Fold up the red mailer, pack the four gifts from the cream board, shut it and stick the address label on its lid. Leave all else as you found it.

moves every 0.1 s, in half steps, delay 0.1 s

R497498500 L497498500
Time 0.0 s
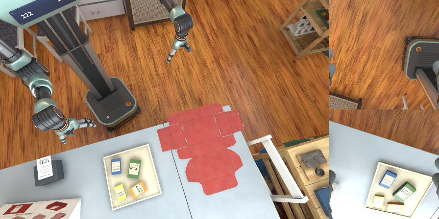C570 R404702291500600500579500561126t500425646i512574647m488574647e358668351 L524713412500600500421500439126t500575645i512426647m488426647e478644476

B501502499
B503506498
B506512496
B509519493
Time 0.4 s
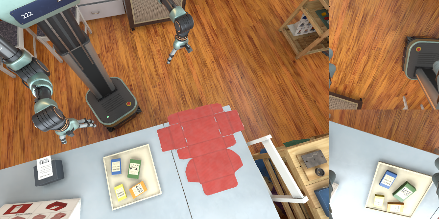C570 R404702291500600500580500561126t500425646i512574647m488574647e359667351 L525712411500600500420500439126t500575645i512426647m488426647e480645476

B513526490
B516532488
B519537487
B521542485
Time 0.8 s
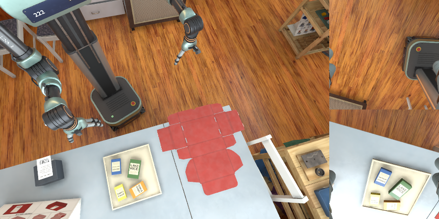C570 R413702292500600500581500558126t500425646i512574647m488574647e369667354 L538713409500600500419500442126t500575645i512426647m488426647e492645475

B523546483
B525550481
B528555479
B530558479
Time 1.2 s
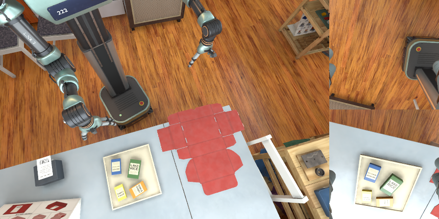C570 R427702294500600500584500554126t500425646i512574647m488574647e387667358 L557713405500600500416500446126t500575645i512426647m488426647e517645473

L501500501 B531561478
B533564476
B532564476
B534566476
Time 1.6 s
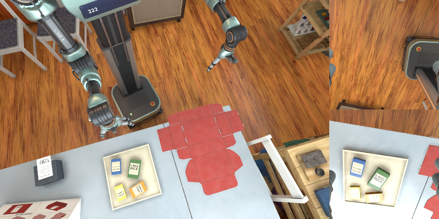C570 R451702296500600500588500548126t500425646i512574647m488574647e411667362 L589713397500600500412500452126t500575645i512426647m488426647e548645468

B533565476
B533565476
B533565476
B533563477
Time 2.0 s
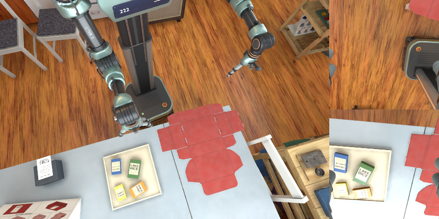C570 R473702296500600500591500541126t500425646i512574647m488574647e439667365 L618713387500600500409500459126t500575645i512426647m488426647e583645461

B531560478
B529557479
B528555479
B526551481
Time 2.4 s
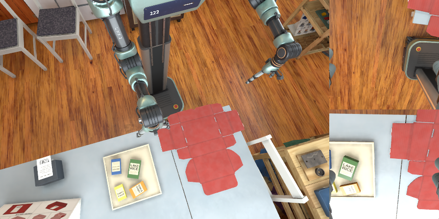C570 R493702295499600500594500535126t500425646i512574647m488574647e464668365 L644713375500600500406500465126t500575645i512426647m488426647e615645452

B524546483
B520541485
B518536486
B515531488
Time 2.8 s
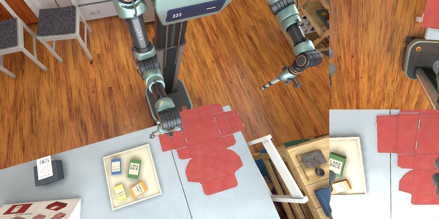C570 R509702293499600500595500531126t500425646i512574647m488574647e483668365 L663713366499600500405500469126t500575645i512426647m488426647e639645443

B513525491
B509518494
B506512495
B503506497
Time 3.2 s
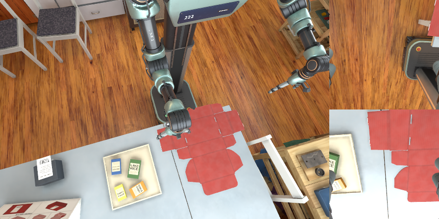C570 R516702291499600500596500528126t500425646i512574647m488574647e494668364 L671713361500600500404500472126t500575645i512426647m488426647e652644438

hold
hold
hold
hold
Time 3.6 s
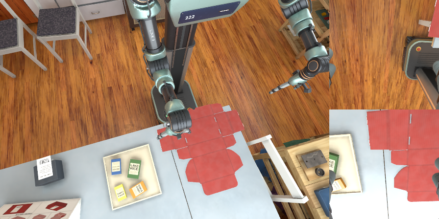C570 R516702291500600500596500528126t500425646i512574647m488574647e495668364 L672713360500600500404500472126t500575645i512426647m488426647e653644437

hold
hold
hold
hold
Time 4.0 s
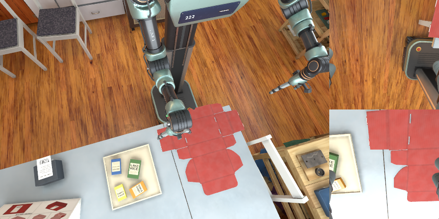C570 R516702291500600500596500528126t500425646i512574647m488574647e496667364 L673713360500600500404500472126t500575645i512426647m488426647e653645436

hold
hold
hold
hold
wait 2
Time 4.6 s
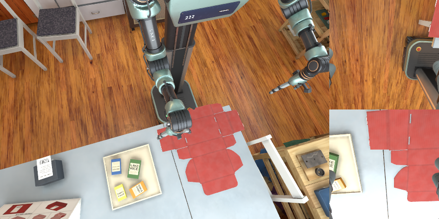C570 R516702291500600500596500528126t500425646i512574647m488574647e496668364 L672713360500600500404500472126t500575645i512426647m488426647e653645436

hold
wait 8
R506504492502524493500t500506500i500494500m500494500 L470498498496514504500t500494500i500506500m500506500
R516508482502548487500t500512500i500488500m500488500 L444500493493528510500t500488500i500512500m500512500
R519508479502558484500t500511500i500489500m500489500 L418502489490540512500t500489500i500512500m500512500
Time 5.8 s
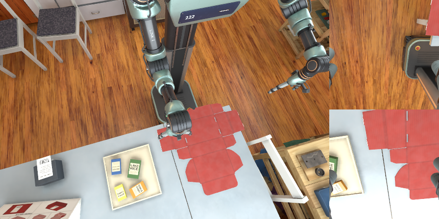C570 R518702290503600501599497516123t500429646i512569647m488569647e495667363 L669713359497600498402497479124t500571646i512430647m488430647e653645437

R517506481503558483500t500509499i500490499m500490499 L407502486488548514500t500491500i500511500m500511500
R519506482506558483500t500507500i500489500m500489500 L399500486484550515500t500493500i500511500m500511500
R519506482509560483500t500506500i500489500m500489500 L396498486481552515500t500494500i500511500m500511500
R517504483510558485500t500506500i500489500m500489500 L399498486480550514500t500494500i500504500m500504500
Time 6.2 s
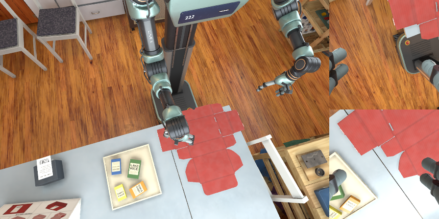C570 R523704285514599501595486473096t500441646i512555647m488555647e493667359 L649714356486599491402487514096t500559646i512445647m488445647e647650439

R517504483512558483500t500507500i500496500m500496500 L396496486477552514500t500493500i500504500m500504500
R517502483512556483500t500507500i500496500m500496500 L397492485474550511500i500499500m500499500
R516502485515558483500t500501500 L397490485471548511500i500507500m500507500
R516500485517558483500t500509500i500488499m500488499 L400488485470548509500t500501500i500503500m500503500
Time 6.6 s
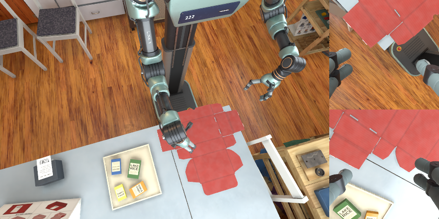C570 R527705281526597501574481435081t500449646i512547647m488547647e490666356 L627713352472594482416485552085t500552646i512449647m488449647e636657441

R515500483519556485500t500503500i500499500m500499500 L401488486467548509500t500499500i500501500m500501500
R513500485519556485500t500506500i500497500m500497500 L404484483464546506500t500485499i500509499m500509499
R513498485522554485500t500500499i500505500m500505500 L410482483463542505500t500497500i500499500m500499500
R512496486522554485500 L413480484462540503500t500495500i500504500m500504500
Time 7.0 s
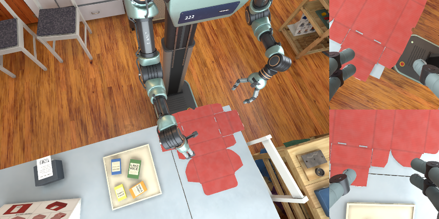C570 R530706278536593501543485411072t500454646i512543647m488543647e488665353 L608710349461588473436495577077t500548646i512454647m488454647e621664443

R510498485524554485500t500498500 L416478484459540500500t500505500i500496500m500496500
R509498486524552485500 L424474484459538497500
R510496485526552484500 L431474485460534496500
R510496485527552485500 L445476489466526496500
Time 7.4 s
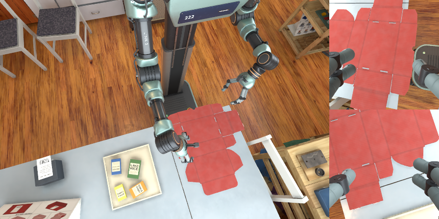C570 R534705274547588501499502400076t500453646i512546646m488546646e486663350 L588705344450577460464524590077t500548646i512453647m488453647e603667445

R507494485529552487500 L461482493473518498500i500499500m500499500
R507494485530550485500 L480490497t500501500
R509494483532550484500
R506492483532550484500 L500498503500500500500
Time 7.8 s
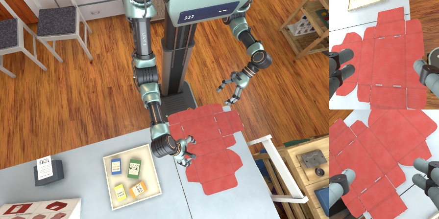C570 R536704270557582500464525410076t500452646i512546646m488546646e483662347 L581702342447571454474538589079t500549646i512452647m488452647e593667446

R506492483533548485500
R503492483534548484500
R500492483534548484500
R499490482536546485500
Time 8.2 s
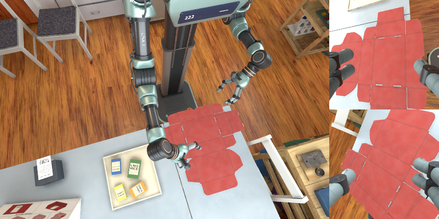C570 R537703266565576498442548434076t500452646i512546646m488546646e481661345 L581702342447571454475538589079t500549646i512452647m488452647e593667446

R501490480537546484500
R501490480537544484500
R498490483537542484500
R496488482537544484500
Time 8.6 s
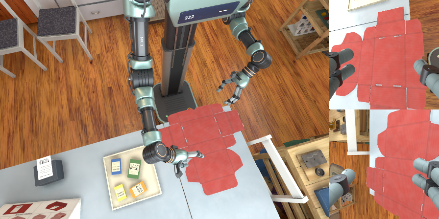C570 R537701261573568495433570477076t500452646i512546646m488546646e479659343 L581702342447571454474538589079t500549646i512452647m488452647e593667446

R495488483534540484500
R496492490523526489500
hold
hold
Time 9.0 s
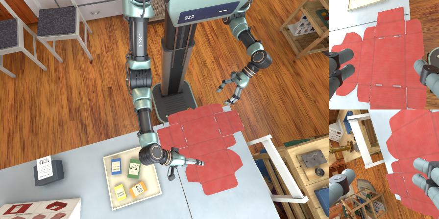C570 R537699258577563491438578508076t500452646i512546646m488546646e477659342 L581702342447571454474538589079t500549646i512452647m488452647e593667446

hold
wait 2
R501496504 L498498504
R500496506
hold
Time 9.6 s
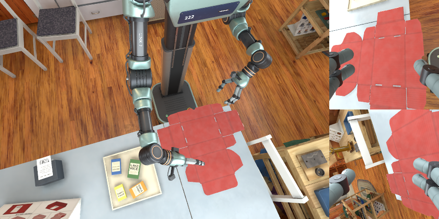C570 R537699258577563491438578508076t500452646i512546646m488546646e477659342 L581702342447571454474538589079t500549646i512452647m488452647e593667446

hold
hold
R500500500 L501500501
R500508500e501510499 L501508501e504510499
R500518503e500522500 L500520503e501524499
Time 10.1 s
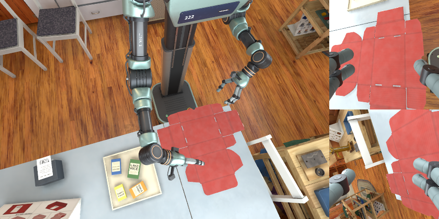C570 R537699258577563491437578508076t500452646i512546646m488546646e477659342 L581702342447571454474538589079t500549646i512452647m488452647e593667446

R500530503e500536500 L499532501e501536499
R500540503e501540499 L499540501e501542499
R500550503e501542499 L500550503e500544500
R500552503e501542499 L500552503e500542500
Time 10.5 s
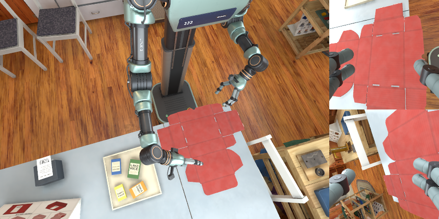C570 R537706258577563491437578508076t500452646i512546646m488546646e477665342 L581709342447571454474538589079t500549646i512452647m488452647e593674446

R500544503e501540499 L500544503e501542499
R500538503e501540499 L499540501e501542499
R500538503e501540499 L500540503e501542499
R500536503e501540499 L500536503e501542499
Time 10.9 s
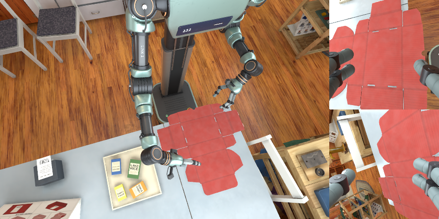C570 R537718258577563491438578508076t500452646i512546646m488546646e477675342 L581721342447571454474538589079t500549646i512452647m488452647e592683446

R501538501e501540499 L500538503e501542499
R499542501e501542499 L500542500e501544499
R499540501e500540497 L500542500e501542499
R499536501e500540500 L499538501e501542499
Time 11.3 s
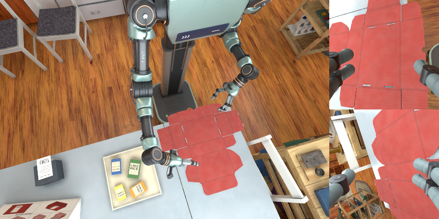C570 R537727258577563491438578508076t500452646i512546646m488546646e477684342 L581729342447571454474538589079t500549646i512452647m488452647e592692446

R501536501e500540500 L500536503e501542499
R500540503e501542499 L500540503e501542499
R500540503e500542500 L500540503e501544499
R500540503e500542500 L499542501e501544499
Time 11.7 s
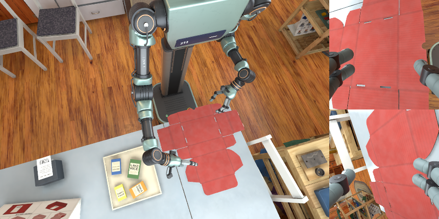C570 R537736258577563491438578508076t500452646i512546646m488546646e477692342 L581738343447571454474538589079t500549646i512452647m488452647e592701446

R500540503e501540499 L500540500e501542499
R500540503e501540499 L501540501e501542499
R500534500e499540499 L500534503e503542500
R500524500e499540499 L500526503e501542499
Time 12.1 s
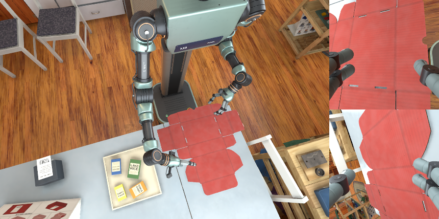C570 R537745258577563491438578508076t500452646i512546646m488546646e477702342 L581747342447571454474538589079t500549646i512452647m488452647e592710446

R500514503e499528499 L499516501e503528497
R500506503
hold
hold
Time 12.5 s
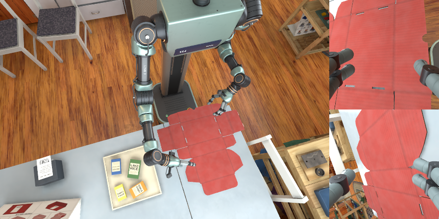C570 R537748258577563491437578508076t500452646i512546646m488546646e477707342 L581750342447571454474538589079t500549646i512452647m488452647e592716446

hold
R508518500 L500528508
R514538498 L498554513
R517546498 L498564513499500501500
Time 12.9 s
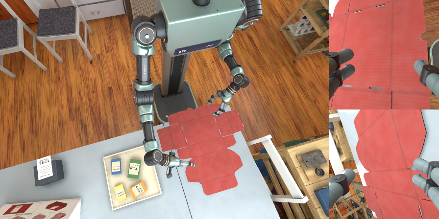C570 R538751258577563491438578508076t500452646i512546646m488546646e478707342 L581754343447571455475538589079t500549646i512452647m488452647e592715447

R517546498 L498560513
R514542500500502500500 L500554511
R508532500 L498540507
R506526500 L497526503
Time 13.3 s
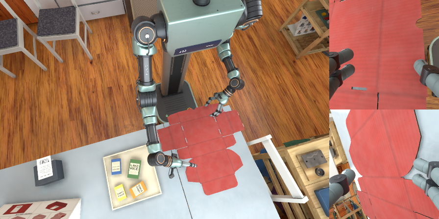C570 R541759257577563491438578508076t500452646i512546646m488546646e482706339 L581765345446571454474538589079t500549646i512452647m488452647e592715448

R503524503 L499518501
L501512501
R500502503 L501512501
L500512500
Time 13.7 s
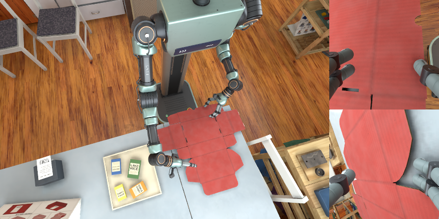C570 R542764257577563490438578508076t500452646i512546646m488546646e483705338 L580770345446571454474538589079t500549646i512452647m488452647e591715448

R504498502 L500512500
R517498503
R532496505
R545494510 Lt500502499
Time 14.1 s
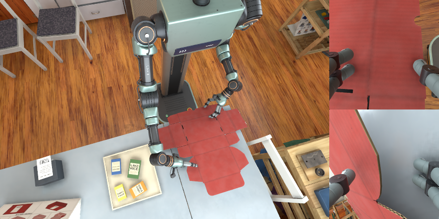C570 R543764258577563490438578508076t500452646i512546646m488546646e484705338 L580772345446571454474538589078t500548646i512452647m488452647e591715447

R549492511 L501500501
R545494510 L501494501
R537496509 L501484501t500502500
R522498506 L501478499
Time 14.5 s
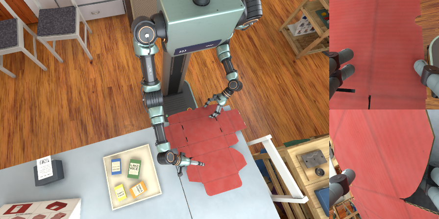C570 R554763259577563490438578508076t500452646i512546646m488546646e490705340 L580771345446571454474538589079t500549645i512452647m488452647e591715447

L503476494501502501500
L511484476515504513500
R499496501 L522492454530506526500t500499501
Ri500499500 L530500441535506528500
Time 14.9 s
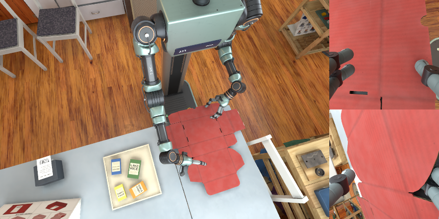C570 R555763260577563490438578508077t500452646i512547646m488546646e491705340 L582767342441570461474529592080t500550645i512452647m488452647e594716444

L528508443528504523500
L517520459515502513500
L506528478
L500532492
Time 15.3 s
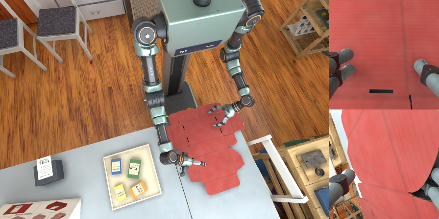C570 R556763259577563490438578508077t500452646i512547646m488546646e491705340 L587770331430567474473509596079t500549646i512452647m488452647e605720423

Ri500498501 L500528497
L500526503t500498500
Rm500497500
Lm500498501
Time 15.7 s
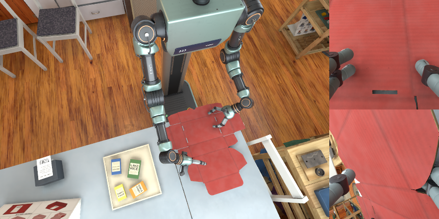C570 R555763260577563490438578508078t500452646i512546647m488548646e491705340 L587772330429566474473509596081t500551645i512452647m488453646e605720420

Ri500498500m500496500 Lt500497500
L501522504499500496500m500497501
R503494503497496500500t500497500i500502500m500499501 Lt500496501
R512486510483480497500
R521476522466464493500t500495500i500505500m500501500 Lt500495501m500496501
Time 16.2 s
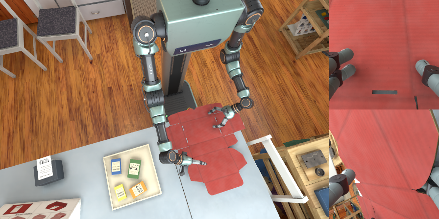C570 R555763260578562490438578507079t500452646i512547647m488549647e491705340 L587772330429566474473509596081t500551645i512452647m488453646e605720420

R513466534454454489500i500504500
R500462547448448486500t500495500i500504500m500502500
R490466559445444486500t500496500i500503500m500502500 Lt500495501
R484474565442440486500t500496500i500502500m500501500 Lt500495501m500497501
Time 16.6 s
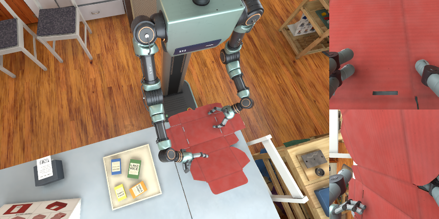C570 R557757267584554497449578464091t500447646i512556646m488554647e489708344 L587772330429566474473508596081t500551645i512452647m488452646e605720420

R478484567441440484500t500496500i500501500m500501500 Lt500495501
R473494567440440483500t500495500i500500501m500500501
R467506564438436484500t500495500i500499502m500501501
R463514560438434484500t500495500i500497502m500501501 Lt500494500
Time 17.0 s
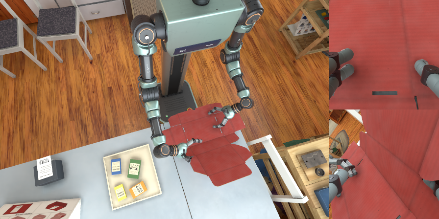C570 R552753280588547512482554418105t500442646i512565645m488561646e484712349 L587772330429566474473508596081t500550646i512452647m488451646e606720420

R459520553441432487500t500494500i500496503m500502501 Lm500498501
R458526546448434492500t500495500m500502501
R458530537453436497500t500495500i500491505m500503501
R457534530455436499500t500495500m500503501 Lt500495501m500499501
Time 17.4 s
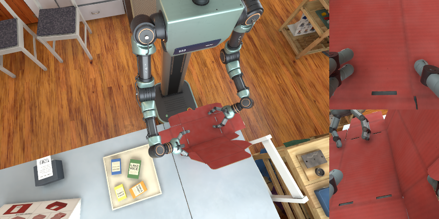C570 R543755290582548530528511405121t500434646i512578643m488568646e480711349 L587772330430566474473508596080t500549645i512452647m488451646e605720420

R461536523456436500500t500495500i500485508m500502501
R466530510455434499500t500496500m500501501 Lm500500501
R472526502455436499500i500489505m500501500
R476526498456442500500t500499500i500489505m500499500
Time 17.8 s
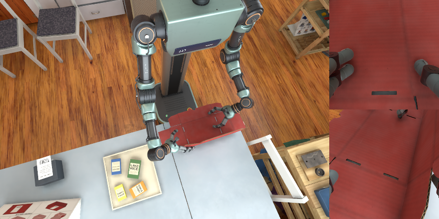C570 R534761294567560545567478429126t500428646i512574646m488573647e481709344 L587772330429566474473508596080t500549646i512452647m488451647e605720420

R487522498463452502500i500490504 Lm500500501
R497518500470462501500
R503520503482474501500i500491502
R503526509491482503500i500494501 L504520504t500494500m500501501
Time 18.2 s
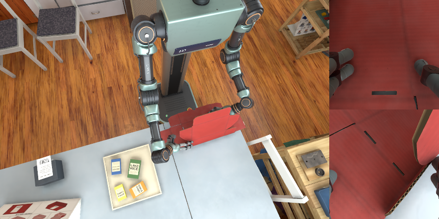C570 R531765294552572547585461465126t500427646i512569649m488572647e485707342 L587772330429566474473508596080t500549646i512452647m488451647e605720420

R501524507496488504500i500496500 L524502511500500494500
R501522504496492501500i500499500 L552482517502498490500t500494499i500504499m500504500
R503520503496494498500t500497499i500500499 L573472519502498487500t500497498i500505498m500510494
R501518504493494496500t500496499i500501499 L586476521503498483500t500498496i500505497m500509493
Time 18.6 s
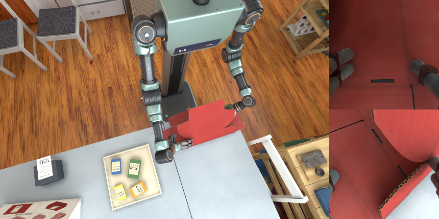C570 R531766295545574549589463474122t500430646i512566649m488572647e488707342 L590772332431568474472508596076t500545646i512453647m488451647e609719422

R500518506493492496500t500497499i500501499 L594488518505498482500t500497494i500505494
R498518507493490496500t500497499i500502499 L594500515505498482500t500490499i500509499m500507501
R501518507490490498500 L579512511505498485500t500499498i500502497m500500499
R501520507489490500500t500499499i500499500 L561524509503500486500t500496500i500504500m500504499
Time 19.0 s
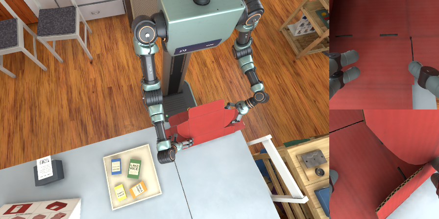C570 R532767296541576550591465478125t500428646i512570647m488572647e489707342 L612768337441577475472509595060t500539641i512461642m488462641e624715426

R500522508486488502500i500499500m500499500 L531532506503500492500t500489497i500508498m500509497
R498524510483486505500t500502500m500497500 L508536503t500503499i500498499m500498499
R500526511481486509500t500505502i500494502m500496502 L499524499
R503528511483486514500t500505502 Lt500510500m500492501
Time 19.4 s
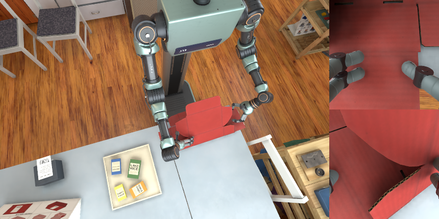C570 R533768298532582547595471486124t500430646i512571646m488570647e492708345 L621773338446581476472509596047t500532639i512467641m488468639e627713425

R503530511484486515500t500505501i500492502m500496501 Lt500511501m500491502
R502532514488486517500t500505501i500490503 Lt500512502m500490502
R505532517493490515500t500505501i500488504m500494501 L498518504500500500500t500512503m500488503
R504532518497492514500t500505501i500485505m500493502 Lt500512503m500486503
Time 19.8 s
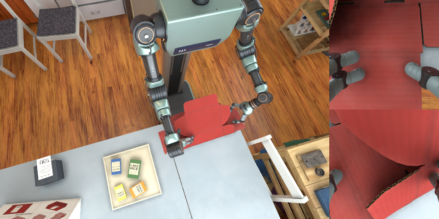C570 R532769298522589539597478496120t500435647i512575643m488570647e496710350 L620774337446581476472509595053t500535637i512462640m488468638e627713425

R502532520500494514500t500506501i500484505m500492502 Lt500512503m500487503
Rt500507501i500483505m500491502 Lt500513504m500488503
Rt500507501i500482506m500490502
Ri500484506m500491502 Lt500513503
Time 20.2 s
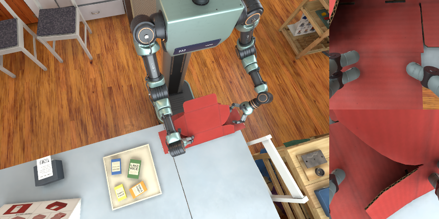C570 R533769297520590538598479498116t500438648i512574643m488568647e497710350 L621774337446581476472510595059t500537637i512461640m488460640e627713425

R501530518t500502500i500487505m500494501 Lt500513503
Rt500499499i500488504m500496501 Lm500496501
Rt500497499i500490504m500497501 Lt500514503
Rt500496500i500491504 Lm500497501
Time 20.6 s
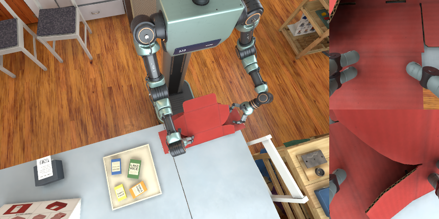C570 R533769298520590538598479498114t500439647i512574644m488567647e497710350 L621773337446581476472510595060t500537638i512461640m488457640e627713425

Rt500496500m500498501 Lt500515502m500498501
Rt500495499i500492503
Ri500493503m500499500 Lt500515502m500499501
Rt500494499 Lm500499501
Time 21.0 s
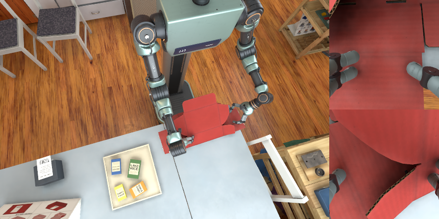C570 R533769298519591538598480499114t500439647i512573644m488567647e498710350 L621773337446581476472510595060t500538637i512461640m488458640e627714425

Rt500494499 Lt500515503m500499501
Lm500500501
hold
Ri500494503 Lm500501500
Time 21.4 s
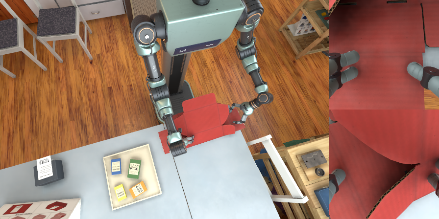C570 R533769298518591538598481499115t500438647i512573644m488567646e498710351 L621773337446581476472510595061t500538637i512461640m488459641e627714425

Lt500515503
R498526516501500507500 Lm500501500
R497526514503500506500 Lm500502500
R495522513507504499500t500494498m500500501
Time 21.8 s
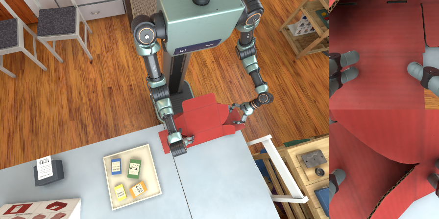C570 R533769298518591538598481499115t500438647i512573644m488567646e498710351 L621773337446581476472509595061t500538638i512461640m488459640e627714424

R494516508512508489500t500493498i500496502m500501500 Lm500503500
R490512504517512481500t500491499i500498502m500503500 Lt500515503
R487508498520516475500t500493500m500502500 Lm500503500
R486510494522522474500t500490499i500499502m500504500 Lt500515503
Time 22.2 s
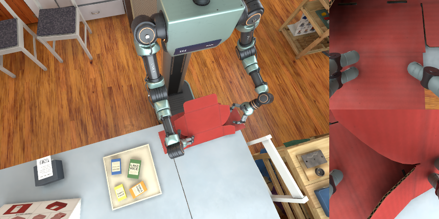C570 R533769297524588541597475495117t500435646i512572645m488568647e495709347 L621773336446581476472509596061t500538638i512461640m488459640e627714424

R487512493522528477500t500489498 Lm500504500
R486516491520534484500t500488497
R486522491514538495500t500488496
R487520493508540503500t500487496i500497501 Lm500504500
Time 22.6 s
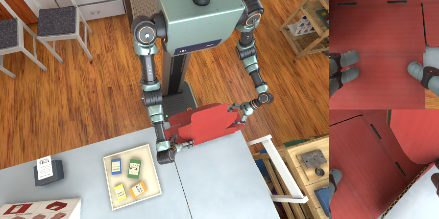C570 R532766293545576547589464473123t500433647i512573646m488572647e488706341 L621773336446581476472509596061t500539638i512461640m488460640e627714424

R486516494504540510500t500486495
R483504491504532507500t500486495 Lm500505500
R478488485504524502500
R464480479504516499500t500501500
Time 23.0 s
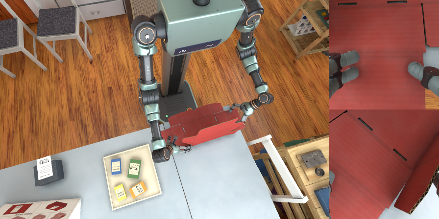C570 R530768291550577539583471452126t500424645i512572647m488572647e484709344 L621773336446581476472509596061t500539638i512461640m488460640e627714424

R451484480t500507502
R434486477501502499500t500508503i500499500 Lt500514503
R423488477t500506502i500498500m500498500 Lm500505499
R431484485492494494500t500507501i500496500m500495500
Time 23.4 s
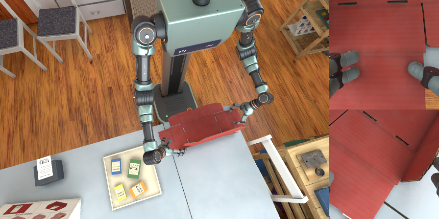C570 R519764285554576537578473444126t500424645i512571647m488572647e476707341 L621773336446581477472509596061t500539638i512461640m488461640e627713424

R446482499480488491500i500496499
R473480518471480486500t500504500i500496500m500496500 Lm500502500
R495476532462472481500t500503500i500497500m500496500
R509474538460470478500t500503500i500498500 Lm500501501
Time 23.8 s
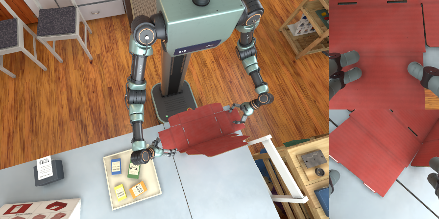C570 R508761284556577532580461455118t500432646i512566647m488567647e466707345 L621773336446581477472508596059t500539638i512461640m488463639e627713424

R510476540458470476500t500503501i500497501m500497501 L495518513t500508502i500502497m500502497
R510478540458470476500t500499500i500499500m500500499 L495500513t500498495i500504493m500504493
R513478540458470476500t500504501i500497501m500497501 L493474513497500497500t500496493i500504493
R522476540458470476500t500500499i500500499m500500499 L483460514487508495500i500504494m500503495
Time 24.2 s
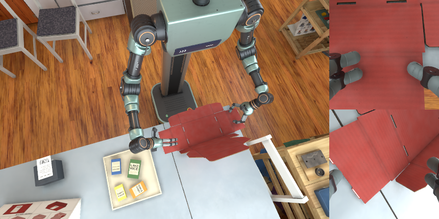C570 R509756291561576522579441485112t500435646i512564647m488563647e457711358 L621773337446581477472508596057t500538638i512463638m488465638e627713425

R533480540460470478500t500508499i500492499m500492500 L470464523478516494500i500503497m500502497
R556492533472478485500t500510499i500490499m500490499 L452482534468524489500t500499498i500502498m500501498
R581502525485488493500t500510500i500489500m500489500 L439494544458530485500t500498498
R597510515494494500500t500507500i500495500m500495500 L435502548455532485500t500496501i500505498m500504498
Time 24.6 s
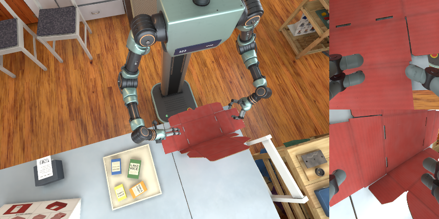C570 R516752299569571515568430521101t500440646i512558647m488558647e455714368 L616767341447581473480520596048t500534631i512468631m488469631e627712436

R606514513500498503500t500506500i500495500m500495500 L434502549455534485500t500501502i500501500m500499500
R609514510504500504500t500501501i500494500m500494500 L432502548454534483500t500501500i500499500m500499500
R606516510503500506500t500515500i500483499m500483499 L434502546454534483500t500500499m500498501
R595516510501500504500t500501500i500499500m500499500 L432502548454534483500
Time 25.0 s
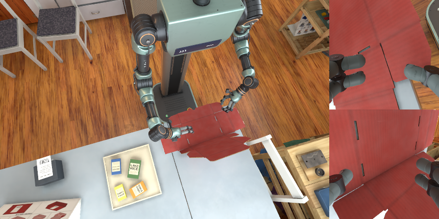C570 R539755303569571515567430525082t500449646i512549647m488548647e477719370 L601767351449575458510554584046t500533631i512470630m488470630e618709453

R579520511t500499499i500504500m500504500 L432502548455534485500t500499499
R556526510500502503500 L435504542458530485500
R542534510 L438510537461528485500
R527534508 L444522517473520489500
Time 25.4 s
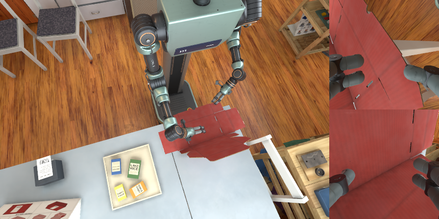C570 R557759304567573516569432525078t500451646i512547647m488547647e495718371 L587768361446565447535575557046t500532630i512469630m488469631e605704466

R514532506 L451534497487512495500
R506530503500500500500 L461536485
R501526501 L472530485
R500522503 L483520491500500500500
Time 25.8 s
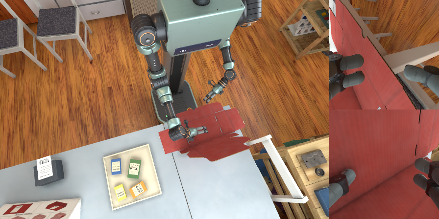C570 R561765305566573515569432525076t500454645i512547646m488547646e498717371 L576774362444561445544579543046t500532629i512469630m488469631e591706464

Rt500492501
Rt500489501
R506514506t500487501
Rt500485501
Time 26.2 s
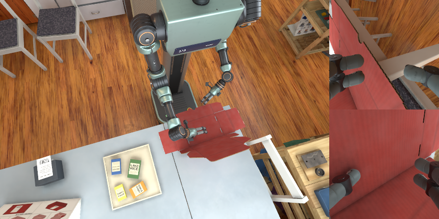C570 R560767305566574515570433525071t500459645i512548646m488547646e498717371 L574776361444561445544579543046t500532629i512469630m488469631e588707462

Rt500484501
Rt500482501 L502500496
Rt500481500 L503500494
Rt500480500
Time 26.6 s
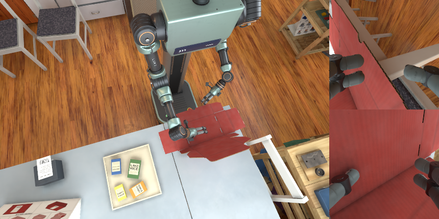C570 R561766305565574515570433525073t500458645i512548646m488547646e498717371 L574776360444561445544579543046t500532629i512469630m488469631e588707462

Rt500479499
Rt500478499 L501500499
Rt500477499
Rt500477499 L502500490
Rt500476498 L501500472500496500500
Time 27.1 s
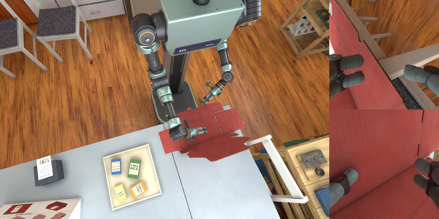C570 R561766305565574515570433525075t500456645i512548646m488547646e498717371 L574776360444561445544579543046t500532629i512469630m488469631e589708462

Rt500476498 L500500459500494500500
Rt500475497 L501500458500494500500
Rt500474497 L501496466
L502484479
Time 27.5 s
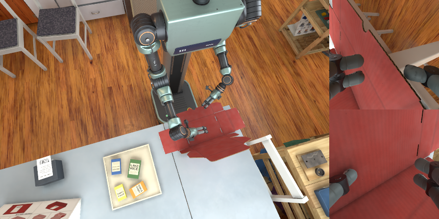C570 R561766305566574515570433525076t500455645i512548646m488547646e498717371 L575776353446561442542579544046t500532629i512469630m488469631e587710457

Rt500473497 L500472492
L500464494
L499460490499502501500
L493454481496510504500
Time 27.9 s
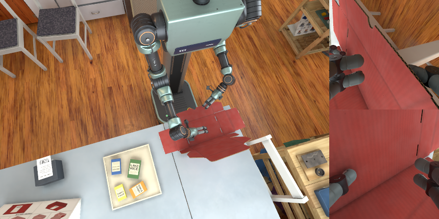C570 R561766305566574515570433525076t500454645i512548646m488547646e498717371 L575770351446561442542579544048t500534630i512469630m488469631e586710457

L488450470493520507500t500496499
L490450457493522510500
L499452446496518507500t500494499
Rt500474496 L516464441501506499500t500493498
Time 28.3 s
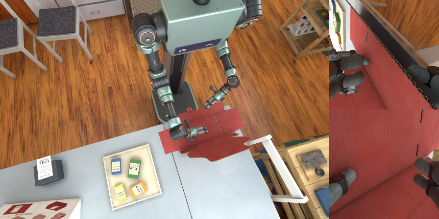C570 R561765305565574515570433525077t500453645i512548646m488547646e498717371 L573760345436555447543583535050t500536630i512469630m488469631e589713452

L531478440509496489500t500493498
L540492440512490483500t500493498
L541502442513492482500
L537512446515502481500t500496499
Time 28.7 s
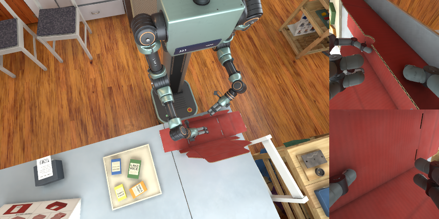C570 R562766305566574514569433525077t500454645i512548646m488547646e499717371 L579757334441563449548577542044t500530629i512469630m488469631e592717441

L527520458513510482500
L515524475507508487500t500500501
Rt500473496 L505526490503504494500t500502501
L500526497t500504502
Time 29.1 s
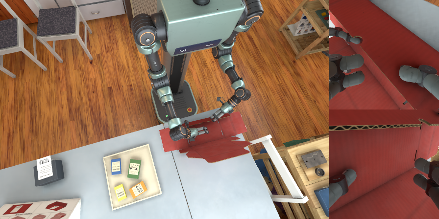C570 R562766305566573514569433526076t500454645i512548646m488547646e499717371 L584761327446572457557569545040t500526628i512469630m488469631e593720429

L500524500t500505502
Lt500506502
Lt500506502
Lt500507502
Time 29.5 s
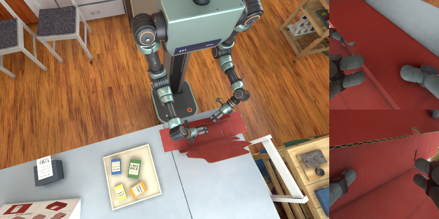C570 R562765305566573514569432526077t500454645i512548646m488547646e499717371 L584764328446573457557569545042t500528628i512469630m488469631e593720429

hold
Rt500473496 L502506496500502500500t500506501
L506506489500506500500t500506501
L512506483500510500500
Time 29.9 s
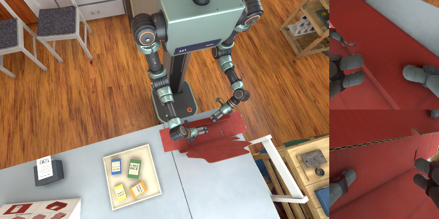C570 R562765305567573514569432526077t500454645i512548646m488547646e499717371 L584764328446573458557568545045t500531629i512469630m488469631e593720428

L515506481499512499500
L513506482497512500500t500504502
Rt500473496 L510504488
hold
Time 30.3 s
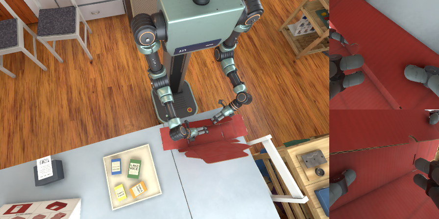C570 R562765304567573514569432526077t500453645i512548646m488547646e499717371 L585764325444573461560568542047t500533629i512469630m488469631e597720424

hold
hold
L502506496 B500501499
R490524510 L500506497t500503501 B501503497
R488524511506498500500 L497506497499500499500 B501506495
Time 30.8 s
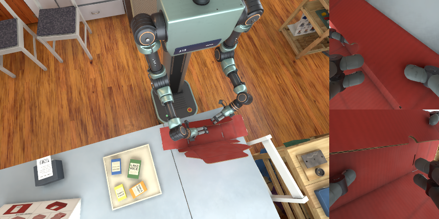C570 R562765304567573514569432526077t500453645i512548646m488547646e499717371 L586764325443573462560568541047t500533630i512469630m488469631e597720423

R486524511 L494506500t500502501 B502509493
R486524511507496502500 L493506501499498501500 B502511491
R483524511507496502500 L493506501499498501500 B503512490
R483524511506496500500 L490506501497498500500t500502501 B503514489
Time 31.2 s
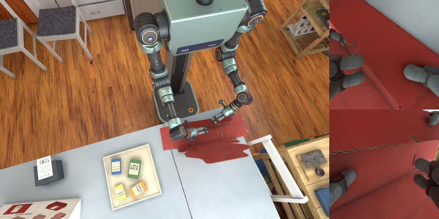C570 R562765304567573514569432526077t500453645i512548646m488547646e500717372 L586764325443573462560568542046t500532630i512469630m488469631e599720423

R481524512506496500500 L487504501497498500500 B503515488
R483524511506496500500 L489504503499496501500 B503515487
R483524511506496500500 L490504501t500502501 B503514488
R483524511506496500500 L490506501499498499500 B503514489
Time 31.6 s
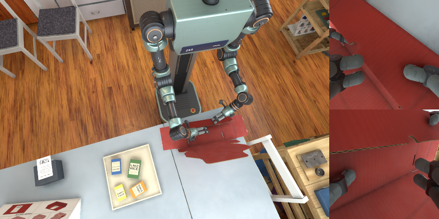C570 R562765304567573514569432526077t500453645i512548646m488547646e503717372 L586764325443573462560569542046t500532630i512469630m488469631e601720424

R486524511506496500500 L490506501499498499500 B502512490
R486524511507496499500 L492504500499498499500 B502510491
R488524511 L494504500 B502508493
R488524511506498500500 L496504498497500500500 B501506495
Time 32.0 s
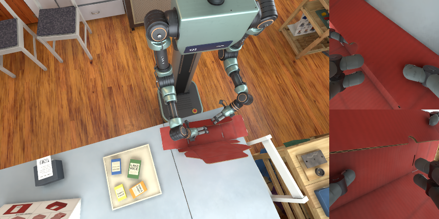C570 R562765304567573514569432526078t500453645i512548646m488547646e506717373 L586764325443573462560568541045t500532631i512469630m488469631e603719424

hold
Rt500475497 Lt500503501
hold
hold
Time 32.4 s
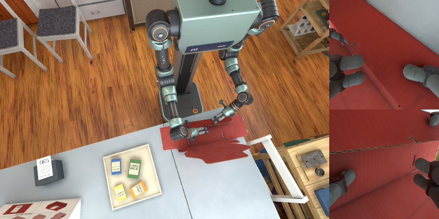C570 R562765304566574514569433526078t500453645i512548646m488547646e507717373 L586764325443573462560568541046t500532631i512469630m488469631e603719425

hold
R500500497500500500500 L500504500500500500500
L500508500
L499512501
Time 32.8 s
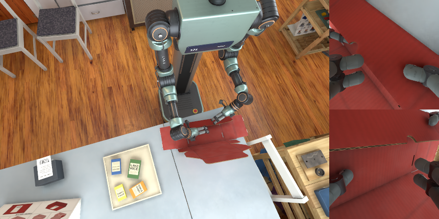C570 R562765304566574514569433527081t500450645i512548646m488547646e507717373 L586764325444573462560568541046t500532631i512469630m488469631e603719425

Rt500484497 L499514501t500503501
Rt500485497 L499516501
Rt500487498 L499516501
Rt500488498 L499516501
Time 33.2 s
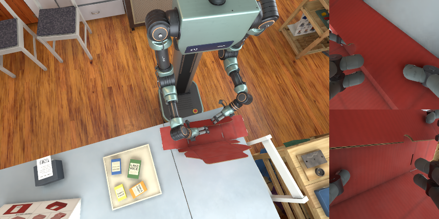C570 R563764304566574513569433527085t500445645i512548646m488548646e508717373 L586765325444573462561568542045t500532630i512469630m488469631e603719425

Rt500490498
Rt500491499
Rt500492499
Rt500492499
Rt500493499
Rt500494500
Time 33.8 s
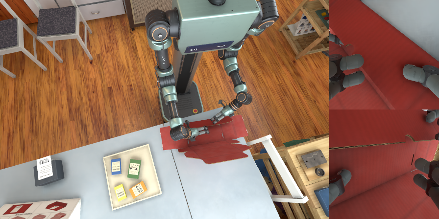C570 R562764304566574513569433527083t500448645i512548646m488548646e507717373 L586766326444574462561567542045t500531630i512469630m488469631e603719425

R497508503t500495500
Rt500495500 Lt500505501
Rt500496500
hold
Rt500497500
hold
Rt500497500
Rt500498500
hold
Rt500498500
Rt500498500
hold
Rt500499500 Lt500504501
hold
Rt500499501
hold
Rt500499501
hold
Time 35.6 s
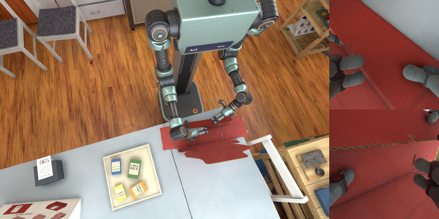C570 R562765304566574513569433527079t500451646i512548646m488548646e507717373 L586766326445574462561567542045t500531630i512469630m488469631e603719425

R501512501
R503518503t500498500 L499510499
R501522504 L500502500497502506500
R504524504 L500492500494502508500t500503502
R506524506t500492500 L500482503493502510500
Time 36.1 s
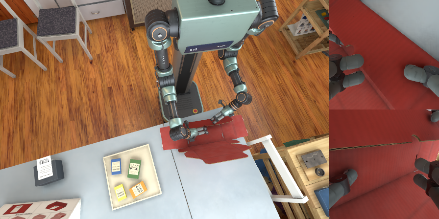C570 R561766303566574513570434527074t500456645i512548646m488548646e507717373 L586765326444573462560568542047t500533630i512469630m488469631e603719425

R507522507t500489500 L497474506491502511500
Rt500486501 L493472510493504513500t500499500
Rt500484501 L488474514493506513500
Rt500482501 L488476514493506510500t500498500
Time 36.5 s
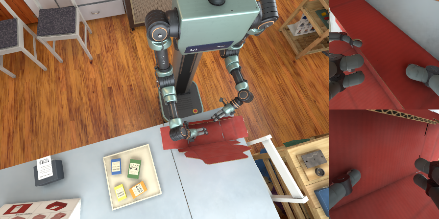C570 R561767303565575512570434527070t500460644i512548646m488548646e507717373 L585760327438567459556574537049t500535631i512469630m488469631e606719429

Rt500481501 L491480511496504507500t500498500
Rt500480500 L500490497499500501500
Rt500479500 L509502480504498496500
Rt500478500 L518508467507498490500t500499500
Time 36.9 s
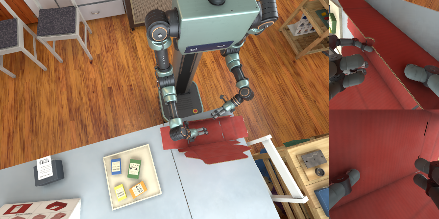C570 R561767303565575512570434527071t500459645i512548646m488548646e507717373 L583756330434563459553578533047t500533631i512469630m488469631e606718431

Rt500477500 L519514459509500486500t500499500
Rt500476499 L516518465509506486500
R504524507t500476499 L512522472507510487500
Rt500476499 L507524485
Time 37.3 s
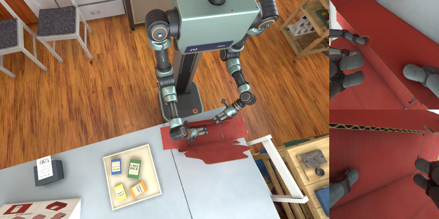C570 R562766303565575512570434527073t500457645i512548646m488548646e507717373 L586759323440571463560571537045t500532631i512469630m488469631e606720422

Rt500475498 L503524494t500501500
R504524507t500474498 L501524501t500502500
Rt500474498 L500524500t500504501
Rt500474498 L499522499501502501500t500506502
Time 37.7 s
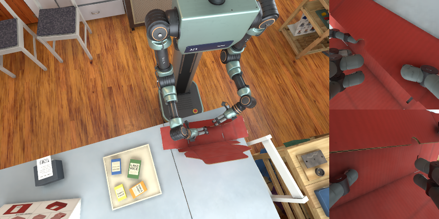C570 R562766303565575512570434528074t500456645i512548646m488548646e507717373 L587762321441573465563568537042t500529630i512469630m488469631e606720419

Rt500474498 Lt500507502
Lt500508502
Rt500473497 Lt500509502
hold
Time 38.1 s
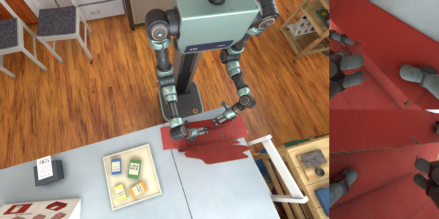C570 R562766304565575512570434528075t500455645i512548646m488548646e507717373 L587763322442574466564567537041t500527629i512469630m488469631e606720418

L500518497t500509502
Rt500473497 L500522497t500509502
L500526497t500510502
Rt500472497 L500528497
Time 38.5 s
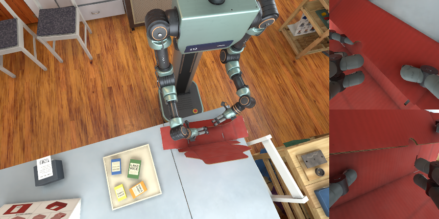C570 R562766304565575512570434528076t500455645i512548646m488548646e507717373 L587763322443574466564567537042t500528628i512469630m488469631e606720418

L500528497t500511503
L500528497
Lt500512503
Rt500473496
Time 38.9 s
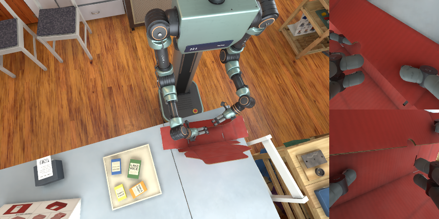C570 R562766304566575512570434528077t500454645i512548646m488548646e507717373 L587764322443575466565566538041t500527628i512469630m488469631e605720418

Lt500513503
hold
Lt500514503
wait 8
Rt500472496
Lt500514503
hold
hold
hold
hold
L503508497t500513504
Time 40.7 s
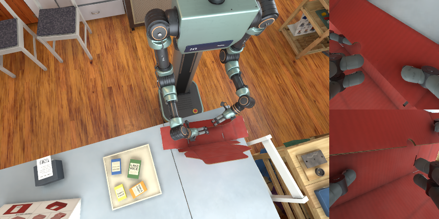C570 R562766304566574512570434528077t500453645i512548646m488548646e508717373 L587764322443575466565566538043t500529627i512469630m488469631e605720418

L503492497497502508500
L500476503493500513500
L495468515490498515500t500505501
L486472529490500518500t500501500
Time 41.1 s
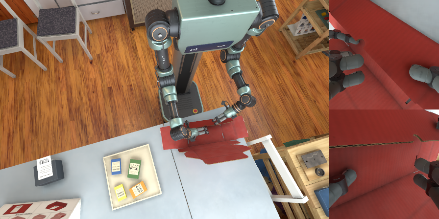C570 R562766303565575512570434527076t500454645i512548646m488548646e507717373 L587760323440572464561570537054t500540631i512469630m488469631e606720420

L478482538488500519500t500497500
L475492540490504518500t500496500
L476500536491506517500t500495500
L481504529493508513500t500494499
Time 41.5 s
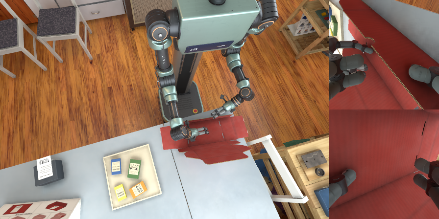C570 R562766304565575512570434527077t500454645i512548646m488548646e508717373 L582756331431561460552580531052t500538631i512469630m488469631e607718431

L488506525495506510500
Rt500472497 L516508520498504504500t500497499
L549510517502504496500
L576512516506502492500
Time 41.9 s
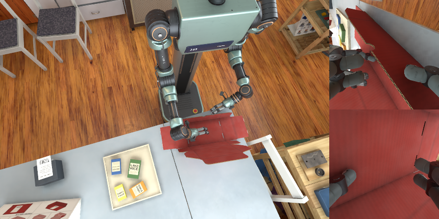C570 R562766304565575512570434527077t500454645i512548646m488548646e508717373 L583757337427556461549583527046t500533630i512469630m488469631e611717437

L590516517506502492500
L587518508504504493500
L574516493502508496500
L549510470501510499500
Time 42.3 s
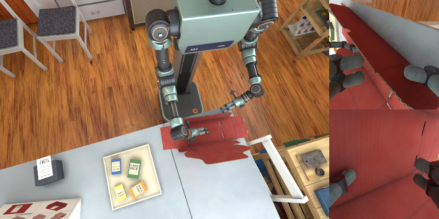C570 R562766304565575512570434527077t500453645i512548646m488548646e508717373 L601760340429561464555579527046t500532630i512469630m488469631e632714439

L525504451501514499500
L499498432502520496500
L477496423502524493500
L454500425502520493500
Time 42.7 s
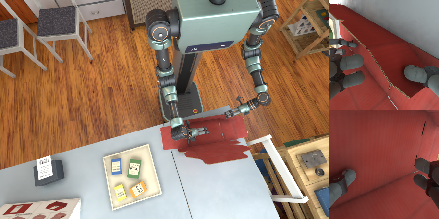C570 R562766304565575512570435527077t500453645i512548646m488548646e508717373 L605761330427563474559578521047t500533630i512469630m488469631e636716426

L437508439503510494500t500499500
L426516463
L421520484500500497500
L428520505
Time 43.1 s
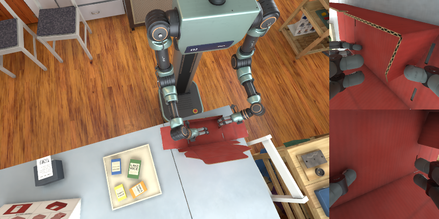C570 R562766303565575512571434527076t500454645i512548646m488548646e508717373 L594762320427565479563576518046t500532629i512469630m488469631e622720409

L440518518501500499500
L456514523
L468510522
L484506512
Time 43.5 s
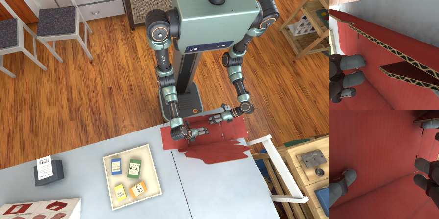C570 R562766303565575512570434527076t500454645i512548646m488548646e508717373 L580766324427566480563575518046t500532629i512469630m488469631e608720412

hold
Rt500472496
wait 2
L503502497
L515500486
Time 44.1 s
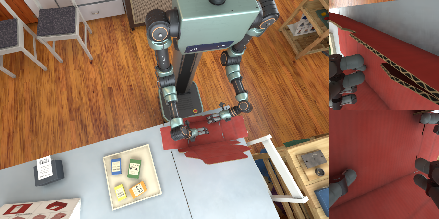C570 R562766303565575512570434527076t500454645i512548646m488548646e508717373 L579766325427566480563575518046t500532630i512469630m488469631e606720414

L529498472
L548496466
L560494473
L564486486
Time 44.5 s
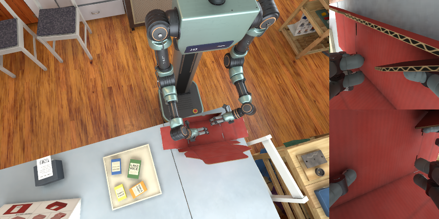C570 R562766303565575512570434527076t500454645i512548646m488548646e508717373 L584766321427566480563575518046t500532630i512469630m488469631e612720410

L564476500499500501500
L549468514500498503500
Rt500471496 L533466529500496503500
L517480547498492504500
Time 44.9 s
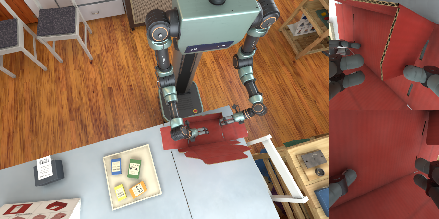C570 R562766303565575512570434527076t500454645i512548646m488548646e508717373 L596762320427565479563576517046t500532630i512469630m488469631e625719410

L505494567498488507500
L491500580498480507500
L477500580498476504500
L464502558499480501500
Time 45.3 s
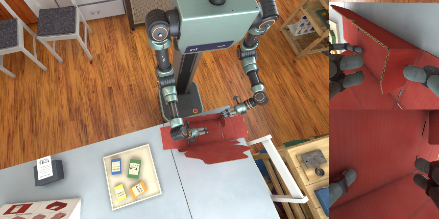C570 R562766303565575512570434527076t500454645i512548646m488548646e508717373 L599758334427562471558578523046t500532630i512469630m488469631e631717429

L460502533500484500500
L453500503501490501500
L450500482500494503500
L463496464497498506500
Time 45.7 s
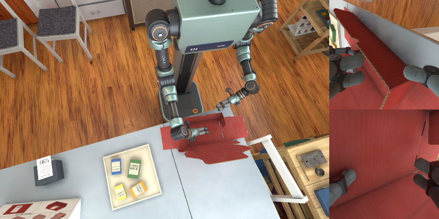C570 R562766304565575512570434527077t500453645i512548646m488548646e508717373 L591758343431561462554579529046t500532630i512469630m488469631e621714443

L483492456497500508500
L497494459498500504500
L502496468501498499500
L502498482
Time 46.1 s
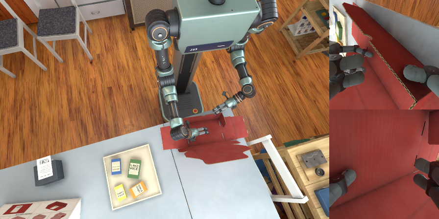C570 R562766304565575512570434527077t500453645i512548646m488548646e508717373 L586756336429558460551582528046t500532630i512469630m488469631e614717436

hold
hold
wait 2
Rt500472497 L500502494
hold
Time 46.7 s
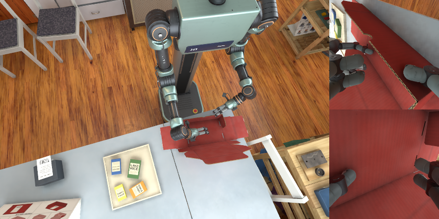C570 R562766304565575512570434527077t500453645i512548646m488548646e508717373 L586756334430559460551581529046t500532630i512469630m488469631e614718435

L499502496
L499502496t500501500
hold
hold
L510504510498502504500
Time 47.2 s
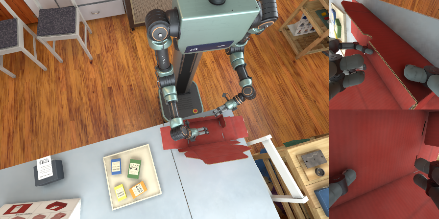C570 R562766304565575512570434527077t500454645i512548646m488548646e508717373 L586756333430559460551581529046t500532630i512469630m488469631e614718434

R500526506504500496500 L522508526497504506500t500499500
R503510503507508496500 L542510529501506499500
R504492499509516495500t500466494i500506500m500506500 L559508521504506493500
R490484495509518495500t500460490i500513500m500513500 L564504500504510493500
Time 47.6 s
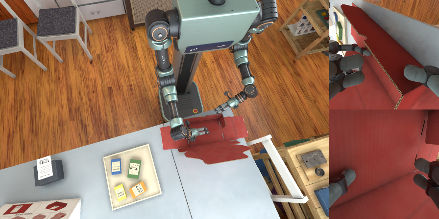C570 R563765303566575512571434525079t500451646i512548646m488548646e508717373 L590757338428558461551582527046t500532630i512469630m488469631e622716438

R470480495506512494500 L557502479503516494500
R442480497504506493500t500476492 L553502458502522496500
R419478496503502492500t500488495 L550502445500524497500
R402470496502500490500t500502501 L526510440500520494500
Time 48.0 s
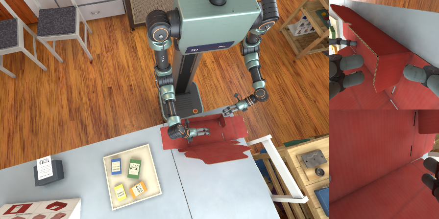C570 R558760302568573508571431515125t500417639i512560647m488560647e502718375 L604758334427561471557579523046t500532630i512469630m488469631e636715430

R394462499499500490500t500518507 L499522441503516492500
R388460498499500490500t500522507 L485528437503514489500
R394464499502500490500t500517505 L482528437502512487500
R401466495506502492500t500509502 L483528439502512487500
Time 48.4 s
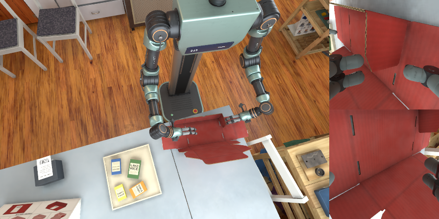C570 R537753301573568508567427515114t500429644i512560647m488560647e480717375 L606763321426565482563576516046t500532630i512469630m488469631e632718409

R417472494513508493500t500500501i500499500m500499500 L486526447502510490500
R441484490528518495500t500504502i500495501m500495501 L491524464502506493500
R466496488542528498500t500501500i500499500m500499500 L496524484
R492502486548532501500t500502499i500502500m500502500 L500528497500500497500t500502500
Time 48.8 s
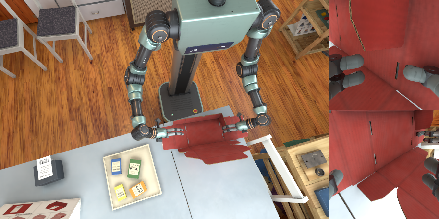C570 R519747299577563510564423502105t500436646i512559647m488559647e462711372 L603768310430570488569571512044t500531629i512469630m488469631e626716394

R506508486549532503500t500500499 L500532500
R510512482552532503500 L499532501t500507503
R510512479552532503500 Lt500510504
R510512479551532504500 Lt500513505
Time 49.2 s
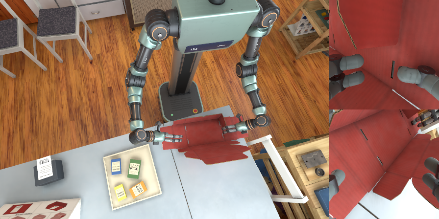C570 R518748297579560514560430460105t500438646i512560647m488560647e465710366 L604770309433573488572568512038t500524626i512469630m488469631e625716392

R510512482549530503500 L496526501500502508500t500515506
R510512482549532503500 Lt500517506
R512512481549532503500 Lt500518506
R512510481549532503500 L496526501t500520506
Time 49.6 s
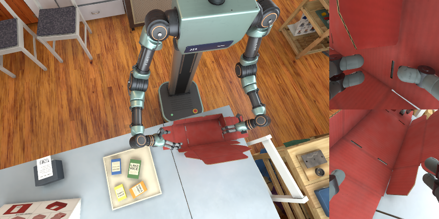C570 R520751293582555517546454424105t500438646i512561647m488560647e469710361 L603770309434574488573567513038t500524627i512469630m488469631e625716392

R510510482551532504500 Lt500521506
R512512481551532504500
R513512482549532503500 Lt500520504
R513512482549532503500
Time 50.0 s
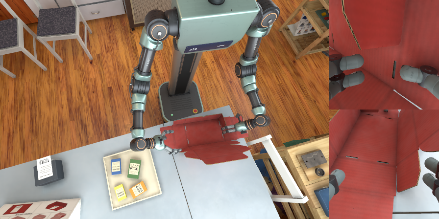C570 R521753290585550517526487404105t500438646i512561647m488560647e472709357 L603769309434574488573567513041t500528629i512469630m488469631e625716392

R515512481549532503500 Lt500519503
R530510480545528504500
R549508481537524504500 Lt500518502
R561506486521514502500 Lt500518502
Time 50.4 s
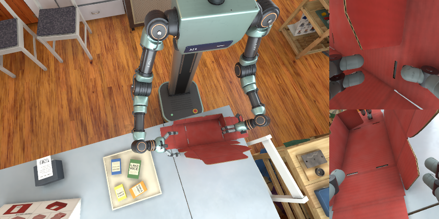C570 R525755287588546514504523403105t500438646i512561647m488561647e475708354 L603769309434574488573567513042t500529628i512469630m488469631e625716392

R568502491 Lt500518502
R562500496
R557500502
R554502504
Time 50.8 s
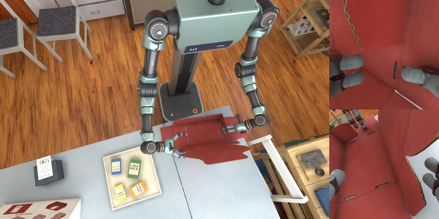C570 R538755285588545513498532405105t500438646i512561647m488561647e483710354 L602769309434574488573567513042t500529627i512469630m488469631e624716392

R549502506500498500500t500496500i500504500m500504500
R527506511490486501500 Lt500517504
R505510517477474499500
R487514521469464499500t500496500i500504500m500504500
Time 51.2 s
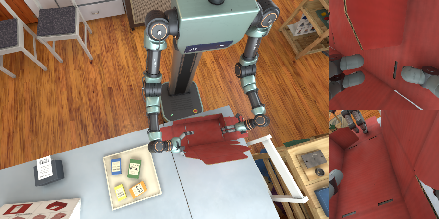C570 R546756288588546515502529404111t500435645i512563647m488563647e488711355 L602769309434574488573567513043t500529626i512469630m488469631e624716392

R477518522465456500500i500504500 Lt500516504
R473518518462454500500
R473518515463456502500t500497500i500504500m500503500
R476520504464458506500t500495500i500507500m500506500
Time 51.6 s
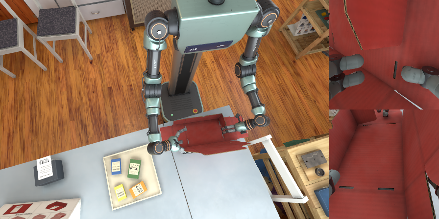C570 R542758293582550527527507404119t500431645i512568647m488567647e488710353 L602769309434574488573567513042t500529627i512469630m488469631e624716392

R478522491461460512500m500505500
R479522487463464513500i500503500 Lt500515504
R481522488463464516500t500498500i500501500m500501500
R482522490464466515500
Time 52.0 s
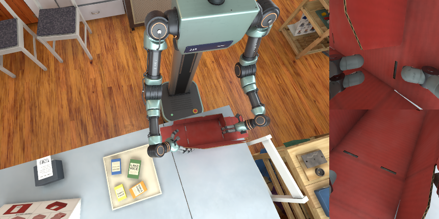C570 R536763294570562534555483418126t500426645i512576646m488573647e489708350 L602769309434574488573567513042t500529627i512469630m488469631e624716392

R485524490469470513500i500499500 Lt500515504
R493524493483482508500i500497501
R502522496493490504500
R503526497497496503500i500496501 Lt500515504
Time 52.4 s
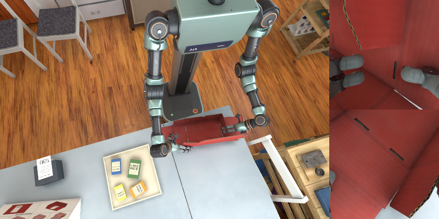C570 R531768292556577532574472439126t500424645i512577645m488574646e491708350 L603769309434574488573567513042t500528627i512469630m488469631e625716392

R501532499496498501500i500496501
R500532497i500496501 Lt500515504
R499530499t500501501
Ri500497502
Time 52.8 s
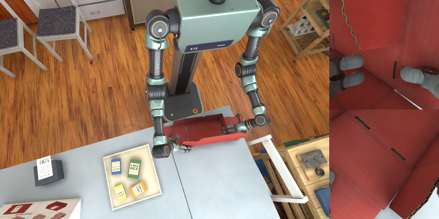C570 R532769292552579534576476440126t500424645i512575646m488574646e493707348 L603769309433573487572568512041t500528626i512469630m488469631e625716392

Rt500502501
L501528501
Ri500498501 L501520501
R497528497492502491500 L503512500
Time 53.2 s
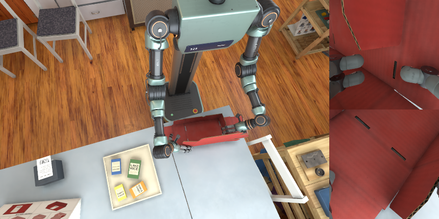C570 R532769292551579534576477440126t500424645i512574647m488574646e494707348 L603769309433573487572568512041t500528627i512469630m488469631e625716392

L504498502
Rt500503501i500499500 L510486502496500507500
Ri500500499 L529478508480502505500t500510502
R494524503i500501499 L549472514463502502500t500503501
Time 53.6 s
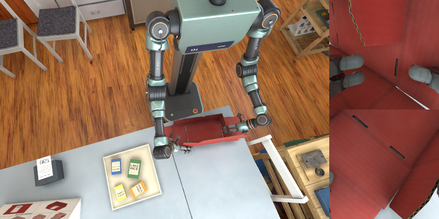C570 R532769291551579534575479438126t500422644i512572647m488574646e493708348 L604767309432572486571570511054t500540630i512469630m488469631e626716393

Rt500506502 L562468516453502500500t500494500
Rt500506503 L562468510450502500500t500491499
Rt500506503i500501500 L550480489456504497500t500492499
Rt500506503 L533496466465506495500
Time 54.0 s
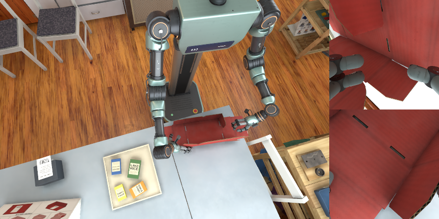C570 R532769291551579534575479438126t500423644i512574646m488574646e493708348 L616761311431565467571569489050t500537630i512469630m488469631e638716407

L520508440472510494500
Rt500507502 L515514425478510491500
L509514428480510491500
Rt500507503 L499512446486508494500
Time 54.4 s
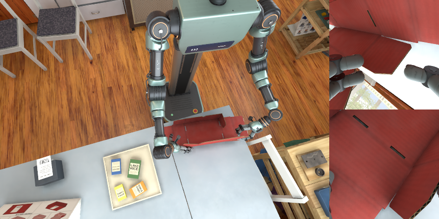C570 R532769291551579534575479438126t500423645i512575646m488574646e493707348 L623762298432559457573560467046t500532630i512469630m488469631e640714400

Rt500508503i500499501 L478506468492504494500
L459502486
Ri500498501 L450498506504500499500
Rt500509504 L454496521511498503500
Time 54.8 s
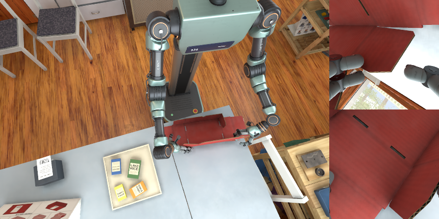C570 R532769291551579534575479438126t500423645i512576646m488574646e493708348 L619763293432558456573556462046t500532630i512469630m488469631e636714393

L464494540527496508500
Ri500498500 L469492554539494510500
L462492556544488511500
Rt500509503 L448496547542484510500
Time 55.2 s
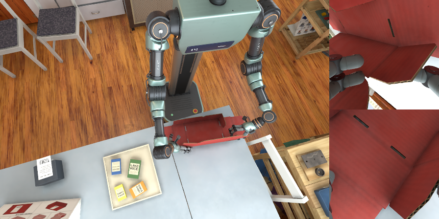C570 R532769291551579534575479438126t500424645i512573647m488574646e493707348 L611762302430563466571567478046t500533630i512469630m488469631e633716398

Ri500501500 L433504531528488504500
L423512515516494499500t500499499
Ri500501500 L421518495511498497500
Rt500509503 L426520477511500497500
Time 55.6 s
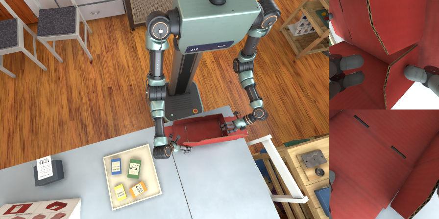C570 R532769292550579534575479438126t500425645i512574647m488574646e493707348 L597764309431567473570571497046t500532629i512469630m488469631e623719402

L440518463510500499500
L453514456509500497500
L469510458506500497500
L478506465504500499500
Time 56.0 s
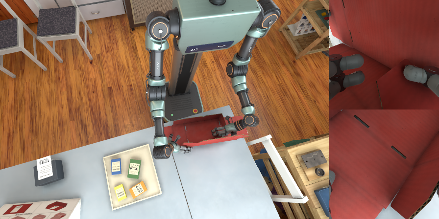C570 R532769291550579534575479438126t500425645i512574647m488574646e493707348 L586767303432569477571570501046t500532629i512469630m488469631e612718393

L488502478
hold
hold
Rt500509504 Lt500500501
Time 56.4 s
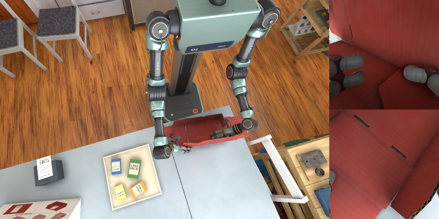C570 R532769291550579534575479438126t500425645i512574647m488574646e493707348 L583767298432570478571570502046t500532629i512469630m488469631e610716388

hold
L501502501
L507500516
L516500532497500500500
Rt500510503 L530498540493500501500
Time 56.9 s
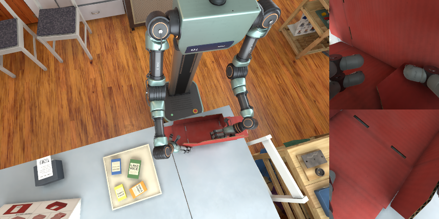C570 R532769291551579534575479438126t500425646i512574647m488574646e493707348 L584767299432570478571570502046t500532630i512469630m488469631e611717390

L541496544490502501500
Ri500499500 L551490534490502501500
L557480523491500503500
L552468508494500503500
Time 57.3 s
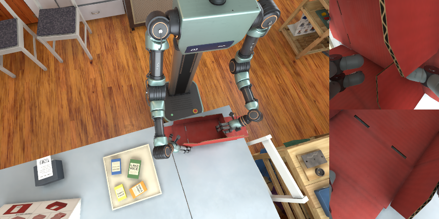C570 R531769292550579534575479438126t500425646i512574647m488574646e493707348 L594765309432568473571570497046t500532630i512469630m488469631e617719400

L547464503
L552472508502500496500
L563486517506498489500t500497500i500504500m500504500
Rt500509503 L576500525509496486500i500505500m500505500
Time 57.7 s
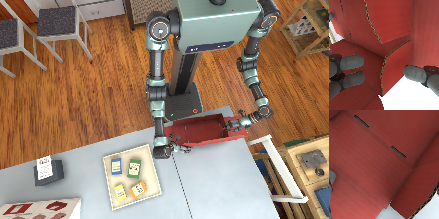C570 R532769291550579534575479438126t500425645i512574646m488574646e493707348 L606759311433569473572569496046t500532630i512469630m488469631e628718404

L587508525510498488500t500498499i500500501m500501500
L591520521516500496500t500495498i500502499m500502499
L589530515520500501500t500498500i500502500m500501500
L579532511520500503500t500497499i500504499m500504499
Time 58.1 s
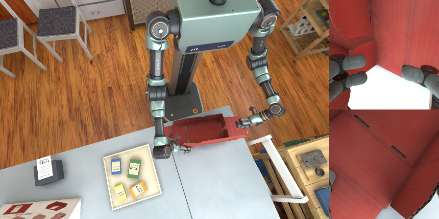C570 R532769292550579534575479438126t500425645i512574646m488574646e493707348 L626762317437575479576565504038t500527629i512472630m488473630e642714406

L572530509518500505500t500495498i500506498m500507498
L555524506515500505500t500499500i500501500m500501500
L534516504511500503500t500502501i500499501m500498501
L516508502
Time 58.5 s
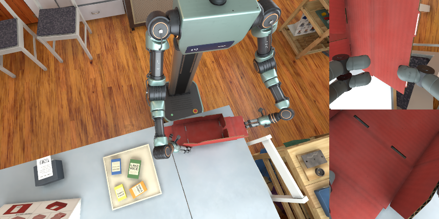C570 R532769291550579534575479438126t500424645i512574646m488574646e493707348 L640768319434574488573567512031t500525628i512476629m488477630e649709399

Lt500502501
hold
Ri500500501 Li500499500
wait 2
Ri500499500 L496500498
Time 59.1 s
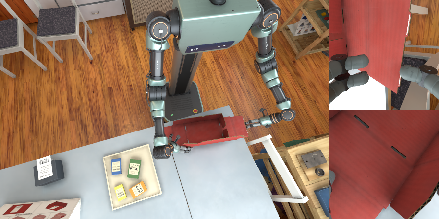C570 R532769291550579534575479438126t500425645i512575647m488574646e493707348 L641769319434574489573567513036t500527630i512474630m488474630e650709397

Rt500510504
Ri500499500 L496498498
Ri500499500 L496498498
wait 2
L499514499t500498500i500501500m500501500
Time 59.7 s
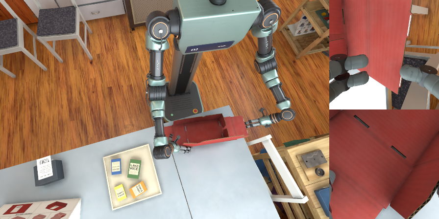C570 R532769291550579534575479438126t500425646i512574647m488574646e493707348 L641769319434574489573567513036t500527630i512474630m488474630e650709397

L500530497500500503500t500495498i500503499m500503499
L497538497500500506500t500498500i500501500m500501500
Rt500509503 L492538497500500506500t500496499i500504499m500504499
L485528495500500503500t500500501i500501501m500501501
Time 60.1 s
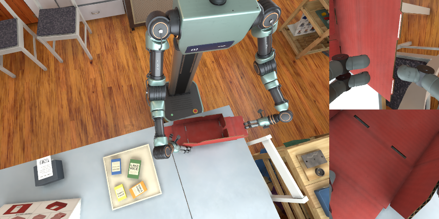C570 R532769291550579534575479438126t500425646i512574647m488574646e493707348 L641775319432572489571569512031t500524629i512476630m488476630e649709395

L476518495500500503500t500498499i500502499m500502499
L469508494499500501500t500502501i500500501m500500501
L468500492t500498500i500504500m500504500
L475494494t500496501
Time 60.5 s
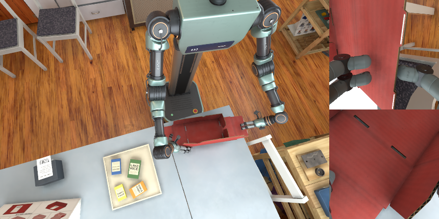C570 R532769291550579534575479438126t500425645i512574647m488574646e493707348 L636778318430571488570571512029t500523629i512477630m488478630e646709393

L486492497i500505500m500505500
L493486498501500499500t500496500i500505500m500505500
Ri500501500 L496478498502500496500t500497500
L499478499500500494500i500505500m500505500
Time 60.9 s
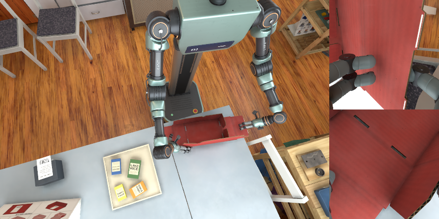C570 R532769291550579534575479438126t500425645i512574647m488574646e493707348 L634776318431571488570570512018t500519630i512483630m488483630e645711394

L499482499500500494500t500502499i500505500m500505500
Ri500499500 L499488499502500496500i500505500m500505500
L500492500502500496500t500502500i500505500m500505500
L501496499502500493500i500505500m500505500
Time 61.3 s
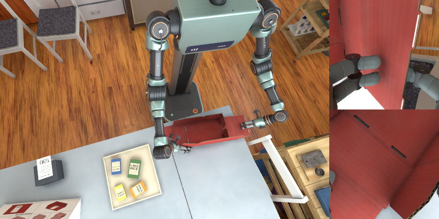C570 R532769291550579534575479438126t500425645i512574646m488574646e493707348 L634773318433574488573568512014t500520629i512489630m488489630e645711396

L500498497503500492500i500505500m500505500
L497492497502500490500i500505500m500505500
L492480497502500490500t500495498i500500499m500501499
L483462497500500486500t500491497i500502498m500502498
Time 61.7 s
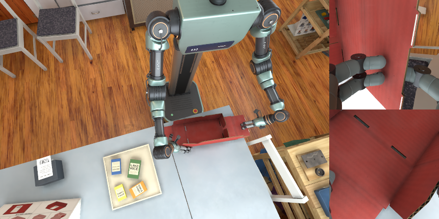C570 R532769291550579534575479438126t500425645i512574646m488574646e493707348 L635772318437577489576564513010t500521630i512494630m488494631e645711397

L473446495499500484500t500488494i500504496m500504496
Rt500509504i500500501 L463438493496500487500i500505497m500505497
L456438492493500490500t500492497i500507497m500507497
Rt500510504 L449440490490500493500i500507497
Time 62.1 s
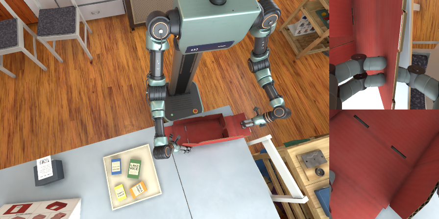C570 R532769291550579534575479438126t500424646i512575647m488574646e493707348 L629760317446583487583555512001t500513627i512495629m488495629e643713401

L442444489489500494500t500494499i500507497m500506497
Ri500498500 L437450488490500495500t500494499i500507497m500506497
Rt500510503 L432458487490500498500i500508496
Rt500509503i500498500 L430470487491502503500t500493498m500507496
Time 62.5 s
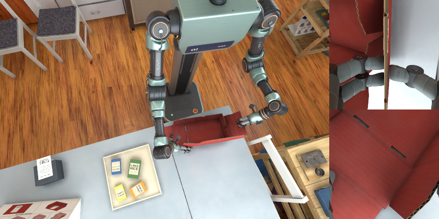C570 R532769291550579534575479438126t500424646i512574647m488574646e493707348 L618749315450584481585552508000t500512628i512496630m488497630e636716403

L431478488490502507500
L434486488488502508500
L442492489490504507500
L462496492
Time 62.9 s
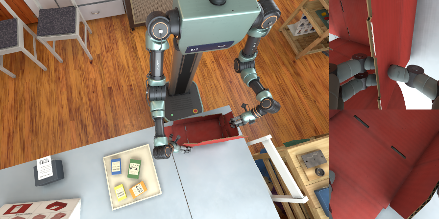C570 R532769291550579534575479438126t500424645i512574647m488574646e493707348 L604744313447581475583556504001t500513628i512495631m488495632e624719403

L483500494497502503500i500511492m500510492
L494502497
hold
hold
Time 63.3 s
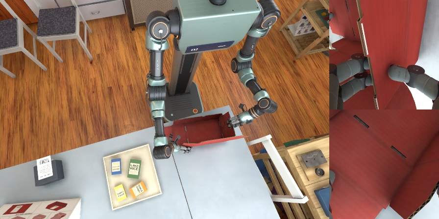C570 R532769291550579534575479438126t500424645i512573647m488574646e493707348 L602744312445580474582557502002t500513628i512494631m488495633e620719402

L489500500490502507500t500495499i500509494m500508494
L483498500483504517500t500498500i500503498m500503498
L486496500484510529500t500501500i500499500m500499500
Ri500501500 L492494500489512541500
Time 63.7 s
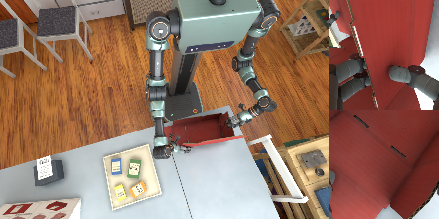C570 R532769291550579534575479438126t500424645i512573647m488574646e493707348 L600743312441575470579561497003t500514627i512493632m488494634e622719405

L497494500490514548500t500502501i500500499m500499498
L500494503490516553500t500501502i500502499m500501498
L501496504491516555500t500506503i500496498m500495497
L501500501491514555500t500507504i500495496m500492496
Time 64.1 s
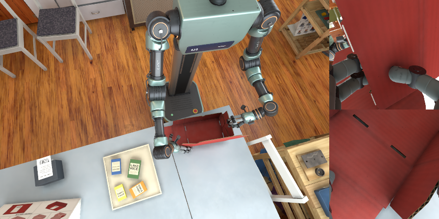C570 R532769291550579534576479438126t500424645i512575646m488574646e493707348 L599741313415545474550585484008t500514625i512489634m488490635e632717406

L501506501490512551500t500518506i500486495m500484495
L500514503492510541500t500514508i500493495m500492495
Rt500509503 L497518503495508527500t500522508i500488495m500487495
L493520501498506513500t500522509
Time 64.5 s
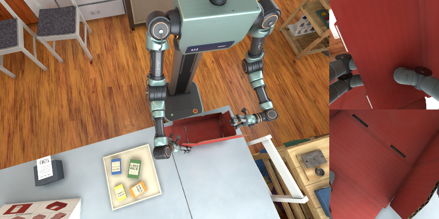C570 R532769291550579534576479438126t500424645i512574647m488574646e493707348 L601742314403514479519595476025t500520623i512478631m488477630e635716401

L491520503500502503500t500526510i500487496m500487497
L493520501500500494500t500522509m500491499
Rt500510504 L493522501503496483500t500510507i500496499m500496501
Ri500499500 L490520498506492472500t500494502i500503502m500503503
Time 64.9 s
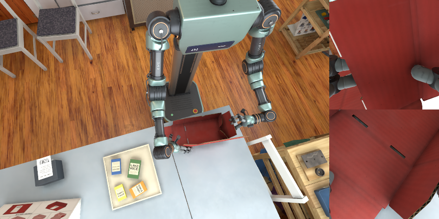C570 R532769291550580534576479438126t500423645i512575646m488574646e493707348 L601746314403516479521595475062t500544631i512464627m488464627e635715399

L490520498508490462500t500486498i500507502m500507502
Rt500510504 L492518497507488458500t500487497i500507501m500507501
Rt500510504 L493518496508488456500t500491498i500506500m500505500
L493520498508488456500m500503500
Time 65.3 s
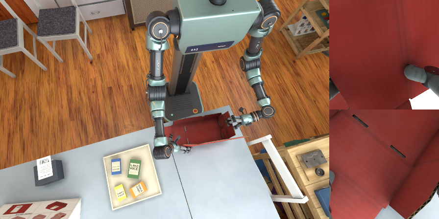C570 R531769291550579534576479438126t500424645i512574646m488574646e493707348 L600751314414543473548586483044t500531630i512469629m488470629e633717405

Rt500510504 L490518495507488458500t500494498i500506500m500506500
Ri500499501 L490522495505488459500t500503500i500498501m500498501
L490530495505490465500t500505500m500496501
L492538497505492470500t500507501i500499502
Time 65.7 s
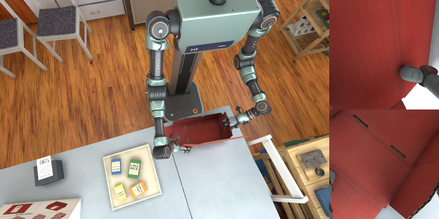C570 R531769291550579534576479438126t500424646i512574646m488574646e493707348 L599754313431565469570571491039t500528629i512469630m488474630e625719408

L492542500504494475500
L494546503502496479500i500507501
L493550501502498484500i500510500
L489548500500500492500t500494501i500512500
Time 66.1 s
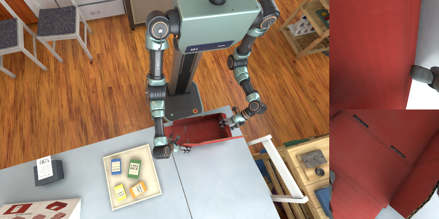C570 R531769291550579534576479438126t500424646i512574647m488574646e493707348 L599760313448580469584554499058t500540629i512462631m488468630e615720408

L487530498t500490500i500511500
Lt500489500i500509500
Ri500499500 Lt500487499
Rt500509503 Lt500486498
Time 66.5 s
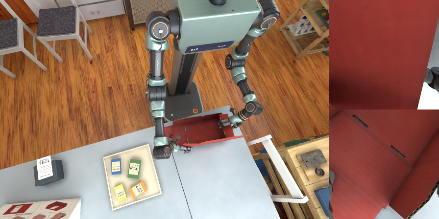C570 R531769291550580534576479438126t500424645i512574647m488574646e493707348 L599765313451581468586551500054t500541631i512471631m488469630e612720409

L490504498t500484497
Lt500483497i500503499
Lt500482496
Rt500510504i500501500 Lt500482496i500503499
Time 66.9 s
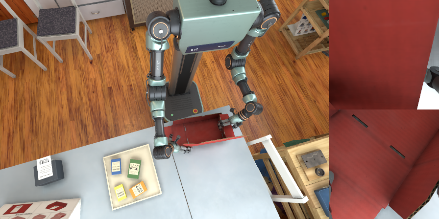C570 R532769291550580534576479438126t500423645i512573647m488574646e493707348 L599765313452582468586551500052t500539632i512471631m488469630e612720409

L487500498498502504500t500481496i500503500
L487502498t500480496
Rt500511504 L484512501500500494500t500480495i500503500
L484524504502498484500
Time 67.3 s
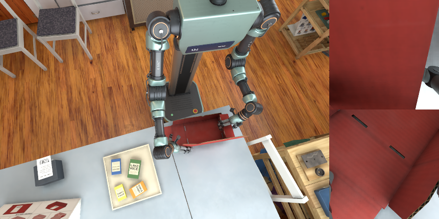C570 R532769291550580534576479438126t500423645i512574647m488574646e493707348 L599765313452582468586551501051t500538632i512469631m488469630e612720409

L484530504503498486500t500482495
Rt500512504 L487530504503498492500
L490522501500500497500t500487497
Rt500512504 L494516500
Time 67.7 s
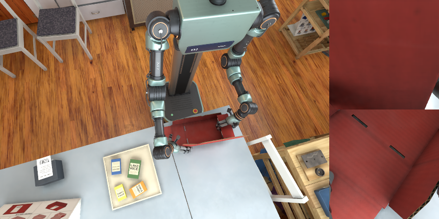C570 R531769291550580534576479439126t500423645i512574647m488574646e493707348 L600771313464588468592540504042t500528629i512469631m488469630e606720409

L494510500t500491499
Ri500499500 L497508500t500493499
Rt500512505 L499506501t500494499m500501500
L500506500t500495499i500506500
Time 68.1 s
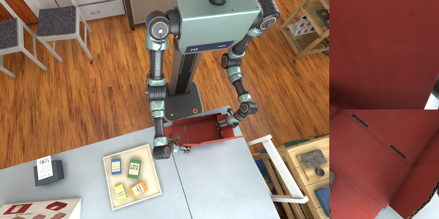C570 R531769291550580534576479439126t500423645i512574647m488574646e493707348 L600771313464587468592540504041t500527629i512468630m488468630e606720409

Rt500513505 L503510500t500497500
L506514500t500498500
L506518500t500499500i500506500m500502500
Rt500512504 Lt500500501
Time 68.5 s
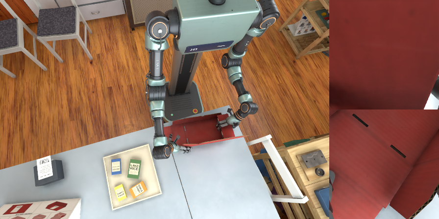C570 R531769291550580534576479439126t500424646i512574646m488574646e493707348 L600771313463587468591540504041t500527629i512467631m488468630e607720410

L506518500t500501501i500507500
Lt500502501i500508500
Rt500511503 Lt500503501
Li500509500m500502501
Rt500510503 L506516500t500504500i500508500m500501501
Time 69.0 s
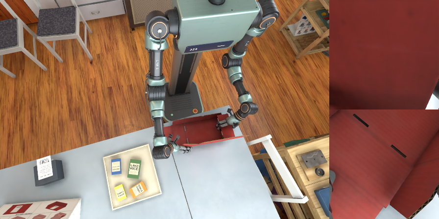C570 R531769291550580534576479439126t500425646i512574646m488574646e493707348 L600771313462587468591541504044t500529630i512467630m488469630e607720409

R504524502 L500502503500500500500t500504499i500509500
L493484507500498503500i500508501m500500501
Rt500511504 L497468508500500506500t500503502i500505504m500498503
L504458507497504508500t500502502i500500504m500497502
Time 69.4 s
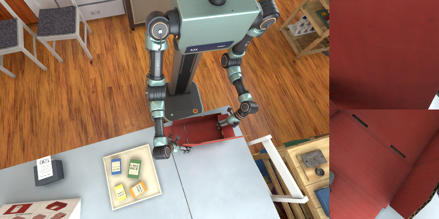C570 R531769291550580534576479438126t500424645i512574646m488574646e493707348 L600770314462587468591542505045t500533630i512473631m488469632e607720410

L513452505497506511500t500504505i500495506m500496504
Rt500513505 L517448506495506515500t500500502i500497501m500500499
L517442506495506521500t500504504i500492506m500496504
Rt500513505 L514442506494508528500t500501502i500492505
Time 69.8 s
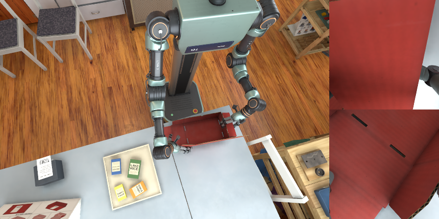C570 R531769291550579534576479438126t500423645i512574646m488574646e493707348 L603758316452582467586551502054t500539635i512469636m488466634e614720412

Rt500514505 L508446503493512534500t500498500i500493505
L504448502492512538500t500493495i500497500m500501500
L500458500492512541500m500501499
L497466500490514545500i500498502m500503497
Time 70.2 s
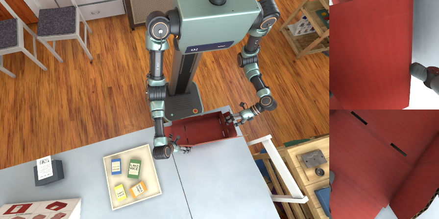C570 R531769291550580534576479438126t500424645i512574646m488574646e493707348 L604748317434568468573568494061t500540636i512460642m488462638e630718413

L496482498490514545500t500493500i500505501m500504500
L497496497492512541500t500487498i500513498m500509499
Rt500514505 L497502497494508528500t500480495i500520495m500513498
Lt500481494i500517496m500513497
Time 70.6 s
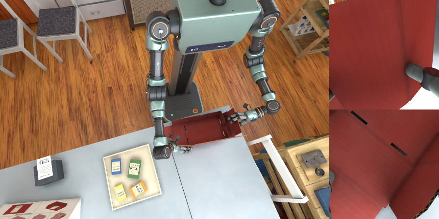C570 R531769291550580534576479438126t500424645i512574646m488574646e493707348 L604743317414543472548586484054t500536634i512462641m488467637e638716410

L493498498t500488496i500510498m500507498
Lt500497498i500504494m500504493
Rt500515505 Lt500502498i500499494m500499494
L497502497t500489498i500511492m500512496
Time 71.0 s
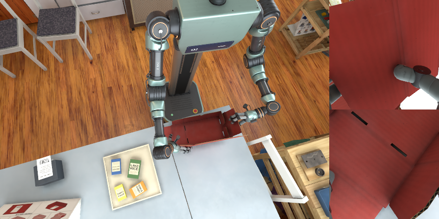C570 R531769291550580534576479438126t500424645i512574646m488574646e493707348 L603743317411538473543589482024t500521629i512478635m488480630e638716410

L499514499500500503500t500490500i500508496m500509500
L500528497498502507500t500492500i500506498m500507501
L503534497497504508500t500498500i500501500m500503499
L507534499497504508500m500502499
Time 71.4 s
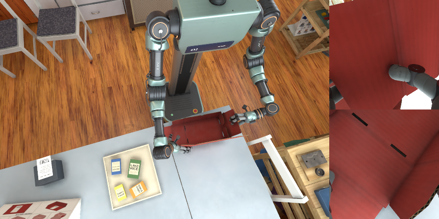C570 R531769291550580534576479439126t500424645i512574646m488574646e493707348 L604746317410534473540590481012t500514629i512483630m488486630e638716409

L506530500498502507500t500499500i500501500m500501500
L503520500500502506500t500501500i500500499m500499500
Lt500502500i500498499m500498500
L499502499500502503500t500504501i500497500m500496500
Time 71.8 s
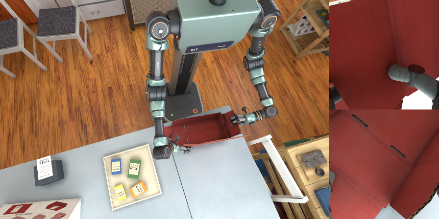C570 R531769291550580534576479439126t500424645i512574646m488574646e493707348 L605751317408530474535591480013t500514629i512482631m488486630e638716406

L496498498498502504500t500505502i500496500m500495500
L494494497t500514501i500490500m500488500
L496490498500500503500t500521504i500479507m500481507
L499488499t500529513i500469516m500476516
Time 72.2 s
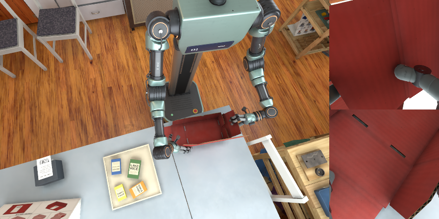C570 R531769291550580534576479439126t500424645i512574646m488574646e493707348 L605751317407527475533592479032t500525630i512474631m488477631e638716405

Ri500499501 L500490500t500535514i500481514m500483513
L503490500t500524509i500493507
Ri500499501 L506488500t500509504i500503502m500495503
L506488500t500499501
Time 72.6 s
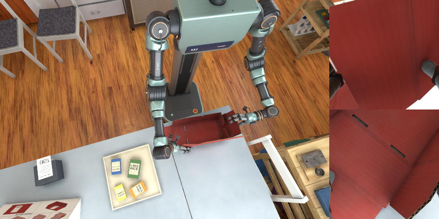C570 R531769291550580534576479439126t500424645i512575647m488574646e493707348 L606748317407527475532592479090t500561645i512451646m488456645e638715406

L504488502t500491500m500498501
L501490501t500488499
L500492500t500489499
L499492501t500491499
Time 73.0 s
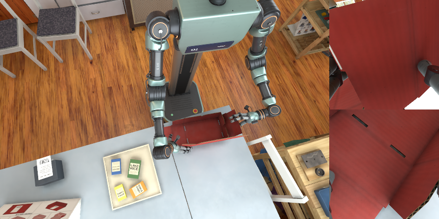C570 R531769291550580534576479438126t500424645i512574647m488574646e493707348 L607746318407527475532592479082t500552645i512453647m488453647e640715407

Lt500493500
Ri500498500
hold
hold
L496502498501502504500t500504501i500495500m500495500
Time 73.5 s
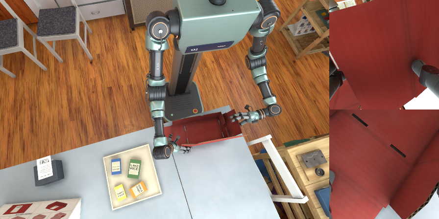C570 R531769291550580534576479438126t500424645i512573647m488574646e493707348 L608745318407526475532592479075t500546645i512453647m488453647e641715407

Rt500515505i500501499 L496506498503502509500t500511501i500491500m500491500
L494508497505498511500t500512501
Ri500501500 L494506497505496514500t500510501
L496502496507496519500t500506500
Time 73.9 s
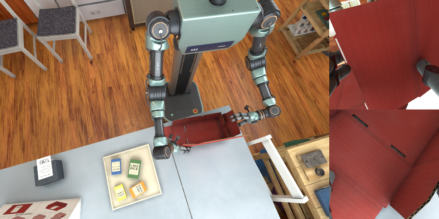C570 R531769291550580534576479438126t500424645i512573646m488574646e493707348 L607746318406522476527594481092t500555646i512446647m488446647e640715406

L496498496505496523500t500504500
L493498496502494526500
L492498497498496527500t500501500
L493498498495498527500t500499500
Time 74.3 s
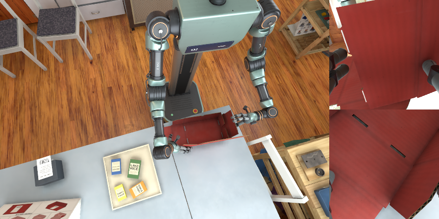C570 R531769291550580534576479438126t500424645i512575646m488574646e493707348 L607746318404507473512598484099t500561646i512444647m488444647e638715404

L496500498494500525500t500494500i500504500m500504500
L497506497494500522500t500486500i500512500m500512500
L497508497495502515500t500487500i500512499m500512499
L494508497497502508500t500490500i500512494m500512494
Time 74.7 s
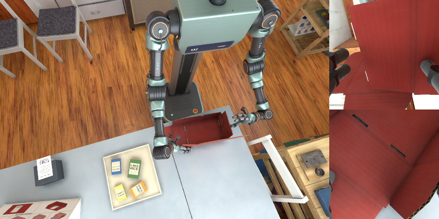C570 R531769291550580534576479438126t500424645i512574646m488574646e493707348 L607746318405488472494598480090t500556646i512449647m488449647e636715399

L493506498t500494499i500505496m500505496
L492506497t500495497i500503495m500503495
L492506497t500494493
L492506497501500499500t500500501i500503498m500503498
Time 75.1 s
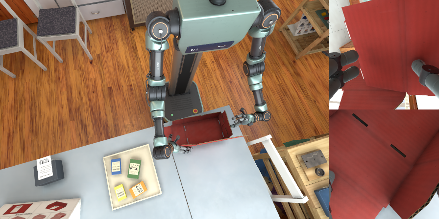C570 R531769291550580534576479438126t500424645i512574646m488574646e493707348 L606747317405484473490597478068t500545645i512460642m488460642e636714395

L492506497503500494500t500497503i500505499m500505499
L490506495503500492500t500494503i500506499m500506499
L486504494503498492500
Ri500499501 L485504495502498493500
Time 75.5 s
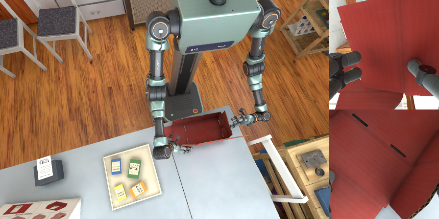C570 R531769291550580534576479439126t500424645i512574646m488574646e493707348 L606749317405488473494598480056t500539644i512465639m488465639e635715396

L485502495499498493500
Ri500498501 L486502497t500507495i500494501m500494501
L489500497500500497500t500508494m500494501
Lt500507495
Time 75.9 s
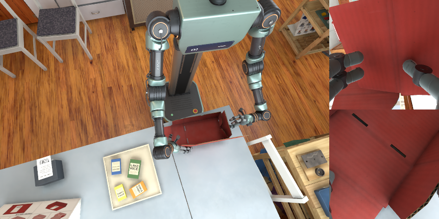C570 R531769291550580534576479439126t500424645i512575647m488574646e493707348 L604749317405493471499598480052t500535642i512466639m488466639e635715398

Lt500507497
Ri500498500 L494500497
Lt500503499
Lt500501500
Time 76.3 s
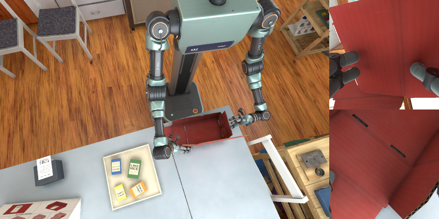C570 R531769291550580534576479439126t500424645i512573647m488574646e493707348 L604749316404494471499598480064t500542636i512461640m488461640e635715398

L494500497500500497500t500496499i500505493m500505493
L492504497502500484500t500492495
L490508495505502470500i500504493m500504493
Ri500501500 L486510494504502460500t500495497i500503496m500503496
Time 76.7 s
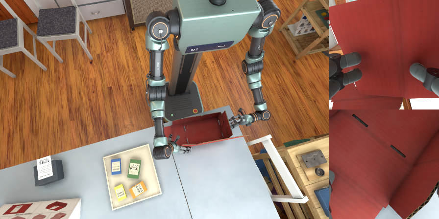C570 R531769291550580534576479438126t500424645i512573647m488574646e493707348 L603749316404496471501598480059t500541635i512465636m488465636e635716400

L482510495503500459500t500498499
L482510495504498458500t500498499
L482510495505498453500t500498499
L483512494504494452500t500494501i500506498m500506498
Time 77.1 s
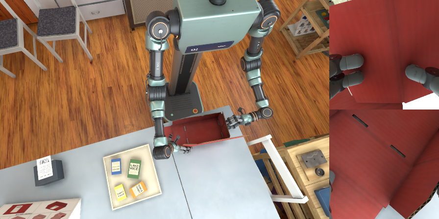C570 R531769291550580534576479439126t500424645i512574646m488574646e493707348 L600753316408527472533593483048t500534630i512468631m488468631e634717406

L486514494505492453500t500488498i500511496m500511496
L487512495508490454500t500489497
L486512494508488456500t500492496i500509499m500508499
Rt500515506 L486516494507488461500t500498499i500504502m500502502
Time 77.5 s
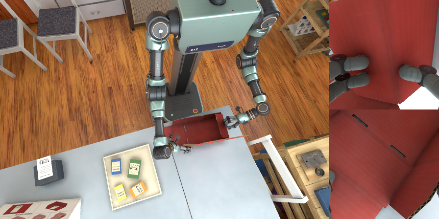C570 R531769291550580534576479439126t500424645i512574646m488574646e493707348 L599756315425558470563577489031t500525629i512476627m488477628e627719410

L489520494507490466500t500503501i500501503m500499503
L490526495506492475500m500498501
L490532495503494480500i500499502
Rt500514504i500499501 L492536497503498486500t500502500i500499501m500498500
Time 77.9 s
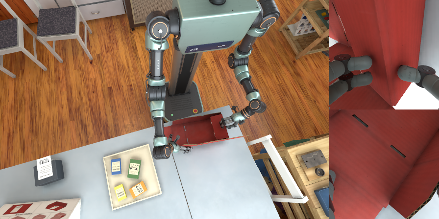C570 R531769291550580534576479439126t500425646i512574646m488574646e493707348 L598759314444576467581559498030t500526628i512478629m488479630e616720411

Rt500513504 L493534498505498490500
L493528501t500501501i500502501
Ri500498501 L494514500m500499501
Rt500513504 L494508500500502500500
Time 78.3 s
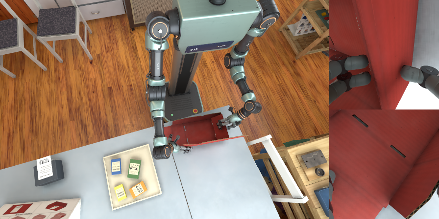C570 R531769291550580534576479439126t500424646i512575647m488574646e493707348 L597764314451581467585552501035t500528628i512475630m488477630e611720410

Rt500513504 Lt500500501
Ri500498500 Lm500499500
L496508498501500499500t500498500i500503499m500501500
L497516500503498492500t500496499i500504499m500502499
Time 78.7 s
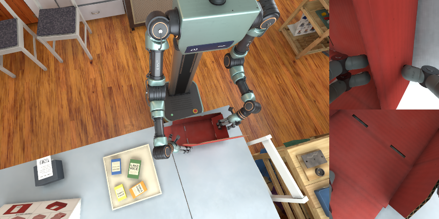C570 R531769291550580534576479439126t500424645i512574647m488574646e493707348 L597765314451581467585552501036t500529629i512475630m488476630e611720411

L500522503503498486500t500496499i500505499m500503499
L501526504503498486500t500496499i500505499m500503499
Rt500512504i500501500 L501528504505498487500i500506499
L503528506505498490500i500508498m500502500
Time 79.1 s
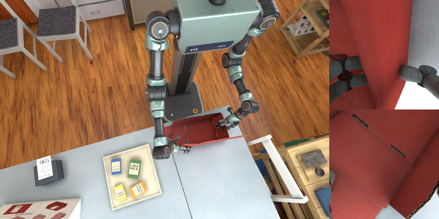C570 R531769291550580534576479439126t500425645i512573647m488574646e493707348 L598767314458584467589545503032t500526628i512474630m488478630e607720411

L504528504504500493500t500498500m500503499
L507526504t500498500i500510497m500505499
L510524505t500497499i500509499m500505499
L513526505t500496499
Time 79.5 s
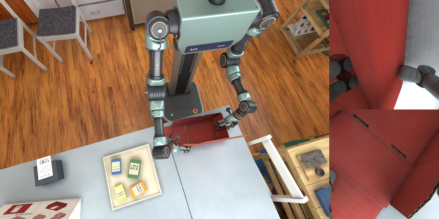C570 R531769291550580534576479439126t500425646i512575646m488574646e493707348 L598769314462586467591542505032t500525628i512473630m488477630e605720410

Ri500498500 L515528505i500510498m500506498
Rt500510503 L514530503t500497499m500508498
Li500512497
L510528505t500498499i500513497m500510498
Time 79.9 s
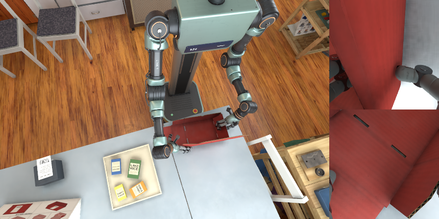C570 R531769291550580534576478439126t500425646i512574646m488574646e493707348 L598770314462586467591542505032t500522627i512471630m488474630e606720410

Ri500499501 Lt500497499i500514497
Rt500509504 Lm500511498
Lt500496499i500515497
Ri500499501 L508524503503500497500t500497499i500511498m500508498
L501512501501500499500t500499500i500503500m500503500
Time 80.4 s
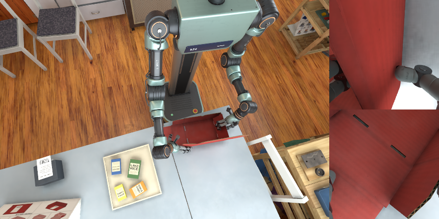C570 R531769291550579534576478439126t500425646i512574647m488574646e493707348 L599770314462586467591542505031t500521627i512471630m488474630e606720411

Rt500509503 L496502498t500501500i500499500m500499500
L496502498500502500500t500502500i500498500m500498500
hold
Ri500500499
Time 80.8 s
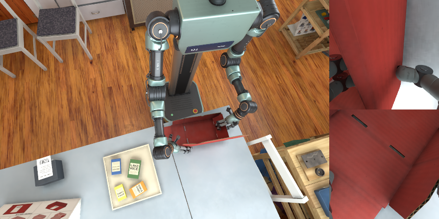C570 R531769291550580534576479438126t500423645i512573647m488574646e493707348 L598769314462586466591542505035t500523627i512469630m488472630e605720411

L496504498
Ri500501499
Ri500501500 Li500501500
R501522501 L499502499
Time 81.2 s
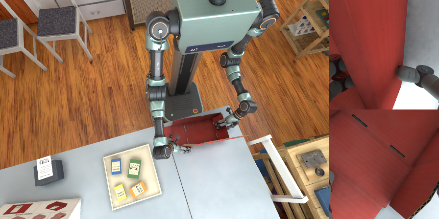C570 R531769291550580534576479439126t500423645i512574646m488574646e493707348 L598769314462586466591542505036t500523627i512468630m488472630e605720411

R497512497
R489502491t500511504
R475496485 Li500502500
R457496483
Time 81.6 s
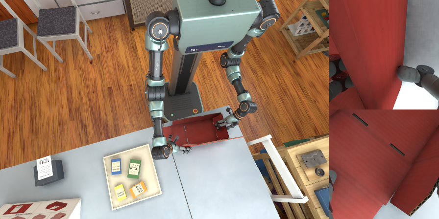C570 R530769290551579533575477439126t500428647i512574646m488574646e492707348 L598770314462586467591542505036t500524627i512468630m488472630e605720411

R435496484t500503501 Lm500501500
R421494484t500499499
R424492487499504496500t500496498
R436490494506512497500t500494498
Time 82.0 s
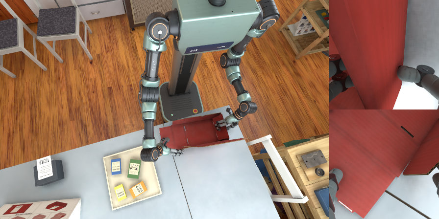C570 R516768286554578531575473439124t500433648i512574647m488574646e484705346 L598770313462586467591542505036t500524627i512469630m488472630e605720411

R464488512516528499500t500493498 Lt500500499
R491488528523540498500t500494498
R507490537526546498500
R514490541528550498500 Lt500499500
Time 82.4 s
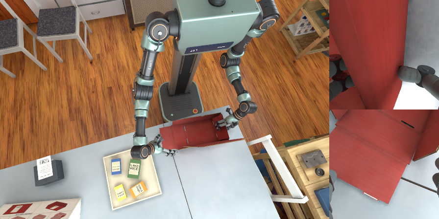C570 R510765289562574528559481421126t500426646i512574647m488574646e476706349 L598770313462586467591542505036t500524627i512469630m488472630e605720411

R520488542530550499500
R519488543531550498500
R519490540527546496500
R515492533523538498500 Lt500499500
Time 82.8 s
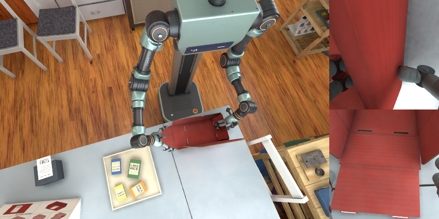C570 R514763297571568519526500403126t500425646i512574647m488574646e470711363 L598770313462586467591542505036t500524627i512469630m488472630e605720411

R509496519513522499500
R504498507504508499500
Li500502501
Lt500499500
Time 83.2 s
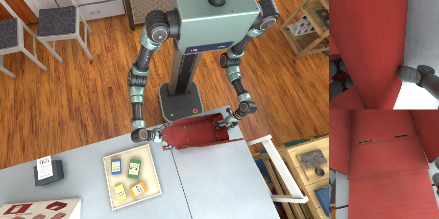C570 R515762300573567514512508401126t500425646i512574647m488574646e466712371 L598770313462586467591542505036t500524627i512469630m488472630e605720411

hold
hold
R500500500
Li500501499m500500499
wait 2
Lm500500501
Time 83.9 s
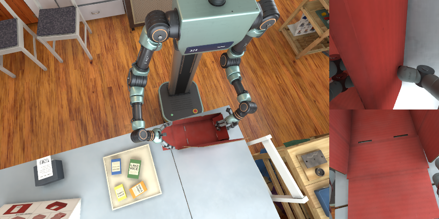C570 R515762300573566514512508401126t500425646i512574647m488574646e466712371 L598770313462586467591542505036t500524627i512469630m488472629e605720411

Rt500498499i500502499m500502499 Lt500499500
Rt500490494i500510495m500510495
Rt500481488i500520489m500520489
Rt500478483i500524485m500524485
Rt500483486i500519487m500519487
Rt500490491 Li500502500
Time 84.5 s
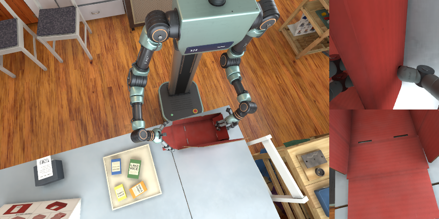C570 R515762300573566514512508401126t500408635i512592637m488592637e466712371 L598770313462586467591542505036t500524627i512469630m488472630e605720411

Ri500504496m500504496
hold
hold
R517500503
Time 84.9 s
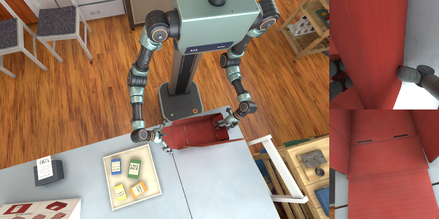C570 R515762300573566514512508401126t500398626i512602629m488602629e466712371 L598770313462586467591542505036t500524627i512469630m488472630e605720411

R539500507499498501500
R553500510
R555500511499498501500 Lt500499501
R553500513
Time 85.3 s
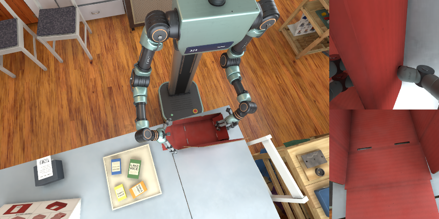C570 R522763301573567514513507401126t500398626i512602629m488602629e471714371 L598770313462586467591542505036t500524627i512469630m488472630e605720411

R549500511
R548498510 Lt500499500m500500499
R549500511
R551500513
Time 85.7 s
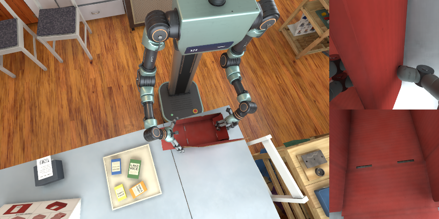C570 R533763303573567514513507401126t500398626i512602629m488602629e479716373 L598770314462586467591542505036t500524627i512469630m488472630e605720411

R551500513
R545500513
R537500509
R525500506 Li500502499
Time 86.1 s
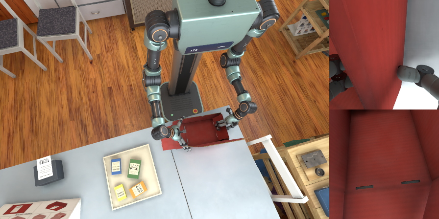C570 R543763305573567514513507401126t500397625i512602628m488602629e487718375 L598770314462586467591542505036t500524627i512469630m488472629e605720411

R514500506t500501501 Lm500501500
R508500506t500510508 Lt500497499
R507498504t500512510
Rt500512510
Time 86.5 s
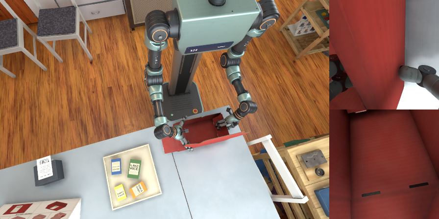C570 R546763306573567513511507401126t500400628i512604627m488602629e489719376 L598770314462586467591541505038t500526627i512469630m488472629e605720411

Rt500500499i500497503m500498502 Lt500495500
Rt500499499i500494505m500495504 Li500501500
hold
Rt500502501i500495504m500498502 Lt500494500
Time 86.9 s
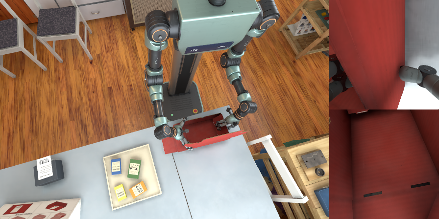C570 R546763306573567514512507401126t500407633i512604627m488601629e490719376 L599770314462586467591541505037t500526627i512469630m488473629e605720411

hold
hold
Rm500498501 Lt500494499
hold
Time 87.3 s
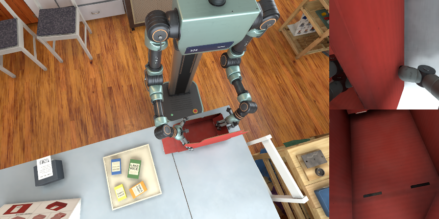C570 R546763306573567513511507401126t500407633i512603628m488599631e490719376 L599770314463586467591541505037t500525627i512469630m488473629e605720411

Lt500494499
Ri500496503m500500499 Lt500493499
hold
Rm500501500
hold
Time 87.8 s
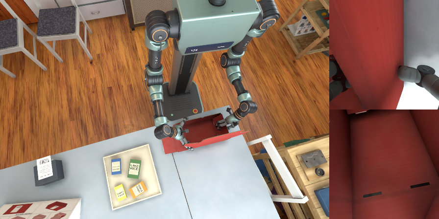C570 R546763305573567513511507401126t500407633i512602629m488597632e489719376 L599770314463587467591541505036t500524627i512469630m488473629e605720411

Lt500498501i500501500m500500501
Ri500497502 L492496500500496503500t500503502i500500501m500504501
L490492501500490503500t500504502
Ri500498502 L493496501501490501500m500505501
Ri500499501 L498502504t500496500i500503499m500501500
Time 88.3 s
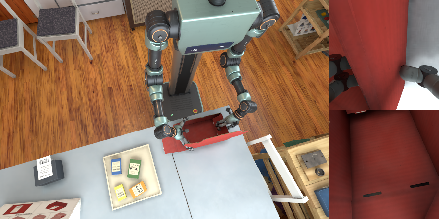C570 R546763305573567513511507401126t500407633i512601629m488599632e490719376 L598769314463586466590542507038t500527628i512468631m488474630e604720412

L503506506t500488496i500508497m500505497
Ri500496503 L503508506501500499500t500483493i500513495m500509495
L503506506m500510496
Rt500501501 L500502503t500487495i500509497m500509497
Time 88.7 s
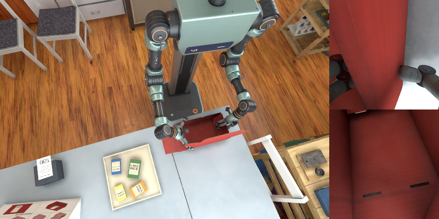C570 R546763306573567513512507401126t500407633i512602629m488599632e490719376 L599770315464587465590542511033t500525628i512473629m488477630e604720413

Ri500498502 L501504501t500488496i500507498
Rm500499500 L504508502t500488496i500508498m500509497
L504510502i500508498
Ri500496503m500499501 Lt500490498i500509498m500511497
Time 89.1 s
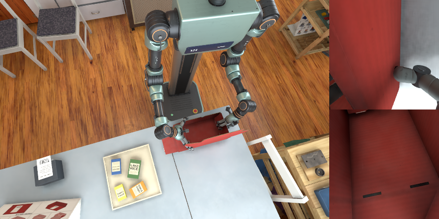C570 R546763306573567514512507401126t500408633i512602629m488598632e490719376 L600771315465587465591541511022t500519625i512477628m488480628e605720413

R504500502i500495504 Lt500491498i500509498
Rm500499501 Lm500511497
Rt500502501 Lt500491498i500508497
hold
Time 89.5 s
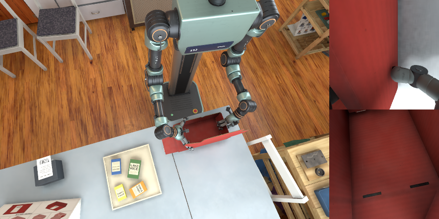C570 R546763306573567514512507401126t500408633i512601629m488598632e490718376 L600772315465587465591541511017t500516625i512481629m488483629e606720413

hold
Rt500501501 L497504500
L493502498t500496499i500503499m500505498
L490500498t500501500i500500501m500501500
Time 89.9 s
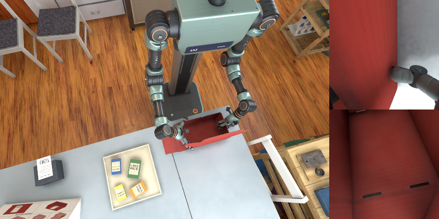C570 R546763306573567514512507401126t500408634i512601629m488597633e490719376 L601772315465587465591541511016t500516625i512481629m488483629e606720413

R503502503 L489500497t500502500i500498500m500498500
R504504502 Lt500502501i500497500m500497500
R504506502 Lt500502501i500497499m500497500
R504508502 Lm500498500
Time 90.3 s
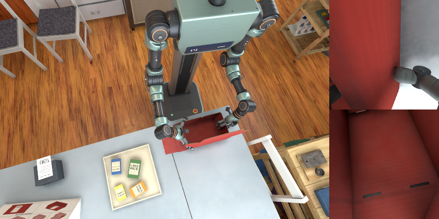C570 R546764306573567514512507401126t500408633i512601629m488597633e490719376 L600771315465587466591541511021t500519625i512479629m488482629e605720413

R504508502 Li500499500
R504510502m500500499 L497500500m500499500
hold
Lt500498501
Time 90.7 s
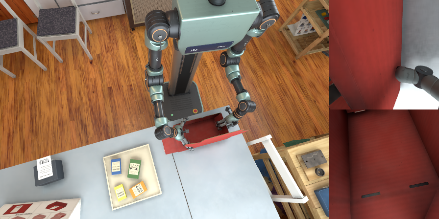C570 R546764305573567514512507401126t500407633i512601629m488597633e490718375 L599771315465587466591541511026t500521625i512476629m488479629e605720413

Rm500500501
Lm500501500
Lt500502504i500498502m500503501
L496494507500498500500m500504501
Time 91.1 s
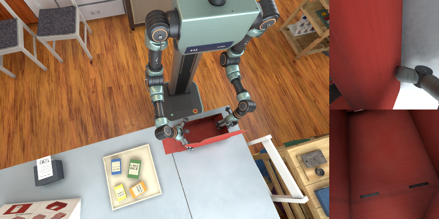C570 R546765305573567514513506401126t500408633i512601629m488598632e490718375 L599771315465587466591541511027t500521626i512476629m488478630e605720413

L494490511500496500500t500497500i500503499m500502499
L498494510t500489495i500509497m500506497
Ri500497502 L503500506t500483491i500512495m500510495
L506502503m500509496
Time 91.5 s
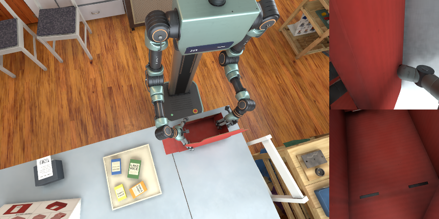C570 R546765305573567514513506401126t500408633i512601630m488597633e491718375 L599771317466587465590541513027t500523629i512478629m488480630e603720415

Ri500498502 L506502500499500501500t500485493i500508498m500508497
L503502500m500508497
L500500500i500509497m500510496
L497500500t500488494i500510497m500511495
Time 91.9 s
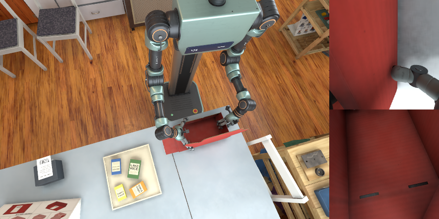C570 R546765305573567514513507401126t500408633i512601630m488597633e491718375 L600772317466587465590541513017t500516627i512481629m488483629e605720415

L497502500t500487494m500511495
hold
hold
hold
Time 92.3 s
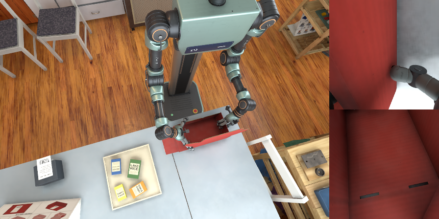C570 R547765305573567514513506401126t500408634i512601629m488597633e491718375 L601772317466587465590541513015t500515627i512483629m488484630e605720415

Ri500497502m500499500
L496504501499500501500t500487493i500509496m500511495
L497506503499498501500
Rt500502502i500499501 L496510504
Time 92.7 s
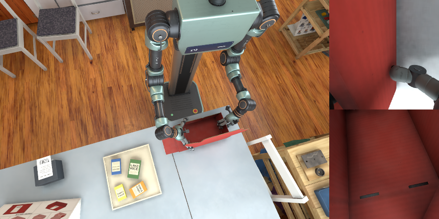C570 R547765305573567514513506401126t500408633i512600630m488596633e491718375 L601772317466587464590541513014t500515627i512483629m488484630e605720416

L496514504501498501500
L494514506
L493516507
Rt500503502i500497503m500499501 L493514507
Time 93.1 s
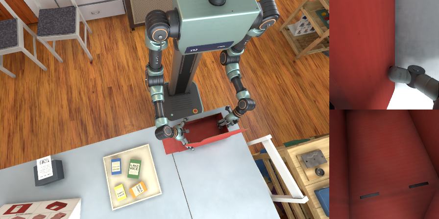C570 R547765306573567514513507401126t500408634i512601629m488596633e491718375 L601773317467587463590541514011t500513625i512484628m488485629e605720416

L493508507
L493504507t500491497i500508497
L493500507
L494498506
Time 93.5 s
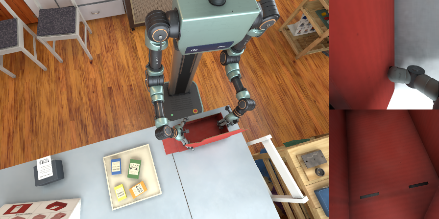C570 R546765305573567514513507401126t500408634i512602629m488596634e491718375 L601773317467587464590541514010t500513625i512485628m488486629e605720416

hold
hold
R501500501i500495503 L493506504t500489495i500508496m500510495
R501498501 L491510505t500489494m500510494
R501498501 L493516507
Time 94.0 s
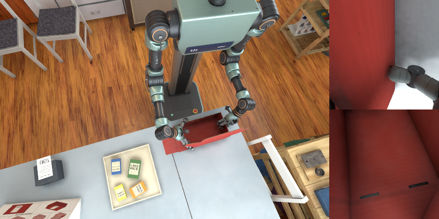C570 R546765305573567515514507401126t500408634i512601629m488595634e491718375 L601773317467587464590540515010t500513625i512485629m488486629e605720416

Ri500499501 L493518507t500487494i500511495m500512494
L491518508501500501500
L491518508
L491514508
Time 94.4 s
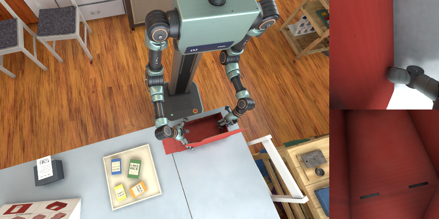C570 R546765306573567515513507401126t500408634i512600630m488595634e490718375 L601773317467587463590540515008t500512624i512486627m488487628e605720417

L491510508
L491504508
L491500508
hold
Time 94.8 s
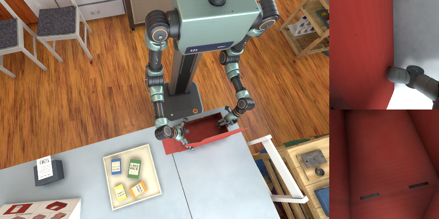C570 R546765305573567515514507401126t500408634i512600630m488595634e490718375 L601773318467587464590540515008t500512624i512487628m488487628e604720417

hold
hold
L493508507500498503500t500490497i500507497m500509496
L490514510t500492498i500506498m500508497
L490520510t500493499i500504498m500507498
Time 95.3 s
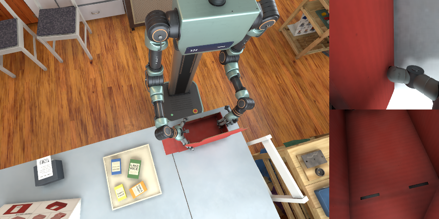C570 R546765306573567515514507401126t500408634i512600630m488595634e490718375 L600773318467587463590540516008t500512625i512487628m488487629e604720417

L491526508t500495500m500506498
L491530508501502504500t500496501i500503499
L493530507500502506500m500505498
L493534507501502507500t500497503i500503499
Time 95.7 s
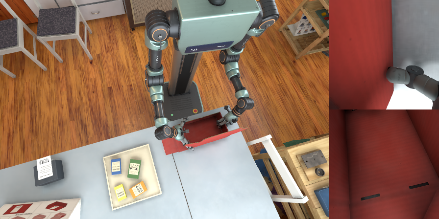C570 R546764306573567515513507401126t500408634i512600630m488595634e490718375 L600774318467586462590541515008t500511623i512486629m488487629e604720418

L493538507501502507500
L493542507t500498503
L491542508m500504498
L491542508
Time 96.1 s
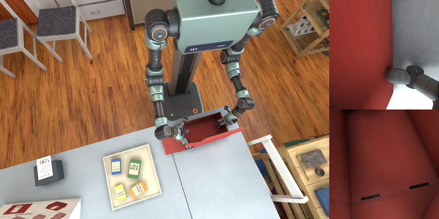C570 R546764306573567515513507401126t500408634i512601630m488595634e491718375 L600774318465586463589543516009t500512623i512484629m488487629e606720417

hold
hold
L491534508500502500500t500499502i500502500m500502500
L491528511500500497500t500500499i500499500m500501500
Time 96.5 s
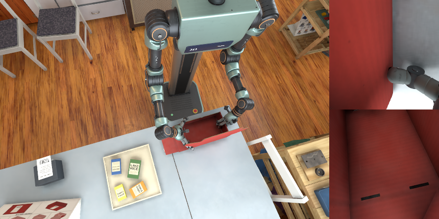C570 R546764306573567515513507401126t500408634i512601630m488595634e491718375 L600775318465586463589543516010t500512623i512484629m488487629e605720417

L493518510499500499500t500500499m500499500
L494508508
L496500507t500499500
L497494506t500503506i500499501m500500501
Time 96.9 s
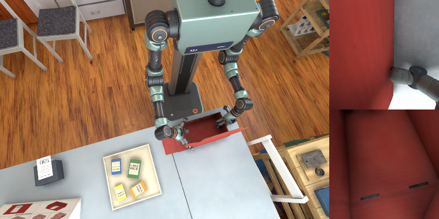C570 R546765305573567515513507401126t500408634i512600630m488595634e490719375 L599775319467588465590541518014t500515623i512482629m488485630e603720417

L497492506t500501505i500500501m500502500
L497494503t500498503i500501501m500504499
L499496501t500496500i500502500m500504498
hold
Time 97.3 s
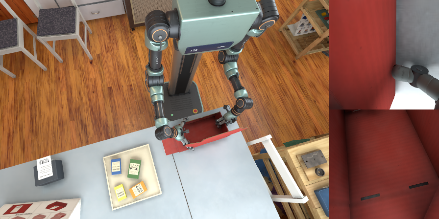C570 R546764305573567515514507401126t500408634i512600630m488595634e491718375 L599774319467587464590541517017t500517628i512482630m488485631e603720419

Lt500496498m500502499
hold
L499502501
L499506501
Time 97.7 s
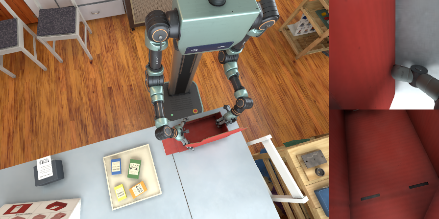C570 R546764305573567515513507401126t500408634i512600630m488595634e491718375 L599774319467587463590541517015t500517628i512483630m488486631e603720419

L497510500t500496498m500501500
L497512500
L499516501500502503500
L499520501
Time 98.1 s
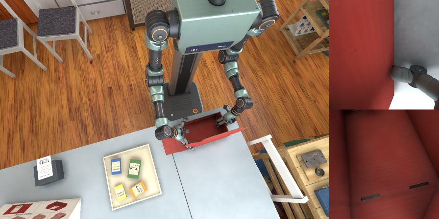C570 R546764306573567515513507401126t500408634i512600630m488595634e491718375 L599775319467587463590541517014t500516627i512483630m488486631e603720419

L499524501498502504500
L497526503t500499502m500503498
R503502500 L497528503498502504500
L497530503
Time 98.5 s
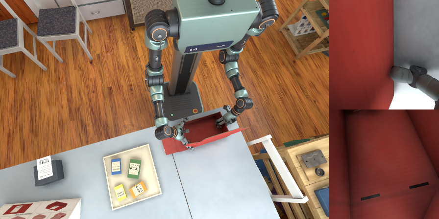C570 R546764306573567515514507401126t500408634i512600630m488595634e491718375 L599775319466586463589542517015t500515626i512481630m488486631e604720418

L497532503
hold
hold
hold
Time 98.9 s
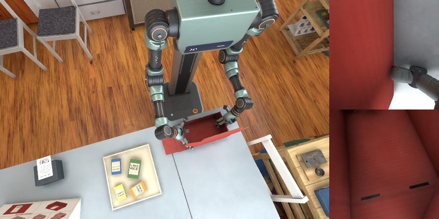C570 R546764306573567515513507401126t500409634i512601630m488595634e491718375 L599775319467587463589542517014t500515626i512481630m488487630e604720418

L497528503m500501499
L498524504
L498522504498502504500
L498520504
L498518504
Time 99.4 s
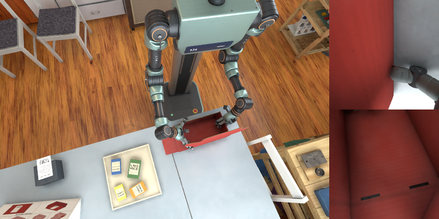C570 R546764306573567515513507401126t500408634i512600630m488595634e491718375 L599775319467587463589541517014t500515626i512481630m488486630e604720418

L498516504
hold
hold
L498518504
L498522504
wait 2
R501500499500500500500
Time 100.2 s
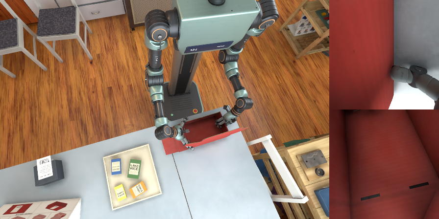C570 R546764306573567515513507401126t500408634i512600630m488595634e491718375 L599775319467587463589541517015t500516626i512481630m488486630e604720418

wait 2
Ri500497502
R501500499500500500500
hold
Rt500503502m500499500
hold
Ri500499501
Rt500501501 L498518504
Rt500499500i500500501m500501500 L498510504
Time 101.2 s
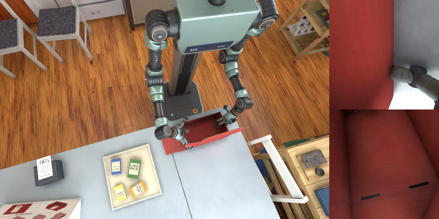C570 R546764306573567515513508401126t500409634i512599631m488594634e490718375 L599775319467587463589542517015t500515626i512481630m488486630e604720418

Rt500498499i500501499m500503499 L498506504499502501500
Rt500497498i500502499m500504498 L500500503499500499500
Rt500498498m500503498 L499498501
L499498501i500501500m500502499
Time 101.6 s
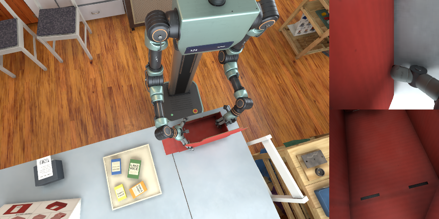C570 R546764305573567515513508401126t500406633i512601629m488597633e490718375 L599775319467587464590541517015t500516628i512482630m488486630e603720418

Rt500500499 L499496501t500497499m500503499
Lt500496499i500501500m500504499
Ri500499500 Lt500495498i500502500
Lt500494497m500504498
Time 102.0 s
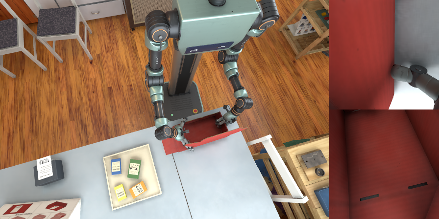C570 R546764305573567515513508401126t500405631i512603628m488599631e490718375 L599774320467587464590541517014t500516629i512483630m488487630e602720419

Ri500499500 Lt500493496i500503499m500504498
Lt500493496m500504498
Lt500493496m500504498
Ri500502498
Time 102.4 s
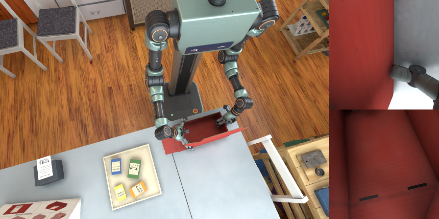C570 R546764305573567515513507401126t500405631i512600630m488599631e490718375 L599774319468587463590540517011t500515628i512485629m488489630e602720419

L501498501t500497498i500501500m500502499
Ri500503497 L503494503499502501500t500501500i500499500m500499500
Ri500504497 L503492503t500502500i500498500m500498500
Ri500504497 L501492501t500502500i500497500m500498500
Ri500502498m500500501 Lm500499499
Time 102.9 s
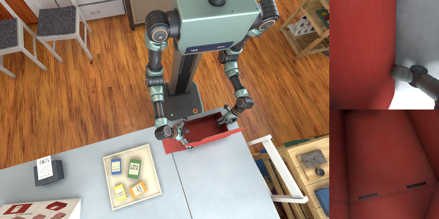C570 R546764305573567515513508401126t500405631i512602629m488599631e490718375 L599773320467587463590541516015t500517629i512484629m488486631e603720419

hold
Rm500499501 Lt500499500i500499501m500501499
Ri500502499 Li500503501
Rm500498501
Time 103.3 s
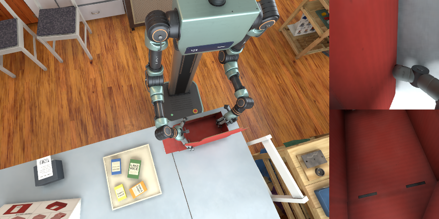C570 R546764305573567515513508401126t500405631i512600630m488599632e490718375 L600773319467587463590541516018t500518629i512482630m488484631e603720419

Li500504501m500501500
Li500499500m500501499
Lt500496499i500501499m500503499
Ri500498501 Lt500494498i500502498m500504498
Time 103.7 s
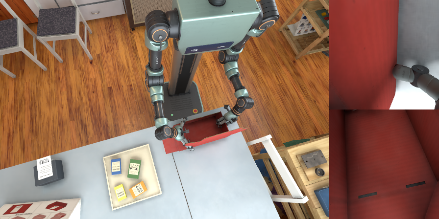C570 R546764305573567515513508401126t500405631i512603629m488598632e490718375 L600773319467587463590541516017t500519629i512484631m488485631e603720419

Ri500497501 Li500503498
Ri500498501m500500499 Li500503499m500504498
L499502501t500495498
Rm500501499
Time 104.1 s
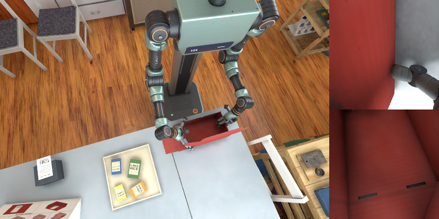C570 R546764305573567515513508401126t500405631i512599631m488598632e490718375 L600773320467587463590541516013t500516629i512486629m488487630e603720419

Li500502500m500503499
L501500501t500495497m500504499
Rm500500501
Lt500495497i500502499
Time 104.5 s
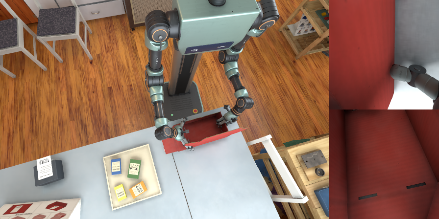C570 R546764305573567515513508401126t500405631i512600630m488600631e490718375 L600774320467587463590541516011t500515629i512487630m488488630e603720419

L499498501
Rm500498502
Rt500500501
hold
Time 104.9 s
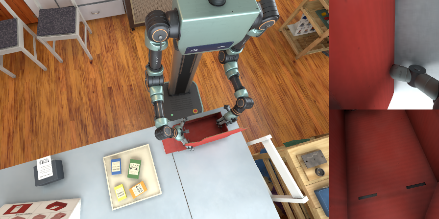C570 R546764305573567515513508401126t500405631i512600630m488600631e490718375 L600774320467587463590541516010t500515629i512487629m488488630e603720419

Rm500498501
hold
L501500501
L501504501499502501500
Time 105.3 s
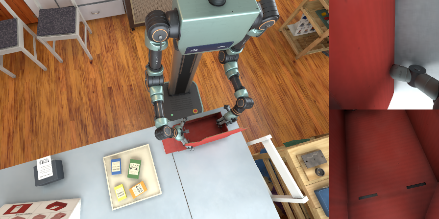C570 R546764306573567515513508401126t500404631i512600630m488598632e490718375 L600774320467587463590541516010t500515629i512487629m488488630e603720419

Rt500502501 L503508500
L501512501
Rm500500499 L501516501500502503500
Rt500501500 L501522501
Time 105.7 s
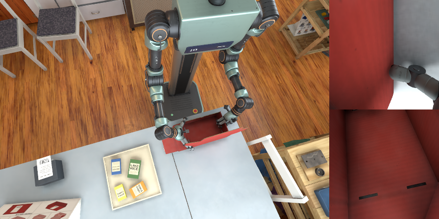C570 R546764306573567515513508401126t500405632i512600630m488598632e490718375 L600774320467587463590541516010t500515628i512487629m488488630e604720419

L503524503498502504500
Rm500501500 L503528503
L501530501498504504500
Rt500499500m500501500 L500532503498504504500
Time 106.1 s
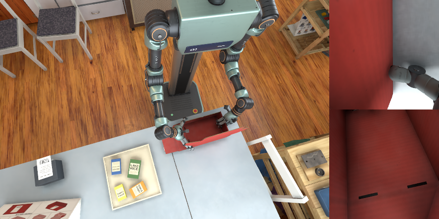C570 R546764306573567515513507401126t500405631i512600630m488599631e491718375 L600775319466587463590542516010t500514626i512486629m488488630e605720418

L500532503497504506500
hold
Rt500501500m500499501
hold
hold
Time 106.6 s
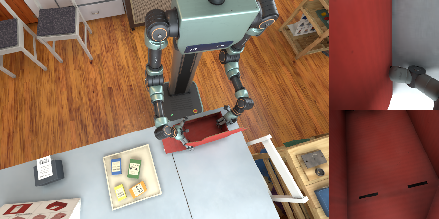C570 R546764306573567515513507401126t500404631i512600630m488600631e491718375 L600775319466586463589542516010t500514625i512485630m488488630e605720418

R485502487497492500500t500498498i500503498m500498501 L501532504498504504500t500495501i500506499m500505498
R465502478497486500500 L501532504499502501500t500490498i500510496m500509495
R453502470499486499500t500498499m500499501 L500532503500502500500t500486495i500514494m500513493
R448502472500488500500 L498532504500502500500
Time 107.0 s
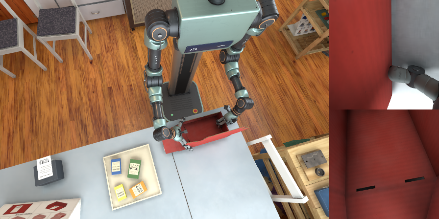C570 R542764304572567517518506402126t500403629i512602628m488598632e488717371 L600775319467587463590541516008t500513626i512486629m488488630e604720418

R440500472m500501499 Lt500487494
R433498473500496500500m500501500 L497530503t500487494i500512494m500514492
R430498475t500501501
R433498476t500498498m500501500
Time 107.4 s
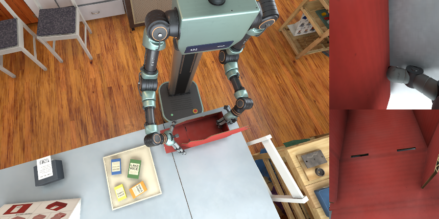C570 R530764299571567521524506403126t500402629i512603628m488599631e481714364 L601776319469588463590539517006t500511625i512487628m488488629e604720418

R445500480t500497497m500501498
R462500486t500497497i500499500m500501498
R480500494t500498498
Rm500502498
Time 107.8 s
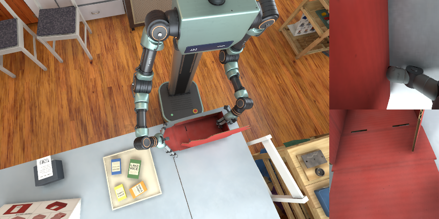C570 R518764295571567522524506403126t500400626i512603628m488600631e474711360 L601776319468587463590540516006t500511625i512487628m488488629e604720418

hold
R503500497i500503498
Ri500503498
Rt500503503i500498502m500497503
Rt500511510i500488509m500488509
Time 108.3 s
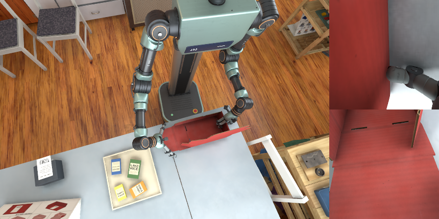C570 R517764295571567522524506403126t500399626i512601629m488602629e473710360 L601776319468587463590540516006t500511625i512487628m488488629e604720418

Rt500520516i500478514m500478514
Rt500522516i500477514m500477514
Ri500483509m500483509
Ri500491505
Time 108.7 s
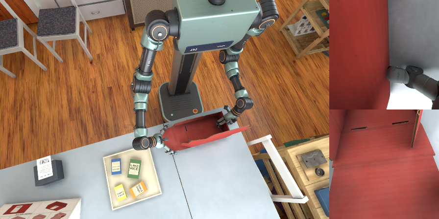C570 R517764295571567522524506403126t500416641i512583642m488583642e473710360 L601776319468587463590540516006t500511625i512487628m488488629e604720418

Rm500493503
R500500500500500500500m500493503 L496528504501502501500
Rt500501500 L496526504t500490496i500510496m500511495
R503492500m500493503 L496518504t500497499i500504499m500504499
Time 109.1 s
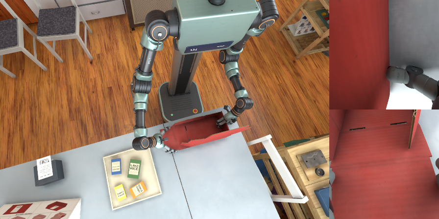C570 R517764295571567521524506403126t500424645i512574646m488577645e473710360 L600776319468587463590540516006t500511625i512487628m488488629e604720418

R503482500 L497508503500500503500t500501500i500499500m500500501
R503472500 L497500503t500502500i500498500m500498500
R500468503497498500500t500504500i500496500m500498501 L498492504
R498476513483488497500t500512500i500488500m500502499 L498486504
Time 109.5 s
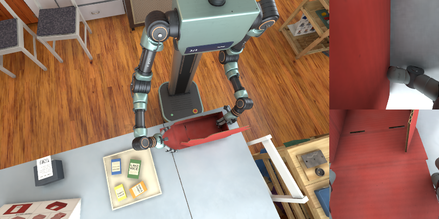C570 R517760294571567522524506403126t500425645i512574647m488571648e472711361 L600776319468587463590540516008t500512625i512486629m488487630e604720418

R495488524466476493500t500512500i500489500 L500486503
R495492527459470492500t500510500i500489500
R495492527458468490500t500507500i500489500 Lt500501504i500498502
R495494527458468490500t500505500i500489500 Lt500500503i500500501m500502500
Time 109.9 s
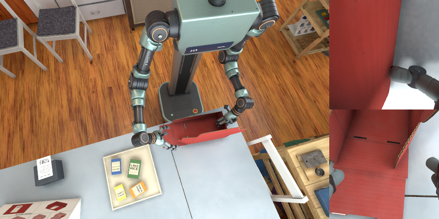C570 R516757298570569518537486408111t500438646i512561647m488573647e468711366 L600774319467587463590540516012t500514625i512485629m488485630e603720419

R495494527459470492500t500504500i500489500 Lt500498501i500501500m500503499
R495494527458470493500t500504499i500489498 Lm500502499
R496492528459468492500t500505500i500489494 L501502501t500496498i500502499m500503499
R496492528459468492500t500505500i500488488 L501506501
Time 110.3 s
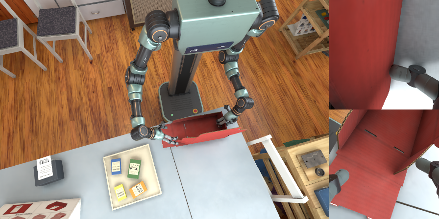C570 R515756303571569513555457428098t500445646i512547647m488573647e462711374 L600774319467587463590541516012t500515628i512485629m488485630e603720419

R495494527459470492500t500505500i500488486 L501508501i500501500
R495494527458470490500t500505500i500496493 L500512503
R495494527458470490500t500505500i500497495 L500514503t500498500
R494494525459470492500t500505499 L500518503
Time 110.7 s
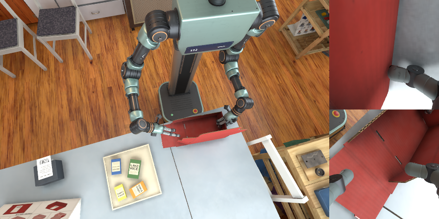C570 R514754309573568508565435460085t500451646i512532633m488573647e456710382 L600775319467587463590541516010t500513626i512486629m488485630e604720419

R496496525459470492500t500506496 L498520504501498499500
R501498527462472492500t500506494 L498522504503498497500
R504500527466476493500t500505493 L497524503
R511504523479486495500t500505492 L497524503501500499500
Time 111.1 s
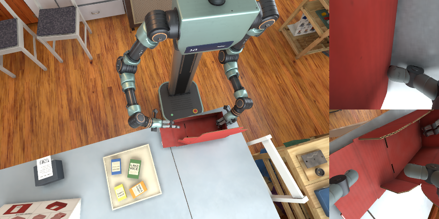C570 R513754314576565504565425496077t500458642i512531631m488573647e451707388 L600776319469588463590539517009t500512626i512486629m488485630e603720418

R518508519490496495500t500504494 L497526503501500499500
R522512515499502496500
R522512512503504497500
R521512513504506499500
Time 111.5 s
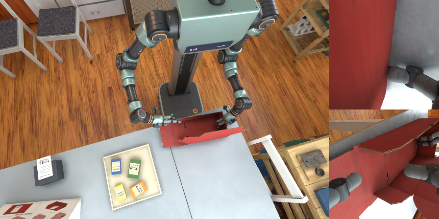C570 R515755318577563502563423507071t500463635i512531631m488573647e451707393 L601776319472589464591537518008t500511625i512486629m488485630e602720418

R521512513504508499500t500500501
R521512510504506499500t500499505i500498499m500497501
R520510509504506499500t500497504i500501500m500497500
R513506505t500501498i500501500m500489500
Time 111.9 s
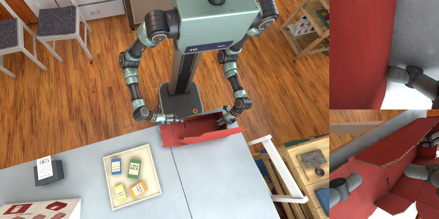C570 R519757321578562500562422502071t500464635i512531631m488573647e454709397 L601776319472589464591536518008t500511625i512486629m488485630e602720418

Rm500489499
R501500499m500490499
Rt500500499m500489500
Rm500488500
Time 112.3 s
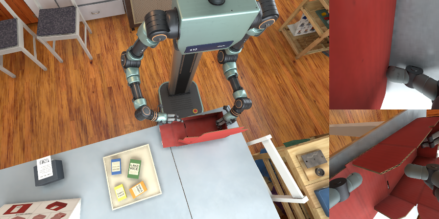C570 R521759323579562499562421500065t500464634i512531630m488561647e456710398 L601776319472589464591536518008t500511625i512486629m488485630e602720418

Rt500499502m500488500
R502500496t500495506m500488496
R503500494m500488490
Rm500486485
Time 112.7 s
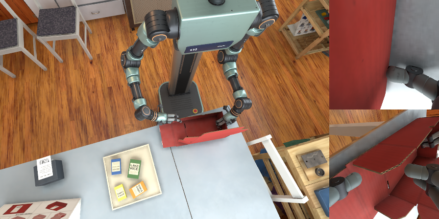C570 R521759323579562499562421500059t500463635i512531630m488547646e455710398 L601776319472589464591536518008t500511625i512486629m488485630e602720418

Rt500503498i500499500m500500501
Rt500508495i500497499m500502505
Rt500505493i500500501m500497494
Rt500504493i500501501m500496494
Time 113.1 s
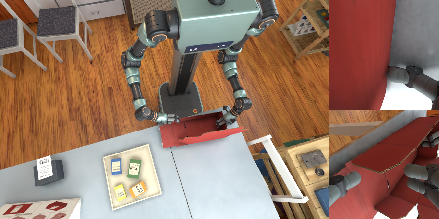C570 R522759322579562499562421500055t500462638i512531630m488537639e456710398 L601776319472589464591536518008t500511625i512486629m488485630e602720418

Rt500502495m500498493
Rt500501500i500500499m500502501
Rt500500502i500498499m500499500
R500500506500508503500t500499500i500500499m500497497 L496524504500500503500t500498501i500504499m500506497
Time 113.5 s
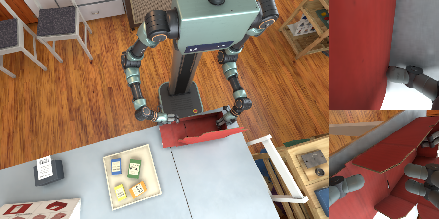C570 R522759322579562499562421500047t500468630i512531631m488534633e456710398 L601776319472589464592536518008t500511625i512486629m488485630e602720418

R500498517500520506500t500501500i500498500m500498499 L496524504500500500500t500494499i500507497m500509496
R505494528500520506500t500506498i500496499m500496498 L496522504501502499500
R510490534500510503500t500501499i500499500m500501500 L496522504503502497500m500509496
R512490533t500503499i500499500m500498499 L496522504501500499500
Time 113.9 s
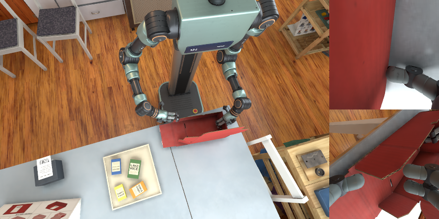C570 R521758326576564491564423494044t500469631i512529630m488531632e453707404 L601776319474590464592534518007t500511625i512487629m488486630e600719417

R508492526t500498500i500503501m500501499
R507496516t500498500
hold
hold
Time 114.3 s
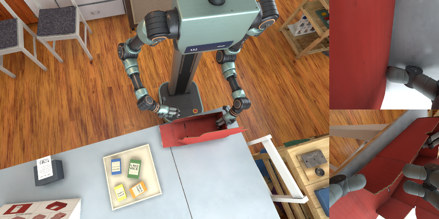C570 R523757331576564490564423493044t500469630i512530630m488531631e451705410 L601776319475590464593533518007t500511624i512487629m488486630e599719417

hold
R523502501
R542504501
R538506491500496503500
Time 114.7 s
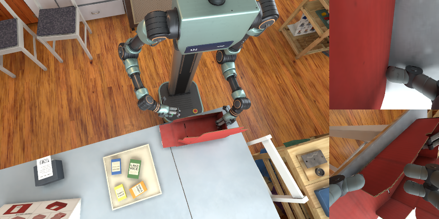C570 R525757332576564490564423493045t500468630i512530631m488531631e454706410 L601776319475590464593533518007t500511624i512487629m488486630e599719417

R519508476500492503500
R510506455501488501500
R514502440501482501500
R534502434501478504500
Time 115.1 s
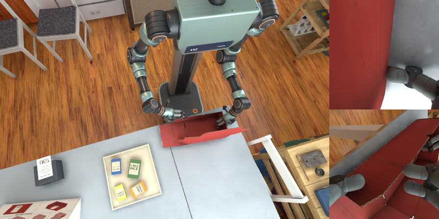C570 R530758327576565494565424497045t500468630i512530631m488531631e464713406 L601776319475590464593533518007t500510625i512487629m488486630e599719417

R554504441501476507500
R570508458501484507500
R578514475500492506500
R576520499
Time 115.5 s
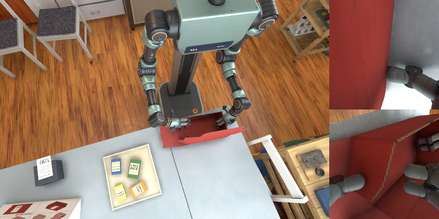C570 R540759316574567506567426506046t500468630i512530631m488531631e481719389 L601776319475590464593533518007t500510624i512487629m488486630e599719417

R572522520
R560520534t500500499
R544516538499502501500
R530510538
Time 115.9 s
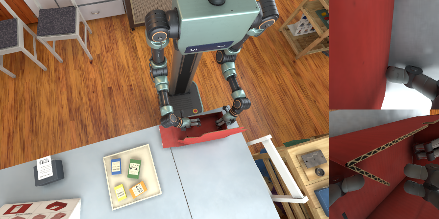C570 R555764319573568507568427507046t500468630i512530631m488531631e498720392 L601776319475590464593533518007t500510624i512487629m488486630e599719417

R519506534
R509504521
hold
R501500499t500500501
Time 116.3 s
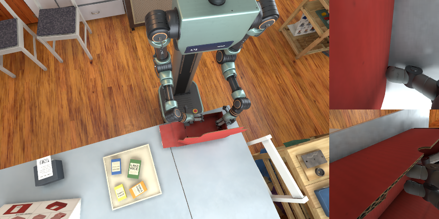C570 R559765326572569506568427507046t500468629i512530631m488531631e503719400 L601776319475590464593533518007t500510624i512487629m488486630e599719417

hold
hold
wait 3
R499500496
R493498481
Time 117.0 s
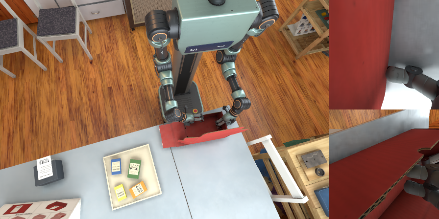C570 R559765326572569506568427507046t500468630i512530631m488531631e503719400 L601776319475590464593533518007t500510624i512487629m488486630e599719417

R485498467
R471498458t500499500
R459496456
R449488463
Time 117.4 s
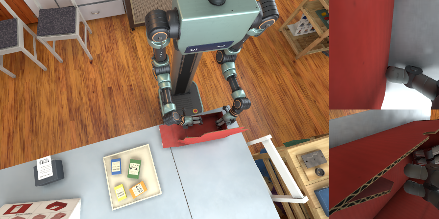C570 R557765321573569506568427507046t500468630i512530631m488531631e499720394 L601776319475590464593533518007t500510624i512487629m488486630e599719417

R444478473
R451464489501500499500t500501500
R456456495499498499500
R445468483482492498500
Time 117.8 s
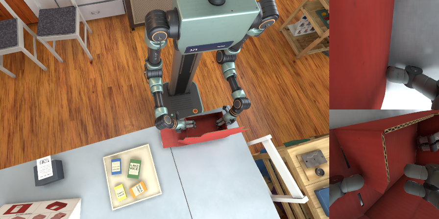C570 R545760314573568506568427506046t500467630i512530631m488531631e487720388 L601776319475590464593533518007t500510624i512487629m488486630e599719417

R433488464466488496500
R429498449459484497500
R435504440459482497500
R458510432466482496500
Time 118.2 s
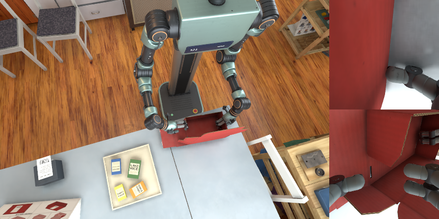C570 R531756307574568498566429527046t500468630i512530631m488531631e472717386 L601776319475590464593533518007t500510624i512487629m488486630e599719417

R482516432476482498500
R516512447487488501500
R541508464
R550504486501502501500
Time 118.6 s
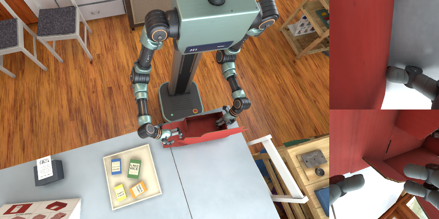C570 R526758295575566495560435547046t500468630i512530631m488531631e471715375 L601776319475590464593533518007t500510624i512487629m488486630e599719417

R549500503507506502500
R546500531517512503500
R545504554524514505500
R552510561520512506500
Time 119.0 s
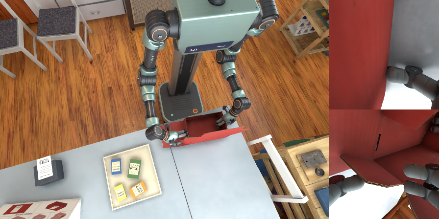C570 R537759295574567496562433541046t500468630i512530631m488531631e480717375 L601776319475590464593533518006t500510624i512487629m488486630e599719417

R562516551514508506500
R574522535511504506500
R579522513510502507500
R575520492508500506500
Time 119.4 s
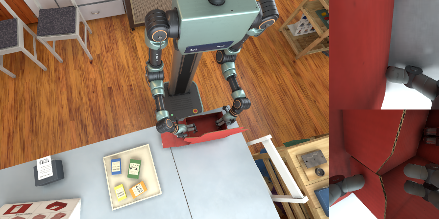C570 R547762305572570499567432530046t500468630i512530631m488531631e493720383 L601776319475590464593533518007t500510624i512487629m488486630e599719417

R563516476508500506500
R548510469507500504500
R533506471t500499500
R517502483
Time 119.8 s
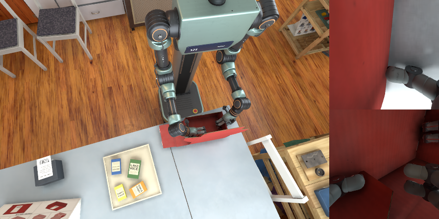C570 R562766303569573503570433525046t500468630i512530631m488531631e507718377 L601776319475590464593533518006t500510624i512487629m488486630e599719417

hold
hold
hold
hold
R499500501
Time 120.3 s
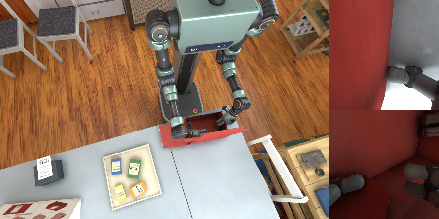C570 R565766300568573503570433524046t500467629i512530631m488531631e508717375 L601776319475590464593533518007t500510624i512487629m488486630e599719417

R487500512t500501500
R472500523499500499500
R454500527494500497500
R440498527490498495500
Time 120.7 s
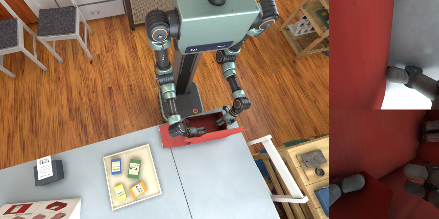C570 R561766303569573502570433525045t500468629i512530631m488531631e506718378 L601776319475590464593533518006t500510624i512487629m488486630e599719417

R436488514492498494500
R438478501494500494500
R445464491496500496500
R454460489497500500500
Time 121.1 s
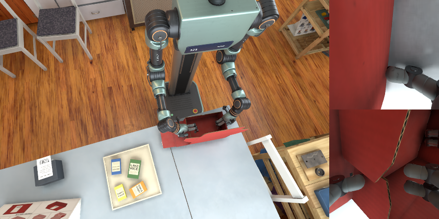C570 R547762306571570499567432529045t500468629i512530631m488531631e493720384 L601776319475590464593533518006t500510624i512487629m488486630e599719417

R445468489498500507500
R430480490501502513500t500506500i500496500m500495500
R414496491504504518500i500495500
R407508489505504523500t500504500i500495500m500495500
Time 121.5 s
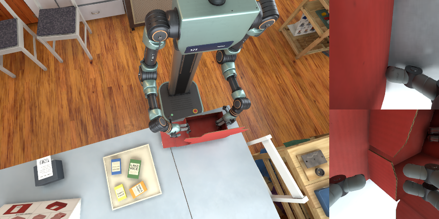C570 R533756304567575498572437529040t500471630i512529631m488529631e480718382 L601776319475590464593533518006t500510624i512487629m488486630e599719417

R410524486511504526500t500503499i500498499m500497499
R416536481515504527500t500501500i500499500m500498500
R424540481515504527500t500501499i500497499m500497499
R433536484514502523500t500499500i500500501m500499500
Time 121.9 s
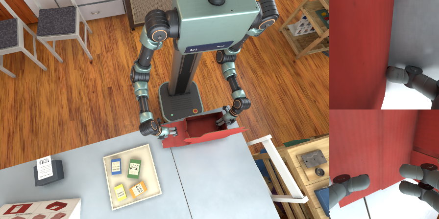C570 R514762301552586502583449522033t500475629i512525630m488525631e470715378 L601776319475590464593533518006t500510624i512487629m488486630e599719417

R448528489509502519500
R465520489507502513500
R482510495504500507500m500501500
R496502498501500504500
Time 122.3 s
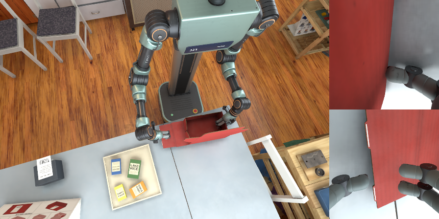C570 R503768298542590508589457518034t500474629i512525631m488524630e468713372 L601776319475590464593533518006t500510624i512487629m488486630e599719417

hold
R503500500
R503502500
R504508499502498496500
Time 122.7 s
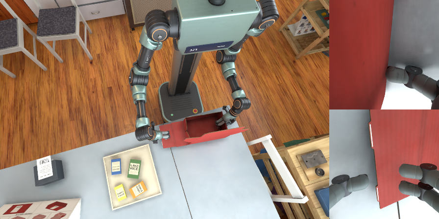C570 R503768298541591508589459518034t500474629i512525631m488525630e468713372 L601776319475590464593533518006t500510624i512487629m488486630e599719417

R508516500502498493500
R511520500
R514522503
R520514503501500499500
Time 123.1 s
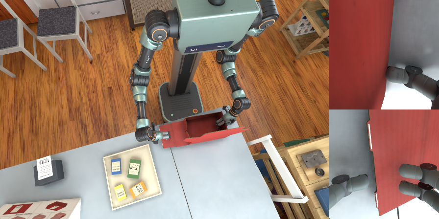C570 R505772299544590509588455518034t500474629i512525631m488525630e470713372 L601776319475590464593533518006t500510624i512487629m488486630e599719417

R524504505502500496500t500504500i500495499m500496500
R527498505502500493500t500505500m500495500
R525496504502500490500i500495499
R520492503502500487500t500503500i500495500m500495500
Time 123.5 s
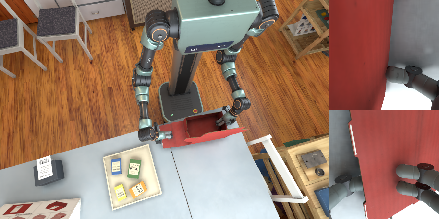C570 R510773300547588510586452518027t500477629i512521630m488522630e473714372 L601776319475590464593533518006t500510624i512487629m488486629e599719417

R510488502503500486500i500496500m500495500
R501484501505500482500t500502500i500496500m500495500
R499482499505500482500t500503500i500495500m500495500
R497484497502500484500t500504500m500495500
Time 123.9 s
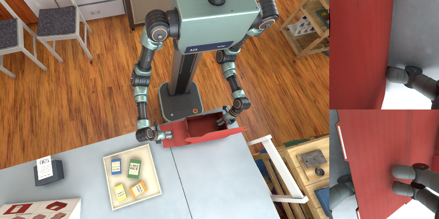C570 R512770300557581512580442516019t500480629i512516630m488516630e471714371 L601777319475590464593533518006t500510624i512487628m488486629e599719417

R497486497502500490500t500504500i500496500m500495500
R497488500t500504500i500495500m500495500
R497492500500500503500t500504500m500495500
R497498500498500507500t500499499i500495500m500501500
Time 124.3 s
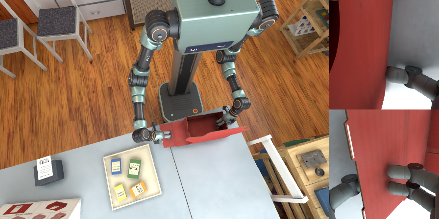C570 R511767300562578513576437516010t500484630i512511630m488511631e468713370 L601777319475590464593533518006t500510624i512487628m488486629e599719418

R499498499498500507500i500495500m500501499
R501492499498500510500t500503498i500499499m500498499
R506480500498500510500t500508496i500497497m500495498
R517462503495500513500t500512495i500494496m500492497
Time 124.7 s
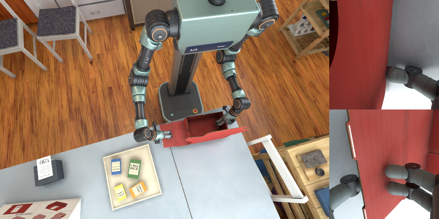C570 R511766300557582512580442517009t500483630i512510631m488510630e468713371 L601777319476590464593532518006t500510624i512487628m488486629e599719418

R528448506493500515500t500510495i500493496m500493497
R538440508491500511500i500493497m500492497
R542442510491500505500t500507497i500493497m500493496
R552444511489500503500t500506498m500493496
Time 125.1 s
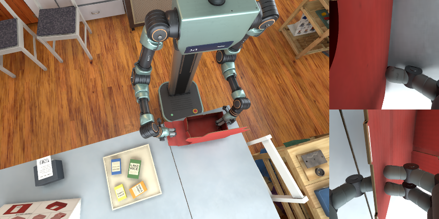C570 R516755301550586507584450519000t500489627i512507629m488506629e471714373 L601777319476590464593532518006t500510624i512487628m488486629e599719418

R562446513486498502500t500506499i500494497
R568454513489498500500i500494497m500494497
R572462515490500498500
R570472513492498494500m500493496
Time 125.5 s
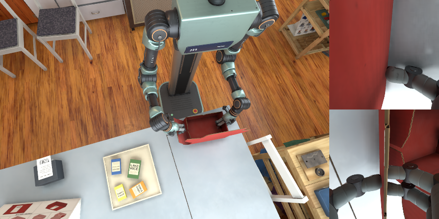C570 R528744303549587499585453524000t500490628i512506629m488506630e480717376 L601777319476590464593532518006t500510624i512487628m488486629e599719417

R569482515493496490500
R566490515493496487500
R563498514495498489500m500496498
R546502508496498493500
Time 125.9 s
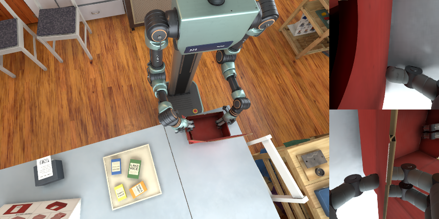C570 R541740306554584495581449528001t500487630i512505628m488503628e494719380 L601777319476590464593532518006t500510624i512487628m488487629e599719418

Rt500510494
hold
R503502500
hold
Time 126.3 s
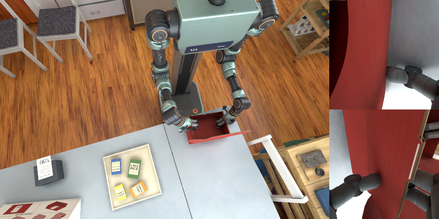C570 R545740307555583494581448529003t500487630i512507630m488506630e500720383 L601777319476590464593532518006t500510624i512487628m488486629e599719418

hold
R494516497502498496500m500493495
R486530494502498493500
R485536493
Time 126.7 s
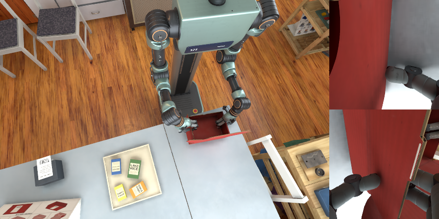C570 R544741306556583494580448529003t500487630i512507630m488506630e498720383 L601777319476590464593533518006t500510624i512487628m488486629e599719418

R487534495497500497500
R492532497494500497500
R496528498494500497500t500507497i500495498m500495497
R501520501494498497500t500502499i500498499m500498499
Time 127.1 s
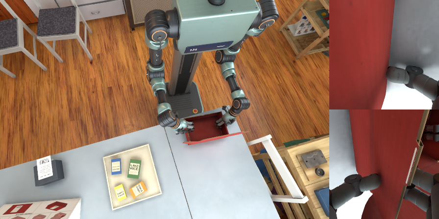C570 R541748305558581493579446530002t500487629i512506629m488505629e492720385 L600776319477591464593531519007t500511624i512487628m488486629e598719417

R510510505493498496500t500499501i500500501m500501501
R511508506497496489500t500497501i500502500m500502500
R510502505502494484500t500496501i500503500m500503500
R507496502503494480500t500495500i500504499m500504499
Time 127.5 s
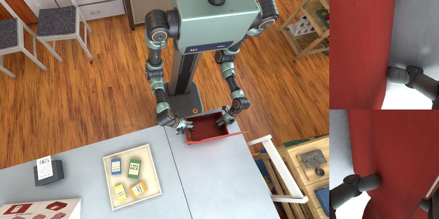C570 R542750306563577491575443533006t500485629i512509630m488508630e490720387 L600777319477591464593531519007t500511624i512487628m488486629e597719417

R507494502503494477500t500488500i500514500m500515500
R506494503505492476500t500478501i500522500m500520501
R506494503506492475500t500474507i500530505m500524508
R504492502506492472500t500476508i500525506
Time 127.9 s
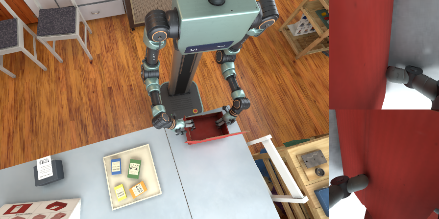C570 R543748307575566497563430534040t500468630i512526630m488524631e484719386 L601777319476590464593532519006t500510624i512487629m488486629e599719417

R504492502506492472500t500484507i500509506
R501490501506494475500t500493503i500498502
R501490501505494479500t500500501i500494501
R503492503503494477500t500505500
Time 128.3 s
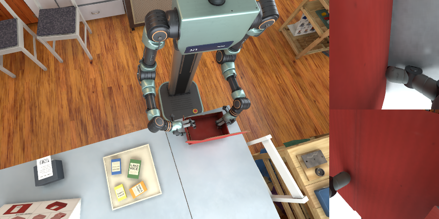C570 R544746308586551504547418534073t500448639i512540637m488537637e478718383 L601777319476590464593532518006t500510624i512487629m488486629e599719417

R503494503505494476500t500510498
R501492501506494478500t500510498
R501492501506492478500t500510498
R499492501506492475500t500508499
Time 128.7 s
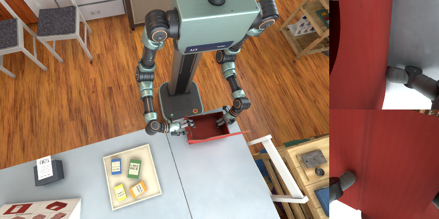C570 R544744308593536509531411532065t500455637i512537637m488537637e477717381 L601777319476590464593532518006t500510624i512487629m488486629e599719418

R494492503505490470500t500508500
R490492501507490466500
R489494500508490468500t500505501
R494496500505494479500t500504501
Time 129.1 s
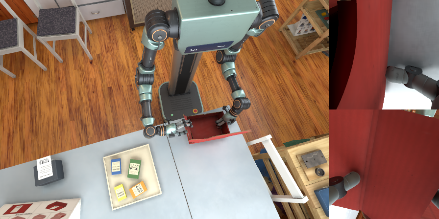C570 R542742308598514517509405529058t500462637i512538637m488537637e476716376 L601777319476590464593532518006t500510624i512487628m488487629e599719418

hold
R506500503500498497500t500503500
Ri500498501
hold
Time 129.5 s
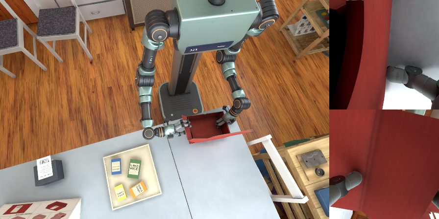C570 R541741308598508519502404529057t500464637i512538637m488537637e477716374 L601777319476590464593532518006t500510624i512487628m488487629e599719418

R504500502t500499503i500502506m500504505
R501498501t500491508i500512510m500512509
R499496501t500478509i500521509m500519508
R499496501t500478507i500519505m500514504
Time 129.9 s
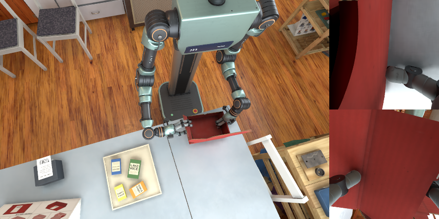C570 R540741308598508519502404529071t500458643i512547646m488546644e477716373 L601777319476590464593532518006t500510624i512487628m488487629e599719418

R499494501t500477502i500517500m500510501
R504494502t500482499i500505499
R504494502502500496500t500488498i500498499
R499494501t500493498i500495499
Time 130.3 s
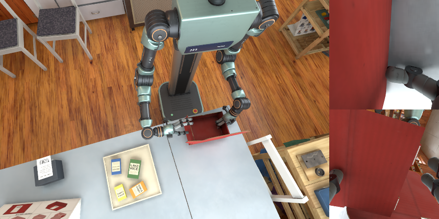C570 R539739309598508519502404529111t500434646i512564648m488559647e475716374 L601777319476590464593532518006t500510624i512487629m488486629e599719417

R499494501500498497500t500497499m500501500
R499494501502498496500t500500499
R500494500502498496500t500502500
R499494501502498496500t500504500
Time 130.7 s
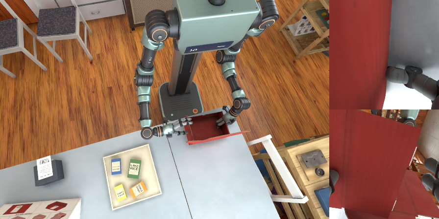C570 R539738309598505520499404528113t500430645i512560647m488560647e475716374 L601777319476590464593532518006t500510624i512487629m488486629e599719417

R500492503502498496500t500505500
R500494503502498496500t500505500
R500494500500498494500t500504501
R500494500500500494500t500504501
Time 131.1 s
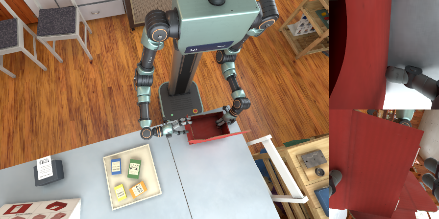C570 R538737309598502521496404527108t500435645i512560647m488560647e475716373 L601777319476590464593532518006t500510624i512487628m488487629e599719418

R500494500502500496500
hold
R500498500t500502500
hold
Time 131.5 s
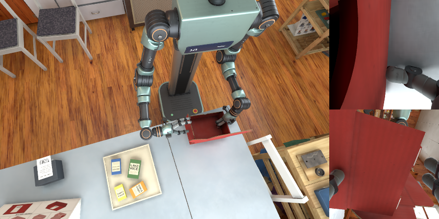C570 R538736309598499521494404527105t500437646i512560647m488560647e475715373 L601777319476590464593532518006t500510625i512487628m488487629e599719418

hold
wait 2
R504500502t500499500
hold
hold
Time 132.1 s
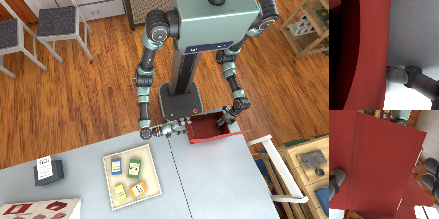C570 R538736309598499521494404527104t500438645i512560647m488560647e475715373 L601777319476590464593532518005t500510625i512487628m488487629e599719418

R501498501
Rt500499500
hold
hold
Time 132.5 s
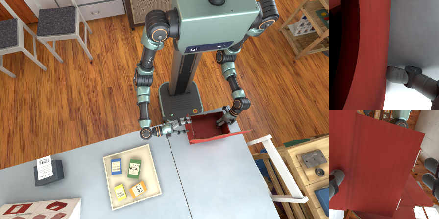C570 R538735310598499521494404527105t500437645i512560647m488560647e475715374 L601777319476590464593532518005t500510625i512487628m488487629e599719418

R507502490500494506500t500504500i500499500m500498500
R512504483498490510500t500512501i500493501m500493501
R512508481498492507500t500521501i500485501m500485501
R509512480500498503500t500521501i500484501m500484501
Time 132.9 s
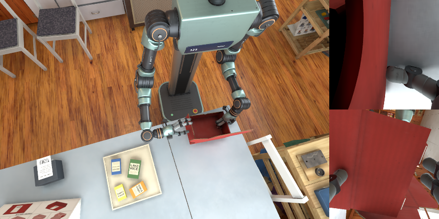C570 R539736308597504525497404527094t500445646i512556647m488555647e476715370 L601777319476590464593532518005t500510625i512487628m488487629e599719418

R502518487t500514500i500488500m500488500
R496524493499504501500
R494526497t500498500i500501500m500500499
R496528501500504503500t500490499i500506499m500506499
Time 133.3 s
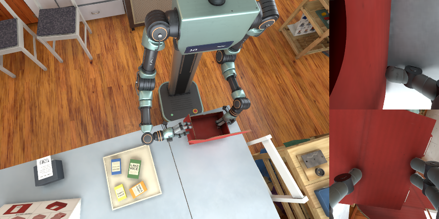C570 R539740305597504525497404528065t500461646i512543648m488543648e478714366 L601777319476590464593532518006t500510625i512487628m488487629e599719418

R499526501498506504500t500484499i500511499m500511499
R500526500498506507500t500493499i500504499m500504499
R503520500497506511500t500493500i500507500m500505500
R506516503495508518500t500506500i500497500m500496500
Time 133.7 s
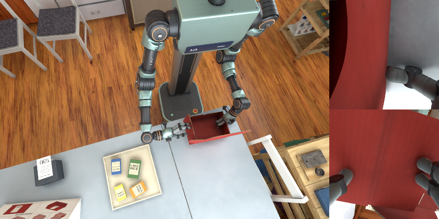C570 R538746305597507521501404528085t500449646i512551647m488550647e478715367 L601777319476590464593532518006t500510625i512487628m488487629e599719418

R511508506495510527500t500512492i500489494m500488492
R518502508493510534500t500513490i500489496m500488493
R518502508491510537500i500487489m500487486
R517506509492510535500t500504494i500488488m500495493
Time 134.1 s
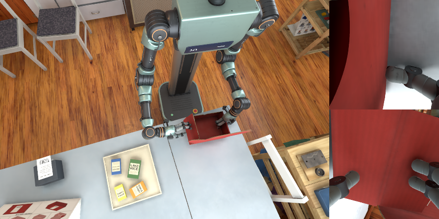C570 R540748306596526514520407532064t500460640i512543643m488540641e476716375 L601777319476590464593532518006t500510625i512487628m488487629e599719418

R517512509492512535500i500494493m500496493
R518514508492512538500t500502498i500496495m500497497
R517518506492510535500t500501499
R514520506494508531500t500502498m500499499
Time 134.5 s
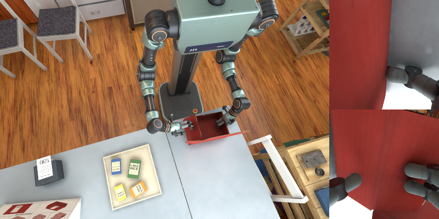C570 R543751308584554503549420535050t500464634i512531630m488532631e478718383 L600777319476590464593532518006t500510624i512487629m488486629e599719417

R511524506495508527500t500503496
R510528505495506524500t500503498m500499499
R510532505495504518500t500501502i500498501m500497499
R510534505497504514500t500504502i500495500m500495499
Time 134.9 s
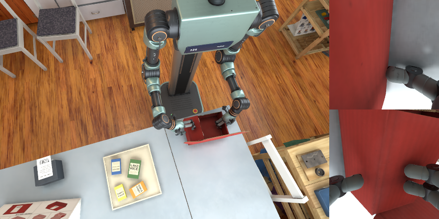C570 R544756308573568497565432535046t500467630i512531629m488531630e485720387 L600777319477590464593531519007t500511624i512487629m488486629e598719417

R510538505500504511500t500505500i500494500m500495499
R508536503500502508500t500499498i500501501m500502500
R507524502t500498498m500504501
Rt500498498i500503502
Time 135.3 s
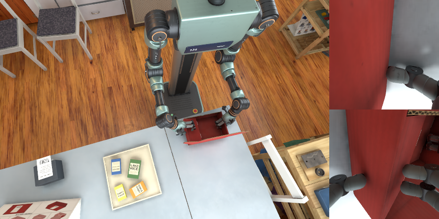C570 R545763309568573494570437534043t500469631i512530630m488528630e490720390 L600777319478591464593530519007t500511624i512487629m488486630e598719417

hold
hold
R506516500497502514500t500501500i500497500m500499500
R507526499494506525500t500506500i500499500m500496500
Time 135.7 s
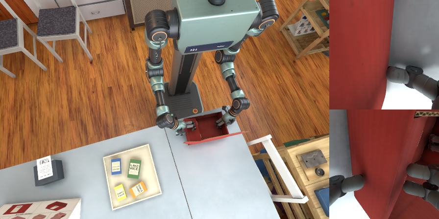C570 R545763309568573493571438534047t500468629i512534631m488530631e490720390 L600777319477591464593531519007t500511624i512487629m488486630e598719417

R508528500495508530500t500507500m500495500
R507528499495508527500t500501500m500495500
R506530500497504520500t500503499i500495499m500497499
R503530500497502514500
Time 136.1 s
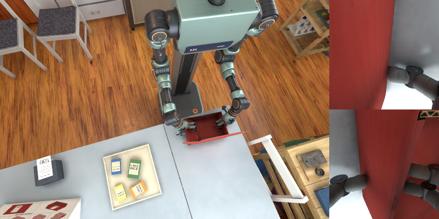C570 R545769308552584486583454532042t500471629i512533631m488528631e500720393 L600777319478591464593530519007t500511624i512487629m488486630e597719417

R499522499m500497499
R497514500t500503500i500497499
R496506498t500503500i500497499m500497500
R496502498t500503499i500496499m500496499
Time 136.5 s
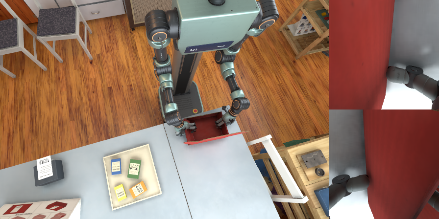C570 R545772308548586485585458532037t500474628i512530630m488527630e503720394 L600777319478591464593531519007t500511624i512487629m488486630e597719417

R496500498t500503499i500496499m500496499
Rt500503499i500496499m500495499
Rt500503499i500496499m500495499
R501500499t500503499i500495499m500495499 L501500499500500500500
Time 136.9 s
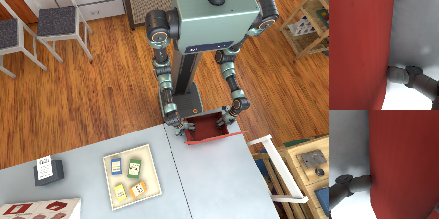C570 R544772307548586485585458532030t500478627i512527629m488524629e502720394 L600777319477590464593531519007t500511625i512487629m488486630e598719417

Rt500504499i500495499m500494499
Rt500504500i500495499m500494499
Rt500505499i500495499m500494499 L500502503t500493498i500507497m500510496
R500498503t500506498i500494499m500493498
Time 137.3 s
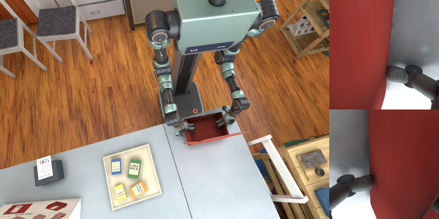C570 R544772307548587485585458532027t500480627i512525629m488522630e502720394 L601776318478591465593530519007t500510626i512487629m488486630e597719417

Rt500507497i500493498m500492497 Lt500492497i500508496m500510495
R499498501500500500500t500508497m500491497 L498512504500502506500t500488494i500511494m500514492
R493496501499502501500t500509496i500492497 L498522510500502508500t500487493i500512493m500515492
R492500500t500510496m500491497 L498524510500502508500
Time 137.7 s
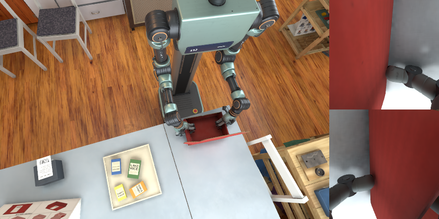C570 R544771307548587485585459532025t500480628i512523630m488521630e502720394 L601776318477590464593531519006t500510625i512487630m488486630e598719417

R489510497i500491497m500490496 Lt500488494
R490514495i500490496m500488495 L498524510
R492512497t500508496i500489495m500487494
Ri500488495m500486494
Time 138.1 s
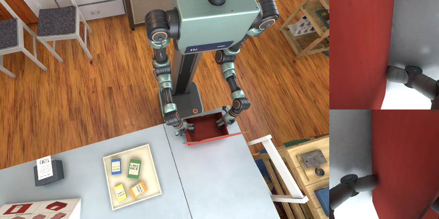C570 R543772307547587484586459531023t500483627i512525631m488523631e501720394 L600776318477591464593531519006t500510625i512487629m488486630e598719417

Ri500487494
Rt500509495m500486493
Rm500485493
Ri500486494
R494502497503498494500t500510495
R493500496505494485500t500510494i500485493m500484492
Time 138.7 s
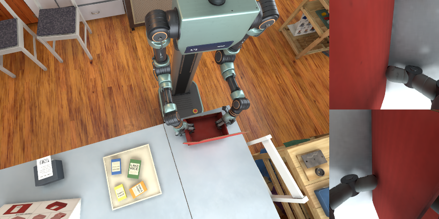C570 R543773307547587484586459531023t500483627i512525631m488523631e501720394 L600776318478591464593531520006t500510625i512487629m488486630e597719417

R493498496505492479500m500483492
R493498496506492478500
R494498497505494479500t500510495i500483491m500482490
R494498497503496483500
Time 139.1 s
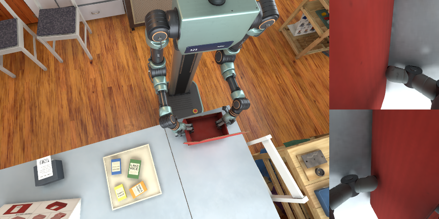C570 R543772307560580490578446533024t500484625i512526632m488524632e494720391 L600776318477591464593531519006t500510625i512487629m488486630e598719417

R496498498502498493500t500510497m500481489
R494500497500500506500
R494502497497504514500t500509498m500481489
R497504497495506518500
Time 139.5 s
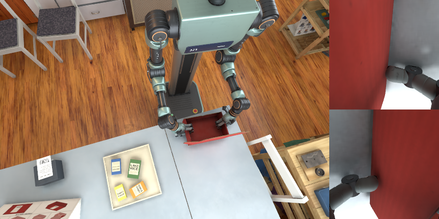C570 R543772307560580490577446533022t500485626i512525631m488523631e493720390 L600776318477590464593531519006t500510625i512487629m488486630e598719417

R497506497497506520500
R497506497497504520500
R496506498498502513500
R494506497
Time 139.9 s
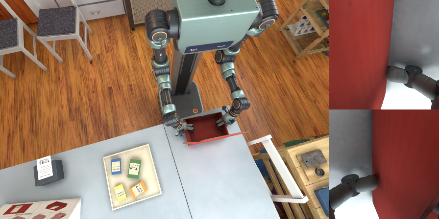C570 R543773307548587485585459532020t500484627i512523629m488521630e500720393 L600776318478591464593531520006t500510625i512488629m488486630e598719417

R494506497500500500500
Rt500510495i500487494m500485493
hold
hold
R496508496
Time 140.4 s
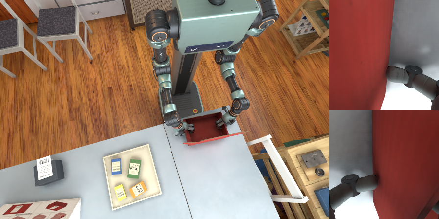C570 R543773307547587484586459531020t500484628i512522629m488521630e501720394 L600776318478591464593530520006t500510625i512488629m488486630e597719417

R496512496
R494514497
R496516498
R496518498
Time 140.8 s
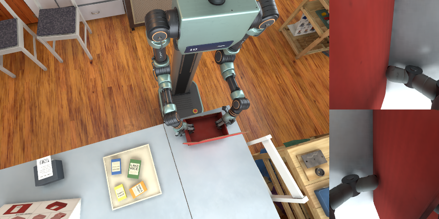C570 R543773307547587484586459531020t500485627i512523629m488521630e501720393 L600776318478591464593530520006t500511625i512488629m488486630e597719416

R496518498t500510494i500487495m500486494
R496514498
R496510498503498497500
R496504498503498494500
R496498498503498492500
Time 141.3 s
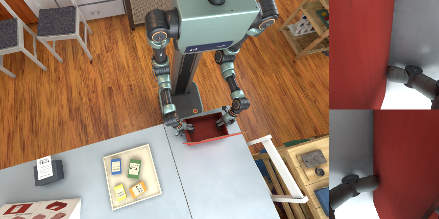C570 R543773307548586485585458531020t500485626i512523629m488521629e500720393 L600776318478591464593530520006t500510625i512488629m488486630e597719416

R497494497502498493500
R497494497502498496500
R497496497
R497500497500500500500
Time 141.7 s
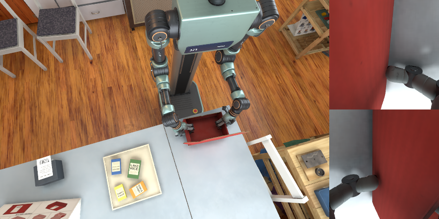C570 R543772307552584486583454532021t500485627i512523630m488522630e498720392 L600776318477591464593531519006t500510625i512488629m488486630e598719417

R496504498498500504500
R496506498498502507500
hold
hold
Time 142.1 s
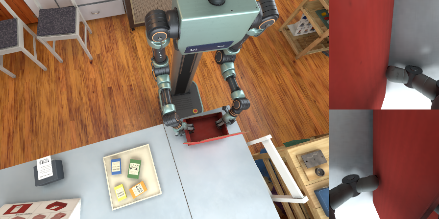C570 R543772307549586485585457531020t500485626i512523630m488522630e500720393 L600776318477591464593531519006t500510625i512488629m488486630e598719417

hold
R501502501500500506500
R504498504500502508500
R504498504502498496500
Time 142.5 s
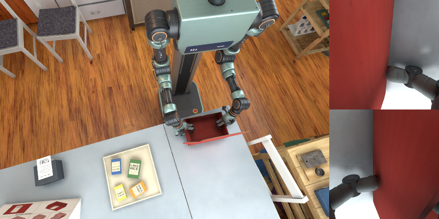C570 R543772307546587484586460531019t500485626i512522630m488521630e501720394 L600776318478591464593531519006t500510625i512488629m488486630e598719417

R500498503505494479500
R497498503508490471500
R497498503508490468500
R497496503508490468500t500509497
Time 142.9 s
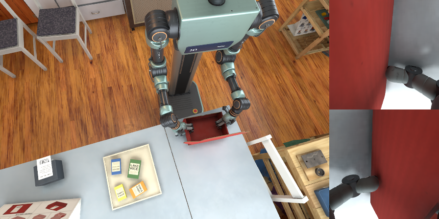C570 R543771307559580489578447533018t500486624i512521630m488520630e496720392 L601777318477590464593532519006t500510625i512488629m488486630e598719417

R497496503506492472500
R496496501503494480500t500508499i500487493m500486492
hold
R499500501498500504500
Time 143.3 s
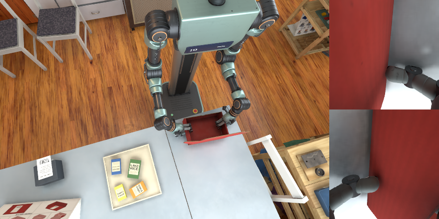C570 R543771307570571494569436534018t500486624i512522631m488520632e488720388 L600777318476590464593532519006t500510625i512488629m488486630e599719417

R499502501497504517500t500508499i500487491m500485490
R500504500495506524500
R501506499492508527500
R501506499492508527500
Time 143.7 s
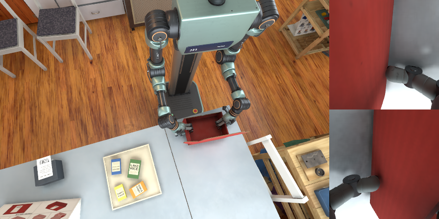C570 R542771307558581489579448533017t500486625i512521630m488519630e493720390 L600776318476590464593532519006t500510625i512488629m488486630e599719417

R500506500495506524500
R501506499497504514500t500510497i500487495m500485493
hold
hold
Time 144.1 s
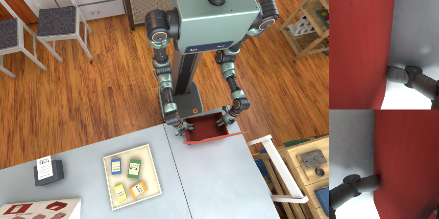C570 R542772307545588484587461531015t500486626i512519628m488518629e502720394 L600776318477591464593531519006t500510625i512488629m488486630e598719417

Rt500511495
hold
hold
hold
R501500501503496489500
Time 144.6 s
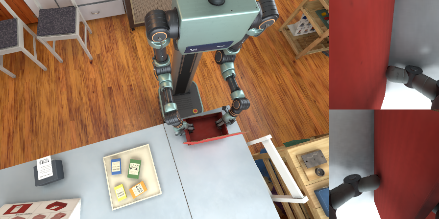C570 R542772307545588483587461531014t500487627i512518629m488517629e502720395 L600776318478591464593531519006t500510625i512488629m488486630e598719417

R500498506506494478500
R498498504506492472500
R500498503508492471500t500512494i500489495m500486493
R500498503508492473500
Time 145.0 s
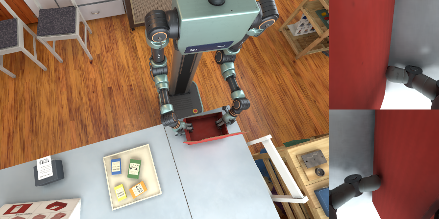C570 R542772308555582487581451532010t500488627i512516628m488515629e495720393 L600777319477591464593531519006t500510625i512488629m488486630e598719417

R499496501503492477500
R499496501502494484500
R501496501500498492500t500513494i500487493m500485491
R501500501497500506500
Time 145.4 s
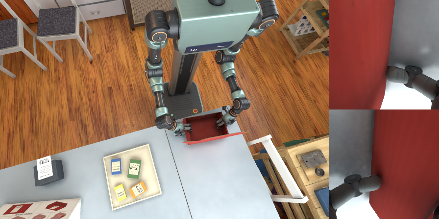C570 R542771308565576492573440533012t500487627i512517630m488516631e490720390 L600777319477591464593531519006t500510625i512488629m488486630e598719417

R501502501494504517500
R503504500494506522500
R503508500495506521500
R503508500497504517500
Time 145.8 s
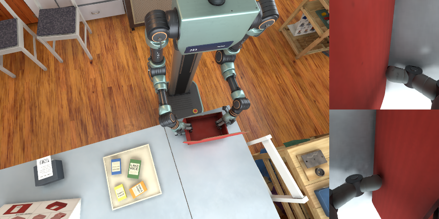C570 R542772308555583487581451532010t500489627i512516630m488515631e495720393 L600776319477590464593531519006t500510625i512488629m488486630e598719417

R503508500497504514500
hold
hold
hold
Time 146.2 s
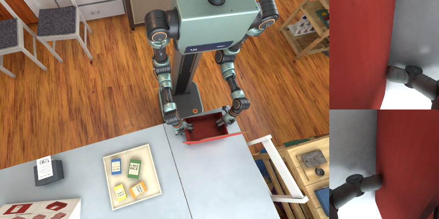C570 R541773308545588483587461530008t500489627i512515629m488514630e501720395 L600776319477591464593531519006t500511625i512488629m488486630e598719417

R503504497t500506497i500495498m500493497
R503502497502500496500t500500499i500499500m500499500
R503502497t500498500i500501500m500501500
Rt500497500i500502500m500502500
hold
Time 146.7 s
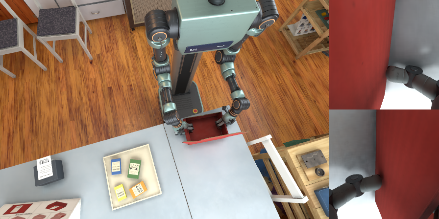C570 R542773308546587484587460530009t500489627i512516629m488515630e501720395 L600776319478591464593531519006t500511625i512488629m488486630e598719417

Rt500502502i500501501
Ri500501501
R501504499i500501501
Rt500498500
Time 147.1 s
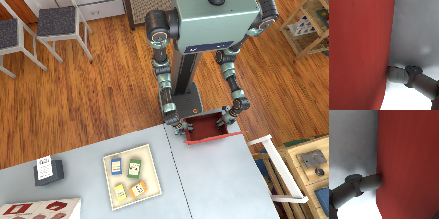C570 R542773308546587484586460530013t500488628i512518630m488517630e501720395 L600777319477590464593531519006t500510625i512488629m488486630e598719417

R503504500t500499499i500498499m500498499
R504506499t500502499i500496499m500497499
Rt500503498m500496498
R501508499i500497499m500497499
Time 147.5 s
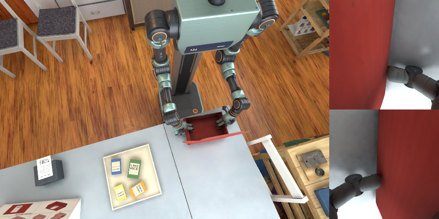C570 R542773308546587484586460530012t500488628i512518630m488517630e501720395 L600776319477590464593531519006t500510625i512488629m488486630e598719417

R501512499
R501514499500500497500 L498524510
R503514500
R503518500500498497500
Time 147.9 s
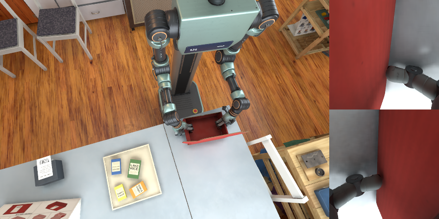C570 R542774307547587484586459530010t500489628i512517629m488516630e500720394 L600776319478591464593531519006t500511625i512488629m488486630e598719417

R503522500t500502500
R503526500
R503528500502498496500
R503530500
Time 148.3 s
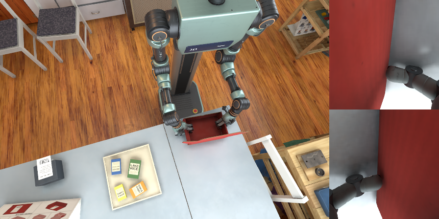C570 R542775307547587484586459530011t500489627i512519630m488516630e500720394 L600776319478591464593531519006t500511625i512488629m488486630e598719416

R501530501502498496500t500500502i500497500m500499500
R501530501
hold
hold
R503524500t500501501i500498500 L498518507500514508500t500493497i500506497m500508496
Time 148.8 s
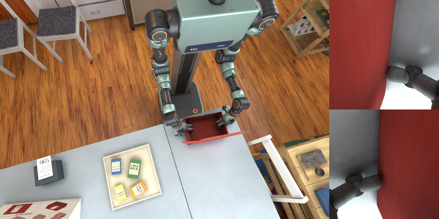C570 R542775307548586484586458529013t500489627i512521630m488516630e499720393 L600776319478591464593531519006t500511625i512488629m488486630e598719416

R503518500t500500499i500499500m500499500 L500510506501522510500t500501500i500501500m500501500
R503510500499498499500t500498500i500501500m500502500 L500504506500518511500t500501500i500499500m500498500
R503502500t500499500m500501500 L500498506498512513500m500499500
R503494500497500500500t500498501i500501500m500502500 L503490506497508514500t500500499i500499500m500498500
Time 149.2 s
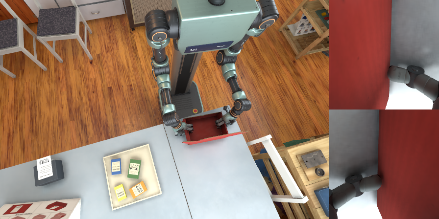C570 R542775307547587485586458529014t500488627i512523631m488517630e500720394 L600776319473591468594532512009t500513626i512487630m488487631e600720415

R503484500499500501500t500499500i500499500m500501500 L504480504494506514500t500499499m500499500
R503470503t500488502i500508500m500508500 L503470503494504511500t500508501i500491500m500491500
R500458503t500488502i500506500 L500460503497502508500t500513504i500486500m500489500
R498444504499498496500t500490502i500503500 L497444503498502510500i500489500
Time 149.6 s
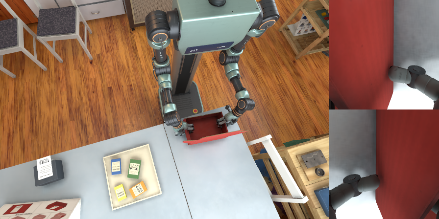C570 R542772307546587484586459530021t500484628i512525631m488520630e501720395 L600772319466588467592538508014t500515626i512484630m488483631e604720416

R499430501500498492500t500495500i500498500 L499432501498504513500i500495500
R497424500503496489500t500490502i500506503m500509503 L501424501497504514500t500503501
R494424500503496489500t500487507i500509507m500513508 L504424502497504514500t500502500m500498500
R482436498502496490500i500509507m500510507 L518436505497504511500t500508503i500491505m500490504
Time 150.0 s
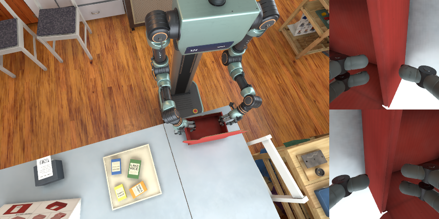C570 R542758307551585485584455531038t500472630i512529632m488527631e498720393 L600758319459585466589546506035t500526629i512474630m488474631e609720416

R469446496502498490500m500506504 L529444508497504508500t500512507i500490507m500489507
R468458495i500502502m500502502 L529458508t500509507i500490507m500490507
R475472496502498496500 L522472506500502503500t500505504
R486484497 L513484505500500503500
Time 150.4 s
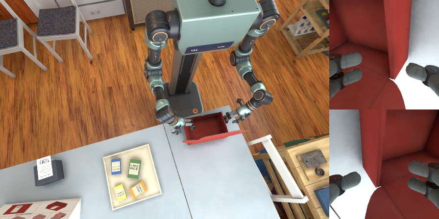C570 R537747307556582487581450531058t500462636i512538638m488538638e487720388 L604747320453582466586551503053t500536634i512466636m488465636e621720416

hold
Rt500499501
hold
Lt500501500
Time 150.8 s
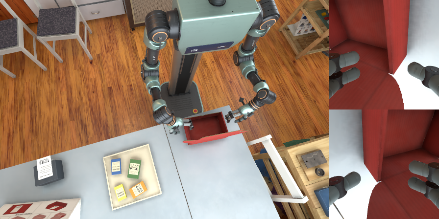C570 R535744306557581488580449532060t500462637i512538639m488538639e483719387 L606744321452581466585552503059t500538637i512462638m488461639e625719416

hold
R500500503 L500500503
R497500503 L501500504
hold
hold
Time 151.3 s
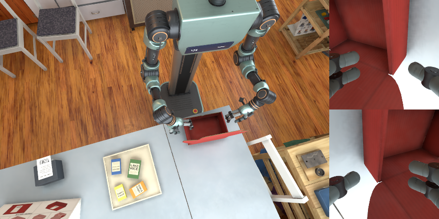C570 R535744306557581488580449532060t500461638i512538639m488538639e483719387 L606745321452581466585552503060t500539637i512462638m488461639e625719417

L501498501
hold
Rt500499500i500501500m500501500
Rt500492505i500507505m500507505
Rt500479508i500520508m500520508
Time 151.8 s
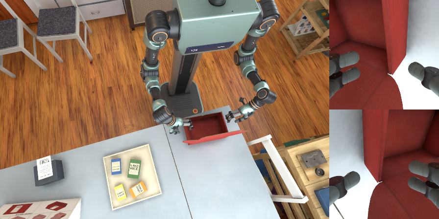C570 R535744306557581488580449532061t500461638i512538639m488538639e483719387 L607745321452581466585552503060t500539637i512462638m488461639e626719417

Rt500474508i500527507m500527507
Rt500475503i500523503m500523503
hold
Rt500492499i500508500m500508500
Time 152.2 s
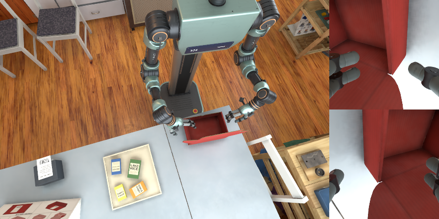C570 R535744306557581488580449532117t500432647i512566647m488566647e483719387 L607745321452581466585552503060t500539637i512462638m488461639e626719417

R500498503m500504499
Ri500502500
Lt500501501i500499501
Lt500508505i500493505m500493504
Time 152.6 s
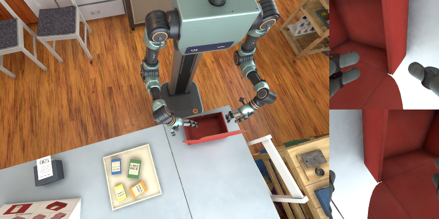C570 R535744306557581488580449532126t500425646i512574647m488573646e483719387 L607745321452581466585552503060t500539637i512462638m488461639e626719417

Lt500520509i500480508m500480508
Lt500526508i500473508m500473508
Lt500525503i500477504m500477504
hold
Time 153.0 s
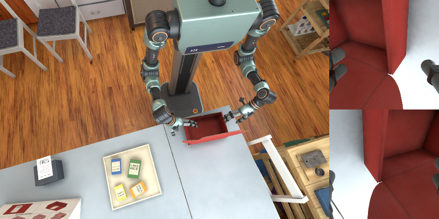C570 R535744306557581488580449532126t500424646i512574647m488574646e483719387 L607745321452581466585552503109t500563647i512437648m488437647e626719417

Lt500508499i500493499m500492499
Lm500496499
hold
R490498504500506503500t500507500i500494500m500492501 L505494509501502504500t500493500i500506500m500507500
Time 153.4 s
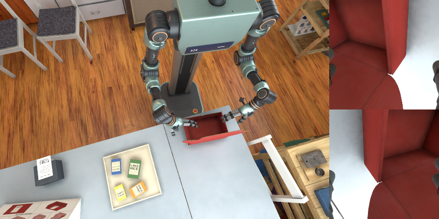C570 R535744306557581488580449532126t500424646i512574647m488574646e483719387 L607745321452581466585552503126t500575646i512427647m488427647e626719417

R464498509501520504500t500512500i500488500m500487501 L519480520504502510500t500488500i500511500m500512500
R439500514503534509500t500511499m500488500 L537466534508502517500t500489499i500511499m500511499
R419498516505544511500t500509499i500490499m500490499 L550454547511504526500t500491499i500510499m500511499
R409498512505550511500t500507499i500490499m500490499 L555450552512506530500t500493500i500510500m500511500
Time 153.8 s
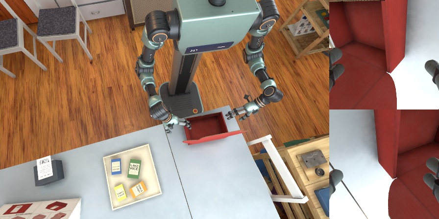C570 R525744308550584480586452516107t500437646i512562647m488560647e475718391 L612740326444577470580559504107t500563646i512439647m488439647e638716420

R407500503507552513500t500506500i500489500m500496500 L559448554513506531500t500494500i500512500m500513500
R404502495508554512500t500506500i500495500m500495500 L558446552515506530500t500494500i500512500m500513500
R400502487510554510500t500507500i500496500m500496500 L554450548512506527500t500494500i500511500m500512500
R399502486511556509500t500500501i500496500m500495500 L546456542509504524500t500493500i500512500m500512500
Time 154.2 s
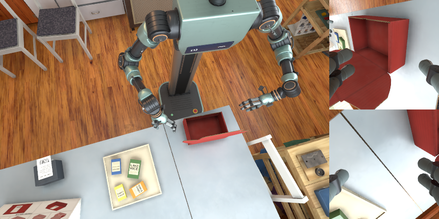C570 R507745308534589470590460483092t500444645i512552647m488554647e452708395 L623730336429568479568573507087t500556646i512451647m488452646e669695427

R396502486514558509500t500512501i500486500m500486500 L536466532508502520500t500492500i500512500m500512500
R397502485514558509500t500503500i500499500m500499500 L522476523505502514500t500491500i500512500m500510500
R399504483514556506500t500510499i500495500m500494500 L510488513t500490500i500505500m500505500
R397504485515556505500t500497499i500506500m500506500 Lt500491500i500505500m500503500
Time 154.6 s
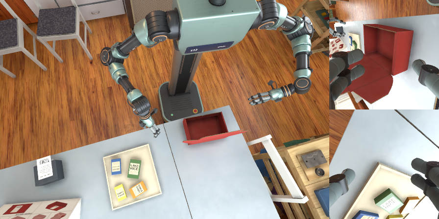C570 R482746304513594468574470440076t500452646i512545647m488545647e434693390 L631722343420558485557582510061t500545646i512466647m488467646e682675430

R397502485514556503500 Lt500489500
R399502483514556503500m500505500 Lt500497499i500505499m500504499
R399502483514556500500 Lt500487497i500512497m500512498
R397502485514556498500 Lt500496500i500502500m500502500
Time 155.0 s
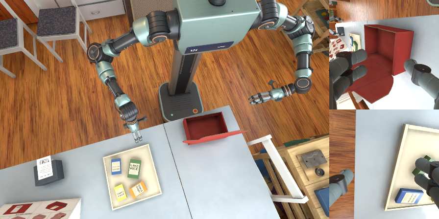C570 R463747300501597475548478415082t500450645i512548647m488549647e425678384 L631722343420557485556582510049t500536646i512470647m488469646e683673430

R396500483516554496500 Lt500488498i500506499m500506499
R396502483514554495500 Lt500502501i500494501m500494501
R396502483513556493500
R400502485513554493500 Li500494501
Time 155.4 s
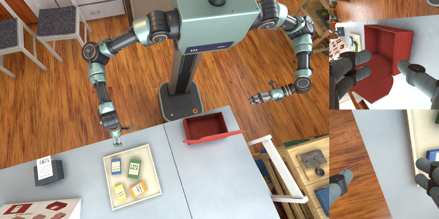C570 R437747296496599489503489401083t500450645i512549647m488550647e422671379 L631722343420557485556582510037t500528645i512474646m488473646e683673430

R407502486513550493500
R420502488510544493500
R438502490507534496500
R459500495504522499500
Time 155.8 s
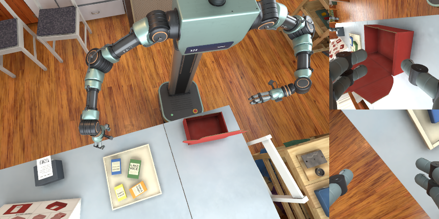C570 R419748293500600499468499405083t500449645i512549647m488550647e426676373 L631722343420558485557582510044t500531645i512470646m488470646e683673430

R480498499
hold
R500498503
hold
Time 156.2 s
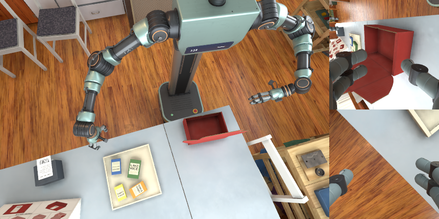C570 R415748292500600500461500408083t500449645i512549647m488550647e427677370 L631722343420557485557582510044t500531645i512470646m488470646e683673430

hold
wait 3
R501496501 B500499501
B498496506
B494490515
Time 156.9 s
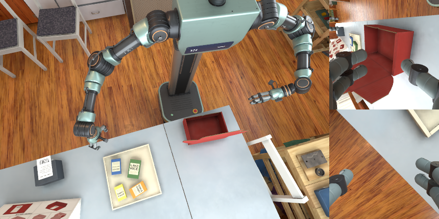C570 R415748292500600500462500408083t500449645i512549647m488550647e427678370 L631722343420557485556582511044t500531645i512470646m488470646e683673430

B489482525
L496496504500500500500 B485474535
B482467545
B480462553
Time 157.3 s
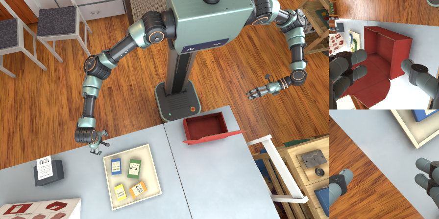C570 R417748284500600500470500405083t500449645i512549647m488550647e423677364 L628722354421557478555582515044t500531645i512470646m488470646e674673442

B477456561
B475452566
R499500501 B473448572
B472445576
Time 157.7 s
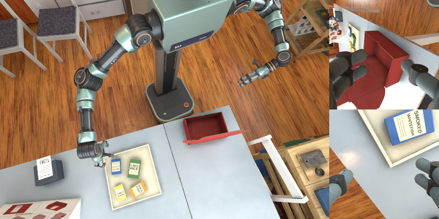C570 R424748267500600500488500401083t500449645i512549647m488550647e415677348 L618722375426557464551582525044t500531645i512470646m488470646e648674469

B470441581
B470441582
B470441582
L497498500 B471442579
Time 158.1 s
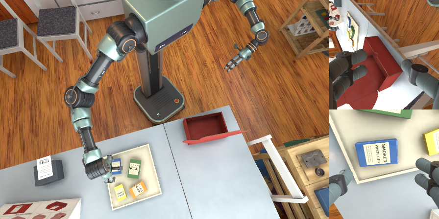C570 R436748248500600500512500401083t500449645i512549647m488550647e409678325 L599722399437557447544582537044t500531645i512470646m488470646e607674497

B472444577
B474447573
B475451569
B477456562
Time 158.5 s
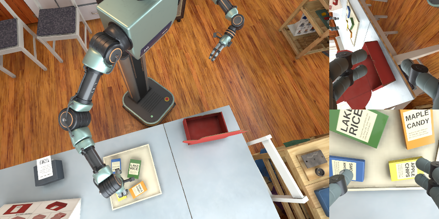C570 R452748233500600500534500406083t500449645i512549647m488550647e409678301 L576722416451557434534582546044t500531645i512470646m488470646e561674514

B479461554
B482467546
B485473538
B489480529
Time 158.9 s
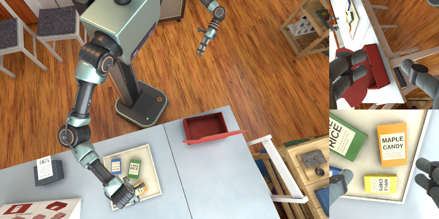C570 R464748225500600500547500412083t500449645i512549647m488550647e412678284 L561722425461557428528582550044t500531645i512470646m488470646e527674520

B493488518
hold
hold
hold
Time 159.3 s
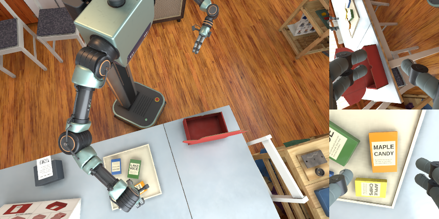C570 R469748223500600500553500415083t500449645i512549647m488550647e414678278 L554722427465557426524582552044t500531645i512470646m488470646e514674521

hold
hold
hold
hold
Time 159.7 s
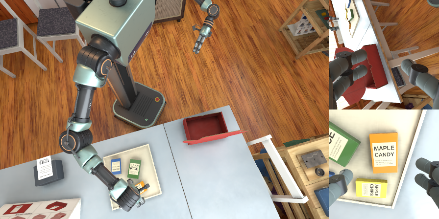C570 R469748223500600500552500415083t500449645i512549647m488550647e414677279 L554722428465557426524582552044t500531645i512470646m488470646e514674521

hold
hold
R497524503t500505500i500496500m500495500
R497550503
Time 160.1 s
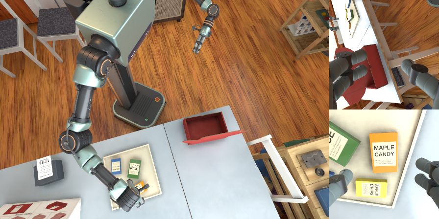C570 R469748223500600500552500415083t500449645i512549647m488550647e413677279 L554722428465557426524582552044t500531645i512470646m488470646e514674521

R497566503t500501500i500501500m500500499
R499570501t500504500i500498500m500499500
R500562503t500501500m500498500
R500548503t500502500i500497500m500496500
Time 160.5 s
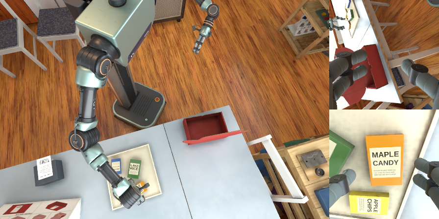C570 R469761223500600500552500415076t500453645i512547647m488547646e418686282 L554722428465557426524582552044t500531645i512470646m488470646e514674521

R497538503t500508500i500492500m500491500
R499532501t500500501i500499500m500499500
R499518501t500498500m500502500
hold
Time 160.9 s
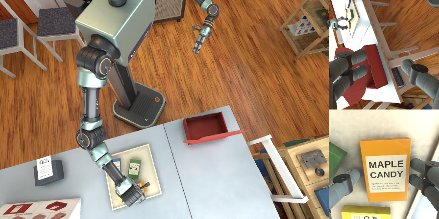C570 R469771224500600500552500415067t500457646i512542647m488541646e423690285 L554722428465557426524582552044t500531645i512470646m488470646e514674521

hold
Rt500504500i500496500m500495500
Rt500505500i500495500
Rt500505500m500495500
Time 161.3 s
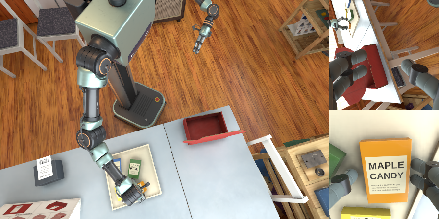C570 R469771224500600500552500415067t500457646i512542647m488541646e423691285 L554722428465557426524582552044t500531645i512470646m488470646e514674521

Rt500505500i500495500m500495500
Rt500505500i500495500m500495500
Rt500505500i500495500m500500501
Rt500505500i500495500m500501500
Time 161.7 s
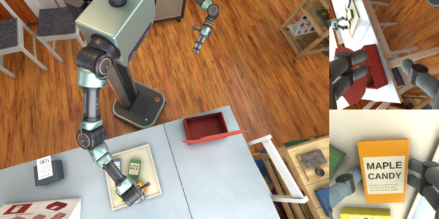C570 R469771223500600500552500415057t500463646i512537647m488537647e423691285 L554722428465557426524582552044t500531645i512470646m488470646e514674521

Rt500500499i500495500
Rt500504499i500497499m500495499
Rt500510498i500492499m500491499
Rt500514497i500489498m500489498
Rm500490499
Rt500514497i500488498m500489498
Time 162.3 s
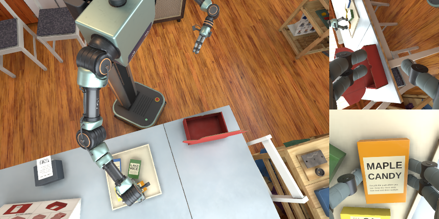C570 R469771224500600500552500415053t500466645i512536646m488536646e423691285 L554722428465557426524582552044t500531645i512470646m488470646e514674521

Rm500489499
hold
R499494501
R497470500
R499444501
R503434506
R511436514
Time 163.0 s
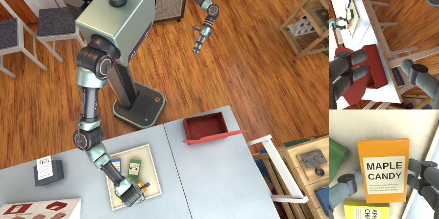C570 R469766223500600500552500415053t500466645i512536646m488535647e420688284 L554722428465557426524582552044t500531645i512470646m488470646e514674521

R530440529
R547452547
R556458565500494500500
R559464579500488500500
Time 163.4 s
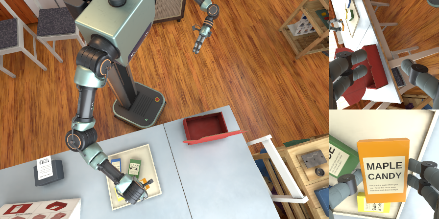C570 R474755228500600500553500415053t500466645i512536646m488535647e416684282 L554722428465557426524582552044t500531645i512470646m488470646e514674521

R556476591501480499500
R551488595501474499500
R547494599501472501500
R548494600500470500500
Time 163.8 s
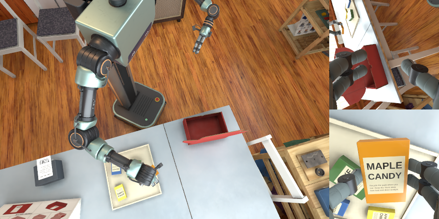C570 R486749245500600499561499421053t500466645i512536646m488535647e417689285 L554722428465557426524582552044t500531645i512470646m488470646e514674521

R547494599500468500500
R547494602499468499500
R547496599494470497500
R545496600492470497500
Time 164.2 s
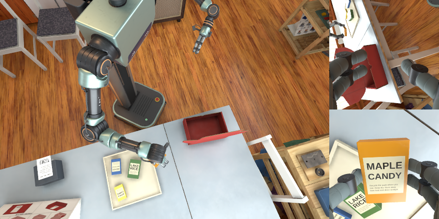C570 R498748269500600499580499439053t500466645i512536646m488535647e423702296 L554722428465557426524582552044t500531645i512470646m488470646e514674521

R547496602490468495500
R547496599487468495500
R545496597489470497500
R548494595492470497500
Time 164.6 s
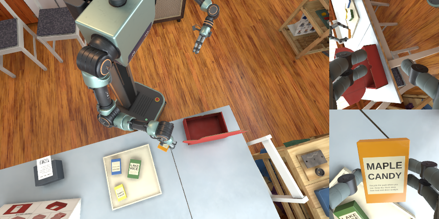C570 R508748290505600492591492460053t500466645i512536646m488535647e435716320 L554722428465557426524582552044t500531645i512470646m488470646e514674521

R560496578497468500500
R578498559504466504500
R595498531510466510500
R604498511512468510500
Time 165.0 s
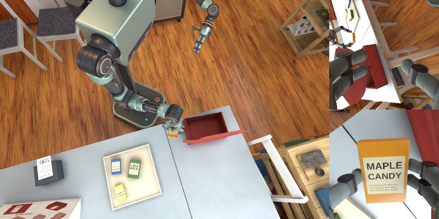C570 R522747307507599491598492483053t500466645i512536646m488535647e452719345 L554722428465557426524582552044t500531645i512470646m488470646e514674521

R607498503511470509500
R603496501508470506500
R598494501504472502500
R583496501501476499500
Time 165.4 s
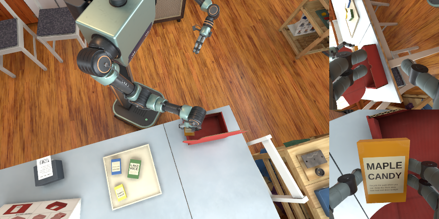C570 R542747309500600499600500503053t500466645i512536646m488535647e475710341 L555722428465557426524582552044t500531645i512470646m488470646e514674521

R564498500499480499500
R541498500499488499500
R518498499500494497500
hold
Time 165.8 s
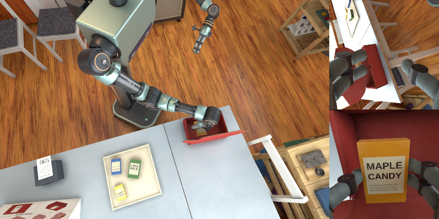C570 R560747310499600499598501521053t500466645i512536646m488535647e487701338 L555722428465557426524582552044t500531645i512470646m488470646e514674521

hold
hold
R499498499
hold
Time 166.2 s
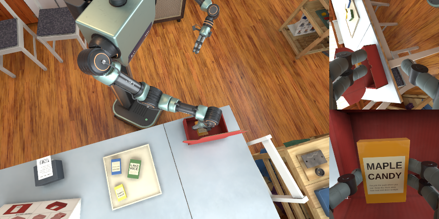C570 R561747310500600500598500522053t500466645i512536646m488535647e487701338 L554722428465557426524582552044t500531645i512470646m488470646e514674521

R499510499
R497532500
R496554498
R496566498
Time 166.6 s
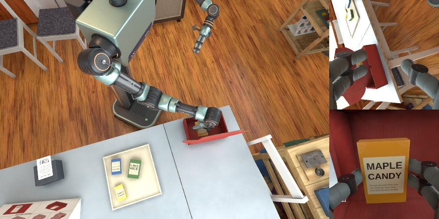C570 R561749310500600500598500522053t500466645i512536646m488535647e487701338 L554722428465557426524582552044t500531645i512470646m488470646e514674521

R497566500
R497564500
R499554499
R497538500
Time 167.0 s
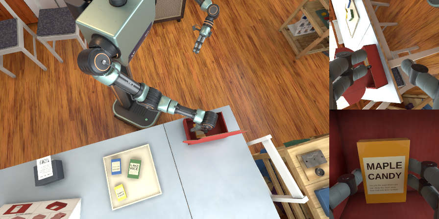C570 R561765310500600500598500522053t500466645i512536646m488535647e486702337 L554722428465557426524582552044t500531645i512470646m488470646e514674521

R497524500
R497520500
R499514499t500507499i500494499m500494499
Rt500501500i500499500m500499500
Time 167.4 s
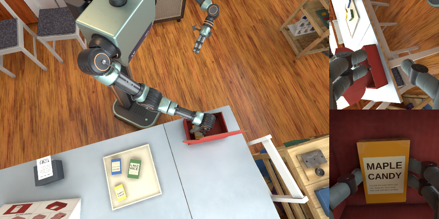C570 R561772310500600500598500522053t500466645i512536646m488535647e486702336 L554722428465557426524582552044t500531645i512470646m488470646e514674521

Rt500499500i500502500m500502500
Rt500498500i500503500m500503500
Rt500497500i500504500m500504500
Rt500497500
Rm500503500
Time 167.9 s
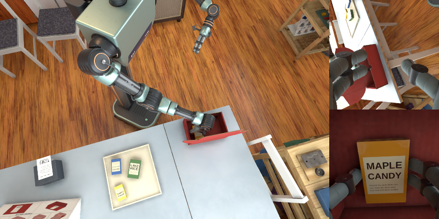C570 R561773310500600500598500522060t500461645i512539646m488539647e486701336 L554722428465557426524582552044t500531645i512470646m488470646e514674521

Rm500503500
hold
Ri500501500m500501500
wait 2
Ri500501500
hold
Ri500501500
R496498498
Rm500499500
Rt500499500i500499500
hold
R499494499
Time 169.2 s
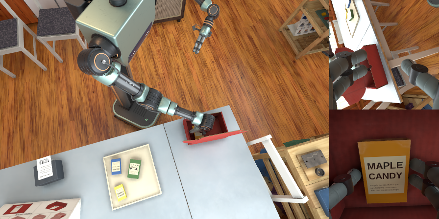C570 R560773309500600500598500522063t500460645i512541646m488541647e486702336 L554722428465557426524582552044t500531645i512470646m488470646e514674521

R499470499
R499442499
R497418500
R494408500t500495500i500504500m500504500
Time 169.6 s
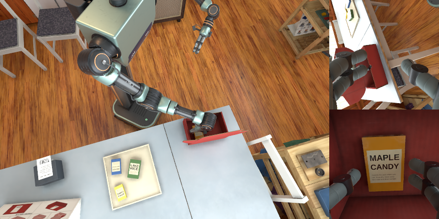C570 R561765309500600500598500522063t500460645i512540646m488540647e486702336 L554722428465557426524582552044t500531645i512470646m488470646e514674521

R484416501t500493500i500506500m500505500
R470436501500498500500m500505500
R446464499
R422482496499498499500
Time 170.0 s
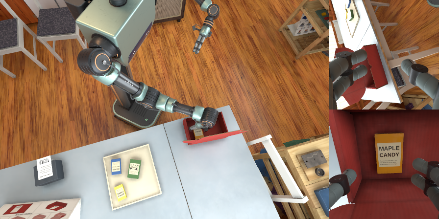C570 R557749310501600500597499522074t500454645i512545646m488545647e484704338 L555722428465557426524582552044t500531645i512470646m488470646e514674521

R402496496496496496500
R390500497494494494500
R386500496492496494500
R384500491489496494500
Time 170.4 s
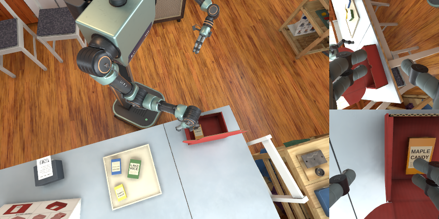C570 R536748309505600496597496525075t500453645i512546646m488546647e468714343 L554722428465557426524582552044t500531645i512470646m488470646e514674521

R393500477493496496500
R399500458499494499500
R411502435506494506500
R423502419514496512500
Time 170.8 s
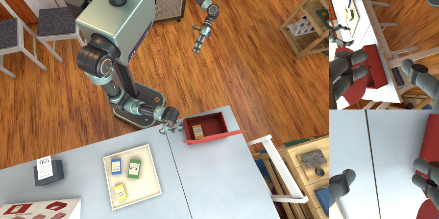C570 R516748305509599492596494529075t500453645i512546646m488546647e444720339 L554722428465557426524582552044t500531645i512470646m488470646e514674521

R433500412517496512500
R430498409517496512500
R429498410514496509500
R430496412511496506500
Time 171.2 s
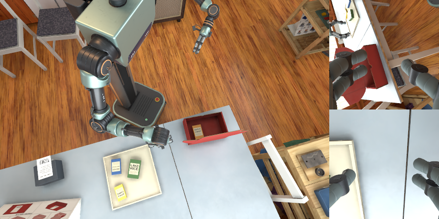C570 R498748284499600503595500532075t500453645i512546646m488546647e426710308 L554722428465557426524582552044t500531645i512470646m488470646e514674521

R430496412510496505500
R432498410508494503500
R432500410507494502500
R430498412506496500500
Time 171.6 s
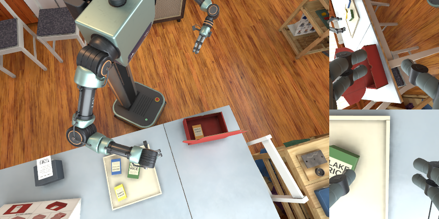C570 R485748267496599510594500535076t500453645i512546646m488546647e413690288 L554722428465557426524582552044t500531645i512470646m488470646e514674521

R429498410504496502500
R432498413503496503500
R432498413501496501500
R429498410503494500500
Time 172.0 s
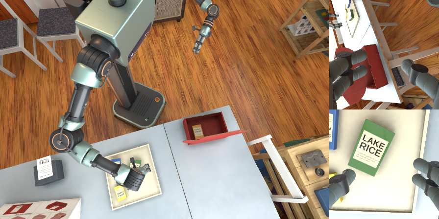C570 R469748246494599513592500538076t500453645i512546646m488546647e406674279 L554722428465557426524582552044t500531645i512470646m488470646e514674521

R430500415503494500500
R429504416503496503500
R431512425
R438520440
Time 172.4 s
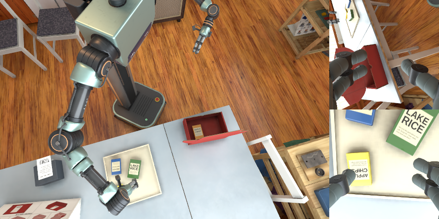C570 R454749227493598516591499541076t500453645i512546646m488546647e408670277 L554722428465557426524582552044t500531645i512470646m488470646e514674521

R447520456499498501500
R464516474
R481510488
R494502497
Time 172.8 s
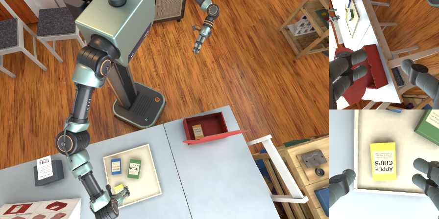C570 R444753218493598516591500542076t500453645i512546646m488546647e413674277 L554722428465557426524582552044t500531645i512470646m488470646e514674521

hold
hold
hold
R499498501
hold
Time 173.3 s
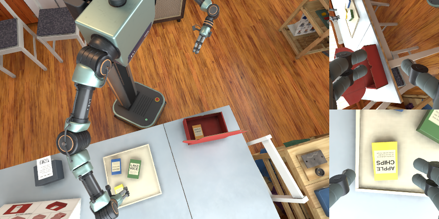C570 R444753218492598516591500542076t500453645i512546646m488546647e413675277 L554722428465557426524582552044t500531645i512470646m488470646e514674521

R498498504
hold
hold
hold
R499518501t500503500i500498500m500498500
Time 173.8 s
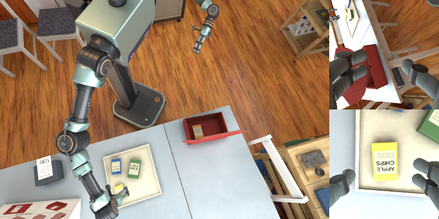C570 R444753218492598516591500542076t500453645i512546646m488546647e413674277 L554722428465557426524582552044t500531645i512470646m488470646e514674521

R501540501t500507500i500495500m500496500
R503552503t500503500i500498500m500498500
R503550503t500499500m500501500
R501544504i500501500m500501500
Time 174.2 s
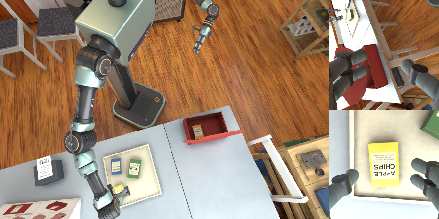C570 R444762219493598516591500542069t500457645i512543646m488543647e417679279 L554722428465557426524582552044t500531645i512470646m488470646e514674521

R500536503
R499530501i500501500
R499526501
R499514501
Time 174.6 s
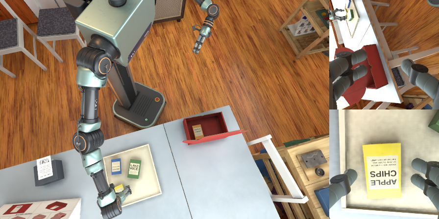C570 R444770219493598516591500542071t500455645i512544646m488544647e424684280 L554722428465557426524582552044t500531645i512470646m488470646e514674521

hold
hold
Rt500504500i500496500m500496500
Rt500505500i500495500m500495500
Rt500505500i500495500
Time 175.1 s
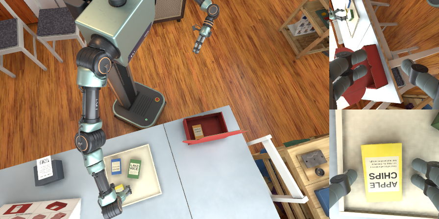C570 R445771219493598516591500542071t500456645i512543646m488544646e425684280 L554722428465557426524582552044t500531645i512470646m488470646e514674521

Rt500505500i500495500m500495500
Rt500505500i500495500m500495500
Rt500505500i500495500m500495500
Rt500505500i500495500m500495500
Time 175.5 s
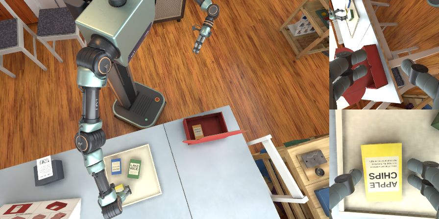C570 R445771219493598516591500542058t500462645i512537646m488539646e425684280 L554722428465557426524582552044t500531645i512470646m488470646e514674521

Rt500505500i500495500m500495500
R499500501t500505500i500495500m500495500
Rt500505500i500495500m500495500
Rt500499500i500501500m500495500
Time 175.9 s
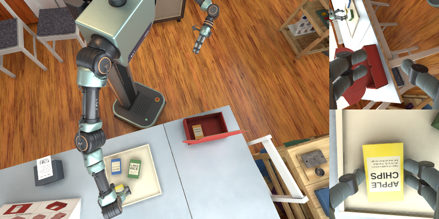C570 R444771219493598516591500542049t500467645i512532647m488535647e425684280 L554722428465557426524582552044t500531645i512470646m488470646e514674521

Rm500495500
Rm500495500
Rm500495500
Rm500495500
R497500500m500494500
hold
Rt500501500i500499500m500499500
R497500500500500500500t500507499i500495499m500495499
Rt500512498i500491499m500492498
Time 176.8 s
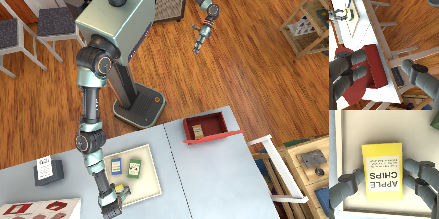C570 R445771219493599516591500542049t500466646i512533647m488531647e426684280 L554722428465557426524582552044t500531645i512470646m488470646e514674521

Rt500514497i500490498m500488497
Rt500512497
Rt500513497i500489498m500487497
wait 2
R499470501i500490498
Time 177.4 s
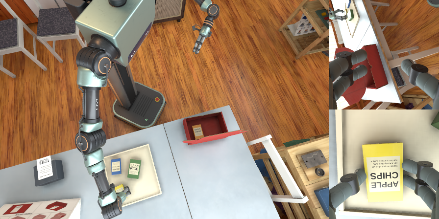C570 R445771219493599516591500542044t500469645i512530646m488530647e426684280 L554722428465557426524582552044t500531645i512470646m488470646e514674521

R500442503
R504430507
R515434516
R536442529
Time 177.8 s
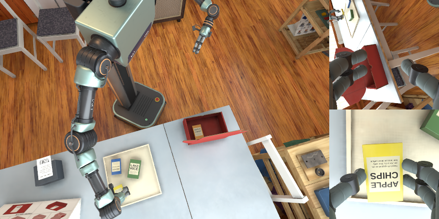C570 R445762219493599515591500542044t500469645i512530646m488530647e417680279 L554722428465557426524582552044t500531645i512470646m488470646e514674521

R555452544501502499500
R569460561501516499500
R573468571500530500500
R566480575500544500500
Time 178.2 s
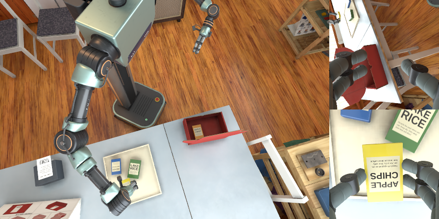C570 R458751230494599516594500535044t500469645i512530646m488530647e411675278 L554722428465557426524582552044t500531645i512470646m488470646e514674521

R557488578501556499500
R553494576503562497500
R549496572501560499500
R549496572501560499500
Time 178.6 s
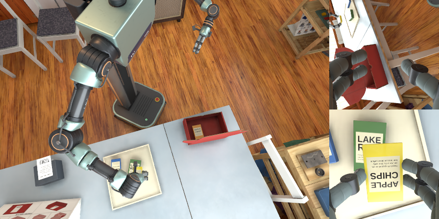C570 R470749244500599517600500501044t500469645i512530646m488530647e407673279 L554722428465557426524582552044t500531645i512470646m488470646e514674521

R550496574501560499500
R550496574501560499500
R550496574501562499500
R549496572501560499500
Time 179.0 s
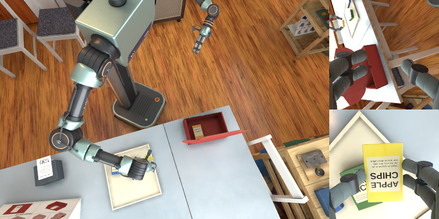C570 R482748261508599515588500453044t500469645i512530646m488530647e405675281 L554722428465557426524582552044t500531645i512470646m488470646e514674521

R550496574501560499500
R552496575500560500500
R550496574500560500500
R550498574501560499500
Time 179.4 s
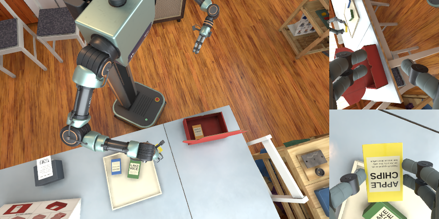C570 R494748277514599510560500420044t500469645i512530646m488530647e407688288 L554722428465557426524582552044t500531645i512470646m488470646e514674521

R550498574501560499500
R552496572500560500500
R550496574500560500500
R549496572500560500500
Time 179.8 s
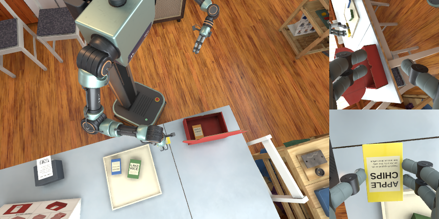C570 R504748290517598504525500403044t500469645i512530646m488530647e418707305 L554722428465557426524582552044t500531645i512470646m488470646e514674521

R546496563500560500500
R537496542500560500500
R524498516500558500500
R505500479500556500500
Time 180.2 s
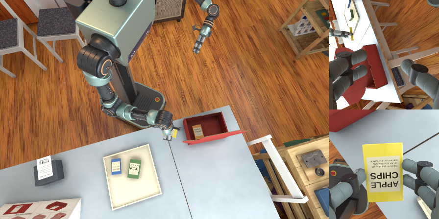C570 R514747303517598496474500403044t500469645i512530646m488530647e434719331 L554722428465557426524582552044t500531645i512470646m488470646e514674521

R490500449500554500500
R482498426500556500500
R480498417500558500500
R478498419500556500500
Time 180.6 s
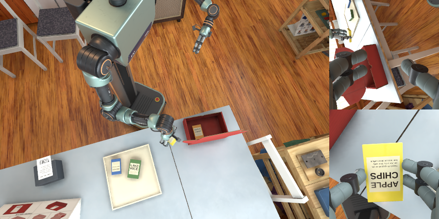C570 R513747292514598489437500422044t500469645i512530646m488530647e435717325 L554722428465557426524582552044t500531645i512470646m488470646e514674521

R478498422500554500500
R482498437500544500500
R486498456500530500500
R492498480499516499500
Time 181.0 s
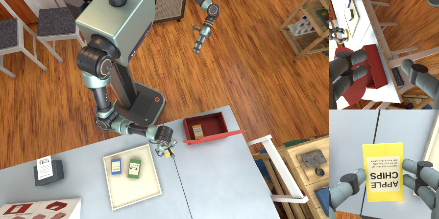C570 R509747277509599485414500449044t500469645i512530646m488530647e432712311 L554722428465557426524582552044t500531645i512470646m488470646e514674521

R496498493
R497500500500500500500
R499498501
hold
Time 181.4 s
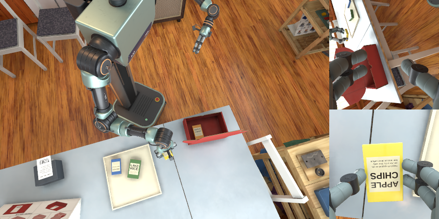C570 R508747275508598485412500453044t500469645i512530646m488530647e431711308 L554722428465557426524582552044t500531645i512470646m488470646e514674521

hold
B502506496
B504518489
B507531481
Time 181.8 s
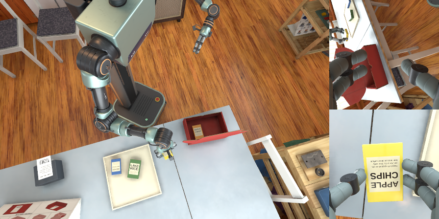C570 R508747275508598485411500453044t500469645i512530646m488530647e431711309 L555722428465558426525582552044t500531645i512470646m488470646e515674521

R504496507 B510542475
B513550470
B515557465
B516560463
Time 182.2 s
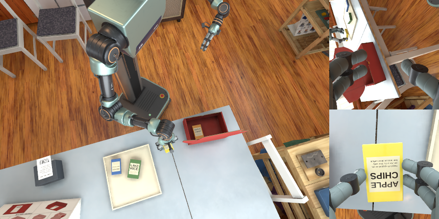C570 R510747284507598484409500459044t500469645i512530646m488530647e436711324 L567722433460557429528582550044t500531645i512470646m488470646e534674529

B516562461
B516561462
B515558464
B513551469
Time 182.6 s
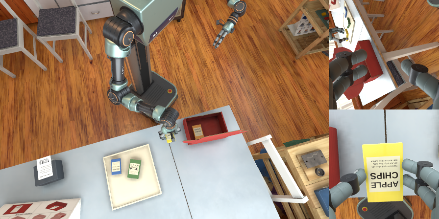C570 R514747300505598483404500471044t500469645i512530646m488530647e444711346 L590722441451557434534582546044t500531645i512470646m488470646e565674539

B510542474
B507531480
B504519488
hold
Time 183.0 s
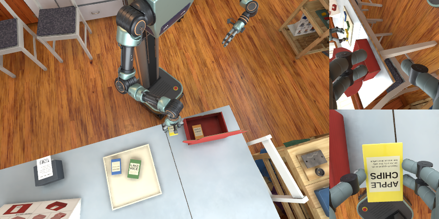C570 R517747309503598483402500478044t500469645i512530646m488530647e451711361 L603722444446557438537582543044t500531645i512470646m488470646e588674544

hold
hold
hold
hold
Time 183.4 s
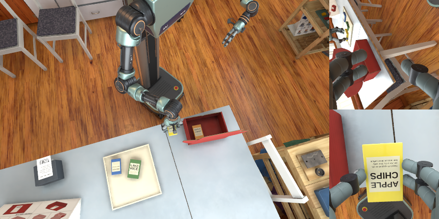C570 R516747309504598483402500479044t500469645i512530646m488530647e451711362 L602722443446557438538582543044t500531645i512470646m488470646e590674544

hold
hold
hold
R500498500
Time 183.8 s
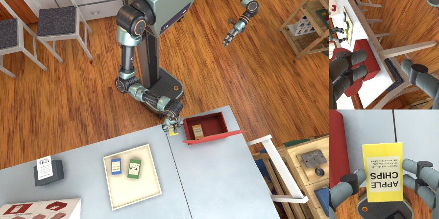C570 R517747309504598483402500479044t500469645i512530646m488530647e452711362 L603722444446557438538582543044t500531645i512470646m488470646e590674544

R517498500
R538498502
R564498506
R586498509
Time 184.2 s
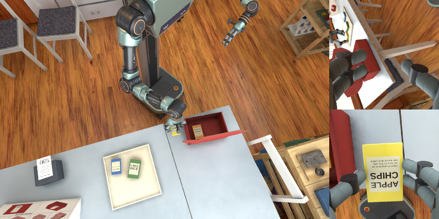C570 R523747309504599483402500479044t500469645i512530646m488530647e458712364 L603722443446557438538582543044t500531645i512470646m488470646e590674544

R603498513
R606498516
R609498516
R607498514
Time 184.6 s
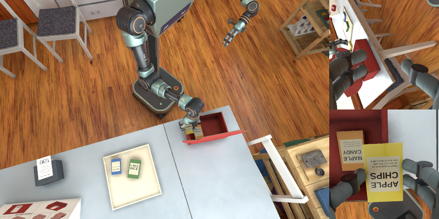C570 R542747311504599483402500479044t500469645i512530646m488530647e482714370 L603722443446557438538582543044t500531645i512470646m488470646e590674544

R607498514
R606498513
R599498511
R585496511
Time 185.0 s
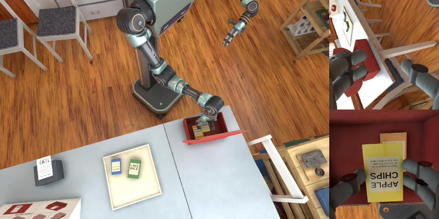C570 R568747315503599483402499479044t500469645i512530646m488530647e504707374 L603722444446557438538582543044t500531645i512470646m488470646e590674544

R565496507
R541498505
R520498503
hold
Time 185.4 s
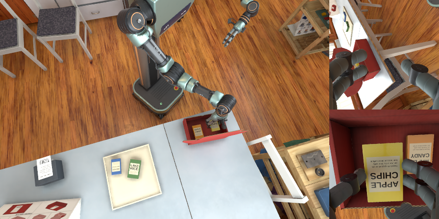C570 R581747316503598483402500479044t500469645i512530646m488530647e515699373 L603722444446557438538582543044t500531645i512470646m488470646e590674544

hold
hold
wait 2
R496500498
R494500497
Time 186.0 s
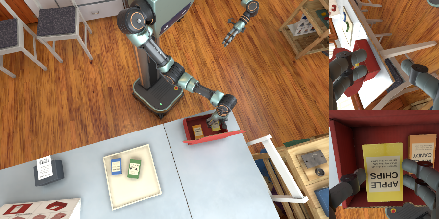C570 R582747316504598483402500479044t500469645i512530646m488530647e515699373 L603722444446557438538582543044t500531645i512470646m488470646e590674544

hold
hold
hold
R499520501
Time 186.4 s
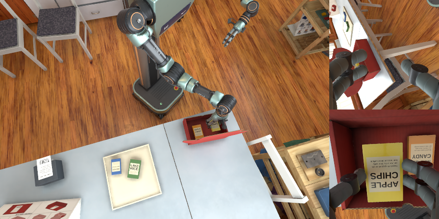C570 R581747316504598483402500479044t500469645i512530646m488530647e515699372 L603722444446557438538582543044t500531645i512470646m488470646e590674544

R500544503
R499562501
R499566501
R496564501
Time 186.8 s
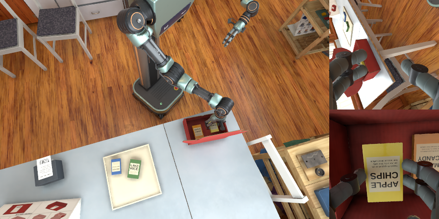C570 R582758316503599483402500479044t500469645i512530646m488530647e515699372 L603722444446557438538582543044t500531645i512470646m488470646e590674544

R497558500t500514496m500489498
R497542500
R497528500
R497522500
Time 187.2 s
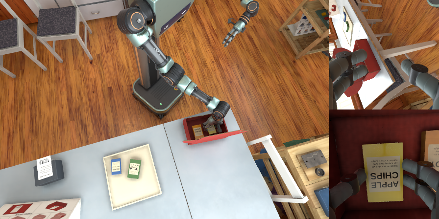C570 R582768316503599483402500479044t500469645i512530646m488530647e515699371 L603722443446557438538582543044t500531645i512470646m488470646e590674544

R497518500t500510498i500492499m500491499
Rt500503500i500497500m500497500
Rt500499500i500501500m500501500
Rt500498500i500502500m500502500
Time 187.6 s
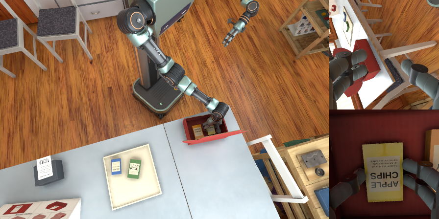C570 R582772316504598483402500479045t500468645i512531647m488531647e515698370 L603722444446557438538582543044t500531645i512470646m488470646e590674544

Rt500498500i500503500m500504500
Rt500498500i500503500
R497500500m500504500
hold
Rm500504500
hold
Rm500504501
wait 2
R497472500
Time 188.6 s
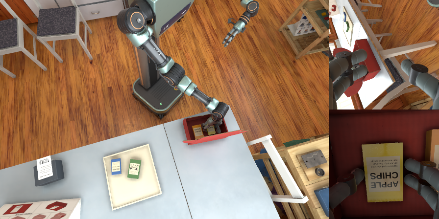C570 R582772316504598483402500479053t500465646i512535647m488535646e515698370 L603722444446557438538582543044t500531645i512470646m488470646e590674544

R497442500
R497416500t500499500m500500499
R496406501t500495500i500504500m500502499
R486416500t500487500i500513500m500511500
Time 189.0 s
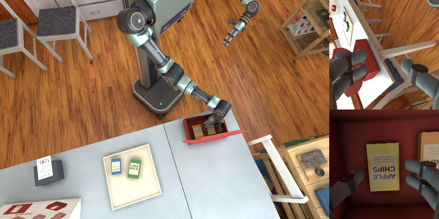C570 R582762316504598483402500479054t500465646i512535647m488537647e514699372 L603722443446557438538582543044t500531645i512470646m488470646e590674544

R472436496t500482500i500518500m500516500
R446462493501504501500
R422484491501506501500
R403496487500506500500
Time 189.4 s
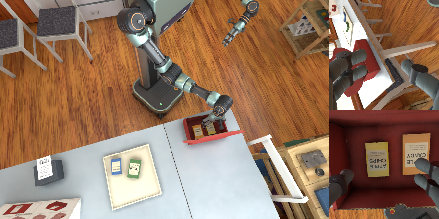C570 R576748316504598483402500480085t500448646i512551647m488550647e511702374 L603722444446557438538582543044t500531645i512470646m488470646e590674544

R393498486500508500500
R389500487500508500500
R389500487500508500500
R389500487501508501500
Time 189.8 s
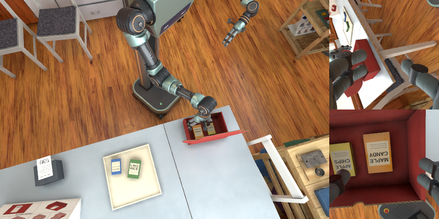C570 R554748313503598482401500485090t500446646i512553647m488553647e494711373 L603722444446557438538582543044t500531645i512470646m488470646e590674544

R390500486501508501500
R386500484501508501500
R389500481500508500500
R395500467500508500500
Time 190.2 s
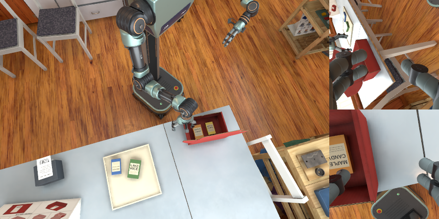C570 R530748310502598482400500491090t500445646i512553647m488553647e471715368 L603722444446557438538582543044t500531645i512470646m488470646e590674544

R404498451503508500500
R413498431503508500500
R423500422500508500500
R426500416500508500500
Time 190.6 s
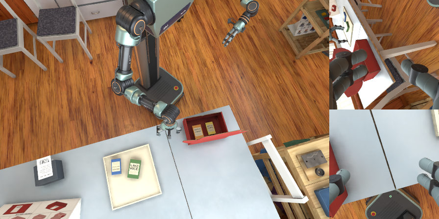C570 R510748300501599483400500496090t500445646i512553647m488553647e446705356 L603722444446557438538582543044t500531645i512470646m488470646e590674544

R426498416500508500500
R423496416500508500500
R426498419499508499500
R427498417497506500500
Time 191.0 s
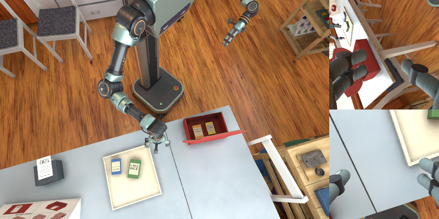C570 R494748282499599484400500503090t500445646i512553647m488553647e435693345 L603722443446557438538582543044t500531645i512470646m488470646e590674544

R427498417499506501500
R424500417500508500500
R424504423500508500500
R427512434
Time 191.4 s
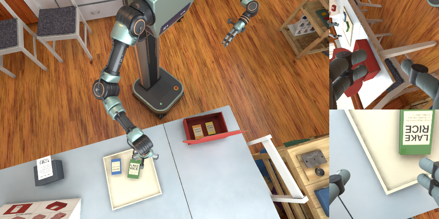C570 R478748264499599484400500508090t500445646i512553647m488553647e434685339 L603722443446557438538582543044t500531645i512470646m488470646e590674544

R432518449497502500500
R444520467
R459516481
R480508491499500501500
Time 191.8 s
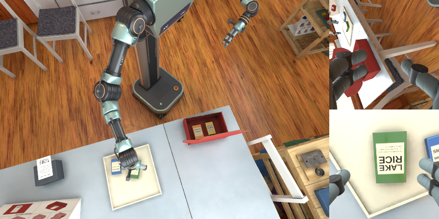C570 R465751253499599484401501510090t500445646i512553647m488553647e437683336 L603722443446557438538582543044t500531645i512470646m488470646e590674544

hold
hold
hold
hold
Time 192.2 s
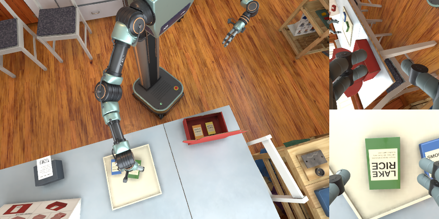C570 R461753251498599483401500510090t500445646i512553647m488553647e438683336 L603722443446557438538582543044t500531645i512470646m488470646e590674544

hold
R500498503
R501496504
hold
hold
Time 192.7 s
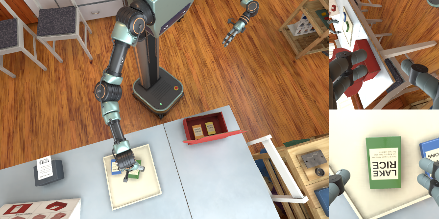C570 R462753251498599483401500510090t500445646i512553647m488553647e438683336 L603722443446557438538582543044t500531645i512470646m488470646e590674544

hold
R500520503
R501542501
R503552503
R501548501
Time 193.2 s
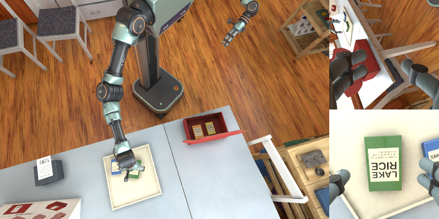C570 R462756251498599483401500510090t500445646i512553647m488553647e440685336 L603722443446557438538582543044t500531645i512470646m488470646e590674544

R501540501
R500536503
R499530501
R500528503
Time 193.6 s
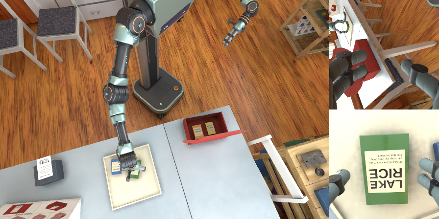C570 R462767251498599483401500510090t500445646i512553647m488553647e446688336 L603722443446557438538582543044t500531645i512470646m488470646e590674544

R501514501
hold
hold
Rt500506500i500496500m500495500
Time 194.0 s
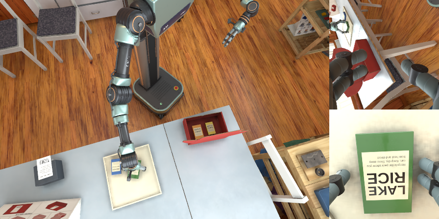C570 R463771251498599483401500510090t500445646i512553647m488553646e449688336 L603722443446557438538582543044t500531645i512470646m488470646e590674544

Rt500507500i500495500
Ri500495500m500495500
R499498501t500502500i500495500m500494500
Ri500495500
Rt500501500i500495500m500494500
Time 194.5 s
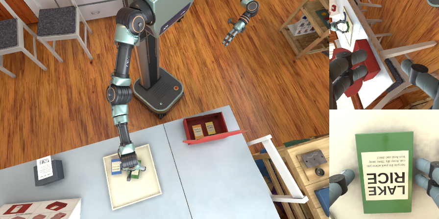C570 R462771251498599483401500510080t500452646i512548647m488549646e449688336 L603722443446557438538582543044t500531645i512470646m488470646e590674544

Rt500502500i500495500m500494500
Rt500503500i500495500
Rt500503500i500495500m500495500
Rt500503500i500495500m500495500
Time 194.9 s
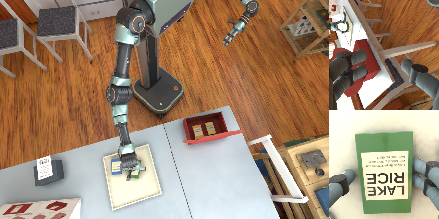C570 R462771251498599483401500510072t500453646i512542647m488543646e449688336 L603722443446557438538582543044t500531645i512470646m488470646e590674544

Rt500504500i500501500m500495500
Rt500505500i500501500m500495500
Rt500505500m500495500
Rt500505500m500500501
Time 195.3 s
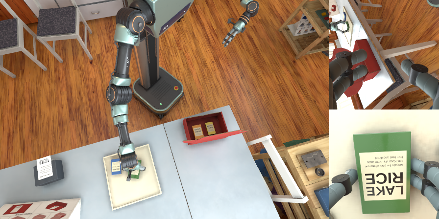C570 R462771251498599483401500510066t500457646i512540647m488540646e449688336 L603722443446557438538582543044t500531645i512470646m488470646e590674544

Rt500501500i500499500m500499500
Rt500505500i500495500m500495500
Rt500510498i500491499m500490499
Rt500513498i500489499m500487499
hold
Rt500514498i500489499m500486498
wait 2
R499470501
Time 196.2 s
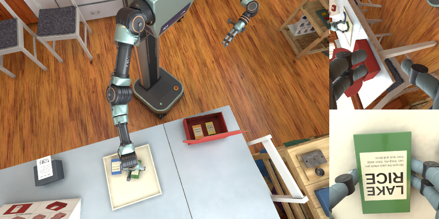C570 R462771251498599483401500510060t500462646i512539647m488539647e449688336 L603722443446557438538582543044t500531645i512470646m488470646e590674544

R500444503
R504430504
R517432512
R539440524
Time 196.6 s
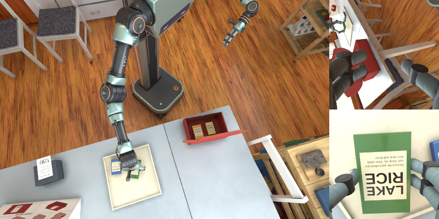C570 R463762251498598483401500510060t500461646i512539647m488538647e443687336 L603722443446557438538582543044t500531645i512470646m488470646e590674544

R560450537
R572460553500498500500
R577466564500496500500
R577476578501494499500
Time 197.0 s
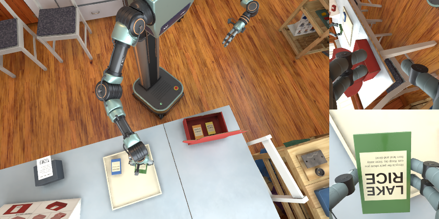C570 R476751260498598482400500509060t500461646i512539647m488538647e437686339 L603722443446557438538582543044t500531645i512470646m488470646e590674544

R574486584501494499500
R568492587501492499500
R570494588501492499500
R570496591500492500500
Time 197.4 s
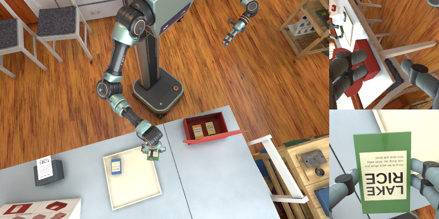C570 R492748278499598482400500504060t500461646i512538647m488538647e436691344 L603722443446557438538582543044t500531645i512470646m488470646e590674544

R568494587500492500500
R568494587503492500500
R571494587503492500500
R576494577500492500500
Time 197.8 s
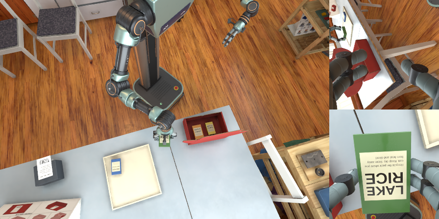C570 R508747297500599483400500498060t500461646i512538647m488538647e443702352 L603722443446557438538582543044t500531645i512470646m488470646e590674544

R586496567500492500500
R595496548500492500500
R607498534500490500500
R608498521500490500500
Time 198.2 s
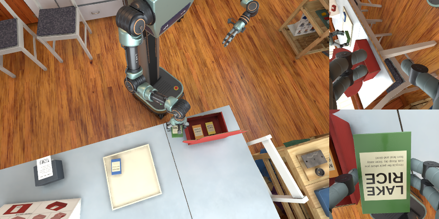C570 R524747309501598483400500493060t500461646i512538647m488538647e464713365 L603722444446557438538582543044t500531645i512470646m488470646e590674544

R609498516500492500500
R610496514499492499500
R609496513499492499500
R607496514500492500500
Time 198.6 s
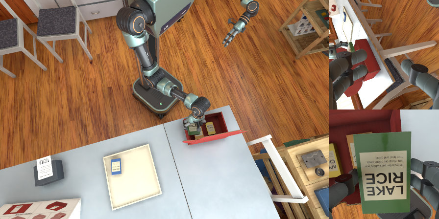C570 R551747313502598483401500486060t500461646i512538647m488538647e490713372 L603722443446557438538582543044t500531645i512470646m488470646e590674544

R604496514500492500500
R600496513500492497500
R585498511500494497500
R562498507499496499500
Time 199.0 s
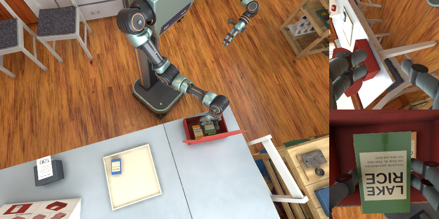C570 R574747315503599483402499480060t500461646i512538647m488538647e509704374 L603722444446557438538582543044t500531645i512470646m488470646e590674544

R541496505499498499500
R520496503500498497500
hold
hold
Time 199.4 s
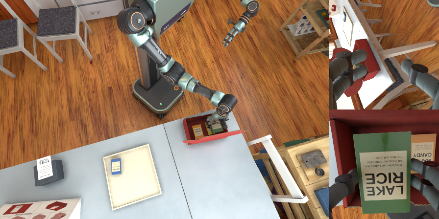C570 R582747316504599483402500478060t500461646i512538647m488538647e516698373 L603722444446557438538582543044t500531645i512470646m488470646e590674544

hold
R497498500
hold
R497510500
R497528500
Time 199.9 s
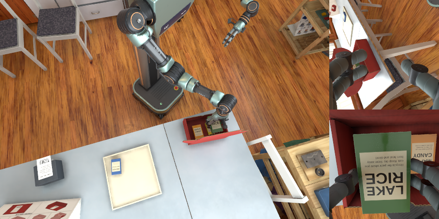C570 R582747316504599483402500478060t500461646i512538647m488538647e515699373 L603722444446557438538582543044t500531645i512470646m488470646e590674544

R497546500
R497558500
R497556500
R497552500
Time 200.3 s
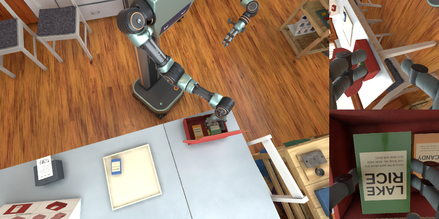C570 R582756316504599483402500478060t500461646i512538647m488538647e515699372 L603722444446557438538582543044t500531645i512470646m488470646e590674544

R497538500
R496528501
R497520500
R497516500
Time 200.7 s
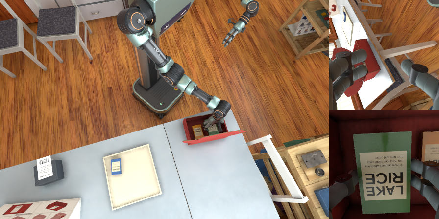C570 R582765316504599483402500478060t500461646i512538647m488538647e514699372 L603722443446557438538582543044t500531645i512470646m488470646e590674544

R497510500t500507499i500495499m500493499
R497504500t500501500i500499500m500499500
Rt500499500i500502500m500502500
Rt500497500i500503500m500503500
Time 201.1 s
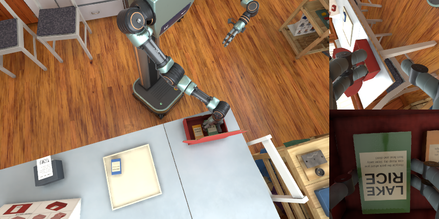C570 R582769316504598483402500478061t500461646i512539647m488539647e515699371 L603722444446557438538582543044t500531645i512470646m488470646e590674544

Rt500497500i500503500m500503500
hold
Rt500498500
hold
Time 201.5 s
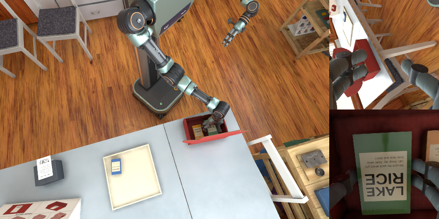C570 R582769316504599483402500478067t500458646i512542647m488542647e515699371 L603722444446557438538582543044t500531645i512470646m488470646e590674544

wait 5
R496498498
hold
hold
hold
R497470500
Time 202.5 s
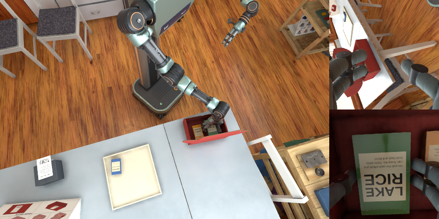C570 R582769316504598483402500478069t500456646i512542647m488542647e515699371 L603722444446557438538582543044t500531645i512470646m488470646e590674544

R497438500
R497418500
R492416500t500496500i500504500m500504500
R476430498t500494500i500506500m500506500
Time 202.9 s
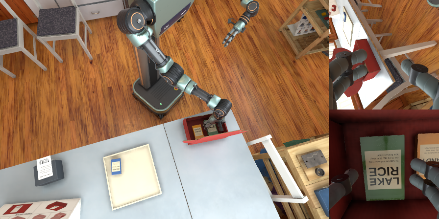C570 R582761316504598483402500478069t500456646i512542647m488542647e514700372 L603722444446557438538582543044t500531645i512470646m488470646e590674544

R455456496
R425478491501502501500
R404494489
R394500487500502500500m500501500
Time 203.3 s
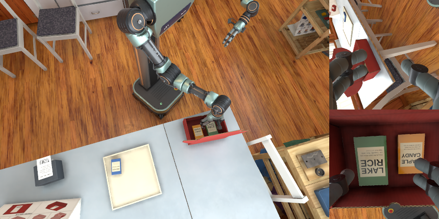C570 R572748315504598483402500479080t500451646i512548647m488548647e508704373 L603722444446557438537582543044t500531645i512470646m488470646e590674544

R389500487
R386500487
R384500486501502501500
R387498486
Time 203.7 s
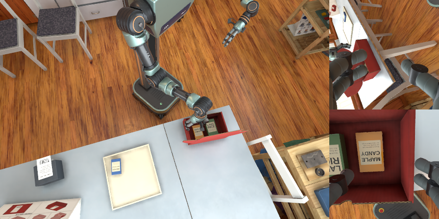C570 R552748313504598483402500480080t500451646i512548647m488548647e489713372 L603722444446557438538582543044t500531645i512470646m488470646e590674544

R383500484500502500500
R385500480500502500500
R390500474
R395498462501502501500
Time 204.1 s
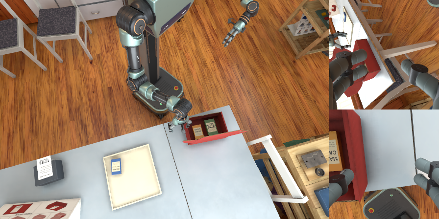C570 R525748309504598483402500481080t500451646i512548647m488548647e462714365 L603722444446557438538582543044t500531645i512470646m488470646e590674544

R398498451
R403500441
R403500435501502499500
R403498435
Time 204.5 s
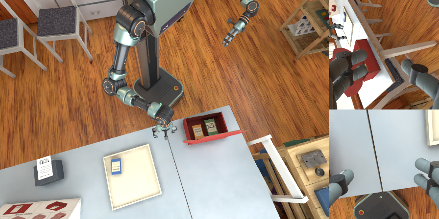C570 R506748301503598483402499482080t500451646i512548647m488548647e436700353 L603722444446557438538582543044t500531645i512470646m488470646e590674544

R404498437500502500500
R405498438
R406498435
R408498438500502500500
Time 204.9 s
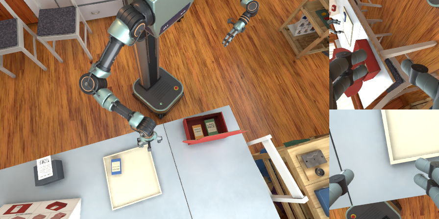C570 R483748285503599483401500483080t500451646i512548647m488548647e420677343 L603722443446557438538582543044t500531645i512470646m488470646e590674544

R408498438
R406496435
R403496435499502499500
R407500439
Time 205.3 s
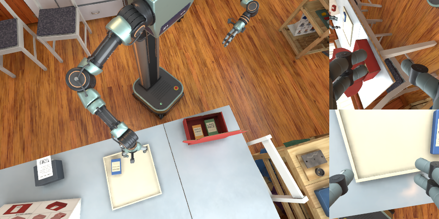C570 R463748271503599484401500484080t500451646i512548647m488548647e416660338 L603722443446557438538582543044t500531645i512470646m488470646e590674544

R407502442499502501500
R412512448
R422520461
R440522474
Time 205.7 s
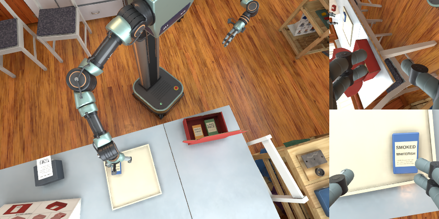C570 R443749258503599483401500486080t500451646i512548647m488548647e417663338 L603722443446557438538582543044t500531645i512470646m488470646e590674544

R461516485
R480510494
hold
R499498501
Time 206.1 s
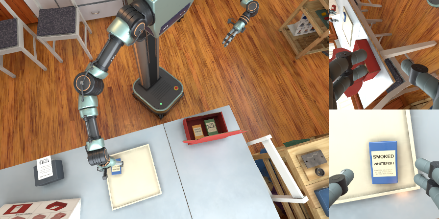C570 R434753254503599483401500486080t500451646i512548647m488548647e421670338 L603722443446557438538582543044t500531645i512470646m488470646e590674544

hold
R500500503
R501518504
R501538504
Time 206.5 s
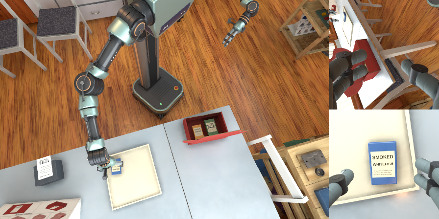C570 R434754254502598483401500486080t500451646i512548647m488548647e421670338 L603722443446557438538582543044t500531645i512470646m488470646e590674544

R501548504
R504550504
R501544504
R500536503
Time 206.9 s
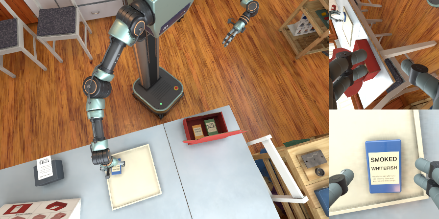C570 R435764254503599483401500486080t500451646i512548647m488548647e427678339 L603722443446557438538582543044t500531645i512470646m488470646e590674544

R499530501
R501524501
R500514503
R499504501
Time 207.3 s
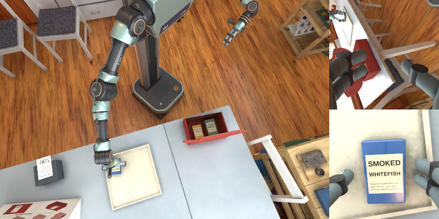C570 R435771254503599483401500486080t500451646i512548647m488548647e433682338 L603722443446557438538582543044t500531645i512470646m488470646e590674544

hold
Rt500504500i500496500m500496500
Rt500505500i500495500m500495500
Ri500495500m500495500
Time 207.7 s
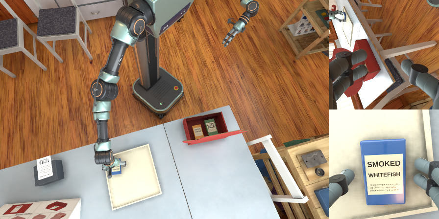C570 R434771254502599483401500486077t500452646i512546647m488547646e433683338 L603722443446557438538582543044t500531645i512470646m488470646e590674544

Rt500503500i500495500m500495500
Ri500495500m500495500
Rt500503500i500495500m500495500
Rt500504500i500495500m500495500
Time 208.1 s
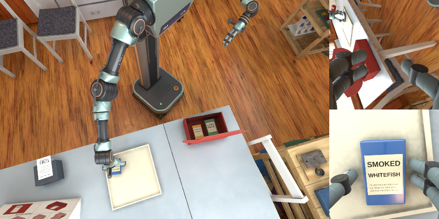C570 R434771254502598483401500486069t500456646i512541647m488544646e433683338 L603722443446557438538582543044t500531645i512470646m488470646e590674544

Rt500505500i500495500m500495500
Rt500505500i500495500m500495500
Rt500505500i500495500m500495500
Rt500505500i500499500m500495500
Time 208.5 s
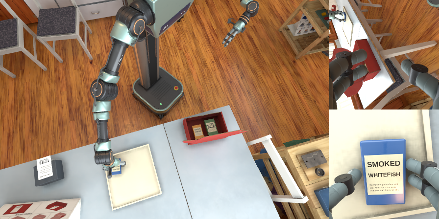C570 R434771254502598483401500486059t500462646i512535647m488540646e433683338 L603722443446557438538582543044t500531645i512470646m488470646e590674544

Rt500505500i500501500m500495500
Rt500500499m500495500
Rt500499500m500495500
Rm500495500
hold
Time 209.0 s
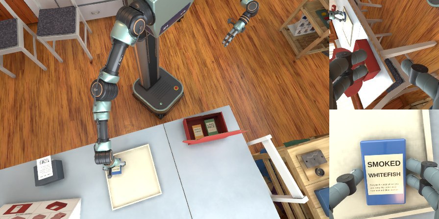C570 R434771254502598483401500486055t500463646i512536647m488536647e433683338 L603722443446557438538582543044t500531645i512470646m488470646e590674544

Rt500502500i500498500m500499500
Rt500508498i500494499m500495499
Rt500513498i500491499m500491499
Rt500513497i500490498m500489498
Rt500513497i500488498m500488498
Rm500487498
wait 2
R499470501
R500442503
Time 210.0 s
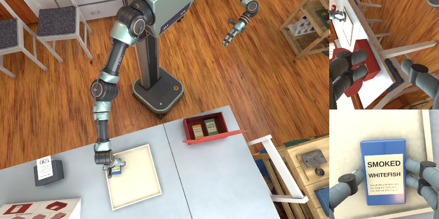C570 R435771254502599483401500486051t500466645i512534646m488534646e433683338 L603722443446557438538582543044t500531645i512470646m488470646e590674544

R504428504
R517434512
R538442519
R561452530
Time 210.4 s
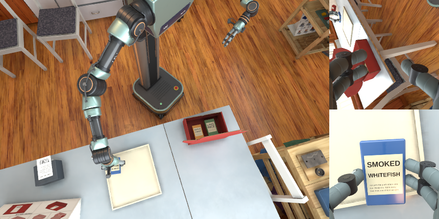C570 R437757256502598483401499486051t500466645i512534646m488534646e423674339 L603722443446557438538582543044t500531645i512470646m488470646e590674544

R578462542
R588466552
R589476559501498499500
R590486563
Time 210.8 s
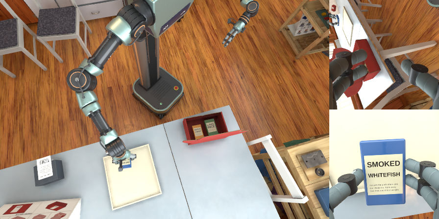C570 R454750265502598482401499486051t500466645i512534646m488534646e416663339 L603722443446557438538582543044t500531645i512470646m488470646e590674544

R589492565
R589494565500498500500
R590494566
R590496566
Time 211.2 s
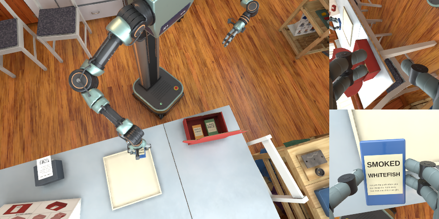C570 R474748278502598483401499484051t500466645i512534647m488534646e416666340 L603722443446557438538582543044t500531645i512470646m488470646e590674544

R589496565500498497500
R589496565
R586494565500498500500
R590494566
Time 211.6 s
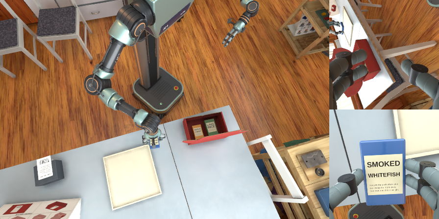C570 R493748292503598483401500483051t500466645i512534647m488534646e424685346 L603722443446557438538582543044t500531645i512470646m488470646e590674544

R593496566500498500500
R590496560500498500500
R593496552500496500500
R601498542
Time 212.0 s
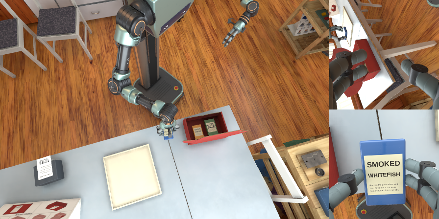C570 R513747305503598483402500482051t500466645i512534647m488534646e444706357 L603722443446557438538582543044t500531645i512470646m488470646e590674544

R605498527
R609498516500498500500
R606498510
R604498508
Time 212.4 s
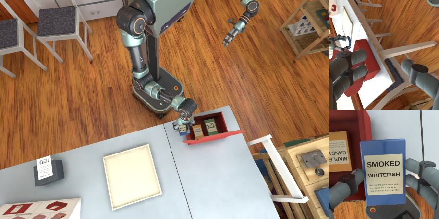C570 R536747310503599483402500480051t500466645i512534647m488534646e473714368 L603722444446557438538582543044t500531645i512470646m488470646e590674544

R597496507500498500500
R586496507
R562498504
R544498503
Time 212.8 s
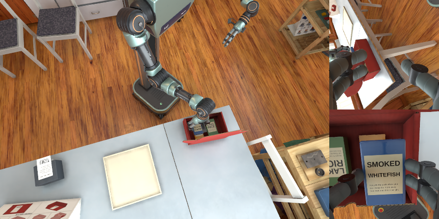C570 R557747312503599484402499479051t500466645i512534647m488534646e495710371 L603722444446557438538582543044t500531645i512470646m488470646e590674544

R518498502
R504498502
hold
hold
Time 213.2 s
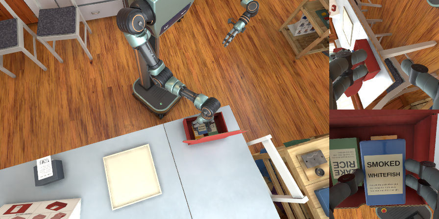C570 R561747312503599483402499479051t500466645i512534647m488534646e500708372 L603722444446557438538582543044t500531645i512470646m488470646e590674544

R497524500
R494552500499498499500
R494568500
R496570501
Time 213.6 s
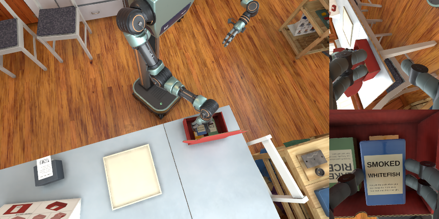C570 R561753312503598483402500479051t500466645i512534647m488534646e499709373 L603722444446557438538582543044t500531645i512470646m488470646e590674544

R497558500
R497540500
R497528500
R497522500t500510499i500492499m500492499
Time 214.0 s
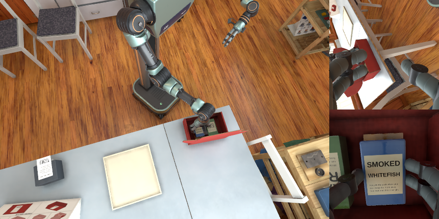C570 R561766312503598483402500478051t500466645i512534647m488534646e498710373 L603722444446557438538582543044t500531645i512470646m488470646e590674544

R497512500t500503500i500497500m500497500
Rt500499500i500501500m500501500
Rt500498500i500502500m500502500
Rt500497500i500503500m500503500
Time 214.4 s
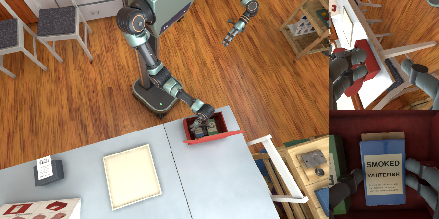C570 R561768312504598482402500478054t500464645i512535647m488535647e498710373 L603722444446557438538582543044t500531645i512470646m488470646e590674544

Rt500497500i500504500m500504500
Ri500503500m500503500
hold
Rt500499500
hold
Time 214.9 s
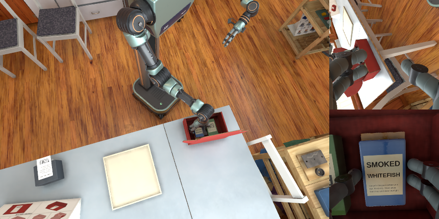C570 R561769312504598483402500478060t500461645i512538647m488538646e498710373 L603722444446557438538582543044t500531645i512470646m488470646e590674544

hold
R499472501
R499442501
R497416500
R496406501501494499500t500504500i500496500m500496500
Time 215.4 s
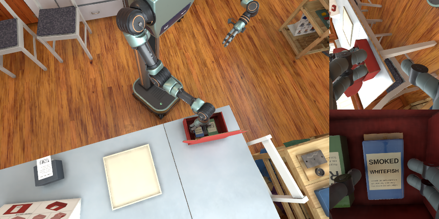C570 R561763312504598483402500478061t500460645i512539647m488539646e498710374 L603722443446557438538582543044t500531645i512470646m488470646e590674544

R491414503506476492500t500512500i500488500m500488500
R487432504509456486500t500512500i500488500m500488500
R482452504509448483500t500511500i500489500m500489500
R483464505508448482500t500504499i500497499m500497499
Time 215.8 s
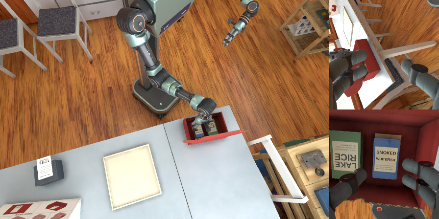C570 R560747313510598486406505467047t500468646i512532647m488532647e495710370 L603722444446557438538582543044t500531645i512470646m488470646e590674544

R481472507506448480500t500503500i500497500m500497500
R483474508506448478500t500503500i500497500m500498500
R480478511505448476500t500508498i500494499m500494499
R478480512504448475500t500502500i500499500m500499500
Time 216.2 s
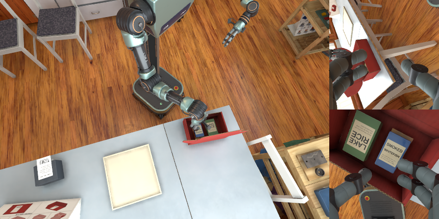C570 R557739315529596499431520431032t500475645i512524647m488525646e484711364 L603722444446557438538582543044t500531645i512470646m488470646e590674544

R477484514501450472500t500498500
R478486515499452470500t500496501m500501501
R477488516498454469500t500498501
R477486516497454465500
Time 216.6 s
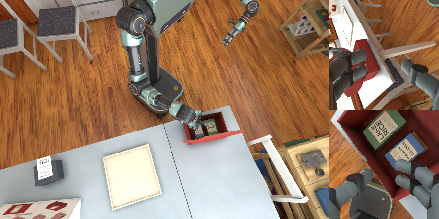C570 R553735318545588514467531411029t500477645i512523646m488523646e469710358 L603722443446557438538582543044t500531645i512470646m488470646e590674544

R476486515495456463500
R473486515494460462500
R473486515491462459500
R473486515490464454500
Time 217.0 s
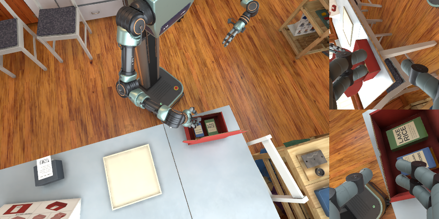C570 R549733321558577526501531405030t500476646i512523646m488523647e453706354 L603722443446557438538582543044t500531645i512470646m488470646e590674544

R471486513489466453500
R470486512487468454500
R471486511487472454500
R473488509487476454500
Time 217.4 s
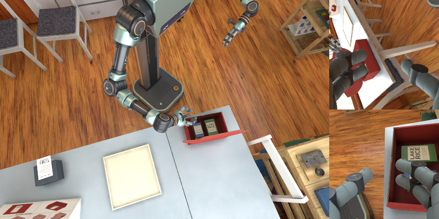C570 R544730324572559537534518408030t500476646i512523646m488523647e439700352 L603722443446557438538582543044t500531645i512470646m488470646e590674544

R483490505492486471500
hold
hold
hold
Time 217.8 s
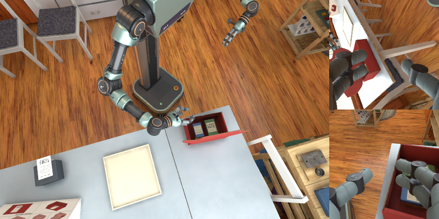C570 R539727325579542544549500413030t500476646i512523646m488523647e434698352 L603722443446557438538582543044t500531645i512470646m488470646e590674544

hold
hold
B503502493
B510507482
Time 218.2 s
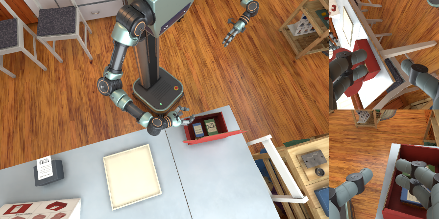C570 R540727325579542544549500413030t500476646i512523646m488523647e434698352 L603722443446557438538582543044t500531645i512470646m488470646e590674544

R500500500 B517512469
B523516457
B529519446
B534521437
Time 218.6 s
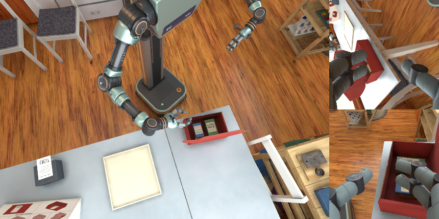C570 R535727320583542536539500408030t500476646i512523646m488523647e433698357 L610722431440557444542582539044t500531645i512470646m488470646e605674534

B538523430
B540525426
B541526424
B541526424
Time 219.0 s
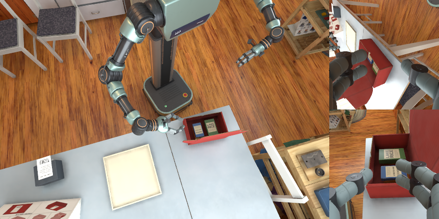C570 R525727310589542517519500402030t500476646i512523646m488523647e433698367 L622722402430557458549582529044t500531645i512470646m488470646e637674506

B540524427
B536522433
B532520439
B528518447
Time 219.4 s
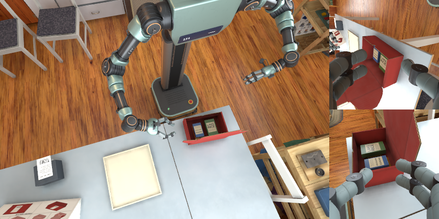C570 R515727303590543500500501400030t500476646i512523646m488523647e435698378 L628722375423557472554582520044t500531645i512470646m488470646e664674470

B521514460
B515510471
B508506485
hold
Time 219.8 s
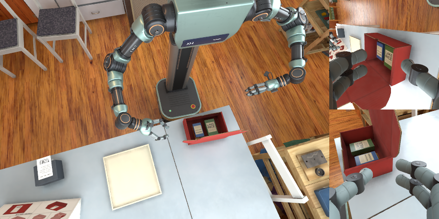C570 R506727299590543488487501401030t500476646i512523646m488523647e437698384 L628722356420557483556582512044t500531645i512470646m488470646e677674446

hold
hold
hold
hold
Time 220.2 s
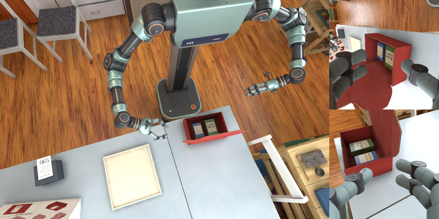C570 R506727300590542488486500401030t500476646i512523646m488523647e437698384 L627722356420557483556582512044t500531645i512470646m488470646e678674444

hold
hold
hold
hold
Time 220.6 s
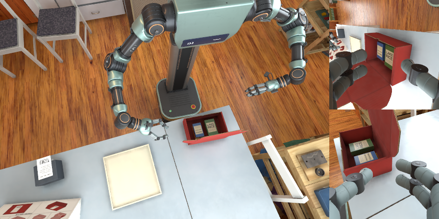C570 R506727299590542488487501401030t500476646i512523646m488523647e438698384 L628722356420557483556582512044t500531645i512470646m488470646e677674444

L499492482514486512500t500495500i500505500m500505500
L500486459529472525500
L497484448535464531500t500495500i500505500
L496484449535464531500t500499500i500501500m500500501
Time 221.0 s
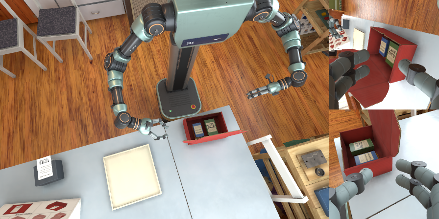C570 R506727299590543488486500401030t500476646i512523646m488523647e438698384 L627720350416550479544585530036t500527645i512474646m488474646e674682442

L494482448536464532500t500493498i500505499m500505499
L493482449536466532500t500498500i500502500m500503500
L490484449537470534500t500494499i500505499m500505499
L489484447539472535500t500502501i500499500m500499500
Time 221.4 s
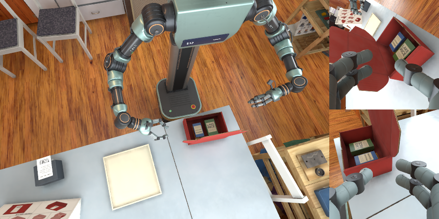C570 R506727299590542488486500401030t500476646i512523646m488523647e438698384 L626717338412537469512579560029t500523645i512477646m488477646e667692436

L486482447540474534500t500502501i500499501m500500501
L483482450542476535500i500499501m500499501
L477482450541480538500
L474484450540482539500
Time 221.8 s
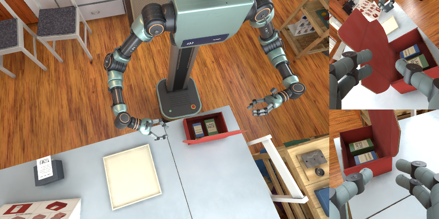C570 R506727299590543488486501401030t500476646i512523646m488523647e438698384 L623713327410524462481557580030t500524645i512477647m488477647e659701427

L474484450539486541500
L473484451539488541500
L467484448540488542500
L459484445539488538500
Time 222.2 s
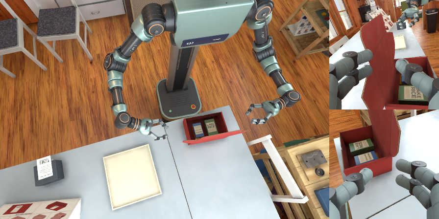C570 R506727299590543488486501401030t500476646i512523646m488523647e438698384 L618710317409510459463527589030t500524645i512477647m488477647e650707418

L446488452526492525500
L440492460512494513500
L443496469506496506500
L450496476
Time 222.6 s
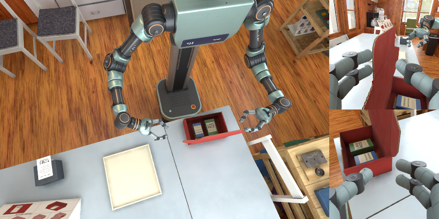C570 R506727299590542488486501401030t500476646i512523646m488523647e438698384 L605708305411500454454499589030t500524646i512477647m488477647e638712409

L459498481
L468500486t500496500i500504500m500505500
L482500492t500495500i500505500m500506500
Lt500495500i500505500m500506500
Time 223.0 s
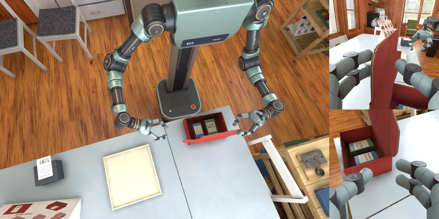C570 R506727299590542488486501401030t500476646i512523646m488523647e438698384 L597708301411500454454499589026t500522646i512479647m488479647e630714405

Lt500495500i500505500m500506500
Lt500495500i500505500m500506500
Lt500495500i500505500m500506500
Lt500495500i500505500m500506500
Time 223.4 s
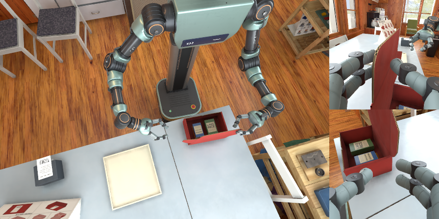C570 R506727299590542488486501401030t500476646i512523646m488523647e438698384 L597708300411500454454499589013t500516645i512485647m488486647e630714404

Lt500495500i500506500m500507499
Lt500495500i500506500m500507499
Lt500495500i500506500m500506500
L501498504494500497500t500499500i500501500m500501500
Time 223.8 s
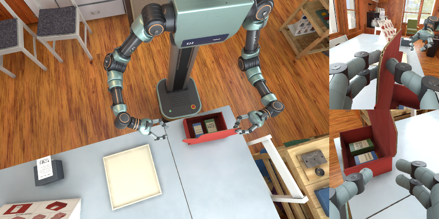C570 R506727299590542488486501401030t500476646i512523646m488523647e438698384 L597708300411500454454499589001t500510646i512491647m488492647e630714404

L498502513469500485500t500489494i500508496m500509495
L495506521443500472500t500478487i500517491m500518490
L495510530426500463500t500471481i500523486m500523486
L496518534418500457500t500473482i500524486m500521488
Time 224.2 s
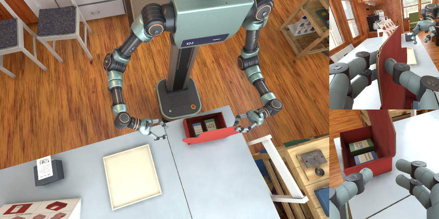C570 R506727299590542488487500401030t500476646i512523646m488523647e438698384 L596708303411500454456531584000t500508644i512492647m488495646e629715407

L496528534414500452500t500473483i500526486
L498536530411500450500t500474484m500520489
L499546523411500450500i500528485
L501550516409498451500
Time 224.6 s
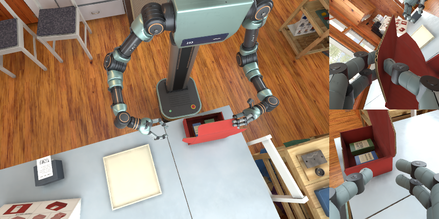C570 R506727300590542488487500401030t500476646i512523646m488523647e438698384 L595711309411499454472581552000t500506644i512490646m488495646e629716413

L501548507411498452500i500525487m500523487
L504546502412498451500
L504544496414498452500
L505540490418498454500i500522489m500524486
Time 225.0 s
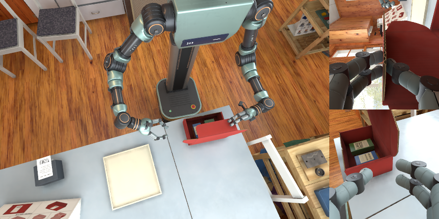C570 R506727299590542488486500401030t500476646i512523646m488523647e438698384 L594721311411499454509598481000t500507644i512493645m488494647e627717415

L505532487429498460500
L506526486441498467500
L505520490458500476500
L503512494475500485500
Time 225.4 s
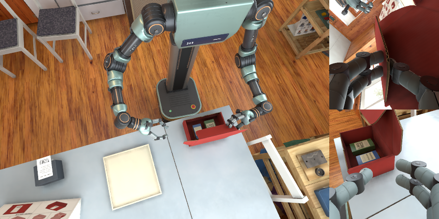C570 R506727299590542488486500401030t500476646i512523646m488523647e438698384 L595727308411499454531572438000t500508645i512494645m488494646e626716411

L503508497
hold
L501506501501498499500
L503504503506498500500t500479488i500516493m500518491
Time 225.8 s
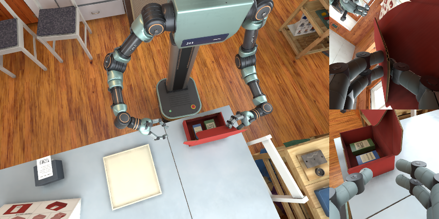C570 R506727300590542488486500401030t500476646i512523646m488523647e438698384 L595727307411499455534565432000t500508645i512493645m488494646e626716409

L500498508522500509500t500492497i500506498m500506498
L498490513542500521500t500501500i500499500m500499500
L497480517559500530500t500502500i500498500m500498500
L497472517571500534500t500499499i500501499m500501499
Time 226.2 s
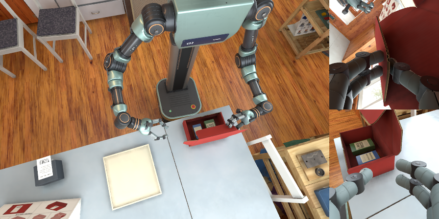C570 R506727299590542488487501401030t500476646i512523646m488523647e438698384 L595726308411499454529577443000t500509645i512493646m488493647e627716411

L498470516574500537500t500500499i500500499m500501499
L501470513571500537500t500504500i500497500m500498500
L518476516553500527500t500515500i500485501m500485500
L539484524532500516500i500482500m500482499
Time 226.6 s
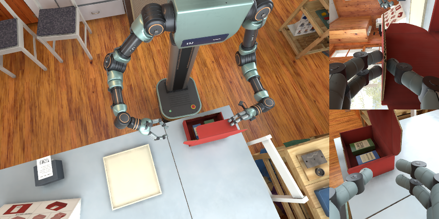C570 R506727299590542488486501401030t500476646i512523646m488523647e438698384 L595720311411500454503600495006t500512645i512489646m488490647e628717415

L556488533527498513500t500509500i500486500m500488499
R504496499 L561488533529498514500i500496500m500496500
R517494483497492500500 L552490523539494515500i500502501
R533492466497482500500 L541494508548492513500m500501501
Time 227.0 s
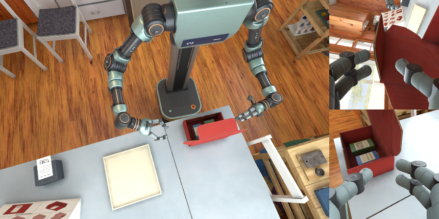C570 R506727299590543489487500401030t500476646i512523646m488523647e438698384 L606718317412502453493598518031t500524645i512474646m488476646e638714421

R545490455497478500500 L533500499552490511500
R549490450497478500500 L530502497553490513500
R541490461499480501500 L527500499552490511500
R529490475499486501500 L528498501553490510500
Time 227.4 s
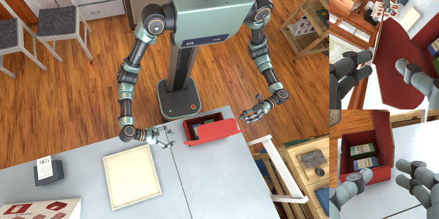C570 R516725289591542502503498400030t500476646i512523646m488523647e454704370 L613718317415513450482583552030t500524645i512477647m488477647e645711424

R513494490499494501500 L528498501553490510500
R503498500500498500500 L527498499552490511500
R499498501 L527498496553490513500
L527500496552490511500
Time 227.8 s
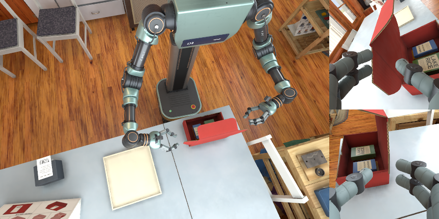C570 R518725287591542506508498400030t500476646i512523646m488523647e461704363 L619718316416525451473559576030t500524645i512477647m488477647e650708423

L528500495553490510500
L528504495553490510500
L529508492552492508500
L527514488546496508500
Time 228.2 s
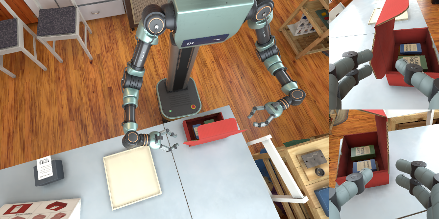C570 R519725287591542506508498400030t500476646i512523646m488523647e461704362 L626720315417538458463518591030t500524645i512477647m488477647e653705417

L520520484527504505500
L513524482510508502500
L505516490
L501504499499502499500
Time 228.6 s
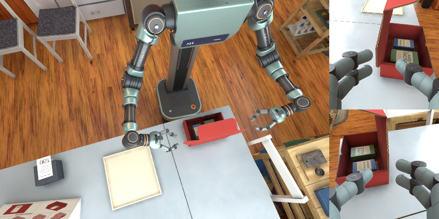C570 R518725287591542506508498400030t500476646i512523646m488523647e461704363 L630724312415542467464501593030t500524645i512477647m488477647e652704406

hold
hold
L499498501
hold
hold
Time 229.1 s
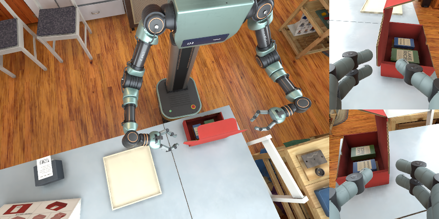C570 R518725287591542506508498400030t500476646i512523646m488523647e461704363 L630725311415542468465502594030t500524645i512477647m488477647e651704405

R501498501 L499496501
hold
hold
hold
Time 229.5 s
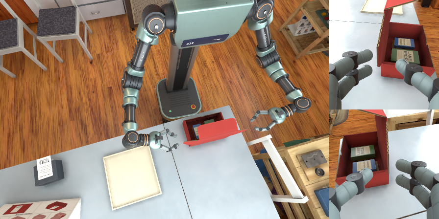C570 R519725287591542506508498400030t500476646i512523646m488523647e461704363 L630724311415542468465502594030t500524645i512477647m488477647e651704405

R517508512496514498500t500503499i500499500m500498499 L476510495496502498500t500499500i500502500m500502500
R535516522494524497500t500507498i500496499m500495499 L454522486493504498500t500494498i500506498m500506498
R542520524494524497500t500502500i500499500m500499500 L445524483493506498500t500498499i500503499m500503499
R542516515496520498500t500507498i500495499m500495499 L452520485496506498500t500491498i500507498m500507498
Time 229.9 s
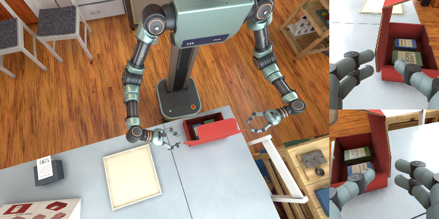C570 R523727289591541496497496400023t500480645i512521646m488520646e460707369 L624728309415542468467505594023t500521644i512481646m488480646e648706403

R544518505t500498501i500499501m500500501 L459520483t500500501i500500501m500501500
R540516498499502499500t500503499i500497499m500497499 L468516486500504500500t500498500i500502500m500502500
R535514497499496499500t500497502i500500501m500501501 L480510491t500504501i500497501m500497501
R528510498t500502501i500497501m500497501 L493502498t500499501i500502501m500501501
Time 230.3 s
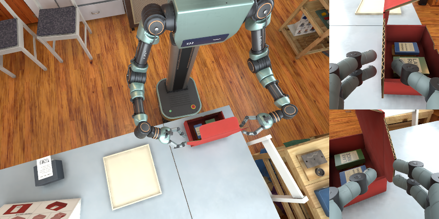C570 R532731289591540489491494401020t500482644i512519646m488519646e465711375 L615732306414541471470506595018t500518644i512482646m488483645e640708399

R516504499t500503501i500497501m500496501 Lt500498501i500503501m500503501
Rt500505500i500495500m500495500 Lt500497501i500504501
Rt500505500i500494500m500494500 Lt500496500i500505500m500505500
Rt500505500i500499500m500494500 Lt500495500i500506500m500505500
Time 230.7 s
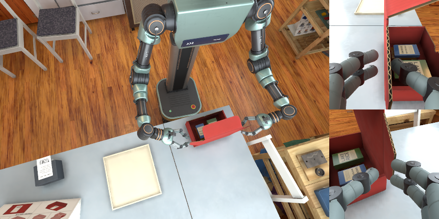C570 R535732289591540490492494401014t500485646i512517647m488515647e469712373 L615732306414542471471506595015t500517645i512485647m488485647e640708398

Rt500505500m500494500 Lt500495500i500506499m500505500
Rt500505500m500494500 Lt500495500i500506499m500505500
Rt500505500m500494500 Lt500495500i500506500m500505500
Rt500502499i500496499m500497499 Lt500501500i500505500m500505500
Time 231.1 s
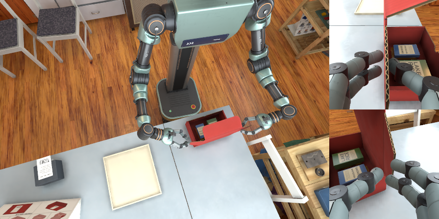C570 R535732289591540490492494401004t500491646i512517647m488508647e469712373 L615732306414542471471506595003t500511646i512492646m488491647e640708398

Rt500510494i500489496m500492495 Lt500499500i500501500m500501500
Rt500519488i500481492m500485491 Lt500487494i500508495m500508496
Rt500525483i500477489m500480488 Lt500475486i500516491m500515491
R501498501501498501500t500516490i500487494m500486492 L498498504501496499500t500470481i500522487m500521488
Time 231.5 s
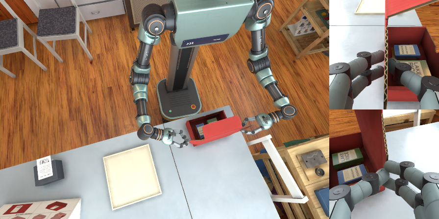C570 R535732289591540490492494401000t500500641i512506643m488503644e469712373 L615732306414542471470506595000t500509645i512494646m488494646e640708398

R502496490506490503500t500508496i500494498m500491496 L496498507507478502500t500472482
R502496484511488503500t500502499i500499500m500496499 L494498511510458505500
R504496502508512503500t500496502i500504502m500501501 L487498521507446504500t500473483m500521488
R504498524504544502500t500493502i500506502m500503501 L479498528504440502500m500522488
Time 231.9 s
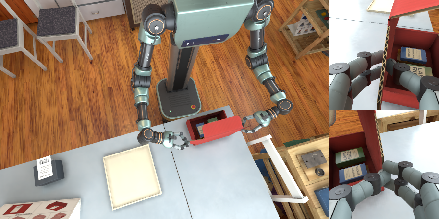C570 R535732287591541497497498400000t500500641i512506644m488502645e472711368 L615732306419543459456502590000t500508644i512495645m488494646e640711407

R505498540500562500500m500502501 L471498533501436501500
R513496543499568499500t500498501i500499500m500498499 L464498532499432501500t500475484i500521489m500524487
R519496537499566499500t500499501i500497499 L465498522499436501500
R520498527499560499500i500496499m500497499 L470498512499440501500
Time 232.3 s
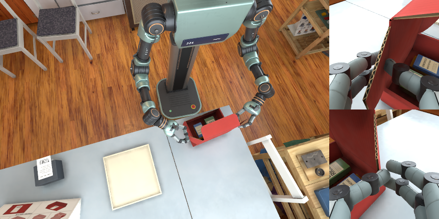C570 R537732293580543458454500411000t500499640i512510645m488504645e468716390 L610732312450543425417500556000t500507643i512494646m488492646e632716432

R517498517499546499500t500499500i500496499m500497499 L477498505499454501500t500475485i500522488m500526486
R511498512499532499500t500494503i500502501m500502501 L483496502499468501500
R504496507499518499500t500493504i500503502m500503502 L491496503499482501500
Rt500492503i500501501m500506502 Lt500477486i500521488m500526485
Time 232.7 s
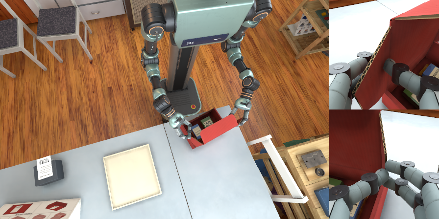C570 R539732296564542436430500429000t500497642i512511646m488504645e482719408 L607732313474542413404500529000t500506643i512494646m488491647e608719441

R497498500500492500500t500486502i500504500m500513501 L501498499500508500500t500488494i500510495m500513494
R493498493500474500500t500492501i500500499m500508501 L509498495500524500500t500501500i500499500m500500501
R489500486500462500500t500491500i500505499m500510500 L517500492500536500500t500502500i500498500m500499500
R485500481500456500500t500497501i500502500m500503500 L523498489500542500500t500500499i500501500m500501500
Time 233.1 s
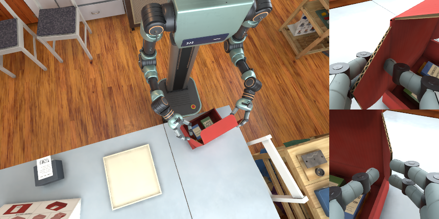C570 R539732295569542441435500424012t500485645i512515647m488513647e479719406 L607732313468542415407500536000t500507644i512493646m488490647e613719440

R476492487500462500500t500491501i500510500m500510500 L528492501500538500500t500500499i500500499m500500499
R463480499500474500500t500494501i500507500m500506500 L533484518500528500500
R453476509500480500500t500491500i500509500m500509500 L539478529500520500500t500510501i500488500m500490499
R450478509500484500500t500486500i500513500m500514500 L543476531499516501500t500522501i500477499m500483499
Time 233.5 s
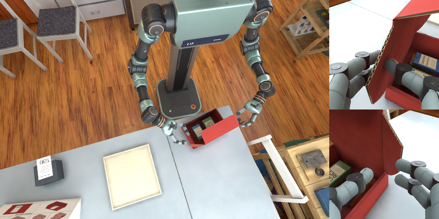C570 R533730293582542462458500409030t500476646i512524647m488522647e464715392 L614730314446543428420500560002t500510643i512492646m488489647e635715435

R454488492500494500500t500485500i500514500m500516500 L545488515499506501500t500528501i500473500m500476500
R464504468500508500500 L546504490500492500500t500521501i500478500m500479500
R472514450500518500500m500506499 L547516472500480500500i500488501
R473520443500524500500 L552520462500474500500
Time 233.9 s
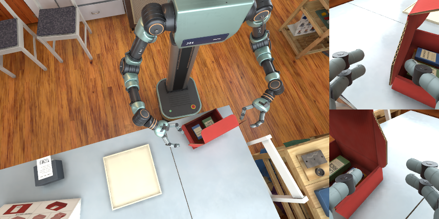C570 R524729289583542463459500409059t500461646i512538647m488538647e454710387 L623729315445542428421500561056t500538645i512464646m488465647e648709436

R476518448499524499500 L548520466500476500500
R478516460499520501500 L539514474500480500500
R486508477499514501500 L523508486500488500500t500499500
hold
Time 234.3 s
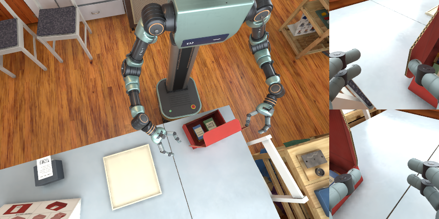C570 R519733278576542451446500416061t500460646i512539647m488539646e457711385 L633733308457542420412500548063t500541646i512461647m488461646e647709433

R499500501 Lt500498500
hold
Rt500501500i500499500m500499500 Lt500499500i500501500m500501500
R514490506503490500500t500509500i500491500m500491500 L494492511501512501500i500505500m500505500
R534476512506474500500t500505500i500497500m500497500 L484480526506532503500t500501500
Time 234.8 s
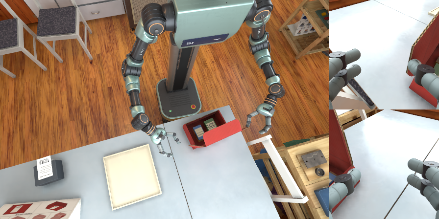C570 R518733278575542450444500417061t500460646i512539647m488539646e457711385 L633733307457542420412500547062t500541646i512461647m488461646e646710433

R550464518507462502500t500515497i500488498m500488498 L478472538507546504500i500505500m500505500
R562460521508454503500t500506500i500494500m500494500 L476470542507550504500i500505500m500506500
R563468520507458502500t500504500i500490500m500489500 L478480526506550506500i500506500
R559478513507466502500t500503501i500496501m500497501 L477492502504548504500i500506500m500506500
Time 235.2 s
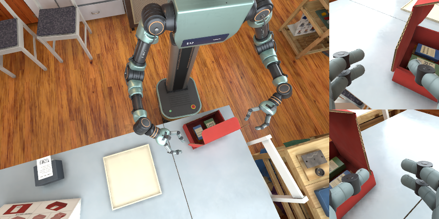C570 R528728282585545472466504406039t500473645i512529646m488529646e463711376 L629729314436544437428495570057t500541646i512467647m488467647e653706430

R552498506504478502500t500504500i500495500m500496500 L474504481501540504500i500506500m500505500
R545512498501490501500t500506499i500496499m500496499 L471514472500528503500i500506500m500505500
R543520495501496501500t500513496i500489497m500489497 L470516474500520500500i500506500m500505500
R543520495t500503500i500497500m500498500 L471514481500512500500t500499500i500501500m500501500
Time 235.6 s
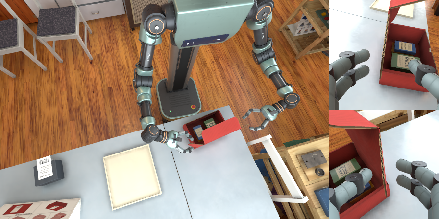C570 R541727283588546488483507402030t500476645i512523646m488523646e475711368 L623729312419542459452492587050t500541646i512474647m488473647e648708413

R541518494501498499500t500507498i500494499m500495499 L479508490500506500500t500490499i500506498m500506499
R537516495501498499500t500496503i500503502m500503502 L489504497t500496500i500502500m500503500
R523510498500498500500t500501502i500497501m500498501 Lt500495500i500505500m500504500
R508504500t500501502m500498501 Lt500495500i500504500m500504500
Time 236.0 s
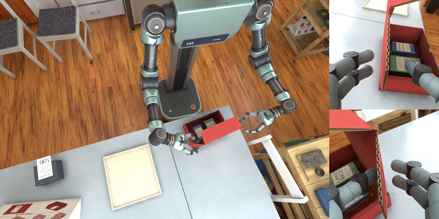C570 R548731282588546490485508401016t500484643i512517645m488518645e484712365 L619732309417542464457492590041t500536645i512479646m488477646e643709406

Rt500505500i500495500m500496500 Lt500495500i500505500m500504500
Rt500505500i500495500m500496500 Lt500495500i500505500m500504500
Rt500505500i500495500m500496500 Lt500495500i500505500m500504500
Rt500505500i500495500m500496500 Lt500495500i500505500m500504500
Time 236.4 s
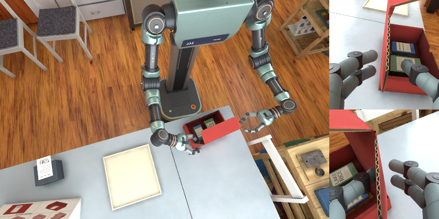C570 R550732281588546491486508401011t500486646i512514647m488515646e485712365 L619732309417542464457492590030t500531645i512484647m488482646e643709406

Rt500500499i500495500m500496500 Lt500495500i500505500m500504500
Rt500499500i500495500m500496500 Lt500495500i500505500m500504500
Rt500499500i500495500m500496500 Lt500495500i500505500m500504500
Rm500496500 Lt500495500i500505500m500504500
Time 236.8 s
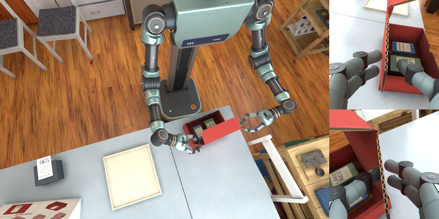C570 R551732281588546491486508401005t500488645i512508647m488511646e485712365 L619732309417542464457492590020t500525645i512489647m488486646e643709406

Rm500496500 Lt500495500i500505500m500504500
Rm500496500 Lt500495500m500504500
Rt500508497i500494497m500496498 Lt500495500m500505500
Rt500520490i500486492m500488493 Lt500495500i500501500
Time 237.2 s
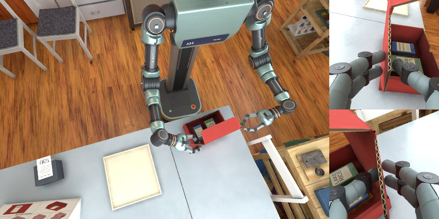C570 R550732281588546491486508401001t500487646i512505647m488507647e485712365 L619732309417542464457492590008t500518645i512495647m488492646e643709406

Rt500529483i500479488m500481489 Lt500495500m500503500
Rt500529482i500478487m500480488 Lt500495500
R498496504497502500500 L495498510500484497500t500495500
R496496507496504498500t500527483m500480489 L490498521499458496500t500490495i500510495m500508496
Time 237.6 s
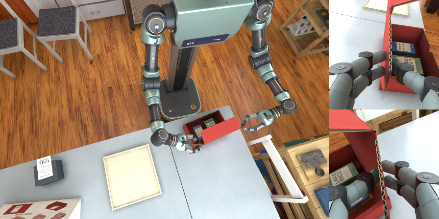C570 R551732281588546491486508401000t500490645i512503646m488505645e485712365 L619732309417542464457492590001t500514646i512495647m488495647e643709406

R495496510494504497500 L479498533497440494500t500480489i500519490m500518491
R495498510493504498500 L471498536497434494500t500473482i500525485m500525485
R495498510493506498500 L467498532496432496500t500474483i500523486
R495498510494510497500 L463496524493434496500t500474484i500523487m500526485
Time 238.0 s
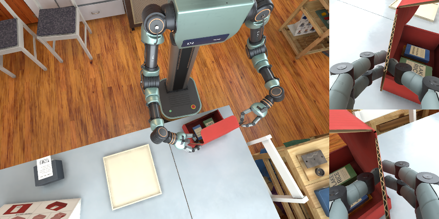C570 R550732283588545487483504402000t500491644i512503646m488505645e484713368 L616732314438545436427495568000t500510644i512497646m488495647e641713430

R494498514494514497500 L461496515492442497500t500475485
R492498518494518497500 L462496506493454498500
R494498520497520497500 L468496498496470498500
R495498518499520499500t500526484i500476486 L472496491497482500500
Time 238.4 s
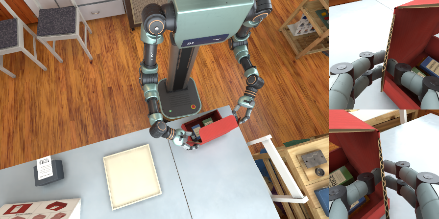C570 R548732284587543475473500404000t500491644i512504646m488505645e481716376 L610732317471543415405500532000t500509644i512497646m488495646e616717445

R498498518499520499500 L475496485
R498498518500522497500 L476496484i500525485m500523486
R498500518501520499500 L478498485
R500500517500514500500 L481498488
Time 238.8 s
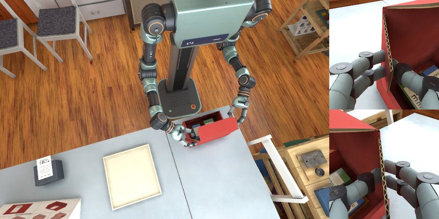C570 R546732287582542462458500409000t500491644i512504646m488505645e480718386 L605732315478542412403501524000t500511644i512496647m488498645e600718443

R501498513500510500500 L485498490m500520488
R503498509 L489498491500504500500
R504498507501502499500
hold
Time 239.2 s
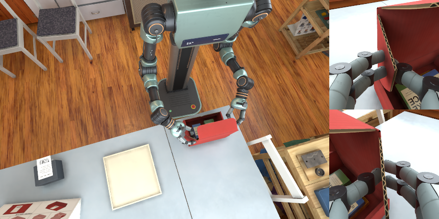C570 R544732289578543455450500413000t500492644i512505646m488505645e480719391 L603732313479542412403501524000t500511645i512495647m488498645e596718441

R507498504499498499500t500514493i500487494m500489495 L497496500501506501500t500485493i500515494m500511495
R506498503499494499500t500501500i500499500m500499500 L507496502500510500500t500500501i500501500m500501500
R507498502500490500500t500499500i500501500m500501500 L517498498500514500500t500501500i500499500m500498500
R506498500500486500500t500498500i500502500m500502500 L524498496500518500500t500502499i500497500m500497500
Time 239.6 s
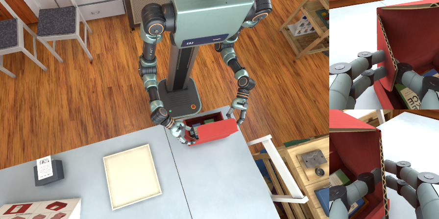C570 R544732289579542455451500413000t500491644i512505646m488506645e480719391 L603732313477542412403500526000t500512645i512495647m488498645e600719441

R501498499500486500500t500500499i500499499m500500499 L528498495500524500500t500499499i500500499m500500499
R499498499500488500500t500499499i500500499m500501499 L530498491500532500500t500500499i500499500m500500499
R493494504500492500500t500492500i500510499m500509500 L534494498500534500500t500508500i500489500m500489500
R479486509500494500500t500483501i500520500m500519501 L538486514500530500500t500517500i500482500m500478500
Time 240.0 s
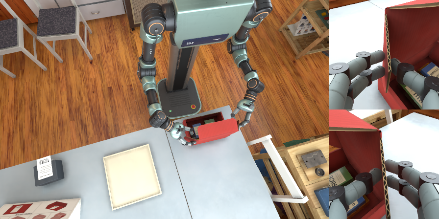C570 R545732289583542463460500409002t500489644i512508646m488508645e478718387 L609732311461542418410500543002t500513645i512493646m488495645e620718437

R463480516t500486501i500517500m500515501 L543480525500528500500t500508500i500491500m500487501
R451476521500498500500t500493501i500509501 L545476527500526500500t500511500i500489500m500487501
R448474521500496500500 L545484513500516500500t500515500i500485500m500485501
R449474518 L547502489500500500500t500516500i500482500m500483500
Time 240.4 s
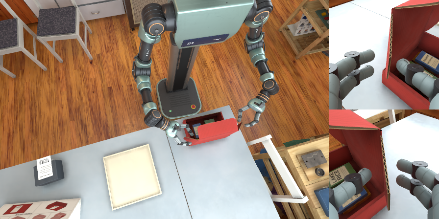C570 R539729291584542465462500407032t500475645i512524646m488524646e468716387 L617729315446543427419500559028t500525645i512480647m488479646e643711436

R454482510t500491500i500508500m500509500 L549514470500486500500t500509500m500488500
R462494498501504499500t500486500i500514500m500514501 L552520462500478500500
R471506481500510497500 L548518463499480499500
R473520465499518499500t500493500m500507500 L539514471499484499500
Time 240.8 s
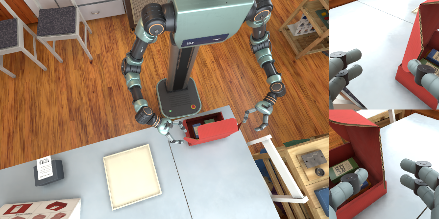C570 R528725293584542466462500407048t500467646i512532647m488532647e455711388 L629731310449543425417500556061t500540645i512462647m488462646e648709433

R474526455499522501500 L525508482500488500500m500499500
R473528451500522500500 L511504495
R476524457500520500500
R481520468500516500500
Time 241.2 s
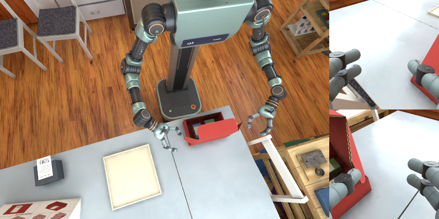C570 R522730284579542455450500413061t500460646i512539647m488539647e456711387 L635733305456543421413500549062t500540645i512461647m488461646e647710430

R488512481500512500500
hold
hold
hold
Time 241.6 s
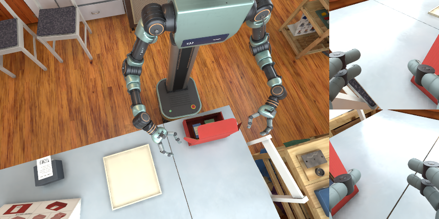C570 R519733279575542448443500418062t500460646i512539647m488539647e457712386 L635733305456543421413500549062t500540645i512461647m488461646e647710430

hold
R499498501
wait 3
R508498514497498500500 L487498510497500500500
R518498525494498500500 L474498519496498498500
R526498528493498498500 L465498525496498498500
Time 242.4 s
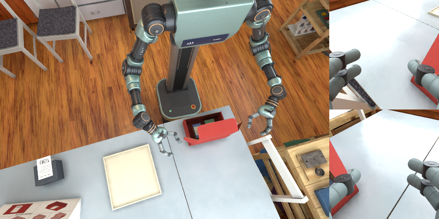C570 R519733279574542448443500418062t500460646i512539647m488539647e457712387 L635733306456542421413500548062t500540645i512461647m488461646e646710431

R529498525 L464498523494498500500
R528498526 L461498515
R523500530 L460500507
R522500532 L462498509499500499500
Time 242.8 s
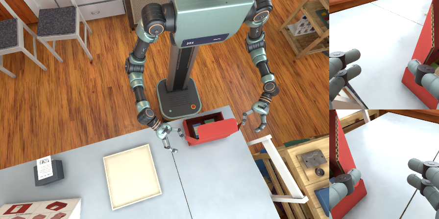C570 R526733285575540447444497417061t500460646i512539647m488539647e461714392 L626733310458540419412502547062t500540645i512461647m488461646e641712437

R523500530 L461500515
R528498529499496499500 L460498516
R532496522500492500500t500502500i500497500m500497500 L460498513501504501500
R537494509499474501500t500504500i500496500m500496500 L462494498500520500500
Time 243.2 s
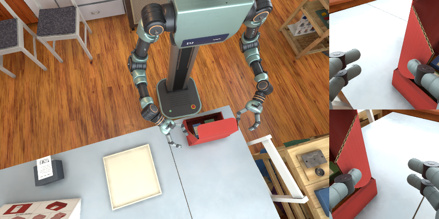C570 R531734291576539448445497417060t500461645i512539647m488539647e465716398 L618733312458540418412503547061t500540645i512461647m488461646e634715439

R542490498499456501500t500510499i500492499m500492499 L461492482500536500500t500498500i500503500m500503500
R548492493500446503500t500498500i500499500m500499500 L460494472501550499500t500496500
R551494496500444503500t500502501i500497500m500497500 L457496472501558499500t500491499i500508499m500508499
R554496501500442503500t500501501i500495500m500496500 L454496475500560497500t500486497i500512498m500512498
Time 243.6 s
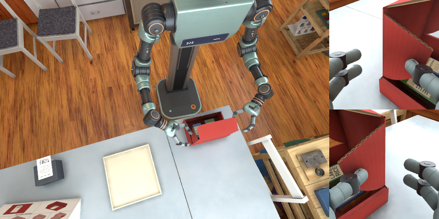C570 R540733292587540470469496405047t500470645i512534646m488533646e471716386 L609733310441541430425503566056t500536645i512463647m488463646e631716429

R554496504500444503500t500506501i500491500m500491500 L450494476500560497500t500487498i500511499m500511499
R556496504500448503500t500511500i500488500m500488500 L447496476500556497500t500488498i500511499m500511499
R554498504500456503500t500505500i500495500m500495500 L447496476501550499500t500490498i500511498m500509499
R542496504499470501500t500497500i500495500m500495500 L455496482501534499500t500490498i500513498m500510499
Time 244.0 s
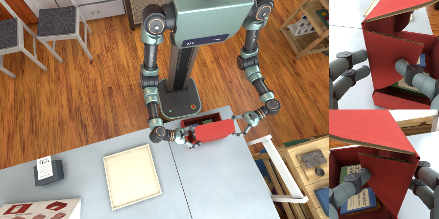C570 R552732293591541507510496401034t500475645i512526647m488526646e485713367 L599732305417541462460504591030t500522643i512472646m488476645e628714404

R530496505499484501500i500495500m500501500 L466496488501518499500t500491498i500512498m500509499
R514496500t500504499i500498499m500498499 L485496493t500497501i500507500m500504500
R511496495t500514497i500495498m500494498 L492496491t500501501i500502500m500500501
Rt500519495i500491497m500489497 L499498493t500503502i500500501m500499501
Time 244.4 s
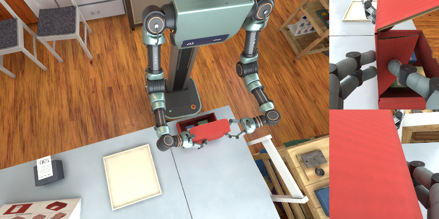C570 R558732293589542521525495403031t500474645i512522647m488523646e492709360 L592732301412542477476504597012t500513641i512484644m488484644e624711392

R503498497t500514495i500489496m500490497
Rt500509497i500486496m500489497 Lt500502502
Rt500505499i500486496m500488497
hold
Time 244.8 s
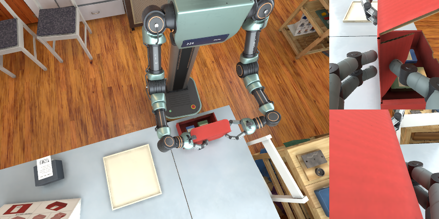C570 R559732292589541520524495403011t500489641i512518645m488518645e493708359 L592732300412542477476504597015t500516643i512483645m488483645e623711391

Rm500489497
Rt500505499 Lt500499500
R500498503500500500500 L500498503500500500500
hold
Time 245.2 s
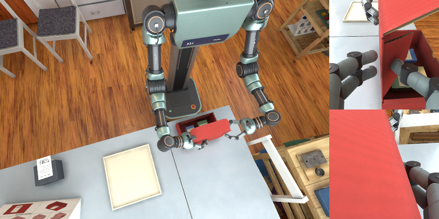C570 R559732292589541519523495403009t500489642i512516645m488516645e493708359 L592732300412542477477504597017t500517644i512483645m488483645e623711391

hold
hold
hold
hold
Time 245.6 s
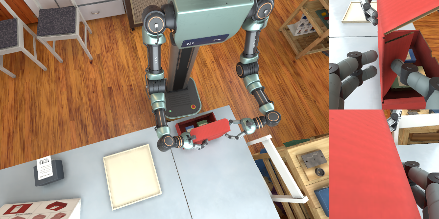C570 R559732291590540518522495403007t500490642i512514645m488515645e493709359 L592731301412542478477504597017t500518644i512483645m488483645e624710391

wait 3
Rt500503499m500490496
hold
hold
R497498506500496506500 L500502497499496499500
R498498507501494507500 L502504493499494499500
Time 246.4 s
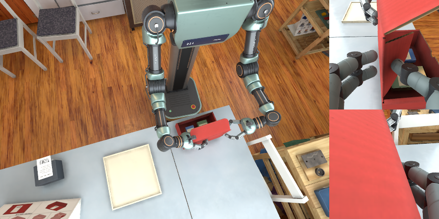C570 R559732291590540518522495403007t500490642i512514645m488514645e493709359 L592731301412542478477504597017t500518644i512483645m488483645e624710391

R498498507
hold
hold
hold
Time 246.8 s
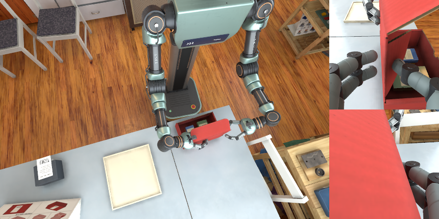C570 R559732292589542519523496403008t500490642i512515645m488515645e493708359 L592732300412542477476504597018t500519645i512483645m488483645e623710391

hold
Rt500501501i500493498m500492497
R497500503t500499501i500495498m500494497 L503502497
R497500500t500499501i500497499m500495498 L504500496
R497498503500496503500t500501499i500498499m500498499 L504500499
R497498506i500500499m500501500 L503502503
R497498508498494504500t500500499i500501500m500501500 L501502504500502500500t500498500i500499501m500499501
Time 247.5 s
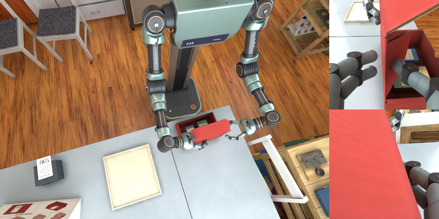C570 R559732291589542520524496403012t500487644i512516646m488516645e493708358 L592732300412542477476504597018t500519645i512483645m488483645e624710391

R497498508498490504500t500501499i500499500 L501500504500506500500t500503500i500495501m500495501
R497498506500488503500t500500499i500499500m500500499 L504500504500510497500t500506501i500493501m500493501
R497500506500486503500t500496500i500502500m500502500 L503500506500512497500t500506501
R496500507498486504500t500488501i500506499m500507500 L501500507501512499500t500509501i500494501m500494501
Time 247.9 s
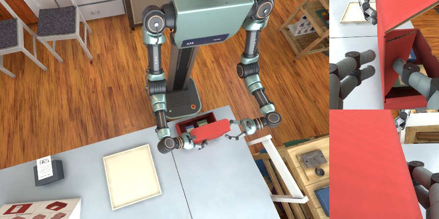C570 R558732293587542526530496405018t500486643i512521646m488521646e494707356 L592732301411542481481504598025t500521645i512479646m488479646e624709389

R494498508498484504500t500488502 L501500507500512500500i500496500m500496500
R494498506500484503500t500483502i500508500m500510501 L503500509500514500500t500510500i500494500m500494500
R496498504500482503500t500486501i500507500m500508501 L503500509499516499500m500496500
R494498503500480503500t500486501i500509500m500507501 L503500506500518497500t500509500i500494500m500494500
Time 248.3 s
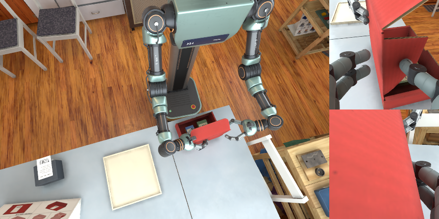C570 R557732294583543535540496408040t500472645i512529646m488529646e495704352 L593732302410543490491504600040t500531646i512473647m488473647e625707385

R493498504499480501500t500488500i500507500m500504500 L504498504501518499500t500507500i500495500m500495500
R494498506499482501500t500491500 L504498507501518499500t500508499i500494500m500494500
R494498506500486503500t500496500i500500501m500499500 L504498507500514500500t500500499i500497500m500497500
R490496504t500508500i500494500m500495500 L507496507500508500500t500496500
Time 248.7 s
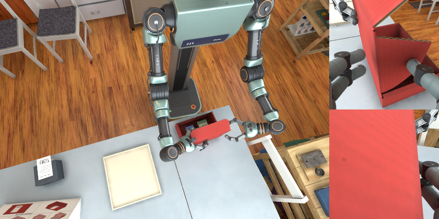C570 R556732294578544545551496414062t500457645i512537646m488535647e497698346 L593732303410543501503504600054t500539645i512468647m488468647e625703379

R486496502500498500500t500511499m500494499 L511496509t500497501i500498500m500498500
R477498499t500511499i500492499m500493499 L521498510
R468498495t500507500i500491499m500492499 L529498511i500498500m500498500
R461498490t500507500i500491499m500492499 L537498509m500498500
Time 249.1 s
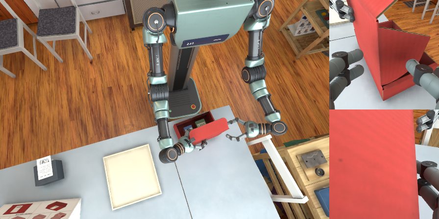C570 R554732294576544548555497417055t500462645i512536647m488533646e496697345 L595732304410543506508504600056t500538645i512465647m488465647e627701378

R458498488500502500500t500507499i500489498m500489498 L539498510500496500500t500496500i500504500m500504500
R452498490500518500500t500508499i500489498m500489498 L545498515500482500500t500495500i500505500m500505500
R444496493501534499500t500509499i500490498m500489498 L550498521499466501500t500495500i500505500m500505500
R442494497506542497500t500509499i500491499m500490498 L550496524504456504500t500494500i500505500m500505500
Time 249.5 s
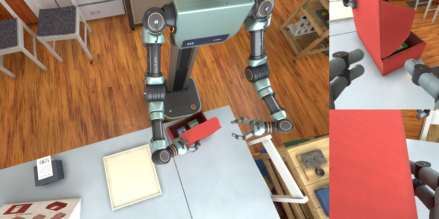C570 R545732291578544544551497414037t500471644i512526645m488524646e490697345 L605732306410543501503503600051t500535646i512467647m488467647e632702382

R448490494514544498500t500509498i500492499m500489498 L546492520512456510500t500494500i500505500m500505500
R471486492531534495500t500502500i500497500m500496500 L531486506524466519500t500496499i500503500m500502500
R492482488544522491500t500499501i500500501m500498501 L513484493535476528500t500491498i500507499m500507499
R506482486551516490500 L503484486540484534500t500499500i500501500m500501500
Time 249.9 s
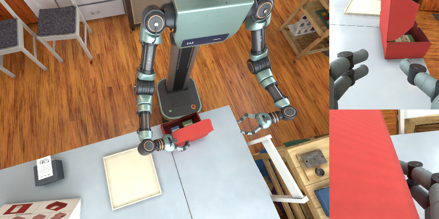C570 R535731289589539524523507403020t500480643i512517644m488517645e478704354 L614731309410538478474493596040t500529646i512472647m488472647e640707397

R509484489553514492500t500494502i500508502m500509501 L499482487542486535500
R507480493553514492500t500494501i500509501m500510501 L499480490540486534500
R504482499543512493500t500495501i500507501 L499482496532490528500
R501490501m500504500
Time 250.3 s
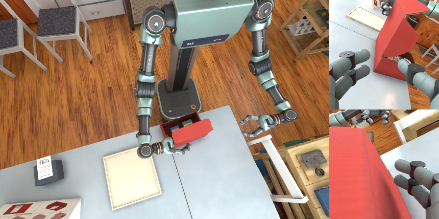C570 R536727286594523526514543411032t500474645i512524646m488523646e479701350 L615727306405522477469458585037t500527646i512473647m488473646e640705393

Rm500502500 L499496501504498504500
hold
hold
R501498501504502499500 L499496501503500503500
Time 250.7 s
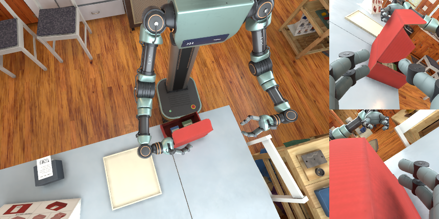C570 R536726286595519525513550415037t500472645i512527647m488527647e479701350 L614726305405518476470450581037t500528646i512473647m488473646e640705393

R500496500513506496500 L499494501510500507500
R503490497529508492500 L497488497522494518500
R504484493544512491500 L496484493535488528500
R507478493551514490500 L497482491540486534500
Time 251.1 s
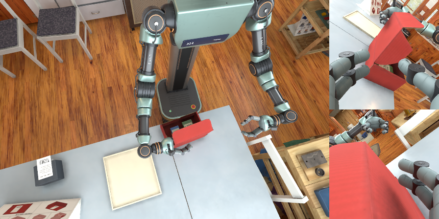C570 R537725286596515524511556418037t500472645i512527647m488527647e479701350 L614725305404515476472444578037t500528646i512473647m488473646e640705392

R506478494551514490500 L499480490540488534500
R507478493551512490500 L497480491540488534500
R507480496548512490500t500498500 L497480494537488531500
R504486499533508494500 L499486499525492520500
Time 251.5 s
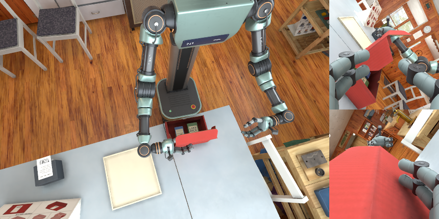C570 R538721283599499516510584446038t500473645i512527647m488528647e480702351 L614721302405498468484416552037t500528646i512473647m488473646e639706393

L500492500510496507500
Rm500496499
hold
Rm500494499 L497498503496500498500t500499500i500501500
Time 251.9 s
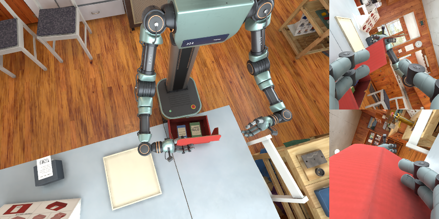C570 R539719282599495512510590458039t500472645i512527647m488530647e479703353 L614719301407494464490409541037t500528646i512473647m488473646e638707395

R500498503 L484490501478498491500t500496499i500503499m500503499
R498502504m500493499 L470484498461498482500t500499500i500502500m500502500
R498504504 L463482496451498477500t500496499i500503499m500503499
R500506503m500492499 L460482496448498477500t500501500i500500501m500500501
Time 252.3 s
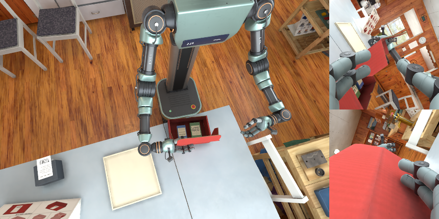C570 R539720282599495512510590458039t500472645i512527647m488530647e480703353 L611718301407495464484417554033t500525645i512475646m488475646e637708395

R500504503 L462482498448498477500
R500504503m500492499 L463482496451498477500
L463482496451498477500
Rm500492499 L465482498450498479500
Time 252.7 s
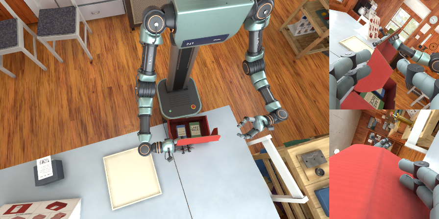C570 R539722282599495512510590458039t500471645i512527647m488528647e480703352 L603714299407497464471447580034t500526645i512475647m488474647e633710396

L463482496450498479500i500500499
Rt500501501 L463482496452498479500
L463482496451498477500
Rt500502500m500492498 L462482495452496479500
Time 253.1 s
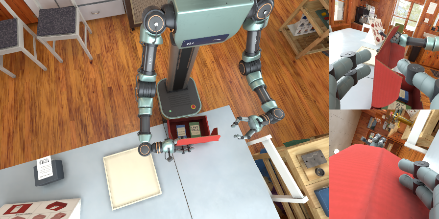C570 R539722282599495512510590458039t500471646i512527647m488528647e480703352 L595711298407499464464484592034t500526645i512475646m488474647e628712396

L456484492461498482500
L454488489472500488500
L458492488486500494500
Rt500502499 L465496489
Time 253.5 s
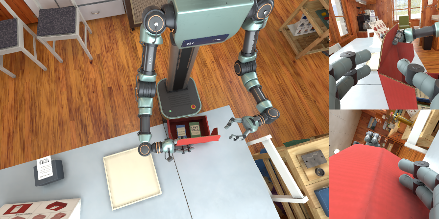C570 R539722282599494512510590458039t500471646i512527647m488528647e480703352 L587708296407500462463514592034t500526645i512475646m488474647e621713395

Rm500491498 L482498495
hold
hold
hold
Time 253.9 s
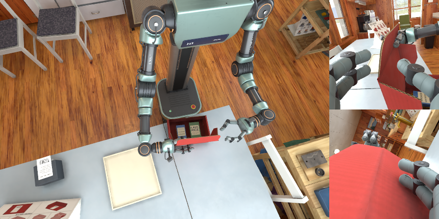C570 R539722282599494512510590458039t500471646i512527647m488528647e480703352 L581708294407500462463518591034t500526645i512475646m488474647e618713394

L500498503
hold
Rt500503499 L490498498496500498500t500496500i500504500m500506499
Rm500491497 L475498494489498497500
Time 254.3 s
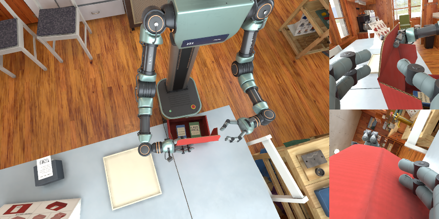C570 R539722282599494512510590458039t500471646i512527647m488528647e480703352 L581708294407500462463518591034t500526645i512475646m488475647e618713394

L465498492487498495500t500496501i500504501m500504500
L468500492492500497500t500494499i500504499m500505499
Rm500491498 L473498492t500499500i500502500m500501500
L476498492
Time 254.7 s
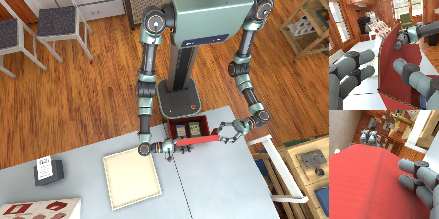C570 R539722282599494512510590458038t500472645i512527647m488527646e480703352 L575708292408500462463525589024t500521645i512479647m488480646e613713392

L482498495
hold
Rm500490498
Rt500503500 L500498503t500496500i500504500m500503500
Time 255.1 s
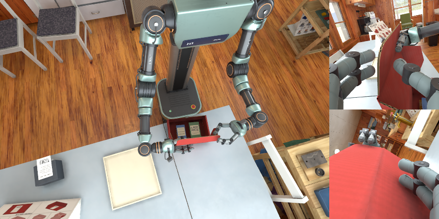C570 R539722282599494512511590458038t500472645i512527647m488527646e480703352 L571708290408500462463525589023t500521645i512480646m488481646e610712391

Li500505500m500504500
Lt500496500m500504500
Lt500496500i500505500m500504500
Lt500496500i500505500m500504500
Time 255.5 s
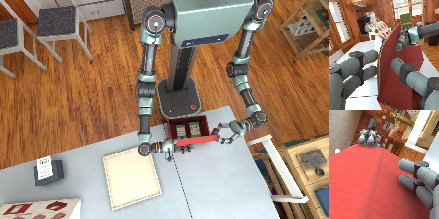C570 R539722282599494512511590458038t500472646i512527647m488527646e480703352 L571708290408500462463525589015t500517645i512485646m488484646e610712391

Lt500496500i500505500m500504500
Lt500496500i500505500m500504500
Lt500496500i500500499m500504500
Lt500496500i500499500m500504500
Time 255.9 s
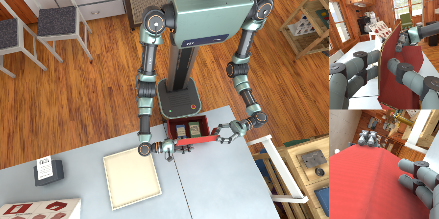C570 R539722282599494512511590458038t500472646i512527647m488527646e480703352 L571708290408500462463525589005t500512645i512489647m488489646e610712391

Lt500496500m500505500
Lt500496500m500499500
R500496503m500490499 Lt500496498i500504498m500504498
R500496503503502500500 Lt500485492i500513495m500514494
Lt500476485i500521490m500523489
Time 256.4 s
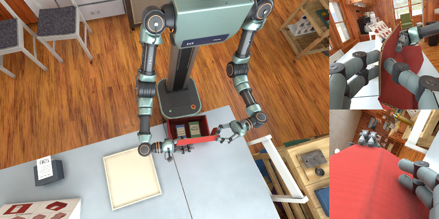C570 R539722282599494512511590458038t500472646i512527647m488527647e480703352 L571708290408500462463525589001t500508645i512489646m488490647e610712391

Rt500503499m500491498 Lt500474483i500522489m500524487
Lt500474483
hold
hold
R500496503487500498500t500495499i500507500m500500498
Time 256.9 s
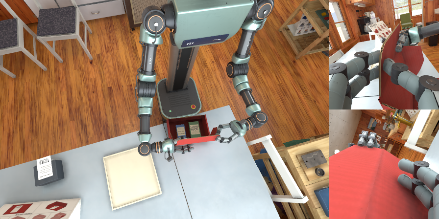C570 R539722282599494512510590458037t500472646i512527647m488526647e480703353 L571708290408500462463525589000t500506644i512491646m488492646e610712391

R500496503472502496500t500494499m500501498
R500496503463502496500t500493499i500506500m500503499
R500500503463502496500t500495500m500506500
R500498503466502496500t500498501m500507501
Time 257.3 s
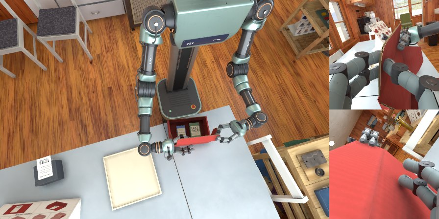C570 R539721282599494512512581443046t500466645i512533647m488527645e480703352 L571709290408500462463525589000t500506644i512492645m488492646e610712391

R498498504472502496500t500500501
R486498502484504498500
R469498499494506500500
R448498497499510499500
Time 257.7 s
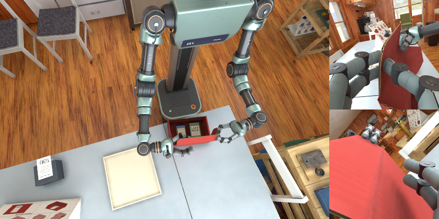C570 R537722282599494511512568428051t500465645i512534647m488533646e479703353 L571709290408500462463525589000t500506644i512492645m488492646e610712391

R434498497500512500500
R425498497500514500500
R424496495500514500500
R424496495500514500500
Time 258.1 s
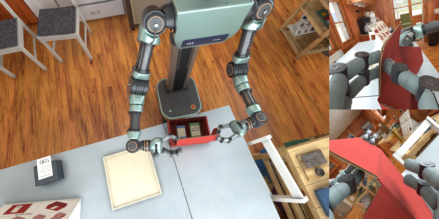C570 R522722280600494501505568427051t500465646i512534647m488533646e470703356 L571709290408500462463525589000t500506644i512492645m488492646e610712391

R424496498497512503500t500496500i500504500m500505500 L501498504496500498500
R431498505481506512500t500495500i500505500m500506500 L501500516480500491500
R437500512467500523500 L499502528462498483500
R449502518460496530500 L496504534451498480500
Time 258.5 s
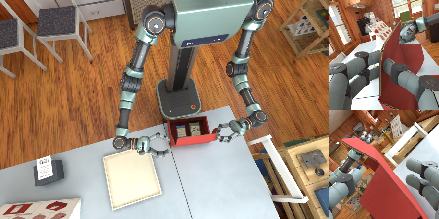C570 R506722280600500495496561421059t500461646i512537647m488538646e460701359 L571709292408500462464535587000t500506644i512492645m488492646e610713392

R453500523455494534500 L496506537444500479500
R458500523454494536500i500501500 L496510534445500477500
R460502522454494536500 L498512530448500477500
R463506519457496536500 L498512524458500482500
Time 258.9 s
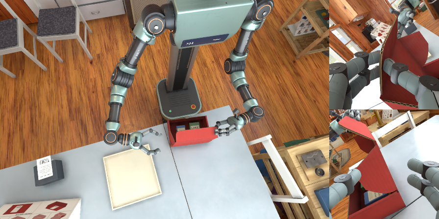C570 R496723284597524495488530405061t500460646i512538647m488539646e449698365 L570711299408500461472571565000t500506644i512492645m488492646e608716399

R470512518460500533500 L500508517471500486500t500480489i500516493m500518491
R490526507471510525500 L501504510485500493500t500493497i500506498m500506498
R510534496485518514500 L503500506494500497500t500501500i500499500m500499500
R520532492494520506500 L513500507t500502500i500498500m500498500
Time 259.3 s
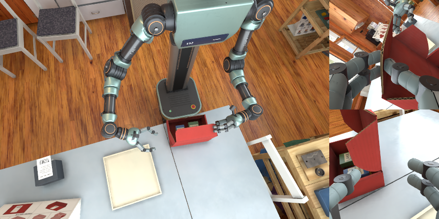C570 R491727286590541486483504402062t500460646i512539647m488539646e440696374 L570713302408500462479583551000t500507644i512491645m488492646e608717402

R521526491499520501500 L527498511t500502500i500497500m500497500
R514514495 L543498520t500503499i500497499m500496499
L557498526503498500500t500504500i500497500m500496500
L560504520518496499500t500513500i500488501m500488500
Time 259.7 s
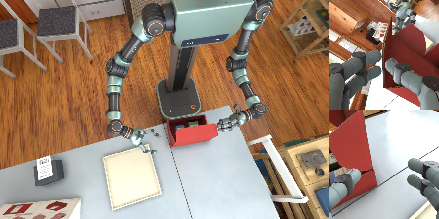C570 R494733283587542474471501404062t500460646i512539647m488539646e441699378 L576713304408500462479584551005t500510644i512488645m488489646e612717404

R501498504 L555508509538494500500t500520501i500480501m500481500
L547512500550492500500t500525501i500475501m500476500
L543512495555492500500i500483500
L538512494557492499500i500491500
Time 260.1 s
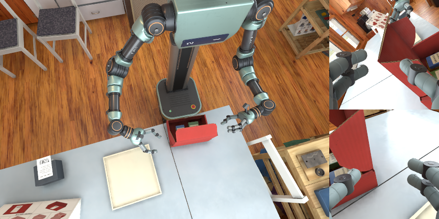C570 R495733284587543474471501404062t500460646i512539647m488539646e441699378 L587715305410512459477566571049t500533646i512466647m488468647e622717407

L538514494557490499500t500504500
L538514494557490499500
L540516493559490499500
L536520491557486499500
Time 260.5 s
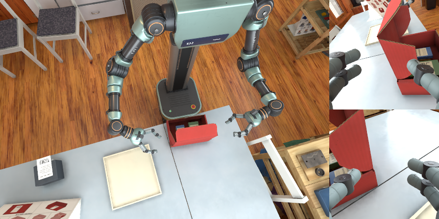C570 R495733284587543474471501404062t500460646i512539647m488539646e441699378 L595719304412528461472536589061t500539646i512461646m488462646e628714403

L529528489551482501500
L510540485535476502500
L493548481518470502500
L483546485507472499500
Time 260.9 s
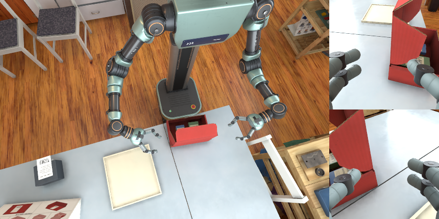C570 R495733284587543474471501404062t500460646i512539647m488539646e441699378 L600727300418541461457501591061t500540646i512461646m488461646e630712399

L485534490501480499500
L492516494500488500500
hold
L501498501
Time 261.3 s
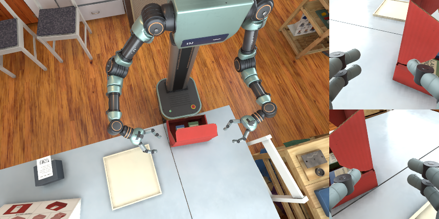C570 R494733284587543474471501404062t500460646i512539647m488539646e441699378 L597733297424542451446499584061t500540646i512461646m488461646e624715403

hold
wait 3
R503496503
hold
hold
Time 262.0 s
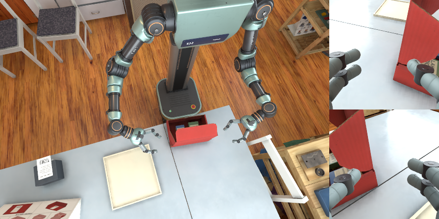C570 R495733284587542474471501404062t500460646i512539647m488539646e441699378 L597733297424542451446500584061t500540646i512461646m488461646e624715403

R500498503
hold
R507496504500498500500t500502500i500499500m500499500 L494498506t500498500i500501500m500501500
R520494509500492500500t500508499i500494500m500494500 L483496514500502500500t500492499i500506500m500506500
R532492514500484500500t500501500i500499500m500499500 L470494520500506500500t500499500i500501500m500501500
R542490515500476500500t500506500i500495500m500495500 L460492524500510500500t500494499i500505500m500505500
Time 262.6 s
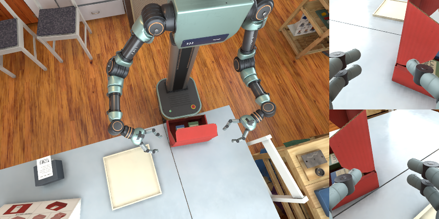C570 R496733284587543476473501404058t500463645i512537647m488538646e442699378 L596733299423542452446500584057t500537646i512463647m488463646e623716404

R545492513501468499500t500500501i500499500m500498500 L456492517501520501500t500501500i500501500m500501500
R542496507501460499500 L460496502501534501500
R542498501501452501500t500498500 L463498491500546500500t500502500
R542498498501450501500 L464498488500552500500
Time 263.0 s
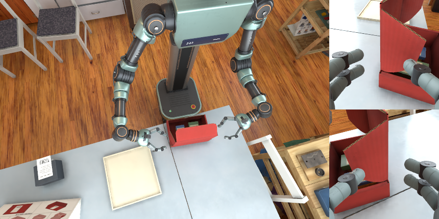C570 R505732287591542496495501400052t500465646i512534647m488534646e452702369 L587732302417542464460499591052t500535645i512465647m488466646e618715400

R541498503500452500500 L464498488500550500500
R541496505500450500500 L462496489500550500500
R542494510499460501500t500503500i500498500m500498500 L461494493500540500500t500498500i500502500m500501500
R541494511499480501500t500507499i500495499m500495500 L460494496500520500500t500493499i500505499m500505499
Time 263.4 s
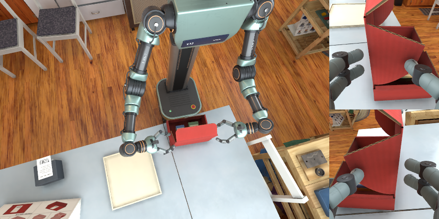C570 R514732288586541530532502405053t500464646i512535647m488534646e469698350 L578732299409542497496499600053t500536645i512465647m488465646e616705380

R536498512t500511498i500492499m500492499 L463498499t500489499i500509499m500509499
R534496512t500516496i500487498m500488498 L466498499t500484497i500512498m500513498
R529496511500502500500t500515496i500488498m500489498 L470498498t500486497i500511498m500511498
R528498506500504500500t500509499m500492499 L475498496500496500500t500489497i500511498m500509498
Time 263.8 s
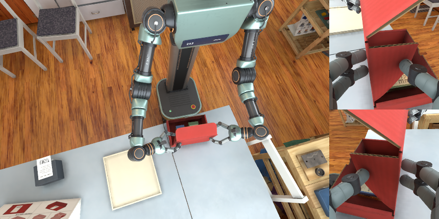C570 R521732289583542537540501408040t500472644i512529646m488528646e475698347 L571732298409542505505499600040t500529644i512470646m488472646e611701374

R523498503500506500500t500507499i500492499m500493499 L482498495500494500500t500491498i500509499m500508499
R516498502t500507499i500492499m500493499 L487496498500494500500t500492498i500508499m500507499
R513498502500506500500t500507499i500492499m500493499 L490496498500494500500t500492498i500508499m500507499
R511496500500508500500t500508499i500493499m500493499 L493496498500492500500t500492498i500508499m500507499
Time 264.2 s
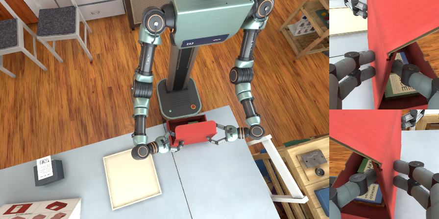C570 R526732290584542535538502407017t500484642i512518644m488518644e476700349 L567732297409542502502499600017t500517642i512482644m488483644e608702375

R508498500500510500500t500508498i500493499m500493499 L494496497499490501500t500493498m500507499
R507498502500512500500t500508498i500493499m500493499 L493498498499488501500t500493499i500506499m500506499
R507498502499514499500i500493499m500493498 L493498498500488500500i500505499m500505499
R507498502499512499500t500506498i500494499m500493498 L494496497500488500500t500494499i500505499m500505499
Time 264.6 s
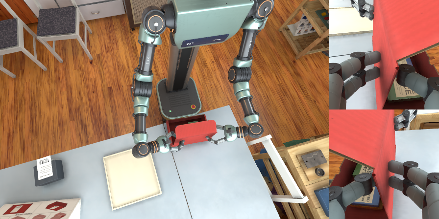C570 R527732289586542529531502405004t500490642i512512644m488512644e475702352 L565732296409542496495499600005t500511641i512489643m488489643e607704377

R507498499500510500500t500507498m500493498 L494496497500490500500t500493498
R509498497501510499500i500494498m500493498 L494498494499490501500m500506499
R510498499501510499500i500493498m500492498 L494498494499490501500t500493498i500505499
R510498502500510500500 L493498496500490500500t500493498i500506499
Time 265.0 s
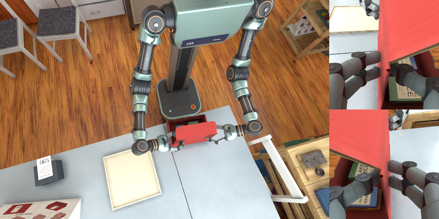C570 R527732288588542522523502403003t500490642i512511644m488511644e473703355 L566732295410542489487499599004t500510642i512489644m488489644e606706380

R510498499 L493498496500492500500
R510498499 L493498496i500506498m500507498
R511498497499502499500 L493498496
L493498496
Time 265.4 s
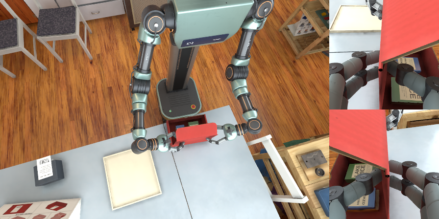C570 R528732287589543518519502402003t500491642i512511644m488511644e472704356 L566732294411543484482499598004t500510642i512489644m488490644e606707382

hold
R510498505501500499500 Lt500492498i500507498
Rt500507498i500491497m500491497
hold
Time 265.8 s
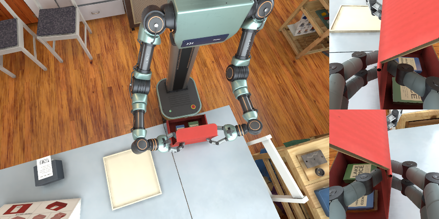C570 R528732286589542517518502402003t500491642i512511645m488511644e472704356 L566732293411543484482499598003t500510642i512489644m488490644e606707381

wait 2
R515498505 L499498501
R521498505 L506498503
R527498505499498499500 L515498505
R534498507 L525498506
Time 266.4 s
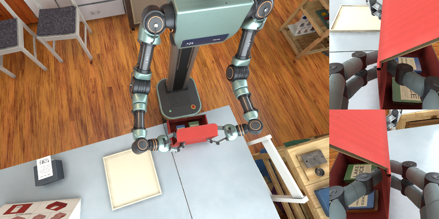C570 R529732286589542517518502402003t500491642i512511645m488511645e473704356 L567732293411543484482499598003t500510643i512489645m488490645e607707381

R542498507500498500500 L535498508499498501500i500508497m500508497
R546498508 L539498510t500491497i500510497m500510497
R551498510500498500500 L542498510500498500500
R553498510i500491497m500490496 L545498510500498500500
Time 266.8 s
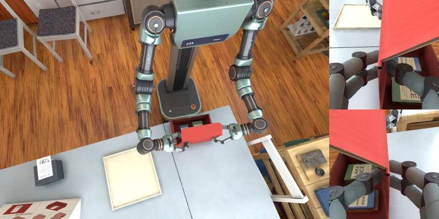C570 R535732287589542518519502402003t500490643i512511645m488511645e477705356 L574732294411542483481499598003t500510643i512489645m488490645e612708383

R555498509500498500500 L545500510
R555498509 L545500510500498500500
R552498508499498499500 L544500508
R551498510 L541500508500498500500
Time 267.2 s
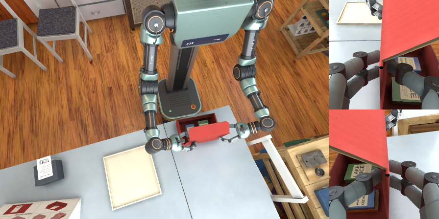C570 R545732288588543519520502402003t500490643i512511645m488510645e484706356 L584732296411543482480499598003t500511643i512490646m488490645e618708384

R544498508500498500500 L535500508
R537498507 L527500508
R530498505 L520500506500498500500
R524498505 L513500505
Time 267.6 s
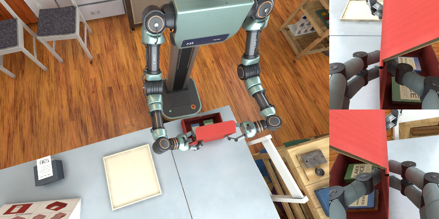C570 R553732289588543520521502402003t500490643i512511645m488510645e490707356 L591732297411543482479499598003t500511643i512490646m488490645e624707385

L506500503
hold
hold
R506500506499498499500t500506499i500493498m500492497 L496500504499498501500t500493497i500507497m500507497
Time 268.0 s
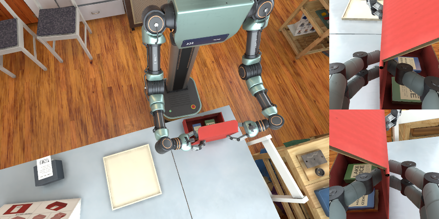C570 R556732289588543520521502402003t500490643i512511645m488510645e491707356 L594732298412543481478499598003t500511643i512490646m488490645e625707386

R504500507t500502499i500498499m500497499 L496500507t500498499i500502499m500502499
R504498507499498499500t500499500i500501500m500501500 L496500507t500501500i500499500m500499500
R504498507 L496500507
R504498507500496500500t500499500i500501500m500501500 L496498507500504500500t500502500i500498500m500499500
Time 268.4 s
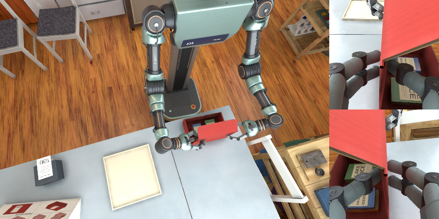C570 R556731290588542521523501403006t500489643i512512645m488512645e491707357 L594732299412542480478500597006t500512643i512489646m488489646e625708387

R498500507500492500500 L498498507500508500500t500501500i500499500
R497500506500488500500t500495500i500506500m500506500 L500498508500512500500t500506500i500494500m500494500
R496498507500486500500t500494500i500506500m500506500 L500498508500512500500t500507501i500493500m500494500
R496498507500486500500t500484502i500514501m500514501 L501498507499514499500t500516501i500485500m500485500
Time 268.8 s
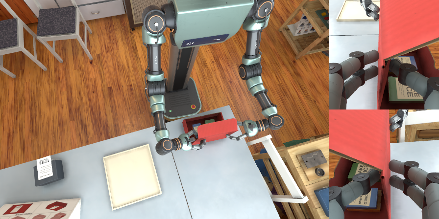C570 R556732291587542527529501404013t500485643i512515645m488515645e492706355 L594732300410542486484500599015t500516644i512484646m488484646e625707386

R496498504500486500500t500488502i500507501m500506501 L501500507499514499500t500511501i500491500m500491500
R496498504500484500500t500482501i500510501m500510501 L503498506500516500500t500517500i500490500m500489500
R494498506500482500500i500505500m500505500 L503498506500518500500t500512500i500495500m500495500
R494498506500484500500t500486500i500508500m500509500 L503496506500516500500t500513500i500494501m500494501
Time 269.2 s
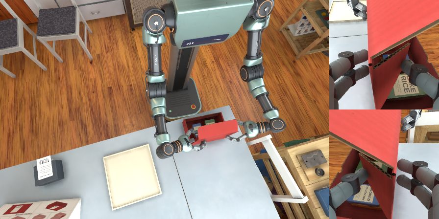C570 R555732292583542537540501408042t500467645i512526647m488526646e494702350 L594732301409542496495500600045t500534645i512472646m488472646e626704382

R494498506499486501500t500490500i500506500m500507500 L503498509500514500500t500511500i500493501m500493501
R496496507499488501500t500495500i500507500m500507500 L503498509500512500500t500505500i500494500
R496496507500490500500t500504500i500503500m500503500 L503496509500510500500t500496501i500498500m500498500
R491498505i500501500 L505498509t500495501
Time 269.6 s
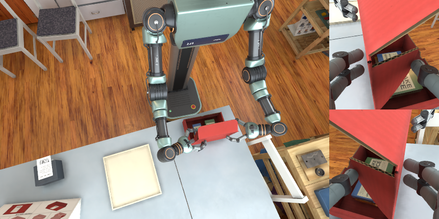C570 R554732293579542545549501413060t500457645i512534646m488534646e495698346 L595732302409542505505500600062t500544645i512465647m488465647e626701377

R486500502t500505500i500501500m500501500 L510498507t500495500i500499500m500499500
R482498498t500502500i500499500m500499500 L517498506t500499500i500501500m500500499
R479496495t500503500i500498500m500498500 L522496506t500495499i500503499m500503499
R475498494t500502500i500499500m500499500 L527498505t500491499i500506499m500506499
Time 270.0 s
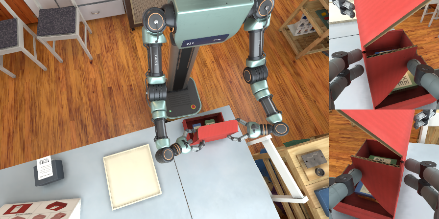C570 R551732293578542546550501413056t500462645i512535646m488534646e494697345 L597732303409542506507500600057t500540645i512465647m488465647e627700376

R469498494i500501500m500501500 L528500506t500493499
R468498495i500502500m500502500 L531498509i500502500m500501500
R468498495500502500500t500504500i500498500m500498500 L532496511t500501501i500500501m500499501
R466498496500512500500i500497500m500497500 L531498512500488500500t500501501i500499501m500498501
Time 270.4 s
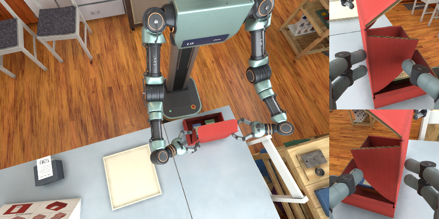C570 R544732291579542546550501413054t500463645i512534646m488534646e491696343 L604732305409542506507500600045t500532645i512469646m488470646e631698376

R465498498500524500500i500498500m500498500 L532498514499474499500
R458498499500536500500t500504500i500496500m500497500 L538498517500464500500
R456496497499540499500t500500501i500499500m500500501 L541496517500462500500
R460498499500536500500t500499500 L538498517500466500500
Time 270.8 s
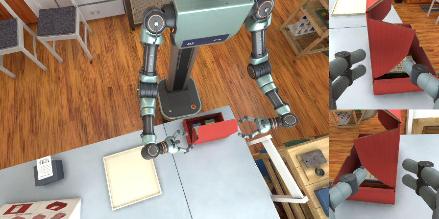C570 R537732289585542533536501407047t500467645i512532647m488532646e482702350 L611732306410543491490500600048t500533645i512468647m488468647e636704386

R470498498500526500500i500501500m500501500 L528498512499472501500
R484498498500514500500
hold
L500498500
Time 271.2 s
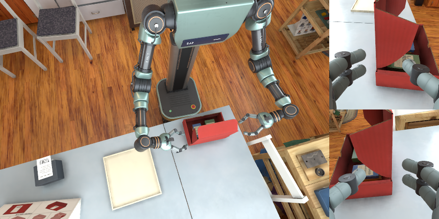C570 R531731288589543515516501401048t500467645i512531647m488532647e473706359 L617732308413542474471500596048t500533645i512468647m488468647e641707399

L500498503500500500500
hold
hold
hold
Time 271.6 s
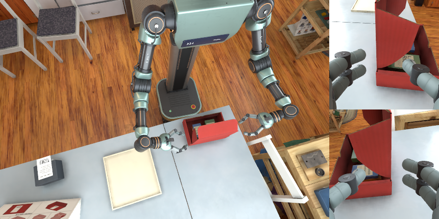C570 R531732288589543515516501401048t500467645i512531647m488532647e473706359 L617732308413542474471500596048t500533645i512468647m488468647e641707399

hold
R499500501
hold
hold
hold
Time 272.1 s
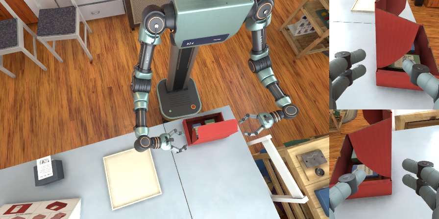C570 R531732288589543515516501401048t500467645i512531647m488532647e473706359 L617732308413542474471500596048t500533645i512468647m488468647e641707399

R503490497521506494500t500505500i500496500m500495500 L499490496517494515500t500499500i500501500m500501500
R507484493544512488500 L496484490536488529500t500495499i500505499m500504499
R512480489554512487500t500501500i500499500m500499500 L495480486544488535500t500497500i500504500m500504500
R512480492554512487500t500504499i500496499m500497499 L495480486543488537500t500496499i500503499
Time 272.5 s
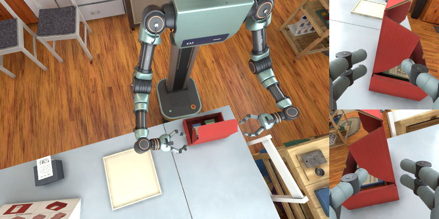C570 R532730287592536517512516402042t500470645i512529647m488529647e474705357 L617730307410536475468485594045t500532645i512470647m488469647e641706396

R512478492554512487500t500501500i500499500m500499500 L495480489542488535500t500490498i500507499m500508499
R510480493554512487500t500506499i500496499m500495499 L495480491543488534500t500498500i500502500m500502500
R509480495553512489500t500510498i500493499m500492499 L493478490543488534500t500494499i500506499m500506499
R510480493553512489500t500499501i500500501m500500501 L493478487542488535500t500504502i500498501m500498501
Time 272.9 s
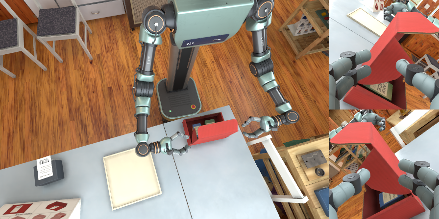C570 R535725285596517520507556418034t500474645i512526646m488526646e477702352 L615726303405518476470444577032t500525644i512475646m488475646e640704391

R510480493554514487500t500496501m500503501 L495480489542488535500
R511480495553514486500 L493480490542488535500t500504501
R510480496553512486500i500502500 L493480490542488535500i500498500
R513480496550512489500 L490482490539488532500
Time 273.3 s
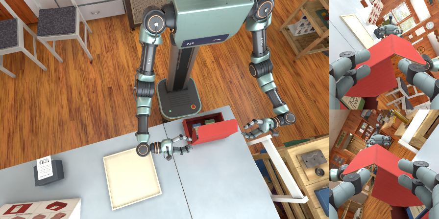C570 R537721283599501514507583445037t500473645i512526647m488527647e478702352 L614721300405501470483417553037t500528646i512474647m488474647e639704389

R528488501533508494500 L475488491528492521500
R544494511513502499500 L456494492513498507500
R552496517 L447498490
R550500518499500499500 L448500494497500500500
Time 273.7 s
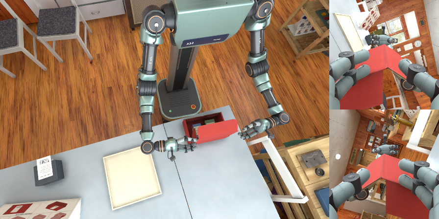C570 R544719283599495510509593463037t500472645i512527647m488527647e481705355 L608719298406495466492408537037t500528645i512473647m488474647e636706391

R535502525486498497500 L457500507486502494500
R519502532470494498500 L468502522473506489500
R507504540456490497500 L478506532461510485500
R500508544448488497500 L482508539451512480500
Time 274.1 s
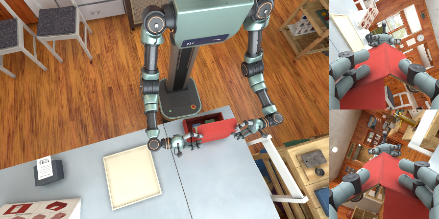C570 R551720289599495513511586451038t500472645i512527647m488527647e485708359 L599720300405495469488414549037t500528645i512473647m488474647e630709392

R496508542443488498500 L485508539447512476500
R493506539442488500500 L488508539448512475500
R492506538442488503500 L489508538450512473500
R492508538443488504500 L488508536448512472500
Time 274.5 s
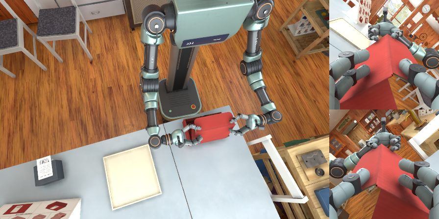C570 R550721296598501522517563424038t500472645i512527647m488527647e484710362 L597722307403501477482437576038t500529645i512473647m488474647e630711395

R493512537443490504500 L488512536450510470500
R493514537443492507500 L488516536451508469500t500499500
R493516537443494507500 L489518535451504469500
R493520537443496504500 L489522535450502470500
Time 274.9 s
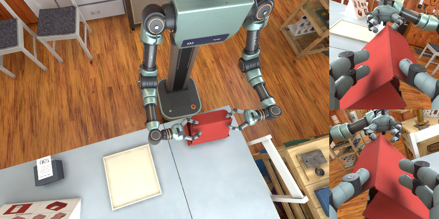C570 R549725305595517525521522405038t500472645i512527647m488527647e482713368 L594725315403517482478479595038t500529645i512473647m488474647e630713402

R493526537442500500500 L489528535448500475500t500498500
R492530538442500494500 L488532536447500479500
R492536535442500491500 L489538535444500482500
R493540534444500487500t500501501 L491542534442498486500
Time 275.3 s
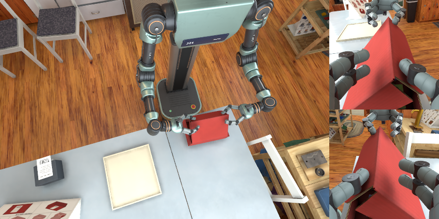C570 R547730312595525518522485404039t500471645i512527647m488527647e477716379 L592730322406525475478515596038t500529646i512473647m488474647e629716414

R492544532442500486500 L494544531444498487500
R492542529445500486500 L495544530447500487500
R495538524456500489500 L495538524455500490500
R497534517466500493500 L495534518465500492500
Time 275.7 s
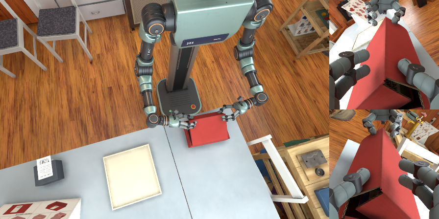C570 R546739318597521508519446418038t500472646i512527647m488527647e474718391 L591739328409522465482554582037t500527645i512473647m488474647e626718426

R497532514472500494500t500500499 L497532514472500494500
R497530514479500495500 L497530514479500495500t500501500
R497518514507500502500 L498518513507500502500
R500502511537502509500 L498502510537500507500
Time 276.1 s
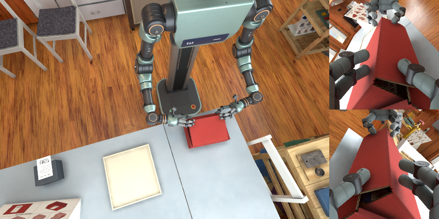C570 R545747322598518504516429431037t500472645i512527647m488527647e474718396 L590747332410518461484571568037t500527645i512473647m488473647e624718430

R500500508551502516500 L497500508552498508500
R498508510553502518500 L495508510555496506500m500501499
R500518511543504520500 L494518511548496501500m500502499
R500524511531504518500 L497526511537496498500
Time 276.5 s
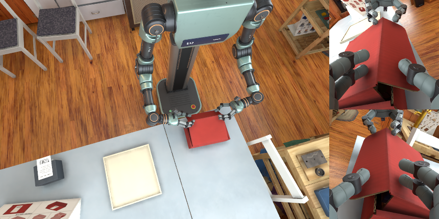C570 R545748324596525509520456413038t500472645i512527647m488527647e474718395 L590748333409525466480545587039t500528645i512473647m488471647e624718429

R498526510517504512500m500499500 L497526508520498498500m500503499
R498524507504502504500 L498524507506500497500m500504499
R500520506496500501500 L498522504497500497500
R500516503494500500500 L498520504496500496500
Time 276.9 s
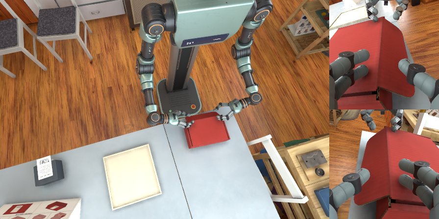C570 R545754325594532511521470407038t500472645i512527647m488528647e476719395 L589754335410532469479531593039t500528645i512473647m488471646e623719428

R499514501 Lm500505500
R500512500 L501514501501500499500
Rm500497500 Lm500508499
Rm500496500 Lm500509499
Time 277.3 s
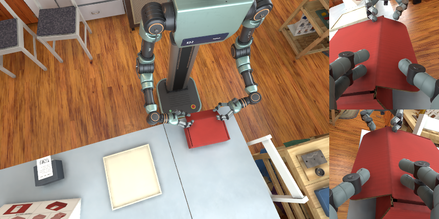C570 R545754326595531510520467408039t500472645i512527647m488530647e476719396 L589755335411531468479534592040t500528645i512473647m488469647e623719429

Lm500509499
Rm500495500 Lm500510499
hold
Rm500494499 Lm500511499
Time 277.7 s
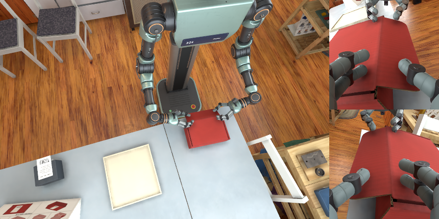C570 R545754326595531510520467408039t500472645i512527647m488529647e476719396 L589755335411531468479535591039t500528645i512473647m488470647e623719429

Lm500511499
Lm500512499
Rm500494499
Lm500512498
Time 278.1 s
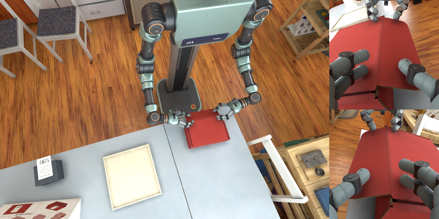C570 R545754326595531510520467408039t500472645i512527647m488529646e476719396 L589754335411531468479535591039t500528645i512473647m488471647e623719429

Rm500493500 Lm500512498
Lm500513498
hold
Rm500493499 Lm500513497
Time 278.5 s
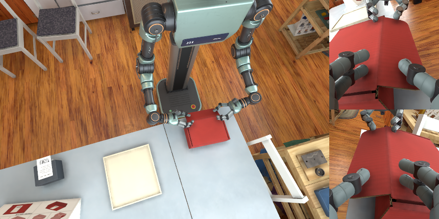C570 R545754326595531510520466408038t500472645i512527647m488528647e476719396 L589754335411531468479535591039t500528645i512473647m488471647e623719429

Rm500493499 Lm500513497
Lm500514497
Rt500495500i500504500m500497499 L500512503507500499500t500504500i500496500m500509498
R500502500510500505500t500487500i500513500m500507500 L500506503511500500500t500513500i500487500m500500499
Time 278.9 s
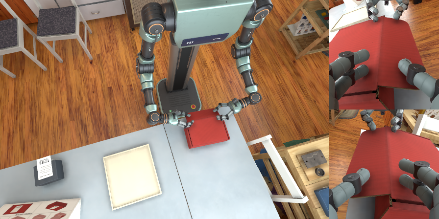C570 R545754326595531510520467408038t500472645i512527647m488528647e476719396 L589754335411531468479535591039t500528645i512473647m488472647e623719429

R500492500514500506500t500480500i500520500m500519500 L500496503517500500500t500520500i500480500m500488500
R500480497520498506500t500475500i500525500m500530499 L500484500523500503500t500525500i500475500m500476500
R500468497522498506500t500473500i500527500m500535498 L500470500524500505500t500527500i500473500m500469499
R500458500528500506500i500520499m500523499 L500458500528500506500t500520500i500480500m500464497
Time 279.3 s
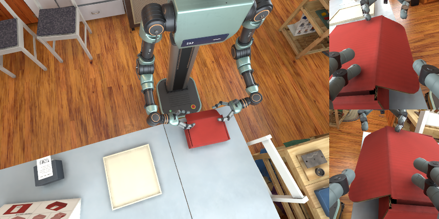C570 R545752325593533514522478405086t500448646i512551647m488551647e476719395 L589752335410533471478523595082t500552646i512449647m488455648e623719428

R500452500531500506500t500489500m500510500 L501454499531500506500m500471495
R502452496531500506500 L503452494531500506500i500496499m500480495
R502452490531500506500 L502452490532500508500
R502454487531500506500i500501500 L502452487531500509500m500506502
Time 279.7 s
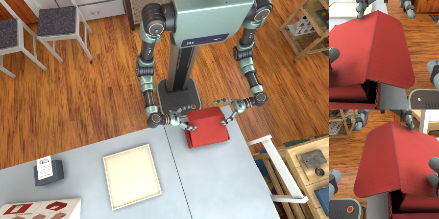C570 R545743325592534520522498403117t500433646i512566646m488568646e475718391 L589744335409535478478503597121t500567646i512434647m488423643e625718425

R503452486532498508500m500498500 L503450486531502509500m500512504
R505456485531498506500m500499500 L503454483531502506500m500512504
R505456482531500506500 L503456480531500506500
R505458479531500506500 L503458480529500508500
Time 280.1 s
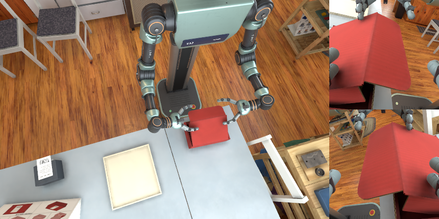C570 R546733321590533529522524406117t500432646i512567646m488566647e477717383 L590733331407534487479476595118t500568646i512434646m488431646e627717417

R505460479528500506500 L503460480528500506500
R505464479525500506500 L505464479525500506500
R505468482523500503500 L505470482522500506500
R505472485520500503500 L505472485521500505500
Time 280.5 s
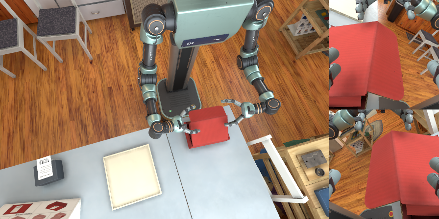C570 R547725316588531536520544413117t500432646i512567646m488566647e480715374 L591725326405531494480457588117t500568646i512434646m488433647e628715408

R503478486517500503500 L503476486517500503500
R503494486 L503492486508500503500
R502508484503502497500 L503510486500498503500
R503522483497504494500 L503524483496496504500
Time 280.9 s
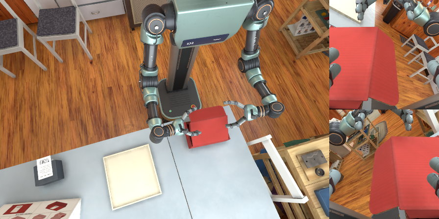C570 R548722313588528539519553417117t500432646i512567646m488566647e482713368 L592722323404529497482447583117t500568646i512434646m488433647e629713402

R503528480496504493500 L505528479494496506500
R503532477496504493500 L505530476491496505500
R503530477496504493500 L506530478493496504500
R503526480494504494500 L505526482494496503500
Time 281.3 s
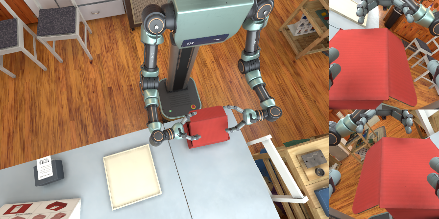C570 R548728308590524536520550416117t500432646i512567646m488566647e484712366 L593729318403525493481451585117t500568646i512434646m488433647e628713399

R503518486496504496500 L503518486494498503500
R500510494 L500510494
hold
L500498503
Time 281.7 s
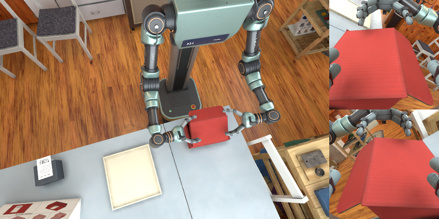C570 R549732305592522534520548415117t500432646i512567646m488566647e485711364 L593732315403523491481453586117t500568646i512434646m488433647e628712396

hold
R500498506497500500500t500496499i500504500m500505500 L500498506499498499500t500505500i500495500m500495500
R499500520487500498500t500494499i500506500m500507500 L494500520489500497500t500506500i500493500m500494500
R498500538476500495500t500495500m500505500 L486500535476500495500
R497500552471500492500 L482500545469500494500
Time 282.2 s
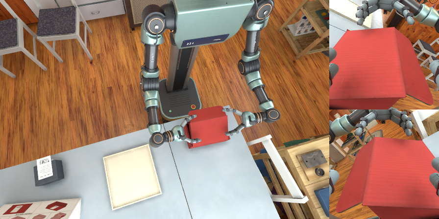C570 R549732306592523533520545413125t500429645i512571646m488571646e484712366 L593732316403524490480456587126t500572646i512429646m488429647e628713399

R497500552471500492500 L482500548469500494500
R499502545472500494500 L483502543470500495500
R500506535475500494500 L486508532475500496500
R501514521482500495500 L492516518483500497500
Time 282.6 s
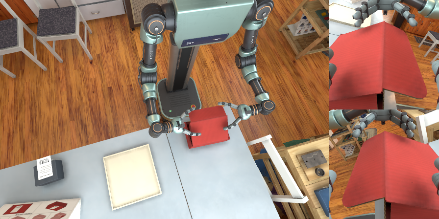C570 R548732316593525527521524405126t500426646i512573646m488573646e480716378 L589733325404525484479477595126t500574646i512427646m488427647e626717411

R500518506490500495500t500503500i500497500m500496500 L497518506490500498500t500497500i500504500m500504500
R501518499496500498500t500506502i500495502m500495502 L500516500496502498500t500494502i500506502m500505502
R500514497497500500500t500502500i500497500m500497500 L500514497496502498500t500498500i500503500m500502500
R500510500490500498500t500504501i500496501m500496501 L500510500490500498500t500497501i500503501m500503501
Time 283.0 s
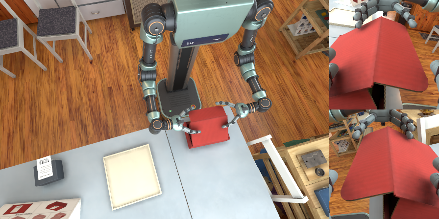C570 R549736318594525525522514403124t500429646i512570647m488570647e480717382 L589736327405526483479486597123t500571646i512430647m488430647e625717415

R500510503483500497500t500512503i500490502m500490502 L500510503486500497500t500488502i500510502m500509502
R500510503482500495500t500502499i500500499m500500499 L500510503482500495500t500476504i500519504m500519504
R499510501482500495500t500506501i500495501m500495501 L499510501480500494500t500466502i500527503m500527503
R500510500480500497500t500496497i500502498m500502498 L500510500480500497500t500473501m500522502
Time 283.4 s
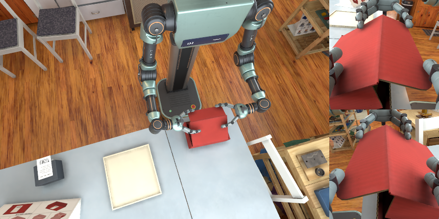C570 R549739318594526522522504403109t500437648i512563648m488563648e480717383 L589739327405526480479496598101t500558649i512441649m488439650e625718415

R500510500480500497500t500500499i500498500m500499500 L500510500480500497500t500481497i500516499m500517499
R500508500482500495500t500512501i500490501m500490501 L501510499482498495500t500490496i500509497m500510497
R501508499483500497500t500504499i500497499m500497499 L500508497482498495500t500498496i500502497m500503497
R500508497483500497500i500499499m500499499 L500508497483500497500t500499498i500503499m500504498
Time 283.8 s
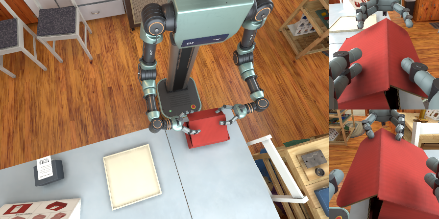C570 R549741318595525519522490403105t500439647i512561648m488561648e479718385 L589741326406526476478511597050t500531648i512464650m488463650e624718417

R500508497483500497500t500502500i500499500m500499500 L502508496483500497500t500509500i500493500m500494500
R500506497483500497500t500516501i500488501m500488501 L502506496483500497500t500513501i500490500m500490500
R502506496483500497500t500502499i500497499m500497499 L500506497485500495500t500502499i500499499m500499499
R500506497485500495500t500498499i500499499m500499499 L500506497485500495500t500505498i500497498m500497498
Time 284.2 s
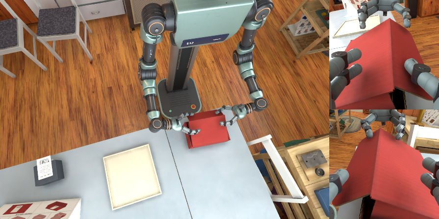C570 R549743317595525516522479405097t500443647i512558647m488558648e479718385 L589743325407525473479522595057t500536647i512462649m488462649e624718418

R500504497485500495500t500499499i500500499m500500499 L500504497485500495500t500507498i500495498m500495498
R502502496489500497500t500499500 L502502496489500497500t500515499i500488499m500489499
R503498494493500498500t500504500i500496500m500496500 L500500494493500498500t500507500i500497500m500497500
R502496496t500515499i500487500m500487500 L502498493494500500500t500506499i500497500m500497500
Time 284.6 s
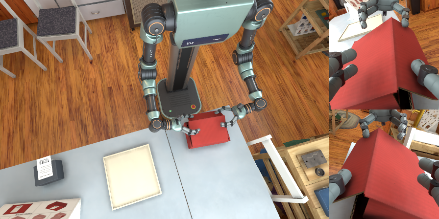C570 R549744316596524513521467408089t500447646i512553647m488553647e480718385 L589744324408525471480533592071t500545646i512456647m488456647e624718418

R500498494496500498500t500521499i500484500m500484500 L503496494t500500499m500500499
R500498494t500528496i500478498m500478498 L502496496497500500500t500493500i500503500m500503500
R500498494497500500500t500523495i500481497m500481497 L500498497497500500500t500485500i500508500m500508500
R502496496t500491500i500505500m500505500 L500496497t500477498i500516499m500516499
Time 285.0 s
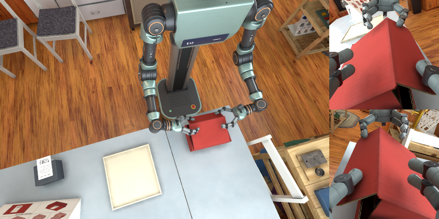C570 R550744314596523513521464409052t500466645i512536646m488536646e480718384 L590744323408524470480536591080t500550645i512453647m488453646e624718416

R502494496501502501500t500486502i500507501m500507501 L502496496501500499500t500476496i500518498m500518498
R502494496504502502500t500480502i500513501m500513501 L502494496506500500500t500504501i500498500m500498500
R500494497507500502500t500496501i500503501m500503501 L502494496507500502500t500512502i500494501m500493501
R501494499510498502500t500498500i500504500m500504500 L500494497507500502500t500516502i500491501m500490501
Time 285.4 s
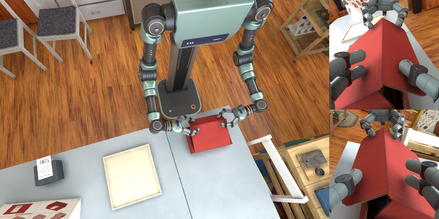C570 R550743313596524512520465408060t500460645i512537646m488537646e480718383 L590744322408524470480535591045t500530644i512468646m488467646e624718415

R501494499510500502500i500502500 L499494499508500503500t500506500m500496500
L500494500507500502500t500501500i500498500
hold
L500498503
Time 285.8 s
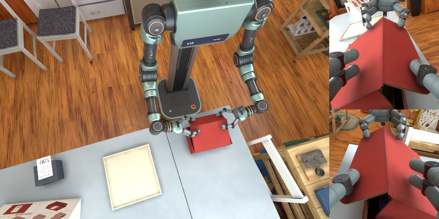C570 R550743312596524514521471407066t500458645i512541646m488541646e481717382 L590743321407524472479529593067t500543645i512459647m488459646e624717414

Lt500499500
R499498501t500498500i500502500m500501500 L500498503497498500500
R494496503497510497500 L504498504496488501500
R491496503494522494500t500497500i500503500m500503500 L507496507493478504500t500501500i500499500m500499500
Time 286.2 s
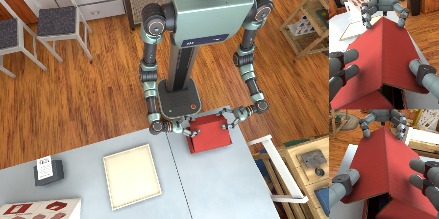C570 R550743312596524514521471407066t500458645i512541646m488541646e481717382 L590743321407525471479530593066t500543646i512459647m488459646e624718414

R489496505497530491500 L508496512491470505500
R487498504500534492500t500497500i500504500m500504500 L510498513493464507500t500502500i500497500m500498500
R486500502504536493500i500503500 L512500510498462507500m500498500
R486500502509538495500t500496500i500504500m500503500 L511502509503460509500t500503500i500496500m500496500
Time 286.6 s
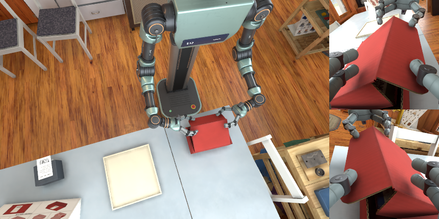C570 R548742312598520494501469405072t500455645i512544646m488544646e476719392 L592742322415520452459533585068t500544646i512458647m488458646e624718427

R487502501513536496500m500503500 L510502507510462510500t500503500
R487504501517534498500t500497500i500503500m500503500 L510502507515464510500t500504500i500496500m500496500
R489504500521530502500t500497500i500503500m500503500 L511504506520466509500t500504500
R490506501525526504500t500497500i500503500m500503500 L508506506524470511500t500504500i500496500m500496500
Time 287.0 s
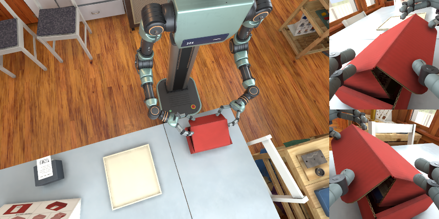C570 R545743311594519470474478406080t500451645i512548646m488548646e473718405 L595743323430519431435524572076t500547646i512454647m488454646e620718440

R492506500530522502500t500496500i500504500m500504500 L507508504528476512500t500503500
R492508500532518502500 L507508502532480514500t500503500i500496500m500496500
R493510498535514502500t500496500i500504500m500504500 L507510502535486514500t500503500i500496500m500496500
R496512496537508501500t500498500 L506510500535492516500t500503500
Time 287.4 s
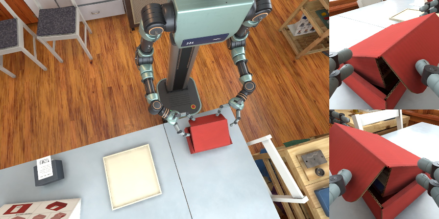C570 R543744311588527461460495408086t500447645i512551647m488551647e473718410 L597745323441527424422507563083t500551646i512451647m488451646e617717445

R499512496540504498500t500496500i500505500m500505500 L506512497536496521500t500505500i500496500m500496500
R497514497538500497500t500498500i500502500m500503500 L503514497535500522500t500503500
R499516496537496495500t500494500i500505500m500505500 L503516497533502524500t500505500i500495500m500495500
R500516497534494492500t500497500i500503500m500502500 L503516497528504523500t500503500i500497500m500497500
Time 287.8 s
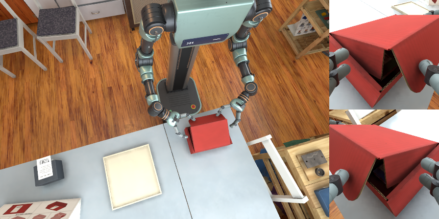C570 R542747310586538465456520413095t500444645i512556647m488556647e473718406 L598748323441538429420481557092t500556646i512446647m488446647e619718441

R501516499531494490500t500494500i500506500m500506500 L500518497523506525500t500506500i500495500m500495500
R501516499530492488500t500498500i500503500m500503500 L500516497519508526500i500497500m500497500
R503512497524492488500t500496500i500504500m500504500 L499514496515510524500t500505499i500496499m500496500
R503510497519492488500t500498500i500502500 L499512496509510521500t500501500
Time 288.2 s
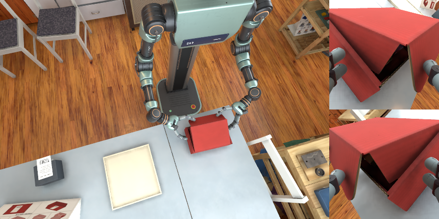C570 R543752309590539480462546420106t500438645i512561647m488561647e474718398 L598752322430539441429453553104t500562646i512441647m488441647e623718434

R506508500512492489500 L496508498505508517500i500498500
R506504500507492490500 L494504500504506513500t500498500
R504500502
R500500503501498499500 Lt500498500
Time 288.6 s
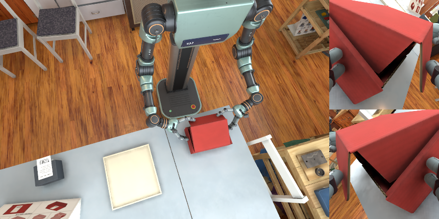C570 R544754309594533489471557423110t500436645i512563647m488563647e475718392 L597754322421532447440441554109t500564645i512438647m488439647e625718428

R500500503 Li500501500
L497500500t500498500
Lt500498501i500502500m500501500
hold
R503498500t500501500i500498500m500498500 L496500501499502501500t500499501i500500501m500499500
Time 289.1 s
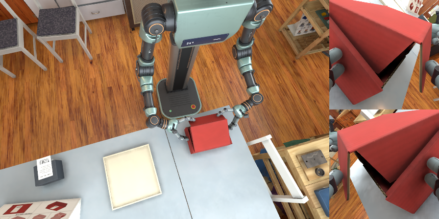C570 R544754309594532490472558423110t500436645i512563647m488563647e476718391 L597754322421532447440441554108t500563645i512438646m488438646e625718428

R506498500503502500500 L493498501
R507500499504502502500t500503500m500499500 L492498500499502501500t500498500i500502500m500501500
Rt500509501i500494501m500495501 Li500502500
R504500499503502500500t500512502i500492502m500492502 L494500497501500501500t500494501i500506501m500507501
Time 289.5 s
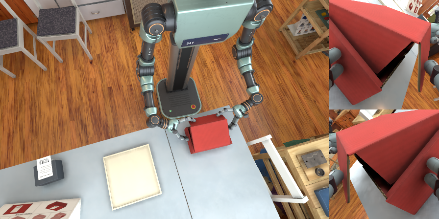C570 R544754309594533489471559425109t500437645i512563646m488563646e476718392 L597754322421531447440441555108t500562646i512436646m488437646e624718428

R504498499506502500500t500506501i500496501m500496501 L496500496504498504500t500488501i500511502m500512502
R504498499506502500500i500496501m500496501 L494498497504498504500t500483501i500516502m500516502
R504498499507502499500t500502500 L494498497506498503500i500514502
Rt500502500i500496501m500496501 L493496498504500504500t500495500i500509501m500510501
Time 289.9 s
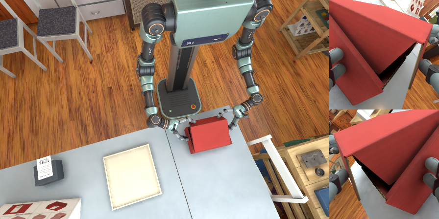C570 R544754308593535488468560427100t500444646i512561647m488561647e476718392 L597754321422532446439440552095t500553647i512440646m488440646e624718428

R504498502t500504500i500495501m500494501 Lt500502500i500505501m500506501
Rt500504500i500494501m500493501
R499498501500500500500t500505500i500493501m500492501 L499498501500500500500
Rt500501500i500495501m500494501 Lt500499500i500506501m500507501
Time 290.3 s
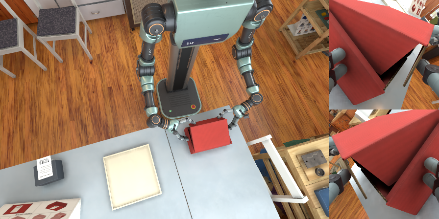C570 R544754308593535488467561428096t500447646i512560647m488561647e476718392 L597754321422533446439439550093t500552647i512442647m488442646e624718428

Lt500498499
Rm500496500
hold
R503498503i500496500 Lt500499500
R504498504501498499500t500502500m500495501 L493496498500502503500t500501500i500504500m500504500
R507498504503498497500i500495501 L489494497500502506500i500503500
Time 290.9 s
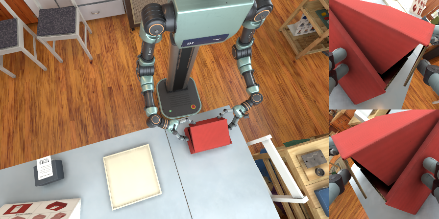C570 R544754307593535487467561428094t500447646i512558647m488558647e476718392 L597754321423533446439439550092t500552646i512443647m488444647e624718428

R508496503506500497500t500501500i500496501m500496501 L490494495503502506500t500502500i500502500m500503500
R508496500507502499500t500497499i500497500m500497500 L492494494506500506500t500503500i500502501m500502501
R509498497510502499500t500495499i500497500m500497500 L493494493506498506500t500505500i500501501m500501501
R509496497510502499500 L493494493507498507500
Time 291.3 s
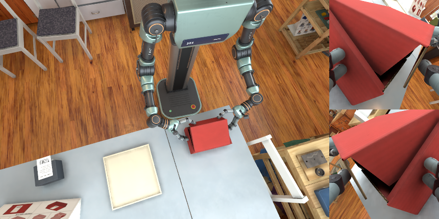C570 R544753308592536487466563430096t500446646i512559646m488560646e476718392 L597754320422533446440436548096t500555646i512442646m488441646e624718427

R507498499510504499500t500498500m500496501 L494496494507498507500m500503501
R506498497510504499500i500496501m500495501 L494498494506498506500m500504501
Rm500494501 Li500503501m500505501
R506500500t500501501i500496501m500493501
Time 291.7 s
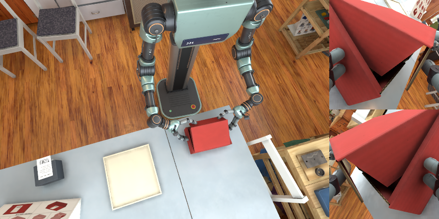C570 R545753307592537487464567435101t500441645i512559646m488560646e477718391 L597753320423534446440433543101t500559646i512441646m488440646e624719427

Rt500503501i500496501m500495501 L494500497t500498500
Rt500507501i500494501m500494501 Lt500494501i500505501m500506502
hold
Ri500494501 Lm500506501
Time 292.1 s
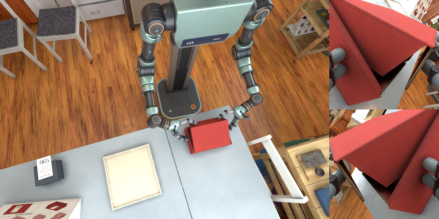C570 R545753307592537487464567436101t500441645i512558646m488560646e477718391 L597753319423534446440432543100t500558646i512442647m488440646e624719427

Rm500493501
Ri500493501 L493498498t500497500
Ri500494501 Lm500506501
Rm500494501 Lt500497500i500505501
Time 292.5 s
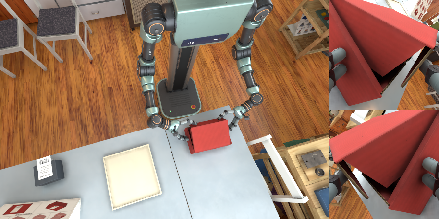C570 R545753306592538487463567436098t500444646i512557646m488559646e477719391 L597753319423534445440432543096t500555646i512443647m488441646e624719427

L493498498500502503500t500497500
R506500500501500499500 L493500498501500501500
R506500500503500500500i500494501 L494500497
R506500500503502500500 L494500497501500501500t500497500
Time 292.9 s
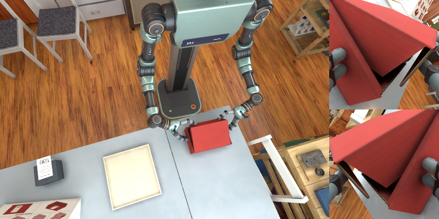C570 R545753306592538486463567436097t500444646i512557646m488559646e477719391 L597753319424534445440432542095t500554646i512443647m488441646e623719427

R506502500501502501500 L493502496501500501500m500506501
R506502500499500501500 L494502497499500499500m500506501
R507504502496500501500m500495501 L493504498497500497500i500504500
R506506503491500503500 L493506498494500494500
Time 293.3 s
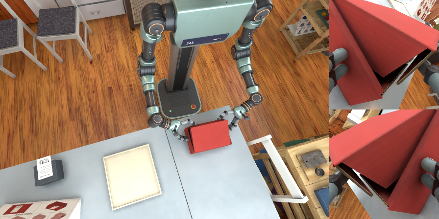C570 R545754306590540485460566436095t500445646i512556646m488558646e478719392 L597754319425536444438433541092t500553646i512445647m488443646e623719427

R504508504489500503500 L493506501490502493500t500498500
R504508504484498504500 L493508501488502490500
R504510504483498505500m500498501 L493508501486502488500
R504510504482498504500 L494510503486504488500t500498500m500501500
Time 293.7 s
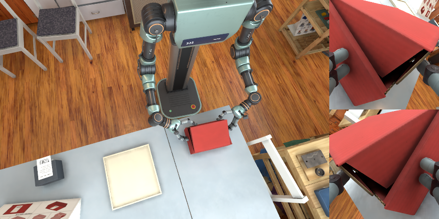C570 R545755306589541481458560432092t500446646i512554646m488555646e478719394 L597755319427537442434439544089t500552646i512446646m488445647e622719429

R504510504482498504500m500500501 L494510503485504490500
R504510504483498505500 L496508501485502490500i500503501
R504508504484498504500 L496508501488502490500
R503504503490500501500m500499500 L496504501493502493500t500496500i500506501m500504501
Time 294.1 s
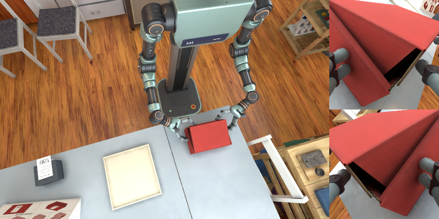C570 R545757307588541476457548424091t500446646i512554646m488555647e479719398 L597757319430538439429451551087t500551646i512446646m488447647e620719431

Rt500504500i500494501m500496500 Lm500504500
L496500498m500503500
Li500506500
Rm500497500
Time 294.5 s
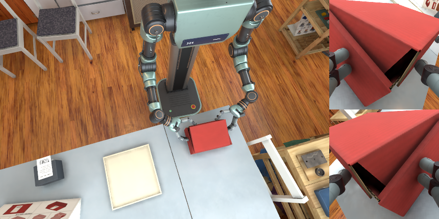C570 R545758307587541474456543421089t500448646i512553646m488553647e479719399 L597758319432538438427456553085t500550646i512447647m488448647e619719432

R504498502t500502500i500496500m500498500 Lt500498500i500504500
R508496503504500499500t500501500i500499500m500499500 L490496498506498503500t500499500i500501500m500501500
R513492505510502496500t500499500i500501500m500501500 L486492497510496505500t500501500i500499500m500499500
R510490502516498493500t500498500m500501500 L490488495512500510500t500503500i500498501m500498500
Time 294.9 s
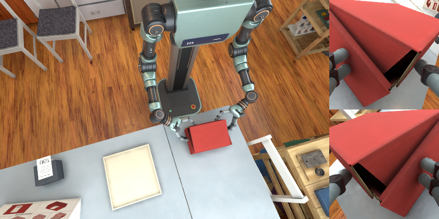C570 R546757307587542474456544422090t500448646i512556646m488555647e479719399 L596757319432539438427455551086t500549646i512445646m488446646e619719432

R504490499519492488500 L499488496512506519500t500503500i500499501m500499500
R499492496522490485500i500497501 L503490494514510523500
R499492496523490484500i500496501m500495501 L504492496512510524500m500503501
R499492496520490484500m500494501 L506492497511510523500i500503501m500505501
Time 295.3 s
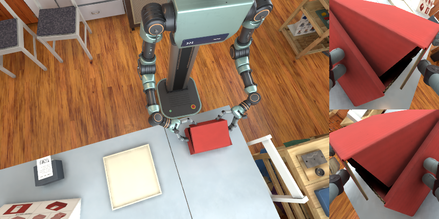C570 R546755307590538481461556427097t500445646i512558645m488560646e478719395 L596755319427537443433444549095t500554646i512441646m488441646e621719428

R499492496519490485500i500495502m500493502 L506492497509510521500m500506501
R501494499516494491500m500492502 L502494496508506517500m500507502
R506496500513498493500t500502500i500495502m500491502 L497496497508502512500i500504502m500508502
R507496502510502499500t500499500i500496501m500498500 L493496498508498506500m500509502
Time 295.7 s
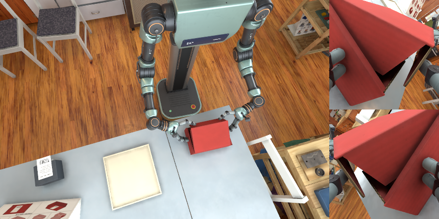C570 R544754305594533489469567433097t500444646i512557646m488560647e477718389 L598754318420531449444432547096t500554646i512442646m488440646e625718423

R510498502506504503500t500504501i500493501m500495501 L490498498507496502500t500502500i500504501m500507501
R511500503504504504500t500505501 L489498497506494497500t500498500m500505501
R513500505503506506500 L487500498504494496500t500496500i500506500m500507501
R514500503501506507500 L487500498503494494500m500506501
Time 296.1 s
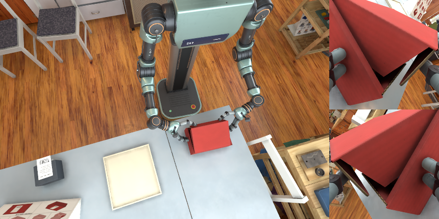C570 R545754305592536487464569437096t500446646i512557646m488560647e477718390 L598754317423535446440431541096t500555646i512443646m488440646e624718424

R513500505500506506500 L487500498503494494500
R511500503500502503500 Li500505501m500507501
L492498500500500500500
Rm500494501
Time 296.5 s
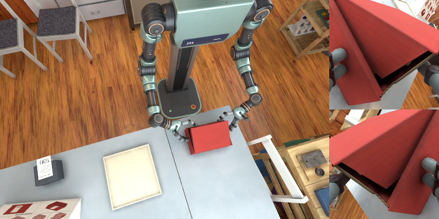C570 R546754305590540483458566438094t500447646i512557646m488560647e479719392 L597754317427539444436433538093t500552645i512443646m488441646e622719426

hold
R508500503501500499500 Lm500506501
R510502505497502503500 L490502501497498497500t500500501i500504501
R511504506493502507500 L487504501496496490500m500505501
R513504507488504508500 L486504502493494487500t500501500
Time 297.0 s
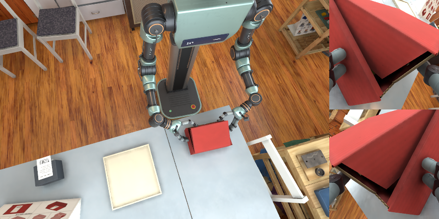C570 R546754305589542481457564437094t500447646i512556646m488560647e479719393 L597754317428540443434435538093t500552646i512443646m488441646e621719427

R513506507487504510500m500495501 L486504502492494486500
R514506509484504509500i500493501 L486506502491496484500t500499500i500505501m500505501
R513508507484504509500 L487506501492496486500t500498500m500506501
R513508507486504508500 L487506501490496487500t500497500i500507501
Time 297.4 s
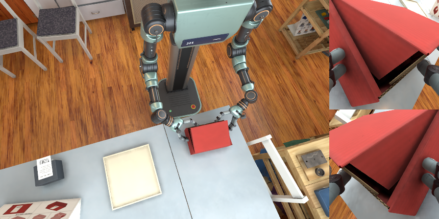C570 R547755306585546474450554432094t500447646i512557646m488559647e481720399 L595756317436545437425446538094t500553646i512442646m488441646e616720431

R511506506486502505500m500497501 L489506503489498488500
R510506507486502505500i500491502 L490506501489498488500i500508501m500506501
R508506506487502504500 L490506501490498490500t500499500
R507504504493500501500 Li500507501
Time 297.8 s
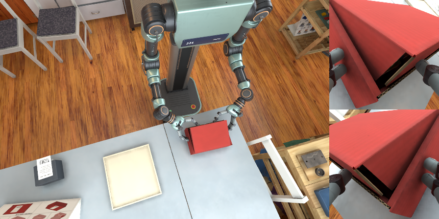C570 R548757307581548466444542428093t500448646i512558646m488559647e484720404 L594757318443546432418457539092t500551646i512441646m488442646e611720434

Ri500489501m500497500 Lt500501500m500504501
Li500506501
Lt500502500m500503501
R504500504 L496500501t500502500i500505501m500502501
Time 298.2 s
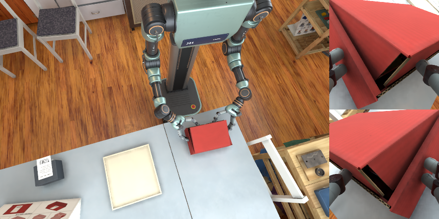C570 R548757307580548463443539427093t500448646i512558646m488558647e485720405 L594758318445547431417460539093t500552646i512441646m488442646e610720435

R495500513i500491502 L500498514t500502500
R485496519499496499500i500490502 L505496526499504501500t500498500i500509501m500505501
R477480516492484497500t500502500i500490501 L515480524490516498500i500507501
R470462506485470493500i500494500m500497501 L524462519482530498500i500506501m500504501
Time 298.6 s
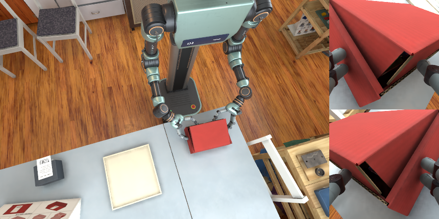C570 R546757309581547465445539426090t500448646i512554647m488556647e483720407 L595757321443546432418460541090t500552646i512444647m488444647e611719438

R466446496476458489500t500502500 L531446512473542498500t500497500i500504500m500503500
R472452494478462491500t500503500i500498500m500497500 L529450508476538498500t500497500i500504500m500504500
R486474497489480494500t500504500i500497500m500496500 L517472503486520500500t500501500m500502499
R496492501497494497500t500503499i500493499m500495499 Lt500493500i500510500m500510500
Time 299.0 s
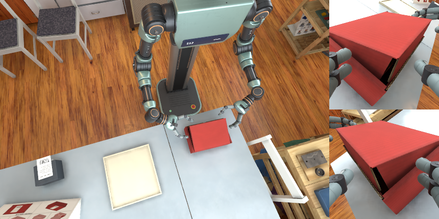C570 R541748309590538480467530411084t500450646i512549647m488554648e471718398 L600748323429537441430470565083t500549646i512450647m488448647e626717436

Rt500508499i500489499m500490499 Lt500491500i500511500m500511500
Ri500488500m500490500 L498498504t500491500i500511500m500511500
Rt500507500i500488500m500488500 Lt500494500i500512500m500511500
Rt500506500i500488500m500488500 Lt500494500i500512500m500512500
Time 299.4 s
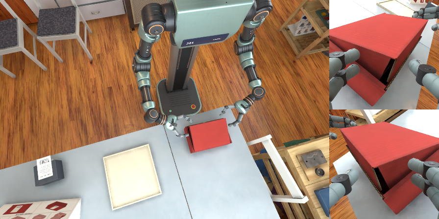C570 R540747309591537482470529409064t500458645i512537647m488543647e470718397 L600747324427536441432471567063t500541646i512462647m488460647e627717435

Rt500511500i500495500m500488500 Lt500489500i500505500m500511500
Rt500511500i500495500m500490500 Lt500490500i500506500m500506500
Rt500511498i500490498m500491498 Lt500495500m500504500
Rt500522493i500480495m500482495 Lt500494499i500507499m500506499
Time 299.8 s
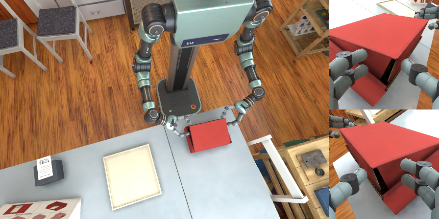C570 R540747309591537481470529409042t500470645i512528646m488529647e470718397 L600747323427536441432471567042t500530646i512471647m488471647e627717435

R499498501t500504499i500498499m500496499 L500498503t500483495i500514496m500514496
R496492501497496500500t500494502i500507502m500504502 L504494502499504499500t500499500i500499500m500500499
R493486498493490498500 L507486502494512497500m500496501
R494472494483474494500 L506472497483528497500m500493502
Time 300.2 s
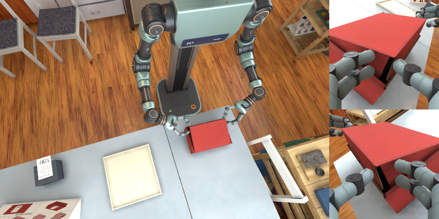C570 R540746309591537483472528408032t500475644i512524646m488524646e470717397 L601746323426536443433472569028t500523644i512478646m488478645e628717435

R504462493475458491500 L496462493473542498500
R519460491471450489500 L485460484469550496500i500499500
R531466492471448489500t500499500i500502500m500501500 L472466479469550496500t500502500i500499500m500498500
R535482497476456489500 L468482481475542496500m500499500
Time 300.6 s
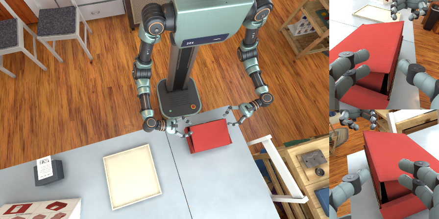C570 R542739308595529505502511401038t500472645i512527647m488527647e472716385 L599739321412529462457489590037t500528645i512473647m488473647e631717423

R531494501482464492500i500501500 L469494485480534497500t500501500
R521510505490480498500 L478510494492520497500
R511520506497494503500 L487520498
R506516506 L494514503
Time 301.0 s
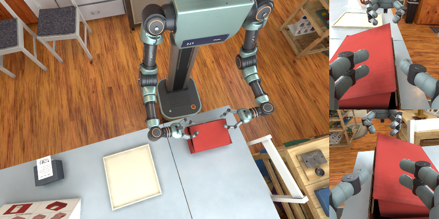C570 R548740308594527523524500403040t500471645i512528647m488528647e481715373 L593740319406527477476500597040t500529645i512472647m488472647e627716409

hold
R499500501
L500500500
hold
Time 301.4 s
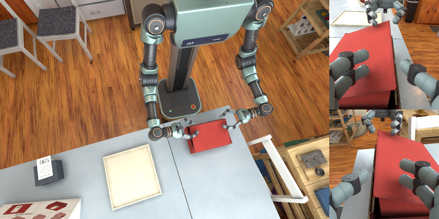C570 R548741308593528522523500403040t500471645i512528647m488528647e482715373 L593741319406527477476499597040t500529645i512472647m488472647e626716409

R500500503m500499500 L498500504499500499500t500499500i500501500m500501500
R498506510494498500500t500503499i500497499m500496499 L497504511496500496500
R497514517489496500500t500499500i500499500m500499500 L495512518492498494500
R495522518484498501500t500500501 L495520521487498493500
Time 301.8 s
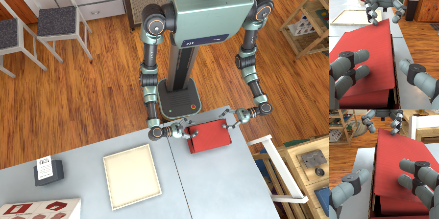C570 R548742309593528523524497403037t500472645i512527646m488526647e482715374 L592742320407529476476502597038t500528645i512473647m488473647e626716410

R495526518482500501500t500500501m500501500 L495526521485498493500
R497528517480500499500 L494528517483498491500
R498528513482500501500 L495528513483500491500
R498528510482500501500 L497530508483500491500
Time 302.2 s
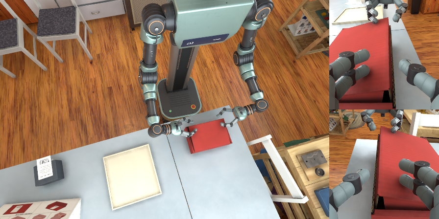C570 R547748312593531519525485404039t500472646i512527646m488528647e481716378 L591748323409531472475515596038t500528645i512473647m488473647e625718416

R498526507483502500500m500498500 L497528508483498491500
R500524506484502498500 L498524507485498493500
R498520504486500497500m500499500 L498522504486500494500
R498518504487500498500 L498518504490500495500
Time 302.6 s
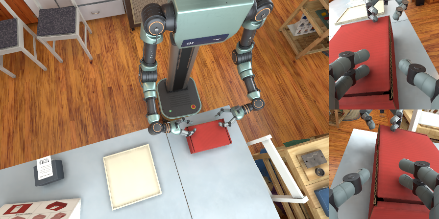C570 R547754313593533514524473407038t500472646i512527646m488528647e481717381 L591754324411533467476527593038t500528645i512473647m488473647e623718419

R499514501490500498500 L500514503492500497500
L500508503
hold
R500504500
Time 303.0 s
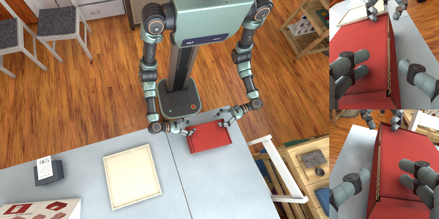C570 R547756314594532513524467409039t500472646i512527646m488528647e481717382 L591756325412532466476533591039t500528645i512473647m488471647e623718419

hold
R500500500t500505500i500496500m500495500 L501502501t500503500i500496500m500499499
R494486503i500495500 L504488504
R489466505m500494500 L508470509501500499500i500497500m500498500
R476448506498498504500t500503499m500497499 L515448516499502499500
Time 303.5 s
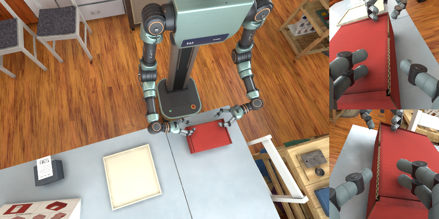C570 R546754313594532513524467408031t500476646i512524646m488525647e480718383 L591755325412532466476533592043t500531645i512470647m488471646e623719420

R463444507493496510500t500501500m500498500 L523440525493502496500
R443458501485492522500 L542448529483506488500
R428476497476486533500t500499500 L559460533472512482500
R414486491471482542500 L574464537464516476500
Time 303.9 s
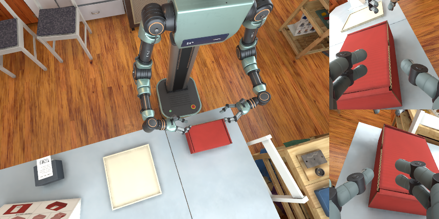C570 R539746314590541513529464411028t500478645i512522646m488523647e472716384 L597745329413535466480539590044t500531645i512470647m488470647e630717427

R410490492471480544500 L578466542460518472500
R408490493469480546500 L571464543460522472500
R407490495468480544500 L564464544461524473500
R405492493468480547500 L557464543461528473500
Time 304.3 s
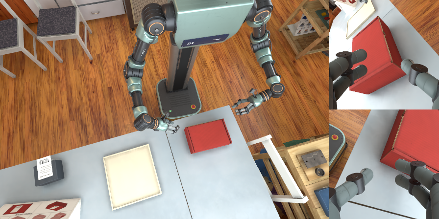C570 R517744312567574511557460428028t500477645i512522646m488522647e460712382 L614737339416543467505567574044t500531645i512470647m488470647e648708435

R408494493468482547500 L547466541461530473500
R408492493468482547500 L541466541462532475500
R410494495469480546500 L533466540465534478500
R411494493471478544500 L524464540465536481500
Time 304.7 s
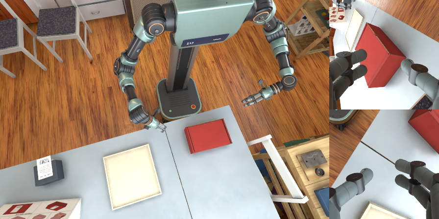C570 R496743310537593498578468446028t500477645i512522646m488522647e448706383 L625730347418551472534581548044t500531645i512470647m488470647e665694442

R411494493472476546500 L519464540467538479500
R414494491476474547500 L512468536469534482500
R421496489480472549500 L508476529476528487500
R427496487483468549500 L505486517487516493500
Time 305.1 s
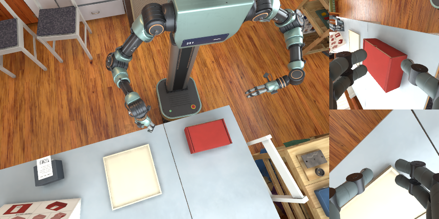C570 R477742307506599484594489467028t500477645i512522646m488522647e439700387 L628723355420556481554583518044t500531645i512470647m488470647e676677444

R431496485487466548500 L501494507496506498500
R437496486492466546500
R437496486494466549500
R438498484494466549500
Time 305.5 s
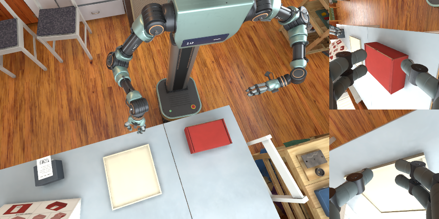C570 R461741304477593473597522492028t500477645i512522646m488522647e439701389 L629722356420557483556582512044t500531645i512470647m488470647e679672444

R438498484493466548500
R437498486493464548500
R437498486493464548500
R437498486494464549500
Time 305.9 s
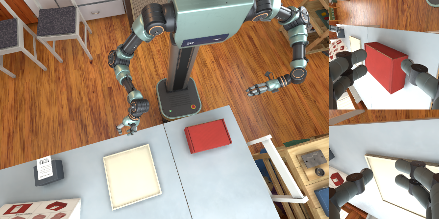C570 R448741300454580460583554514028t500477645i512522646m488522647e441702393 L629722356420557483556582512044t500531645i512470647m488470647e678672444

R442498486493466548500
R445498486494466549500
R452496487497468549500
R462492489499468548500
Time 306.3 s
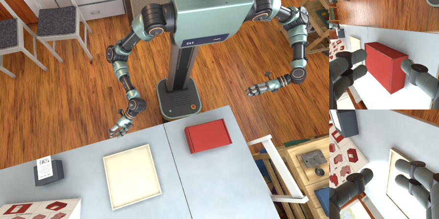C570 R436740296443562446557577528028t500477645i512522646m488522647e438700400 L629722356420557483556582512044t500531645i512470647m488470647e678672444

R473492489499468548500
R482490490500468552500
R492488491501470551500
R503484492503472552500
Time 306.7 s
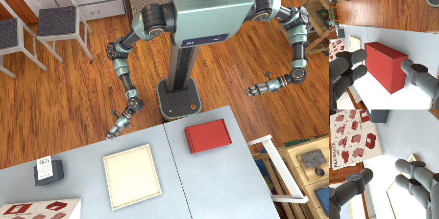C570 R430738293438539432517591537028t500477645i512522646m488522647e438700406 L629722356420557483556582512044t500531645i512470647m488470647e678672444

R510482493503472552500
R517482495506474552500
R520480495506476552500
R521480494504474554500
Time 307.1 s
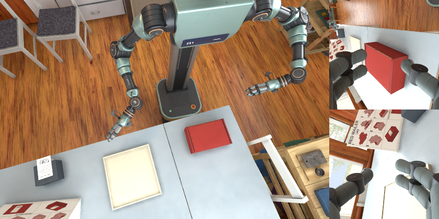C570 R433734290443517419468586540028t500477645i512522646m488522647e441703410 L629722356420557483556582512044t500531645i512470647m488470647e678672444

R521480494504474554500
R521478494504474554500
R520480495506474552500
R520480495506474552500
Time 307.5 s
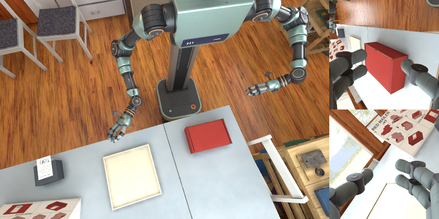C570 R438729288457500410431564533028t500477645i512522646m488522647e442703413 L629722356420557483556582512044t500531645i512470647m488470647e678672444

R520480495506476552500
R523482498504476554500
R525486501503476555500
R525490504501476554500
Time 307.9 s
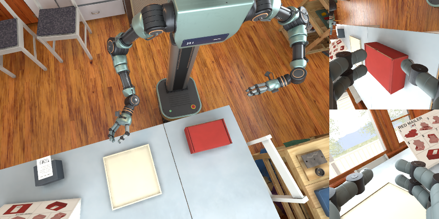C570 R443725287476490403407530520028t500477645i512522646m488522647e438699413 L629722356420557483556582512044t500531645i512470647m488470647e678672444

R525492506501478554500
R528496509500478555500
R531500512497478555500
R532504516494478555500
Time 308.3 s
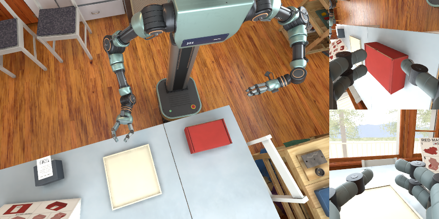C570 R450724288497485401401490504028t500477645i512522646m488522647e434695414 L629722356420557483556582512044t500531645i512470647m488470647e678672444

R535508519494480555500
R535510522494480555500
R535512522494480555500
R536512524493480556500
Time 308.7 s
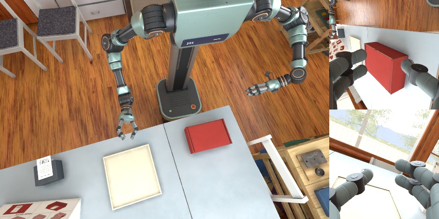C570 R458726292519485403413451491028t500477645i512522646m488522647e432693414 L629722356420557483556582512044t500531645i512470647m488470647e678672444

R536512524493480556500
R536512524493480556500
R536512524493480556500
R536510524494480555500
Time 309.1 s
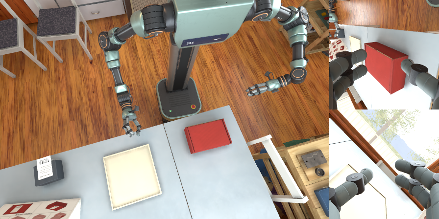C570 R466730297537492408443419484028t500477645i512522646m488522647e429690415 L629722356420557483556582512044t500531645i512470647m488470647e678672444

R536510524494480555500
R539510524493480556500
R538510522493480554500
R536510521493480551500
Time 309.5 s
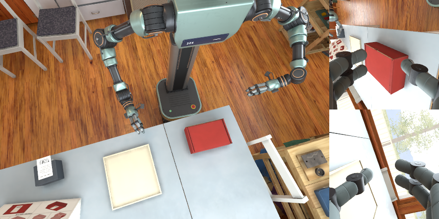C570 R475733302551506414483403483028t500477645i512522646m488522647e425684414 L629722356420557483556582512044t500531645i512470647m488470647e678672444

R529508519495484544500
R517504512498490527500
R506500506
hold
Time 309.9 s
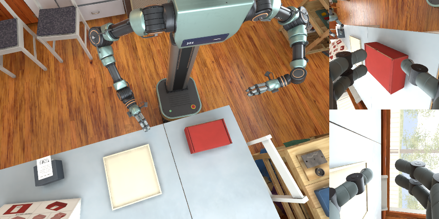C570 R480735305556518419510402486028t500477645i512522646m488522647e421679412 L629722356420557483556582512044t500531645i512470647m488470647e678672444

hold
B500498499
B501491497
B502482494
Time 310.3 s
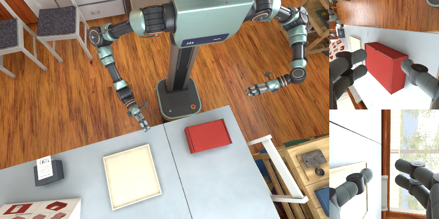C570 R479734305556518419510402486028t500477645i512522646m488522647e421679412 L628722356420557483556582512044t500531645i512470647m488470647e678672444

B503471490
B504462486
B505453483
B506447481
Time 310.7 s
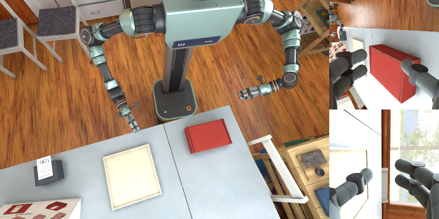C570 R463734303553518417509402485028t500477645i512522646m488522647e410679412 L613722349419557486556582510044t500531645i512470647m488470647e668672437

B507441479
B507436477
B506434477
B506431476
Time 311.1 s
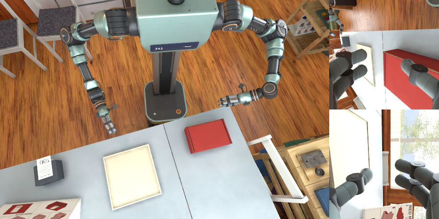C570 R434735301548518414509402485028t500477645i512522646m488522647e385679413 L587722339418557490557582507044t500531645i512470647m488470647e644672422

B507430475
B507433476
B507434476
B506437477
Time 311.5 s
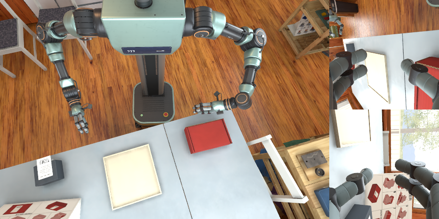C570 R396735301542517411507402484028t500477645i512522646m488522647e356679416 L551722327418557496557582503044t500531645i512470647m488470647e615672406

L503498503 B506442479
B505451483
B505457485
B504466488
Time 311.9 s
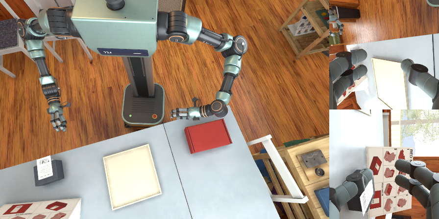C570 R361735303536517408506402484028t500477645i512522646m488522647e331679420 L518722319418558502558582499044t500531645i512470647m488470647e590672394

B503475491
B501485494
hold
hold
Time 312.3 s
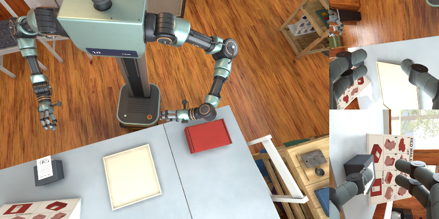C570 R349735304534517407506402483028t500477645i512522646m488522647e320679423 L506722317418557504557582498044t500531645i512470647m488470647e578672389

hold
hold
hold
hold
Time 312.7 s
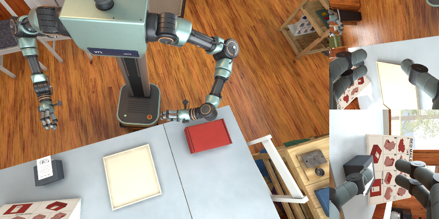C570 R351734305534518407506402483028t500477645i512522646m488522647e320679423 L508722317418557504557582498044t500531645i512470647m488470647e577672389

hold
hold
hold
R499498499501514480500
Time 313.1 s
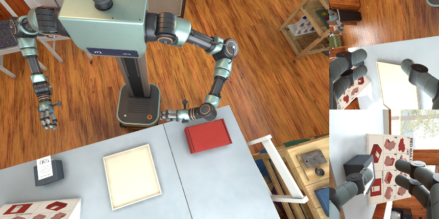C570 R350735305534517407506402484028t500477645i512522646m488522647e320679423 L507722317418557503557582498044t500531645i512470647m488470647e577672389

R496500496501528455500
R494500494503540431500
R492500491504546414500
R490500487504546402500
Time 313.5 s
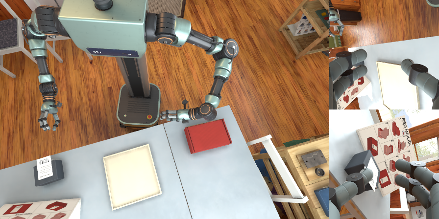C570 R349735303517510402465407485028t500477645i512522646m488522647e328687427 L507722317418557503557582498044t500531645i512470647m488470647e577672389

R489500483504542397500
R485500481506534398500
R483500483505526404500
R483500483507520408500
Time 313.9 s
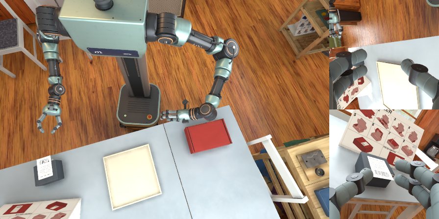C570 R345735299495509401409458501028t500477645i512522646m488522647e340697430 L507722317418557503557582498044t500531645i512470647m488470647e577672389

R483500485508514415500
R482498484511512418500
R482498484512510425500
R485498484513512427500
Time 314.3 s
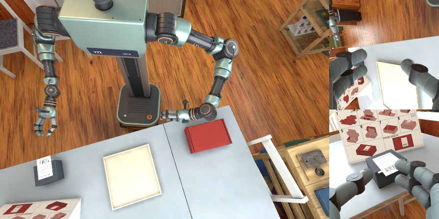C570 R342735295493520402402518510028t500477645i512522646m488522647e335695426 L507722317418557503557582498044t500531645i512470647m488470647e577672389

R483500485515512425500
R485500487515514425500
R483500488516518427500
R485500487519520427500
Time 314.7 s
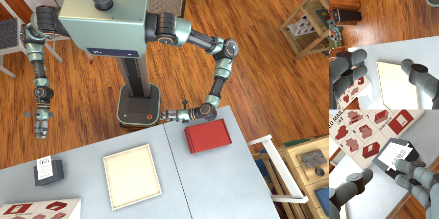C570 R339736292499533405427565523028t500477645i512522646m488522647e326689420 L507722317418557503557582498044t500531645i512470647m488470647e577672389

R485500487519522427500
R486500488519526427500
R486500488518528425500
R488500487519532424500
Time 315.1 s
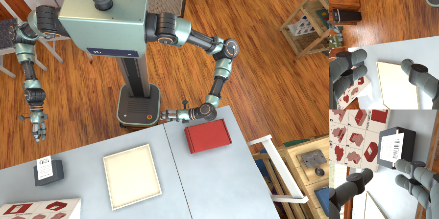C570 R336736288504545411477587543028t500477645i512522646m488522647e319682414 L507722317418557503557582498044t500531645i512470647m488470647e577672389

R488500490519534424500
R488500490519536421500
R488502490520536423500
R490502490522538419500
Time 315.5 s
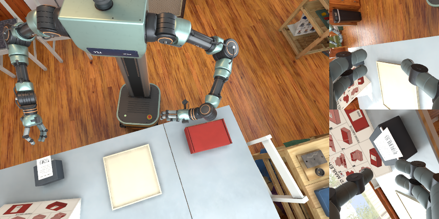C570 R333737286510553416538576552028t500477645i512522646m488522647e316679409 L507722317418557503557582498044t500531645i512470647m488470647e577672389

R490502490522540416500
R490504493521542414500
R490502493521542414500
R492504494519542410500
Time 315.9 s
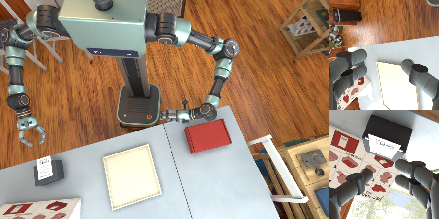C570 R331738284518557420583535544028t500477645i512522646m488522647e316679406 L507722317418557503557582498044t500531645i512470647m488470647e577672389

R492504494518544406500
R492504494517542404500
R493504496515542400500
R494506497514542399500
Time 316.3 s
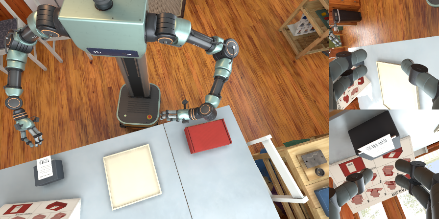C570 R330739282531551420593467515028t500477645i512522646m488522647e318683404 L507722317418557503557582498044t500531645i512470647m488470647e577672389

R496506498511542396500
R499506499505538401500
R497506500502534410500
R499502501500526431500
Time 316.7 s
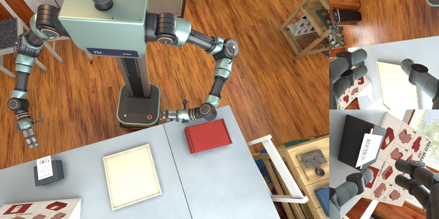C570 R329741281537528411537408486028t500477645i512522646m488522647e323691404 L507722317418557503557582498044t500531645i512470647m488470647e577672389

R501500501500518453500
R501500501498510474500
hold
hold
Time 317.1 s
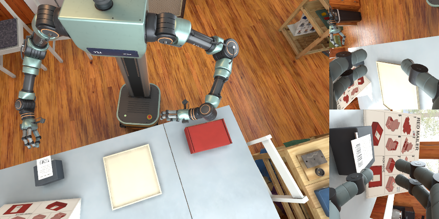C570 R329741281533517407506401484028t500477645i512522646m488522647e328696404 L507722317418557504557582498044t500531645i512470647m488470647e577672389

R502524496m500499500
R505548487t500503499i500498499m500497499
R508562479500502500500t500499500i500501500m500499500
R509562475t500503499i500498499m500497499
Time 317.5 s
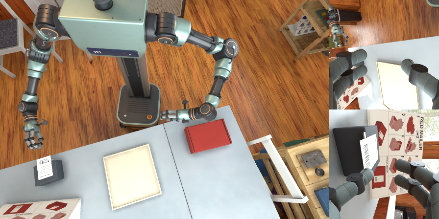C570 R329748279533517407506401484026t500478645i512522646m488521646e332700401 L507722317418557503557582498044t500531645i512470647m488470647e577672389

R515550469t500505499i500496499m500496499
R515528464m500496499
R514514465t500498501i500501501m500502501
R511504468
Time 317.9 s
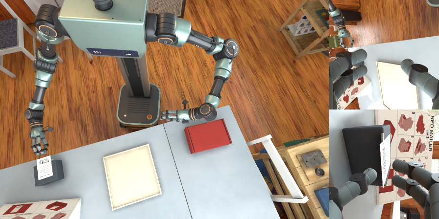C570 R332757272533517407506401484019t500482644i512519645m488518646e341707389 L507722317418557503557582498044t500531645i512470647m488470647e577672389

R511500471
R509496475
R506498486m500501500
hold
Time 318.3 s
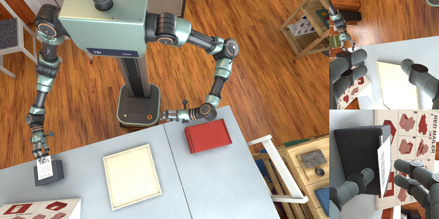C570 R334757265533517407506401484025t500478645i512521646m488520647e344708383 L507722317418557503557582498044t500531645i512470647m488470647e577672389

hold
Rt500504500i500496500m500495500
hold
Rt500505500i500495500m500495500
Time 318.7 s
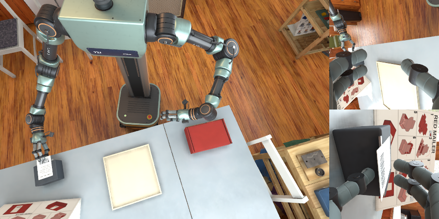C570 R334758265533517407506401484022t500480645i512519646m488519647e344708382 L507722317418557503557582498044t500531645i512470647m488470647e578672389

Rt500504500i500495500m500494500
Rt500504500i500495500m500494500
Rt500504500i500495500m500494500
Rt500504500i500495500m500494500
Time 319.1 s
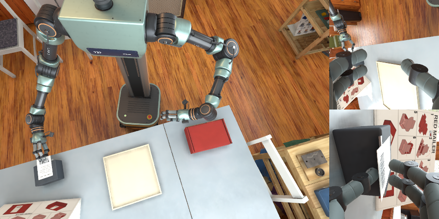C570 R334758265533517407506401484011t500485645i512514647m488512647e344708382 L507722317418557504557582498044t500531645i512470647m488470647e577672389

Rt500504500i500495500m500494500
Rt500504500i500495500m500494500
Rt500504500i500495500
Rt500505500i500495500
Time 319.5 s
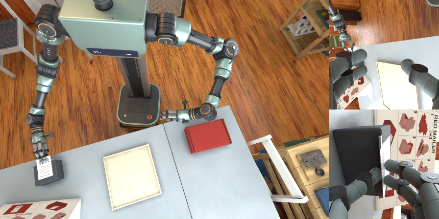C570 R334758265533517407506401484000t500490645i512508647m488506647e344708382 L507722317418557503557582498044t500531645i512470647m488470647e577672389

Rt500505500i500497500m500498499
Rt500503499i500498499m500495498
Rt500505496i500496497m500492496
Ri500495497
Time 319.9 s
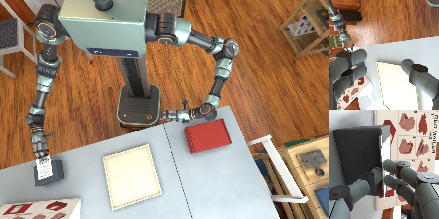C570 R334757265533517407506401484000t500491646i512506647m488506648e344708382 L507722317418557504557582498044t500531645i512470647m488470647e577672389

R500498500t500507497i500494498m500492497
R500490503i500495499
R500478503
R500468503
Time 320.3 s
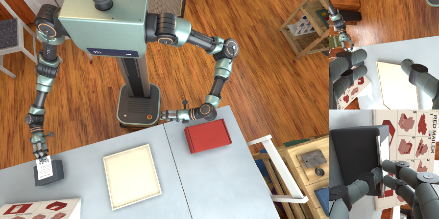C570 R334756265532517407506401484000t500491646i512505647m488504647e344708383 L507722317418557503557582498044t500531645i512470647m488470647e577672389

R500460503
R498452504
R499446501
R499438501t500506497i500496498m500495498
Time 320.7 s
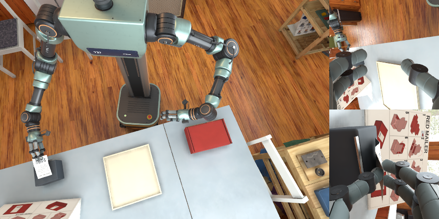C570 R334748265532517407506402484000t500491646i512505647m488504647e341707387 L507722317418557504557582498044t500531645i512470647m488470647e578672389

R501436501501500499500t500505498m500496498
R501450504510502502500
R498468507517504506500
R497476508518506508500
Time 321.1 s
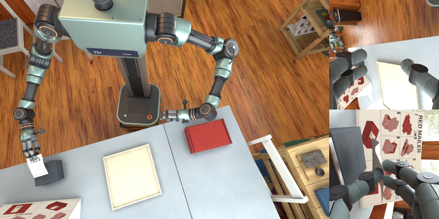C570 R334737265531522408507403479000t500491646i512505647m488504647e334702393 L507722317418557504557582498044t500531645i512470647m488470647e577672389

R497482511520508506500
R497486514518508505500
R497484514514510503500
R498486516513512502500
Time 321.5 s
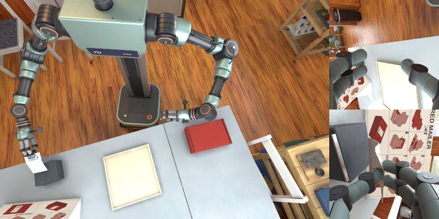C570 R333734267525536410510407465000t500491646i512505647m488504647e328697397 L507722317418557504557582498044t500531645i512470647m488470647e577672389

R498486516511512503500
R497488517511512503500
R495488518510514502500
R495488521508516500500
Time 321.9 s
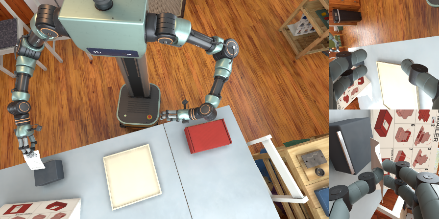C570 R333731271516544412508410457000t500491646i512505647m488504647e324692400 L507722317418557504557582498044t500531645i512470647m488470647e577672389

R495488521508516500500
R494488522506518500500
R494490525504520499500
R492490529504522499500
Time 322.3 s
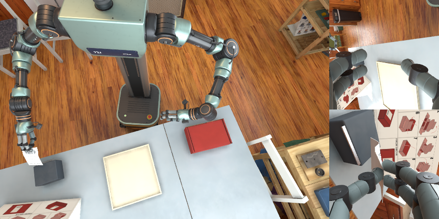C570 R332729274506549413504413452000t500491646i512505647m488504647e320687403 L507722317418557504557582498044t500531645i512470647m488470647e577672389

R492490532503524500500
R492492538499530501500
R490494545494536500500
R486496555489544503500
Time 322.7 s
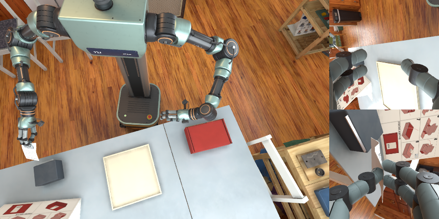C570 R330728281490550414495413450000t500491646i512505647m488504647e318682407 L507722317418557504557582498044t500531645i512470647m488470647e577672389

R484496565483552505500t500506498m500496499
R483498569479556506500t500507497i500495497
R483500572477556511500i500494497m500495498
R481504570477556516500m500494497
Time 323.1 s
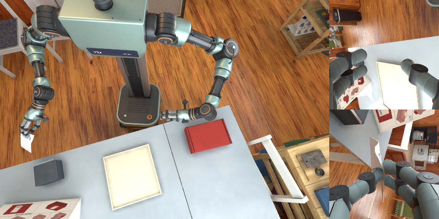C570 R325727296454538420481407467000t500492646i512505647m488504648e327691417 L507722317418557503557582498044t500531645i512470647m488470647e577672389

R483506566478554518500
R487506556483548517500m500494498
R489504544487538515500
R494502525493522510500t500506497m500495498
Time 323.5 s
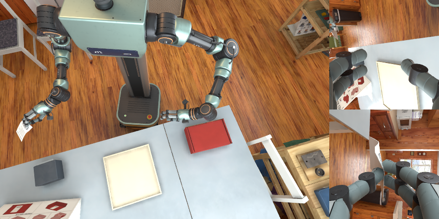C570 R321728308427522436483403486000t500492645i512505647m488504647e354708424 L507722317418557503557582498044t500531645i512470647m488470647e577672389

R497500508t500505498i500495498m500496498
Ri500496498
hold
hold
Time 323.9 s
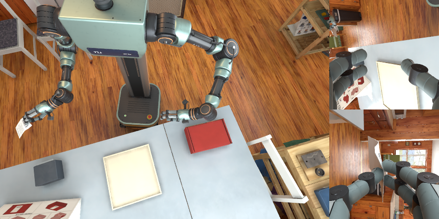C570 R321728311420517442486402490000t500491646i512505647m488504647e361711424 L507722317418557503557582498044t500531645i512470647m488470647e577672389

hold
B500501502
B500504507
B499509516
B499515525
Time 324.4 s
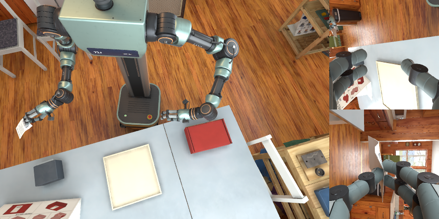C570 R321729310420517442486402490000t500491645i512505646m488504647e362711423 L508722317418557503557582498044t500531645i512470647m488470647e578672390

B498520533
B498524540
B497529549
B497532555
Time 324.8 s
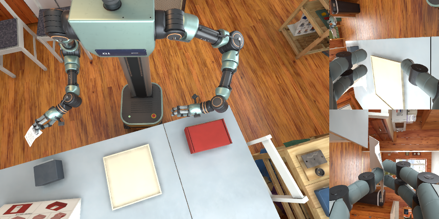C570 R340729299426517434487402489000t500491645i512505646m488504647e369711415 L525722324418557495557582504044t500531645i512470647m488470647e587672404

B496536562
B496538567
B495542572
B495545577
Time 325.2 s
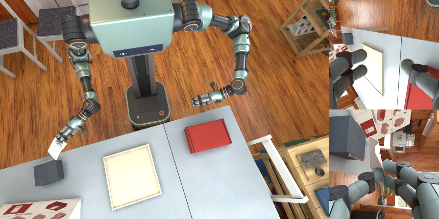C570 R371729286437517424489402487000t500491645i512505646m488504647e384711403 L550722338420557483556582512044t500531645i512470647m488470647e601672430

B494545578
B494547582
B494548582
R496498501500500500500 B494549585
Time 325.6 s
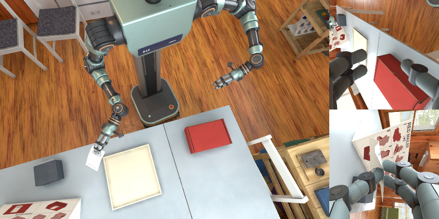C570 R427728274459517410493401484000t500491645i512505646m488504647e406711392 L586722371427557463551582526044t500531645i512470647m488470647e612672469

B493549585
B494548582
B494547581
B494545578
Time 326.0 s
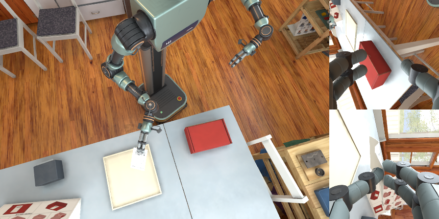C570 R482728276482517403497401483000t500491645i512505646m488504647e433711385 L612722410438557446543582538044t500531645i512470647m488470647e613672511

B495542573
B495541570
B496537565
B496533557
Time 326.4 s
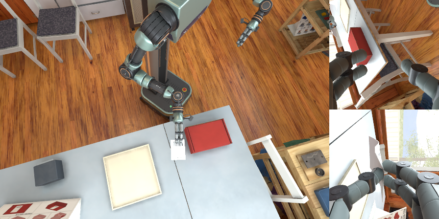C570 R529728290504517402501401483000t500491645i512505646m488504647e457711386 L627722449452557433533582546044t500531645i512470647m488470647e605672548

B497530552
B498525544
R496500498 B498520535
B499516527
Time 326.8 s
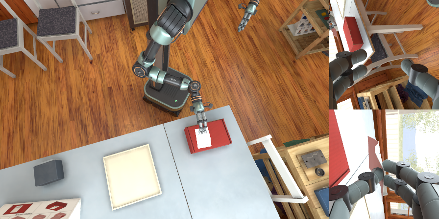C570 R557728304518517403503401483000t500491645i512505646m488504647e474711389 L631722476462557427526582551044t500531645i512470647m488470647e594672572

B499512520
B500506510
hold
hold
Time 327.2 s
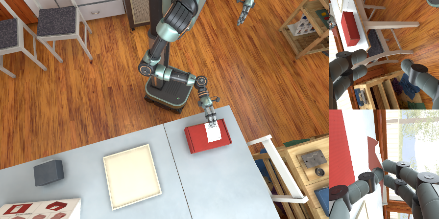C570 R571728313525517405505401484000t500491645i512505646m488504647e480711391 L632722490468557424522582552044t500531645i512470647m488470647e589672581

hold
hold
hold
R502520496498500507500
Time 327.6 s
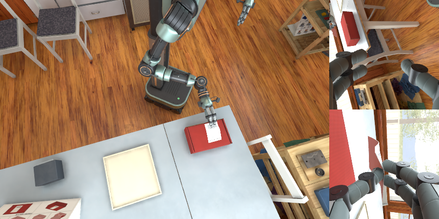C570 R571728313525517405504402483000t500491645i512505646m488504647e480711391 L632722489468557425522582553044t500531645i512470647m488470647e589672581

R505544490497502514500
R506552489495502513500
R503544492497500508500
R500536497500500503500
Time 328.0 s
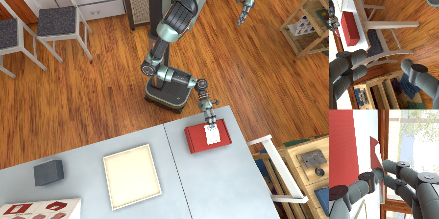C570 R572734312523517404511402485000t500491645i512505646m488504647e484713393 L632722490468557425522582553044t500531645i512470647m488470647e589672581

R497530500
R496524501506500500500
R497518500514500503500
R497514497529500508500
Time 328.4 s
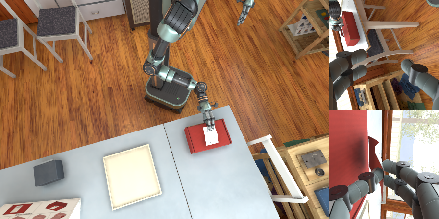C570 R572743311523518404513402484000t500491645i512505646m488504647e486714394 L632722490468557425522582553044t500531645i512470647m488470647e589672581

R497512497545500513500
R499512499552500514500
R500512500552500514500t500507497m500495498
R500512500551500513500i500495498
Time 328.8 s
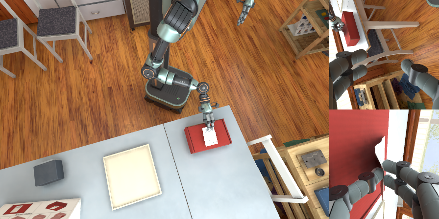C570 R572746311521541411519409462000t500491645i512505646m488504647e484712384 L632722490468557425522582553044t500531645i512470647m488470647e589672581

R500512500549500511500t500506497i500496498m500496498
R500506497549502508500t500502499i500498499m500499499
R500504494551506507500t500499500i500501500m500501500
R500502492552508506500t500498500i500502500m500502500
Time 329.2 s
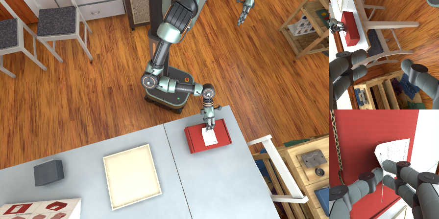C570 R572750311515575435527434430000t500491645i512506647m488504647e486704365 L632722490468557425522582553044t500531645i512470647m488470647e589672581

R499502490552508506500t500499500i500501500m500501500
R499502490554506507500t500498500i500502500m500501500
R497506491551502510500t500493500i500507500m500509500
R499510490551502513500t500486500i500512500m500516499
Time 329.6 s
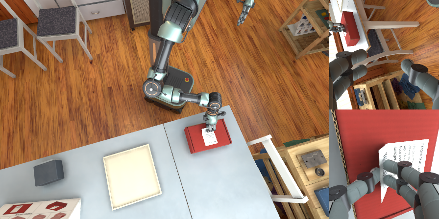C570 R572751310509592462525461411000t500490645i512507647m488506647e490694349 L632722490468557425522582553044t500531645i512470647m488470647e589672581

R500512492549502511500t500493500i500504500m500507499
R502512493542500510500t500489499i500507500m500508499
R502512496529498508500t500491499i500506500
R500508503515500505500t500491499i500507500m500505500
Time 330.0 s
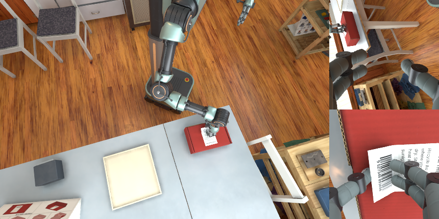C570 R572753309500600501526501403022t500478645i512516647m488517646e502693345 L632722489468557425522582553044t500531645i512470647m488470647e589672581

R497504508t500490500i500510501m500508501
R495502510i500511502m500510502
R494502508500500500500t500489501i500515502m500514502
R496504507t500500501i500514502m500513502
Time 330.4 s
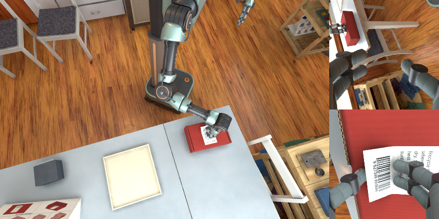C570 R572754310498600508526509404036t500468645i512521645m488521645e505694345 L632722490468557425523582553044t500531645i512470647m488470647e589672581

R497504506t500502501i500515501m500515501
Rt500504500i500514501m500513501
R497506503t500499500i500514501m500514501
R496506504t500499500
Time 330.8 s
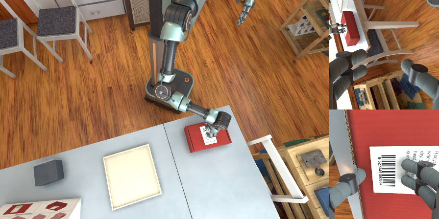C570 R572753311498600508526509404047t500467646i512530646m488530646e504694345 L632722490468557425522582553044t500531645i512470647m488470647e589672581

R496506504i500510501m500510501
Ri500508501
Ri500506501m500506501
Ri500504501m500504501
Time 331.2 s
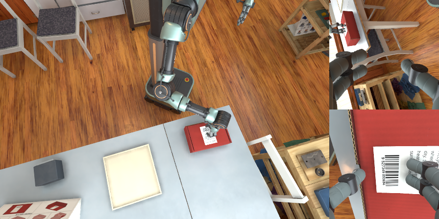C570 R572753312498600508526508404054t500466645i512537646m488537646e503694345 L632722490468557425522582552044t500531645i512470647m488470647e589672581

hold
R496506498t500504500i500500501m500500501
R494500497499500499500i500496500m500496500
R492492494496502498500i500495500m500495500
R496490484490502498500i500495500m500495500
R502492476486500497500i500495500m500495500
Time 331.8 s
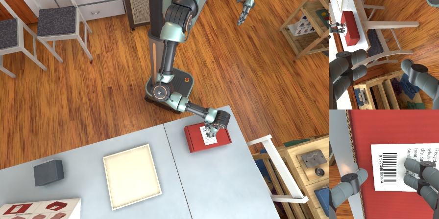C570 R571752311498600506525506403047t500470646i512533647m488533647e501693344 L632722489468557425522582553044t500531645i512470647m488470647e589672581

R505502482487500495500t500503500i500498500m500498500
R502508490492500497500t500501500i500498500m500498500
R499514499496500498500t500499500
R497514500
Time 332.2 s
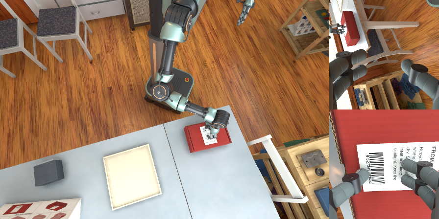C570 R572753307501600499525498403042t500471646i512530647m488530647e501693344 L632722490468557425522582553044t500531645i512470647m488470647e589672581

R497510500t500499500i500499500
R497508500
R497500500
R497492497i500499500m500499500
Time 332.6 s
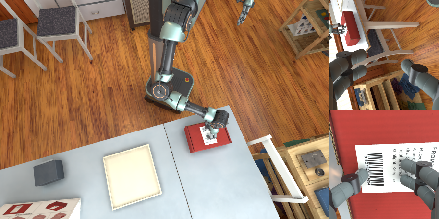C570 R572754307501600497525497403042t500470645i512529646m488529646e501693345 L632722490468557425522582553044t500531645i512470647m488470647e589672581

R503490483500500500500
R506492472
R505504479
R500512492
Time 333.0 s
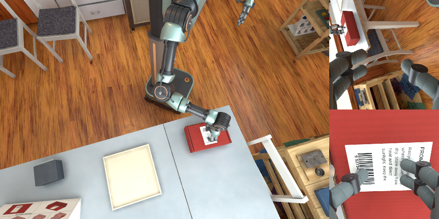C570 R573753303501600497525497403042t500470645i512529647m488529646e503693344 L632722489468557425522582553044t500531645i512470647m488470647e589672581

R499510499
Ri500501500m500501500
R497498500
R499490496i500501501m500501501
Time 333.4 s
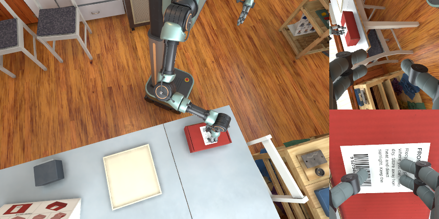C570 R573754303501600497525497403041t500470645i512528646m488528646e504694344 L632722490468557425522582553044t500531645i512470647m488470647e589672581

R503490483
R506494472
R505504479
R502512493
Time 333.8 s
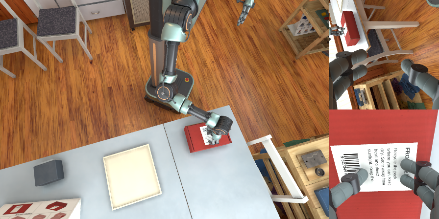C570 R574753298501600497525497403042t500470645i512529647m488529647e507693343 L632722489468557425522582553044t500531645i512470647m488470647e589672581

R497510500
hold
R497500500
R497488500500500500500
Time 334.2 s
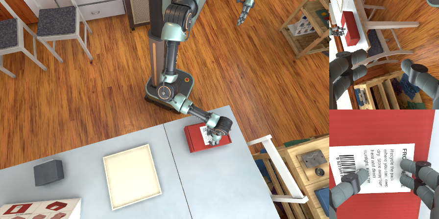C570 R574754298501600497525496403042t500470645i512529647m488529647e508694344 L632722490468557425522582553044t500531645i512470647m488470647e589672581

R497468503489500497500
R493450513475500494500
R488442531465500492500
R484444551456500489500
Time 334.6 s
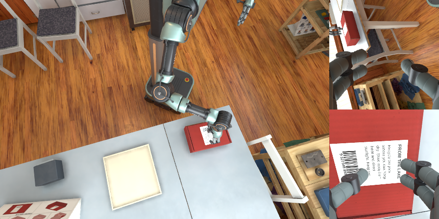C570 R574746299504599484525484405042t500470645i512529647m488529647e501690342 L632722489468557425522582553044t500531645i512470647m488470647e589672581

R481454570452500487500
R476462586451500486500
R479466586454498486500
R481468579458498488500
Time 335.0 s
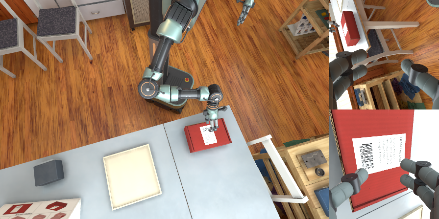C570 R570737314513586451522449417042t500470645i512529647m488529647e485682342 L632722490468557425522582553044t500531645i512470647m488470647e589672581

R483474560465502489500
R485480545473502492500
R491488525483502497500
hold
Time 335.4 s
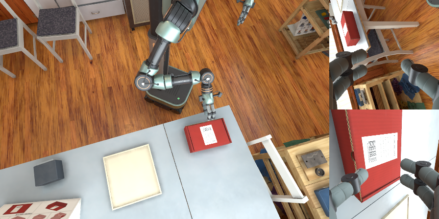C570 R567731325518572433518430431042t500470645i512529647m488529647e478697361 L632722490468557425522582553044t500531645i512470647m488470647e589672581

hold
hold
R497500500
hold
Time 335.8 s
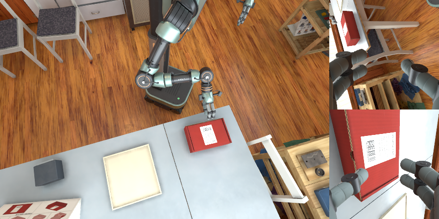C570 R567731325518571431518429432042t500470645i512529647m488529647e478701366 L632722490468557425522582553044t500531645i512470647m488470647e589672581

hold
hold
hold
hold
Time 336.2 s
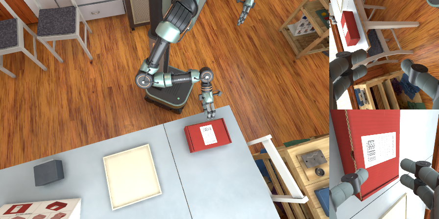C570 R567731326518571431518429432042t500470645i512529647m488529647e478701366 L632722490468557425522582553044t500531645i512470647m488470647e589672581

hold
hold
hold
hold
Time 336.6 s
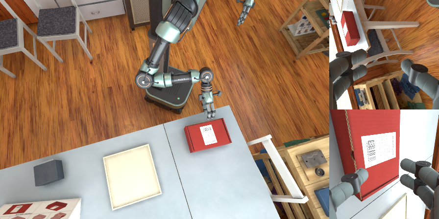C570 R567731325518571431518429432042t500470645i512529647m488529647e478701366 L632722490468557425522582553044t500531645i512470647m488470647e589672581

hold
hold
hold
hold
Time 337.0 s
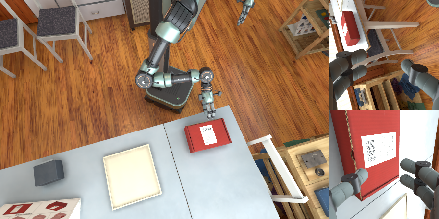C570 R567731325518571431518429432042t500470645i512529647m488529647e478701366 L632722490468557425522582553044t500531645i512470647m488470647e589672581

done
